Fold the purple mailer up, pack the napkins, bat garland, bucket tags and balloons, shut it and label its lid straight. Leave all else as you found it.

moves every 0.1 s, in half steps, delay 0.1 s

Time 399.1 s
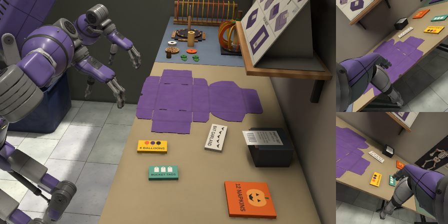C533 R456630466500600500597500474096t515488623i521606624m504606625r487607622e422589398 L459647567500600500403500526096t515512623i521394624m504394625r487393622e392651603

hold
R500494500e506506501 L500494500
R498480500e515512503 L500482500e508492498
R498464500e518508506 L498466500e511480496
R500452500e516498509 L500450500500500498500e514466497
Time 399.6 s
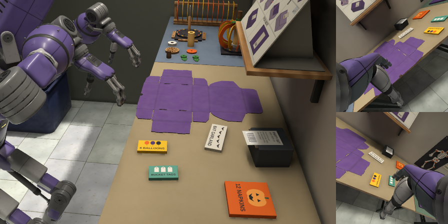C533 R455628466500600500597500474096t515488623i521606624m504606625r487607622e423590398 L459644567500600500403500526096t515512623i521394624m504394625r487393622e392650603

R500444500500500498500e512490510 L500442500e515454501
R500450500e510488510 L500450500e513458501
R500456500e508486509 L500456500e510462500
R500460500e506486509 L500458500e508464498
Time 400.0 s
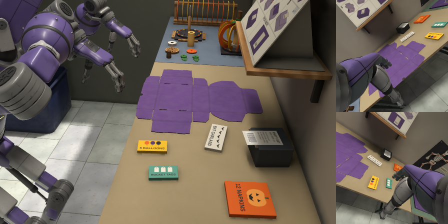C533 R455617466501600500597499474096t515488623i521606624m504606625r487607622e426589400 L458634567501600500403501526096t515512623i521394624m504394625r487393622e395642602

R500460500e508486509 L500460500e508464498
R502464500e506488509 L500464500e507468496
R502476500500500502500e503484503 L502476500500500502500e503476495
R502492500 Le503490495
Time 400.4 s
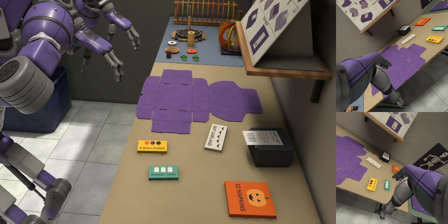C533 R456609466501600500597499474096t515488623i521606624m504606625r487607622e427586402 L458626567501600500403501526096t515512623i521394624m504394625r487393622e397635602

hold
hold
hold
hold
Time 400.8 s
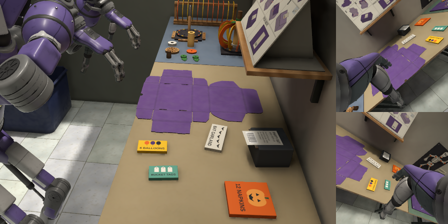C533 R456609466500600500597500474096t515488623i521606624m504606625r487607622e427585401 L459625567500600500403500526096t515512623i521394624m504394625r487393622e397634601

hold
L505498503
L513494512497498497500
L525490519494496493500e507506496
L535486531492492491500e515512493
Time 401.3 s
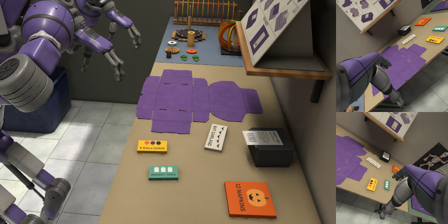C533 R456609466500600500597500474096t515488623i521606624m504606625r487607622e427585401 L460625567501600499403501525096t515512623i521394624m504394625r487393622e397633601

L548484543490490490500e524516489
L556484553487488486500e524514489
L565486564486488484500e526514488
L571490573486486484500e532514485
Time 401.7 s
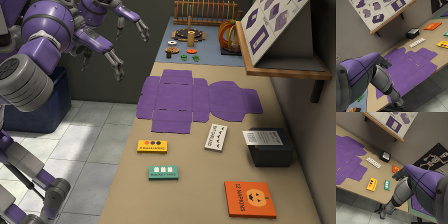C533 R456609466500600500597500474096t515488623i521606624m504606625r487607622e427585401 L469622575508599492402510519096t515512623i521394624m504394625r487393622e401636600

L574496580487484486500e539514481
L580506587487482486500e544512478
L583516591489480488500e550510477
L583526591492482491500e554506474
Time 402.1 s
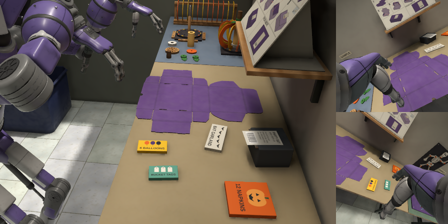C533 R456609466500600500597500474096t515488623i521606624m504606625r487607622e427585401 L485621591519597483402520507096t515512623i521394624m504394625r487393622e409638596

L582540587493484495500e558500473
L580550579496486499500e557494471
L578560567498488502500e559490471
L574562552503490505500e559484471
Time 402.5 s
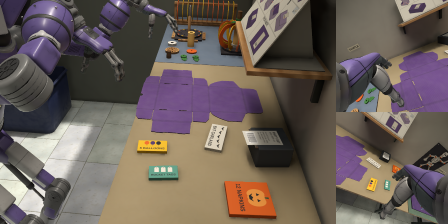C533 R456609466500600500597500474096t515488623i521606624m504606625r487607622e427585401 L502628608523595479403523495096t515512623i521394624m504394625r487393622e421638591

L570566540506494509500e559478471
L565566527509498512500e555472472
L558564514509502514500e551466473
L550558506511504514500e546464474
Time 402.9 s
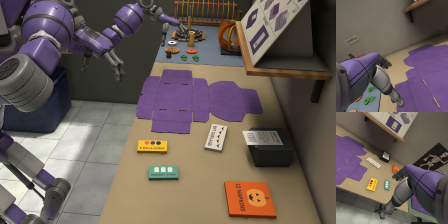C533 R456609466500600500597500474096t515488623i521606624m504606625r487607622e427585401 L516641617518597482402516492096t515512623i521394624m504394625r487393622e432633585

L540550498513508514500e542464475
L533544493514510516500e536462476
L526536488513512514500e531464481
L520528488513512512500
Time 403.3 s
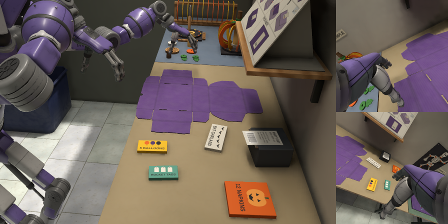C533 R456609466500600500597500474096t515488623i521606624m504606625r487607622e427585401 L524652617506599489400506498096t515512623i521394624m504394625r487393622e441624580

L514520489513510512500
L510516492512508510500
L509512492509508506500
L505508495505506505500
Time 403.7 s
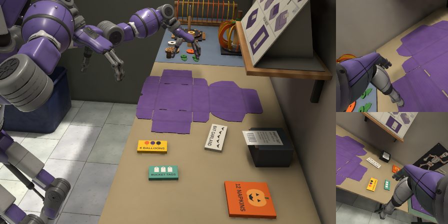C533 R456609466500600500597500474096t515488623i521606624m504606625r487607622e427585401 L527657615497600497400498506096t515512623i521394624m504394625r487393622e445618578

L501504496503504503500
hold
hold
hold
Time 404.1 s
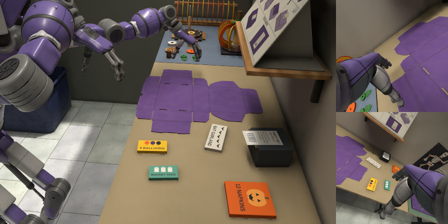C533 R456609466500600500597500474096t515488623i521606624m504606625r487607622e427585401 L527658614495600501401495509096t515512623i521394624m504394625r487393622e446616577

hold
R500502498502500502500
R503504493507498503500
R503506485509496504500e495528477
R505508476513494505500e494544473
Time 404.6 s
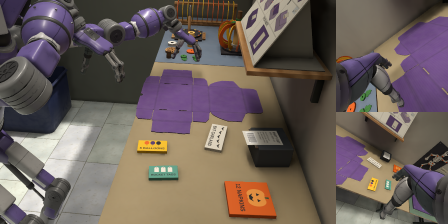C533 R456609466499600503597502475096t515488623i521606624m504606625r487607622e427586400 L527658614495600500401495509096t515512623i521394624m504394625r487393622e446616577

R508512470518494508500e490560463
R510514459522496508500e482570455
R509520447524496507500e473580449
R509522437526496505500e459580443
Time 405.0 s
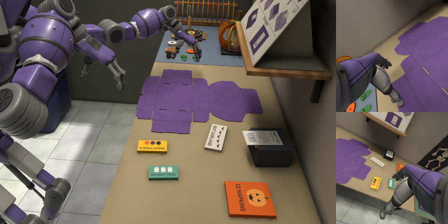C533 R457611459494599516597509479096t515488623i521606624m504606625r487607622e425597393 L527658614495600500401495509096t515512623i521394624m504394625r487393622e446616577

R507530425526498505500e449586443
R506534413523502501500e434586438
R502540402518504500500e422586441
R494542393514506497500e413578447
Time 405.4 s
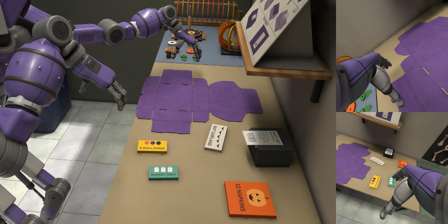C533 R458618444492594533597515482096t515488623i521606624m504606625r487607622e414614381 L527658614495600500401495509096t515512623i521394624m504394625r487393622e446616577

R486544388509508496500e404568451
R477546384503510495500e397558457
R470542386495510495500e393540459
R463540385489510494500e390524464
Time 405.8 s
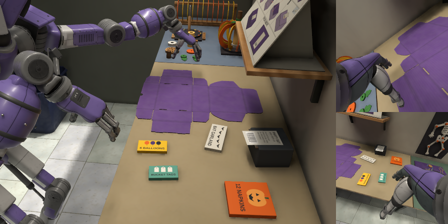C533 R455626421497592538597513477096t515488623i521606624m504606625r487607622e395629371 L527658614495600500401495509096t515512623i521394624m504394625r487393622e446616577

R459534392483508496500e393510470
R455526403479506496500e405494477
R455518412475504499500e410488478
R457510423473500500500
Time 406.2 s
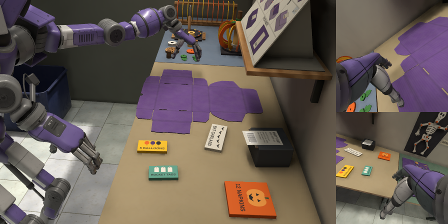C533 R447633399502596526596506471096t515488623i521606624m504606625r487607622e373632365 L527658614495600500401495509096t515512623i521394624m504394625r487393622e446616577

R462504437474498501500
R468500447476498501500
R475498458478498503500e460472492
R479496470482496502500e468474495
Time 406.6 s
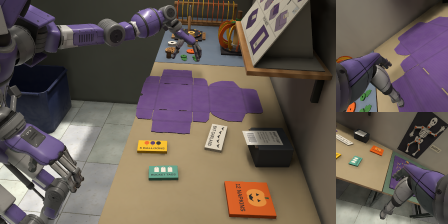C533 R439634386501600509596501472096t515488623i521606624m504606625r487607622e359627362 L527658614495600500401495509096t515512623i521394624m504394625r487393622e446616577

R485496479486496501500e477478497
R491498488492498502500e485486497
R496498493
R499498496498500500500
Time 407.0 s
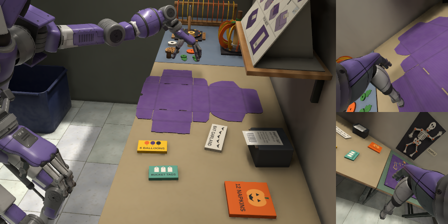C533 R436633381500600501596500474096t515488623i521606624m504606625r487607622e353623361 L527658614495600500401495509096t515512623i521394624m504394625r487393622e446616577

hold
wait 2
R502502500
R510510500e511514502
R528522498502502500500e530532506
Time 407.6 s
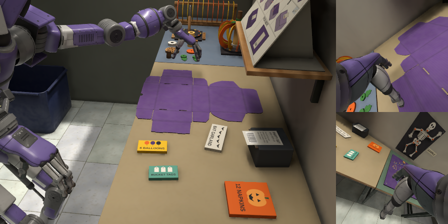C533 R437633381500600500596500474096t515488623i521606624m504606625r487607622e353622361 L527658614495600500401495509096t515512623i521394624m504394625r487393622e446616577

R547534500e550546512
R561540507502502500500e563550517 L502500500
R563538517500500500500e567544518
R556530523498498500500
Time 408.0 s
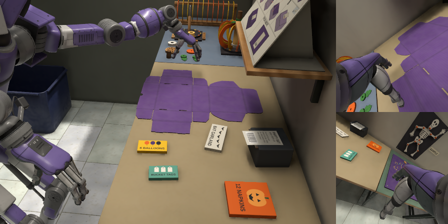C533 R445639381500600501596500472096t515488623i521606624m504606625r487607622e362630363 L527658614495600500401495509096t515512623i521394624m504394625r487393622e446616577

R534514517
R514504507498498498500
hold
R500500500
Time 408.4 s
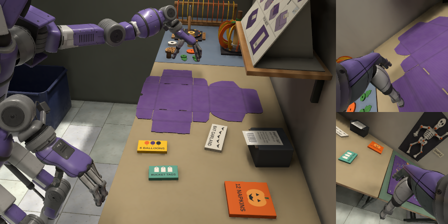C533 R453643384500600500596500474096t515488623i521606624m504606625r487607622e371634365 L528658614495600501401495509096t515512623i521394624m504394625r487393622e447616577

hold
R500500500
R497500495500502500500
R489500488502504500500
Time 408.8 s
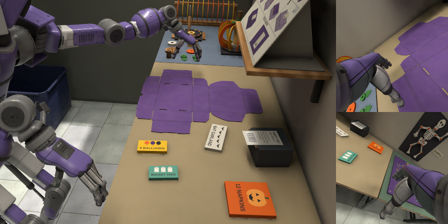C533 R453643384500600500597500474096t515488623i521606624m504606625r487607622e371634365 L528658614495600500401495509096t515512623i521394624m504394625r487393622e447616577

R479500476504508501500e475504499
R466498464504512501500e465506499
R456496456504514501500e454504497
R449492452504516501500e446496495
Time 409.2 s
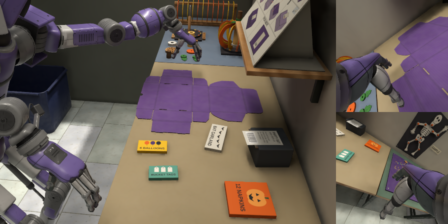C533 R449643380500600502595501469096t515488623i521606624m504606625r487607622e366635365 L528658614495600500401495509096t515512623i521394624m504394625r487393622e447616577

R446488448502516502500
R442482447500516500500e438486497
R443478451498516500500e440480496
R448474458496514501500e450474496
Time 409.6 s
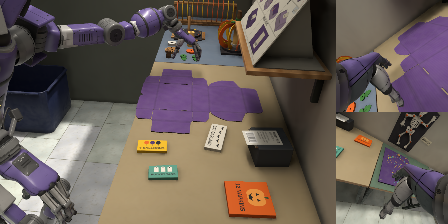C533 R438640370501600504591501458096t515488623i521606624m504606625r487607622e354634364 L528658614495600500401495509096t515512623i521394624m504394625r487393622e447616577

R454472465496510501500e456474497
R464476475496508501500e471476498
R472478482495506503500e477478497
R481484488e485482497
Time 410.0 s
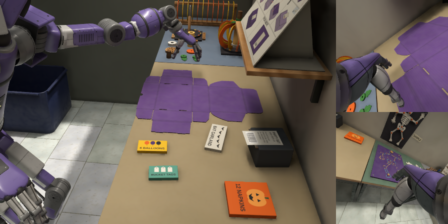C533 R428635362501600502587500451096t515488623i521606624m504606625r487607622e345629364 L527658614495600500401495509096t515512623i521394624m504394625r487393622e447616577

R491490494498502500500e489486498
Re496496499
R500500500
hold
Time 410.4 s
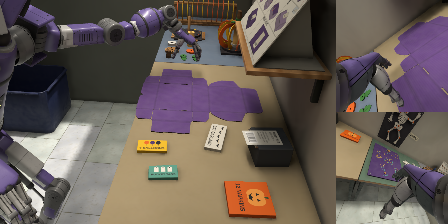C533 R426633361500600500586500449096t515488623i521606624m504606625r487607622e343627364 L527658614495600500401495509096t515512623i521394624m504394625r487393622e447616577

hold
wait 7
L499500496 B500501500
L501500494 B500502501
L500502492 B500503501
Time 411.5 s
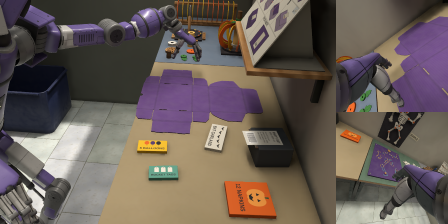C533 R426633361500600500586500449096t515488623i521606624m504606625r487607622e343627364 L527658614495600501401495509096t515512623i521394624m504394625r487393622e447617577

L500500490 B500504501
L501500485 B500505501
L501500485500502500500 B500506502
L501502485 B499506502
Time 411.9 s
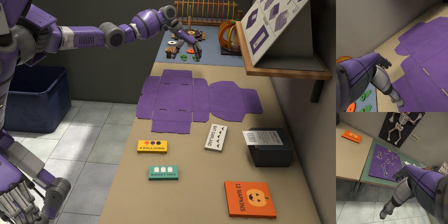C533 R426633362500600500586500450096t515488623i521606624m504606625r487607622e344627365 L528658614495600501400495508096t515512623i521394624m504394625r487393622e446620578

L500500482 B499507502
L499500478 B499508502
L501500477 B500509503
L503502475 B500509503
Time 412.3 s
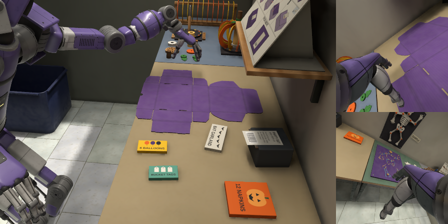C533 R428633366500600500587500450096t515488623i521606624m504606625r487607622e345627368 L527658614495600501401495509096t515512623i521394624m504394625r487393622e446625580

L500502473500502500500 B500510503
L500500471 B499510503
L500498469500502500500e505520485 B499511503
L501500467 B499512503
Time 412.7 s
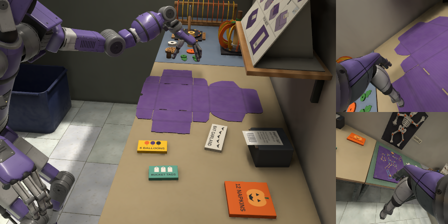C533 R430633370500600500587500451096t515488623i521606624m504606625r487607622e347627372 L528658614495600501400495509096t515512623i521394624m504394625r487393622e445630583

L503502465498502500500 B500513504
L503502465 B500513504
L503500465500502500500 B500514504
L500500461 B499515504
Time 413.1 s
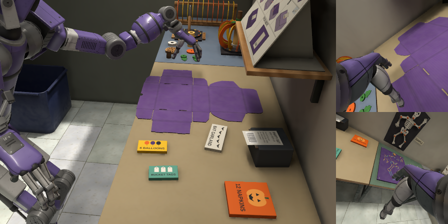C533 R432633376500600500588500452096t515488623i521606624m504606625r487607622e349627377 L528658614495600500400495509096t515512623i521394624m504394625r487393622e446634586

L502500461500502500500 B499515504
L502500461 B499515504
L501500455500502502500 B499516505
L501500457500504502500 B499516505
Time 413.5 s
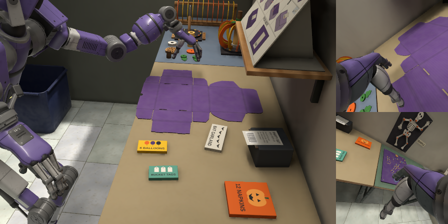C533 R435633383500600500588500453096t515488623i521606624m504606625r487607622e352627383 L528658614495600501400495509096t515512623i521394624m504394625r487393622e446639589

L501500457 B499516505
L503500454 B499517505
L503500454498502500500 B499517505
L502500453 B500517505
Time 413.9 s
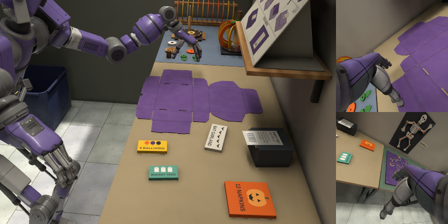C533 R437633391500600500589500454096t515488623i521606624m504606625r487607622e355627390 L528658614495600501401495509096t515512623i521394624m504394625r487393622e446642594

L502500451500502500500 B500518505
L502502451500502500500 B499518505
L500502453500502500500 B499518505
L500500451500502500500 B499518506
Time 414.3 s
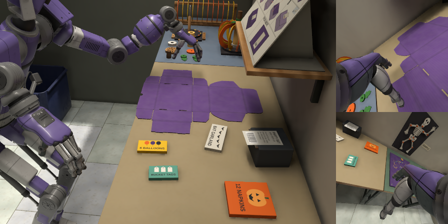C533 R441633399500600500590500456096t515488623i521606624m504606625r487607622e358627397 L528658613495600501401495509096t515512623i521394624m504394625r487393622e446645598

L502500451500502500500 B499519506
L503500448500504500500 B499519506
L502500451 B499519505
L501500449 B499519505
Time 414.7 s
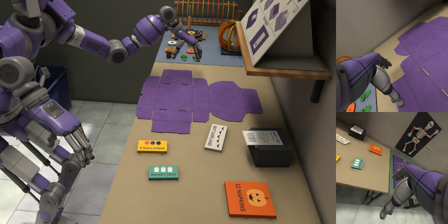C533 R444633408500600500590500457096t515488623i521606624m504606625r487607622e361627404 L528658614495600501401495509096t515512623i521394624m504394625r487393622e446648603

L502500453498502500500 B499518505
L502500451e506510470 B499518506
L502500451500502500500 B499518506
L502500451500502500500 B499518505
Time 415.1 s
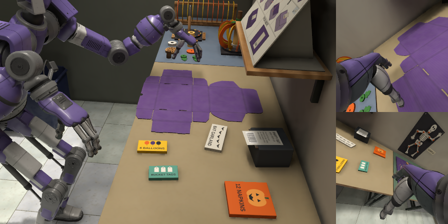C533 R446633417500600500591500458096t515488623i521606624m504606625r487607622e364627412 L528658613495600500401495509096t515512623i521394624m504394625r487393622e447650607

L502500453500504500500 B499518505
L502500453 B499518505
L501500455500502500500 B499518505
L501500455 B500517505
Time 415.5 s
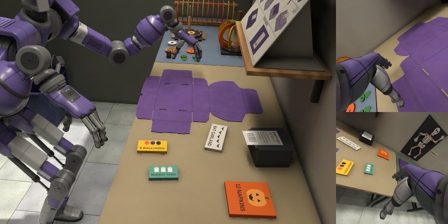C533 R449633426500600500592500460096t515488623i521606624m504606625r487607622e366627419 L528658613495600501401495509096t515512623i521394624m504394625r487393622e447652610

L501500455500502500500 B500516505
L503500454 B499516505
L501500459500502500500 B499516505
L500498459 B499516505
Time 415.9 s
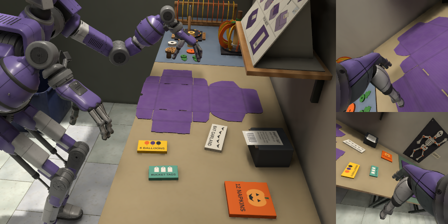C533 R452633434500600500592500461096t515488623i521606624m504606625r487607622e369627426 L528658613495600501401495509096t515512623i521394624m504394625r487393622e448653614

L502500461500502500500 B499515504
L503502458 B499515504
L502500463500502500500 B500514504
L500500463 B500513504
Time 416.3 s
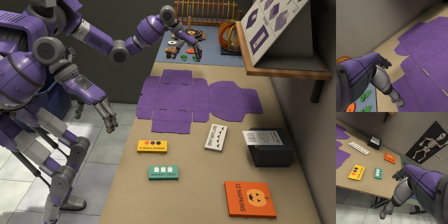C533 R453633441500600500593500462096t515488623i521606624m504606625r487607622e371627432 L528658613495600501401495509096t515512623i521394624m504394625r487393622e448654617

L501500465498502500500 B499513504
L501500465 B499512504
L500498471500502500500 B499512503
L500500471 B500511503
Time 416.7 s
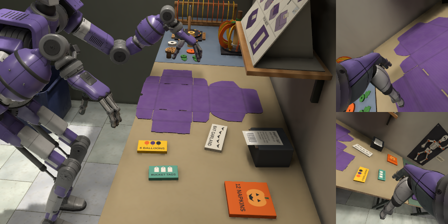C533 R455633447500600500593500463096t515488623i521606624m504606625r487607622e373627438 L528658613495600500401495509096t515512623i521394624m504394625r487393622e448654620

L502502471500502500500 B500510503
L502500473 B500510503
L501500477500502500500 B499509502
L500500480 B499508502
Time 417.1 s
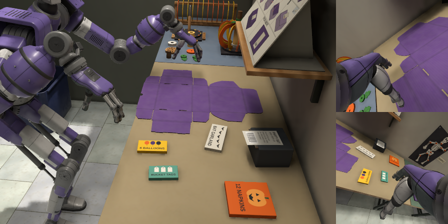C533 R456633453500600500593500464096t515488623i521606624m504606625r487607622e374627442 L528658613495600501401495509096t515512623i521394624m504394625r487393622e449654622

L500500482 B500507502
L501500484 B500506502
L501500485 B500506502
L501500485 B500505502
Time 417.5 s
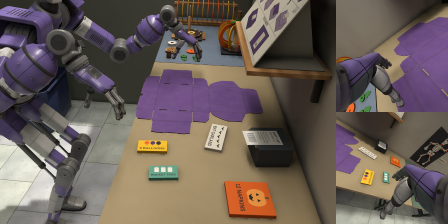C533 R457633456500600500594500465096t515488623i521606624m504606625r487607622e375627445 L528658613495600500401495509096t515512623i521394624m504394625r487393622e449654623

L499498488500502500500 B500504501
L500500492 B499503501
L501500494
L499500496 B500502501
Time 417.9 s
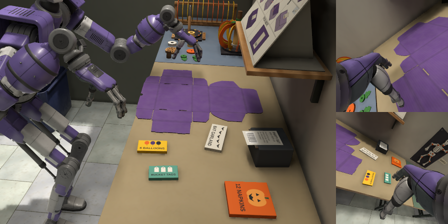C533 R458633458500600500594500465096t515488623i521606624m504606625r487607622e376627447 L528658613495600501401495509096t515512623i521394624m504394625r487393622e449654624

hold
hold
hold
hold
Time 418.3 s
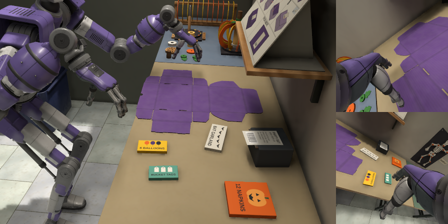C533 R458633459500600500594500465096t515488623i521606624m504606625r487607622e376627448 L528658614495600501401495509096t515512623i521394624m504394625r487393622e449654625

hold
R503506497502502500500
R510516490504504499500e508520507
R519528484508506498500e515536511
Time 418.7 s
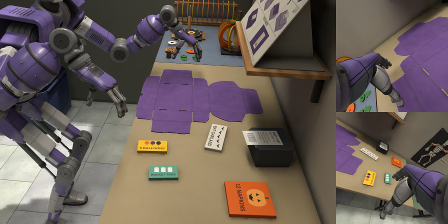C533 R458633459500600501594500465096t515488623i521606624m504606625r487607622e376627448 L528658614495600501401495509096t515512623i521394624m504394625r487393622e449654625

R531542481512508498500e527550519
R542556485514508499500e536562525
R556570496516504501500e552570534
R573578515515500503500e568570543
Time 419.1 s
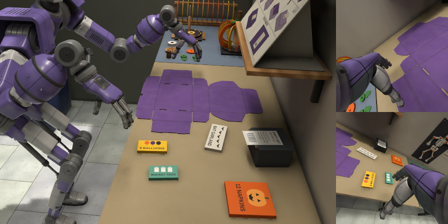C533 R464641456501600508592502460096t515488623i521606624m504606625r487607622e381637451 L528658614495600501401495509096t515512623i521394624m504394625r487393622e449654625

R590578538513496503500e585566552
R603570562509492502500e599556561
R612560586505486503500e609544569
R617542606498480502500e612526572
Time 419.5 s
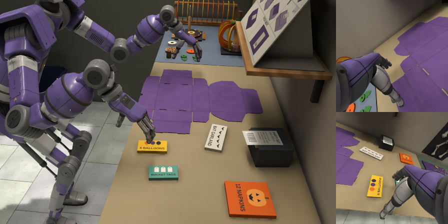C533 R481657463498598518593509463096t515488623i521606624m504606625r487607622e398650461 L528658614495600501401495509096t515512623i521394624m504394625r487393622e449654625

R613524619492476502500e612510574
R606504623487474499500e606496574
R592490617483474497500e595486570
R575482605483478496500
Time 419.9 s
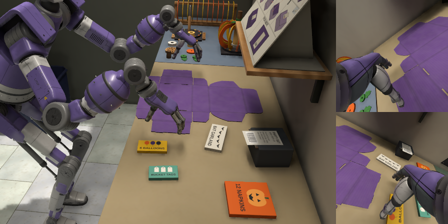C533 R504663485493599514597510478096t515488623i521606624m504606625r487607622e421652476 L528658614495600501401495509096t515512623i521394624m504394625r487393622e449654625

R554478582485484495500
R537482558487488497500
R522488534491492498500
hold
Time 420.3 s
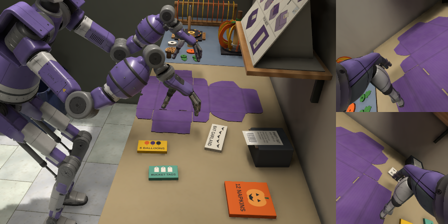C533 R517659503494600502599506490096t515488623i521606624m504606625r487607622e434648486 L528658614495600501401495509096t515512623i521394624m504394625r487393622e449654625

hold
hold
hold
R502534502t500503501i500497501m500497500r500497500 L500534502t500497501i500503501m500503500r500503500e486514519
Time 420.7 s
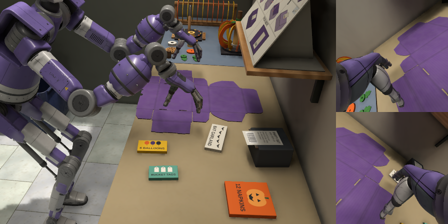C533 R518658504495600500599505491096t515488623i521606624m504606625r487607622e435647487 L528658614495600501401495509096t515512623i521394624m504394625r487393622e449654625

R505568503t500505501i500495501m500495500r500495500 L499566506500498500500t500496501i500505501m500505500r500505500e472524541
R506586507500498500500m500495500r500495500 L498586509t500495501m500505500r500505500e464530542
R507582505t500504500i500497500m500496500r500496500 L498582509500498500500t500496501i500504500m500504500r500504500e465528526
R500562502t500510502i500495501 L495562503t500490502i500505501e473524510
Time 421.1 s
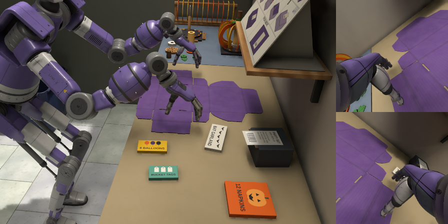C533 R518669505495600500599505492094t515492624i521601625m504602625r488602622e432652488 L528669615495600501400495508094t515508624i521399625m504398625r488398622e444658631

R494540501t500501500i500499500 L492540502t500499500i500501500
R486520503m500499500 L488518501m500501500
R478512503 L480510502
R464510502 L466510503
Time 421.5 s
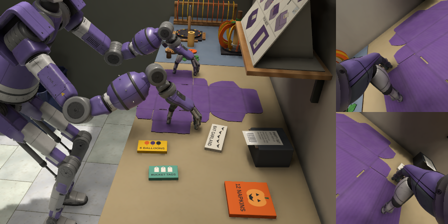C533 R518677505496600500600504492089t515496625i521599626m504603624r488600622e428656489 L526677615496600501400496508089t515504625i521402626m504398625r488400622e440662632

R449510503m501493501 L454508504m500505501
R444508504m500492502 L448508505m500507502
R446508505501502506500m500491502 L452508504499502504500m500508502
R448508505m500491502 L456508505m500508502
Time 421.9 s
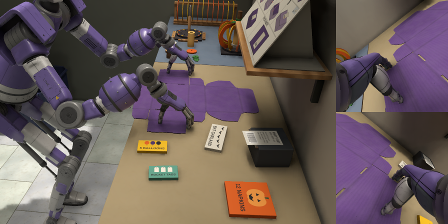C533 R510678506497600500600503492092t515495624i521600625m504604624r488600622e422659486 L519678616497600501400497508092t515506624i521401625m504396624r488400622e434666634

R450510505501502506500m500490501 L456508505m500509501
R450510505 L456508505501502506500m500509501
R450510505m500490501 L456508503m500510501
R448508505501502506500m500491502 L454508504
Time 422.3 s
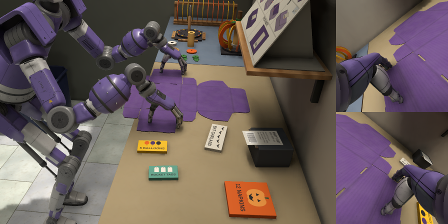C533 R500678507498600500600502491091t515494624i521600625m504601625r488600622e415662483 L510678617498600500400497509091t515506624i521401625m504399625r488400622e428669637

R448508505m500491502 L456508503
R448510505 L456508505499502506500
R454510504500502508500 L460508504
R474508501 L478506503
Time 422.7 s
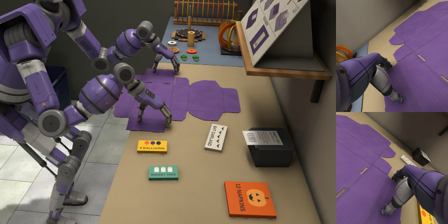C533 R491677508498600500599502490090t515494624i521600625m504599625r488600622e408664481 L502678618497600500401497510090t515506624i521401625m504401625r488400622e422672639

R496502501 L498500500
R506484499501500506500 L508482498
R502464502500500502500t500504500i500497500m500495500r500497500 L507462496501502504500t500497500i500503500m500505500r500503500
R490446519499500488500t500509500i500491500m500496499r500492500 L510446479500508500500t500491500i500509500m500505499r500508500
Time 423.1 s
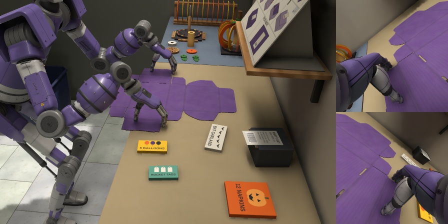C533 R488677508496600500599504489087t515494624i521599625m504594626r488600622e408664481 L500677618496600500401496511087t515506624i521401625m504406626r488400622e422672639

R476444540499500474500t500513500i500488500m500493499r500488500 L516446460500514498500t500488500i500512500m500509499r500512500
R462468563497500466500t500512500i500488500m500488499r500488500 L527468437500518498500t500489500i500512500m500506500r500512500
R457492579496498464500t500512500i500488500m500488500r500488500 L537492423500518498500t500490500i500505500m500505500r500510500
R466506589496498464500t500512500i500488500m500488500r500488500 L541506414500518498500t500496500i500505500m500504500r500505500
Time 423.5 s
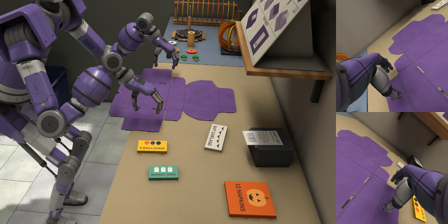C533 R485667515511599499599489489065t515507624i521587625m504586625r488588622e406666482 L503667610496600501402496519066t515495624i521413625m504414625r488411622e431668636

R475508595496500464500t500511500i500488500m500488500r500488500 L542506409499518496500t500497500r500503500e533480474
R482508598496500464500t500510500i500488500m500489500r500488500 L540508410497518497500t500496500i500504500m500502500e535476482
R478506601497498466500t500509500i500495500m500495500r500493500 L539508414497518497500t501482498i500510499m500505499e536472488
R465506597497498466500t500504500i500495500m500496500r500495500 L539508414497520497500t500497500i500502500m500501500e539466490
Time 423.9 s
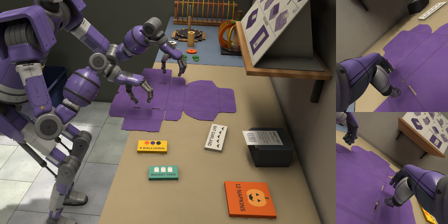C533 R480668534536593496593464490037t515520624i521572625m504570625r488574622e398674491 L512668592498600501405498532056t515489625i521418625m504418625r488417622e439664630

R448508591497498466500t500503500i500497500r500497500 L538506418499518496500t499504500i500498500e538464488
R427510571497500466500t500502499r500497500 L526506448m500498501e522478489
R421508550498500470500t501516496i500491498m500495499 L510502478498504498500
R444504526500498480500t500502500i500498500m500499500
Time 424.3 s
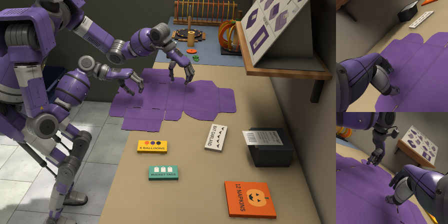C533 R471669552557582494582443492027t515525624i521567625m504567625r488568622e386679501 L519670577499600501409499542053t515487624i521419625m504419625r488417622e446657627

R479502508t501510498i500493498m500497499
Rt499493502i500504501m500503500
R502500500
Rm500503501 B499500500
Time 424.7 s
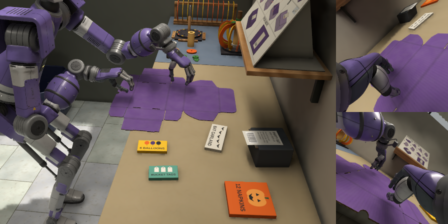C533 R464669556564577495576436493014t516534623i521562624m504564625r488567622e378679500 L519670577500600500409500543055t515488624i521418625m504418625r488417622e446657627

B491503499
B476507496
B462510494
B457511493
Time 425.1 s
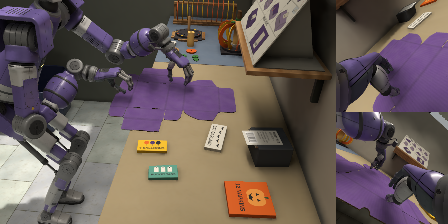C533 R461669557564577495577436493025t515527624i521566625m504567626r488567622e375679502 L516670577499600500410499543055t515488624i521418625m504418625r488417622e442657628

B461510495
B475507496
hold
hold
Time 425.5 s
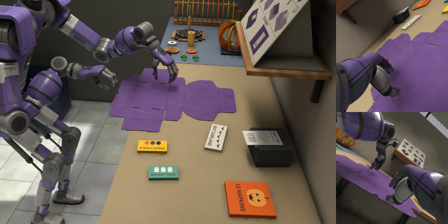C533 R444669561564576493576436492025t515527624i521566625m504567626r488567622e358679507 L500669581500600500410500544055t515488624i521418625m504418625r488417622e428657632

hold
hold
hold
hold
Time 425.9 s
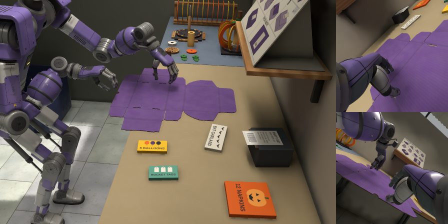C533 R445669561564577493576436492025t515527624i521566625m504567626r488567622e359679507 L501670580500600500410500544055t515488624i521418625m504418625r488417622e428657632

hold
R504528499 L502516500
R509554496 L502530502
R519566494 L502538502
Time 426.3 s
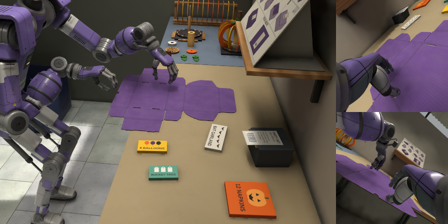C533 R445671561564577493576436491025t515527624i521566625m504567626r488567622e358679507 L501670580500600500410500544055t515488624i521418625m504418625r488417622e428658632

R527558494e507494484 L502538502500498500500
R528534496 L500532500
R522512499 L500524498
R518502498 L498526500
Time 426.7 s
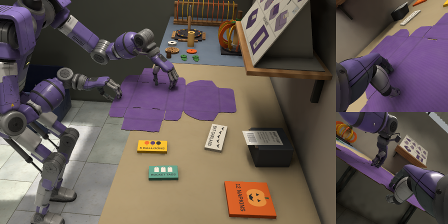C533 R450681560564576493576435492025t515527624i521566625m504567625r488567622e358678504 L501677581500600500410500544055t514489624i521418625m504419625r488417622e425660633

R520496498501498504500 L498532500t501499500m500499500
R524474497501500514500 L498534500
R528450498501500526500
R534442497503500534500e584504539 Lt502497501m500498501
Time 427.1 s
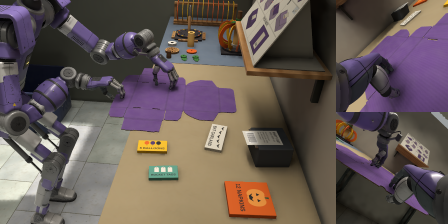C533 R453680559561579494578439491025t515526624i521566625m504567625r488567622e362678505 L501677580501600500410501544056t514490624i521419625m504419625r488417622e426660632

R544444495504500538500t501504500
R558448494504500538500t501508499 Lm500497501
R567452496504498536500t502511499e617476549 Lt502497501
R573468497503494534500t503513498e616460518 Lm501498501
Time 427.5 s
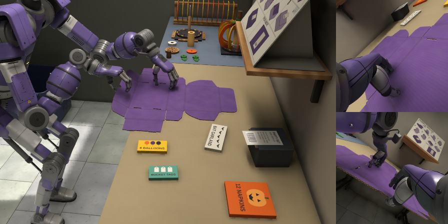C533 R460669558540592496591460490033t513518625i521566625m504567626r488567622e381678514 L501677580500600500410500543055t514489624i521418625m504419625r488417622e426660632

R577482496503490532500t503513498e610446489 Li501500501m501498501
R574498494500484529500t503514498e593440466 Lt502497501
R573512495500476527500t503514498e569448467
R569528496500470520500t503513498e540464475 Li501500500
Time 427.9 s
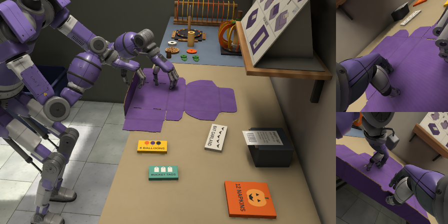C533 R473665558518598499598482497028t514523625i521566625m504567626r488567622e402669514 L501677580500600500410500543055t515489625i521418626m504418625r488417622e426660632

R561536497502470510500e519480482 L498534500
R540528498501480504500t503511497 Lt503497500
R520516498
Rt501515497
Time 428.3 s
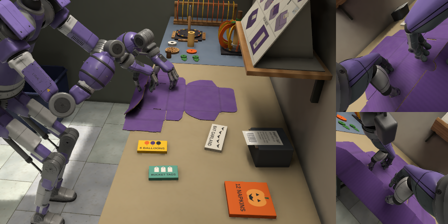C533 R482669558508600501598492516029t516522625i521566625m504567626r488567622e408663510 L501677580500600500410500543055t515488625i521418626m504418625r488417622e426660632

Rt501517497
Rt501518496
Rt501519496
R509514496t501520496
R503504497500508498500t501521495 Lm500499500
R493492497500516498500 Li500501499
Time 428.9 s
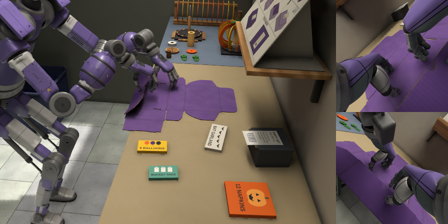C533 R482669558507600501598493516029t516523625i521566625m504567626r488567622e409663510 L501677580501600500410501544055t515488624i521418626m504418625r488417622e426660632

R475478499502522491500t501519495
R459468499501526484500t500512496
R453460500500526480500t500505498 Li500501500
R460456494500522482500t499498500i500502500m500501500r500502500 Lm500499501
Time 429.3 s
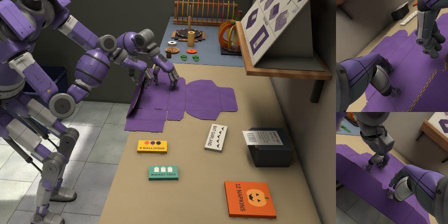C533 R476664558514599500599486500011t516541621i521566625m504567626r488567622e407665511 L501677580500600500410500544055t515488624i521418625m504418625r488417622e426660632

R481452467499514488500t499488502i500507500m500507500r500507500 Li499500501
R502454434499504494500t499480503i500510500m500510500r500510500 L496530501t502500501i499497501m499496502r500497500
R522470420501488494500t499480503 L496518501t502502501i499496501m499495502
R531488424500476490500t500486502 L498506500m500495501r500498500
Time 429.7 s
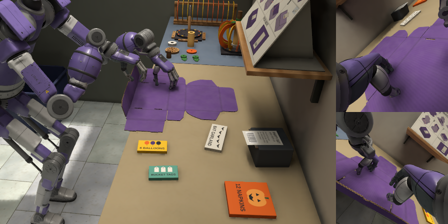C533 R473654549522597499597477494032t515528623i521574625m504575626r488575622e406664509 L501677580500600500410500544055t515488624i521418626m504417625r488416622e426660632

R534498429501470485500t500492501 L498494500t502509500i500490500m500489501r500494500
R536498429501468484500 L496484501500498500500t502517499i500483499m500481500r500489500
R536498427502468481500 L487482497500490498500t499516499i500484499m500480499r500487500
R534500429502468481500 L474492491500482498500i500492500m500492499r500490500e491506504
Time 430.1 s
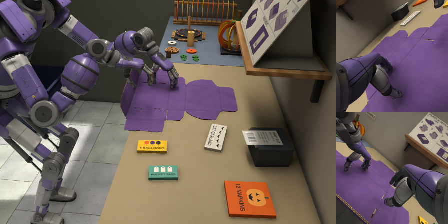C533 R480653535532595505594468515045t515517624i521577625m504577626r488577622e399663494 L501675581500600500410500543080t517499625i521404626m504403626r488407622e426660632

R537504433503468483500 L465500489500476498500t498504500i500499500m500500499r500495500e490508510
R544508439503468483500 L463502491500476500500m500504500e489510506
R553518452503468483500 L465504489500476500500
R560524463500468482500 L465502489500476500500
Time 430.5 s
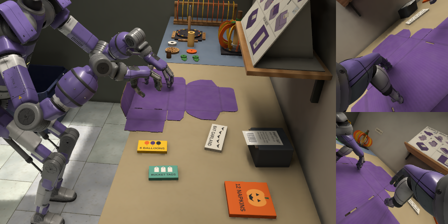C533 R489653522541590515583457535045t515517624i521577625m504577626r488577622e391659482 L494675579501600500404501528091t515506624i520400625m504400625r488400622e424661633

R566530472500466482500 L463502488500476498500e489510494
R567532478501466484500 L467504489500478498500e497502503
R569534479503468483500 L478512494500486500500e497502507
R563538480503470483500 L493520497
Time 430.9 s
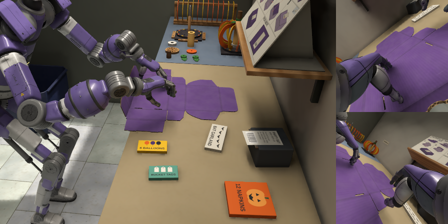C533 R503659516546585526567448553045t515517624i521577625m504577626r488577622e395654480 L487675576503600500401503511091t515506625i520400625m504400625r488400622e422664632

R552556485501476485500 L500522500
R539568490500484490500 L500522500
R520552496 L498526500
R508522498 L498532500t500498500m501500500
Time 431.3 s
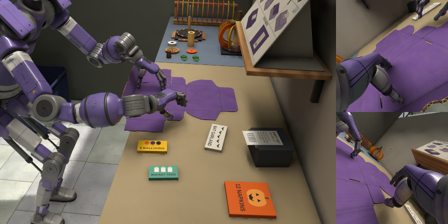C533 R512670514549580534554441561045t515517624i521577625m504577626r488577622e405653488 L487677576503600499401503510092t515507624i520400625m503401625r488400622e421664633

hold
L496532501m501499501
Lt500496501m501499501
Lt500495501
Lm501498501
Lt500494501
R504502499 Lm502498502
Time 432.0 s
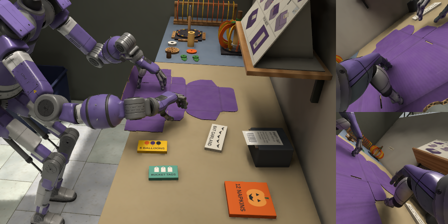C533 R512671514549580534554442561045t515517624i521577625m504577626r488577622e406654489 L487678576502600499401502510092t515508624i520400625m503401624r488400622e421664632

R506504499 Lt500494502
Lt501493502
hold
hold
L498524498500498492500t500493501
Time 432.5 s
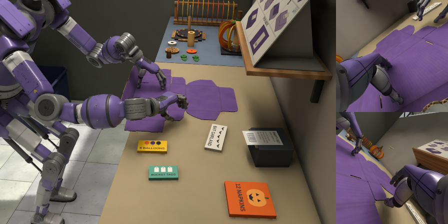C533 R513671514549580534554442561045t515517624i521577625m504577626r488577622e407653489 L487677576503600499401503510092t515507624i520400625m504401625r488400622e421664633

R504502499 L498518498500494482500t500492501
R513506503500496498500 L495514497499496474500t501492502
R519510510499494496500 L496514499499500474500t503491502
R516508519 L498516500498502482500t504490502
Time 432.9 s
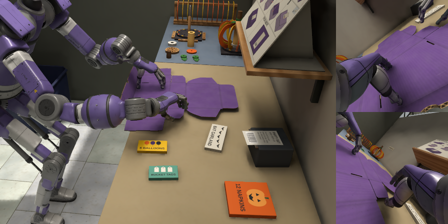C533 R514672514549580534553442562045t515517624i521577625m504577626r488577622e407653490 L486677576512599499401512507092t512508624i520400625m505401626r488400622e418666634

R509504523 Lt504492502i500501500m500497499
R505502523 Lt503489502i500505501m499500499
R503502524500500502500 L504520499t503484503i500508502m499503500
R502496520499500506500 L506520499501500504500i500507501
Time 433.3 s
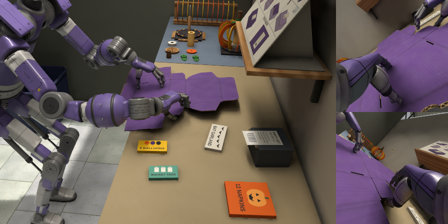C533 R516672518550580535551441563045t515516624i521577625m504577626r488577622e410653492 L486676576519598498402519508092t512508624i520402626m505400625r488400622e416668635

R505488513497500513500 L506522501502500510500t503487502i500502500
R509488514496500519500t503503501 L508524500501500514500t503488502m500502500
R510490520495500526500t504504501 L508524500502500518500t503489502
R514492528492500530500t504505500 L506526501502498518500t503491502i500498500
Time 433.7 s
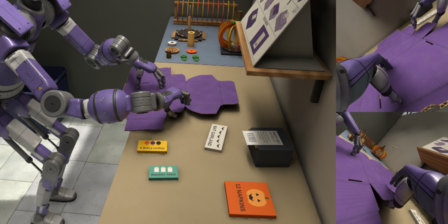C533 R516671520543584533555446564048t512514624i521577625m504577626r488577622e412650492 L486677575513599499401513508089t512508624i520407626m504400625r488400622e418666634

R516490536490500529500t505506500 L506524501501498516500t503492502i500497500
R513482540489502523500t504505500 L502522502502500508500t504494502
R509474543487502517500t503503500 Lm500501501
R508476549486502513500 L500522502t503497501i501497499
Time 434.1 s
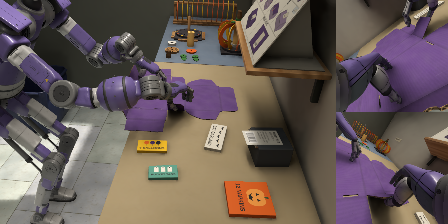C533 R518668527527592527564462567044t516518625i521577625m504577626r488577622e419643495 L487677575502600499400502507088t512506624i520406627m504401625r488400622e421664631

R509484553488500511500 Lt502496501
R508496556490500510500t500501500 Lt502493501i501500500
R507506554493500508500 L498522502500500502500t502494501
R507518552497500505500 Lt502495501i499500500
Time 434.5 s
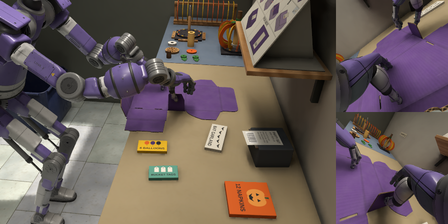C533 R519665537519596519567473569044t517518625i521577625m504577626r488577622e424639499 L487677575502600500400502507089t513506624i521403626m504401625r488400622e421664631

R506528546t500501499 Lt502496501
R504538540 Lt502497501i500499500
R505542532t500500499
R504530518 Li500499500m500499501
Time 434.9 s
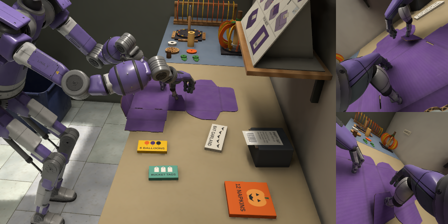C533 R519670546517597518568476569044t516518624i521577625m504577626r488577622e426640505 L487677575502600499400502507089t513506624i521403626m504401625r488400622e421664631

R503510503 Lt502498501
R500480490 Lt502497501
R499460478t499499501 Lt502495501i500501500m500500501
R501452465 Lt502491501i500503500m500501500
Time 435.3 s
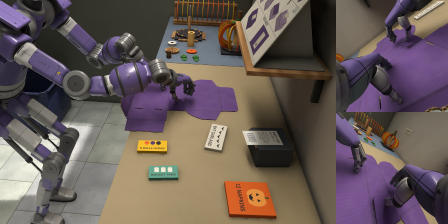C533 R519672548517597518568476569044t516518624i521577625m504577626r488577622e426641506 L487677575502600499400502507090t513506624i521402626m504402625r488400622e421664631

R501460455e498478470 Lt502489502i500504501
R497470447503500497500e493486465 Lt502491502
R492474444505500495500e483496461 Lt502493501i501500500m500501501
R478458462503504497500 Lt502495501i500499500
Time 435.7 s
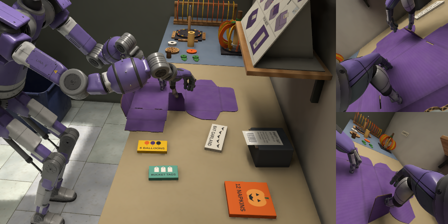C533 R519663540518597518567474569045t515517625i521577625m504577626r488577622e425637500 L487677575502600499400502508088t513506624i521404626m504401624r488400622e421664631

R459434480498510502500
R432448490497512507500 Lt502496501i500498500m500500501
R412478488495512507500
R401500484495512507500 Lt502497501i500498499
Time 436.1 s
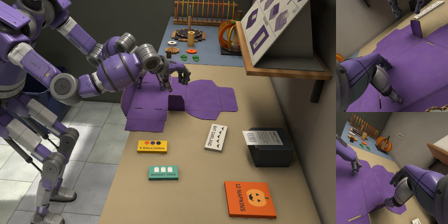C533 R510652534519597517571474565045t515517625i521577625m504577626r488577622e419638490 L487677576502600499400502508089t513506624i521404626m504401625r488400622e421664631

R397504485495512507500
R397506485497512507500
R397506485497512507500 Lt502498501
R397506485498512509500
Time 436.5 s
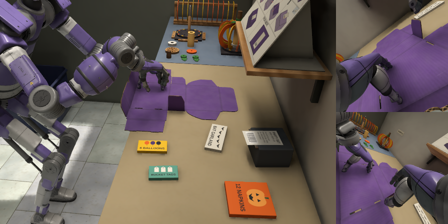C533 R489652531517598513578479559045t515517625i521577625m504577626r488577622e405643478 L487677575502600499400502507090t513507624i521402626m504401625r488400622e421664631

R399506487496510509500
R399508485496510509500 Lt502497500
R407514485495512507500 Lt502495501i500501501m500500501
R446546487497512507500 Lt502494501i500502501
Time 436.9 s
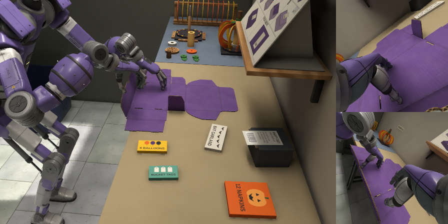C533 R467653528513599509583484553045t515517625i521577625m504577626r488577622e390643468 L487677575502600499400502507090t513507624i521402626m504402625r488400622e421664631

R492578493497512507500 Lt502495501i500501500
R526598497496512509500
R535596499495510507500 Lt502495501
R526562499497506505500 Lt502496501
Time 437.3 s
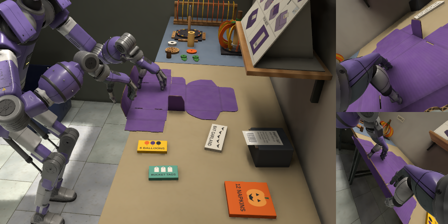C533 R462666526510599505588489546045t515517625i521577625m504577626r488577622e383646467 L487677575502600499400502507089t513506624i521403626m504401625r488400622e421664631

R510524498 Lm500500501
Lt502497501i500499500
hold
hold
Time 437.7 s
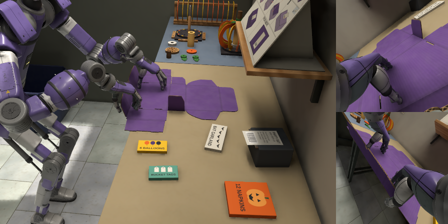C533 R465674526508600504590492544045t515517625i521577625m504577626r488577622e383649469 L487677575502600499400502507090t513507624i521403626m504401625r488400622e421664631

Lm500499501
R510498500 Lt502498501
R522494497
R531490500500492500500
R533490501500476500500 Lt502494501i500502500m500500501
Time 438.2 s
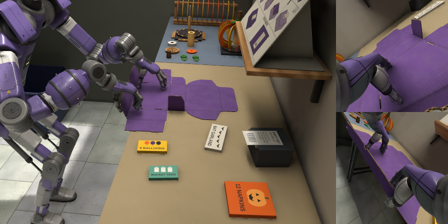C533 R467673526508600504590491544045t515517625i521577625m504577626r488577622e384649470 L487677575502600500400502507090t513506624i521402626m504401625r488400622e421664631

R532490505500464500500 Lt502490502i500504501m500501501
R531490510500460500500 Lt502488502i500505501m500502501
R530488516500460500500 Lt502489502i500503501
R529490520500462500500 Lt502491501i500501500
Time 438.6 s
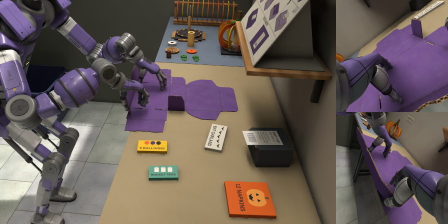C533 R472671527507600505578492562046t515516625i521577625m504577626r488577622e391647471 L487677575502600500400502507088t513506625i521405626m504401625r488400622e421664631

R525490523500462500500
R522492528502460500500t499502499
R517492531500460500500t499503499 Lt502492502i500499500m500501501
R513494534500462500500 Lt502494502i500498500
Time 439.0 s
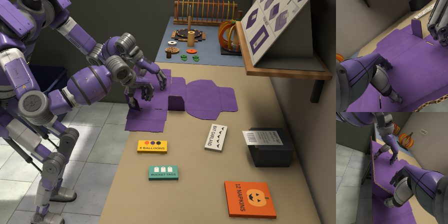C533 R477669531505600507558491581047t515515625i521577625m504577626r488577622e400645476 L487677575502600500400502507088t513506624i521406626m504401625r488400622e421664631

R510496537500460500500 Lt502495501
R506498538500460500500t500503500 Lt502496501i500498500
R502500538500460500500 Lt502493501i500501500
R496502538500462500500 Lt502492502
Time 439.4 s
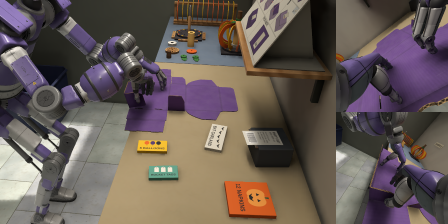C533 R479668539503600508533491594046t515516624i521577625m504577626r488577622e409644482 L487677575502600500400502507089t513506624i521403626m504401625r488400622e421664631

R488504541500466500500
R483506546500474500500 Lt502494501i500500499m500501500
R474512549500484502500 Li500499500
R461516547
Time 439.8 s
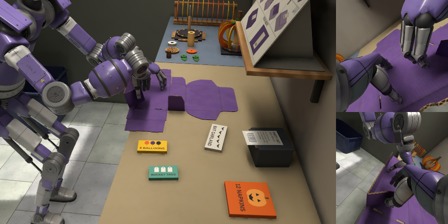C533 R476668547501600509509491599045t515517624i521577625m504577626r488577622e414643488 L487677575502600500400502507088t513506624i521405626m504401625r488400622e421664631

R462516535 Lt502495501i500499500
R479510519 Lt502496501i500499500m500500501
R507492492
R528466469 Lt502497501i500498500
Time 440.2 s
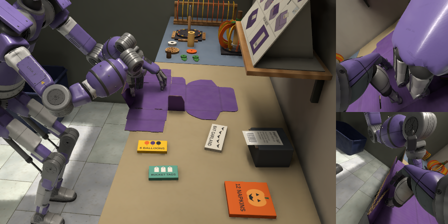C533 R470670554501600509507491599044t514518624i521577625m504577626r488577622e412647489 L487677575502600499400502507089t513506624i521404626m504401624r488400622e421664631

R535454454500506500500t501500500
R528458449500514500500 Lt502497501
R517472454500522500500t500499500
R510480461500528500500t500499500
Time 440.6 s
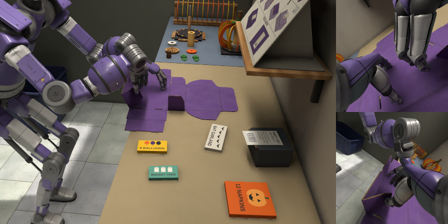C533 R475663547501600509511491599044t515518624i521577625m504577626r488577622e414642487 L487677575502600499400502507090t513507624i521402626m504401625r488400622e421664631

R505484466498532500500 Lt502498501
R501486467500534500500
R490482455503532497500t500494500i500505500m500505500r500505500e457496454
R475472430513528493500e431496435 Lt502494501i500502500m500500501
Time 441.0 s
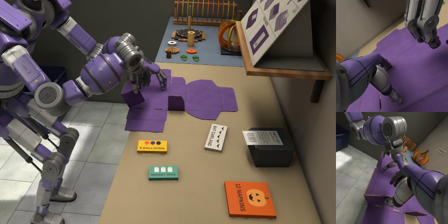C533 R476659539503600508532491594045t515517624i521577625m504577626r488577622e410641481 L487677575502600499400502507090t513507624i521402626m504401625r488400622e421664631

R466476407518522490500e407498428 Lt502489502i500504500m500502501
R469498400522520487500 Lt502488502i500505501
R472522398522520487500 Lt502489502i500503501
R476538397520520488500 Lt502492501i500501500m500502501
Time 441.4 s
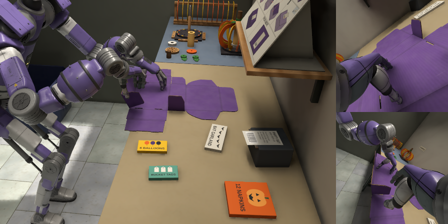C533 R470655523512598518547478586055t515512624i521582625m504582626r488582622e393641468 L487677575502600499400502508088t513506624i521405626m504401625r488400622e421664631

R482552404520520488500 Lt502493501i500499499
R488566413520520488500 Lt502492502i500500499
R495584438520520488500 Lt502493502i500499500m500501501
R507598474520520488500 Lt502495501i500499500
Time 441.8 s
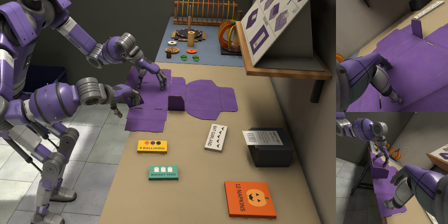C533 R466664504525592530556461574055t515512624i521582625m504582626r488582622e372643462 L487677575502600499400502508088t513506624i521405626m504401625r488400622e421664631

R509588496516518490500 Lt502496501i500498500
R507550503
R504512501 Lt502496501
Lm500500501
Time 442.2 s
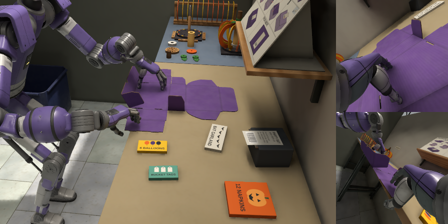C533 R467679500535586536560450562055t515512624i521582625m504582626r488582622e365653468 L487677575502600499400502507089t513506624i521403626m504401625r488400622e421664631

Lt502497501
hold
hold
R502500502 Lt502496501
Lt502494501i500501500
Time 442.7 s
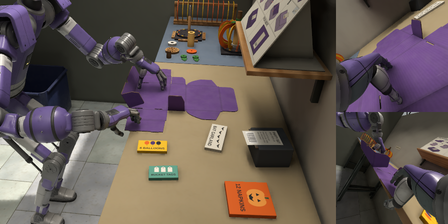C533 R467679501535587536560450562055t515512624i521582625m504582626r488582622e366653468 L487677575502600499400502507089t513507624i521403626m504401625r488400622e421664631

Lt502493501i500502500m500501500
R502500500
Lt502494501i500500501
R502500502 Lt502496501i500498500m500500501
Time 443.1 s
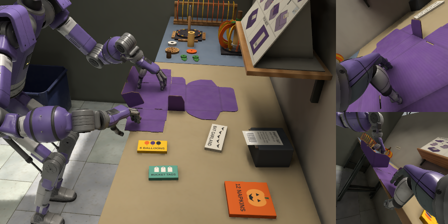C533 R467679501535587536560450562055t515512624i521582625m504582626r488582622e366653468 L487677575502600499400502507089t513507624i521404626m504401624r488400622e421664631

R514502507
R526502515 Lt502497501
R535502519
R533496520 Lt502497501
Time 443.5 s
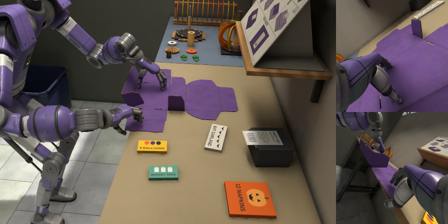C533 R471679503534587536560450562055t515511624i521582625m504582626r488582622e368654469 L487677575502600499400502507090t513507624i521403626m504401625r488400622e421664631

R523472513t500501500 Li500499500
R512444510
R508428510t500504501
R507428515t500505501 Lt501496501i500501500
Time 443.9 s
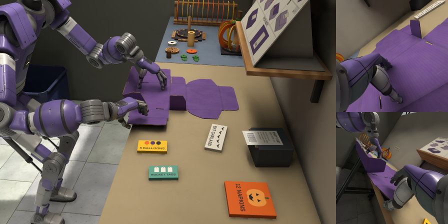C533 R474672505535587536560450562058t516509624i521582625m504582626r488582622e373652469 L487677576502600500400502507089t514506625i521402626m503401625r488400622e421664631

R507430523t499505500e515470483 Lt501495501i500502500m501502501
R506434529 Lt501494501
R506436538
R505442544t498503500 Lt501495501
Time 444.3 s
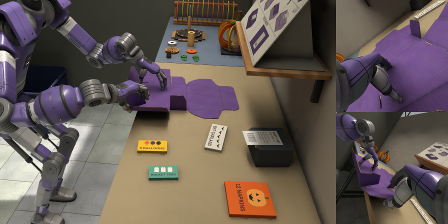C533 R475657510535587536560450562054t516512624i521582625m504582626r488582622e376647465 L487677576502600499400502507088t514505625i521403626m503400625r488400622e421664631

R505448550t498502500 Lt501497501m501502501
R506452556 Li500499500
R507460562 Lt501498501m501501501
R506466566 Lt501497500
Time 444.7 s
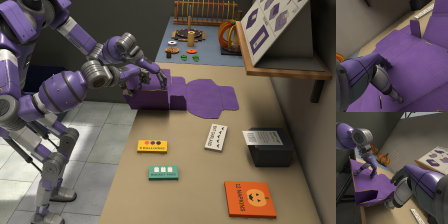C533 R476647521535587536560450562054t514513624i521582625m504582626r488582622e381644465 L487677576502600500400502507088t514505625i521403626m503400625r488400622e421664631

R506476568t500501500 Lt501493501i500502501m501502501
R506482566t501501500 Lt501488502i500505501m501504501
R505492544 Lt501486502i500506501
R502498512 Lt501488501i500504500
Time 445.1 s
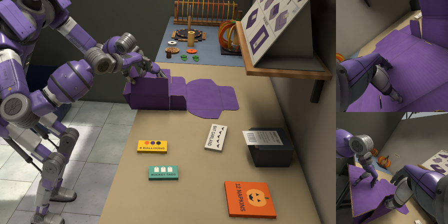C533 R477642534535587536560450562054t514513624i521582625m504582626r488582622e389645469 L487677576502600500400502507087t514505625i521405627m503400625r488400622e421664631

R499494478t502501500 Lt501488501
R498484451 L498520500
R500474441t502500500 L498508500t501492501i500499500m501503500
R501470449500502502500t501497500i500503500m500502500r500503500 L500490502t501498500i500498499r500502500
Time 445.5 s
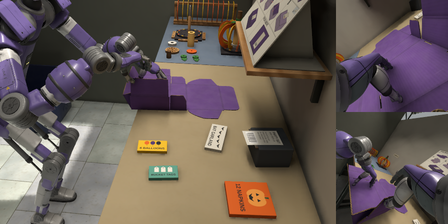C533 R476639529535587536560450562054t515513625i521582625m504582626r488582622e388643467 L487677576502600500400502507086t514504624i521407626m503400625r488400622e421664631

R510482488498514509500t501491500i500508500m500508500r500508500 L513460512499504496500t501494500i500504499m501509500r500508500
R516496525493526516500t500485500i500513500m500513500r500513500 L526434525498512490500t500491499i500508499m500512500r500511500e525474523
R521502549492532518500t500484500i500515500m500515500r500514500 L530434535495520485500t500490499i500510499m500512500r500511500e520476545
R523502550492534518500i500510500r500510500 L527450539494528481500t500490500i500511500m500512500r500511500e502486557
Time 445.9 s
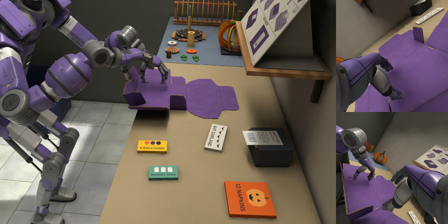C533 R479637528532590530571457556075t516502625i521592626m504592626r488592622e390639466 L490668579505600499401505512068t515495625i521412625m504411625r488409622e424662633

R525504548492536518500 L526464546493530479500t500499500i500501500m500501500r500508500
R522504546494536518500 L527474549493530479500t501482499i500510500m500505500r500508500
R523508548494534518500 L528482553492532479500t500499500i500502500m500502500r500501500
R522514546492534520500 L528484555492532479500t500497500i500505500m500505500r500504500
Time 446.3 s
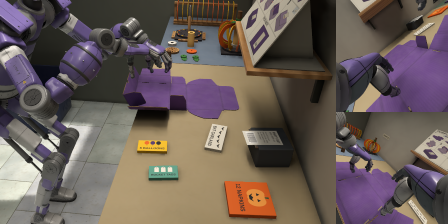C533 R483638537526595518587470538091t515494625i521599626m504599626r488600622e403639473 L496661588519598492408521532048t516483624i521421625m504418625r488420622e423659645

R521522542492534520500 L529484557491532477500t500498500i500503500m500501500
R518528537492534518500 L528486555493530477500t501478496i500513498m500506499
R515536532492534518500 L532490553493530479500t499500500i500501500m500502500
R514542526492534518500 L539496549493530479500i500497500m500502500
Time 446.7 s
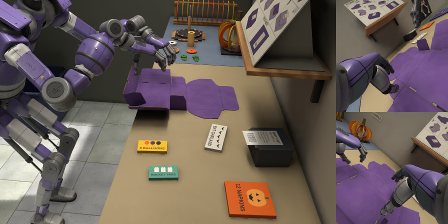C533 R487642545515599507597484516091t515494625i521599626m504599626r488600622e415638485 L503658599531593481422536550031t516473623i521429625m504423625r488422622e418657659

R512546520492534520500 L548504541492530479500
R510554516494532518500 L554514532491532477500
R507576515496518511500 L556522521493532479500
R501602512 L554530515493530479500t501500500
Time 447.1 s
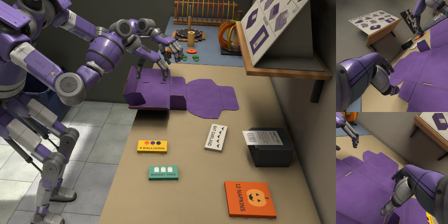C533 R489653549503600500600497494091t515494625i521599626m504599626r488600622e422639496 L513659606538587468441550563045t514483624i521423625m504423625r488422622e417653665

R488612509e464550493 L545548509494524481500
R476608503e458546486 L534564507495516487500
R480574502e469532490 L517548503499508494500
R490546500500500500500
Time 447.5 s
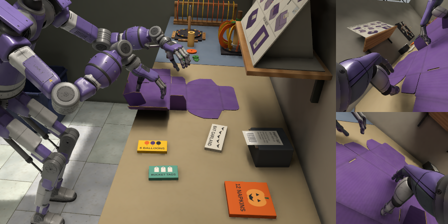C533 R486674551502600500600498493091t515494625i521599626m504599626r488600622e416648496 L522669608542581459456558569045t515483624i521423625m504423625r488422622e421654659

R498526500
R500522500
R498522500t500501500
Rt500502500
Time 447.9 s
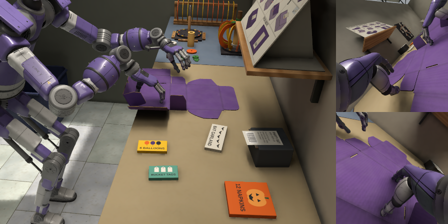C533 R486677551503600500600497493091t515492624i521599626m504598625r488600622e414651496 L522669608542581459457558569045t515483624i521423625m504423625r488422622e422654657

Rt500503500
hold
Rt500504501
Rm501501501
R498522498m501502501
Rt500505501 L504502499
hold
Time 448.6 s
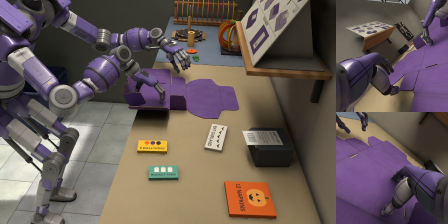C533 R486677551503600500600497493092t515492624i521599626m504599625r488600622e414651496 L522670608542581459457558569045t515483624i521423625m504423625r488422622e422654657

hold
Rt500506502
Rm501502501
R500520500499498496500
R502518502499494486500t500506501
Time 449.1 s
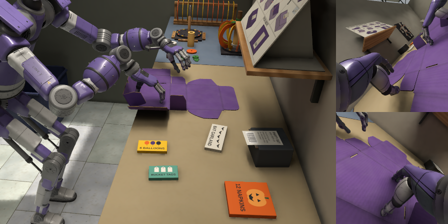C533 R486677551503600500600498493091t515493624i521599626m504599625r488600622e414651496 L522670608542581459457558569045t515483624i521423625m504423625r488422622e422654657

R502516502497494478500t500505501m501501500 L502508502500498498500
R500514500498496472500t501513503i500495501m500497500 L498516502499496496500
R498514498499498476500t501523504i500490502m500493500 L497520497499494496500
Rt501530504i500487502m500492500 L499512486
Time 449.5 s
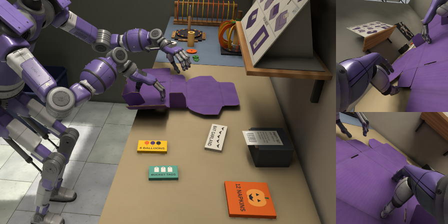C533 R487676551514599500599486496095t514489623i521598626m504599625r488600622e411652494 L522671608544580459457559569045t515483624i521423625m504423625r488422622e421655657

Rt501534503i499488501m500491500 L501504475
Rt502536502i499489500m500493500 L502502473
R507522494498502498500t502527502i500495500m500499500 L503498477503500503500
R507526496499502504500t501516501i500501500m500503500 L503492485504500509500
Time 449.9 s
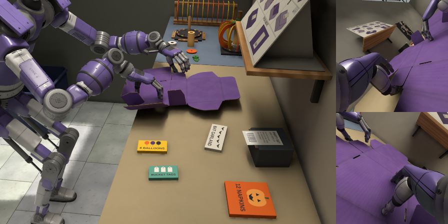C533 R486676552519598500598481496076t514498625i520587627m504591625r488600622e410653493 L521672604545579460456559568045t515483624i521423625m504423625r488422622e420657656

R509530496498500511500t501507500i501506499m500505500 L506488489505500515500
R509532496499500515500t501502500i501508499m500505500 L509492486507500523500
R509532496499500516500t501500500i501508499m500504500 L512494479510500529500
R505532497499500516500t501499500i500507499m500503500 L513492473512500528500
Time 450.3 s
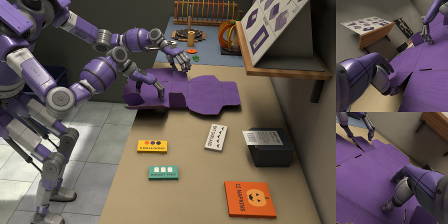C533 R487676551510599500599490496075t514501625i521589627m504594625r488600622e412652495 L521670601537585463451552570046t515484624i521423625m504423625r488422622e424653655

R502530498498500511500t501499500m500503500 L511484463513498524500
Rt501498500i500503500m500503500 L507476458514498517500
Rt501498500i500502500 L504474452515500513500t501498500
Rt501497500 L503480446515500511500
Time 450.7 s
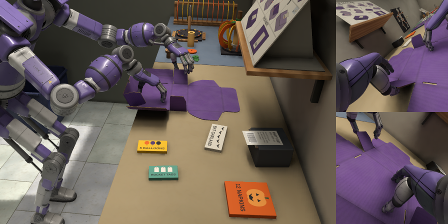C533 R487677551501600501600499496081t514500625i521596626m504595625r488600622e415650497 L523667595522593471443536574046t515484624i521423625m504423625r488422622e432646651

L502492444512500510500
Rm500503500 L502502444510500508500
Rt501496499i500501499 L501514449t501497500
Ri500501500 L500524451502500502500
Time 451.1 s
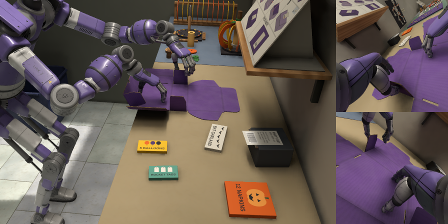C533 R488677551501600501600499496082t514499626i521597626m504596625r488600622e415650497 L522665584515597480441525576046t515484624i521423625m504423625r488422622e438641644

R495524497 L499532457
L500540463
L500536473
L501522487
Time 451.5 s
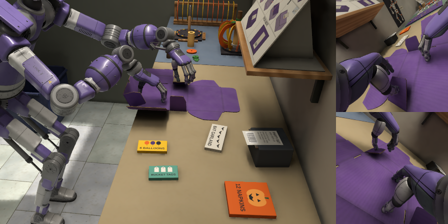C533 R488677551501600501600499496084t515499625i521599626m504597625r488600622e415650497 L522671576515597481441524577044t515483624i521423625m504423625r488422622e438643638

L503494503
L503468516
L502454528t500501500
L502456540
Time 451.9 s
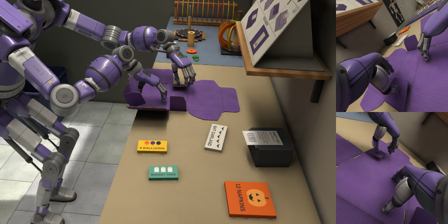C533 R488677551501600501600499496084t515499625i521599626m504597625r488600622e415650497 L522670575515597481441524577043t516481624i521423625m504423625r488422622e438642637

L502464549498500498500
L503474554495500497500t499501500
L490466549495498497500
L470440531498492500500
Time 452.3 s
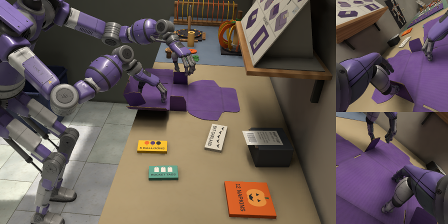C533 R488677551501600501600499496084t515499625i521599626m504597625r488600622e415650497 L522662584516596479441526576044t515482624i521423625m504423625r488422622e438641644

L443438518503490503500
L418464517505488505500
L403496523506488507500
R496524499498500498500 L397508524504488507500e447520569
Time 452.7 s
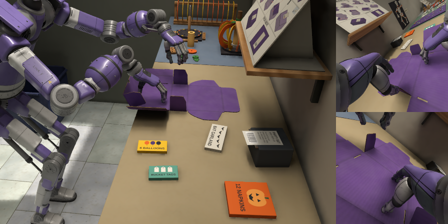C533 R488677551501600501600499496084t515499625i521599626m504597625r488600622e415650497 L512652590517597481436525572044t515483624i521423625m504423625r488422622e433642654

L395508524504488507500
L395510524506488507500
L397510524506488507500
L395510524506488507500
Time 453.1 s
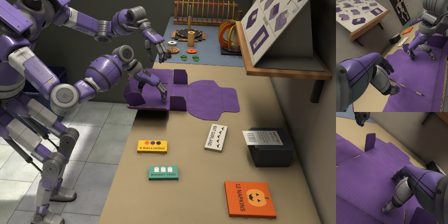C533 R488677551501600500600499496084t515499625i521599626m504597625r488600622e415650497 L490653596515598486429521567044t515483624i521423625m504423625r488422622e422645668

L393508525504488507500
L397510524504490509500
L425530520506490509500
L470560513506488507500
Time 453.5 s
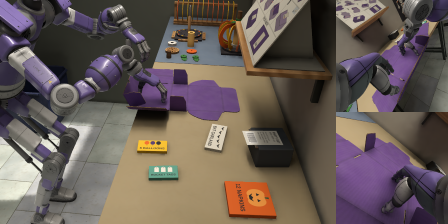C533 R488677551501600500600499496084t515498625i521599626m504597625r488600622e415650497 L468654601512599490423516561044t515483624i521423625m504423625r488422622e411645678

L513588505506488507500
L539596500506488507500
L538578498503490505500
L522542497
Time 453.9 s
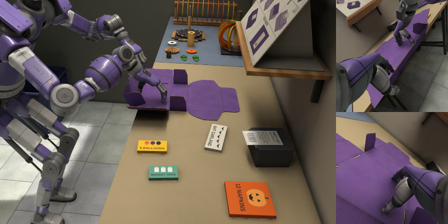C533 R488677551501600500600499496084t515499625i521599626m504597625r488600622e415650497 L467670603508600494417510555044t515483624i521423625m504423625r488422622e405650678

hold
hold
hold
L525494501500504500500
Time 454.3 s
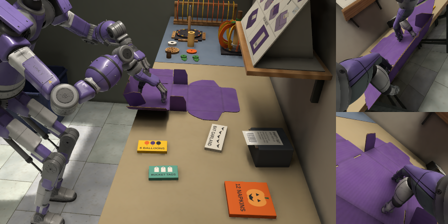C533 R488677551501600500600499496084t515498625i521599626m504597625r488600622e415650497 L470675603507600495416509553044t515483624i521423625m504423625r488422622e405652677

L545488501500510500500
L546486496500522500500
L535486491500534500500
L528484488500538500500
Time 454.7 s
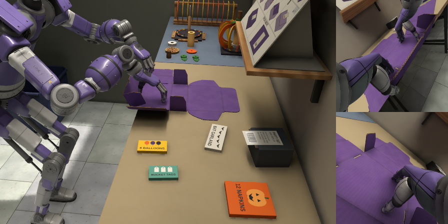C533 R488677551501600500600499496084t515498625i521599626m504597625r488600622e415650497 L476673603507600495420509559045t515483624i521423625m504423625r488422622e409651675

L525484484500538500500
L524486479500540500500
L521488475500540500500t500499500
L518488470500540500500
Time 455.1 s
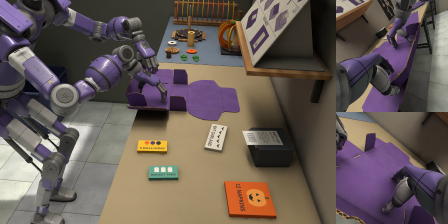C533 R488677551501600500600499496084t515498625i521599626m504597625r488600622e415650497 L481670599505600493440508579046t515484625i521423625m504423625r488422622e416647672

L514490468500538500500
L509490465500538500500
L505492464500540500500t500497499
L502494461500540500500
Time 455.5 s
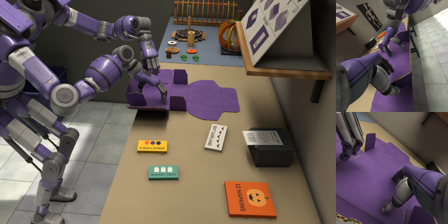C533 R488677551501600500600499496084t515498625i521599626m504597625r488600622e415650497 L484668593503600492464509593047t515485625i521423625m504423625r488422622e424645666

L498498462500538500500
L492500463500540500500t500497500
L486502462500538500500
L481506459500530500500
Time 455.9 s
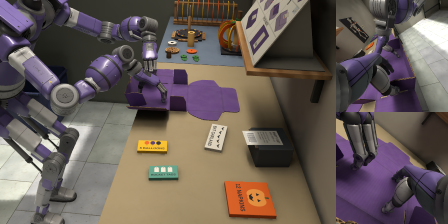C533 R488677551501600500600499496084t515498625i521599626m504597625r488600622e415650497 L483667585501600491492509599045t515484624i521423625m504423625r488422622e430644658

L472512455500520500500
L462518457
L455522462t501498500
L466516476500500502500
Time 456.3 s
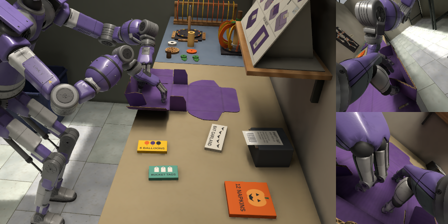C533 R488677551501600500600499496084t515498625i521599626m504597625r488600622e415650497 L477668577500600491508509599045t515483624i521423625m504423625r488422622e432645652

L491504494
L518476517
L536454535
L536448545500492500500
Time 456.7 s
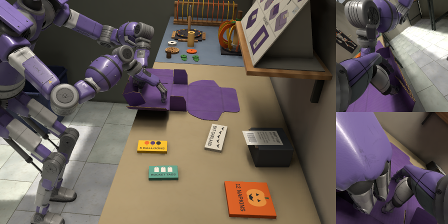C533 R488677551501600500600499496084t515498625i521599626m504597625r488600622e415650497 L473669575499600491508509599043t515482624i521423625m504423625r488422622e431647652

L524462546500482500500t500501500
L513476540500474500500
L510484537500468500500
L505486534500466500500t500501500
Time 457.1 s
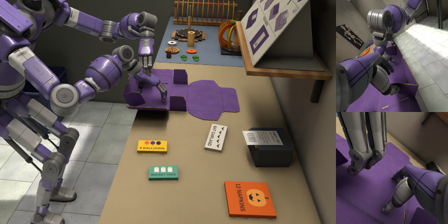C533 R488677551501600500600499496084t515498625i521599626m504597625r488600622e415650497 L479660584500600491497509600044t515482624i521423625m504423625r488422622e431642658

L502486536498466500500t500504500i500497500m500497500r500497500
L496478560491470496500t500506500i500495500m500495500r500495500
L492474586484476493500
L489488603479480490500
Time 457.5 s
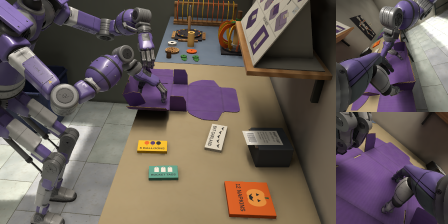C533 R488677551501600501600499496084t515498625i521599626m504597625r488600622e415650497 L479657592503599489474511596049t515485624i521421625m504421625r488420622e425642667

L491512604478480490500
L493532604478480490500
L493544602478480490500
L497558591478480490500
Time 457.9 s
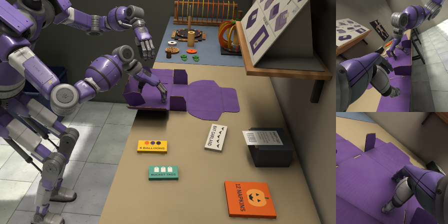C533 R488677551501600500600499496084t515498625i521599626m504597625r488600622e415650497 L478657613513596475462528588055t515488624i521419625m504418625r488418622e406642684

L500574576479480490500
L507592541479480490500
L509600514480480492500e449560472
Re492504491 L508568498487486495500
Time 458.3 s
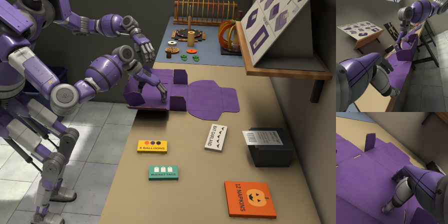C533 R488677551501600500600499496084t515498625i521599626m504597625r488600622e415650497 L478671628525589463453545576055t515488624i521419625m504418625r488418622e388648688

hold
hold
L502502498
L503502495
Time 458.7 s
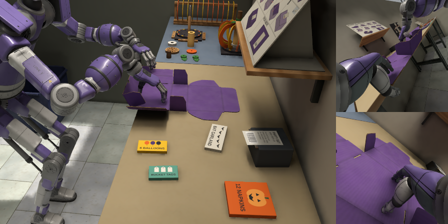C533 R488677551501600500600499496084t515498625i521599626m504597625r488600622e415649496 L479679628529586459449551570055t515488624i521419625m504418625r488418622e384653685

L512500489
L523500481
L530500475
L530496475
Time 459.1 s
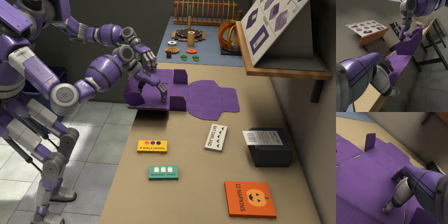C533 R488677551501600500600499496085t515498625i521599626m504597625r488600622e415649496 L481679626529586459450550570055t515488624i521419625m504418625r488418622e387654684

L521470483
L512444491t500497500
L506430489
L504428483t500495500
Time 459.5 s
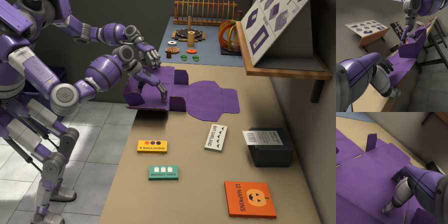C533 R488677551501600500600499496088t515496625i521599626m504598625r488600622e415650496 L485674622529587459449550570058t515491624i521419625m504418625r488418622e392653683

L503430475
L502432469t499495500
L500436461
L499442455t498496500
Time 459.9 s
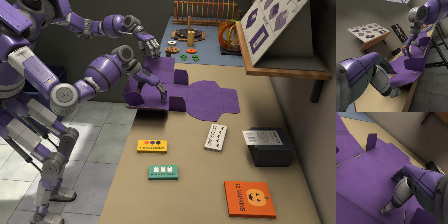C533 R488677551502600500600498496089t515495624i521599626m504599625r488600622e415650496 L485659618529587459449550570055t516489624i521419625m504418625r488418622e396648685

L499448449t499497501
L498452443
L497460437
L496468435
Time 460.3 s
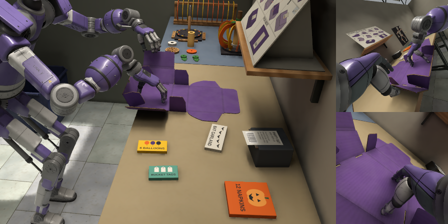C533 R488677551502600500600498496089t515495624i521599626m504599625r488600622e415650496 L485648608529587459449550570054t514487625i521419625m504418625r488418622e403646683

L498476431t501498500
L498482435
L499490455t501499499
L501496487
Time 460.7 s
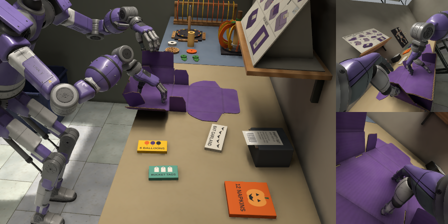C533 R488677551502600500600498496089t515495624i521599626m504599625r488600622e415650496 L484642594529587459449550570053t514487625i521419625m504418625r488418622e412647677

L503494522t501500499
L504486548t501500500
L506474558
R496520499500500500500 L508470549502502500500t501499500i500503500m500502500r500503500
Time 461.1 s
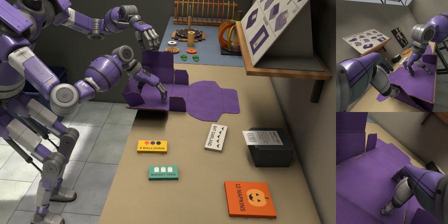C533 R488677551502600500600498496089t515494624i521599626m504598625r488600622e415650496 L484640597529587459450550570054t515487624i521419625m504418625r488418622e411645678

R497508497500504500500t500500501i500501500m500501501r500501500 L522484518511510494500t500499500i500508500m500508500r500508500
R499492496500508500500t500498500i500502500m500502501r500502500 L538502488520518488500i500512500m500512500r500512500
R501484496t500494499i500505499m500505501r500505500 L549516469525522484500t500494500i500502500m500501500r500505500
R502480500500500498500 L549520471525522484500t501478497i500508499m500502499r500503500
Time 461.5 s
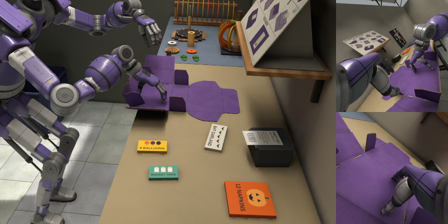C533 R487677551501600500600499493090t515495625i521600626m504600625r487600622e415650497 L488637601530588463457547577046t515487624i521426625m504425625r488425622e414642679

R503486514500488500500m500503500 L546524476525524482500t500496500i500503500m500503500r500503500
R506494527500474500500 L547526482525524482500t500497500m500504500
R509500535500468500500 L546528484525522482500t500502502m500504501
R510502537500468500500 L548530486527522482500t501486497i500506498m500502499
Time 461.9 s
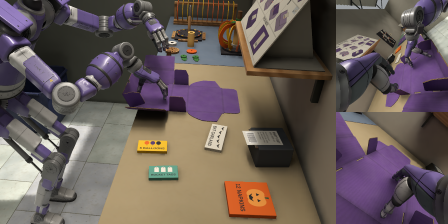C533 R488674553501600500600499501096t515490624i521604625m504604626r487605622e416648497 L498642597536590474476536590032t515477624i521431625m504429625r488430622e424640670

R508502537500468500500 L546530486527524482500t500499500i501500500m500501500
R507504533500468500500 L547530488525524482500i500499501
R504508520500480500500 L547532488525522482500m500500501
R502514508 L547538488525522484500t500503501
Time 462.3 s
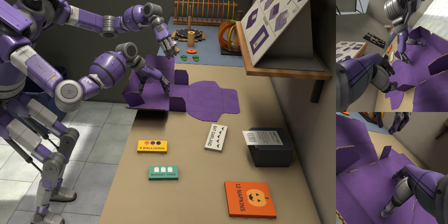C533 R490675560501600500597499523096t515490624i521604625m504604626r487605622e418647499 L508648594543589483495521598027t515473624i521432625m504430625r488430622e432637662

R500520502 L548554488518516488500
R500522500 L548566488509508494500
R500524500 L533552493503502497500
R498528500
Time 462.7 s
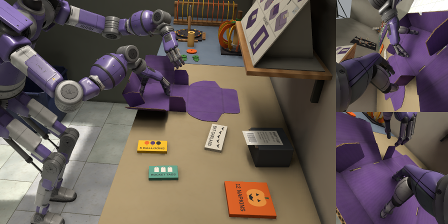C533 R490677561502600500596498527096t515490624i521604625m504604625r487605622e418648500 L518658592549587489508508599030t515476625i521431626m504431626r488430622e437636653

R498528498
R498528498m501502501 L502502500
Rt501502501
Rt502502501m501503501
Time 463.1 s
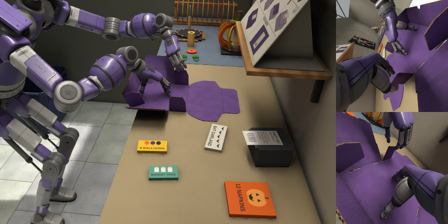C533 R491678562503600501596497526096t514488623i521604625m504603625r487605622e418649500 L519660592549586489508508599030t515476625i521431626m504431626r488430622e437637651

L504504499t500496500i500504500m500503500r500503500
R497528497501502504500t502503501m501504501 L513516495502502500500t500494500i500506500m500505500r500506500
R499528494500504502500 L523530491m500506500
L528538488502504500500t500495499i500503499m500502499
Rt502504502m500505501 L526536488502504500500t500499500i500501500m500502500
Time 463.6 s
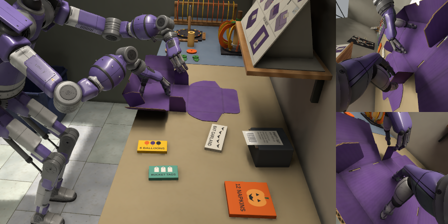C533 R491678561504600501597496525096t514488623i521604625m505603625r487605622e417649499 L521663591549586489509507599021t515471625i521436626m504435626r488435622e438637649

Rm499505501 L519524492
Rt502505502
Rm499506500
Rm498506500 Lt500497500i500504500m500503500r500503500
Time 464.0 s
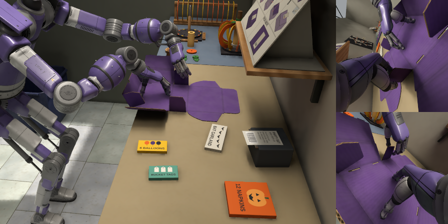C533 R491678561504600501597495525096t515489623i521604625m505603626r487605622e417649499 L525668589549586489510506599018t515470625i521437626m504437626r488436622e440637644

Rt503505502 Lt500495500i500506500m500506500r500506500
Lt500495500i500507500
Rt503506502 Lt500495500i500507500m500506500r500506500
Lt500495500i500507500m500506500r500506500
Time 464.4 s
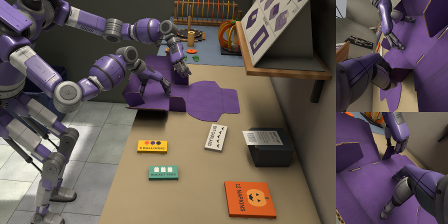C533 R491678561504600501597496525096t515488623i521604625m504606625r487605622e417649499 L525668589550586489510506599009t515466625i521442626m504442626r488441622e440637644

Rt503506502 Lt500495500m500506500r500506500
Rm499502500 Lt500495500i500504499m500505500r500505500
Rt503507502m499501500 Lt500496498i500505498m500501499r500507499
Rm499500500 Lt500492497i500507498
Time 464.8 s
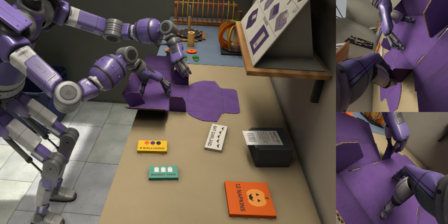C533 R491678561504600501597496525096t515488623i521604625m504607625r487605622e417649499 L525668589550586489510506599000t515463625i521447626m504448626r488448622e440637644

Rm499499500 Lt501488495i499509497m500502498
Rt502505501 L500500500r500501500
Rt501508502i500497501m500495501 L490488500504502501500t501488496i499509496m500504498
Rt500510503i500496501m500494501 L478478501506502499500
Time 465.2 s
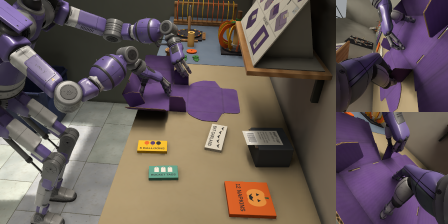C533 R491678561503600501597497525096t515488623i521604625m504608624r487605622e418649500 L525668589549586489510506599000t515462624i521448626m504447625r488453621e440637644

Rt500509503i500497501m500495501 L465474499507500492500
Rt500507502i500499500m500496501 L457480501508498488500i499509497
L458488497509494486500
Ri500501500 L463496491511490485500
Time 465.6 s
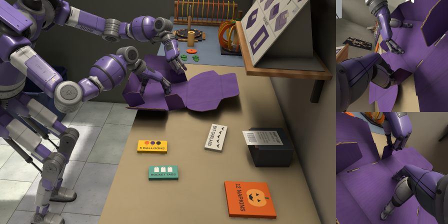C533 R491678562503600501597496525096t514487622i521601626m504606624r487605622e417649500 L518664589553584494510501599000t515462624i521448626m504448625r488453621e436639651

Rt501512503i499500500m499496501 L469502488514486487500
Rt501513504 L473506487514484489500e491504514
Rt501512503 L475510487514482491500
Rt501510503i500501500m499497502 L477512487512480491500
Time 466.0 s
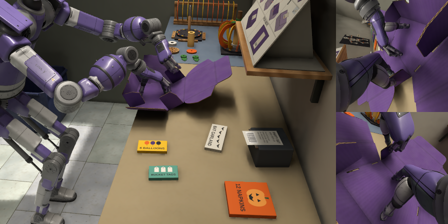C533 R491678562503600501597496526096t514486622i521600626m505606624r487605622e417649500 L512663588562578506501492600000t513462624i521449626m504448625r488453621e433641656

Rt501512503i500499500m499496501 L477514487509478492500t504487496m501502499
Rt501513504 L479516486507476492500
Rt501511503i500499500m499496501 L481518488503474495500
Rt501509503i500501500m499497501 L481518488500474498500t506487496m500503499
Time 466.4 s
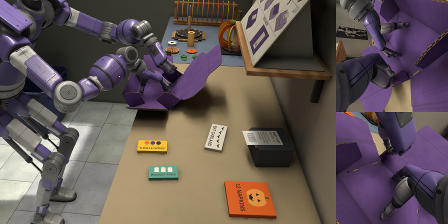C533 R491678562503600501597497525096t514486622i521600626m505606624r487605622e417649500 L508663586566572520485486598000t512462624i520449626m504447625r488453621e432644655

Rt501507502 L481520490498472500500
Rt501506502i500501500 L483522489496474501500
Rt501507502 L486524491492474502500
Rt501511503i500499500m499496501 L488528490490476502500
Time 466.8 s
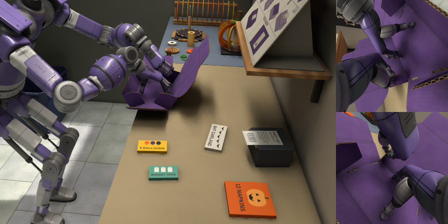C533 R491678562503600501597497525096t514486622i521601626m505606624r487605622e417649500 L505664584564571531467489594000t513462624i521449626m504447625r487453621e430648651

Rt501514504i499497501m499495502 L489530494488476502500
L489532496486478503500t502487496m500504498
Rt501512504i500498501 L494532499491484506500
Rt501509503i500499500m499495501 L498530502495492507500
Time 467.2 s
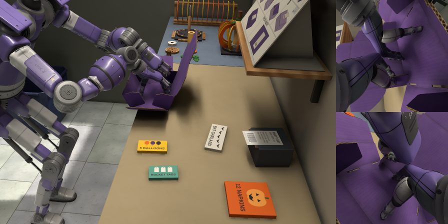C533 R490678562503600501597497525096t514488623i521601626m505607624r487605622e417649500 L502665582561571534453498588000t515463625i520450626m504447626r487452621e428652648

Rt501507502i500501500m499496501
Rt501506502i500502499
R499524494t501506502i500503499
R499508494t501505502i500503499m499497501r500501500
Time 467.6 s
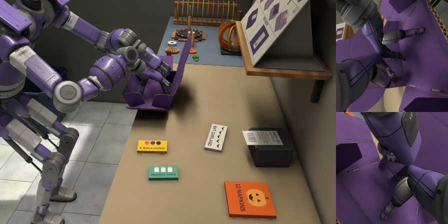C533 R490678562503600501597496525096t514487623i521599626m505607625r487605622e417649500 L502665582561571535450500587000t515463625i520450625m504447625r487453620e428653647

R501484494t501502501i500505499m499499501r500502500e505488493
R502446498500502500500t501499500i500506498e517472492
R501412494t500501500i500502499m500497500r500498500
R489410468t500505501m500499500r500496500
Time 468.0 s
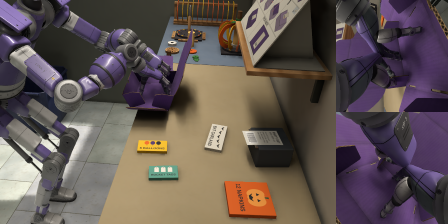C533 R490673561502600501597497525096t515490624i521603625m504605626r487606622e419646499 L502665582561572535451500587000t515463625i520450625m504447625r487453620e428653647

R475426432502500500500t500501501m500499500r500499500
R469440411514502499500t500500501m500499500r500499500
R466444407526504497500
R466446405534504495500
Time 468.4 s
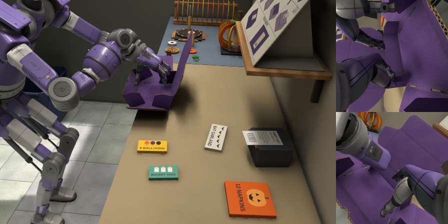C533 R486657550504600505597495524096t515491624i521602625m504604625r487604622e416641489 L502665582561572535451500587000t515463625i520450625m504447625r487453620e428653647

R466448407536504494500
R465460401536504494500
R460480400536504494500
R456504397536504494500
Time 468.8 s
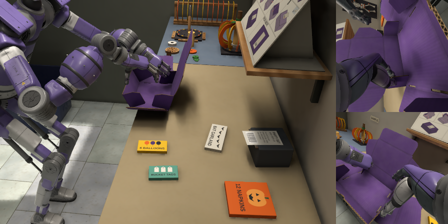C533 R478646531509595528597485519096t515492624i521602625m504603625r488603622e399640471 L502665582561572535451500587000t515463625i520450625m504447625r487453620e428653647

R454522397536502494500
R454532397536502494500
R456532401534504495500
R456532399536504496500
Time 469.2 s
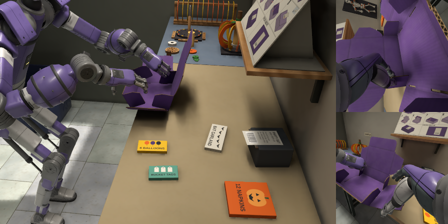C533 R468648511514585551596476512096t515492624i521602625m504603625r488603622e372637459 L502665582561572535451500587000t515463625i520450625m504447625r487453620e428653647

R457536403534504497500
R465554420522502497500
R475578440
R495596477
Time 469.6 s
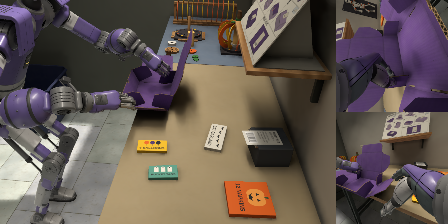C533 R459655492519571567596471504096t515492624i521602625m504603625r488603622e355641461 L502665582561572535451500587000t515463625i520450625m504447625r487453620e428653647

R511604506
R537586537
R554560554
R544530544
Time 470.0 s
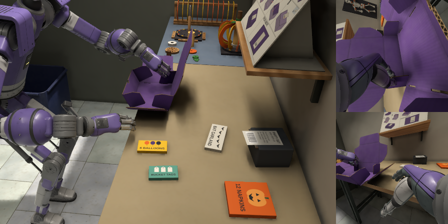C533 R461673491519571568596471504096t515492624i521602625m504603625r488603622e357651467 L502665582561572535450500587000t515463625i520450625m504447625r487453620e428653647

hold
hold
hold
R503482516498502500500 Lt502484494i500509496m501504498
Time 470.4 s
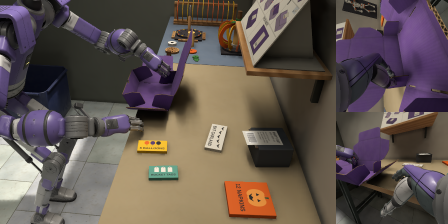C533 R466677496518571568596471504096t515492624i521602625m504603625r488603622e362654469 L502665582561572535450500587000t515463625i520450625m504447625r487453620e428653647

R506462529498504498500 Lt503475490i499514494m501507497
R506452538 Lt504471487i498516493m501508496
R506452540497504497500 Lt504470486m500509496
R504454548488510492500 Li497516492
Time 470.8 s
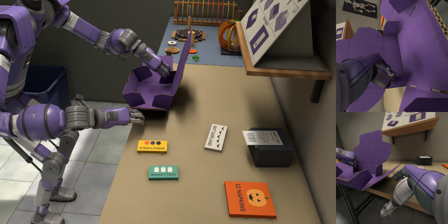C533 R467671501520572567596471503096t515492624i521602625m504603625r488603622e361652467 L502665582561572535450500587000t515462625i522451625m505448625r487453620e428653647

R500458559481516486500
R497464570477520480500
R497472572477524480500i500498501e492554540
R498482568480528482500
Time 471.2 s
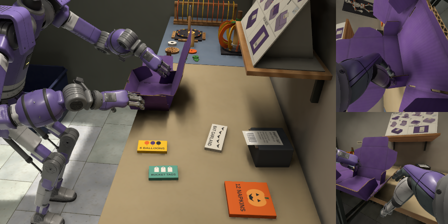C533 R467662512533577555593462497096t515492624i521602625m504603625r488603622e359648465 L502665582561572535450500587000t515462625i521451625m503448626r487453620e428653647

R501488563480532484500i501499501
R499494562480534484500 L497532507498498500500
R500498557479534486500i501500500 L493536508498498492500
R498502556479534490500 L490538508497498486500
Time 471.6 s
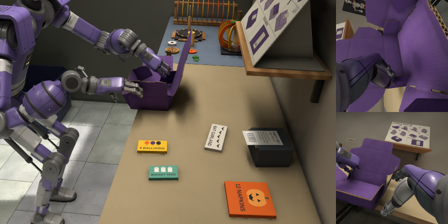C533 R467659525552578536585450484095t515492624i521601626m504603625r488603622e360667483 L502665582562571535450501587000t515462625i521451625m503448626r487453620e427654648

R499504551482532492500t500502501m500497500r500498500 L490540508497500486500
R502504536489522494500t500505501m500499500r500497500 L491540508497498486500
R504504520t500513502i500497500m500497500r500496500 L493540508498498488500
R508504507t500522503i500492502m500495501 L497536507499498494500
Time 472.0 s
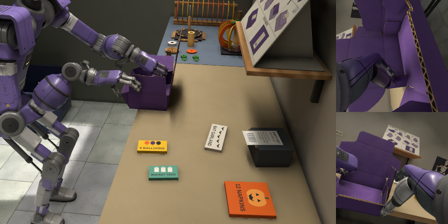C533 R467659534563577515577442473092t515493625i521600626m504601625r488601622e361679506 L500667582572561534452509587000t515462624i521451625m503448626r487453620e421658650

R511502504498500498500t501530501i500487502m500492500
R513500503495502497500
R513500501495502495500t501517498i500492501m500495500r500497500
R513500501t500504498i500496499r500495500
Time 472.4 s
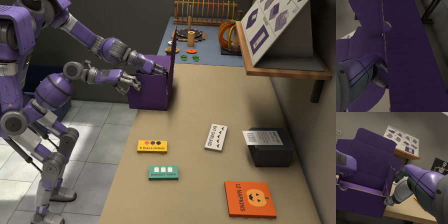C533 R468659534564576512576441473058t515519627i520589628m504594626r488599622e363680508 L499667582576556534452513587000t515462624i521450625m503448626r487453620e419660651

R511500502497502497500t501511495i501488498m500482498r500493500
R513498501497502497500t501504497i501492498m500487499
R513498501497502495500t500494499i501497498m500494499r500494500
R513498501497500495500t500483501i501504499m500507501
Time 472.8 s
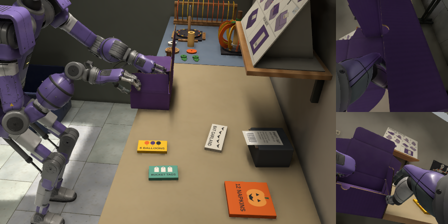C533 R470658534566574510573438473041t515525624i520582627m504580625r488592622e363680510 L499667582576556534452513587000t515461624i521450625m503448626r487454620e419660651

R511500502497500497500t500489501i501500499m500502501r500491500
R513500501495502497500t500491500i501503499m500502500r500496500
R513500501495502497500
R509500502i501503500
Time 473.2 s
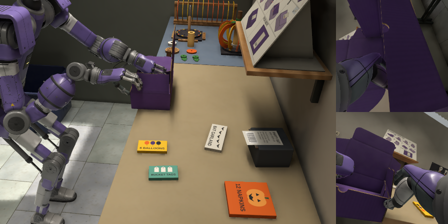C533 R472657534569572507571435473057t515511625i521582625m504583625r488584622e364680511 L499667582576556534452513587000t515461624i521450625m503448626r487454620e419660651

Rt501499500
Rt501500500
Rt501503500i500497500m500498500r500498500
R504502501500500500500t501507500i500496500r500497500
Rt501517499i500491500m500496500r500494500
Rt501510500i500495500m500499500
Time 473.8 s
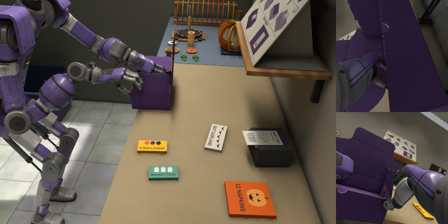C533 R472657534570572506570434474059t515509624i521583625m504583625r488583622e364680511 L499667582576556534452513587000t515461624i521450625m503448626r487454620e419660651

Rt500506500m500499500
Rt501500500i501499500m500501500r500500499
Rt500496500i501502500m500502500r500504500
Rt500494500i501503500m500503500r500506500
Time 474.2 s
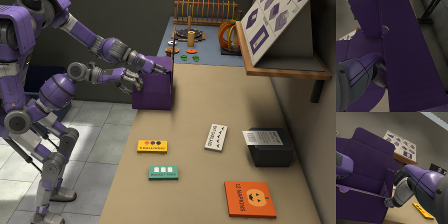C533 R472657534570572506570434474051t515515624i520581625m504581625r488579621e364680511 L499667582576556534452513587000t515461624i521450625m503448626r487454620e419660651

Rt500494500i500503500
Ri501503500
hold
Ri501502500
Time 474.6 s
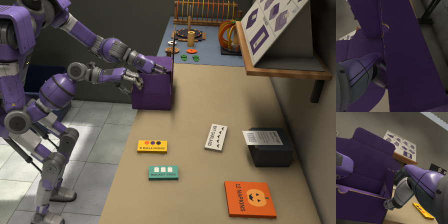C533 R472657534570572506570434474060t515509624i521584625m504584625r488585622e364680511 L499667582576556534452513587000t515461624i521450625m503448626r487453620e419660651

hold
hold
R511504502498486498500
R517504503497470495500i501501501
R519504502495462495500
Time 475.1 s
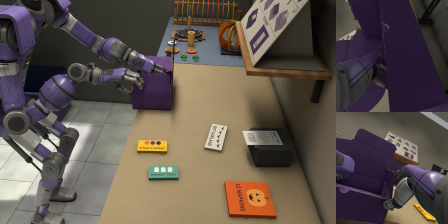C533 R473657534570571509571433479061t515509624i521585625m504584625r488585622e364680509 L499667582576556534452513587000t515461624i521450625m503448626r487453620e419660651

R515504505495464497500t500501500
R510506508492464500500i501500500
R506508511490464502500t500506500i500499500m500499500r500496500
R506510511487464505500t501509500i500497500m500498500
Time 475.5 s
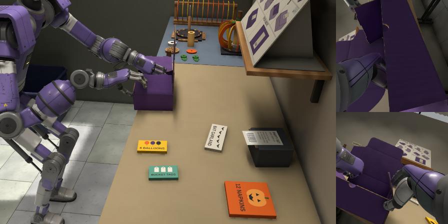C533 R475658535567571523573431500062t514508624i521587626m504584625r488585622e366672491 L499668582576556534452513587000t515462624i521450625m503448626r487453620e419660651

R509512512485466507500
R507516513480470510500t501507500i501496500m500498500r500498500
R507522513476474511500t501506500i501495500m500498500r500498500e545434443
R507530513471482510500t501506500m500498500r500498500e540454467
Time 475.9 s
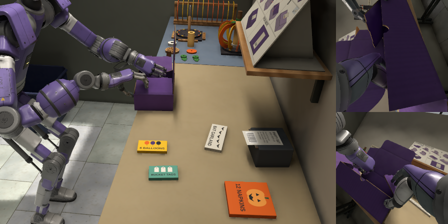C533 R475660538557577528574437525055t515514624i520586626m504582625r488580622e372659475 L499668582576556534452512587000t515462624i521450625m503448626r487453620e419660651

R506536511471486510500i501495500r500498500e534472485
R504528507478480513500t499501500i500497500m499500500r500501500
R504516499487472517500t499497500i500500499m500501500r500503500
R503506493492468520500t499489500i500506499m500506500r500509500
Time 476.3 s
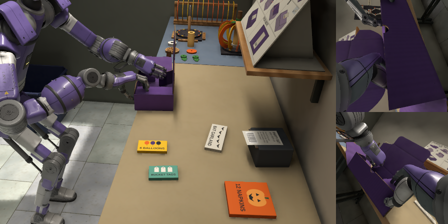C533 R475665539547585522573448544050t516517624i521581626m504582625r488579622e380651469 L499668582576556534452513587000t515462624i521450625m503448626r487453620e419661651

R502504491492468522500t499494500i500502500m501501501r500504500
R504504491494468520500t499491500i500506501m500505501r500507500
R507506492495466515500i500504500m500504500
R511508494496464509500m500504500
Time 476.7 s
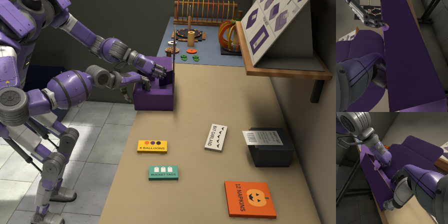C533 R475665537530592526567460562065t515507624i521587626m504588625r488587622e386637463 L499668582576556534452513587000t515462624i521450625m503448626r487453620e419661651

R515510495497462505500
R518510496499460504500
R518510496498460502500t500501500i500499500m500501500
R520510500498460502500t501508500i500495500m500498500r500499500
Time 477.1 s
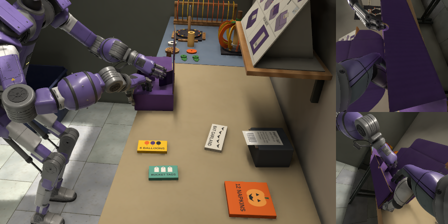C533 R477666536520593531549463579071t515504624i521589625m504592625r488589622e392635465 L499668582576556534452512587000t515462624i521450625m503448626r487453620e419661651

R521512502497462503500m500497500
R523512503497462503500t500507500i500495500m500496500
R523512501495464503500t500506500i500495500m500495500
R517510503495474503500t500505500i500495500m500495500
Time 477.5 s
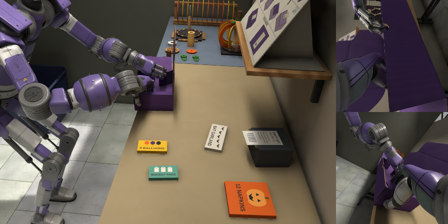C533 R480668536510593534526464590060t515512624i521585625m504589625r488589622e402637472 L499668582576556534452512587000t515462624i521450625m503448626r487453620e419661651

R511510504494488501500t500505499i500494500m500496500
R507508503496496501500t500496500i500500501m500496501r500495500
Rt499495500
Rt499494500m500497500
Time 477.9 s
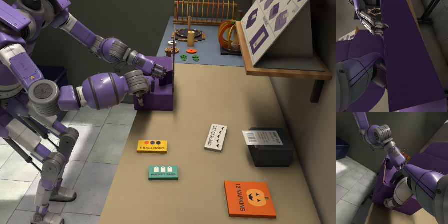C533 R481669536506594533518467593055t515513624i521582625m504584625r488586622e408637477 L499668582576556534452512587000t515462624i521450625m503448626r487454620e419661651

Rt500498500
R504504501498500500500t500502500i500498500m500499500r500498500
R506506501496498501500t500506500m500498500r500494500
R509508502494496501500t500508500i500497500
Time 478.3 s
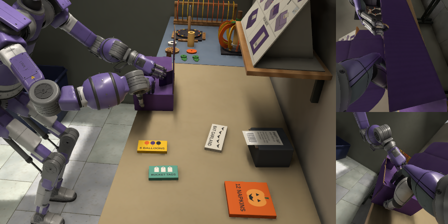C533 R482669537506595532518467593057t515511624i521583626m504584625r488583622e408637477 L499668582576556534452512587000t515462624i521450625m503448626r487454620e419661651

R509510502494496501500t500507500i500496500m500497500r500495500
R506510501494494501500t500507499i500496499m500496499r500499500
R506510501494494501500i500496499r500499500
R506510501492494502500t500506499i499496499m500496499r500499500
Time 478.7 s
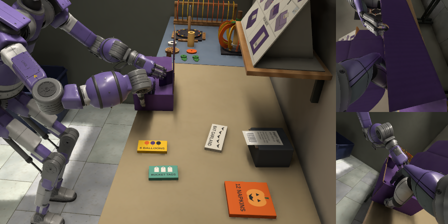C533 R482670536505596529514471595049t516516624i521579625m504581625r488579622e410636478 L499668582576556534452512587000t515462624i521450625m503448626r487454620e419661651

R506510501492494502500t499506500m500497500r500498500
R506510501492494502500
R506510501484496503500i500497500m500498501r500498500
R507512505472496504500t499505499i500496500m500497500r500498500
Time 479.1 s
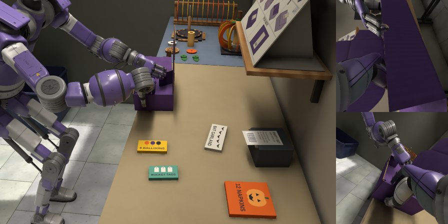C533 R483671536503597523510477597044t516519624i521577625m504578625r488578622e413635480 L499668582576556534452512587000t515462624i521450625m503448626r487454620e419661651

R505514505466496503500t499505499m500497500e525470511
R505512503468496503500t499506499i500497500m500496500
R504508501480498502500t499507499i500497500r500499500
R504506501494500501500t499507499i500496500m500497500r500498500
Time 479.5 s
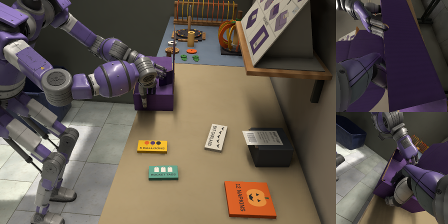C533 R483673536500600502508498600038t516522624i521574625m504575625r488576622e417630482 L499668582576556534452512587000t515462624i521450625m503448626r487454620e419660651

R504504499502500500500t499509499i500495500m500497500
R502504500504500499500t499510498i500495499m500496499
R502504500504500499500t499511498i500494499m500496499r500498499
R504504499506500501500t499512498i500493499m500495499r500498499
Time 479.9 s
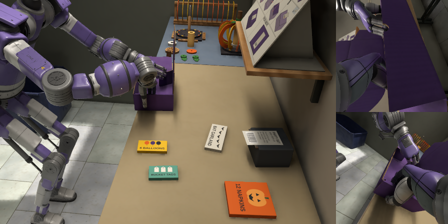C533 R483674535500600502508498600032t515524623i521571625m504573625r488575622e418630482 L499668582576556534452512587000t515462624i521450625m503448626r487454620e419660651

R503502497512500499500t500513497
R503502495520500498500t500514497i500494499m500496500
R503502493526500499500t500515496i500493498m500496499r500499500
R503502493526500499500t500515496i500492498m500495499
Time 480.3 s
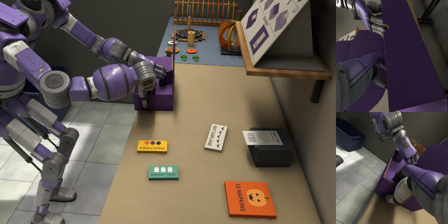C533 R483673534501599511508489599025t515528623i521568625m504569625r488573621e416631481 L499668582576556534452512587000t515462624i521450625m503448626r487454620e419660651

R503504495526500499500t500515496i500492498m500495499
R503504495524500497500t500515496i500492498m500495499r500499500
R503502497518500498500t501515496i500491498m500494499r500498500
Rt501516496i499489498m500493498
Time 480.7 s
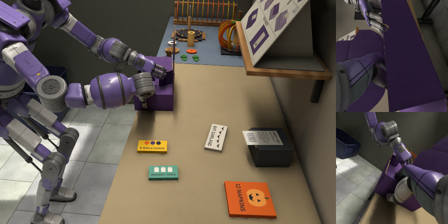C533 R483674533503596527508473596020t515532622i521566624m504568625r488572621e413635481 L499668582576556534452512587000t515462624i521450625m503448626r487454620e419660651

R503502503t501516495i499488497m500492497
Rt501518494i499487496m500492497r500498500
Rt501519494m500492497
Rt501520493i500487496m500491497r500498500
Rt502521492i500486495r500498500
Rt502522491m501491496r500497500
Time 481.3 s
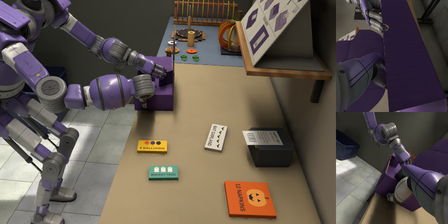C533 R483673533503596529508471595019t515532623i521565625m504567625r488569621e413636480 L499668582576556534452512587000t515462624i521450625m503448626r487454620e419660651

Rt502523491i499485495
hold
Rt502525490i499484494m500490496r500496499
hold
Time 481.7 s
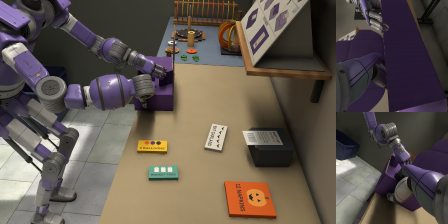C533 R483673533503596528508471595018t515533623i521565625m504567625r488568621e413636480 L499668582576556534452512587000t515462624i521450625m503448626r487454620e419660651

Rt503527489i499483494m500489496r500496499
hold
Rt503529488i499482494r500496499
hold
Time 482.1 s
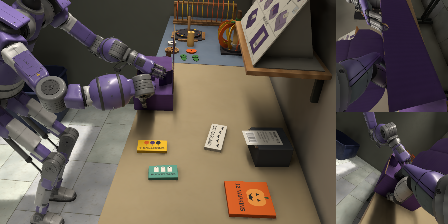C533 R483673533503596528508471596018t515533623i521565625m504566625r488567621e413636480 L499668582576556534452512587000t515462624i521450625m503448626r487454620e419660651

Rt503531486i499481493m500489495r500496499
hold
Rt504532485r500496499
hold
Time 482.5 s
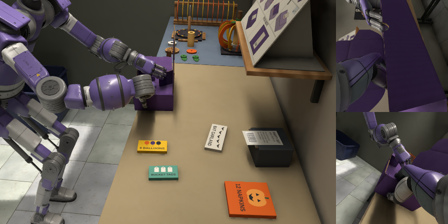C533 R483673533503596528508471596014t515534622i521562624m504564624r488566621e413636480 L499668582576556534452512587000t515462624i521450625m503448626r487454620e418660651

hold
hold
Rt503530486r500496499
hold
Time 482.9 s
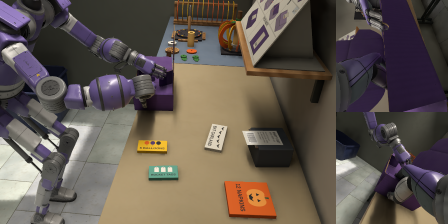C533 R483674533503596528508471595012t515535622i521561624m504563623r488565620e413636480 L499668582576556534452512587000t515462624i521450625m503448626r487454620e419660651

hold
hold
hold
hold
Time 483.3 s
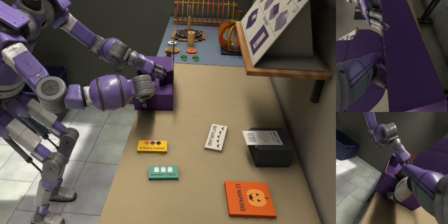C533 R483674533502596528508471595010t515536622i521560624m504562623r488564620e413636480 L499668582576556534452512587000t515462624i521450625m503448626r487454620e419660651

R505502505508500500500
R505502503516500499500
R504500501518500498500
R502500502518502498500t502531485i499483493m501490497r501496499
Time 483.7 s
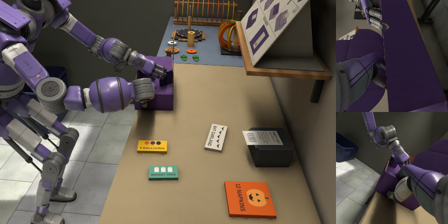C533 R483674533503594534508466594008t516538622i521559623m504561623r488563620e412637481 L499668583575556534452512587000t515462624i521450625m503448626r487454620e418660651

Rm501490497
Ri499484494r500498500
R505498505504500499500r500498500
Rr500497500
hold
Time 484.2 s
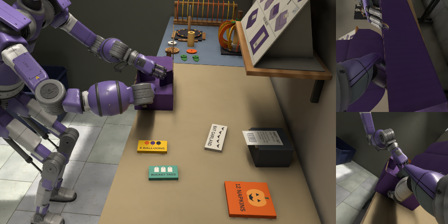C533 R483674533503592539508461592005t515539622i521557623m504559623r488562620e411638481 L499668583575556534452512587000t515461624i521450626m503448626r487454620e419660651

hold
R505500505492500502500t502529486i499486494m500492497r500496499
R504502507480500502500t502528486
R504504509474500501500t502527487i499487495m500493497
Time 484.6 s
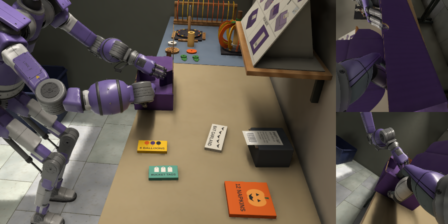C533 R483674533503594535508465593004t515539622i521557623m504559623r488561621e412638481 L499668583575556534452512587000t515461624i521450626m503448626r487454620e419660651

R504508509472500502500
R504510509472500502500t501526487r500496499
R504514509472500502500t501526488e515478503
R504520509474500503500i500488496m501494498
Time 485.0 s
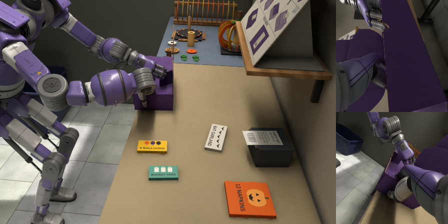C533 R483674533502599515508485599004t515538622i520556623m504558623r488560620e414634481 L499668583575556534452512587000t515461624i521450625m503448626r487454620e419660651

R504526507476500503500i500489496r500497499
R504534507474500503500t504528486i499487494r500498500
R504540507476500503500
R503538505484500503500
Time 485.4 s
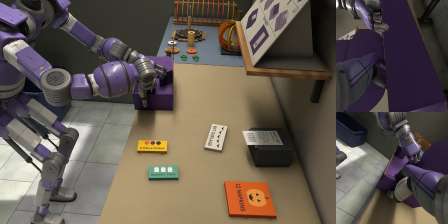C533 R483675533501600498508502600003t516538622i520556623m505558623r487559620e417630482 L499668583575556534452512587000t515461624i521450625m503448626r487454620e419660651

hold
R502530502r501497499
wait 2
R503532503493500504500t503527487i501489496m500496499
R503536503484500503500t503526488i501490496r500498500
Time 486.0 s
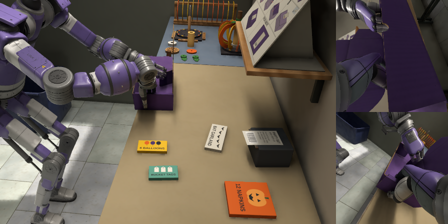C533 R483676533500600493508507599003t516538622i520555622m505557622r488558620e418629483 L499668583575556534452512587000t515461624i521450625m503448626r487454620e418660651

R501540506480502504500m500497499
R501536506480502504500t503525489i499491497
R501530504486500503500
hold
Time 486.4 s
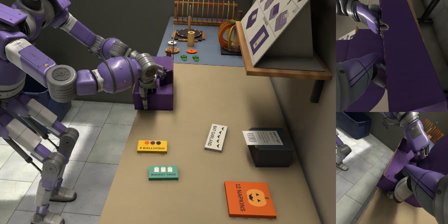C533 R483678534499598482509518598004t516536623i521554622m505556622r488557621e421628485 L499668583575556534452512587000t515461624i521450625m503448626r487454620e419660651

hold
R501520496509500502500t503524490i500494498m500499500r500498500
R501510494518500500500t502521492i500496499m500500501r500499500
R501502494524500499500t502518494i500497500m500501501
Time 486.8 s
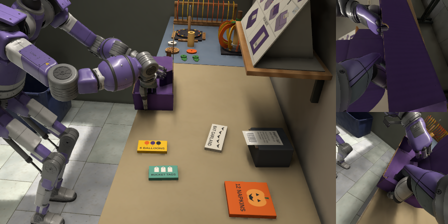C533 R483678534499598481508519598004t515536623i521554622m505556622r488557621e421628486 L499668583575556534452512587000t515461624i521450625m503448626r487454620e418660651

R501494494524500499500t501512496i500498500
R502492498518500500500t501503499i500498499m500499499r500499499
R502488500512500499500t500498500i500498499r500499499
R502486500t500497500i500499499m500499499r500500499
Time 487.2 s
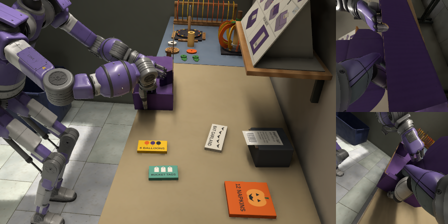C533 R483676533500600496508504600006t515537623i521557624m505559624r488559622e418630483 L499668583575556534452512587000t515461624i521450626m503448625r487454620e419660651

R502482498504500499500t500498500i500500499m500501499r500501500
R502464498t500498500i500501500m500502500r500502500
R504444499502498500500t500498500i500501500m500502500r500502500
R506430499e511464496
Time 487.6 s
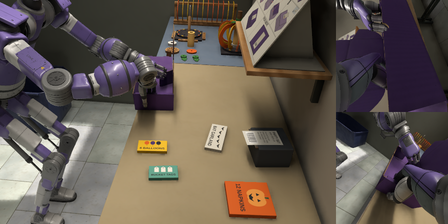C533 R483672533500600499508501600010t515534623i521558623m505559623r488560621e417629482 L499668583575556534452512587000t515461624i521450626m503448626r487454620e419660651

R507434496500496502500i500500499e514462499
R512446481t500498500i500502500m500501500r500504500
R516466470500496502500i500502501m500502501
R513492477t500497501i500504502m500503502
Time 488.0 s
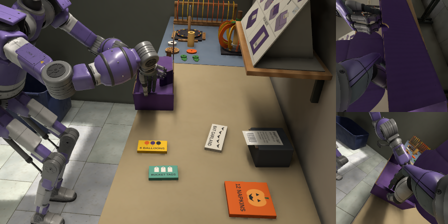C533 R484659532500600500506500600013t515532623i521559623m505561623r488562621e420622481 L499668583575556534452512587000t515461624i521450626m503448626r487454620e419661651

R508516490i500504502m500503502
R504524499i500503501r500501500
R502522500i500503501m499502501
R502520500
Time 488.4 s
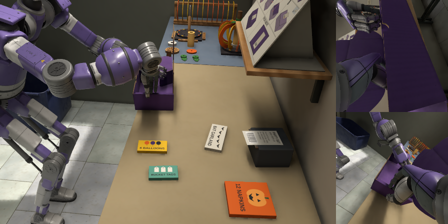C533 R486659529500600500505500600019t515529624i521562625m505564625r488565621e420622482 L499668583575556534452512587000t515461624i521450626m503448626r487454620e419661651

R502524500i500504501
Ri500505501m500503500
Ri500506502m500504501
R503524497i500507502
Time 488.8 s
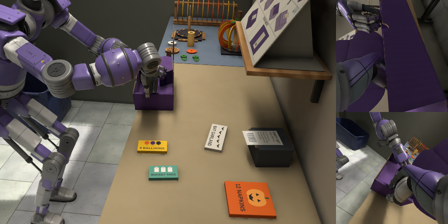C533 R486659529500600501505499600018t515529624i521561623m504562624r488566621e420622482 L499668583575556534452512587000t515461624i521450626m503448626r487454620e419661651

Ri500508503m500505502
Ri500509503m500506502
hold
R502522500i500510503m500506502
R502514500i500511503
R502506502m500506502
R503504503i500511503m500505502
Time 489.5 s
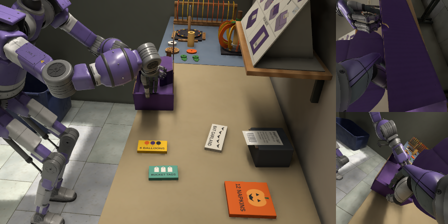C533 R486659528500600501505499600020t515529624i521562624m504565624r488566621e420622482 L499668583575556534452512587000t515461624i521450626m503448626r487454620e419661651

R504506507i500511503m500504502
R504510507
R504516507i500511502
R503522505i500512502m499503502
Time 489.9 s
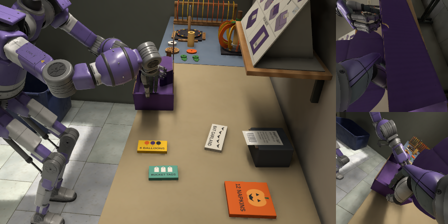C533 R486658528500600500505500600021t515529624i521563626m504566625r488566621e420622482 L499668583575556534452512587000t515461624i521450626m503448626r487454620e419661651

R503528505i500513502
R503532503i500514502
R503536503i500515502
R502536502i500516502
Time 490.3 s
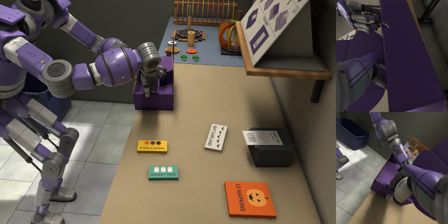C533 R486659529500600501504499600019t515529624i521561625m504564625r488566621e420623482 L499668583575556534452512587000t515461624i521450626m503448626r487454620e419661651

Ri500518503
hold
Ri500520504m500507504
hold
Ri501521504
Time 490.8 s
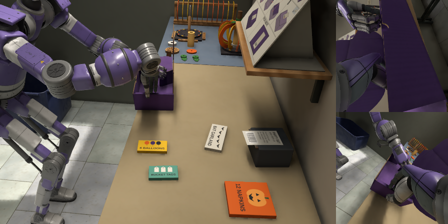C533 R486659529501600502504498600019t515529624i521561624m504564624r488566621e420623482 L499668583575556534452512587000t515461624i521450626m503448626r487454620e419661651

R504532501i501522504m500507504
R511510504i501522504
R516492507i500523503
R511498522
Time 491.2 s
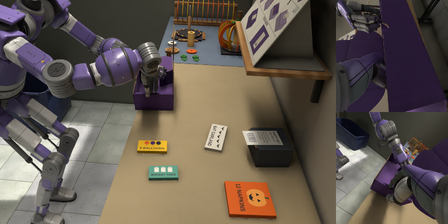C533 R486658529500600501505499600023t515529624i521567627m504567627r488566621e421622483 L499668583575556534452512587000t515461624i521450626m503448626r487454620e419661651

R498516531498502500500i500498499m499502500
R490542522i500485498m500496498
R494560509i500484498m500495497e487522495
R496570501i500490498
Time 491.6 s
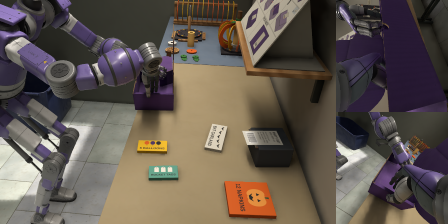C533 R486663533500600500505500600026t515529624i521572626m504568627r488566621e421624484 L499668583575556534452512587000t515461624i521450626m503448626r487454620e419661651

R498564500t500501500i500495499m500495499r500498501
R500546502502500500500t500503499i500497499m500498499r500497500
R502524502504500499500t502517495i499490497m500495498
R504512501504500499500t500501500i500499500m500499500r500499500
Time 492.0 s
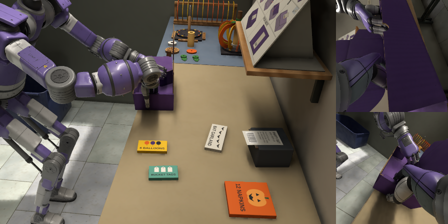C533 R485674534500600501505499600018t515531624i521564625m504563625r488564622e420629484 L499668583575556534452512587000t515461624i521450626m503448626r487454620e419660651

R502512502506500499500t501510497i500495499m500497499r500496500
R502508502514500499500t502521492i500491497m500494498
R502502498520500500500t505536482i499481492m501490496r500497500
R502500498524500499500t505535481i499484492m501491496
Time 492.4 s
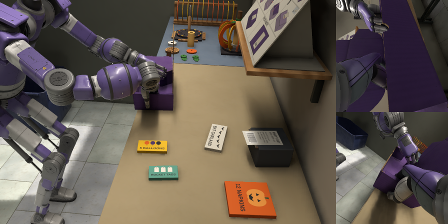C533 R486675533501600508506492600005t516538622i521557623m504559623r488560621e419631484 L499668583575556534452512587000t515461624i521450626m503448626r487454620e419660651

R503498497526500499500t504534481i499481492m501490497r500497500
R503498497526500499500m500489496r501493497
R503498497524500499500i499480491
Rr501492497
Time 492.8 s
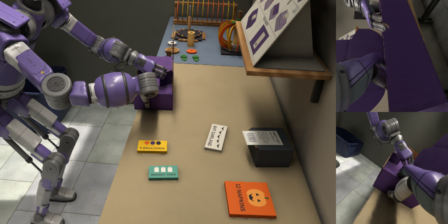C533 R485675533501597525505475597003t516540622i521558624m504558624r488560622e416634483 L499668583575556534452512587000t515461624i521450626m503448626r487454620e419660651

R502498502506500501500m500488494r500493497
hold
R502500500502500500500
R502500500
Ri491480489r501494498
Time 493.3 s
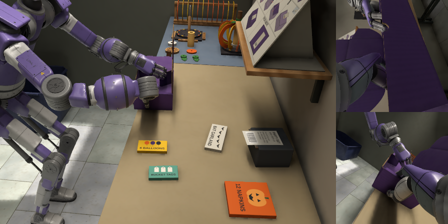C533 R486675533502596529505471596003t518539622i529556624m503557624r487559621e416635484 L499668583575556534452512587000t515461624i521450626m503448626r487454620e419660651

hold
hold
R505502503492502500500
R505504505480502502500t504531483i499480490m502489494
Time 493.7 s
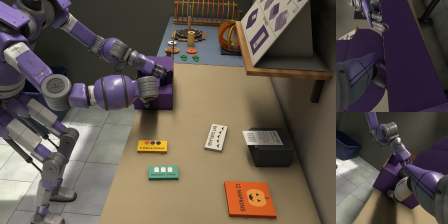C533 R485675533502596528505472596003t516540622i521557624m503558624r488559622e416635483 L500668583575556534452512587000t515461624i521450626m503448626r487454620e419660651

R504504507474500501500t504530484i499481491
R504508507474500501500
R504514507474502501500t504529485i502483493m501490495
R503520505474502501500i503484493r500495498e511484506
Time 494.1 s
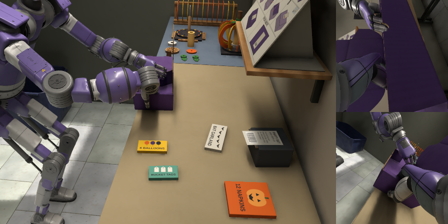C533 R485675533501599511505489599003t516539622i517556623m504557624r488558621e417633484 L499668583575556534452512587000t515461624i521450626m503448626r487454620e419660651

R503528505474502501500t503529485m500491496e512486508
R501534504476500503500m500492496r500496499
R500534502484500503500t503531484i499486494m500493497
hold
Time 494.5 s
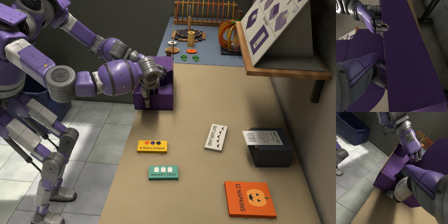C533 R486675533501600495505505600003t517537622i521555623m504556622r488556621e420629485 L499668583575556534452512587000t515461624i521450626m503448626r487454620e419660651

hold
R500536500491502504500
R500540502482502504500t503530485i499488495m500494498r500496499
R500542502478500505500t502529485
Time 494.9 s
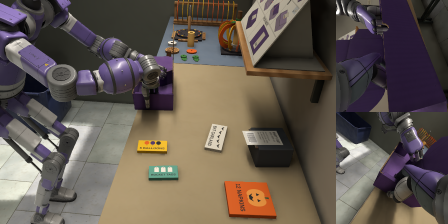C533 R486676534501600491506509599003t517537623i522555623m504556622r488556621e421628486 L499668583575556534452512587000t515461624i521450626m503448626r487454620e419660651

R500544502478500505500t502529486i498489496m500495499
Ri498490496
Rr501497499
hold
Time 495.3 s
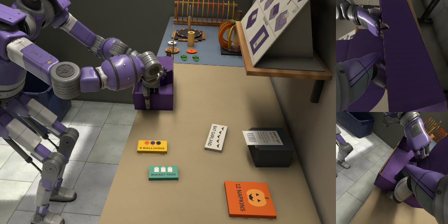C533 R486677534500598480505520598004t516536623i520554622m504555622r487555621e423627488 L499668583575556534452512587000t515461624i521450626m503448626r487454620e419660651

hold
R501522496507500503500t501516494i500495498m500498499r500498500
R501514494517500503500t499500500i500499500m500499500r499500500
R500504492523500501500t500501500i500499500m500499500
R500498492522502499500t500500499i500501500m500501500r500501500
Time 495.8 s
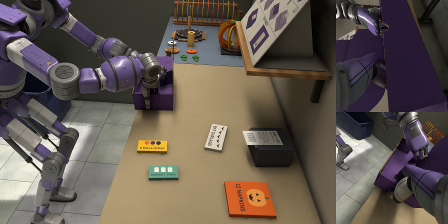C533 R486677534500599486505514599005t516535623i520554622m503555622r487555621e422628487 L499668583575556534452512587000t515461624i521450626m503448626r487454620e419660651

R501492494516502501500t500500499m500501500r500501500
R501488496510500500500t500499499i500501499m500502499r500502500
R501488496t500497500i500503499m500503499r500504499
R501486496504500501500m500503499
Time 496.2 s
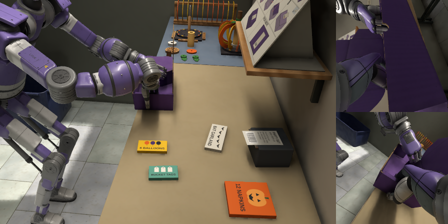C533 R486675534500600498505502600009t516533622i521557623m503558623r487558621e420629485 L499668583575556534452512587000t515461624i521450626m503448626r487454620e419660651

R502466498i500502500m500502500
R504446499502498500500r501500500
R506434501i500499500m500499500r500499500
R507436496500496500500t500498501i500501501m500501501r500504501e514464499
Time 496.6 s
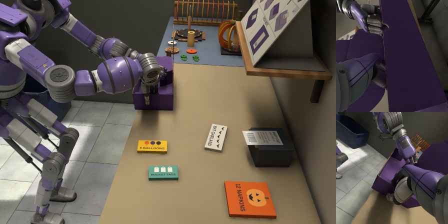C533 R486668533500600500505500600014t516531623i521560622m503561622r487561620e420627484 L499668583575556534452512587000t515461624i521450626m503448626r487454620e419660651

R513446483500496502500i500502502m500503502
R518464472i500503502
R514490479t500499501i500503502m501503502r500502500
R507514494i500503501m501502501
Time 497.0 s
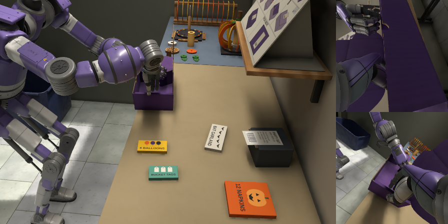C533 R488657530500600500503500600018t515529623i521562624m503563624r487564621e422621484 L499668583575556534452512587000t515461624i521450626m503448626r487454620e419661651

R503522503
R503520503m500501500
R504522499
R503526497i500503501
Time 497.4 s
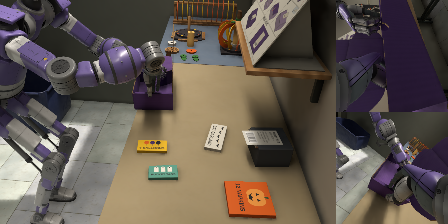C533 R488658530500600501503499600020t515528624i521562624m504564625r487565621e423621485 L499668583575556534452512587000t515461624i521450626m503448626r487454620e419661651

R503532497i501505502m500502501
R503536495
R503536495496500501500i500507503m500503502
Ri500508503m499504502
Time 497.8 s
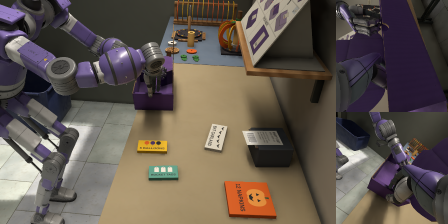C533 R488659530501600502502498600018t515528624i521561624m504563624r487565621e423622485 L499668583575556534452512587000t515461624i521450626m503448626r487454620e419661651

Ri500509503m499505502
Ri500511503
Ri500512503m499506502
Ri500512503
Ri500513504m500507503
R503538497i500513504
R503542497i500514504m500507503
R502544498i500515503
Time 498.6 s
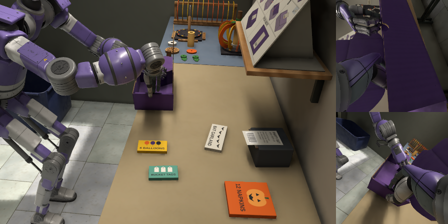C533 R488659530501600502502497600019t515528624i521561625m504564625r487565621e423622485 L499668583575556534452512587000t515461624i521450626m503448626r487454620e419661651

R502548498i500516503
R502550498m500507503
Ri500517503m500508503
R503552497i500518504
Ri500519504
Ri500520504m499509504
Ri500521504
Rm499510504
Ri500522504
R502548498i500523504
R502536498m499510504
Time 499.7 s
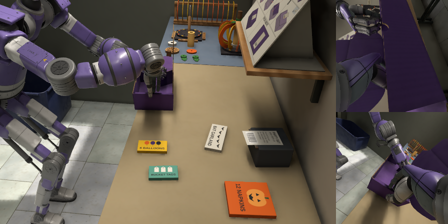C533 R488659530501600503502497600020t515528624i521562624m504564625r487565621e422622485 L499668583575556534452512587000t515461624i521450626m503448626r487454620e419661651

R500522500i500523503
R498508502
R497496505496502501500t500498500i501523501m500509502r500503500
R495490505500514498500t500492500i501516499m500515501r500508500
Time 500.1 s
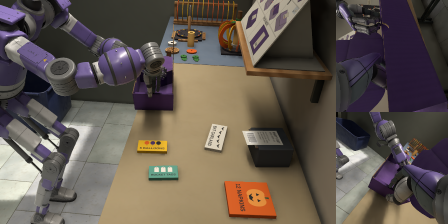C533 R488658529500600501503499600026t515528624i520572627m503568626r487565621e422622484 L499668583575556534452512587000t515461624i521450626m503448626r487454620e419661651

R492488502503528495500t500487500i500500498m501514499r500513500
R489490498505536495500t500486500m501507497r500513500e459502453
R491490498507538492500i500496499m501501498
R490492500507538492500i500498500m500498499
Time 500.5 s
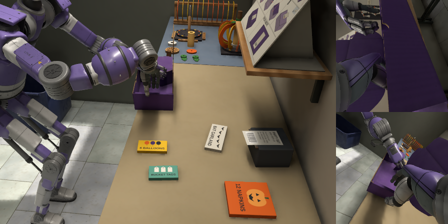C533 R486656529503600502519497598051t515517624i521584626m504583626r487577621e417622478 L499668583575556534452512587000t515461624i521450626m503448626r487454620e419661651

R488494502507538494500
R489496504507536494500i500499500
R489498504507536494500
R487500507507538494500
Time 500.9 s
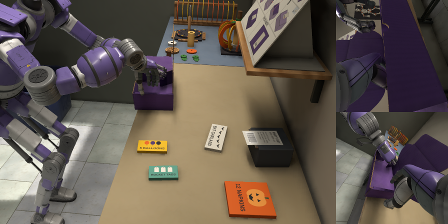C533 R484654530509599505544491590054t515513624i521582626m504581625r487581621e409623471 L499668583575556534452512587000t515461624i521450626m503448626r487454620e419660651

R487500507507538494500
R487500507507536492500
R487502507507538492500
R487502507507536494500
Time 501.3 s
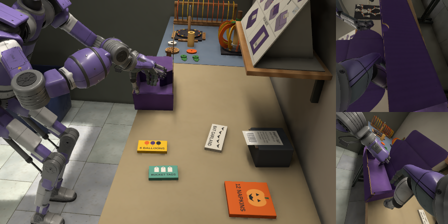C533 R481653531516599506565485574054t515512624i521581626m504581625r487581621e401624465 L499668583575556534452512587000t515461624i521450626m503448626r487454620e419660651

R487502507507536494500
R489500506507538494500e486504493
R490502508507538494500e491506496
R490502508507538494500
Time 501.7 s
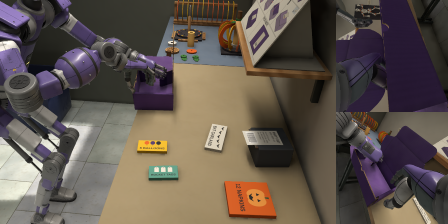C533 R478653533522597506581478554054t515512624i521581626m504581625r487581621e397625463 L499668583575556534452512587000t515461624i521450626m503448626r487454620e419660651

R488502509507538492500
R488502509507538492500
R488504509507536494500
R490506508507538494500
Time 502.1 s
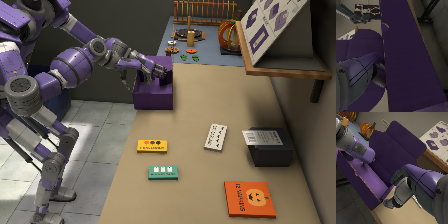C533 R476653534528596504591472529054t515512624i521581626m504581625r487581621e397628464 L499668583575556534452512587000t515461624i521450626m503448626r487454620e419661651

R494512509507538494500
R499526513505532495500
R501538516503524495500
R509534512502514498500
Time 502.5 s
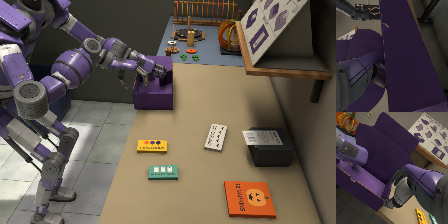C533 R474655536533594501594467504054t515512624i521581626m504581625r487581621e400635469 L499668583575556534452512587000t515461624i521450626m503448626r487454620e419661651

R515516505
R518506498
R514504499
R510502500
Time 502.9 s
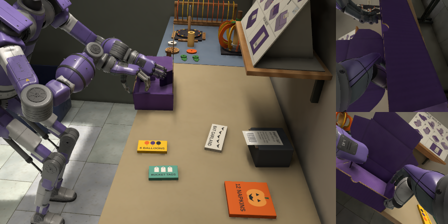C533 R476660537534594499594466498054t515512624i521581626m504581625r487581621e402639472 L499668583575556534452512587000t515461624i521450626m503448626r487454620e419661651

R510504500
R508508500t500502500
R506514501
R502518500
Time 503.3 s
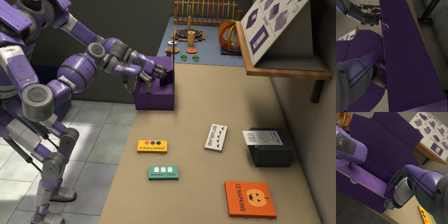C533 R478660537534594499594466498056t515511624i521581626m504581625r487581621e402639473 L499668583575556534452512587000t515461624i521450626m503448626r487454620e419661651

R502518500t500503500e495500497
R502518500
R504522499
hold
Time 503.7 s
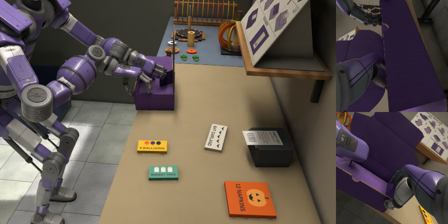C533 R478662537535594499594465498055t515511624i521581626m504582625r487581621e401639473 L499668583575556534452512587000t515461624i521450626m503448626r487454620e419660651

R503520497t501503500
hold
Rm500498502
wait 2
R504524499t501504501
R504526499t500502501i500497500m500497502r500497500
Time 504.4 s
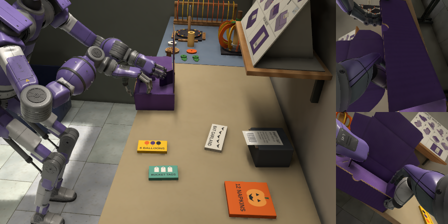C533 R478662537537593499593463498055t515512624i521581626m504582624r487581621e401640473 L499668583575556534452512587000t515461624i521450626m503448626r487454620e419660651

Rt500501500i500496500m500495501
R506526499t500499500m500496501
hold
R506526499
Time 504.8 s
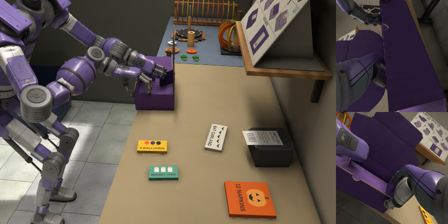C533 R478662537537593499593463498054t515511625i521578626m504582624r487579621e401640473 L499668583575556534452512587000t515461624i521450626m503448626r487454620e419660651

R508526498t500499500m500500502r500499500
Rt501511499i500494499m500498501r500496500
R505528497t502522497i500488498m500496501
R505530497t502531494i499484497m501493501
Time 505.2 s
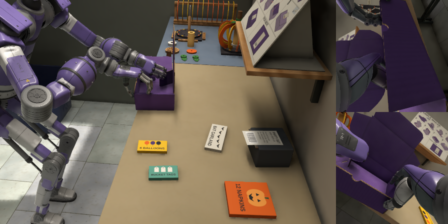C533 R478662538537593499593463498054t515509625i521576625m504581623r487577621e401640473 L499668583575556534452512587000t515461624i521450626m503448626r487454620e419660651

R505530497
R505532497t502525494i500492498m500489501r500496500
Rt501516497i500499500m500489502r500494500
Rt501509499i500504502m500491503
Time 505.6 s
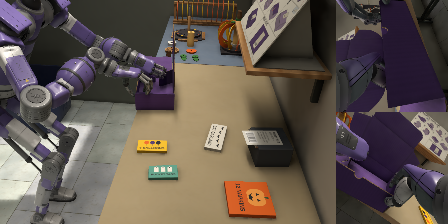C533 R478663537538592499592462499038t515519624i520560622m504582622r487574621e401641473 L499668583575556534452512587000t515461624i521450626m503448626r487454620e419660651

Rt501504500i500508503m500492503
hold
Rt500504500
Rt500503500i500502500m500494502
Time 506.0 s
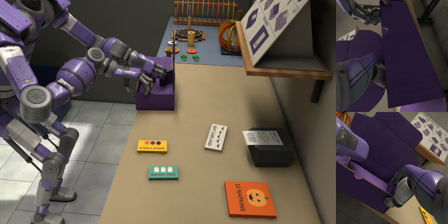C533 R478663537539592499592461499042t515517624i520566625m504581623r487569621e401641473 L499668583575556534452512587000t515461624i521450626m503448626r487454620e419660651

R505530497t500503500i500502500
R503520497t500502499i500504500m501496502r500503500
R500504498t500501500i500507501m501497503r500507500
R496486499t500498500i500511500m500499502r500511500
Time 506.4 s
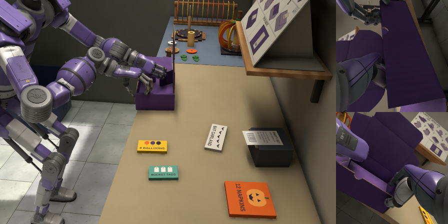C533 R478662537537593499593463498045t515516624i521570625m504581623r487570621e401640473 L499668583575556534452512587000t515461624i521450626m503448626r487454620e419660651

R493470497502498508500t500497500r500509500
R497466497499486506500
R505476495495470507500
R510484492493462508500e487458470
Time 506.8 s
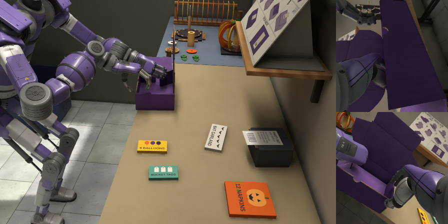C533 R477657537533594500594467505051t515513624i521580625m504580625r487580621e402637471 L499668583575556534452512587000t515461624i521450626m503448626r487454620e419660651

R512486491493462508500e490454471
R512488491493462508500e491462477
R513490493493462508500t500504500i500497500m500498500r500497500
R515492493493460508500t500509500i500492500m500492500r500492500
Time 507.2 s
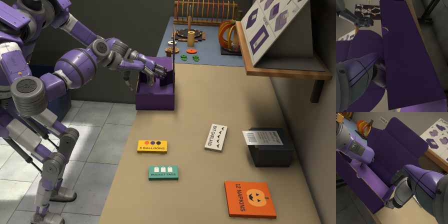C533 R479654535528596504591473532052t515513624i521580625m504580625r487580621e400629466 L499668583575556534452512587000t515461624i521450626m503448626r487454620e419661651

R517492494494460509500t500513500i500488500m500489500r500488500
R520496496495462507500t500511500i500489500m500489500r500490500
R520498496495462507500t501510498i500495499m500498499r500496500
R520500496493460508500t500499500i500499500m500499500r500499500
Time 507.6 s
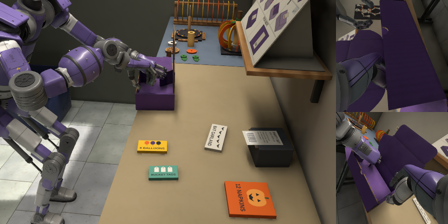C533 R482653534521598506580479556027t515526624i521568625m504568625r487569621e401624465 L499668583575556534452512587000t515461624i521450626m503448626r487454620e419661651

R520500498493460508500t501500500i500499500r500499500
R520502500493462508500t501515496i500490498m500494499
R520502500493462508500t500499500i500499500m500499500
R520502498493462508500t500506499i500497500m500498500
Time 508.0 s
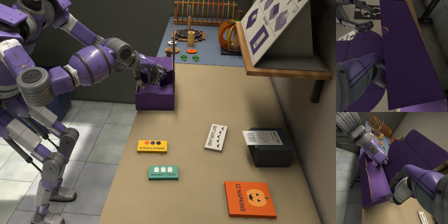C533 R485653534514599507562486577016t516534622i521563624m504566624r487568621e406622468 L499668583575556534452512587000t515461624i521450626m503448626r487454620e419661651

R520502498493460508500t499492502i500504501m500500501
R520504498493462508500
R518506498491462506500
R518510498491462506500t500498501
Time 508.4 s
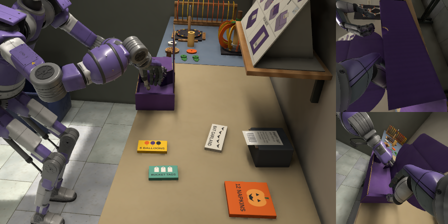C533 R489653533507600505540492591022t515528624i521565625m504566625r487567621e413622474 L499668583575556534452512587000t515461624i521450626m503448626r487454620e419661651

R516514501491460508500
R516518501493462508500
R513524501495466507500t500501500r500499500
R508536500498480502500t501505499i500499500m500499500
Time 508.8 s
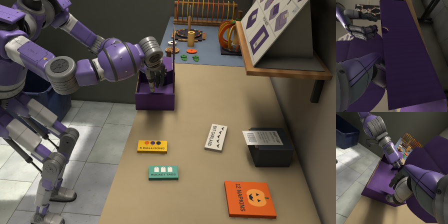C533 R491656533501600502513498599024t515527624i521566625m504566625r487567621e422620484 L499668583575556534452512587000t515461624i521450626m503448626r487454620e419661651

R504544499502492502500t500501500e502512508
R502534498
hold
hold
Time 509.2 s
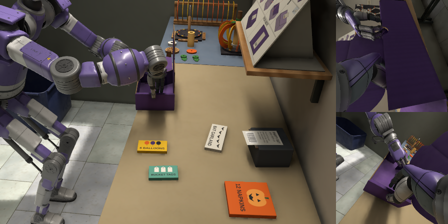C533 R492662533500600503507498600021t515529624i521565625m504565625r487566621e424622487 L499668583575556534452512587000t515461624i521450626m503448626r487454620e419661651

hold
R502522500502500500500
R504544499506500499500
R502558500506500501500
R502552500508500500500t500503500i500499500m500498500r500498500
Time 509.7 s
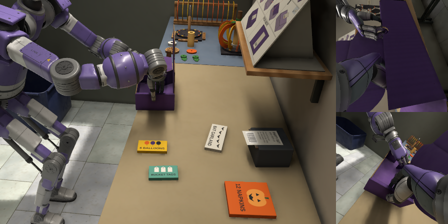C533 R492666533500600504507496600021t515529624i521565625m504565625r487566621e424624487 L499668583575556534452512587000t515461624i521450626m503448626r487454620e419661651

R502536500516500499500t500505499m500499500r500496500
R504518499522502497500t501516495i500493498m500496498r500494500
R503506497518502498500t500503500i500497500m500496500r500497500
R502504498510500500500t500497501r500495500
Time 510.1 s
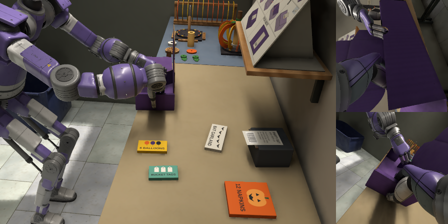C533 R492673533501599514507486599015t515533624i521563625m504563625r487563621e422629488 L499668583575556534452512587000t515461624i521450626m503448626r487454620e419661651

R502502500506498501500i500500501m500497501r500495500
R502502498504500501500i500498501m500496501
Ri500497501m500495500r500495500
Ri501496500m500495500r501500500
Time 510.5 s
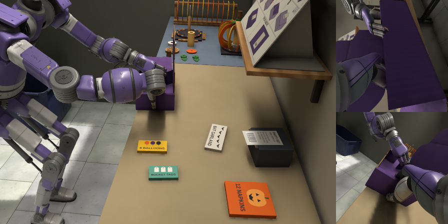C533 R492674533501598520507480598014t515530625i520560625m504559625r487558622e422631488 L499668583575556534452512587000t515461624i521450626m503448626r487454620e419661651

R502502500500500500500i500494500
Ri500494500m500500499
R502506500494500499500i500495500
R504512499486500501500t501511497i500495497m501496498r500498499
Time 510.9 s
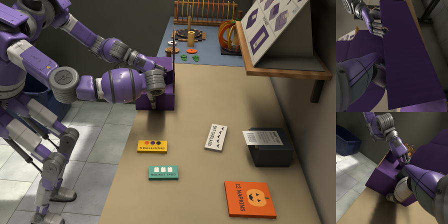C533 R492674533501598521507479598011t515530625i521555626m504556626r488558622e421631488 L499668583575556534452512587000t515461624i521450626m503448626r487454620e419661651

R504514499482500502500t502527490i499486493m501490496r500496498
R502514500482500502500t505539480i498478488m501486494r500494498
R502516498484500501500t505540478i498476487m501486493
R502522498484500501500r501495498
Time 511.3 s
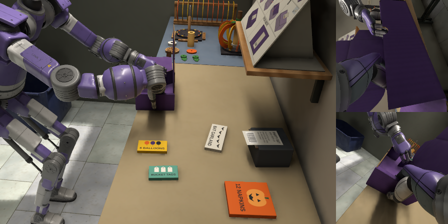C533 R492675533501599510507490599004t515535623i521553625m504555625r488557621e422629489 L499668583575556534452512587000t515461624i521450626m503448626r487454620e419661651

R501526496484500503500m500486493r501494498
R501532496484502503500
R501536494484502503500t506539478m498487494r500496499
R503540493482502504500
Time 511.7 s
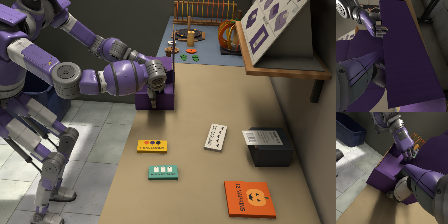C533 R492675533501600501507499600003t515536623i521553624m505554624r488556621e424628490 L499668583575556534452512587000t515461624i521450626m503448626r487454620e419661651

hold
R502540491
hold
hold
L502520500t501485495i499509497m501504498r500500501
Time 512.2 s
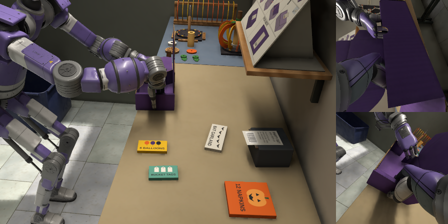C533 R492676533501600494507506600003t515535623i521552624m502554624r488555621e425627490 L499668583575556534452512587000t515461624i521450626m503448626r487454620e419661651

L502516500t500501500i500501500m500501500r500501500
L499510496i500499500m500499500r500499500
L490502492t500499500i499500500m500501500r500499500
L469482480t501499500i500499500m500500499
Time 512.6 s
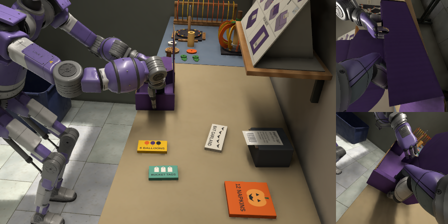C533 R492676533501600494507506600003t515535623i521552624m502554624r488555621e424627490 L498668583574558534451512586001t515464625i521449626m503447626r487453620e419660652

L451460474497498503500t501497500i500499500
L450448476487492505500t501503499i501493499m500494499r500494500
L460452486477486507500t500509499i501484500m500488500r500489500e503506475
Rt506540477r501496498 L467452491469482509500t500514499i500481500m500485500r500480501e500508473
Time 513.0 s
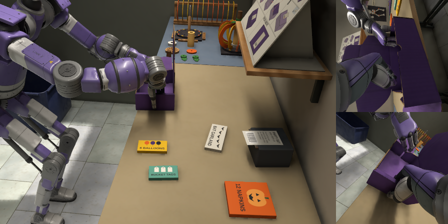C533 R492676533501600494507506600003t515535623i521552624m502554624r488555621e424627490 L488660579572562533448516584003t515465625i521448626m504444625r487450620e419662648

L469454488467480509500t500510500m500488500
L471464478467480509500t500505500r500488501
L474474463469480509500
L481488451469480509500
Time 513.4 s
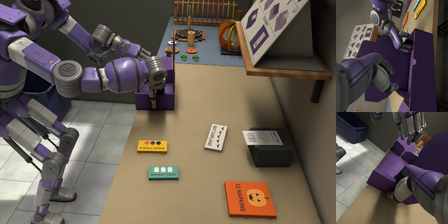C533 R492676533501600494507506600003t515535623i521552624m502554624r488555620e424627490 L481651576564573526436531570030t515476624i521431626m503431625r487431621e419664641

L488498441469480507500r501499500e501508438
L489504439469480507500e507500447
L491504439469480507500e501502445
L491504439467482509500e488508435
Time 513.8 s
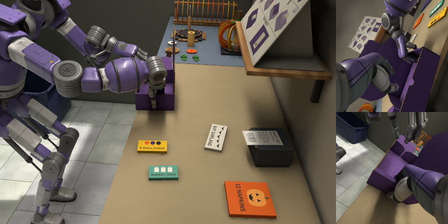C533 R492676533501600494507506600003t515535623i521552624m502554624r488555620e424627490 L476650564557581517426541553030t515476624i521431626m503430625r488430621e419666629

L491504439467482509500e480510433
L489506441469482509500e478510435
L489506439469480507500e488502445
L491508440467480507500e504490460
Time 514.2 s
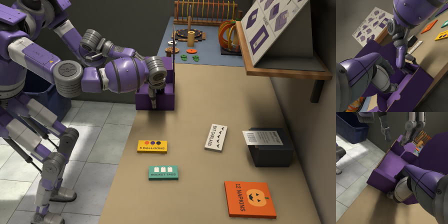C533 R492676533501600494507506600003t515535623i521552624m502554624r488555620e424627490 L473651552550586505417546532030t515476624i521431626m503430625r488430621e416668615

L495512440469482507500e515482474
L506536440479488507500e524478489
L518556441488494502500e531476500
L519546463e523484503
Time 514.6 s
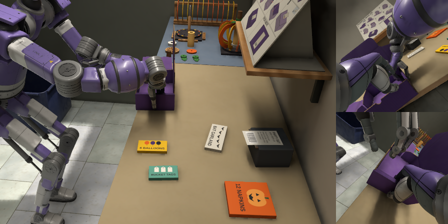C533 R492676533501600494507506600003t515535623i521552624m502554624r488555620e424627490 L472655539547588494413547514030t515476624i521431626m503430625r488430621e418665609

L511522483e511492502
hold
hold
L504504499500500502500
hold
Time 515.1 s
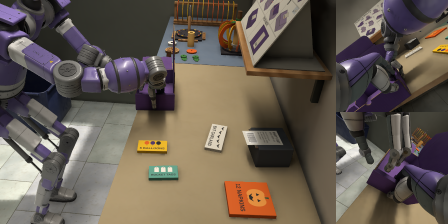C533 R492676533501600494507506600003t515535623i521552624m502554624r488555620e424627490 L473659536547588493413547513030t515476624i521431626m503430625r488430621e421662609

L504508499
L506514499e506498509
L506520499e509494512
L506520499e511494512
L505518497e506496509
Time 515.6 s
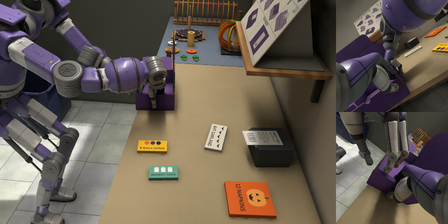C533 R492676533501600494507506600003t515535623i521552624m502554624r488555620e424627490 L473661536547588494413547513030t515476624i521431626m503430625r488430621e422662610

L504520499e502500508
L506524499
L506530499
L508532498i500503500
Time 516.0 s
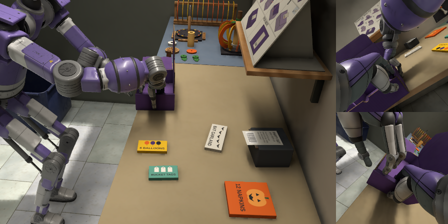C533 R492676533501600494507506600003t515535623i521552624m502554624r488555620e425627490 L473662536548587493413549512031t515476624i521429626m503430625r488430621e423661612

hold
hold
Li501505499
Li501506499
hold
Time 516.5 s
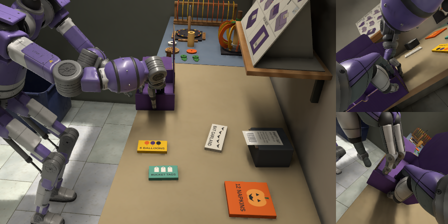C533 R492676533501600494507506600003t515535623i521552624m502554624r488555620e425627491 L473662535549587492414550512032t515476624i520427625m503430625r488430621e422662612

Li501507500
L510530498i501508500
L508534498
L508540498i501509500
L508544498
L508548498i501511499
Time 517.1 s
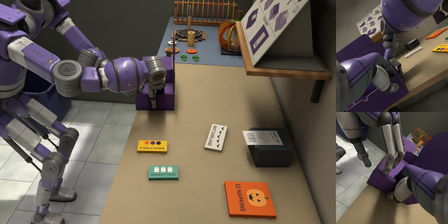C533 R492676533501600494507506600003t515535623i521552624m502554624r488555620e425627491 L472662536550586491415551511032t515476624i521427626m503430625r488430621e422662612

L510552498
L510552500i501514498
Li500516498
Li500518498
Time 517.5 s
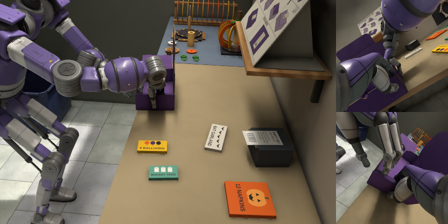C533 R492676533501600494507506600003t515535623i521552624m502554624r488555620e425627491 L472663535552585491416553511034t515476624i522424626m503430625r488430621e421663613

Li500519497
L514550499i500520497
Li500521496
Li499522496
R502536489 L514546499i499523495
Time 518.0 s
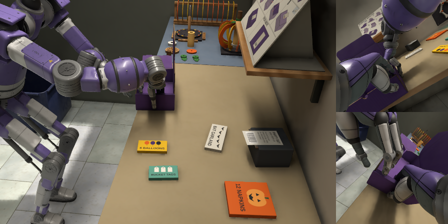C533 R492676533501600494507506600003t515535623i521552624m502554624r488555620e425627491 L472663535552585490416553511034t515476624i522425626m503430625r488430621e421663613

R502532491499500504500 L514540499i499524495
R502526491501500504500 L514534499i500524494
R502520491 L512528498i500524494
R502514491502502502500 L510524498
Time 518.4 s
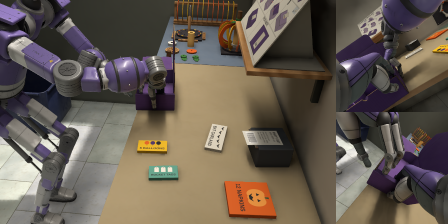C533 R492675533501600495507505600003t515535623i521552624m502554624r488555620e425627491 L473662536551585491415552511032t515476624i521428626m503430625r488430621e422663613

R503510493502502502500 L506518499i499521494
R503508493 L504518499
hold
L500520500
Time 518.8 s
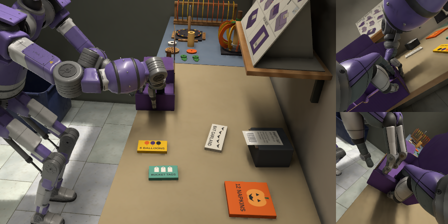C533 R492675533500600496507504600003t515535623i521552624m502554624r488555620e424627490 L474661535549587492414550512029t515476624i521433625m503430625r488430621e422662612

Li500516495
hold
Rt505534483i499481491m502490495r500498499 Li499515495
Rt503527488i499485493m502492496r500499500
R502508498t502523491i499488495m502493497 Li499514496
Rt502519493i500489496m502494498r500499500 L498520500
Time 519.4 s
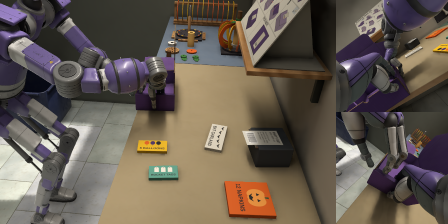C533 R492675533500600496507504600003t515535623i521553624m503554625r488555621e424627490 L474661535549587492414549512029t515476624i521434625m503430625r488430621e422662611

Rt501517494i499491496m501495498 Li500513496
Rt501515495i500492497r500499500 Li499513496
Rt501514495
Ri500493497m500496498 Li499512496
Rt501513496
Rt501512497i500494498 L498522500i500512497
Rm500496499 L498526500
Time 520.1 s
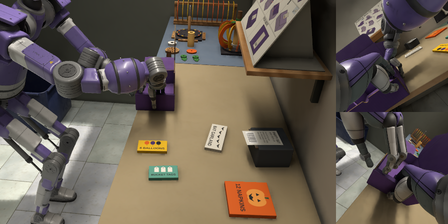C533 R492675533500600496507504600005t515534624i521553624m504554625r488555621e424627490 L474661535548587492414549512030t515476624i521432625m503430625r488430621e422662611

Ri499494498 L496530501i499512497
L496534501i499512497
L498538502
L498540502i500514497e496506509
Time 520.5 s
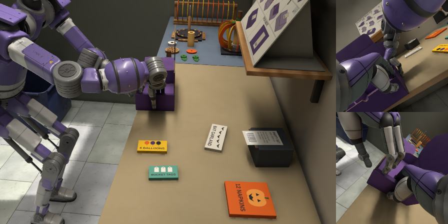C533 R492675533500600496507504600005t515534624i521553625m504554625r488556621e424627490 L473662535549587492414550512031t515476624i520429625m503430625r488430621e422662612

L498544502
L500548502i500517497
L500550502i501519496
L503554503i501521496
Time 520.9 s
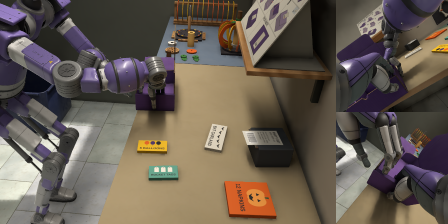C533 R492675533500600496507504600005t515534624i521553625m504554625r488556621e424627490 L472663535551586491415552511033t515476624i520425626m503430625r488430621e421663613

L503554503i501523495
L504554501i500525495
Li499527494
Li499529494
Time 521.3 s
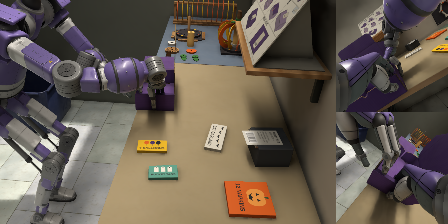C533 R492675533500600496507504600005t515534624i521554625m503555626r488556621e424627490 L471664536552585490416553511035t515476624i522423626m503430625r488430621e421663613

Li499530493
Li499532492
Li499533491
Li498534491
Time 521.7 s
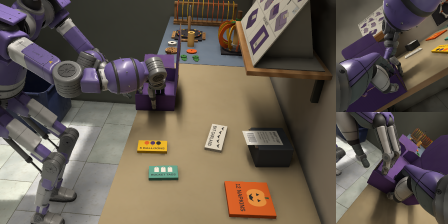C533 R492675533500600496507504600005t515534624i521554625m503555626r488556621e424627490 L472663535552585490416553511034t515476624i522423626m503430625r488430621e421664613

Rt502519493i499489496m501494497r500498499 L507540503
Rt504528488i499484493m501491495r500497499 L507524503509502514500
Rt504528487 L509510502509506514500i498533490
Rt504529487i499482492m501489495r501496498 L506496499507506513500i499531490
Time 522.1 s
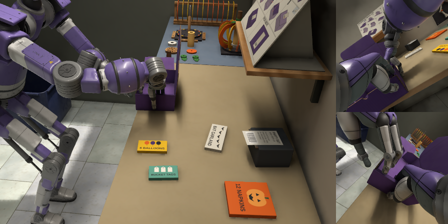C533 R492675533500600496507504600004t515535624i521553625m504554625r488555621e424627490 L472663536551586491415552512032t515476624i521428626m503430625r488430621e421663613

R502508498 L500478498506506511500e517484492
R502512498e500498498 L494456499504504507500e521478485
R502516498 L492446522i501497501e519484502
R500520498r500498499 L493460565i501480507e511496541
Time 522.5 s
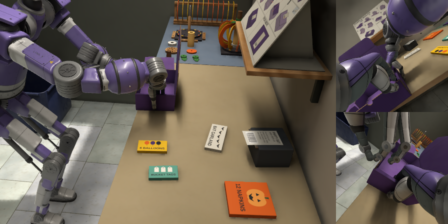C533 R492675533500600496507504600003t516535624i522553625m505554625r488555621e424627490 L472656536547588491414548516018t515476624i520457617m503430625r488430621e424660612

L507478599497500503500t500504500i501472508m501496500r500496500e501508582
R500520498500500502500 L521484610489504506500t500510500i500473505m501490500r500490500e493510604
L532486612482508510500t500515500i500477502m500485500r500485500e488506615
L538484613478510513500t500513500i500484500m500487500r500487500e481500623
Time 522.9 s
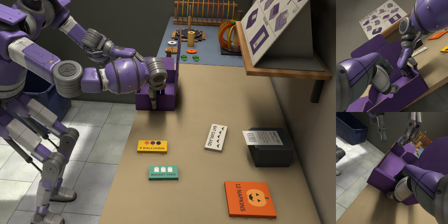C533 R492676533500600497507503600003t516535624i522553625m505554625r488555621e424626490 L474650555544589486413546516042t515482624i521426625m504424625r488423621e425661626

L538484611476512513500m500493500e472494620
L538484611476512511500e466486618
L534486613476512511500e457480617
L530484610476510511500e452472610
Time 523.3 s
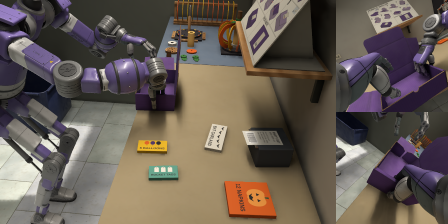C533 R492676533500600497507503600003t516535624i522553625m505554625r488555621e424626490 L481647578534588467410541516063t515492624i521414625m504414625r488413621e420660651

L521490608476510513500
L511498610476512513500
L497508611474512514500
L482518608474510512500
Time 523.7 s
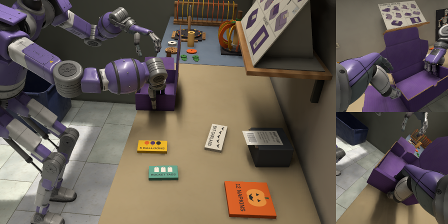C533 R492676533500600497507503600003t516535624i522553625m505554625r488555621e424626490 L483645600523584451408536517064t515493624i521414625m504414625r488413621e408653673

L473526606476510513500e400460577
L471528602476512513500e408466556
L471526604478510511500e416478536
L473526602483508508500e428498515
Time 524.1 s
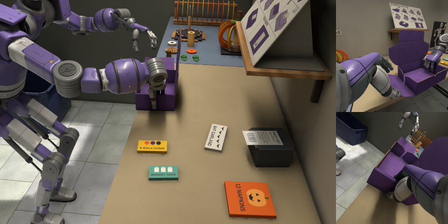C533 R492676533500600497507503600003t516535624i522553625m505554625r488555621e424626490 L477649621512575435407531518064t515493624i521414625m504414625r488413621e389645689

L474540591491504506500
L481562574
L492584540498502502500
L504602509
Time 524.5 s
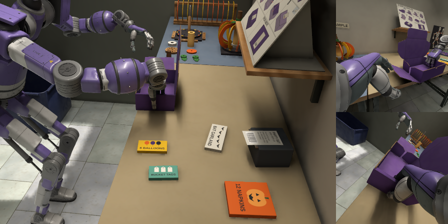C533 R492676533500600497507503600003t516535624i522553625m505554625r488555621e424626490 L473658639509572431406530518064t515493624i521414625m504414625r488413621e376647690

L523596475
L544572446
L543542444
L525520466
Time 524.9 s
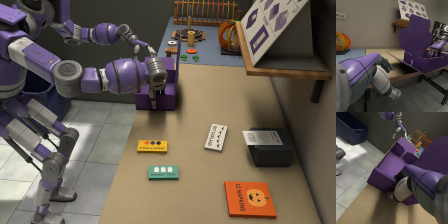C533 R492676533500600497507503600003t516535624i522553625m505554625r488555621e424626490 L478675633508571430406529519064t515493624i521414625m504414625r488413621e378656683

hold
hold
L502500500
L501480485500498500500
L501444457500496500500
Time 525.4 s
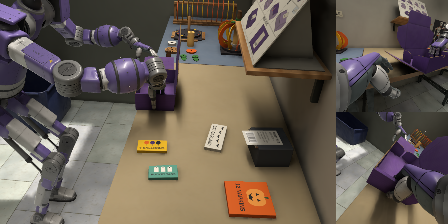C533 R492676533500600497507503600003t516535624i522553625m505554625r488555621e424626490 L480676630508571430406529519064t515493624i521414625m504414625r488413621e381657682

L499426439508492498500
L497432437518490496500
L496448442523490495500
L497456439525488493500e537510484
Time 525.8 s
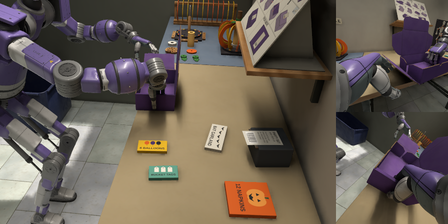C533 R492676533500600497507503600003t516535624i522553625m505554625r488555621e424626490 L479664621512575435406529516064t515493624i521414625m504414625r488413621e384653685

L498464435527488492500e548526465
L498472431527488492500
L499478429529488492500
L499488427529488490500
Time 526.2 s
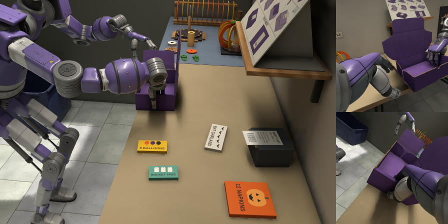C533 R492676533500600497507503600003t516535624i522553625m505554625r488555621e424626490 L478656608521585452406532514064t515493624i521414625m504414625r488413621e394656679

L500494433526496488500
L501498447521508485500
L502502463517522484500i500500501
L503508475514530487500
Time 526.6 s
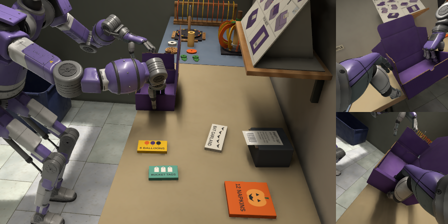C533 R492676533500600497507503600003t516535624i522553625m505554625r488555621e424626490 L478654596530590468409537517063t515493624i521414625m504414625r488413621e405660668

L506512480512534489500
L506516482510534492500i502500500
L505520485510534492500
L504524489510536492500i503500500
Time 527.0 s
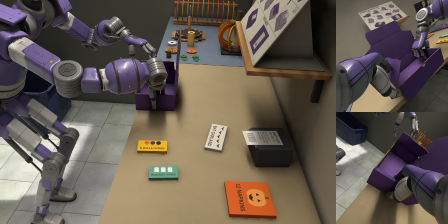C533 R492676533500600497507503600003t516535624i522553625m505554625r488555621e424626490 L479656592532590470418542540064t515493624i519414626m504414625r488413621e406657671

L507524492510536490500
L507526494510534490500i502501500
L507526494509534492500
L508526498507534492500i501502499
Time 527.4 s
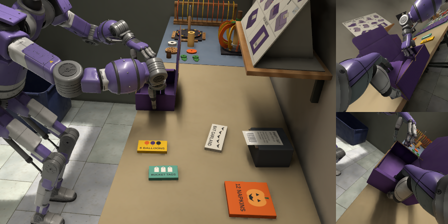C533 R492676533500600497507503600003t516535624i522553625m505554625r488555621e424626490 L479661590531590469434544561064t515493624i522412626m504414625r488413621e406652676

L509526502503536493500
L509526502499536494500i499501500
L511522502502532500500t500502500i499498500m500498500r500498500
L513516501508524509500m500498501
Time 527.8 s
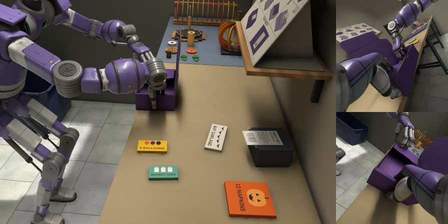C533 R492676533500600497507503600003t516535624i522553625m505554625r488555621e424626490 L480665590528589463454546576064t515493624i522414625m504413625r488413621e408646680

L514510497511522514500i499498500m500498501
L514508497511522514500
L516508497510526508500t500499500i500501500m500502500r500501500
L518508498507528505500m500503500
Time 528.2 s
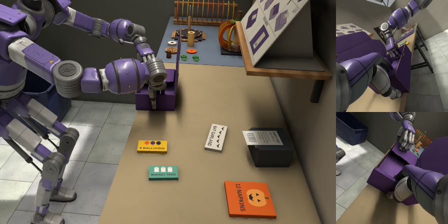C533 R492676533500600497507503600003t516535624i522553625m505554625r488555621e424626490 L482667589515592464465539585069t515494624i521412625m504410626r488411621e415644676

L518510498505530503500t500496500i500503500m500501500
L518510498504530501500t500492500i500504500m500501500r500501500
L516508497504524501500t500492500i500505500m500502500r500501500
L510506498502512502500t500493500i500505500m500503500
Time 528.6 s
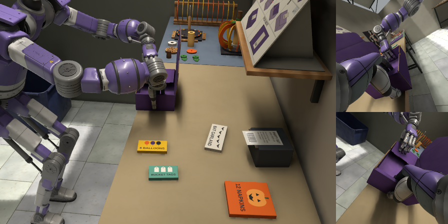C533 R492676533500600497507503600003t516535624i522553625m505554625r488555621e424626490 L485668589506594465484535592064t515491624i521414625m504410625r488412621e421644670

Lt500504500i499500501m500504500r500502500
Lm500504500
hold
L506506499502500502500t500495500i500503500m500501500r500505500
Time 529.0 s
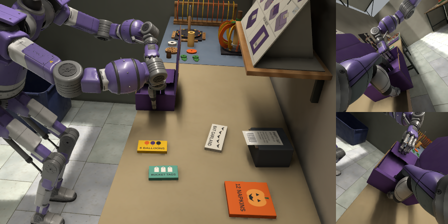C533 R492676533500600497507503600003t516535624i522553625m505554625r488555621e424626490 L485668589504594465489535593061t515489624i521414626m504412625r488414621e424644668

L510508498504502501500t500490500i500506500m500502500
L512510498506504501500
L512512499508504500500t500494500m500502500r500501500
L514512499508504500500t500495499i500505499m500503499r500501500
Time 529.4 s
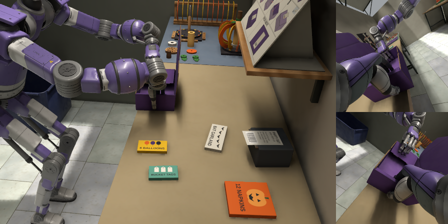C533 R492676533500600497507503600003t516535624i522553625m505554625r488555621e424626490 L486669588503594467491533594052t515483624i521417626m504414625r488418621e425643666

L514512499508504500500t500496499i500505499
L514512499508504500500t500496499i500506499m500503500
L515510501508504500500t500497500m500503501
L515508501506506501500i499505500
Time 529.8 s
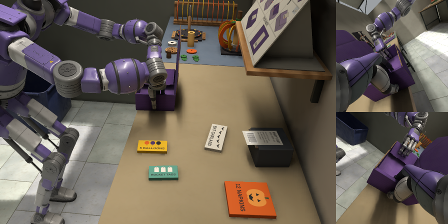C533 R492676533500600497507503600003t516535624i522553625m505554625r488555621e424626490 L488670588502596471495529596044t515478624i522420625m504417625r488418621e428642663

L515508503506506501500t500497500i499505500m500503500
L515510501513504501500i499506500
L514512499525504501500t500497500m500503500
L516512497533504499500i500505500m500503500r499501500
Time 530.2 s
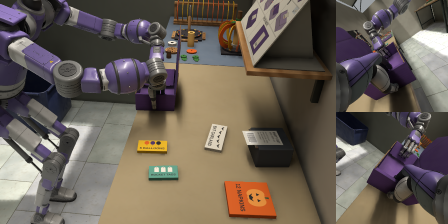C533 R492676533500600497507503600003t516535624i522553625m505554625r488555621e424626490 L490672589500597476498524597039t516475624i521422625m504420625r488418621e431641660

L516512497535502501500t500498500i500505500
L512510498527502500500t500497500i500505500m500503500r500501500e523472481
Lt500497499i499505499r500501500e511484494
Li499505499m500503499
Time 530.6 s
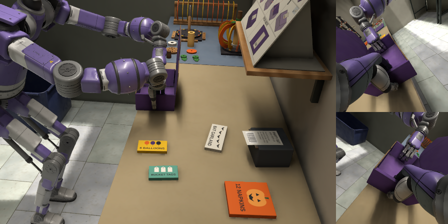C533 R492676533500600497507503600003t516535624i522553625m505554625r488555621e424626490 L493674589500600498501502600033t516472624i521426625m504423625r487419621e437635655

L502502502t500497499i500505499
R502502500500500500500 L502502500t500496500i500505500m500502500r500501500
Lt500496499i500506499
Lt500495499i499506499m500502500r500501500
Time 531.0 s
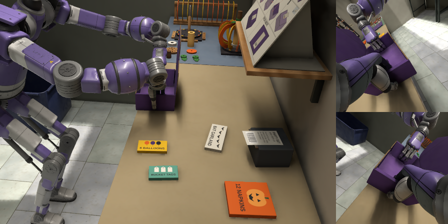C533 R492675533500600497507503600003t516535624i522553625m505554626r488555621e424626490 L493674589500600499501501600028t516470623i521427625m504426625r487420621e437635655

Lt500492498i499507499m500503499r500502500
Lt501491498
Lt501490498i500507499m500503500r500502500
Lt501489497i500508498r500502500
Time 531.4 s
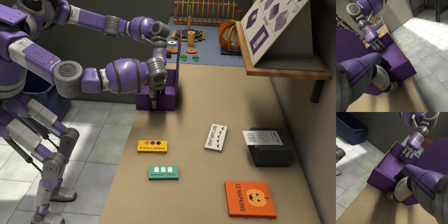C533 R492675533500600497507503600004t516535624i522553625m505554626r488555621e424626490 L493674589500600499501501600024t515469623i521430625m504428624r487422621e437635655

Lt501488496i500509498m500503499r500502500
L500500500t502486496i500510498m500504499r500502500
L500500500498500500500t502485495i500510498r500503500
Lt502484495i500511497
L500500500498500500500t502483494i499512497m500504499r500503500
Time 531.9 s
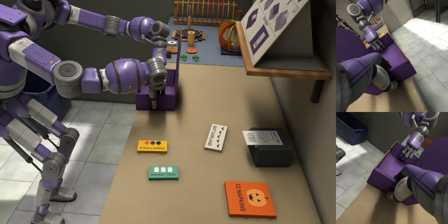C533 R492675533500600497507503600004t516535624i522553625m505554626r488555621e424626490 L493674589500600498501502600022t515468623i521431625m504430624r487425621e437635655

L500500502496500501500t502482494r500503500
L501500504490500500500t502481494i499513497m500505499r500503500
L499500506480500500500t503480493r500503499
L500500508473500500500t503480492i500515496m500506498r500503499
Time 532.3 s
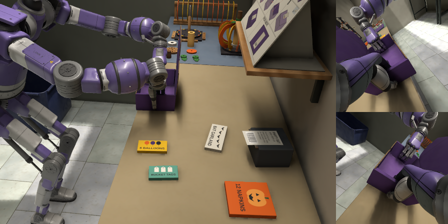C533 R492675533500600497507503600004t516535624i522553625m505554626r488555621e424626490 L493674590500600493501507600021t515466623i521431625m504430625r488429621e436636656

L500502510471498500500t503479492i500516495m500507498r500503500
L500500510471498500500t503479492i500518495m500508497
L501500512473500500500
L502500508480500500500t503480492i499519494m500509497r500505499
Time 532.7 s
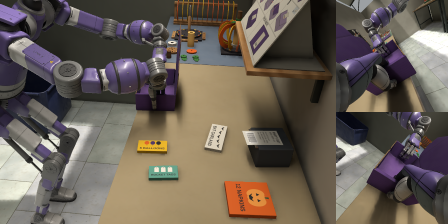C533 R492675533500600497507503600004t516535624i522553625m505554626r488555621e424626490 L493674591500596474500526596016t516462622i521432625m504431625r487430622e432640659

L501502504t503480492i499519494m500509497r500505499
Lm500509497r500505499
Lt503479491i499517494r500505499
Lt503478490i499517494m500507498
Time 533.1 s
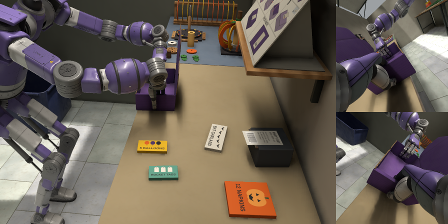C533 R492675533500600497507503600004t516535624i522553625m505554626r488555621e424626490 L493674592500595468500532595006t516459621i521438625m504436623r487434621e430642660

Lt503477489i499517494r501504499
Lt504476488i499517493m500506498
Lt504474487i498517493m500507498r500503499
Rt502527489i498485493m500491495
R502496502t501512496i499493497m500496498r500499500 L502500498504500499500t504475488
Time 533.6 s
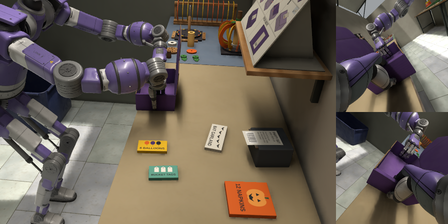C533 R492675533500600497507503600004t516535624i522553625m505554626r488555621e424626490 L493674592500595468500532595004t516459622i521440624m504438623r488437620e430642660

R504484501t500499500i499500500m500501500r500501500 L501500496514500499500t503481491i500514495m501504498r500502500
R505480503i499501500 L501498494520500500500t503485494i501511496m501503498
R501484504 L499498494523500501500t502488496i501510497m500502499
R498482502i500501500m500501500r500501500 L499500494523500501500t502490496i501508497
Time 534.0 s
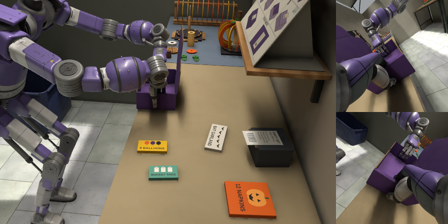C533 R493673533500600497507503600008t516532624i522553625m505555626r488556621e425625490 L493674591500597476501524597004t516458622i520440624m504438623r487437621e432640659

R500470500t500501499i500502500m500502500r500502500 L501500494522500499500t501491497i500507498m500501500
R500446500t500496499i500510500m500509500r500508500 L501500494522500499500i500506498
R500422500t500497500i500508500m500506500r500505501 L499502494522500499500
R498412502t500495500i499508500m500507500r500507501 L499500496516500501500
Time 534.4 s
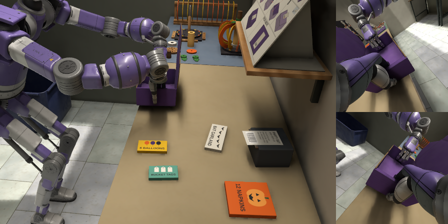C533 R493667533500600497507503600012t515530624i522557625m505558626r488559621e425623489 L493674591500600493501507600006t516460623i521440624m504439623r487438621e435637657

R497416505t500492500i499508500m500508500r500508501 L500500500t501491497
R493442516503510497500t500495500e494476483 L510500500
R490470529507524492500t500499500 L522502499500502500500
R485488536510532492500 L530500496500504500500t500492497m500501500
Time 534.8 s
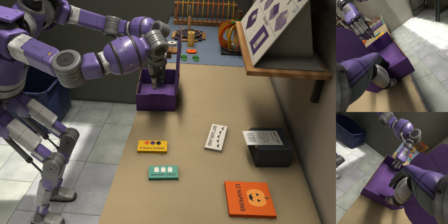C533 R492650535501600498509502600030t515522624i521567625m505568626r488568622e426616488 L494674591500600500501500600006t516460623i521440624m504439623r487438621e437635655

R486492538510536492500r499500500 L532500497500504500500
R486492540510536490500 L532502497500504500500
R486494542510536490500 L532500497500504500500i499505499
R488496541512536489500 L532500497
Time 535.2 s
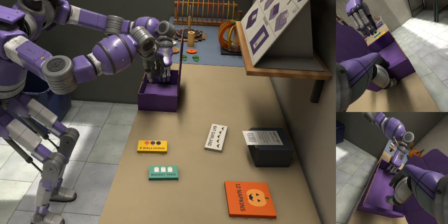C533 R490648543508600503533495594030t515524624i521569625m505569626r487570622e420619480 L500674590499600500504500600006t516460623i521440624m504438624r487437621e440633648

R491500543512536491500 L534502497500504498500
R495500544510536492500 L534502497
R497500546510536490500e498504498 L534500497502504500500
R497502546510534490500 L524502497502502500500
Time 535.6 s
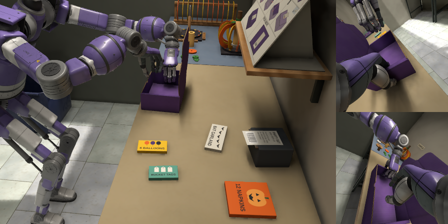C533 R488647551516598507555485582030t515524624i521569625m505569626r487570622e417621477 L506674589500600499507501600006t515460623i521441625m504438624r487437621e444629640

R497504544512534489500 L512502498
R495504546512536489500 Lt502491498
R497502546510536490500
R499502543510536490500 Lt502491497
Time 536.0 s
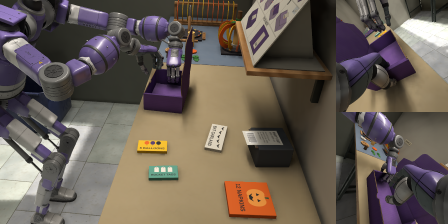C533 R488648561526596509572475565030t515524624i521569625m505569626r487570622e418624479 L509674589500600500508500600006t515461623i521441625m504438624r487437621e446626635

R499502543510536490500 Lt502490497i500506499m500502500
R497504546510538490500
R498502547510536490500 Li500506498
R499502545510536490500e523526561 Li500506498m500503499
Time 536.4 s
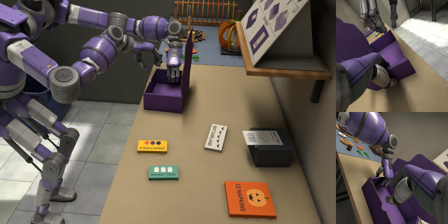C533 R488648570535593508584465542030t515524624i521569625m505569626r487570622e422631488 L509674589500600500508500600006t515460624i521441625m504438624r487437621e446626635

R499502545510536490500e522524565
R499504545510536490500e522526573
R501510545510536490500e518528576
R510528547507528492500e511526573
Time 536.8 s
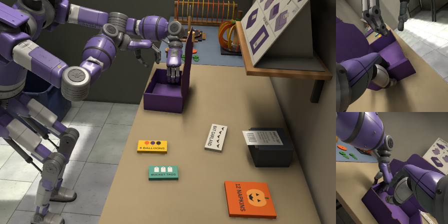C533 R488648579543590505589457517030t515524624i521569625m505569626r487570622e426636501 L509674589500600500508500600006t515460624i521441625m504438624r487437621e446625635

R523550552505518495500e506526568
R522548538
R512526518
hold
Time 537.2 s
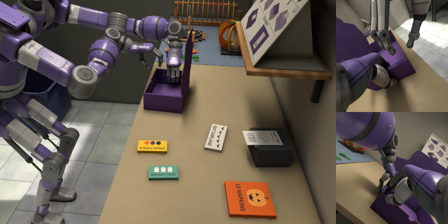C533 R491656588547588502588453502030t515524624i521569625m505569626r487570622e428641514 L509674589500600500508500600005t515460624i521441625m504438624r487437621e446626635

hold
R500500500
hold
R498500500
Lt502489496
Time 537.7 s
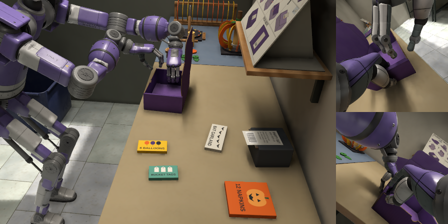C533 R492657589547588502588453503030t515524624i521569625m505569626r487570622e428642515 L509674589500600500508500600006t515460624i521441625m504438624r487437621e446626635

hold
hold
R483474467497488505500t500496500i500505500m499504499r500505500 Lt503486495i499508497m500504499r500503499
R467452433492476512500t500490500i500510500m499510499r500510500 Lt504475488i499515494m500507497r501504499
R473450403491470516500t500485500i500515500m500515500r501513500e479456384 L500502500500496500500t505469484i499518492m500509496r501505498
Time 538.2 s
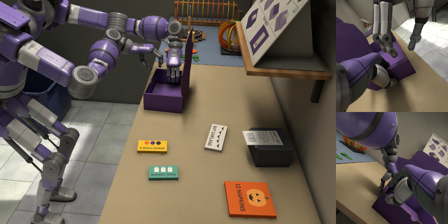C533 R490655587546589503589454505031t515524624i521570625m504570625r487570622e428641512 L509674589500600500508500600005t515460624i521441625m504438624r487437621e446626635

R488470394491468516500t500484500i500516500m500516500r500515500e466454378 L500502500500492500500
R500480385491468516500r500511500e453452377 L500502500500492500500
R504486383491468516500e446452389 L500502500500492500500
R506488386491468516500 L500502500500490500500
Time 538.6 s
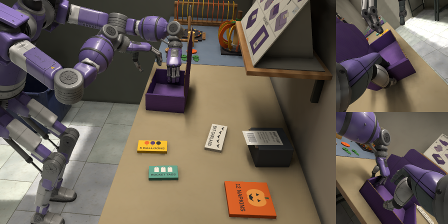C533 R486648566535593506589465528066t515507624i521588626m504587625r487587622e421632488 L509674589500600500504500600004t515459623i522442625m504439624r488437621e445627637

R508490386491470516500 L500502500500490500500t504476489i498513495m500506498r500503499
R509490388493470516500 L500502500500498500500t501492497i499505498m500502499r500501500
R509490388494470518500 L500502500500506500500t500501500i500499500m500499500r500499500
R515492386492468518500 L502502498500510500500t500501500i501499500m500499500r500499500
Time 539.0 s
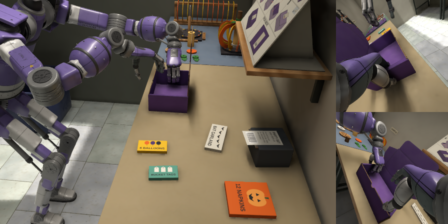C533 R487646543523597506584477549069t515505624i521589625m504589625r487589622e410623471 L509674589500600500500500600005t515460624i521441625m504439624r488437621e445628639

R523494389491468516500 L502502498500510500500t500502500i501499500m500498500r500498500
R530498391491468516500 L500502498500510500500t500502500i500498500m500497500r500497500
R534500392491468516500 L500496498500510500500i500498500
R537500394491468516500 L498472498t500508500i500494500m500495500r500495500
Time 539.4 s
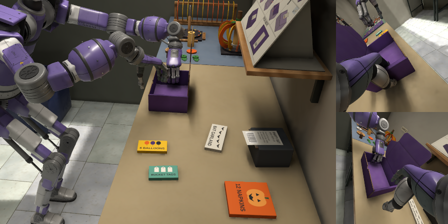C533 R491645520510599504574489567069t515505624i521589625m504589625r487589622e406618467 L509674589500600500506500600010t515463624i522439625m504437624r488435621e445626636

R536500402493470514500 L498446498t500508500i499495500m500497501r500497501
R524500438493480508500 L497432503500498500500t500508500i499497500m500499501r500499501e505470522
R508502478 L494432501r500502500
L494430501
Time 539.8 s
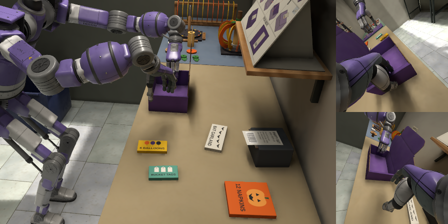C533 R497645501500600502559498581069t515505624i521589625m504589625r487589622e414614473 L509666588500600500509500600022t515470624i521434625m504433625r488431622e446623637

L494436499500498502500
L498458500
hold
L500498500
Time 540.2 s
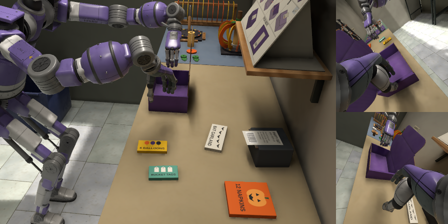C533 R497645500501600500559499581069t515505624i521589625m504589625r487589622e414614473 L508653588500600500507500600024t515472624i521434625m504433625r488433621e447617639

L500500500
hold
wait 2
L498500500
hold
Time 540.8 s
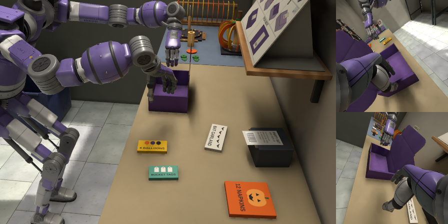C533 R497645501501600500559500581069t515505624i521589625m504589625r487589622e414614473 L508653589499600500507500600024t515472624i521434625m504433625r488433621e447617639

hold
hold
hold
Le498514492
Le498524482
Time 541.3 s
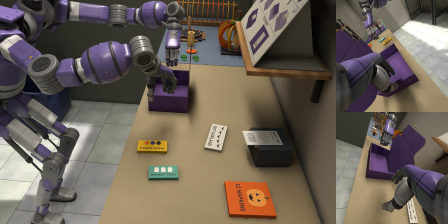C533 R497645500501600500559500581069t515505624i521589625m504589625r487589622e414614473 L508653589499600500507500600024t515472624i521434625m504433625r488433621e447618639

Le498526480
Le498520480
Le498518480
hold
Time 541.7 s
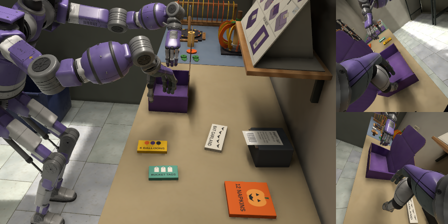C533 R497645501501600500559500581069t515505624i521589625m504589625r487589622e414614473 L508653589499600500507500600024t515472624i521434625m504433625r488433621e447622636

hold
R500500500
hold
hold
R502502479500514500500t500497500i500503500m500503500r500503500 L501490545500488498500
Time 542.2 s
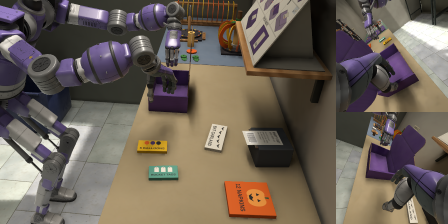C533 R497645500501600500559500581069t515505624i521589625m504589625r487589622e414614473 L508653589499600500507500600024t515472624i521434625m504433625r488433621e447623634

R504506460498528498500t500491500i500508500m500508500r500509500e477494478 L505480589500474498500
R501508449496536499500t500486500i499510501m500513501r500514500 L505476618498466498500
R502506451496536499500t500486499i500513499m500514500 L504474616498468500500
R503510448496536499500r500509499 L500478615498468500500
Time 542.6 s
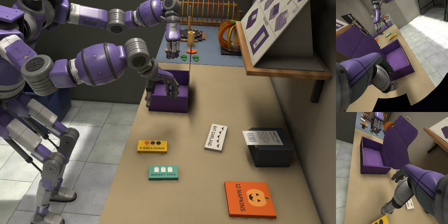C533 R497646493501600498573501568091t515493624i521599626m504599626r487601622e411613470 L508649606501600499490501599024t515472624i521434625m504433625r488433621e444625645

R505510448495536497500 L491478612500468500500
R503508448495536497500 L472482610500466500500e457524575
R501508449495536497500 L455482604500468500500e443530580
R504508450496536499500 L433488590500468500500
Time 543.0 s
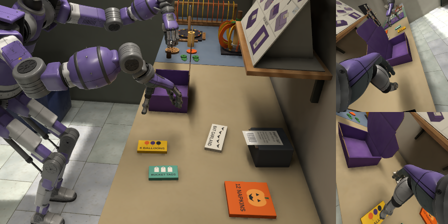C533 R498648482501600495588501547096t515488623i521605624m504606625r487607621e406614466 L505645628501600499467502595024t515472624i521434625m504433625r488433621e437628660

R503508448496536499500 L419492579498468500500
R503506448496536499500 L408498569498468500500
R502508451495536497500 L404500559498468500500
R504508450495536497500 L401500556498468500500
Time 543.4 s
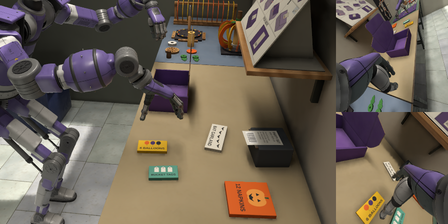C533 R499649471500600492597501523096t515488623i521605624m504606625r487607621e403614464 L488643645502600498446503584024t515472624i521434625m504433625r488433621e420635678

R505510448496534499500 L399500554498468500500e381502566
R504510444496530499500 L399500554498470500500e385510547
R504510442496524499500 L401500554498470500500e398528522
R503506458498516498500 L401502556498468500500e410550499
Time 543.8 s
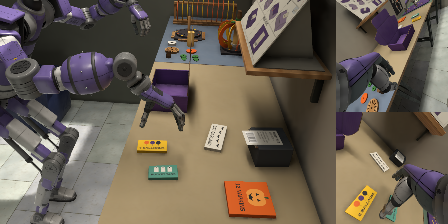C533 R499651460499599489600501500096t515488623i521605624m504606625r487607621e402614464 L468643656504600498429504570024t515472624i521434625m504433625r488433621e396637692

L401502556498468502500e419558485
R500500500498500500500 L398504559498468502500e409544487
L398502560498468502500e396522491
R500500500 L398502559498468502500e388510491
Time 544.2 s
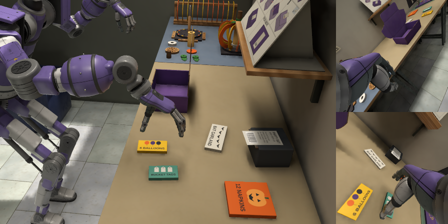C533 R500652456499599488600500495096t515488623i521605624m504606625r487607621e402614464 L448643667505600498415505552024t515472624i521434625m504433625r488433621e377647691

L403502555498468502500e391504486
L436504536498480502500e426500489
L475502518
L499502504500498502500
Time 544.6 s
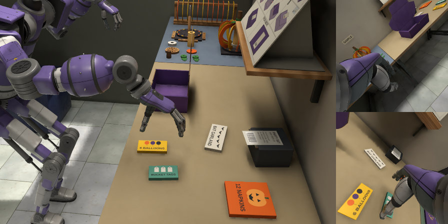C533 R499652456499599488600500495096t515488623i521605624m504606625r487607621e402613464 L432643676505600498407506537024t515472624i521434625m504434625r488433621e357648688

hold
hold
hold
hold
hold
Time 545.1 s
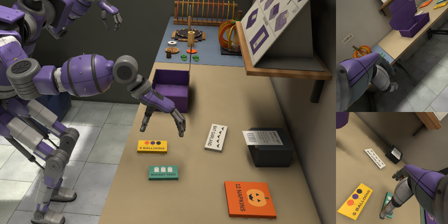C533 R500652456499599488600500496096t515488623i521605624m504606625r487607621e402613464 L432643677504600499407505536024t515472624i521434625m504434625r488433621e357648689

hold
B503498500
B510494500
B521489500
L503500497 B532483501
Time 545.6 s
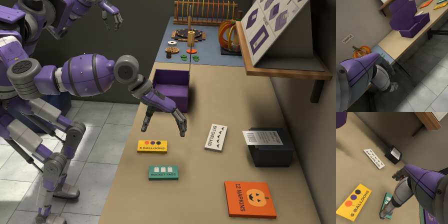C533 R501651455499599488600500496096t515488623i521605624m504606625r487607621e404613463 L434643675505600498407505536024t515472624i521434625m504434625r488433621e358648687

B542478501
B549474501
B554471500
B560468501
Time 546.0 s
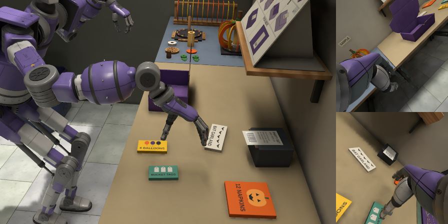C533 R518652444499599488600500496096t515488623i521605624m504606625r487607621e418613453 L450643664505600498407505536024t515472624i521434625m504434625r488433621e372648678

B562466501
B561467501
B559468501
B556470501
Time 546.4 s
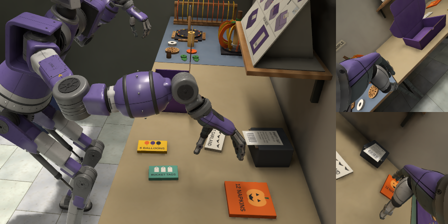C533 R542652428499599488600500496096t515488623i521605624m504606625r487607621e442613437 L473643648504600499407505536024t515472624i521434625m504434625r488433621e395648662

B550473501
B542478500
B532483500
B522488500
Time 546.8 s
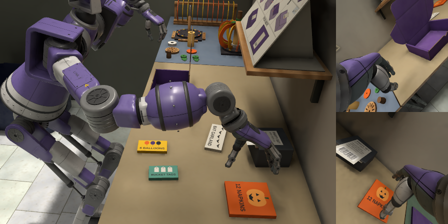C533 R561652415499599488600501496096t515488623i521605624m504606625r487607621e462613424 L492643635504600499407504536024t515472624i521434625m504434625r488433621e415648648

B512494501
hold
hold
hold
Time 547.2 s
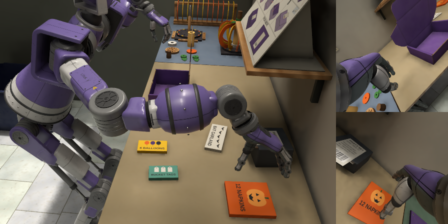C533 R566652413499599488600501496096t515488623i521605624m504606625r487607621e468613420 L496643633504600499407504536024t515472624i521434625m504434625r488433621e421648644

hold
hold
hold
hold
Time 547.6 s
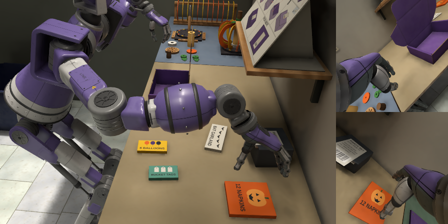C533 R565652413499599488600500496096t515488623i521605624m504606625r487607621e468613420 L496643633504600498407505536024t515472624i521434625m504434625r488433621e420648645

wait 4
Rt500499500i500502499m500501500
Rt500493497i500510496m500506498r500503499
Rt498485492i500516490m500514492r500510495
Rt500480487i500523484m500520487r500518489
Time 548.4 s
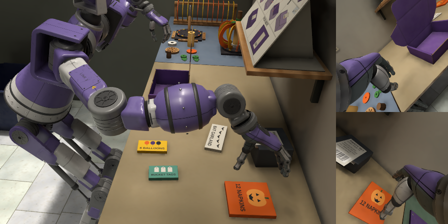C533 R565652413499599488600500496096t515486622i521608623m504607625r487607621e468613420 L496643633504600498407505536024t515472624i521434625m504434625r488433621e420648644

Rt502483486i500515488m500514488r501518487
Rt503489490i500509491m500512490r501511491
Rt500496495r500508493
hold
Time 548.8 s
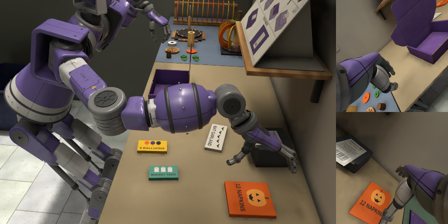C533 R565652413499599488600500496096t517465608i521628609m504626611r488626609e468613420 L496643633504600498407505536024t515472624i521434625m504434625r488433621e420648644

Ri500501500m500500501r500501499
R496520499t499501501i500500501m500499501
R489548496500502500500t500504503i499497502m500498501
R484570493t500501501i500499501
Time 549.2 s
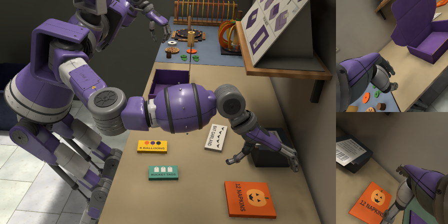C533 R565653413499599488600500496096t515464607i521630607m504630609r488629606e468614420 L496643633504600498407505536024t515472624i521434625m504434625r488433621e420648644

R484576493500502498500t500504503i500497502m500498501
R487580495t499500500i500500501m500499500
R493578497500502500500t500499499m501500500
R498568498t500499499i500499500r500498502
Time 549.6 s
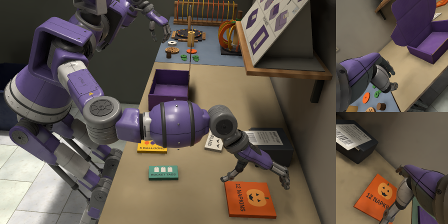C533 R562668412500599488600500495096t515467609i521627609m504628610r488629606e464620419 L496643633504600498407505536024t515472624i521434625m504434625r488433621e420648644

R500546500t500502502i500497501m500499501
R500524500t500501501m500498502r500498502
Rt500499500i500500501m499500500
R500502500t500503502i500498502m500499500
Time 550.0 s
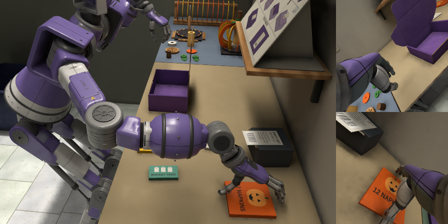C533 R562678412499599488600500494096t515468609i521625610m504627611r488627608e464624420 L496643633504600498407505536024t515472624i521434625m504434625r488433621e420648644

Rt500500501i500502499r500498502
Rt500504502i500499500m500498501r500495504
Rt500500501i500498502m500499502r500497502
Rt500507505i500492507m500494506r500493505
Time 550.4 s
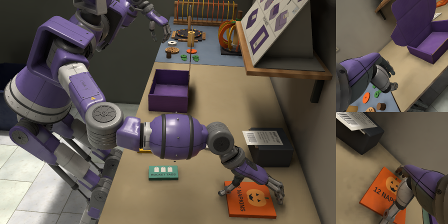C533 R562679412499599488600500494096t515469611i521625610m504626611r488623611e464624420 L496643633504600498407505536024t515472624i521434625m504434625r488433621e420648644

Rt500509507i500490508m500490509r500489507
Rt500509506i500488508m500488508r500488508
Rt500507504i500488508m500488508r500490506
Rt500501501i500499500m500498501r500499500
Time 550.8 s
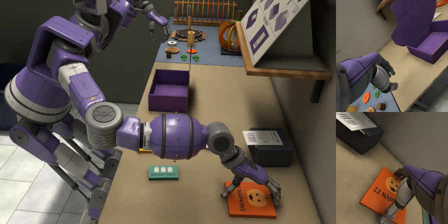C533 R562678412499599488600500494096t515477617i521615619m504615620r488614618e464624420 L496643633504600498407505536024t515472624i521434625m504434625r488433621e420648644

Rt500498498i500499500m500502499r500498501
Rt500503501i500497500m500502498
Rt500506502i500495502m500498500r500499500
R500494500m500498500r500498501
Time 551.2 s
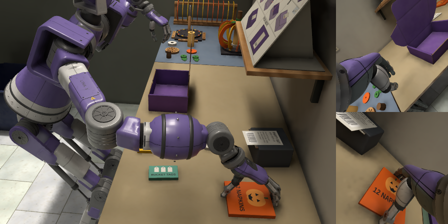C533 R562678412499599488600500494096t515476617i521613619m504615620r488613619e464624420 L496643633504600498407505536024t515472624i521434625m504434625r488433621e420648644

R500482500t499510504i500492504m500494503
R500454500i500490504m500494503r500498501
R500424500t499510503i500490504m500494503r500497501e498466490
R500402500i500492503
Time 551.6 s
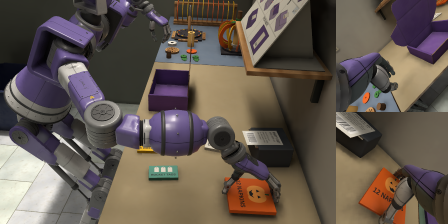C533 R562673412499599488600500494096t515478618i521612621m504612622r488612619e463622419 L496643633504600498407505536024t515472624i521434625m504434625r488433621e420648644

R500396500
R500424500
R500464500
hold
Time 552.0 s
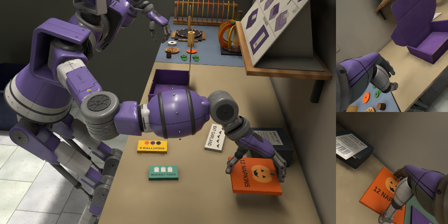C533 R562655412499599488600500494096t516480618i521614620m504613622r488612619e464615418 L496643633504600498407505536024t515472624i521434625m504434625r488433621e421648644

Rt497508502i500490504m500494501
hold
B497503500
B490509500
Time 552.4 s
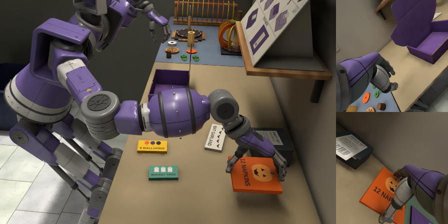C533 R562655412499599488600500494096t515480619i521614620m504614622r488612619e464615418 L496643633504600499407505536024t515472624i521434625m504434625r488433621e421648644

B480517499
B470524499
B464529499
B462532499
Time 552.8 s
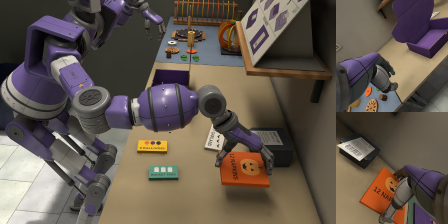C533 R553655420499599488600500494096t515480619i521614620m504614622r488612619e457615424 L488643641504600499407504536024t515472624i521434625m504434625r488433621e414648651

B462532499
B465529499
B473523500
B482515500
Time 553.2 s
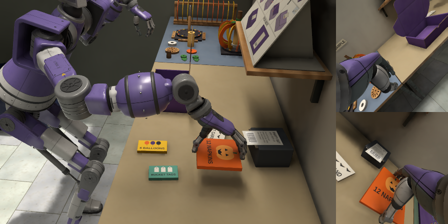C533 R539654434499599488600500494096t515480619i521614620m504614622r488612619e443615439 L474643656505600498407505536024t515472624i521434625m504434625r488433621e400648666

B491507500
hold
hold
hold
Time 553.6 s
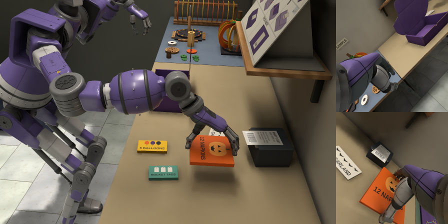C533 R536655437499599488600500494096t515480619i521614620m504614622r488612619e438615443 L471643658504600498407505536024t515472624i521434625m504434625r488433621e396648670

hold
hold
hold
hold
R483500524500484500500
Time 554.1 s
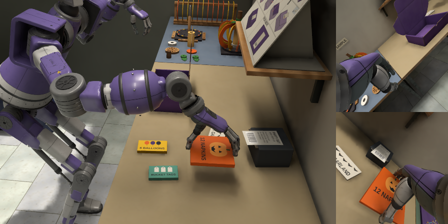C533 R536655437499599488600500494096t515480619i521614620m504614622r488612619e438615443 L471643658504600498407505536024t515472624i521434625m504434625r488433621e396648670

R465498546500470500500
R455496559500462500500t497508502m500493501r501498501
R455496559500460500500
R458498560500460500500
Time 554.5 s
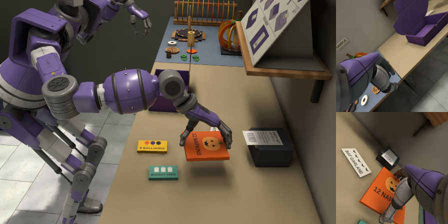C533 R530654444501599487599500511096t515480619i521614620m504614622r488612619e433615440 L471643658504600498407505536024t515472624i521434625m504434625r488433621e396648670

R456498561502460500500
R456498561502460502500
R457498558500460502500
R457498558500462500500
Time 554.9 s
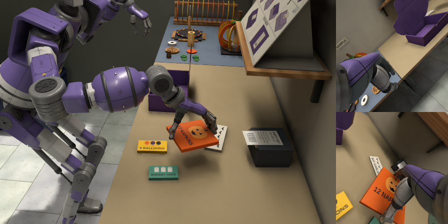C533 R522654457505599489592500538096t514480619i521614620m504613622r488612619e426615437 L471643658504600498407505536024t515472624i521434625m504434625r488433621e396648670

R457498558500462500500
R457498558502462502500
R455498559502460502500t499508502i499491503r501497501
R457496558500462502500
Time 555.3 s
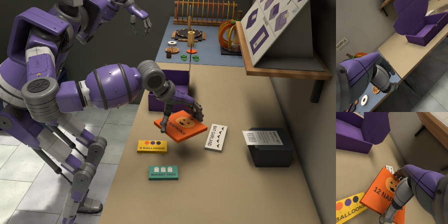C533 R513654469508599490579500562096t514480619i521614620m504613622r488612619e422614436 L471643658504600498407505536024t515472624i521434625m504434625r488433621e396648670

R459496558500462500500
R460498560500462500500e498494498
R459500558500462502500
R466498560500462502500
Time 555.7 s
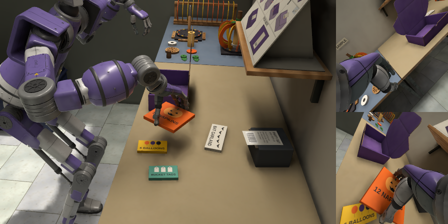C533 R504653481510599492559500581096t515480619i521614620m504613622r489612619e420614436 L471643658504600498407505536024t515472624i521434625m504434625r488433621e396648670

R475498567502460502500
R488500570502462500500
R499500572500462500500
R505500571500462500500
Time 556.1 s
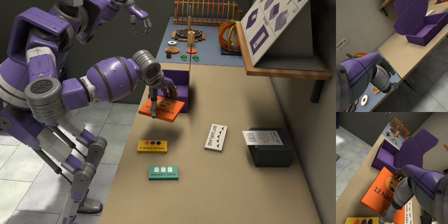C533 R499653495512599496534500594096t515480619i521614620m504613622r489612619e425616437 L471643658504600499407505536024t515472624i521434625m504434625r488433621e396648670

R510500574500464502500
R512500585500474502500e567512537
R515498601500486500500e570506542
R515498607t500508503r500498501
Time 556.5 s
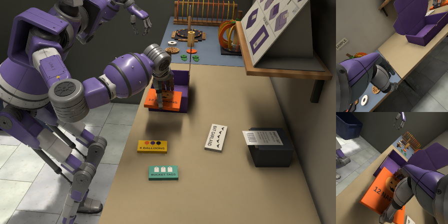C533 R501653511512599499511500599096t515480619i521614620m504613622r489612619e438619444 L471643658504600499407505536024t515472624i521434625m504434625r488433621e396648670

R515500609
R515500609
R516500613
R515500611
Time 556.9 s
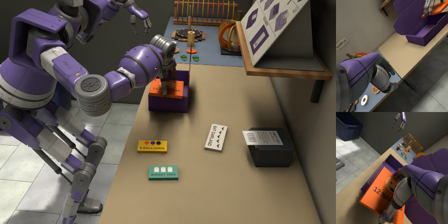C533 R504653533512599499509500600096t516479618i521613620m504613622r488611620e453621455 L471643658504600499407505536024t515472624i521434625m504434625r488433621e396648670

R515504607e556502572
R515532589e540512563
R515562568t498510503i500492503r500498500e523528550
R512592538e504544530
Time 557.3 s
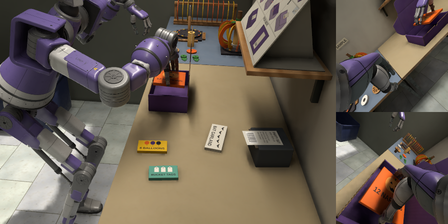C533 R507655554512599498509500600096t516479618i521613620m504613622r488611620e464622470 L471643658504600499407505536024t515472624i521434625m504434625r488433621e396648670

R509602514
R506582499r500500499
R502554498
R500530498
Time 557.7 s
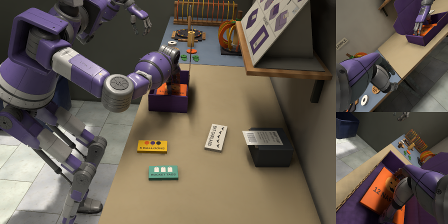C533 R509673559512599499509500600096t515479618i521613620m504613622r488611619e464631474 L471643658504600499407505536024t515472624i521434625m504434625r488433621e396648670

R500520498t499510503r500502499
R500510500
hold
hold
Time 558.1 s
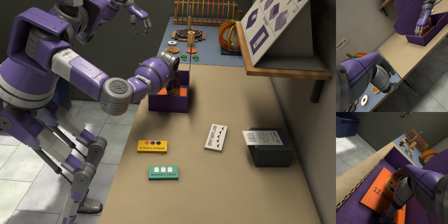C533 R510677559512599499509500600096t515479618i521613620m504613622r488613618e463633474 L471643658504600498407505536024t515472624i521434625m504434625r488433621e396648670

R500500500500500500500
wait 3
Rt501506502i500496502m500496501
Rt500501500i500499500m500499500
Rt500499499i500501499m500501499r500501499
Rt499498499i500501499m500501499r500502499
Rt499498499i500502499m500502499r500503498
Rt500497499i500502499m500502499r500503498
Rt501493495i500507494m500507494r500508495
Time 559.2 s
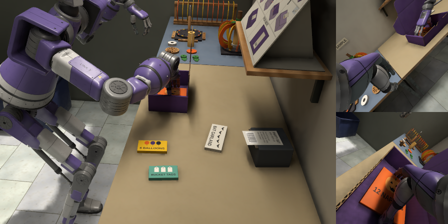C533 R510678559512599499509500600096t515477617i521616619m504615621r488615616e463634474 L471643658504600498407505536024t515472624i521434625m504434625r488433621e396648670

Rt499493495i500507494m500508494r500508495
Rt499496496m500506495r500506496
hold
R500484500t500501500
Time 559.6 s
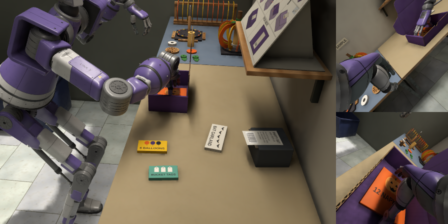C533 R510677559512599499509500600096t515470612i521623613m504623615r488623611e463634474 L471643658504600498407505536024t515472624i521434625m504434625r488433621e396648670

R496446501
R494410499t501504502i500496503m500496503r500495504
R491392498t500507505i500490507m500490507r500490507
R491394486t500509506i500488508m500488508r500488508
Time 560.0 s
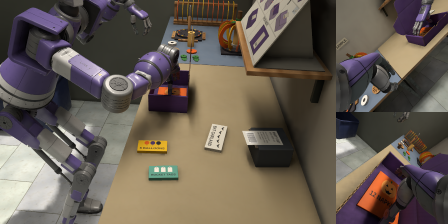C533 R509668559513599499509500600096t515471612i521623613m504623615r488623611e464629474 L471643658504600498407505536024t515472624i521434625m504434625r488433621e396648670

R489410457t500507505i500488508m500488508r500487507
R487438427t500505503i500489506m500488505r500488505e474464444
R485468403t500504503i500487505m500488503r500488503
R487492399500504502500t500506504i500487503m500488501r500490501
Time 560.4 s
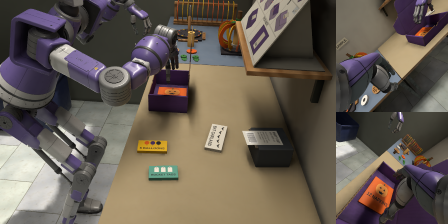C533 R507650551513599499509500600096t515480619i521609623m504608624r488608621e463621467 L471643658504600498407505536024t515472624i521434625m504434625r488433621e396648670

R488504404500512502500t500507503m500494500r500495500
R490504414500522502500t500512504m500495500r500496500
R491502428500530502500t500514502i500498499m500497500r500496500
R493502436500536502500t500506502i500498500
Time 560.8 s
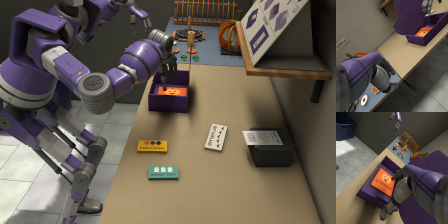C533 R504649532512599499517499598093t515488623i521596626m504597625r488598622e451620453 L471643658504600498407505536024t515472624i521434625m504434625r488433621e396648670

R493502436502540502500t501500500i500501500r500499500
R493502440502538502500t501500500i500499500e444484459
R491500440503538503500t500501499i500499500
R493500438503540503500t500503500
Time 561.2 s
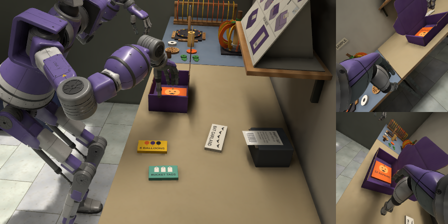C533 R502649519511599497542498591085t515495625i521595626m504595625r488595622e440618445 L471643658504600498407505536024t515472624i521434625m504434625r488433621e396648670

R493500436502540502500t499500500r500499500
R493502436502538502500t500505501i500497500m500498500
R491502439502538502500t500502500i500501500m500499500
R495502440502538502500t500504500i500499500m500499500
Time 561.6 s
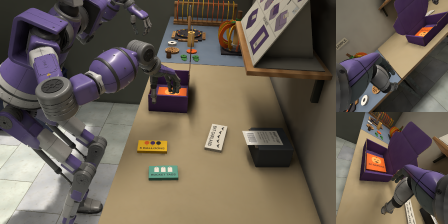C533 R500649506508600497566497575082t515497625i521593626m504595625r488595622e428615439 L471643658504600498407505536024t515472624i521434625m504434625r488433621e396648670

R504502440502538502500t500507500i500496500m500498500
R517502443502538502500t500499500i500501500m500501500
R533502452502540502500t500498499m500501500
R545502464503540503500
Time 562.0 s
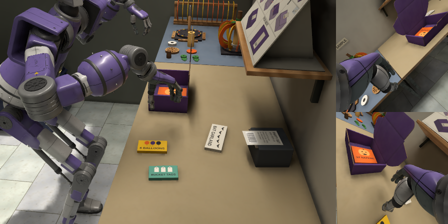C533 R501650494506600497584496554074t515503625i521591626m504593625r488595622e420613436 L471643658504600498407505536024t515472624i521434625m504434625r488433621e396648670

R557502478502538502500
R563500487500538502500t500499500
R564500493500538502500e556508523
R564500493502540502500
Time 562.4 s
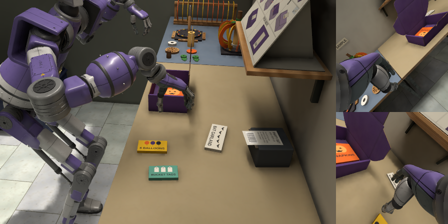C533 R511650488503600498596497529080t515500624i521594626m504594625r488595622e427615438 L471643658504600499407505536024t515472624i521434625m504434625r488433621e396648670

R561502491502538500500
R561504491500538502500
R562502493500538502500
R564500493502540502500
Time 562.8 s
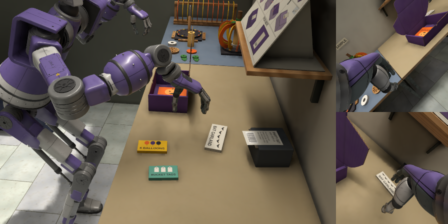C533 R524650486501600499600499502080t515499624i521594626m504594625r488595622e438617444 L471643658504600499407505536024t515472624i521434625m504434625r488433621e396648670

R563500491502540500500
R569500489502534500500
R585502488500520500500e562492552
R586504490500508500500e558486551
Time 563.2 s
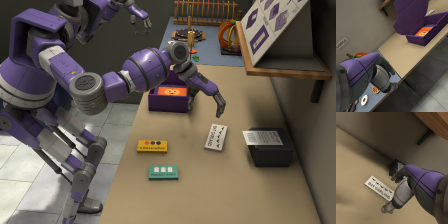C533 R537650484500600500597500475080t515499624i521594626m504594625r488595622e450618452 L471643658504600499407505536024t515472624i521434625m504434625r488433621e396648670

R552500495498502498500e533492532
R518500498
hold
hold
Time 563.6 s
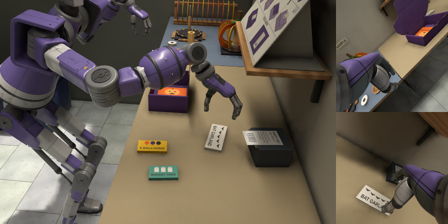C533 R549651483500600500596500471080t515499624i521594626m504594625r488595622e458617459 L471643658504600499407505536024t515472624i521434625m504434625r488433621e396648670

hold
Rt500498500i500503500m500501500r500501500
Rt500494500i500504500m500505500r500503500
Rt500492499i500509499m500509500r500506500
Rt500492499i500506500m500510500r500507500
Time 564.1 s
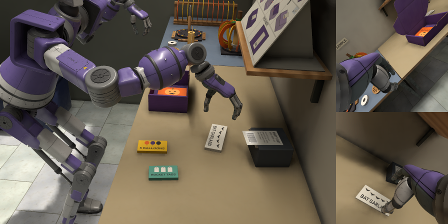C533 R549651483500600500596500471085t515497624i521597626m504596625r488596622e458617459 L471643658504600498407505536024t515472624i521434625m504434625r488433621e396648670

Rt500494499m500507500r500506500
Ri500502499m500504500r500506500
Ri500503499r500505500
hold
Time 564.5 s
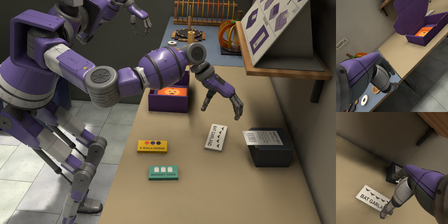C533 R549651483500600500596500471096t515488623i521602625m504606625r488604622e458617459 L471643658504600498407505536024t515472624i521434625m504434625r488433621e396648670

R500510500t500508501i500498500m500496500r500495500
R499540504t500509502i500490501m500490500r500488500
R499566506500502500500t500508501i500493501m500489500
R500578508t500505500i500496500m500495500r500496500
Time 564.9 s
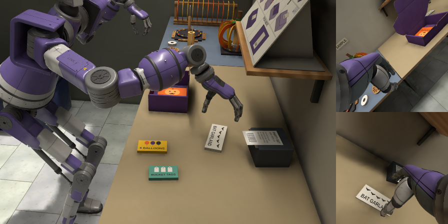C533 R549654483500600500596500471092t515494624i521600626m504602625r488601622e457618459 L471643658504600498407505536024t515472624i521434625m504434625r488433621e396648670

R500578508500502500500t500500499i500501500m500501500r500498500
R499578506t500504501i500497500m500499500
R500570502t500503500m500496500r500497500e495524505
R500552500t500504500i500497500r500497500
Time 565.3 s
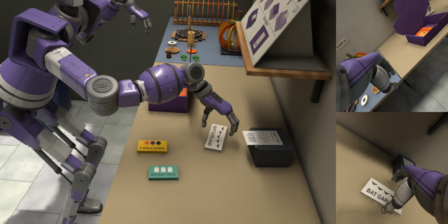C533 R549670484500600500595500470084t515498624i521596626m504597625r488595622e456626461 L471643658504600498407505536024t515472624i521434625m504434625r488433621e396648670

R500530500t500500499i500501500m499500500
R498514500t500505500i500497500m500499500
Rt500501500i500498500m500498500
R500500500t500505501i500499500m500498500
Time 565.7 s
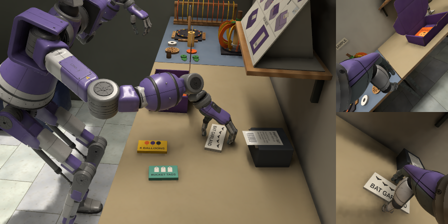C533 R549678485500600500595500470077t515502624i521594626m504594625r488592622e456628461 L471643658504600498407505536024t515472624i521434625m504434625r488433621e396648670

Rt500509500i500497500m500496500r500495500
Rt500501500i500501500m500499500r500499500
Rt500503500i500495500m500494500r500495500
Rt500506500i500491500m500489500r500491500
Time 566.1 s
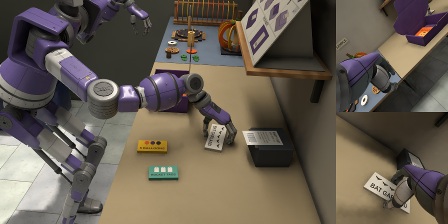C533 R549678485500600500595500470067t515509625i521590626m504591625r488589622e456628461 L471643658504600498407505536024t515472624i521434625m504434625r488433621e396648670

Rt500510500m500488500r500488500
Rt500509500i500490500m500488500r500488500
Rt500498500m500499500r499500500
Rt500504499i500500499m500500499r500500499
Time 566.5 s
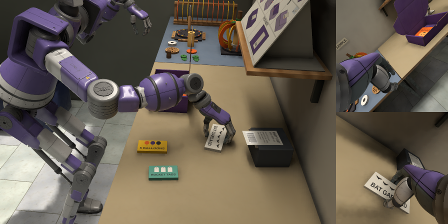C533 R549678485500600500595500470055t516512625i521582626m504581626r488580622e456628461 L471643658504600498407505536024t515472624i521434625m504434625r488433621e396648670

Rt499511499i500500499m500500499r500499499
Rt500516498i500498499m500497499
R500496500t500512499i500496500r500498500
R500484500t500513499i500493500m500493500
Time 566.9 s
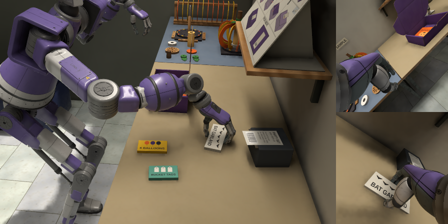C533 R549678485500600500595500470054t516513624i521582625m504582625r487581621e456628461 L471643658504600498407505536024t515472624i521434625m504434625r488433621e396648670

R500462500i500492500
R500434500m501493499
R500410500i500494500m501494499
R502396500t499514498r500498500
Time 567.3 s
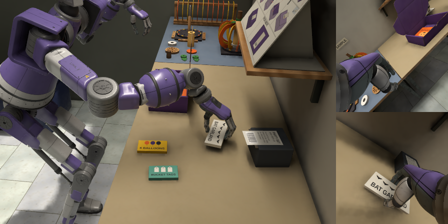C533 R549671484500600500595500470053t516513625i521581625m504580626r487580621e456626460 L471643658504600498407505536024t515472624i521434625m504434625r488433621e396648670

R500416500e509458496
R500448502
hold
hold
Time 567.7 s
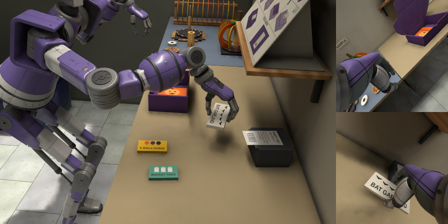C533 R549654484500600500595500470053t516513624i521581626m504580626r487580622e458618459 L471643658504600498407505536024t515472624i521434625m504434625r488433621e396648670

hold
R456500503502496500500
R410498509502492500500
R381496509500490500500
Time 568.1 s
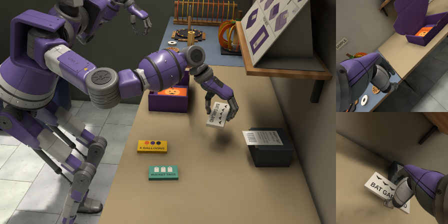C533 R546654485500600500596500471053t516513624i521581626m504580626r487581622e456618458 L471643658504600498407505536024t515472624i521434625m504434625r488433621e396648670

R384498510500490500500
R384500512500490502500e425490446
R384498512500490502500
R383496515500490502500
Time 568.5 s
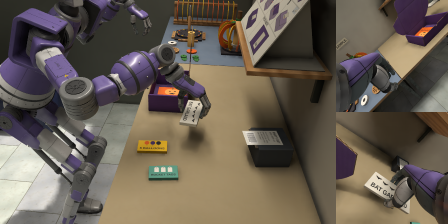C533 R523653487501600500597499477053t515513624i521581626m504580626r487581622e441619445 L471643658504600498407505536024t515472624i521434625m504434625r488433621e396648670

R389498526500490502500
R420500556500490502500
R457500587500490502500
R490500608500490502500e579518543
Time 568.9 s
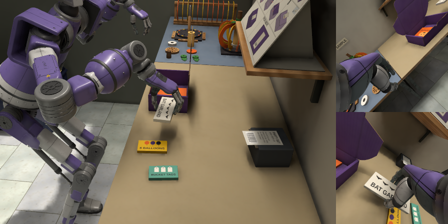C533 R502653493501600500599499484053t515513624i521581626m504580626r487581622e429617439 L471643658504600498407505536024t515472624i521434625m504434625r488433621e396648670

R508500615500490502500e594518560
R515500617500492502500e599520573
R516500615e596518584
R516500615e591514593
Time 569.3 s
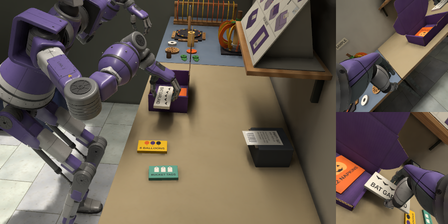C533 R502653516500600500600500490053t515513624i521581626m504580626r487581622e447621450 L471643658504600499407505536024t515472624i521434625m504434625r488433621e396648670

R516498615e582508597
R516500613e571508602
R516502613e561504604
R515516609e550506600
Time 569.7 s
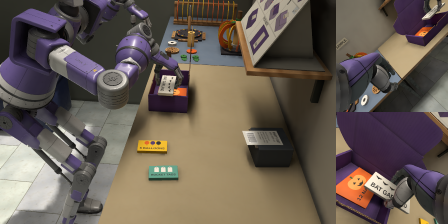C533 R505653539500600500600500491053t515513624i521581626m504580626r487581622e464623470 L471643658504600499407505536024t515472624i521434625m504434625r488433621e396648670

R516534597
R515566562
R512592528
R507586505
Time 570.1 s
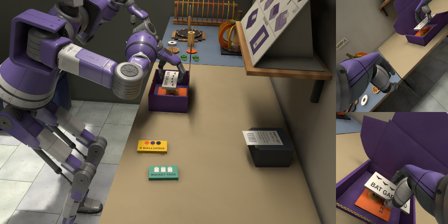C533 R509659559500600500600500491053t515513624i521581626m504580626r487581622e472627487 L471643658504600499407505536024t515472624i521434625m504434625r488433621e396648670

R502558498
R500532498
R500520498
Re500498498
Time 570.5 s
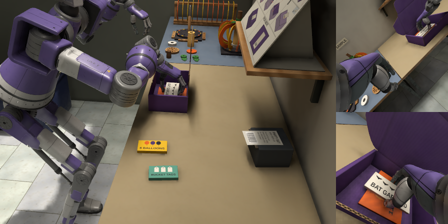C533 R510673559500600500600500491053t515513624i521581626m504580626r487581622e469634488 L471643658504600498407505536024t515472624i521434625m504434625r488433621e396648670

hold
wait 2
Rt500507500i500497500m500497500r500499500
Rt500499500i500499500m500499500r500499500
Ri500501500m500501500r500501500
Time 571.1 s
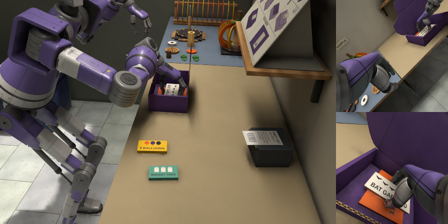C533 R510674559500600500600500491053t515512625i521581626m504580626r487581622e469634487 L471643658504600498407505536024t515472624i521434625m504434625r488433621e396648670

Rt500499500i500502500m500502500r500502500
Rt500499500i500503500m500503500r500503500
Rt500498500i500504500m500504500r500504500
Rt500493500i500508500m500509500r500508500
Rt500494500i500508500m500510500
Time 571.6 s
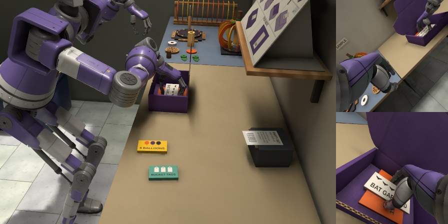C533 R509674559500600500600500491060t516509625i521584626m504583625r487584622e469634487 L471643658504600498407505536024t515472624i521434625m504434625r488433621e396648670

Rt500496500m500509500
Ri500500499m500506500
R500478500
R496436501
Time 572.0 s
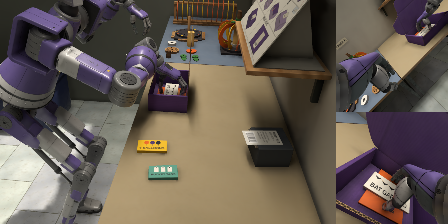C533 R509674559500600500600500491072t515504625i521590625m504593625r487590622e469634487 L471643658504600498407505536024t515472624i521434625m504434625r488433621e396648670

R494402499t500497500i500503500r500503500
R491390496m500499500e519442502
R488406472e513422473
R487438437e491442440
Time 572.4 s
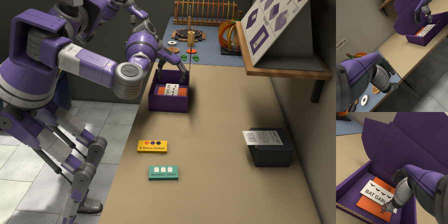C533 R508654558500600501600500491076t515501625i521592625m504593625r487592622e472626488 L471643658504600498407505536024t515472624i521434625m504434625r488433621e396648670

R487470409500498500500m500499500e470472414
R485488403500494500500e453494406
R488500415498486498500e448496411
R490500435495474497500
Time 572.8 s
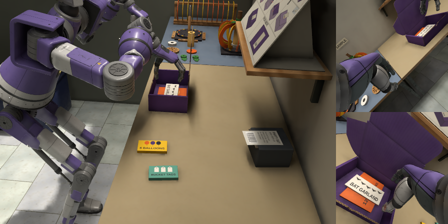C533 R505648541501600500600499494076t515501625i521592625m504592625r487593622e467618472 L471643658504600498407505536024t515472624i521434625m504434625r488433621e396648670

R493502446493466495500
R492502453495462495500
R492502453495462495500e442506441
R494500450495462497500
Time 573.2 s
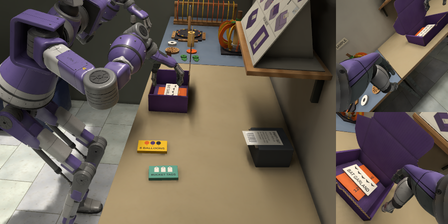C533 R503649530505600497598496518076t515501625i521592625m504592625r487593622e456617457 L471643658504600498407505536024t515472624i521434625m504434625r488433621e396648670

R494500452495464497500
R494502450495464495500
R492504451495462495500
R494502450495462495500
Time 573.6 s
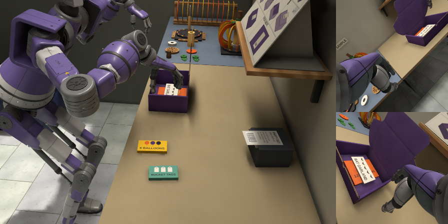C533 R502649520509599495590494543076t515501625i521592625m504592625r487593622e443617447 L471643658504600498407505536024t515472624i521434625m504434625r488433621e396648670

R494500450495462495500
R494500450495464495500
R492502451495462497500
R492502451495462497500
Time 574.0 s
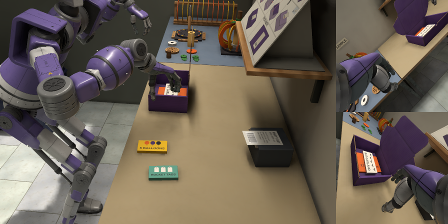C533 R501649509514599494575493566076t515501625i521592625m504592625r487593622e431615439 L471643658504600498407505536024t515472624i521434625m504434625r488433621e396648670

R494502452495464495500
R494502450495462495500
R495502450493462495500
R500502451493462495500
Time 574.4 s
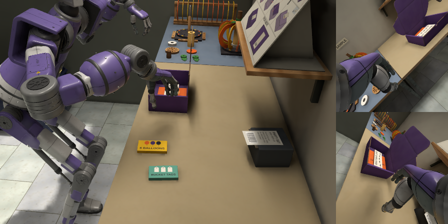C533 R499649499518598495554494584076t515501625i521592625m504592625r487593622e422613436 L471643658504600498407505536024t515472624i521434625m504434625r488433621e396648670

R504502452495464495500
R510502453495462495500
R517502454495462495500
R524502458493462495500e524500507
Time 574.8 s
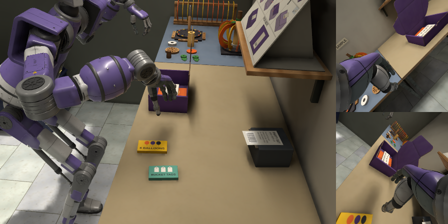C533 R501650489523597497530496595076t515501625i521592625m504592625r487593622e419612435 L471643658504600498407505536024t515472624i521434625m504434625r488433621e396648670

R528502459493462495500
R533502462495462495500
R542504456495468495500
R554502446495478497500
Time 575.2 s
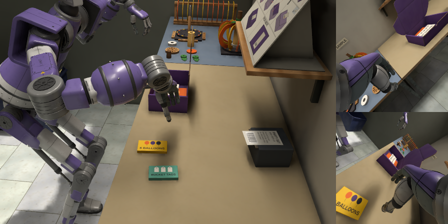C533 R507650481526596501504498600076t515501625i521592625m504592625r487593622e426613437 L471643658504600498407505536024t515472624i521434625m504434625r488433621e396648670

R549502451498488498500
R528502476
hold
hold
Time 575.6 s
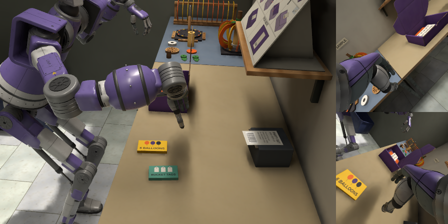C533 R515651474527596502496499600076t515501625i521592625m504592625r487593622e435615441 L471643658504600499407505536024t515472624i521434625m504434625r488433621e396648670

hold
R500500498 B500498500
B499494500
R500500498 B497487500
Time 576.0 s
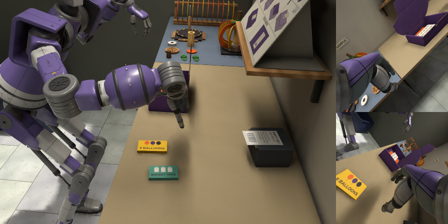C533 R514650473527596501496500600076t515501625i521592625m504592625r487593622e435615441 L471643658504600498407505536024t515472624i521434625m504434625r488433621e396648670

B495480500
B493474500
B492469500
B491466500
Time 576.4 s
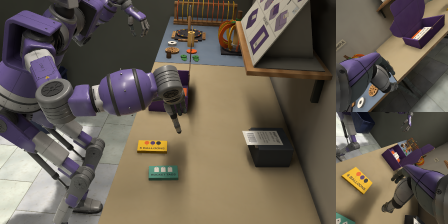C533 R511650465527596501496500600076t515501625i521592625m504592625r487593622e432615434 L468643650504600498407505536024t515472624i521434625m504434625r488433621e393648663

B491464499
B491464499
B492465500
B493468500
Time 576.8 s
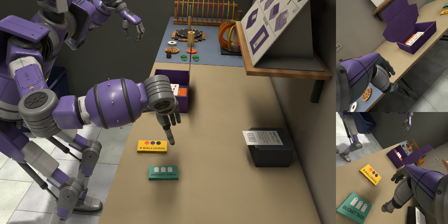C533 R506650450527596501497500600076t515501625i521592625m504592625r487593622e427615420 L463643635504600498407505536024t515472624i521434625m504434625r488433621e388648649

B493472500
B494478500
B496484500
B498491500
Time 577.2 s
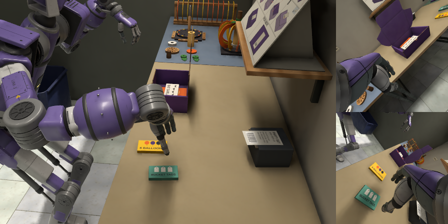C533 R502650440528596502496499600076t515501625i521592625m504592625r487593622e422615408 L459643624504600499407505536024t515472624i521434625m504434625r488433621e384648637

hold
hold
hold
hold
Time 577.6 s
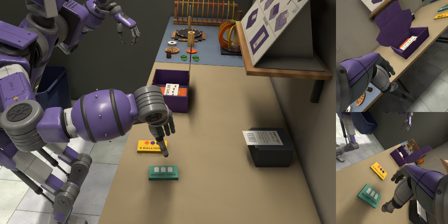C533 R502650439527596501496500600076t515501625i521592625m504592625r487593622e422615406 L459643623504600498407505536024t515472624i521434625m504434625r488433621e383648635

hold
R496546499
R494592499500502500500
R494618499
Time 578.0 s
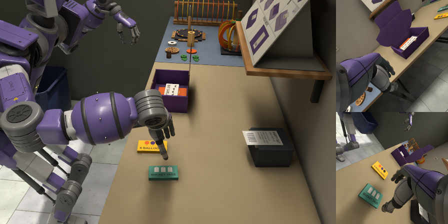C533 R501656439527596501497500600076t515501625i521592625m504592625r487593622e421616406 L459643624504600498407505536024t515472624i521434625m504434625r488433621e383648635

R496612499t500502500i500498500m500497500r500498500
R496582501i500497500m500499500
R498550500t500507501i500494501m500498500
R500518500t499500500i500499500r500499500e500498500
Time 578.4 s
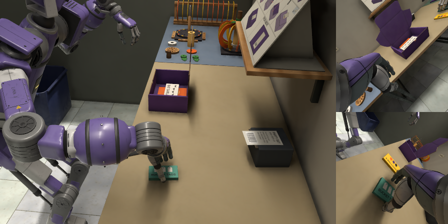C533 R500676439527596501497499600073t516502625i521590625m504591625r487591622e419624407 L459643623504600498407505536024t515472624i521434625m504434625r488433621e383648635

Rt500505500i500497500m500498500
Rt500508500i500496500m500497500
Rt500508500i500495500m500497500r500493500
Rt500510500i500492500m500495500r500491500
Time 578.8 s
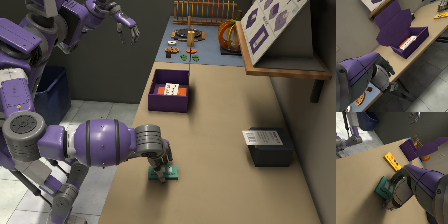C533 R500677439528596501497499600063t515509625i521587625m504588625r487590622e419624407 L459643623504600498407505536024t515472624i521434625m504434625r488433621e383648635

Rt500509499i500491500m500494500r500491500
Rt500510499i500491500m500493500r500493500
Rt500509498i500490499m500493499r500493500
Rt501510498i500489499m500494499r500494500
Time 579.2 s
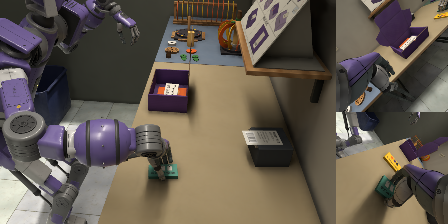C533 R500677439527596501497499600051t515516625i521582626m504582625r487580622e419624407 L459643623504600498407505536024t515472624i521434625m504434625r488433621e383648635

R500500498m500494499r500495500
R500490498t501512499
R500474500
R502442502
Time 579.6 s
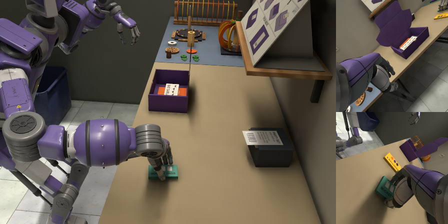C533 R500676438527596501497500600050t515515624i521580625m504580625r487574622e419623407 L459643623504600498407505536024t515472624i521434625m504434625r488433621e383648635

R502414500
R500400500
R498404500
R500440500
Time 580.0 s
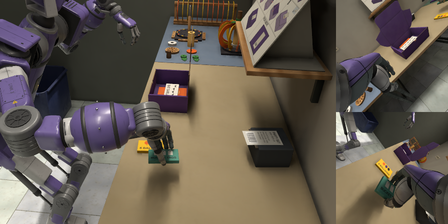C533 R500659438528596501497500600050t515515625i521580625m504580625r487574622e419619406 L459643623504600498407505536024t515472624i521434625m504434625r488433621e383648635

hold
hold
R500500500
R500500508
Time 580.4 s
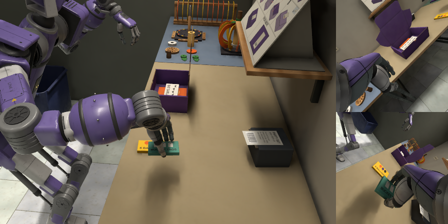C533 R500654438527596501497500600050t515515625i521580625m504580625r487574622e420616406 L459643623504600498407505536024t515472624i521434625m504434625r488433621e383648635

R497498546500502500500
R496498589500504500500e507498503
R494498614500506500500
R494498616500506500500
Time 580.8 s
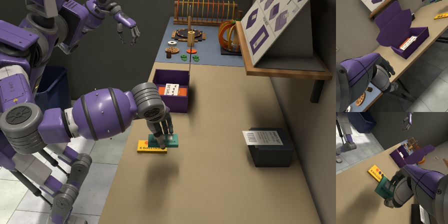C533 R500653450527596500499500600050t515515625i521580625m504580625r487574622e421617406 L459643623504600499407505536024t515472624i521434625m504434625r488433621e383648635

R494498616500506500500
R494498616
R494498614502504500500e543504528
R496498615502506500500e548500533
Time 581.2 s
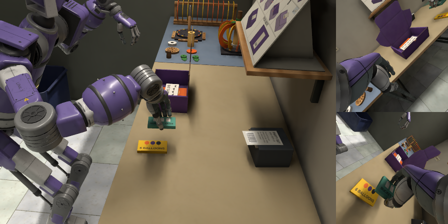C533 R499653474527596499503500600050t515515625i521580625m504580625r487574622e427618410 L459643623504600499407505536024t515472624i521434625m504434625r488433621e383648635

R500498616500506500500
R505498618500506500500
R510498616
R514500616502504500500
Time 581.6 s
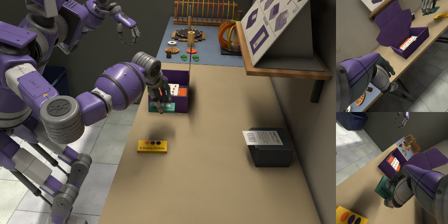C533 R499653498527596498507500600050t515515625i521580625m504580625r487574622e438619418 L459643623504600499407505536024t515472624i521434625m504434625r488433621e383648635

R516500615e563502575
R515500617e560496581
R516498613500502498500e555494584
R514498616e550496592
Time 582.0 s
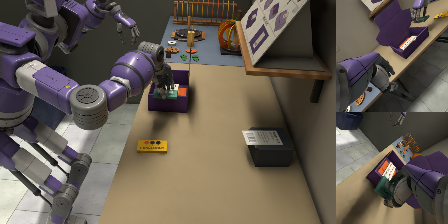C533 R502653522527596498509500600050t515515625i521580625m504580625r487574622e452619434 L459643623504600499407505536024t515472624i521434625m504434625r488433621e383648635

R516500613e543496595
R515500611e535494597
R516506613e530494604
R517518607
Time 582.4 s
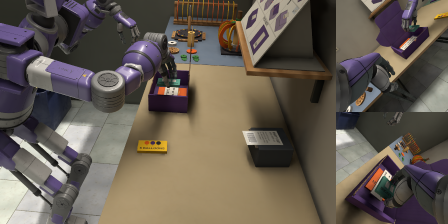C533 R506653545527596497510500600050t515515625i521580625m504580625r487574622e461618454 L459643623504600499407505536024t515472624i521434625m504434625r488433621e383648635

R516550576
R517580541
R511578512
R505556503
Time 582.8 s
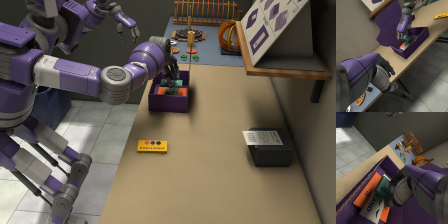C533 R509664559527596497510501600050t515515625i521580625m504580625r487574622e464621470 L459643623504600499407505536024t515472624i521434625m504434625r488433621e383648635

R500532498
R500520498
hold
hold
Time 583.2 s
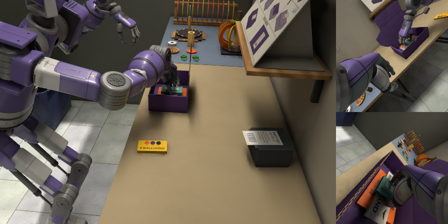C533 R509670559528596497510500600050t515515625i521580625m504580625r487574622e462626471 L459643623504600498407505536024t515472624i521434625m504434625r488433621e383648635

Rt501510499i499494500m500497500
Rt500503500i500498500m500499500
Rt500499500i500501500m500501500r500501500
Rt500499500m500501500r500502500
Rt500498500i500502500m500502500r500503500
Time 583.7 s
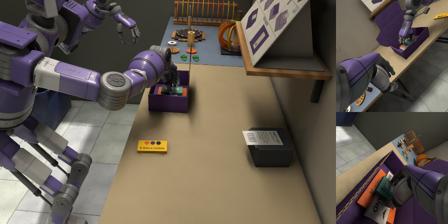C533 R509670559528596498510500600053t515513625i521580625m504581625r487574622e462626470 L459643623504600498407505536024t515472624i521434625m504434625r488433621e383648635

Rt500498500i500503500m500503500r500503500
Rt500494500i500507500m500506500r500507500
Rt500493500i500509500r500512500
Rt500495500i500509500r500510500
Rt500498500i500506500
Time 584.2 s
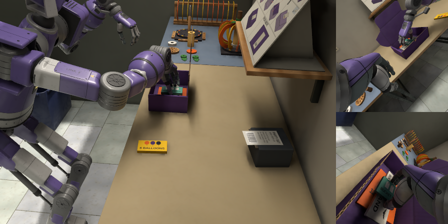C533 R509670559528596497510500600063t515508625i521586625m504586625r487582622e462626470 L459643623504600498407505536024t515472624i521434625m504434625r488433621e383648635

R500494502
R496458501
R494416499t500496500i500503500m500504500r500505500e511452494
R489396488t500494500i500503500m500507500r500507500e510444481
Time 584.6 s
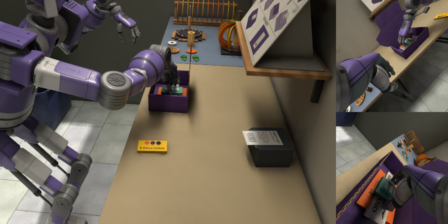C533 R509668559527596497510500600069t515506625i521591625m504587625r487588622e463625470 L459643623504600498407505536024t515472624i521434625m504434625r488433621e383648635

R486402470t500494500e507446468
R482440434
R482472404
R482496385
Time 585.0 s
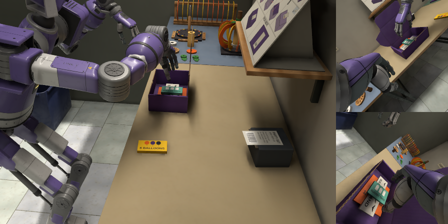C533 R506649553528596497510500600080t515500625i521594625m504594625r487594622e464615463 L459643624504600498407505536024t515472624i521434625m504434625r488433621e383648635

R482502385500498502500
R482504385
R481506383500496502500e451504404
R481506383e443500406
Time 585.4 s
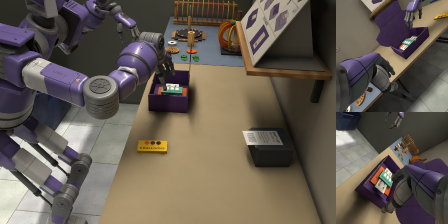C533 R502648530528596498509499600080t515499625i521594625m504594625r487594622e457618442 L459643623504600498407505536024t515472624i521434625m504434625r488433621e383648635

R481504383498496500500
R482504387498496500500
R481506383498496502500
R481504383500496502500
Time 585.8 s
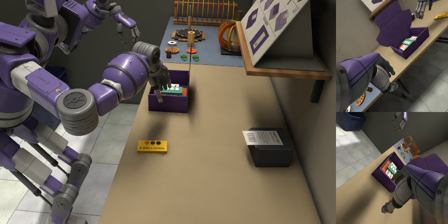C533 R498649506528596498506500600080t515499625i521594625m504594625r487594622e445618424 L459643623504600498407505536024t515472624i521434625m504434625r488433621e383648635

R482504387500496500500
R482508387500496500500e427490444
R483516391498496500500
R487548419
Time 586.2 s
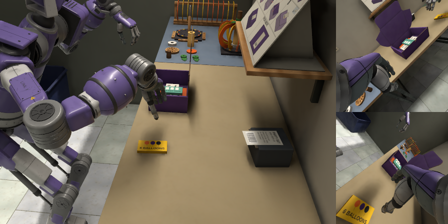C533 R494650482528596500503499600080t515499625i521594625m504594625r487594622e429618411 L459643623504600498407505536024t515472624i521434625m504434625r488433621e383648635

R492574451
R497560478
hold
R500502500
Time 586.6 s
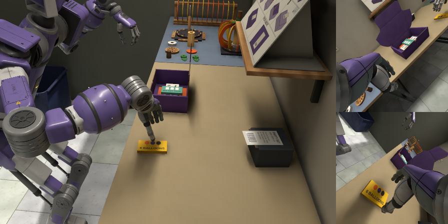C533 R492661470528596500502500600080t515499625i521594625m504594625r487594622e420620407 L459643623504600498407505536024t515472624i521434625m504434625r488433621e383648635

hold
R498504500
R493524495
R488546490
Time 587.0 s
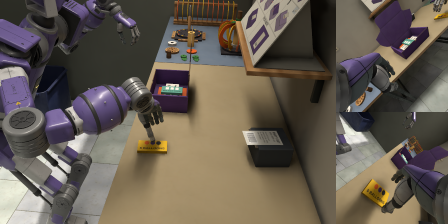C533 R492662470528596499502500600080t515499625i521594625m504594625r487594622e420620407 L459643623504600498407505536024t515472624i521434625m504434625r488433621e383648635

R490562492
R495560495t500502500i500498500m500498500r500498500
R498552498m500499500
R500534500500502500500t500507501i500496501m500498500e498504500
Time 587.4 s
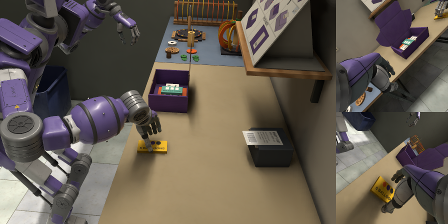C533 R490673469528596499502500600080t515499625i521594625m504594625r487594622e418624406 L459643623504600498407505536024t515472624i521434625m504434625r488433621e383648635

R500518500t500499500i501500500m500499500
Rt500503500i500498500m500498500
Rt500507500i500495500m500497500
Rt500507500i500495500m500498500r500495500
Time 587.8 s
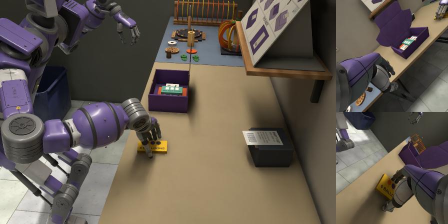C533 R490677469528596499503500600075t515502625i521592626m504592625r487593622e417624406 L459643623504600498407505536024t515472624i521434625m504434625r488433621e383648635

Rt500510500i500493500m500496500r500493500
Rt500509500i500493500m500495500r500492500
Rt500509499i500492500m500494500r500494500
Rt500508499i500492500m500493500r500494500
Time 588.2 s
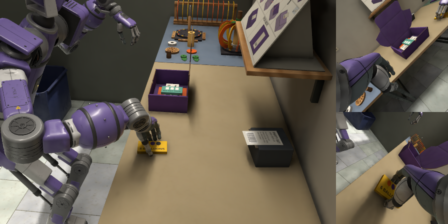C533 R490677469528596499503500600059t515513625i521586626m504588625r487586622e417624406 L459643623504600498407505536024t515472624i521434625m504434625r488433621e383648635

R500502500t500508498i500491499m500493499r500494500
R500500500t501509498i500490499r500494500
R500490500t501511498i500490499m500494499r500495500
R500474500t501512499
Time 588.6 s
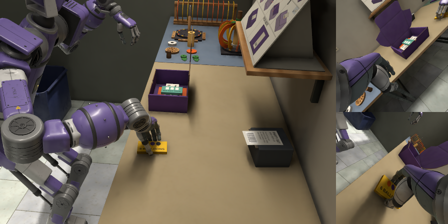C533 R490677469528596499503500600053t515514624i521582625m504583625r487579622e417624406 L459643623504600498407505536024t515472624i521434625m504434625r488433621e383648635

R502442500m500495500r500498500
R502414500
R500398500
R500406502
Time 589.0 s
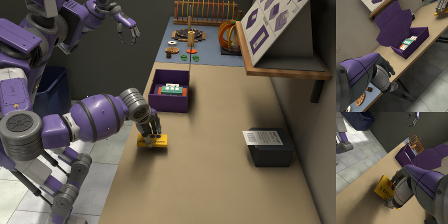C533 R490667469528596499503500600053t515514624i521582625m504582625r487576622e418621406 L459643623504600498407505536024t515472624i521434625m504434625r488433621e383648635

R500438500
R500476500
hold
hold
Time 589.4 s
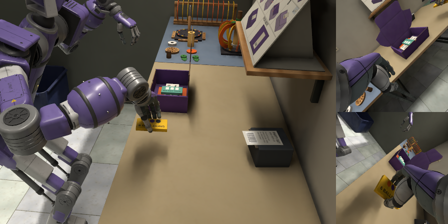C533 R490654469528596499503500600053t515514624i521582625m504582625r487576622e419617405 L459643623504600498407505536024t515472624i521434625m504434625r488433621e383648635

hold
B500503500
B499509500
B499515501
B498521501
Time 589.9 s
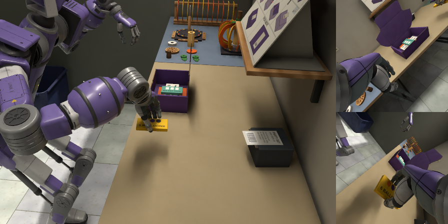C533 R490654469528596499503500600053t515514624i521582625m504582625r487576622e419617407 L459643624504600499407505536024t515472624i521434625m504434625r488433621e383648636

B498525501
B498530501
B497534502
B497536502
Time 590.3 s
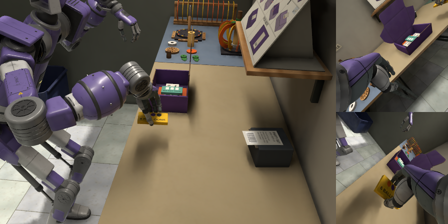C533 R491654480528596499503500600053t515514624i521582625m504582625r487575622e420617417 L459643635504600499407505536024t515472624i521434625m504434625r488433621e383648646

B497538502
B497538502
B497537502
B497535501
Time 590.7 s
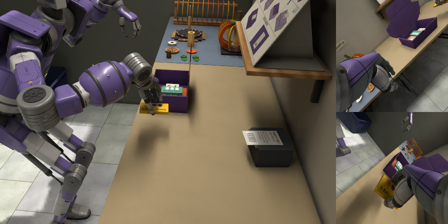C533 R492654496528596499502500600053t515514624i521582625m504582625r487575622e421617432 L458643651504600499407505535024t515472624i521434625m504434625r488433621e383648662

B497532501
R500500500 B498528501
B498524502
B498519501
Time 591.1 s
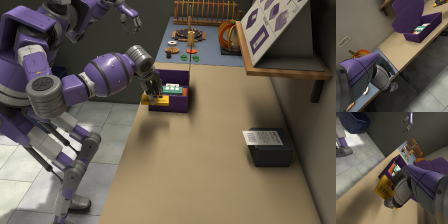C533 R492654510528596499502500600053t515514624i521582625m504582625r487576622e421617446 L458643665504600498406505535024t515472624i521434625m504434625r488433621e383648675

B499513501
B500507500
hold
hold
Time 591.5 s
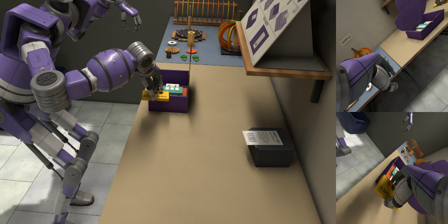C533 R492653517528596499501500600053t515514624i521582625m504582625r487576622e422617452 L458643671504600498406505535024t515472624i521434625m504434625r488433621e383648681

hold
hold
hold
R514500538500504500500
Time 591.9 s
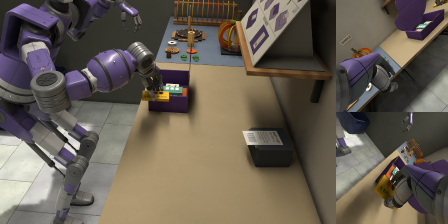C533 R492654516528596499501500600053t515514624i521582625m504582625r487575622e422617452 L458643671504600499406505535024t515472624i521434625m504434625r488433621e383648681

R527498578500506500500
R535498599500506500500
R535496599500508500500
R535498597502508500500e571504556
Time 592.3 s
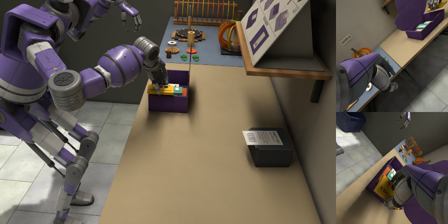C533 R498653531527596498505500600053t515514624i521582625m504582625r487575622e431620458 L458643671504600499406505535024t515472624i521434625m504434625r488433621e383648681

R535498597502506500500
R534500595500504498500
R534508591
R529536569
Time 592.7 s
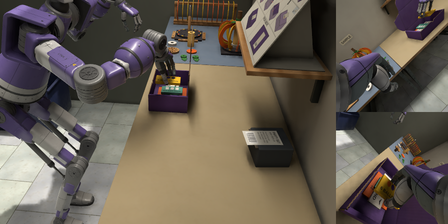C533 R505653551527596497509500600053t515514624i521582625m504582625r487575622e446621470 L458643671504600499406505535024t515472624i521434625m504434625r488433621e383648681

R526562546
R514564519
R505548505
R500530498
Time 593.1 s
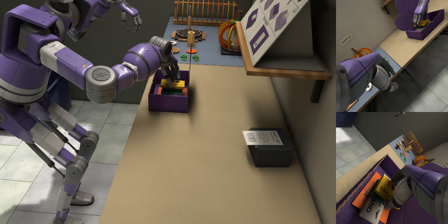C533 R510664559527596497509500600053t515514624i521582625m504582625r487575622e451626480 L458643671504600499406505535024t515472624i521434625m504434625r488433621e383648681

R500520498e495506497
Re500498498
R500502500
R500502500
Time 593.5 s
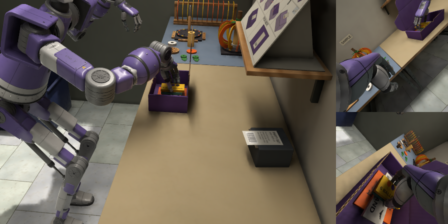C533 R510667559528596497509500600053t515514624i521582625m504582625r487575622e451627479 L458643671504600499406505535024t515472624i521434625m504434625r488433621e383648681

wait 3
Rt500506500i500496500m500497500
Rt500501500i500500501m500499500
Rt500499500i500501500m500501500r500501500
Rt500499500i500502500m500502500r500502500
Rt500498500i500502500m500503500r500503500
Rt500497500i500503500m500503500r500504500
Rt500492500i500506500m500507500r500512500
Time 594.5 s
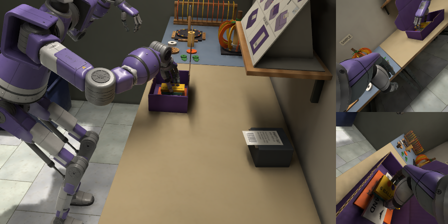C533 R510668559528596497509500600058t515511624i521584626m504584626r487576622e451627479 L458643671504600499406505535024t515472624i521434625m504434625r488433621e383648681

Rt500493500i500505500m500505500r500514500
Ri500503500m500502500
Rt500499500r500504500
R498476500 L506498491500508498500t500507500i500493500m500493500r500494501
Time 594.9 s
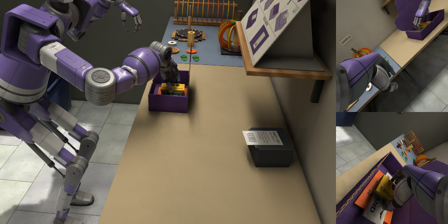C533 R510668559528596497509500600070t515504625i521589626m504590626r487590622e451627479 L458643671504600499406505535024t515472624i521434625m504434625r488433621e383648681

R496434501r500499500 L519492473500522492500t500512500i500487500m500488500r500488500
R491404494t500505500i500496500m500495500r500495500 L528488459501532487500t500515500i500485500m500485500r500486500
R486398483 L531488455501536487500r500490500
R480412465502494500500i500496500m500495500r500495500e490456471 L533488454501536487500
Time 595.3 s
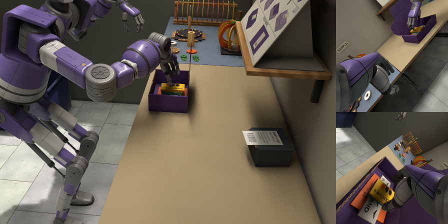C533 R509657559528596497509500600068t515505625i521589626m504588626r487590622e452623479 L462642666509600498412509547045t515483624i521423625m504423625r488423621e385647682

R479432449503486495500t500504500i500496500m500497500r500496500 L534488456501536485500r500498500
R481448439505478493500i500499500m500499500 L533488454501536485500
R481462441506470491500t500507500i500496500m500497500 L531488455501536487500
R482464445508466488500t500501500i500500499m500499500 L532488456501536487500
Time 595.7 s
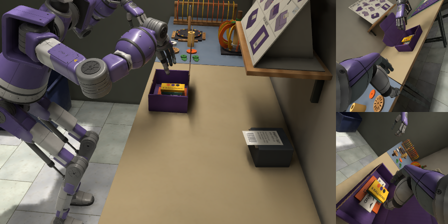C533 R504642550531595502501498600058t515511625i521584626m504583626r487584622e447616471 L469639656517598496428516568056t515489624i521418625m504417625r488418622e391645685

R484464444508466488500t500505500i500496500m500497500 L532488456501536485500
R484464444508466488500t500498500i500501500m500501500 L532488456499536486500
R486464442508466488500t500498500i500500501m500501500 L534488456499536488500
R492462444508466488500i500501500 L534488456501536487500
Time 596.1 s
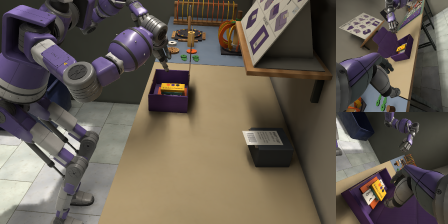C533 R501634539537592515476494597052t515515625i521581625m504581626r487583622e441616464 L475637647525596491450521584056t515489624i521418625m504417625r488417621e398640688

R503460448506468489500 L534488456501536485500
R519462453506466489500 L534488456501536485500
R535464462506466489500e527480521 L534488456501536485500
R549466469508466488500 L534488456501538485500
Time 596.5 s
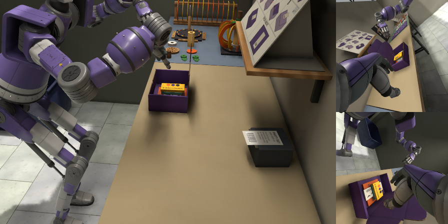C533 R501625528540587529453492588055t515512625i521582625m504583626r487583622e439615463 L483634638531594485475523594056t515489624i521418625m504417625r488417621e407631691

R557470478506468489500 L534488456499538488500
R555478482504474489500 L529490463499532488500
R550488487503486493500 L525490472500524490500
R547496488 L521492475500520492500
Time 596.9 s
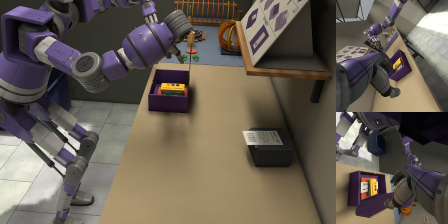C533 R512619524538582542434492575055t515512625i521582625m504583626r487583622e449610472 L489632629534591478502523597056t515489624i521418625m504417625r488417621e414615694

R543500491 L521492475500522492500
R529500494 L526494468500526490500
R514500497 L531490461501532487500
L534488456501536487500
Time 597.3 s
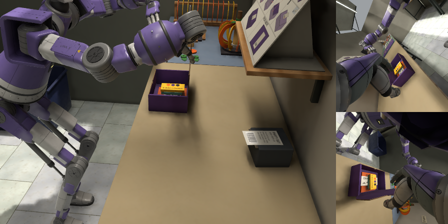C533 R520619522538581544433492573056t515512625i521582625m504583626r487583622e454606479 L494630623536589472519523596056t515489624i521418625m504417625r488417621e426622689

L535486454501538487500
L536488458501536487500
L538486457501536485500
L539484463501534487500
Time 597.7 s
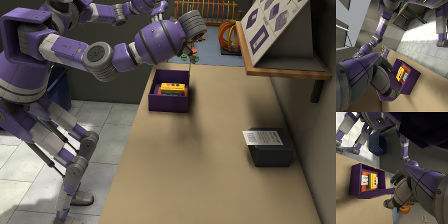C533 R520618521539581543433493574056t515512625i521582625m504583626r487583622e455606479 L501627614535586463545519587056t515489624i521418625m504417625r488417621e443628678

L540482465501534487500
L542480467501536485500
L546480468503536485500
L553476468502530489500e557450441
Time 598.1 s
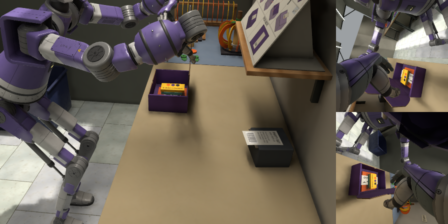C533 R520618521539582543433493574056t515512625i521582625m504583626r487583622e454606479 L509624606533583455567513573056t515489624i521418625m504417625r488417621e457625665

L560472465502524491500e553434440
L567478461501514494500e546432439
L571488458e541440432
L548498474
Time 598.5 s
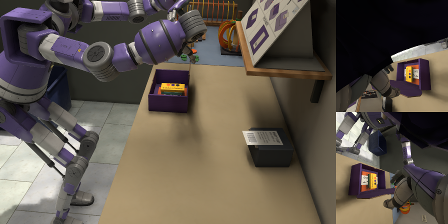C533 R520618521539581543433493574056t515512625i521582625m504583626r487583622e455606479 L521619598529582450580508559056t515489624i521418625m504417625r488417621e468613652

L520500488
hold
hold
R500520502t500502500i500498500m500497500r500498500 L502522498t500497500i500502500m500502500r500502500
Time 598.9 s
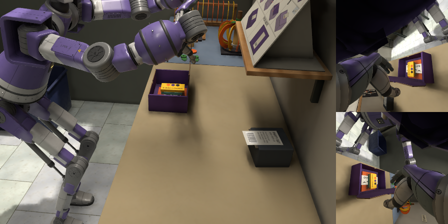C533 R520618521539581543433493574056t515512625i521582625m504583626r487583622e455606479 L527618594529582450580507559056t515489624i521418625m504417625r488417621e471609645

R503540503t500504500m500498500r500497500 L503542495t500495500m500501500r500503500
R503552503t501513498i500493499m500496499r500497500 L505552495t501486499i500507500m500504500
R503550503t500503500i500498500m500499500e490522492 L505548493500502500500t500497500i500502500m500501500
R501552504500502500500t500498500m500499500 L505550493t500502500m500502500
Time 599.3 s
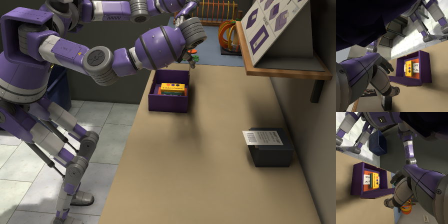C533 R521625522539581543433493574048t515516624i521579625m504580625r487581622e454610478 L528625594530582450580507560048t515483624i521421625m504419625r488420621e471613646

R503546503t499496500i500500501m500498500r500497500 L505548493t499504501i500501500m500503500r500503500
R502532502t500499500 L503532497t500498500m500501500
R502510498t500502500i500497500m500497500 Lt501489499i500506500m500502500r500504500
R499502496t500502500m500499500r500497500 L501500504t500498500i500503500m500504500r500503500
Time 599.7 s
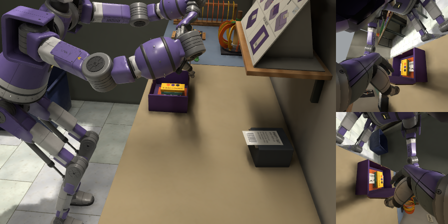C533 R521634523539581543433493574047t515516624i521578626m504578625r487578622e453614477 L529634592529582450581508559045t515483624i521423625m504422625r488422622e471617645

R499500496t500510499i500493499m500497500r500495500 L499500504t500494500i500504500r500505500
R499500496t500504500i500496500m500496500 L501500504t499502501i500501500m500502500r500502500
R499500496t500502500i500498500m500499500r500495500 L501500504t500498500i500504500m500505500r500505500
R499500496t501507499i500496499m500498499 L501500504t500501500i500501500m500502500
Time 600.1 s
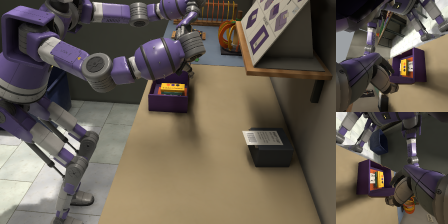C533 R521634522539581543433493574036t515522624i521572625m504575625r487574622e452614477 L529634593529582450581508559035t515477624i521427625m504426625r488427622e470617645

R499500496t501515497i500490498m500495499r500495500 L499500504t500493499i500503500r500505500
R497500495t502522494i500487497m500492498 L497500505t500499500i500501500m500502500r500502500
R493500495t501517495m500494499 L495500505t500497500i500504500m500505500r500505500
R491502496t501512496i500494498r500495499 L493502506t500503500i500504500
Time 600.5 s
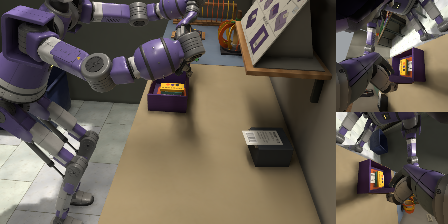C533 R521634521539581543433493574018t516533622i521563624m504570624r487570622e452614477 L528634594529582450581507559030t515474624i521430625m504428625r488431622e470617646

R491500496t501510496i500497499m500498499 L493502506i500504500m500505500r500505500
R491500498 L491500506t500502500i500504500m500505500r500504500
R489500498t501513495i500493499m500493499r501494498 L489500504i500504500m500505500r500505500
R487500499t501512496 L486500503t501500500i500504500m500505500
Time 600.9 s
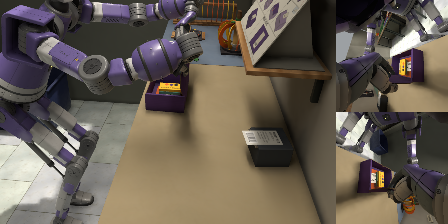C533 R519634520539581543433493574006t517541620i521557622m504566623r487571622e451615475 L527634595529582450581507559027t514477624i521435625m504435625r488436622e469618648

R486500501t501513496i499493499m500494500 L486500501i500504500m500505500r500505500
R487502505t502514495i499493498m500494499r500496499 L485502499i500504500m500505500r500502500
R489502506t502515494i499493498m500493499 L487502497i500504500m500505500r500500499
R492504510t502517493i500492497m500493498 L491504494i500504500m500505500r500499500
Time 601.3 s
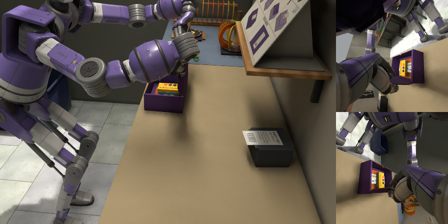C533 R516634521539581543433493574002t516541621i520555623m504563624r488569621e449616473 L524635595529582450581507559023t514478624i521440625m504441625r488440622e468620650

R495506513500504500500 L494506489500498500500i500505500m500505500
R495506515500516500500i500491497m500493498 L493504487500484500500i500505500m500505500
R494506518500530500500t502517493 L489500486500470500500i500505500m500504500
R492506520500538500500 L487500486500462500500t500496500m500501500r500501500e469520545
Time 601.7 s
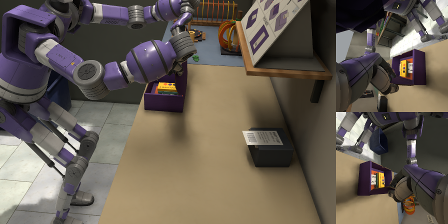C533 R515635522541581541437493577001t516542621i521554623m504561624r487568621e447618471 L523635593531582452578507562018t515479624i521445625m504447626r488439622e466623652

R492506520500540502500t503518492i499490496m501493497e462508465 L486500484500462500500t501485497i499505497m500502498r500502499
R492506520500540502500e465504469 L488502484500462500500t502474494i499510495m501505497r500504499
R494506522500540500500t503519492m501493498r500497500e467500472 L490500482498462500500t503470491i499512494m501507496r500504498
R495506524500540500500 L492500481498460500500t503476492i500508496
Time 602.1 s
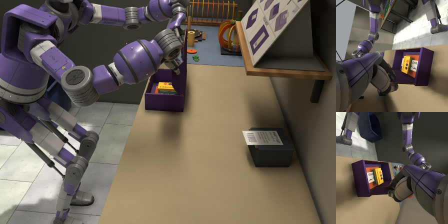C533 R513635525550582528459493591000t516542621i520554623m504560624r488566621e439620464 L520635591543582462559506581006t515472623i520452623m504450624r488441621e460626661

R497506523500540500500 L492500479498460500500t501479492i499509496m500511495r500502499
R499506525500540500500i500488495r500498500 L493500477500460500500t501480493
R501508526500538500500 L495500475500462500500t501479493i497511496m501511496
R504508530502538500500m500496498r500498500 L496502472500462500500t501478492i495509497
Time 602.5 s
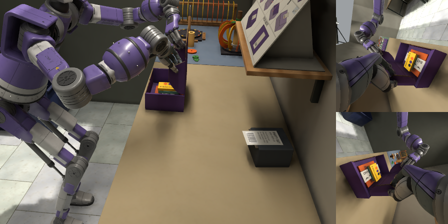C533 R512634529556582513486494599000t517543621i520555624m505558624r488563621e434619460 L519635588552582475534507594000t516467623i524456622m502452624r488444620e456628665

R507508531502540500500 L500502469500462500500t501477491i496509496m503508496
R511506532500540500500t501517492i500486494m500498499r500498499 L503502467500462500500t501476491i496510494m502506496
R513506530500536500500 L505502468500464498500
R510506520500524500500 L506500478498476498500i500513493m499503498
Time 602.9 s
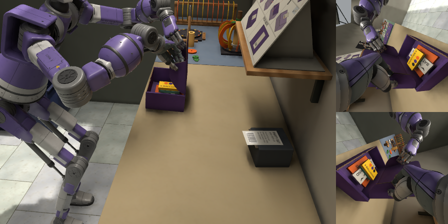C533 R513635534558581498514493599000t517544621i519556624m504556623r488561621e436618461 L518635583556582490507507600000t516468623i519455623m506456623r488444620e457628665

hold
R503506503t500516493m500498499
hold
R500506502 Lt500482494i499511495m500502499
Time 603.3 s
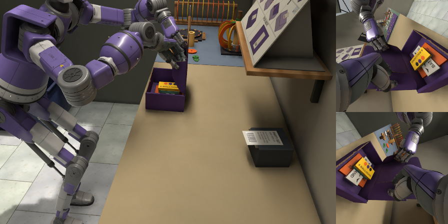C533 R514634536558581492525493597000t517544621i519557624m505555623r488560620e438618462 L519635581558582496496508600000t516468623i520454624m504456623r488446619e458628663

R498504498500494500500 L498498498500506500500t500494498i500504498m500501499r500499500
R493500495500490500500t500512494i501488495 L495496503500510500500t500501500i500499500m500499500
R492498493500488502500t500504499i501496499m500499500 L493494508500512500500m500498500r500498500
R492494493500488502500t500499500i500501500m500501500 L496492509502512500500m500499500r500499500
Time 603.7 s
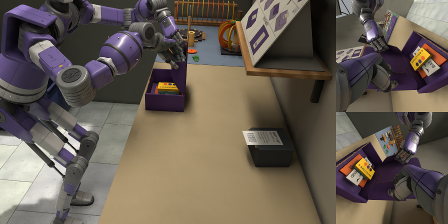C533 R513634536558581493521493597000t518544621i519557624m504555623r488560620e437618461 L518635581558581494500508600000t517470624i521454624m504456623r488445619e457628664

R491492494500488500500t500499500m500501500r500501500 L494490511502512500500t499499499i499499500m500499500r500499500
R490488492500490500500t500501500i499500500m500500499r500500499e490488490 L494488511500510502500t500501499i499496500m500497500r500497500
R493472487504500501500t500501499i499500500m500501500r500501500 L497472515497498505500t499506499i500484501m500486501r500489501
R498454480509514504500t500499499i499504500m500504500r500504500 L502454520493486506500t499511500i501481501m500478502r499485502
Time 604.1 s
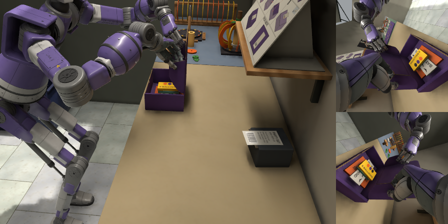C533 R511633534558582498514493599001t518541622i519558625m504556623r488561620e435617460 L517633583557582490507507599004t516473624i520452624m504454623r488444619e456627666

R498452482513524505500t499488500i500510500m500511501r500511501 L502452518488476509500t499511501i501483502
R499460486516530507500t498483502i502510501m500512502r500510502 L501460514486470511500t499508501m500488501r500495501
R500468490518534508500t498486503m500509502r500506501 L502468512484466512500t500500501r500500501
R502468489518534508500i502503501r500500501 L504468509484466510500t500495500i500498500
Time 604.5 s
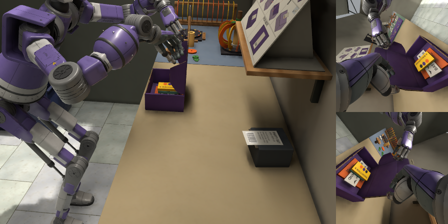C533 R511624531555584497528485595019t517532622i519566625m504565624r488569620e434613458 L517624586553584491492515599037t515484624i521433626m504433625r487430621e456623667

R502468491518534508500 L504468509484466512500t500492500
R503468493518534508500 L503466505484466512500t500493500
R502468498516532509500i500501500 L504468501486468511500e509482496
R504464499518534508500 L504466499484466512500
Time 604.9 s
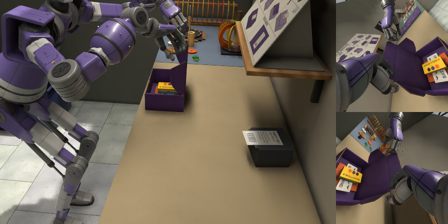C533 R511618529549587496551476583029t515524625i521568626m504569625r488570621e434611458 L517618588548588494468524592032t515478624i521431626m504431625r488431622e457621667

R505466503518534508500 L503468497484466512500
R505468505518534506500e517482511 L503470495484468512500
R506470509516532507500e519478514 L504468491486468509500
R508468509518534506500 L506468489484466512500
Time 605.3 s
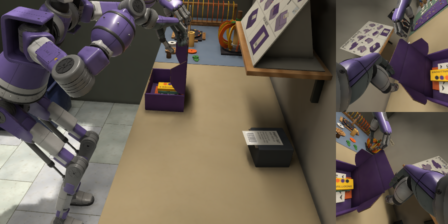C533 R512611529542591496570470565030t515524625i521569626m504569625r488569621e437608460 L518611588542591495445530578030t515476624i521431626m504431625r488431622e460618664

R508468510518534508500 L505468487484466512500
R508472510518534508500 L507472486484466512500
R511472514518532508500 L509472486486466511500
R515476515518532508500 L513476485484466512500
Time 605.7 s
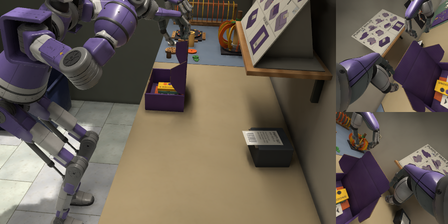C533 R513605532536593498585468542030t515524625i521569626m504569625r488569621e442604465 L519605585536593494426532559030t515476624i521431626m504431625r488431622e464614659

R522480516518534508500 L519482482484466512500
R526490515516534507500 L522490479484466512500
R530498514516534507500 L524496479486468509500
R532504514518534506500 L526502480486468509500
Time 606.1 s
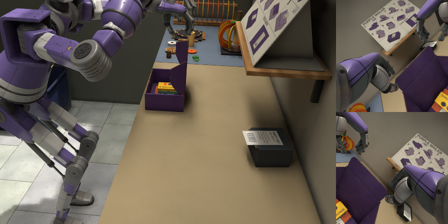C533 R517601535531595502594469517030t515524625i521569626m504569625r488569621e449601471 L522601582529595491412531536030t515476624i521431626m504431625r488431622e469610651

R536508515516530507500 L532508479486470509500
R536510517513526505500 L532512477488474509500
R525508511509516504500 L521508483493484506500
hold
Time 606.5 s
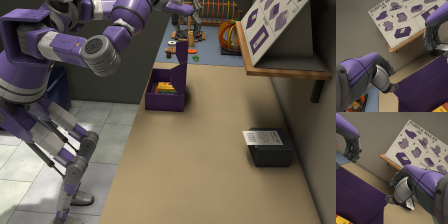C533 R524602538527596507596473493030t515524625i521569626m504569625r488569621e455601479 L528602577525596487404526513030t515476624i521431626m504431625r488431622e472610642

R500500500 L500500500
hold
R500504500t500503500i500496500m500498500r500497500 L500504502500500500500t500497500i500503500m500502500r500503500
R499520504498500502500t500505500i500495500m500496500r500495500e497500495 L499520504500500502500t500495500i500505500m500504500r500504500
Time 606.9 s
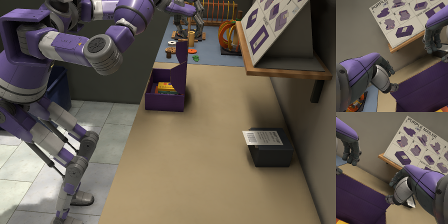C533 R525603539527596508596474490030t515524625i521569626m504569625r488569621e455601480 L529603576524596487404526510030t515476624i521431626m504431625r488431622e473609641

R495538507499500506500t500502500i500498500m500498501r500496500e500510498 L493538508501498506500r500504500
R492548510502498508500t500508498i500495498m500498499e500522498 L492550510500498508500t500497499m499500500
R492548510502498508500t499501500i500499500m500498500e500524500 L492548510499500506500t501489497i500507498m500503499
R495532505t500507498i500495499m500498499 L495532505501500504500t500498499i500502499m500500501
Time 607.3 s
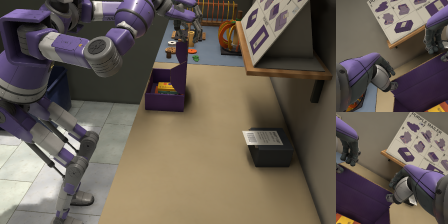C533 R524609540523597508597477490022t516529624i521565625m504566625r488565621e455603480 L528609577521597487403522509021t515471624i521435626m504434625r488435622e472613643

R498512502t501513496i500492498m500496499 Lt500492498i500506498m500503499
Rt500498500i500501500m499500500 Lt501487496i500507498m500504499
Rt499496502i500501501m500499501r500498500 Lt499504502i500498501m500502500r500503500
Rt499496503i500500502m500497501r500495500 Lt499504503i500499502m500503501r500505500
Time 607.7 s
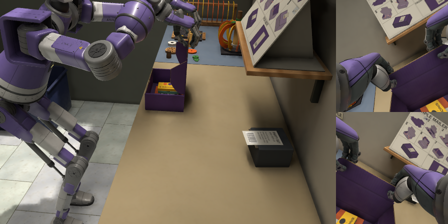C533 R523613541522597508597479490007t516538622i521558624m504563624r488565621e455605480 L527613578520597488403521510007t516462622i521442623m504436624r488435622e471615644

Lt499510503i500494502m500503501r500505500
Rt500505500i500495500m500495500r500495500 Lt500505501m500504501r500505500
Rt500506500i500493500m500495500r500495500 Lm500505500r500505500
Rt500505500m500495500r500495500 Lm500505500r500505500
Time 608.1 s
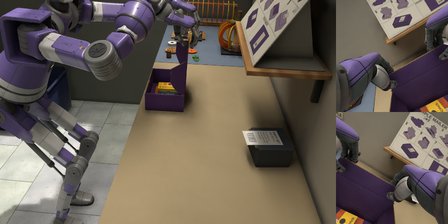C533 R523613541522597508597479490010t515534625i521558626m504560625r488560621e455605480 L527613578520597488403521510014t515468624i521438625m504440625r488441622e471615644

Rt500505500i500494500m500495500r500495500 Lm500506500r500506500
Ri500497499m500495500r500495500 Lm500505500r500505500
Rt500502499i500496499m500499500r500494500 Lt500497500i500502500m500501500r500501500
Rt501512495i499491496m500498498r500494500 Lt501486496i500508498m500502498
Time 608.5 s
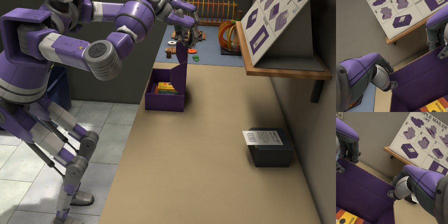C533 R523613541522597508597479490001t515538625i521554627m504554626r488554622e455605480 L527613578520597488403521510013t515470625i521437625m504447626r487447622e471615644

Rt503524490i499488495m500496497 Lt502476492i499514496m500505497r500500499
Rt504532485i499485493m500494496r501496498 Lt500501500i500501500m500502500r500502500
Ri499486493r501495498 Li500500502m500499501r500501500
Ri498486493m500496498 Lt500497499i500498501m501501499r500502499
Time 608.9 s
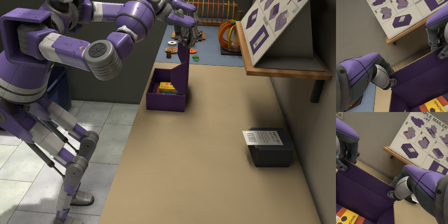C533 R523613541521597508597479490000t515537625i522550625m504551623r487550622e455605480 L527613578520597488403521510000t515461623i520446623m504447625r487446622e471615644

Rt503530486r500496498 Lt502484494i500507497m501504497r501503499
Rt504530486i498485493r501494497 L500500500t503474489i499512494m501508496r501505498
Lm500508496
Lt502479491r501506497
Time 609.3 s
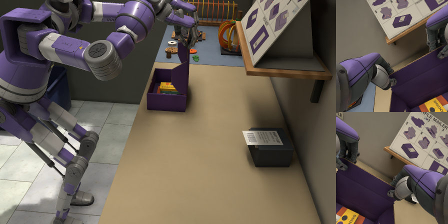C533 R523613541521597508597479491000t515539624i522551626m504552624r487551622e455605480 L527613578520597488403521510000t516460622i521447623m505447625r488447622e471615644

Lt503479491m500509496
hold
R498500502500500498500t502529487i493484493 L498500500500500498500m501508496
R490502502499500484500 L492502500499500486500
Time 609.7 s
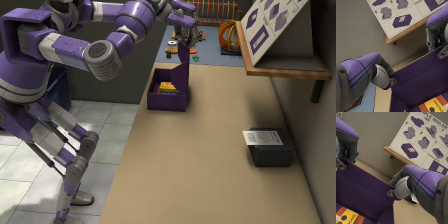C533 R523613540522597508597479490000t517538624i527550625m504551624r487551622e455605480 L527613578520597488403521510000t515460623i520447623m504448625r488447622e471615644

R482506502498500470500 L484506501496498472500
R478508501498502464500 L478508503496498464500
R478510501496502462500i503485493m501494497r502493496 L476508503496500462500e476532540
R480512500496500462500 L478510503496500462500e475528536
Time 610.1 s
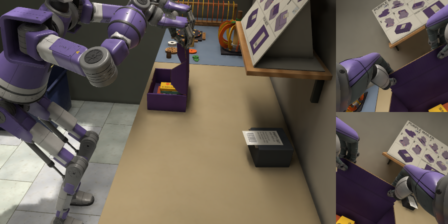C533 R520614541541591507591460491000t515539624i517551626m503552624r487551623e452609476 L524614578539591486409540509000t515460623i520447623m504448625r488447622e468620649

R480514500496500462500 L478512503496498462500
R480516502496500462500 L480514502496498462500
R480518504496502464500t501528487i497483492r501494497e483532487 L480518502496500464500
R482520504498502464500e481534488 L482520502496500464500
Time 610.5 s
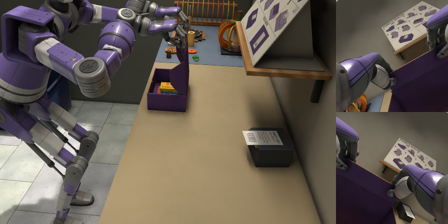C533 R517614541564577504577436493000t516540624i522552626m504552624r488552622e448615471 L521615579562577483423563508000t515459622i520446623m504447625r488447622e463627656

R482522504498500462500e479540490 L482522502496498462500
R484524503496500462500e480544492 L484522501496498462500
R484524503496500462500e481544496 L484524501496500462500
R487524505496500462500i494482492 L486522501496500462500t502481491m501510495
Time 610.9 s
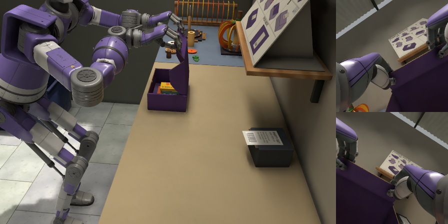C533 R513616541582557502557418494000t517540624i526551626m504552624r488552622e444622469 L517617579580557481443582506000t515459622i520446623m504447625r488447622e457635660

R487526505496500462500 L486524501496498462500
R490526502496500464500 L490524500496498464500
R494528499496500462500t502527488i499482492m501492496r501492496 L492526500496500462500e466536505
R496528499496502462500 L496528499496500462500e472530502
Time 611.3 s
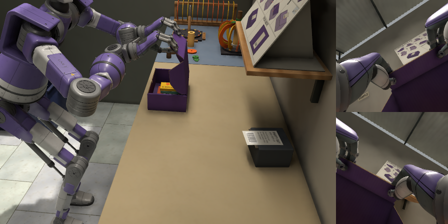C533 R510619542594534502534406497000t515540624i519552626m504553624r488553622e439631468 L514619580592533480467594504000t515459622i520446623m505447625r488447622e449644663

R496530499496502462500 L496528499496500462500
R498530500496500462500e494528511 L496528499494500464500
R498528500496500464500 L496526499495500466500
R500520500499500478500 L498520498497500478500
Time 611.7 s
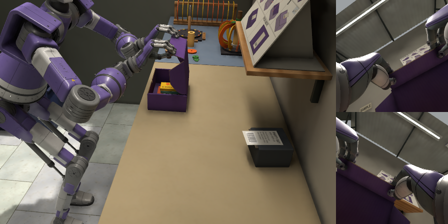C533 R509623542600507501507400500000t515540624i521552626m505553624r488552622e437637469 L513623580598507480493600501000t515459622i520446623m505447625r488447622e444649663

R502510500500500492500
R502506500 L502504498500500498500
L502504498
hold
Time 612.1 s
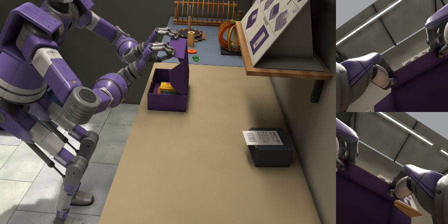C533 R508624542600499501499400500000t515540624i521552626m505553624r488552622e436639470 L513624580598500480500600500000t515459622i520446623m505447625r488447622e443651662

R504504499501502504500t501521491i498487494m500494497r501494497 L502504498499500504500t502485495i500507498m499508496r500505498
R500504500501502514500t500507498i499495499m500498499r500498499 L500504498499500515500t500495498i500502499m500503498r500502499
R498504500503500526500t500499500i501501500m500501500r500501500 L496504501501500526500t500501500i500499500m501500500r500499500
R496504499505500534500t500499500i501501500m500501500r500501500 L494502501503498534500i500498500m501499500
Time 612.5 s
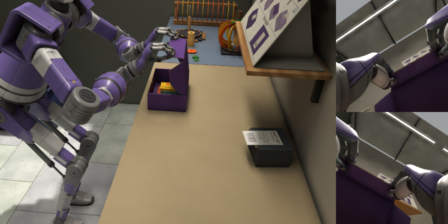C533 R508624542600505500505400500000t515539624i520553626m505553625r487553622e436639470 L512624580598505479495600500000t515460623i520446624m505447625r487446622e443651662

R494502499504500536500t500501500i501499500m500499500r500499500e500484492 L494502499504498536500i500500499m500501500
R494504499504502536500t500501500i500502500m500500499r500500499 L494502499504500536500i500500499m500500499
R496504499504500536500t500500499i500503500m500501500r500501500 L494502501503500534500t500502499i500497500m500498499r500497500e515480505
R496506501504500536500t500493499i500511498m500508500r500509500 L494504501503500534500t500508500i500491501m500489499r500491499
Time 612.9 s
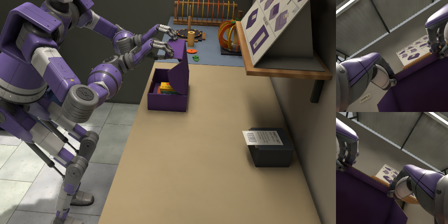C533 R506625542596529501529404496001t515538625i521553627m505555624r487554622e436637468 L510625580593530480470595503002t515462623i520445623m506445626r487445622e443650663

R498504498502500536500t500499499i500507498m500503500r501504499 L496502501503500534500t500507501i500494502m499491500
R498506500502500536500t500494500i500514497m500508500r501508499e515476501 L496502501504500536500t500510502i501490502m499487500r501487499
R496506499503500534500t500498500i500509497m500505500r501505499 L496504501504500536500t500506501m499495500r500493500
R496514501503500532500t500492501i500508500m500510500r500510498 L496510499502500530500t500506501i501492501m499496500r500494500
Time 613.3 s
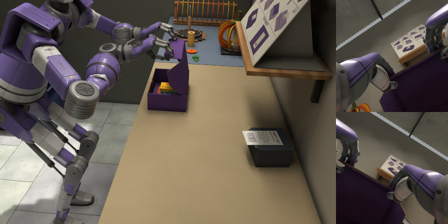C533 R505626542586552502552415495016t515533624i521565624m504564625r488563622e438633468 L509626580583552481448585505022t515471624i520435625m505432625r488433621e447646663

R498522500501502524500t500492500m500510499r500510498 L498518498501500524500i501495500r500499500
R506538499500502508500i500500502m499508499r500509498 L504536499500500508500i501496500
R512548498501500494500r500501501e485522499 L510548500499500494500i500499500m500503500e477516509
R510538498500500492500r500497502 L510542500500500492500i500502500m500506499
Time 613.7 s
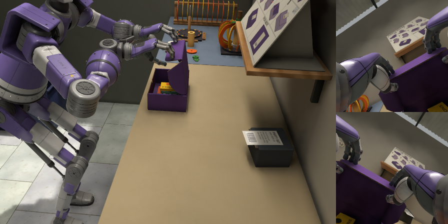C533 R504632543579561502561421494033t515525624i521571625m504576624r488574620e439632469 L508631580577561481439579506033t515475624i521428625m504426626r488430621e449644662

R506516499m500499501 Lm500507499
Ri500498500m500496501r500497500 Lm500508499
R502496500500500502500m500494501 L502500500498500502500i500501500
R498472500501500514500m500493500 L498476500501500516500
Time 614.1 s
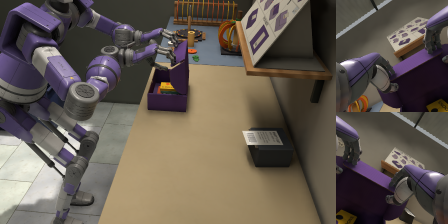C533 R505635542581559502559419494032t515525624i521569626m504575625r488570622e437634468 L509634580579559482441581506030t515475624i521430625m504430626r488430621e446646663

R496446499502500530500m500494500 L496448501502500530500m500504499
R506434499504500538500i500501500e539436508 L506436499504500538500
R520440498504500540500m500499500e537434512 L522442497504500540500m500501499
R533444499504500540500m500501500e536436517 L534446497504500540500
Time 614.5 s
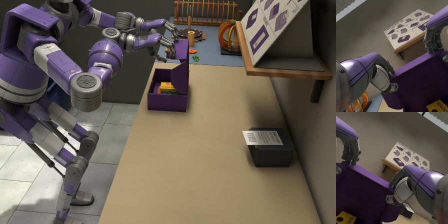C533 R505625542568573504573433492029t515524624i521569626m504568625r488570621e442627469 L509625580566574483426567507028t515475624i521431625m504434625r488430621e454640660

R533446493504498540500t500497500i500503500m500504500r499503500 L535448501502502540500t500502500i500498500m500496500r500498500
R521464473507492535500t500496500i500504500m500505500r499504500 L525464521497508535500t500504500i500496500m500493501r500496500
R508480451514486530500 L518478545491512533500t500504500m500493501
R501492438518484527500 L513490561486516530500
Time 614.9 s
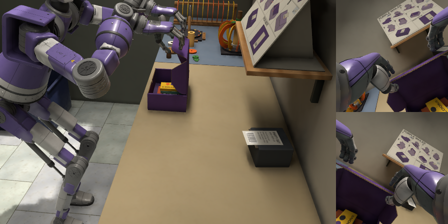C533 R510617539546588509589455493036t515522624i521572626m504572625r487573621e447615470 L515617583543588482412545510034t515478624i521428625m504429625r488428621e463628655

R502494434520484526500 L514494565486518530500
R507498435520484528500 L520498563486518530500
R511504438518482529500 L525504558486516532500
R521516446518482527500 L530516547486516532500
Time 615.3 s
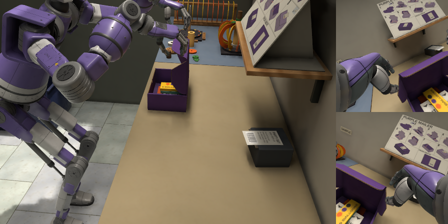C533 R510616526526593526596473498038t515521624i521573626m504573625r487574621e436614460 L517616595521593469405527518038t515480624i521427625m504427625r488426621e457626665

R531528455520484526500 L539528539486516530500
R538540465520484526500 L543540528486516530500
R540546475518484527500 L543546518488516529500
R535552482518484527500 L537552511488516529500
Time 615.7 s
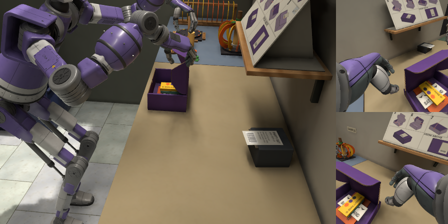C533 R516622518505591541599491508038t515521624i521573626m504573625r487574621e434616459 L524622602496591459404508528038t515480624i521427625m504427625r488426621e456626666

R528556488518484527500 L530556508488516529500
R517562492518482527500e523516522 L520562506488518529500
R509556496517484523500 L511556502487516527500
R503536497511492514500 L502538502494508518500
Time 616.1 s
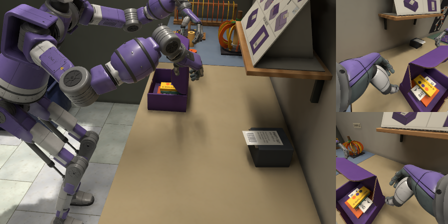C533 R520633516482584551598509520038t515521624i521573626m504573625r487574621e439619464 L529633603472584453408492539038t515480624i521427625m504427625r488426621e460628660

L500514500497502507500
R498502498500500502500
hold
hold
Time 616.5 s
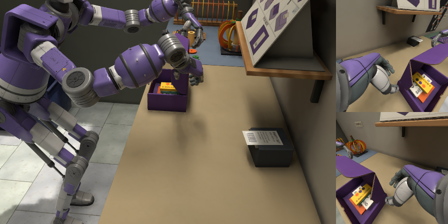C533 R520636516476581554596512523038t515521624i521573626m504573625r487574621e440621465 L528636603466581452410488542038t515480624i521427625m504427625r488426621e461629658

R502500502
hold
hold
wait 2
R498500521502512498500t500498500i500501500m500501500r500501500 L496500480498490498500t500501500i500499500m500499500r500499500e491506508
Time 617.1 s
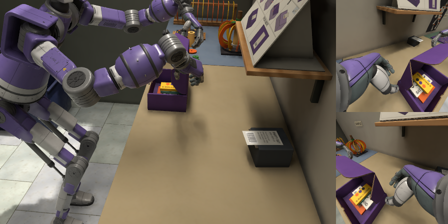C533 R520636516476581554596513523038t515521624i521573626m504573625r487574621e441621465 L528636603467581452410488542038t515480624i521427625m504427625r488426621e461629658

R497502542503522495500i500502500m500502500r500502500 L492500461495478497500t500502500i500498500m500498500r500498500
R491502553503526493500t500497500m500502500r500503500 L485500448495474495500t500503500i500498500m500498500r500497500
R491500553503526495500t500499500r500501500 L483502448495476495500t500501500i500499500m500499500r500499500
R492500551503522497500 L484502452496480499500
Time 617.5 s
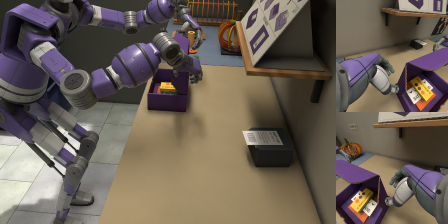C533 R519636523485581557599510511041t515519624i521575626m504575625r487575621e438623464 L527636596474580446405490531041t515481624i521425625m504425625r488425621e458632660

R495500546504516499500t501503500i500497500m500497500r500498500 L487502458498484500500t501497500i500503500m500503500r500502500
R499502541502512502500t501504500i500496499m500499500r500497500 L490500461498488502500t501495500m500501500r500503500
R498502537502510502500t502509499i499494499m500498499 L491502465498490500500t502490498i500505499m500502499
R487508525499508488500t502513498i499492498m500497499 L483508479498492488500t502486497i499507498m500503499
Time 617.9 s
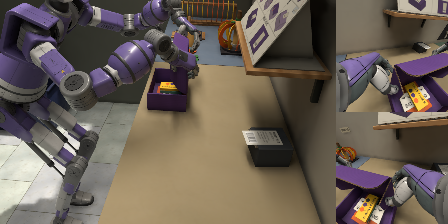C533 R519636533494580560600509499038t514520624i521573626m504574625r487574621e439624465 L525636587481580442402491519039t514480624i521427625m504426625r488426621e458635659

R474514514499504474500t501499500i500501500m500499500 L472514494497496474500t502501500i499500500m500501500
R464518506497500466500t501495501 L464516502497500466500i500498501
R466518503497498466500t501493501i500503501 L465516501497502466500t501507502
R468518503497500466500i500502501 L468518503497500466500t502505501
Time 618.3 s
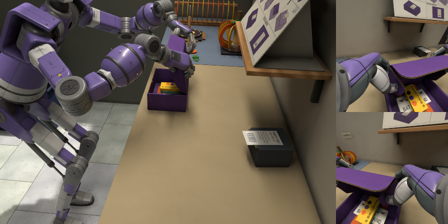C533 R515638536508580560600494495034t514523624i521572625m504572625r487573621e433627461 L520638585495580440401506516034t514476624i521428625m504427625r488427621e451640663

R468520503496500464500e448518476 L468520503496500464500t502503501
R468520505496500464500t502499501e449520480 L468522503496500464500i500501500
R470522504495498466500i500499500m501499500 L472522502497502468500
R472522502496494472500m501498500 L472522504498506472500t502499500
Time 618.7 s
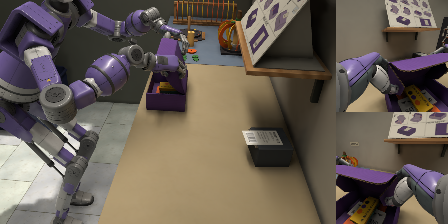C533 R509641537527577557595469496040t514519624i521574626m504574625r487573621e423631457 L515641585515577438406531516040t515481625i521426626m504427625r488427621e439647669

R472520502495488478500t502501500i500498499 L472520504502512479500
R473516500492478490500 L475516505506522489500m500501501e477470538
R477514497490470500500m500499500r500501500 L477512509510530498500i500501499m500500501r500499500
R484510493485472507500 L484508510517528503500
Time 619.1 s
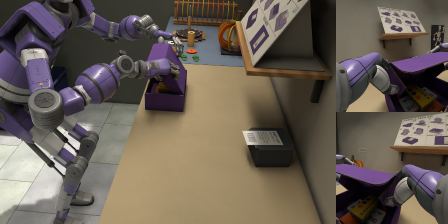C533 R504645537534575557589455506040t515518625i521574625m505573625r487573621e415632454 L509645586521575437414545524040t515481625i521426626m504427625r488427621e431647675

R487508495479478508500t501501499i500499500m499500500r500502500 L488508509522524506500i500501499m501499499r500498500
R489506496473480510500m499501500 L491506506526520507500t501499499
R491504498472480512500t500501499i500499500m499502500r500502500 L491504504530520506500t500500499i499500500m500498499r500498500
R491506498472482512500i500499500 L493504504530518506500
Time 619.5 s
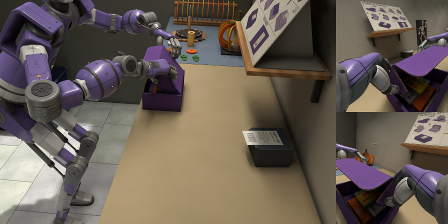C533 R500647536521583551588462527042t516518624i521576625m504574626r487575621e416624451 L506647588509583446419538545041t516482625i521425625m505426625r488425621e434638679

R491506498474484512500m500501500 L493506504528516504500
R494504499481488508500 L497504503519510504500
Li500502500
hold
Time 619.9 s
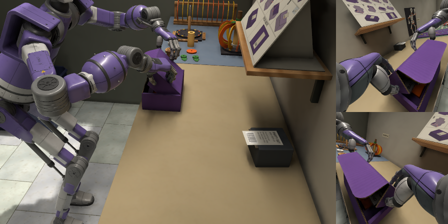C533 R498648535509592538587474543043t515518624i521577626m504576626r487576621e421621453 L504648589501592461424526559043t515482624i520424625m504424625r488424621e440635677

Ri499497500
R500502500i499496500 L498502500500500498500
R498508498500502492500t501501501 L496508501498500492500i501502500
R492514500499502484500i500496499 L492512502499500484500
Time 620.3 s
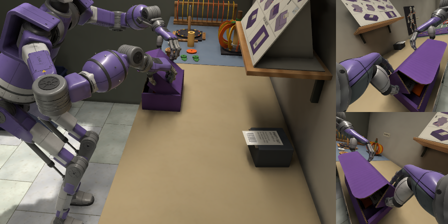C533 R498648535509592537587475543043t515518624i521577626m504576626r487576621e422621453 L504648589501592462424525560042t515481624i521424625m504424625r488424621e440635677

R490518500498500482500 L490516500498500482500
R490516502498500482500t500501500 L490516500498500480500i500502500
R492518502498500480500 L492518500498500482500
R490516500499502484500t500498500i499499500m500502500r500502500 L492516502500500482500
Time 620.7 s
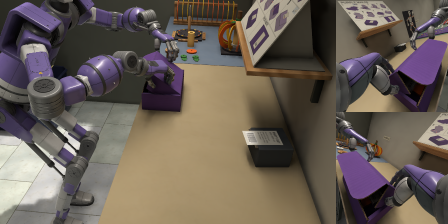C533 R497651535519591536583465543042t515518625i521576625m504576626r487576621e417622451 L503650589512591460427535559042t515481624i522425625m504424625r488424621e435636680

R492506500498508500500e495498497 L494510499
R493494497496516517500i499500500r501502500 Li499501500
R495486497496522528500t500497500i500502500m500503500r501503500 L500502500500500500500
R493484497496522529500t500498500i500502500m500502500r500502500 Li499500500
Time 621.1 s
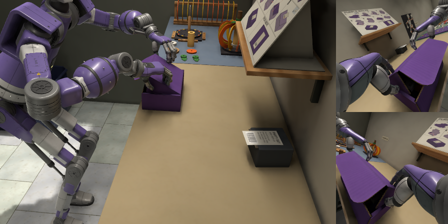C533 R495652535522592533585465539045t515517625i520576625m504577626r487578621e416622451 L502652590520590460431541559042t515481624i521425625m504424625r488424621e431637681

R494484499496522529500t500496499i501505500m500504499r500504500
R495484497494522530500t500498499i501503500m500501499r500501500
R495486497496522529500t500495500i500505500m500504500r500505500
R495486497496524529500t500498500i500502500m500502500r500502500
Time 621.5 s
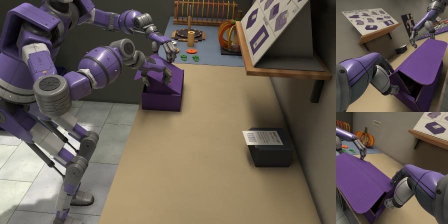C533 R493649534507596528596485525052t515513624i521580625m504581625r488581621e423621453 L502652590520590460431541559042t515481624i520425625m504424625r488424621e431637681

R495486497496524529500t500495500i500505500m500505500r500505500
R495488497496524529500t500498500i500502500m500502500r500502500 Li501501499
R493490497499526525500t500494500i500506500m500506500r500506500
R491494498501528522500t500498500i500502500m501502500r500502500 Li501501500
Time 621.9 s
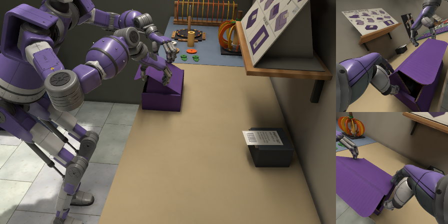C533 R492646533492596526599506508060t515509624i521584625m503585625r488585621e431619457 L502652590520590460431541559042t515481624i521424625m504424625r488424621e431637681

R491496496502528520500t500494500i500506500m501506500r500506500
R491496496502528520500t500498500i500502500m500502500r500502500
R491496496500530520500t500493500i500506500m500506500r500506500
R493496497500530520500t500498500i500502500m500502500r500502500e519488510
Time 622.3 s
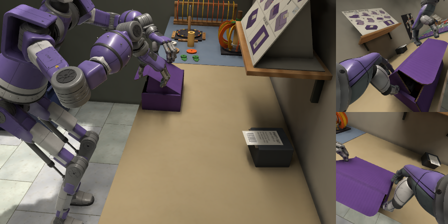C533 R489645533483594530597521489070t515504624i521590625m504590625r488590621e434617460 L502652590520590460431541559042t515481624i521424625m504424625r488424621e431637681

R495504503504532518500t500496500i500504500m500504500r500504500
R493512508505532515500t500499500i500501500m500501500r500501500 Li499501500
R492518510505532515500
R494520509505534515500
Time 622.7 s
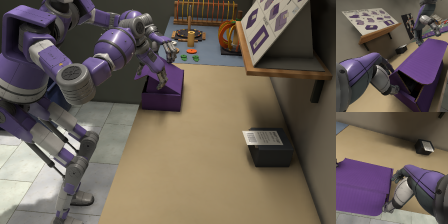C533 R488646533479591537589534469078t515500624i521593625m504593625r487594621e438616462 L502652590520590460431541559042t515481624i521424625m504424625r488424621e431637681

R496520509507530515500
R496520509509524514500t500497500i500503500m500503500r500503500
R497520507510510516500 Li500502500
R499522504512498516500
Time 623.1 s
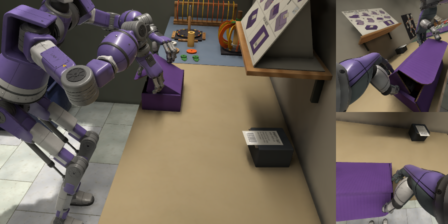C533 R487649536478586546576545453079t515500624i521594625m504594625r487594621e439619464 L502652590520590460431541559042t515481624i521424625m504424625r488424621e431637681

R502526502511492514500t500497500i500503500m500503500r500503500
R500532500511494512500i500503500
R500524500 Li501501500
Ri500506499
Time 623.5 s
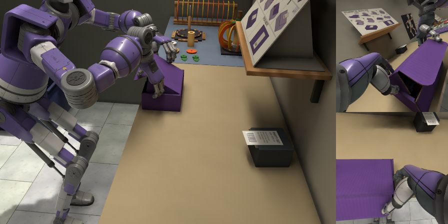C533 R487653536469580552573555458086t515495624i521594626m504598625r487598621e439621464 L502652590520590460431541559042t515481624i521425625m504424625r488424621e431637681

Ri500508499
R493522506i500510498
Ri500511498
Rt501502501i500512498
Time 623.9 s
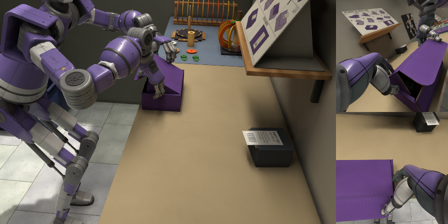C533 R487653536471580552573554458087t515494624i521592626m504598625r487599621e438622463 L501652590520590460431541559042t515481624i521425625m504424625r488424621e431637681

Ri500513497
Ri500514497 Li500501500
Rt500502500i500515496 L504502499
Ri500516496
Rt500502500i501517496
Ri501518496 Li499500500
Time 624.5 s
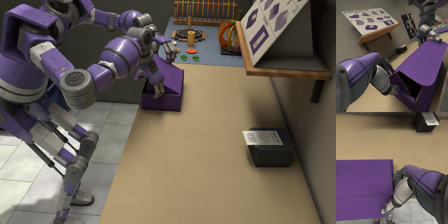C533 R487653536471580552573554458086t515495624i521594626m504598625r487599621e438622463 L502652590520590460431541559042t515481624i521425625m504424625r488424621e432637681

Ri501518495
Ri501519494
Ri501520493
Rt500499500i501522492
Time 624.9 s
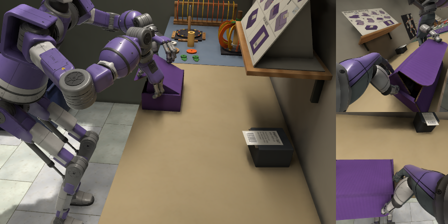C533 R487653536471580552573554458085t515496625i521594628m504598625r487599621e438621463 L501652590520590460431541559042t515481624i520425625m504424625r488424621e432637681

Ri500510497
R497526503499498506500t500502500i500506498m500498500r500498500 L504500501503504505500t500507500i501493500m500494500r500494500
R495530503496500501500i500506498 L506496501511508514500t500508500i501490500m500493500r500492500
R491530504494502499500t500501500i500501497m500495500r500495500 L507492503517512521500
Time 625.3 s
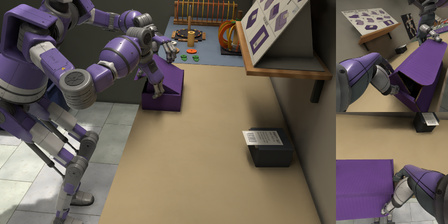C533 R487653536471581551574553458085t515495624i521592628m504598625r487599621e438622463 L501652590518590461431540560044t515483624i521423625m504423625r488423621e432637681

R493530504494502499500t500505501i500510498m500499500r500498500 L507490503520512524500i500497500
R493530506494502501500t500507501i499509498m500499500 L507492503520512524500i500501500
R495530505497504503500t500510501i499507499m500498500r500499500 L507490503520514524500
R497532505497504505500r500498500 L507490503520514524500
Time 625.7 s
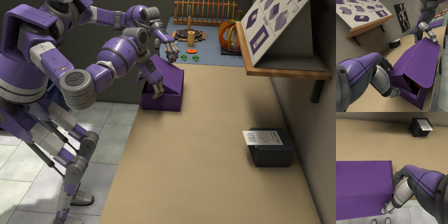C533 R487654536478585547576545453080t515497625i522589628m504595625r487595621e438622463 L502651591501596472431521570058t515489624i521416626m504417625r488416621e441634676

R499532504497504505500 L507492503520512524500
R499532504497506505500t500506500i499508498m500498500r500498500 L506494501514510519500
R499532504497506507500t500506500r500498500 L504498501
R499532504498508509500t500506500m500498500r500498500 L502500502503502503500
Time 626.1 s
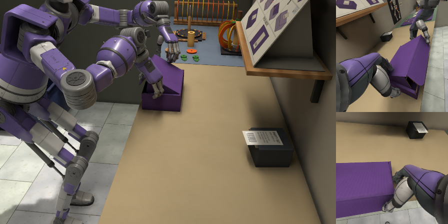C533 R488655536484588545576541449072t515502625i522586628m504593625r487593621e439622464 L502649592483597485436501577057t515489624i521417626m504417625r488416621e451631670

R499532504498508509500t501508500i499508499m500497500r500497500e506504507 L502502502
R500532502498510509500t501510500i499507499m500496500r500496500
R500532502498512511500t502511500i499506499m500495500r500496500
R500532502500510510500t501513500i499505500m500494500r500495500
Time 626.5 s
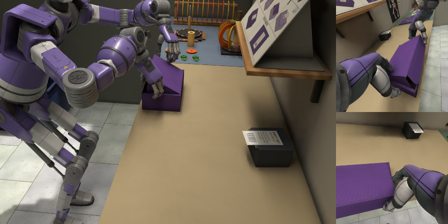C533 R489656536487589544573538443066t514505625i522582627m504589625r488590621e440621465 L501649592481597486437499578057t515489624i521417626m504417625r488416621e451630669

Rt502517499i499502499m500492499r500493500
Rt502518499i499501500m500492500r500493500
Rt502519498i498500500m500493500r500494500
Rt502519497i498497500m500493499r500494500
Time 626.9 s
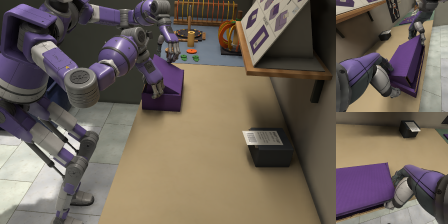C533 R489656535489589544570539439052t514512624i523578625m504581625r488582621e441622466 L502649592481597486437499578057t515489624i521417626m504417625r488416621e451630669

Rt502519497i498495500m500493499r500494500
Rt502515498i498496500r500495500
Rt502508500i499500501m500498501
Rt501503500i499504501m500500501
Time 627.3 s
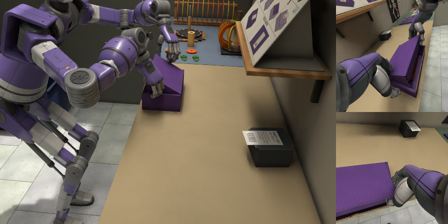C533 R489657535489589544569539439036t514522623i522574624m504573624r488575621e440622466 L502649592481597486437499578057t515489624i521417626m504417625r488416621e451630669

R495520505t501500500i499505501m500501501r500499500 L500504500500500498500
R493522506499498504500t501500500i499506501 L496510501496500493500
R493522508493498497500t502500500m500502500 L494514501494500491500
R491524508490496492500t502500501m500502501 L492516502494502491500
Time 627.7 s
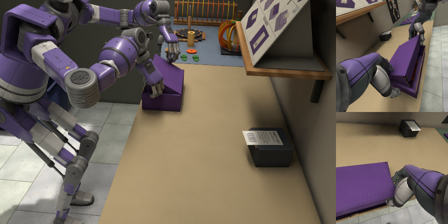C533 R489657535489589544570538439039t513519624i522574624m504573624r488574621e441622466 L501649592484598485437502577057t515489624i521417625m504417625r488416621e450631671

R490526508489496488500i499507501 L494518501494502493500i500501500
R489526506489494486500t503500500m500503501 L494520501496502493500
R491526506490496492500 L494520501496500493500
R493524506496498499500 L494520501496500493500
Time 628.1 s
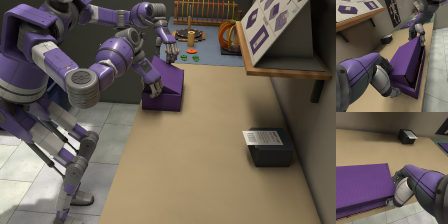C533 R489658536499593536575524439042t512517624i522575624m504573624r488574621e441622466 L500651592490598480438510577058t515489624i521416625m504417625r488416621e446632674

Ri499507501 L494524501496502493500
L494528499496502493500
Rt503503500 L496524499497502495500i500502500
L498518498500502498500
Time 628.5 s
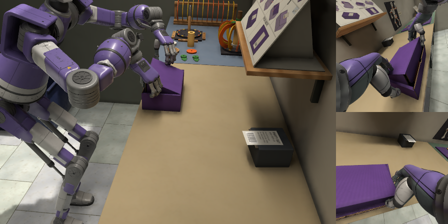C533 R488658536502594533576520438045t512515624i522576624m504574623r488574621e441623466 L499654592497597476439517577058t515489624i521416625m504417625r488416621e441634677

R497520503t502502500i500503501m500501501 Li500502500
R492514502t500501500i500499500m500499500
R490506500t500499500i500501500m500501500r500501500 Li500503500m500499501
R489498498t501499500i499501500m500502500r500503500
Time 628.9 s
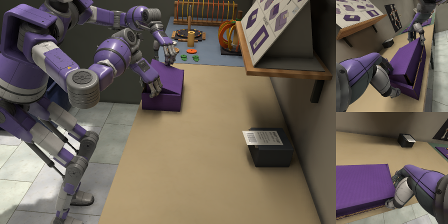C533 R488658536502594533576520438048t511513624i523577624m505574623r488574621e441623466 L499654592499597475439520577058t515489624i521416625m504417625r488416621e440634677

R490480492t501498500i499502500m500503500r500504500
R490458482t500497500i499502500m500503500r500504500 Lm500499501
R485438468t501493500i500509501m500510501r500512500 L498510502500500498500
R476426454t502492500i499509501m500512501r500513500e470452463 L497518503496502493500
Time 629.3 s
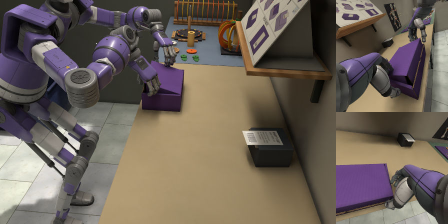C533 R486654534500594534576522439052t512511624i522579624m504577623r488577621e440621465 L499655592499597475439519577057t515489624i521418625m504417625r488416621e440634677

R479436451498492498500t503507500i499495501m500497501r500495500 L495526503494504489500i500500501
R492466461493480495500t503511500i499493500m500495501r500492500 L494526501491504488500m500500501
R504492472489470494500t502508500i500493500m500493500r500492500 L496526501492504490500i500499500
R507502476489468494500t501507500i500496500m500499500r500496500 L496528501492504490500
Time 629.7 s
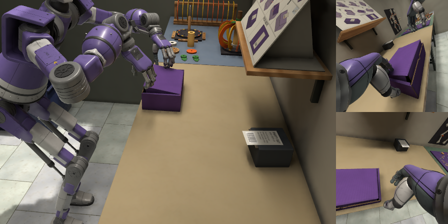C533 R482642525499595532580520443052t514513624i521580625m504580625r488579622e433613458 L499658592505595470443527577057t515489624i521418626m504416625r488416621e435635680

R507502476488468492500t500501500i500498500m500498500r500498500 L498528500490506490500
R507502474488466492500t500503500i500496500m500496500r500497500 L498526500490508492500i500499500
R507502474488466492500t500505499i500497500m500498500 L500522500493506495500
R507502474490468492500t501514497i500492499m500496499 L500514500496504499500
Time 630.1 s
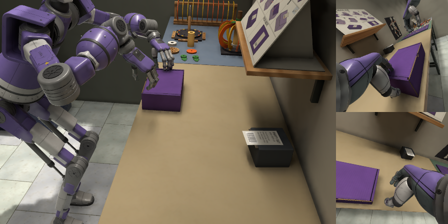C533 R483642520497597523592511462044t515517624i521576625m504577625r488576622e427612454 L498662593511592463448537577057t515490624i521417625m504417626r488416621e430637682

R507502474490468492500t500501500i500499500m499500500 L500496502500500502500t500494501i500505500m500505500r500505500e503490503
R507502474488468492500t500507499i500495499m500496499 L499464504505494505500
R505502474488468492500t499493502i500503501m500500501 L498442511509486506500i500505500r500505500
R503502475490468492500 L498446521512478510500t500496500i500505500m500505500r500505500
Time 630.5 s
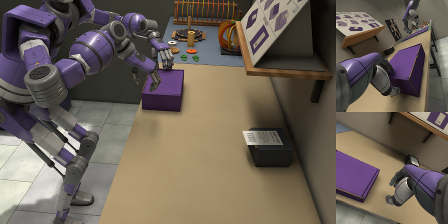C533 R485643514498599515599504484034t515524623i521572625m504574625r488575622e419612450 L498660593512592462448538576050t515486625i521421625m504420626r488420621e430635683

R505502474490466492500 L498460529515474511500t500499500i500501500m500501500
R505502474488466492500 L497470535517470511500t500491498i500505499m500503499
R505500476488466490500 L498474539516470509500t500499500i500501500m500501500
R505502474490468492500 L499476541516470509500t500491498i500506499m500504499
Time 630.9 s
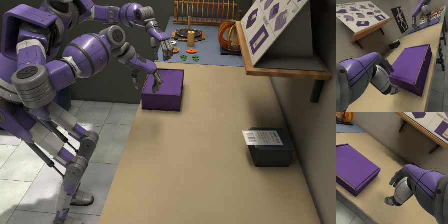C533 R486643509501600507600498508039t515520625i521574626m504574625r488575622e412611447 L498651599511596474433527569042t516481624i521424625m504423625r488424621e431629685

R504502481492474493500 L499478541517470511500t499502500i500500501m500501500
R502500489 L498478539519470510500i500499500
L499478541519470510500
R500500500 L498480539516472509500t500502501i500499500
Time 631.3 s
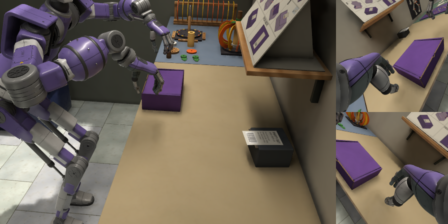C533 R486643505505600502597494525040t515519625i521574626m504574625r488575622e407610446 L498646608509599488418514555037t515478624i521427626m504426625r488425621e432624686

L498484531514478507500
L497492517507488505500
L499498504
hold
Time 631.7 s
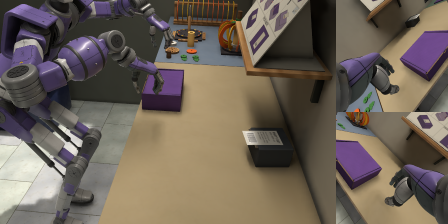C533 R486643505505600502597494525040t515519625i521574626m504574625r488575622e407610446 L497643614505600497410506543040t515481625i521426625m504426625r488425621e434622685

hold
B500499500
B501495500
B502490500
B503485500
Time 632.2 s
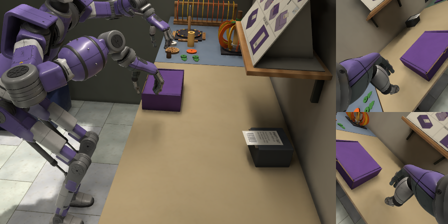C533 R486643505505600502597495525040t515519625i521574626m504574625r488575622e407610445 L497643614505600497410505543040t515480625i521426625m504426625r488425621e434622685

B504480500
B505475500
B506471499
B507469499
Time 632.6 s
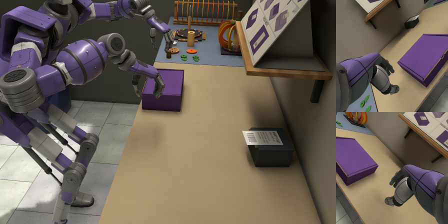C533 R487643497505600502597495525040t515519625i521574626m504574625r488575622e408610438 L498643606505600497410506543040t515480625i521426625m504426625r488425621e435622677

B508465499
B508463500
B508462500
B508461500
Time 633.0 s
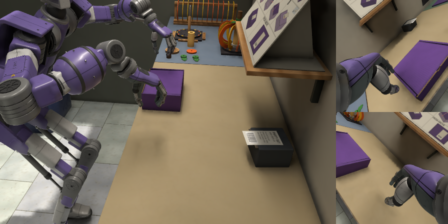C533 R489643482505600502597495525040t515519625i521574626m504574625r488575622e409610424 L500643592505600497410505543040t515480625i521426625m504426625r488425621e437622663

B508461499
B508462499
B508463499
B507465500
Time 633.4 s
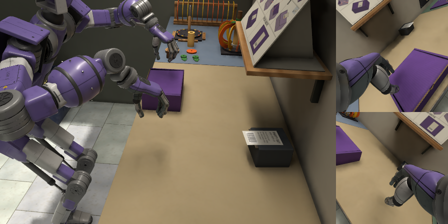C533 R490643466505600502597495525040t515519625i521574626m504574625r488575622e411610407 L501643575505600497410505543040t515480625i521426625m504426625r488425621e439622646

B507468500
B506471500
B505476500
B504480500
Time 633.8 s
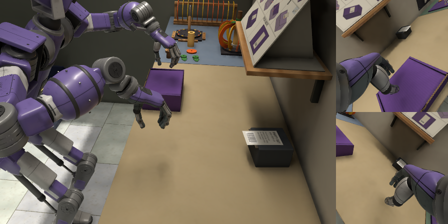C533 R492643452505600502597494524040t515519625i521574626m504574625r488575622e412610393 L503643561505600497410505543040t515480625i521426625m504426625r488425621e440622633

B503485500
B502490499
B501495499
hold
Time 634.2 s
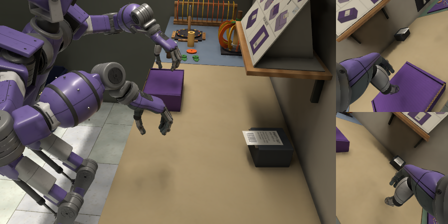C533 R493643445505600502597494524040t515519625i521574626m504574625r488575622e413610386 L504643554505600498410505543040t515480625i521426625m504426625r488425621e441622626

hold
hold
hold
R526502509501504485500t500503500i500498500m500499500r500499500
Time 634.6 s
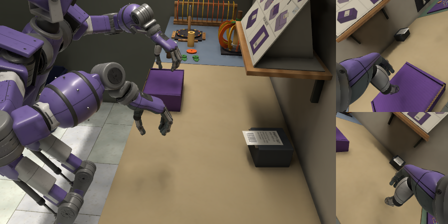C533 R493643445505600502597495524040t515519625i521574626m504574625r488575622e413610386 L504643554505600497410505543040t515480625i521426625m504426625r488425621e441622625

R553504517504506472500t500506500i500494500m500495500r500495500
R566506523505506466500t500506500r500495500
R568506520505508464500t500505500i500494500m500495500r500495500
R568508522505508464500i500498500m500499500r500496500
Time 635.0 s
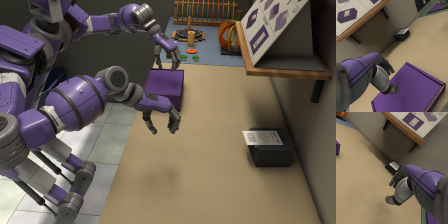C533 R502644447520598503596480521031t515524625i521569626m504571625r488571622e416613387 L504643554505600497410505543040t515480625i521426625m504426625r488425621e441622625

R568508522505508464500t501510498i500494499m500497499
R566508523505508464500t500503499i500498499m500499499
R566508523505508464500t500499500i500501500m500498500
R566508523505508464500i500502501e534548527
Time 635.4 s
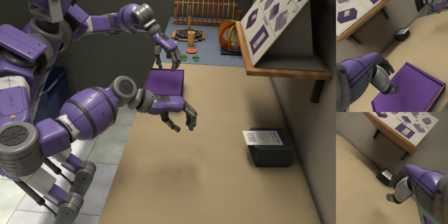C533 R517645452544590504588456515019t515531624i521564625m504568625r488567622e423621391 L504643554505600497410505543040t515480625i521426625m504426625r488425621e441622625

R568508520505508464500
R570508522505508464500
R568508522503508465500
R568512522503510465500
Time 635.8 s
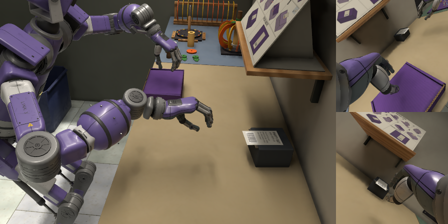C533 R532646456565576504576435508024t515527624i521566626m504567625r488567622e430631397 L504643554505600497410505543040t515480625i521426625m504426625r488425621e441622625

R568518520505510464500
R565528517505508464500
R560542512503508467500e514574575
R557562506502504479500e513558571
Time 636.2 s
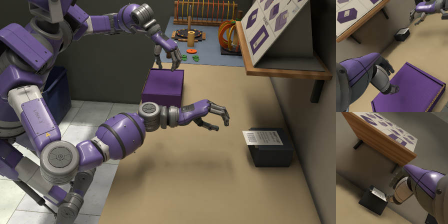C533 R546649460581558502558419502024t515527624i521566626m504567625r488567622e435647410 L504643554505600497410505543040t515480625i521426625m504426625r488425621e441622625

R552572503500502490500e515542562
R533554501
hold
R502500500
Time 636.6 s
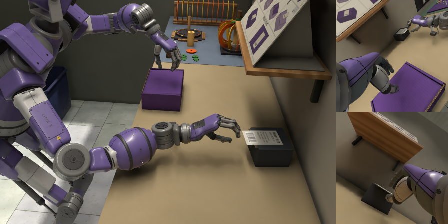C533 R556661461587550501550413500024t515527624i521566626m504567625r488567622e438656422 L504643554505600497410505543040t515480625i521426625m504426625r488425621e441622625

hold
hold
R524502505t500502500i500498499m500498500r500498500
R545506511t500504499i500496499m500499500r500494500
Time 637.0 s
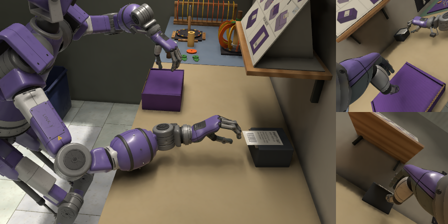C533 R557661461587550500550413500024t515527624i521566626m504567625r488567622e438656422 L504643554505600497410505543040t515480625i521426625m504426625r488425621e441622625

R543506511t500502500m500498500r500498500
R526502505t500504500i500496500m500495500r500496500
R514500499
R512498498i500499500m500499500
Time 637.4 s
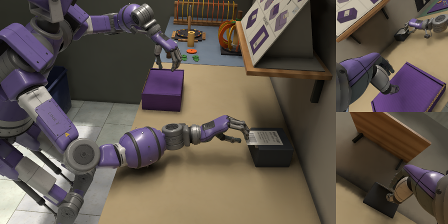C533 R564662463587550500550413500018t515530624i521562625m504564625r488563622e443656428 L504643554505600497410505543040t515480625i521426625m504426625r488425621e441622625

R508498500t501509498i500495499m500498499
Rt500502500i500499500m500499500
Rt500507498i500496499m500497499
Rt499498501i500500501m500499501r500497500
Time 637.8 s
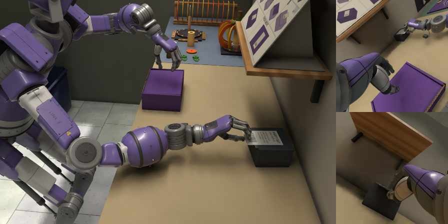C533 R566662463587550500550413500007t516537623i521558625m504561625r488561622e445656430 L504643554505600497410505543040t515480625i521426625m504426625r488425621e441622625

Rt500502501i500497501m500496501r500495500
Ri500497501m500496501r500495500
Rt500503501i500494500m500494500r500494500
Rt500505500i500494499m500494499r500495500
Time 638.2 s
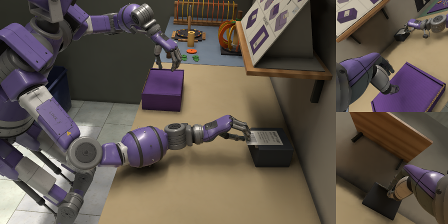C533 R566662463587550500550413500003t515538625i521556626m504557626r488556622e445656430 L504643554505600497410505543040t515480625i521426625m504426625r488425621e441622625

Rt500503499i500497499m500499499r500494500
Rt501507497i500495498m500498498r500495500
Rt501508497r500498499
Rt500509497i499494498m500497499r500498499
Rr500497499
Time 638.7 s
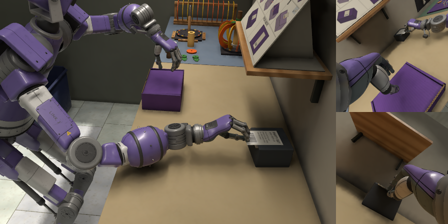C533 R566662463587550500550413500000t515539624i521553626m504554625r487552622e445656429 L504643554505600497410505543040t515480625i521426625m504426625r488425621e441622625

Rt500509497i499493498r500498499
Rt501510497r501497499
Rt501512496i500492497m500497499r501496498
R496490499r501497499
R492472500t501513496i499491497m500496499
R482444500t501514495i499491496r501497498e499478465
R471420500e498466453
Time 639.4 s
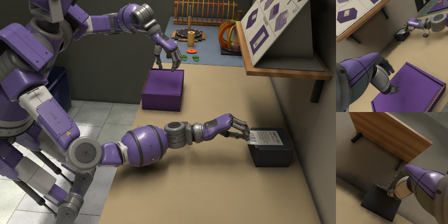C533 R565660463587550500550413500000t515541624i522553626m504553625r488551622e445655428 L504643554505600497410505543040t515480625i521426625m504426625r488425621e441622625

R473402500t502514494i499489495m500497498r500498499e504456452
R480404500t502509497i499492497m500498499r500501500e508454460
R488436501
hold
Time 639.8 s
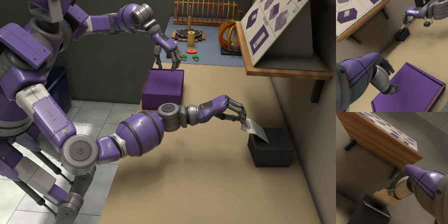C533 R560642463587550500550413500000t515542624i522552625m504553625r488548620e445647419 L504643554505600497410505543040t515480625i521426625m504426625r488425621e441622625

hold
R500500500
hold
hold
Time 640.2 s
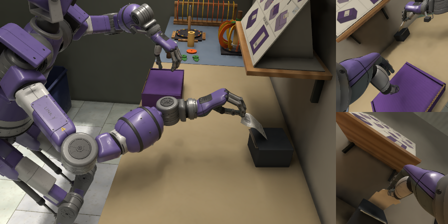C533 R559638463587550500550413500000t515542624i521552625m504553625r488550620e445645418 L504643554505600497410505543040t515480625i521426625m504426625r488425621e441622625

B499502498
B498506495
B496510491
B495514487
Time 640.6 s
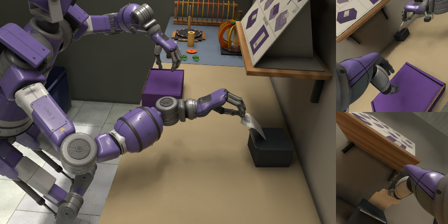C533 R559638462587550500550413500000t515542624i521552625m504553625r488550620e444645418 L504643554505600497410505544040t515480625i521426625m504426625r488425621e442622626

B493518484
B492522480
B491525477
B490528474
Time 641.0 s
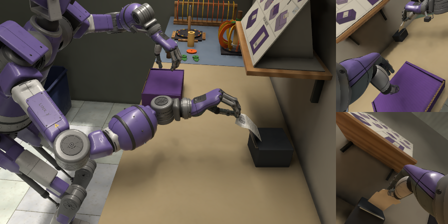C533 R555638462587550496550413498000t515542624i521552625m504553625r488550620e438645423 L504643556505600497412505548040t515480625i521426625m504426625r488425621e445622630

B489532471
B488534469
R500500502 B488536467
B487538465
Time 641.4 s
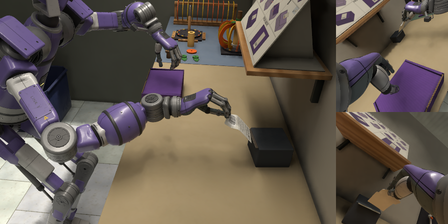C533 R547638461586550489549413494000t515542624i521552625m504553625r488550620e428645432 L504643559504600497416505554040t515480625i521426625m504426625r488425621e451622638

B486539464
B486540464
B486541462
B486542462
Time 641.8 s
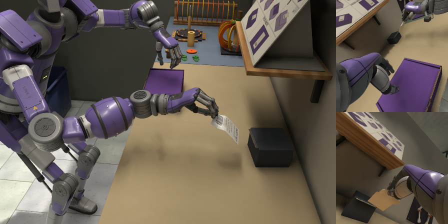C533 R537638461584550480548413489000t515542624i521552625m504553625r488550620e416645444 L504643562504600497422505563040t515480625i521426625m504426625r488425621e460622646

B486541462
B486540463
B486539464
Rm501497499r500501500 B487537466
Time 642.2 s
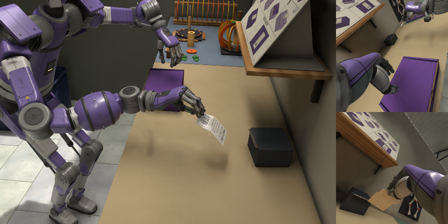C533 R527638462582550471547413483000t515542624i521552625m504553625r488550620e405645458 L505643566504600496430505571040t515480625i521426625m504426625r488425621e470622654

B488536467
B488534469
B489531473
B490528475
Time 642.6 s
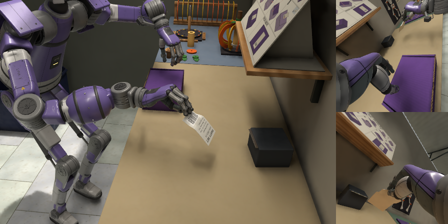C533 R519638464579550464545413479000t515542624i521552625m505553625r488550620e396645471 L507643570503600496436505577040t515480625i521426625m504426625r488425621e480622661

B492524478
B493520481
B494516484
B495512488
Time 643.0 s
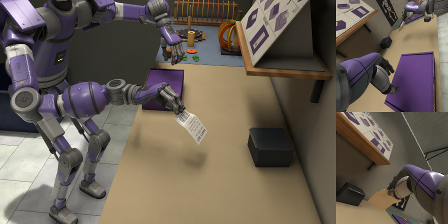C533 R513638465576550459544413476000t515542624i521552625m505553625r488551620e391645481 L508643572503600495442505581040t515480625i521426625m504426625r488425621e487622664

B496509492
B498505496
hold
hold
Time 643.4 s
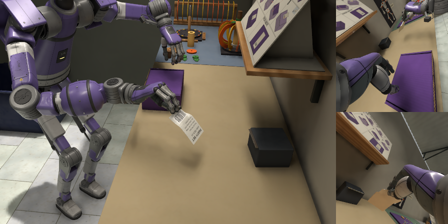C533 R510638466575550457543413475000t515542624i521552625m505553625r488551620e389645485 L508643573503600495444505583040t515480625i521426625m504426625r488425621e489622666

hold
hold
R500500508 L501502504t500499500i500501500
R493498544500494500500 L502510518499504506500t500494500i500505500m500504500r500504500
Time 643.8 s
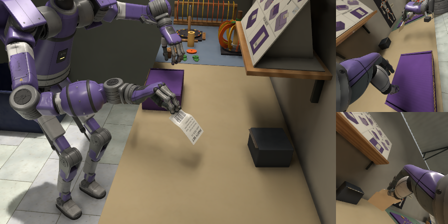C533 R510638466575550457543413475000t515542624i521552625m505553625r488551620e389645484 L508643572503600495444505583040t515480625i521426625m504426625r488425621e489622666

R486496587500486500500 L503518534499510513500i500505500
R483494610500484500500 L503522544499512516500t500495500i500505500m500504500r500504500
R483494612500484500500e495510505 L503520542499512515500t500495500i500506500m500504500r500504500
R483494612500482500500t503509497i499491497m500497498r500501500e499508506 L503514526500508510500t500495500i500505500m500504500r500504500
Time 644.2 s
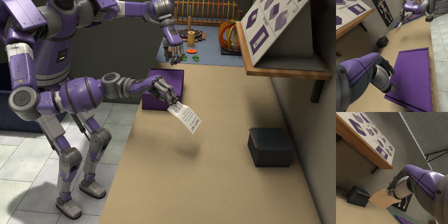C533 R508638480578550462545413478000t515542624i521552625m505553625r488551621e387648485 L508646578496600495448502585030t515475625i521431625m504429625r488428621e486618673

R483494612500482500500t503510496i499491496e504510509 Lt500495500i500506500m500504500r500504500
R483496614500482500500t503509497e509514514 L500500500t500495500i500506500m500504500r500504500
R485496612500484500500e516516517 Lt500496500i500506500m500504500r500504500
R484494610500484500500r500501500 Lt500495500i500506500m500504500r500504500
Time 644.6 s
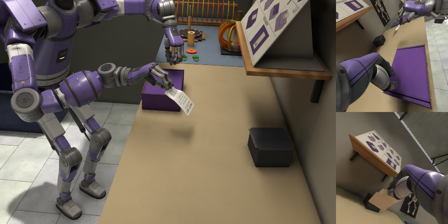C533 R505637504582550472547413484000t515541624i522552625m505552625r488551621e388650487 L508648581491599495451500587018t515469625i521438626m504434625r488433621e483616676

R485494612500482500500 Lt500495500i500506500m500504500r500504500
R485494612500482500500 Lt500495500i500506500m500504501r500504500
R483494612500484500500e531516528 Lt500495500i500506500m500504501r500504500
R483494614500482500500e535514531 Lt500495500i500505500m500505500r500504500
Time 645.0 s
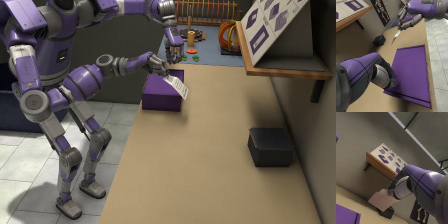C533 R502635527585550481549413490000t515541624i522551625m505552625r488552621e392654492 L508648582491599495451500587007t515464625i521445626m504439625r488438621e483616676

R484496608500484500500t503511496r500501500e536516535 Lt500495499m500506499r500504500
R485508603500488502500t503510497e533526548 Lm500506499r500504500
R485516595500492502500e528528553 Lt500497500m500505500r500504500
R492514559e516520536 Lt500498499i500502499m500499500r500506500
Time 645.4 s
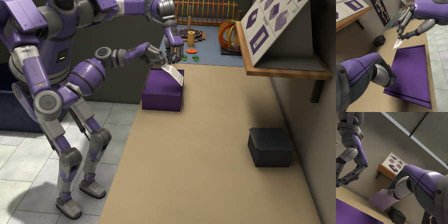C533 R498635550586550490550413495000t515541624i522552625m505552625r488553620e399658500 L508648581491599495451500587000t515459624i521448626m504446625r488443621e483616676

R497506523e507508515 Lt500494498i500504498m500499499
Rt503511496r500501500 Lm500500499
Rt502510497 Lm500501500
hold
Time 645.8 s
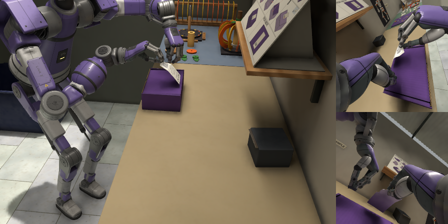C533 R497637557586550492550414495000t515541624i522552625m505552625r488553621e401661505 L508648581491599495451500587000t514460625i521451625m504446624r488449621e483616676

hold
Li500501499
L498500502
Li500500499
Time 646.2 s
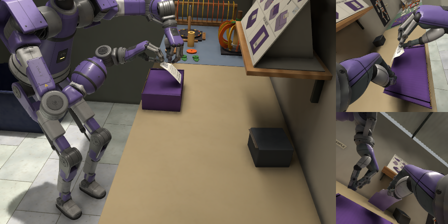C533 R497637557586550492550414495000t515541624i522552625m505552625r488554621e401661505 L508648581491599495451500587000t514460624i521451625m504447625r488449621e483616676

Lt501495499
hold
Lt501495498
hold
Li500499500
hold
R497506505500504498500
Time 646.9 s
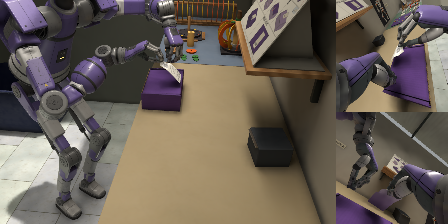C533 R497637557586550492550414495000t515541624i522552625m505552625r488554621e401661505 L508648582491599495451500587000t514460624i521451625m504447625r488449621e483616677

R490514512498508498500
R489518515496508501500
R493518508
R492520502 L502502479
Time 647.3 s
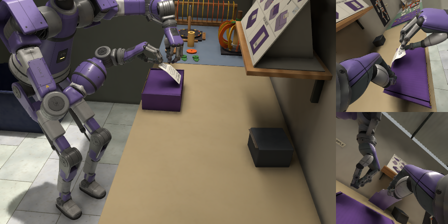C533 R496639559586550488550413495000t515541624i522552625m505552625r488554621e401663508 L508648582491599495451500587000t514460624i521451625m504447625r488449621e483616677

R482526500 L502506442
R474534501e470512494 L502508414t500496499
R474536501e468510495 L502508403i501499500
R476536503e469512498 L502518414t500496498
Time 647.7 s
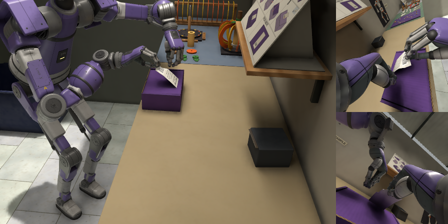C533 R493644559586550487550413495000t515541624i522552625m505552625r488554621e397666508 L508649572491599495451500587000t514460624i521451625m504447625r488449621e489624666

R478538503e467512501 L502538430
R482542502e469512500 L500540453
R486544501 L499524478
R490534502 L501512494
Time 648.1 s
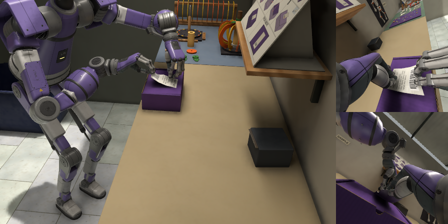C533 R488652560586550487550413495000t515541624i522552625m505552625r488554621e390668508 L509655557491599496451499587000t514460624i522451625m504447625r488449621e493632651

R496516501 L500514502
L500520502
L500522502i500499500
L500520500
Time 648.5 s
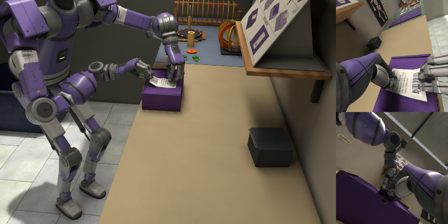C533 R487657560586550487550413495000t515541624i522552625m505552625r488554621e387669509 L509658556491599495451500587000t514460623i522451625m504447625r488449621e493634651

L500520500
L498508502
L498492502500502502500t502487496i499503498m500500501
L482482504502502500500t503479492i499508496m500503499
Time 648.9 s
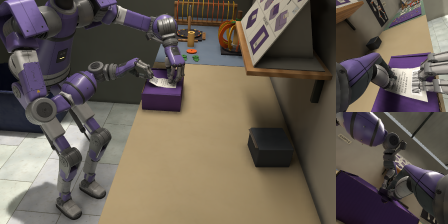C533 R487656560586550487550413495000t515541624i522552625m505553625r488554621e387669509 L509659556492600495451501587000t514460623i522451625m504449623r488449621e492634651

L454480504505500493500t503477491i499510495m500504498
Rt503510496m500498499r500501500 L446496503504500491500t504479491i498510495m500504498
L465516501
L490528502
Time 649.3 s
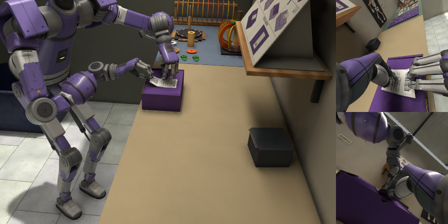C533 R487656560586550487550413495000t515541624i522552625m505553625r488554621e387669509 L502657557495600497452500588000t512453622i523455624m504447625r488449621e493634651

L500524500t506483493i498509496
Rt502505499i499496499m500499500 L500520502t505484493i499508496
R498494500t500501500i500501500m500499500 Lt504491497i501504499m500502500
R498492500t500499500i500501500m500501500r500501500 Lt504493497i501503498
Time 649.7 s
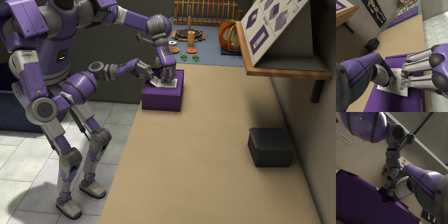C533 R487657560586550487550413495000t516541624i522552625m504553625r488555621e388669509 L501660557496600496452501588000t511453622i520454624m504447623r488449621e492635652

R498490500t500499500i500502500m500502500r500502500 Lt505485493i500507496m501504499
Rt500499499i500503500m500504500r500503500 Lt505483492i498508495m501505499
R496494501t500499499i500504500m500504500r500504500 Li498508496
R494496501t499497499i500506500m500505500r500505501
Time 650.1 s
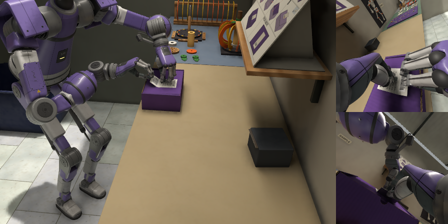C533 R487656560586550487550413495003t516536625i521554625m504555625r488557621e388669508 L501660557497600496452502588000t512453622i522456623m504447623r488449621e492635652

R494498501i500505500m500504500r500503501
R494498501t499499498 Lt505483493
R494498501t499501498
Rt500501499
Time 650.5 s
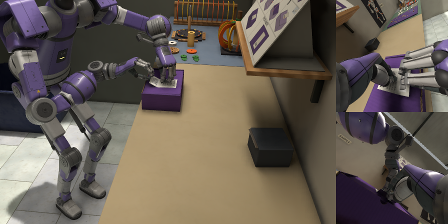C533 R486655560586550487550413495012t515532625i521559625m504560625r488561621e387669509 L501660557497600496452502588000t512452622i521455623m504447623r488449621e492635652

R498502500
Rt500501501
hold
R500500498r499500500
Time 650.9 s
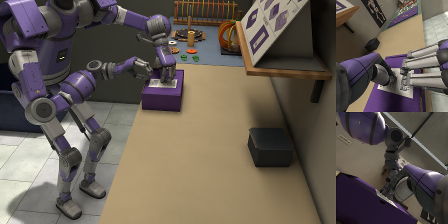C533 R485655560586550487550413495012t515533624i521560625m504560625r488561621e387669509 L501660557497600496452502588000t512451622i522455624m504447623r488449621e492635652

R498500498
hold
R498502500
hold
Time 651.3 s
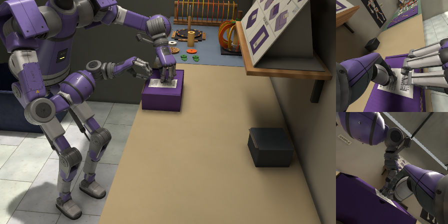C533 R485655560586550487550413495011t515534624i521560625m504560625r487561621e386669508 L501660557497600496452502588000t512451622i522455624m504447623r488449621e492635652

R498500500
R498500500
hold
hold
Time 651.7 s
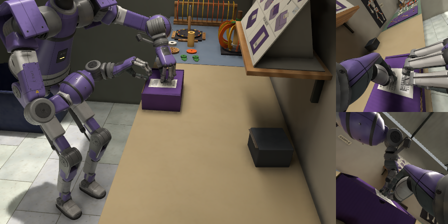C533 R484655560586550487550413495011t515534624i521560625m504560625r487561622e386669508 L501660557497600496452502588000t512451622i522455624m504447623r488449621e492635652

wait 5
R490500500
R475496499t500497500i500503500m500503500r500503500 L500514502
R447484489t500491500i500509500m500509500r500508500e464494477 L500498502
R431468474t500486500i500514500m500514500r501511500e453484461 L498480502
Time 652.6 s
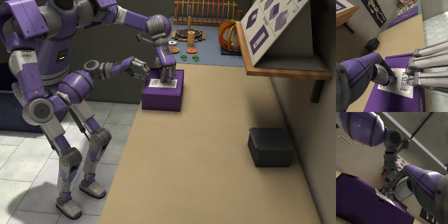C533 R482655560586550487550413495012t515533624i521560625m504560625r487562621e384670508 L501660557497600496452501588000t512451622i522455624m504447623r488449621e492635652

R462456455r500511500e472472453 L490470502502498500500
R506452440501500504500r500507500e501462449 L476468503502498498500
R539462424503502516500e525450444 L456482503503500497500
R546474410506504527500e526436437 L442496504503500497500
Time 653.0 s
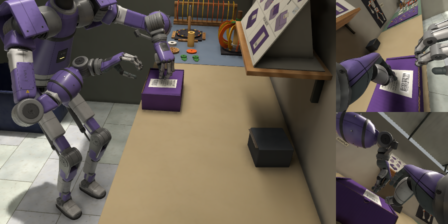C533 R474647552585551487551414495039t515520624i521574625m504574625r487574622e379665499 L498655558497600498451500587000t512450622i522454624m504445625r488449621e493633651

R532484399507506531500e506428431 L454514504502500498500
R512492393507506531500e483420430 L480530502
R492496395507504531500 L498538500t504493497i499503499m500505498
R480496398507504531500 L500534500t502502500i500498501m500502499
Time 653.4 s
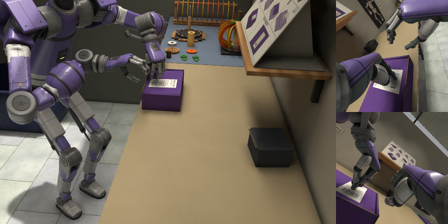C533 R480644532573567487566426489040t515519624i521574625m504574625r487575622e380650486 L490657559498600499451500587000t512450622i522454624m504445625r488449621e492635650

R465496401509504531500 L500522500t502504501i501498501m500501500
R453496406509506531500e428412458 L498512502t502503500i501498501m500500501
R441498416507504533500 L498496502t502502500
R435498426507504535500 L501476504t501502500i501497501m500499502
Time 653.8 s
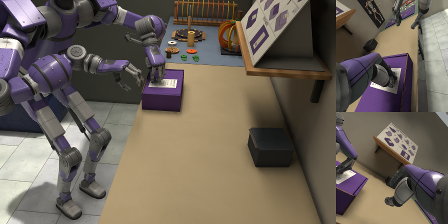C533 R473643512556582489580443483040t515519624i521574625m504574625r487575622e367633475 L490660558499600498451501587000t512453622i522453625m504446624r488449621e491636651

R427498438508506537500 L508444510500498500500t501508501i502492502m500495501r499494501
R421496447508506537500 L521422520500496498500t501520502i502481503m499488500r499484501e518454508
R422498459508504537500 L543434540497494497500t501527502i503475503m499482501r500479501e504452540
R424498461510506537500 L564456560497492497500t501522501i501476501m500484500r501486499e486454570
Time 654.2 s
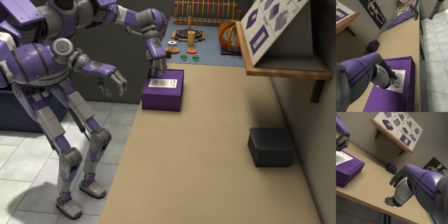C533 R457643498534594492591465478040t515519624i521574625m504574625r487575622e352618472 L492651560499600499450501587001t512460622i523448626m503440626r487443622e494631651

R446498450510506537500 L572476571497490497500t501512500i499489498r500490499
R470500437507504535500 L569482567495490495500i498493498m501497499
R488502452505502523500 L546490541i498497499
L520498516t501500501
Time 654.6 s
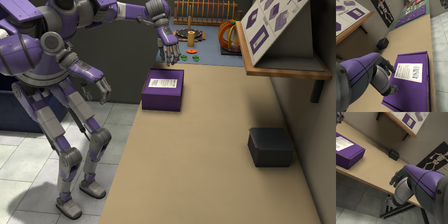C533 R445643488509600498596491473040t515519624i521574625m504574625r487575622e346611473 L506643573502600496445505583040t513481623i523427626m503425626r487427621e489622666

R500500498 L502500502
hold
Lt501499500i499501499
hold
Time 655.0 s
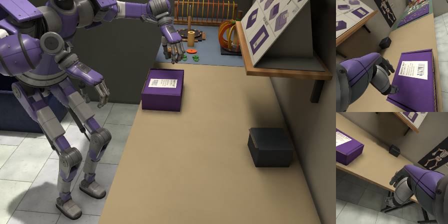C533 R444643486505600498596495473040t515519624i521574625m504574625r487575622e347611473 L508643575503600495444505583041t514481624i522425626m504425626r487426621e488621669

hold
hold
hold
hold
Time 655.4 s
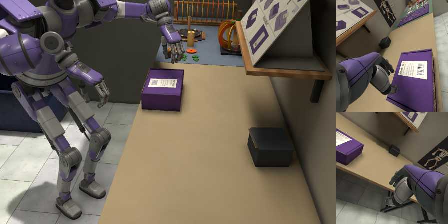C533 R444643486505600498596495473040t515519624i521574625m504574625r487575622e347611473 L508643575503600495444505583040t515480624i521426625m504425626r487426621e488621669

hold
hold
hold
hold
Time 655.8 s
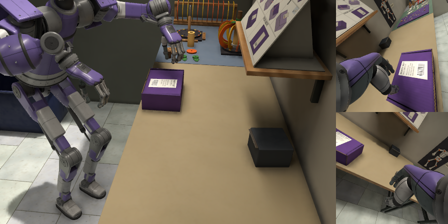C533 R444643486505600498596495473040t515519624i521574625m504574625r487575622e347611473 L508643575503600495444505583040t515480624i521426625m504425626r487426621e488621669

done
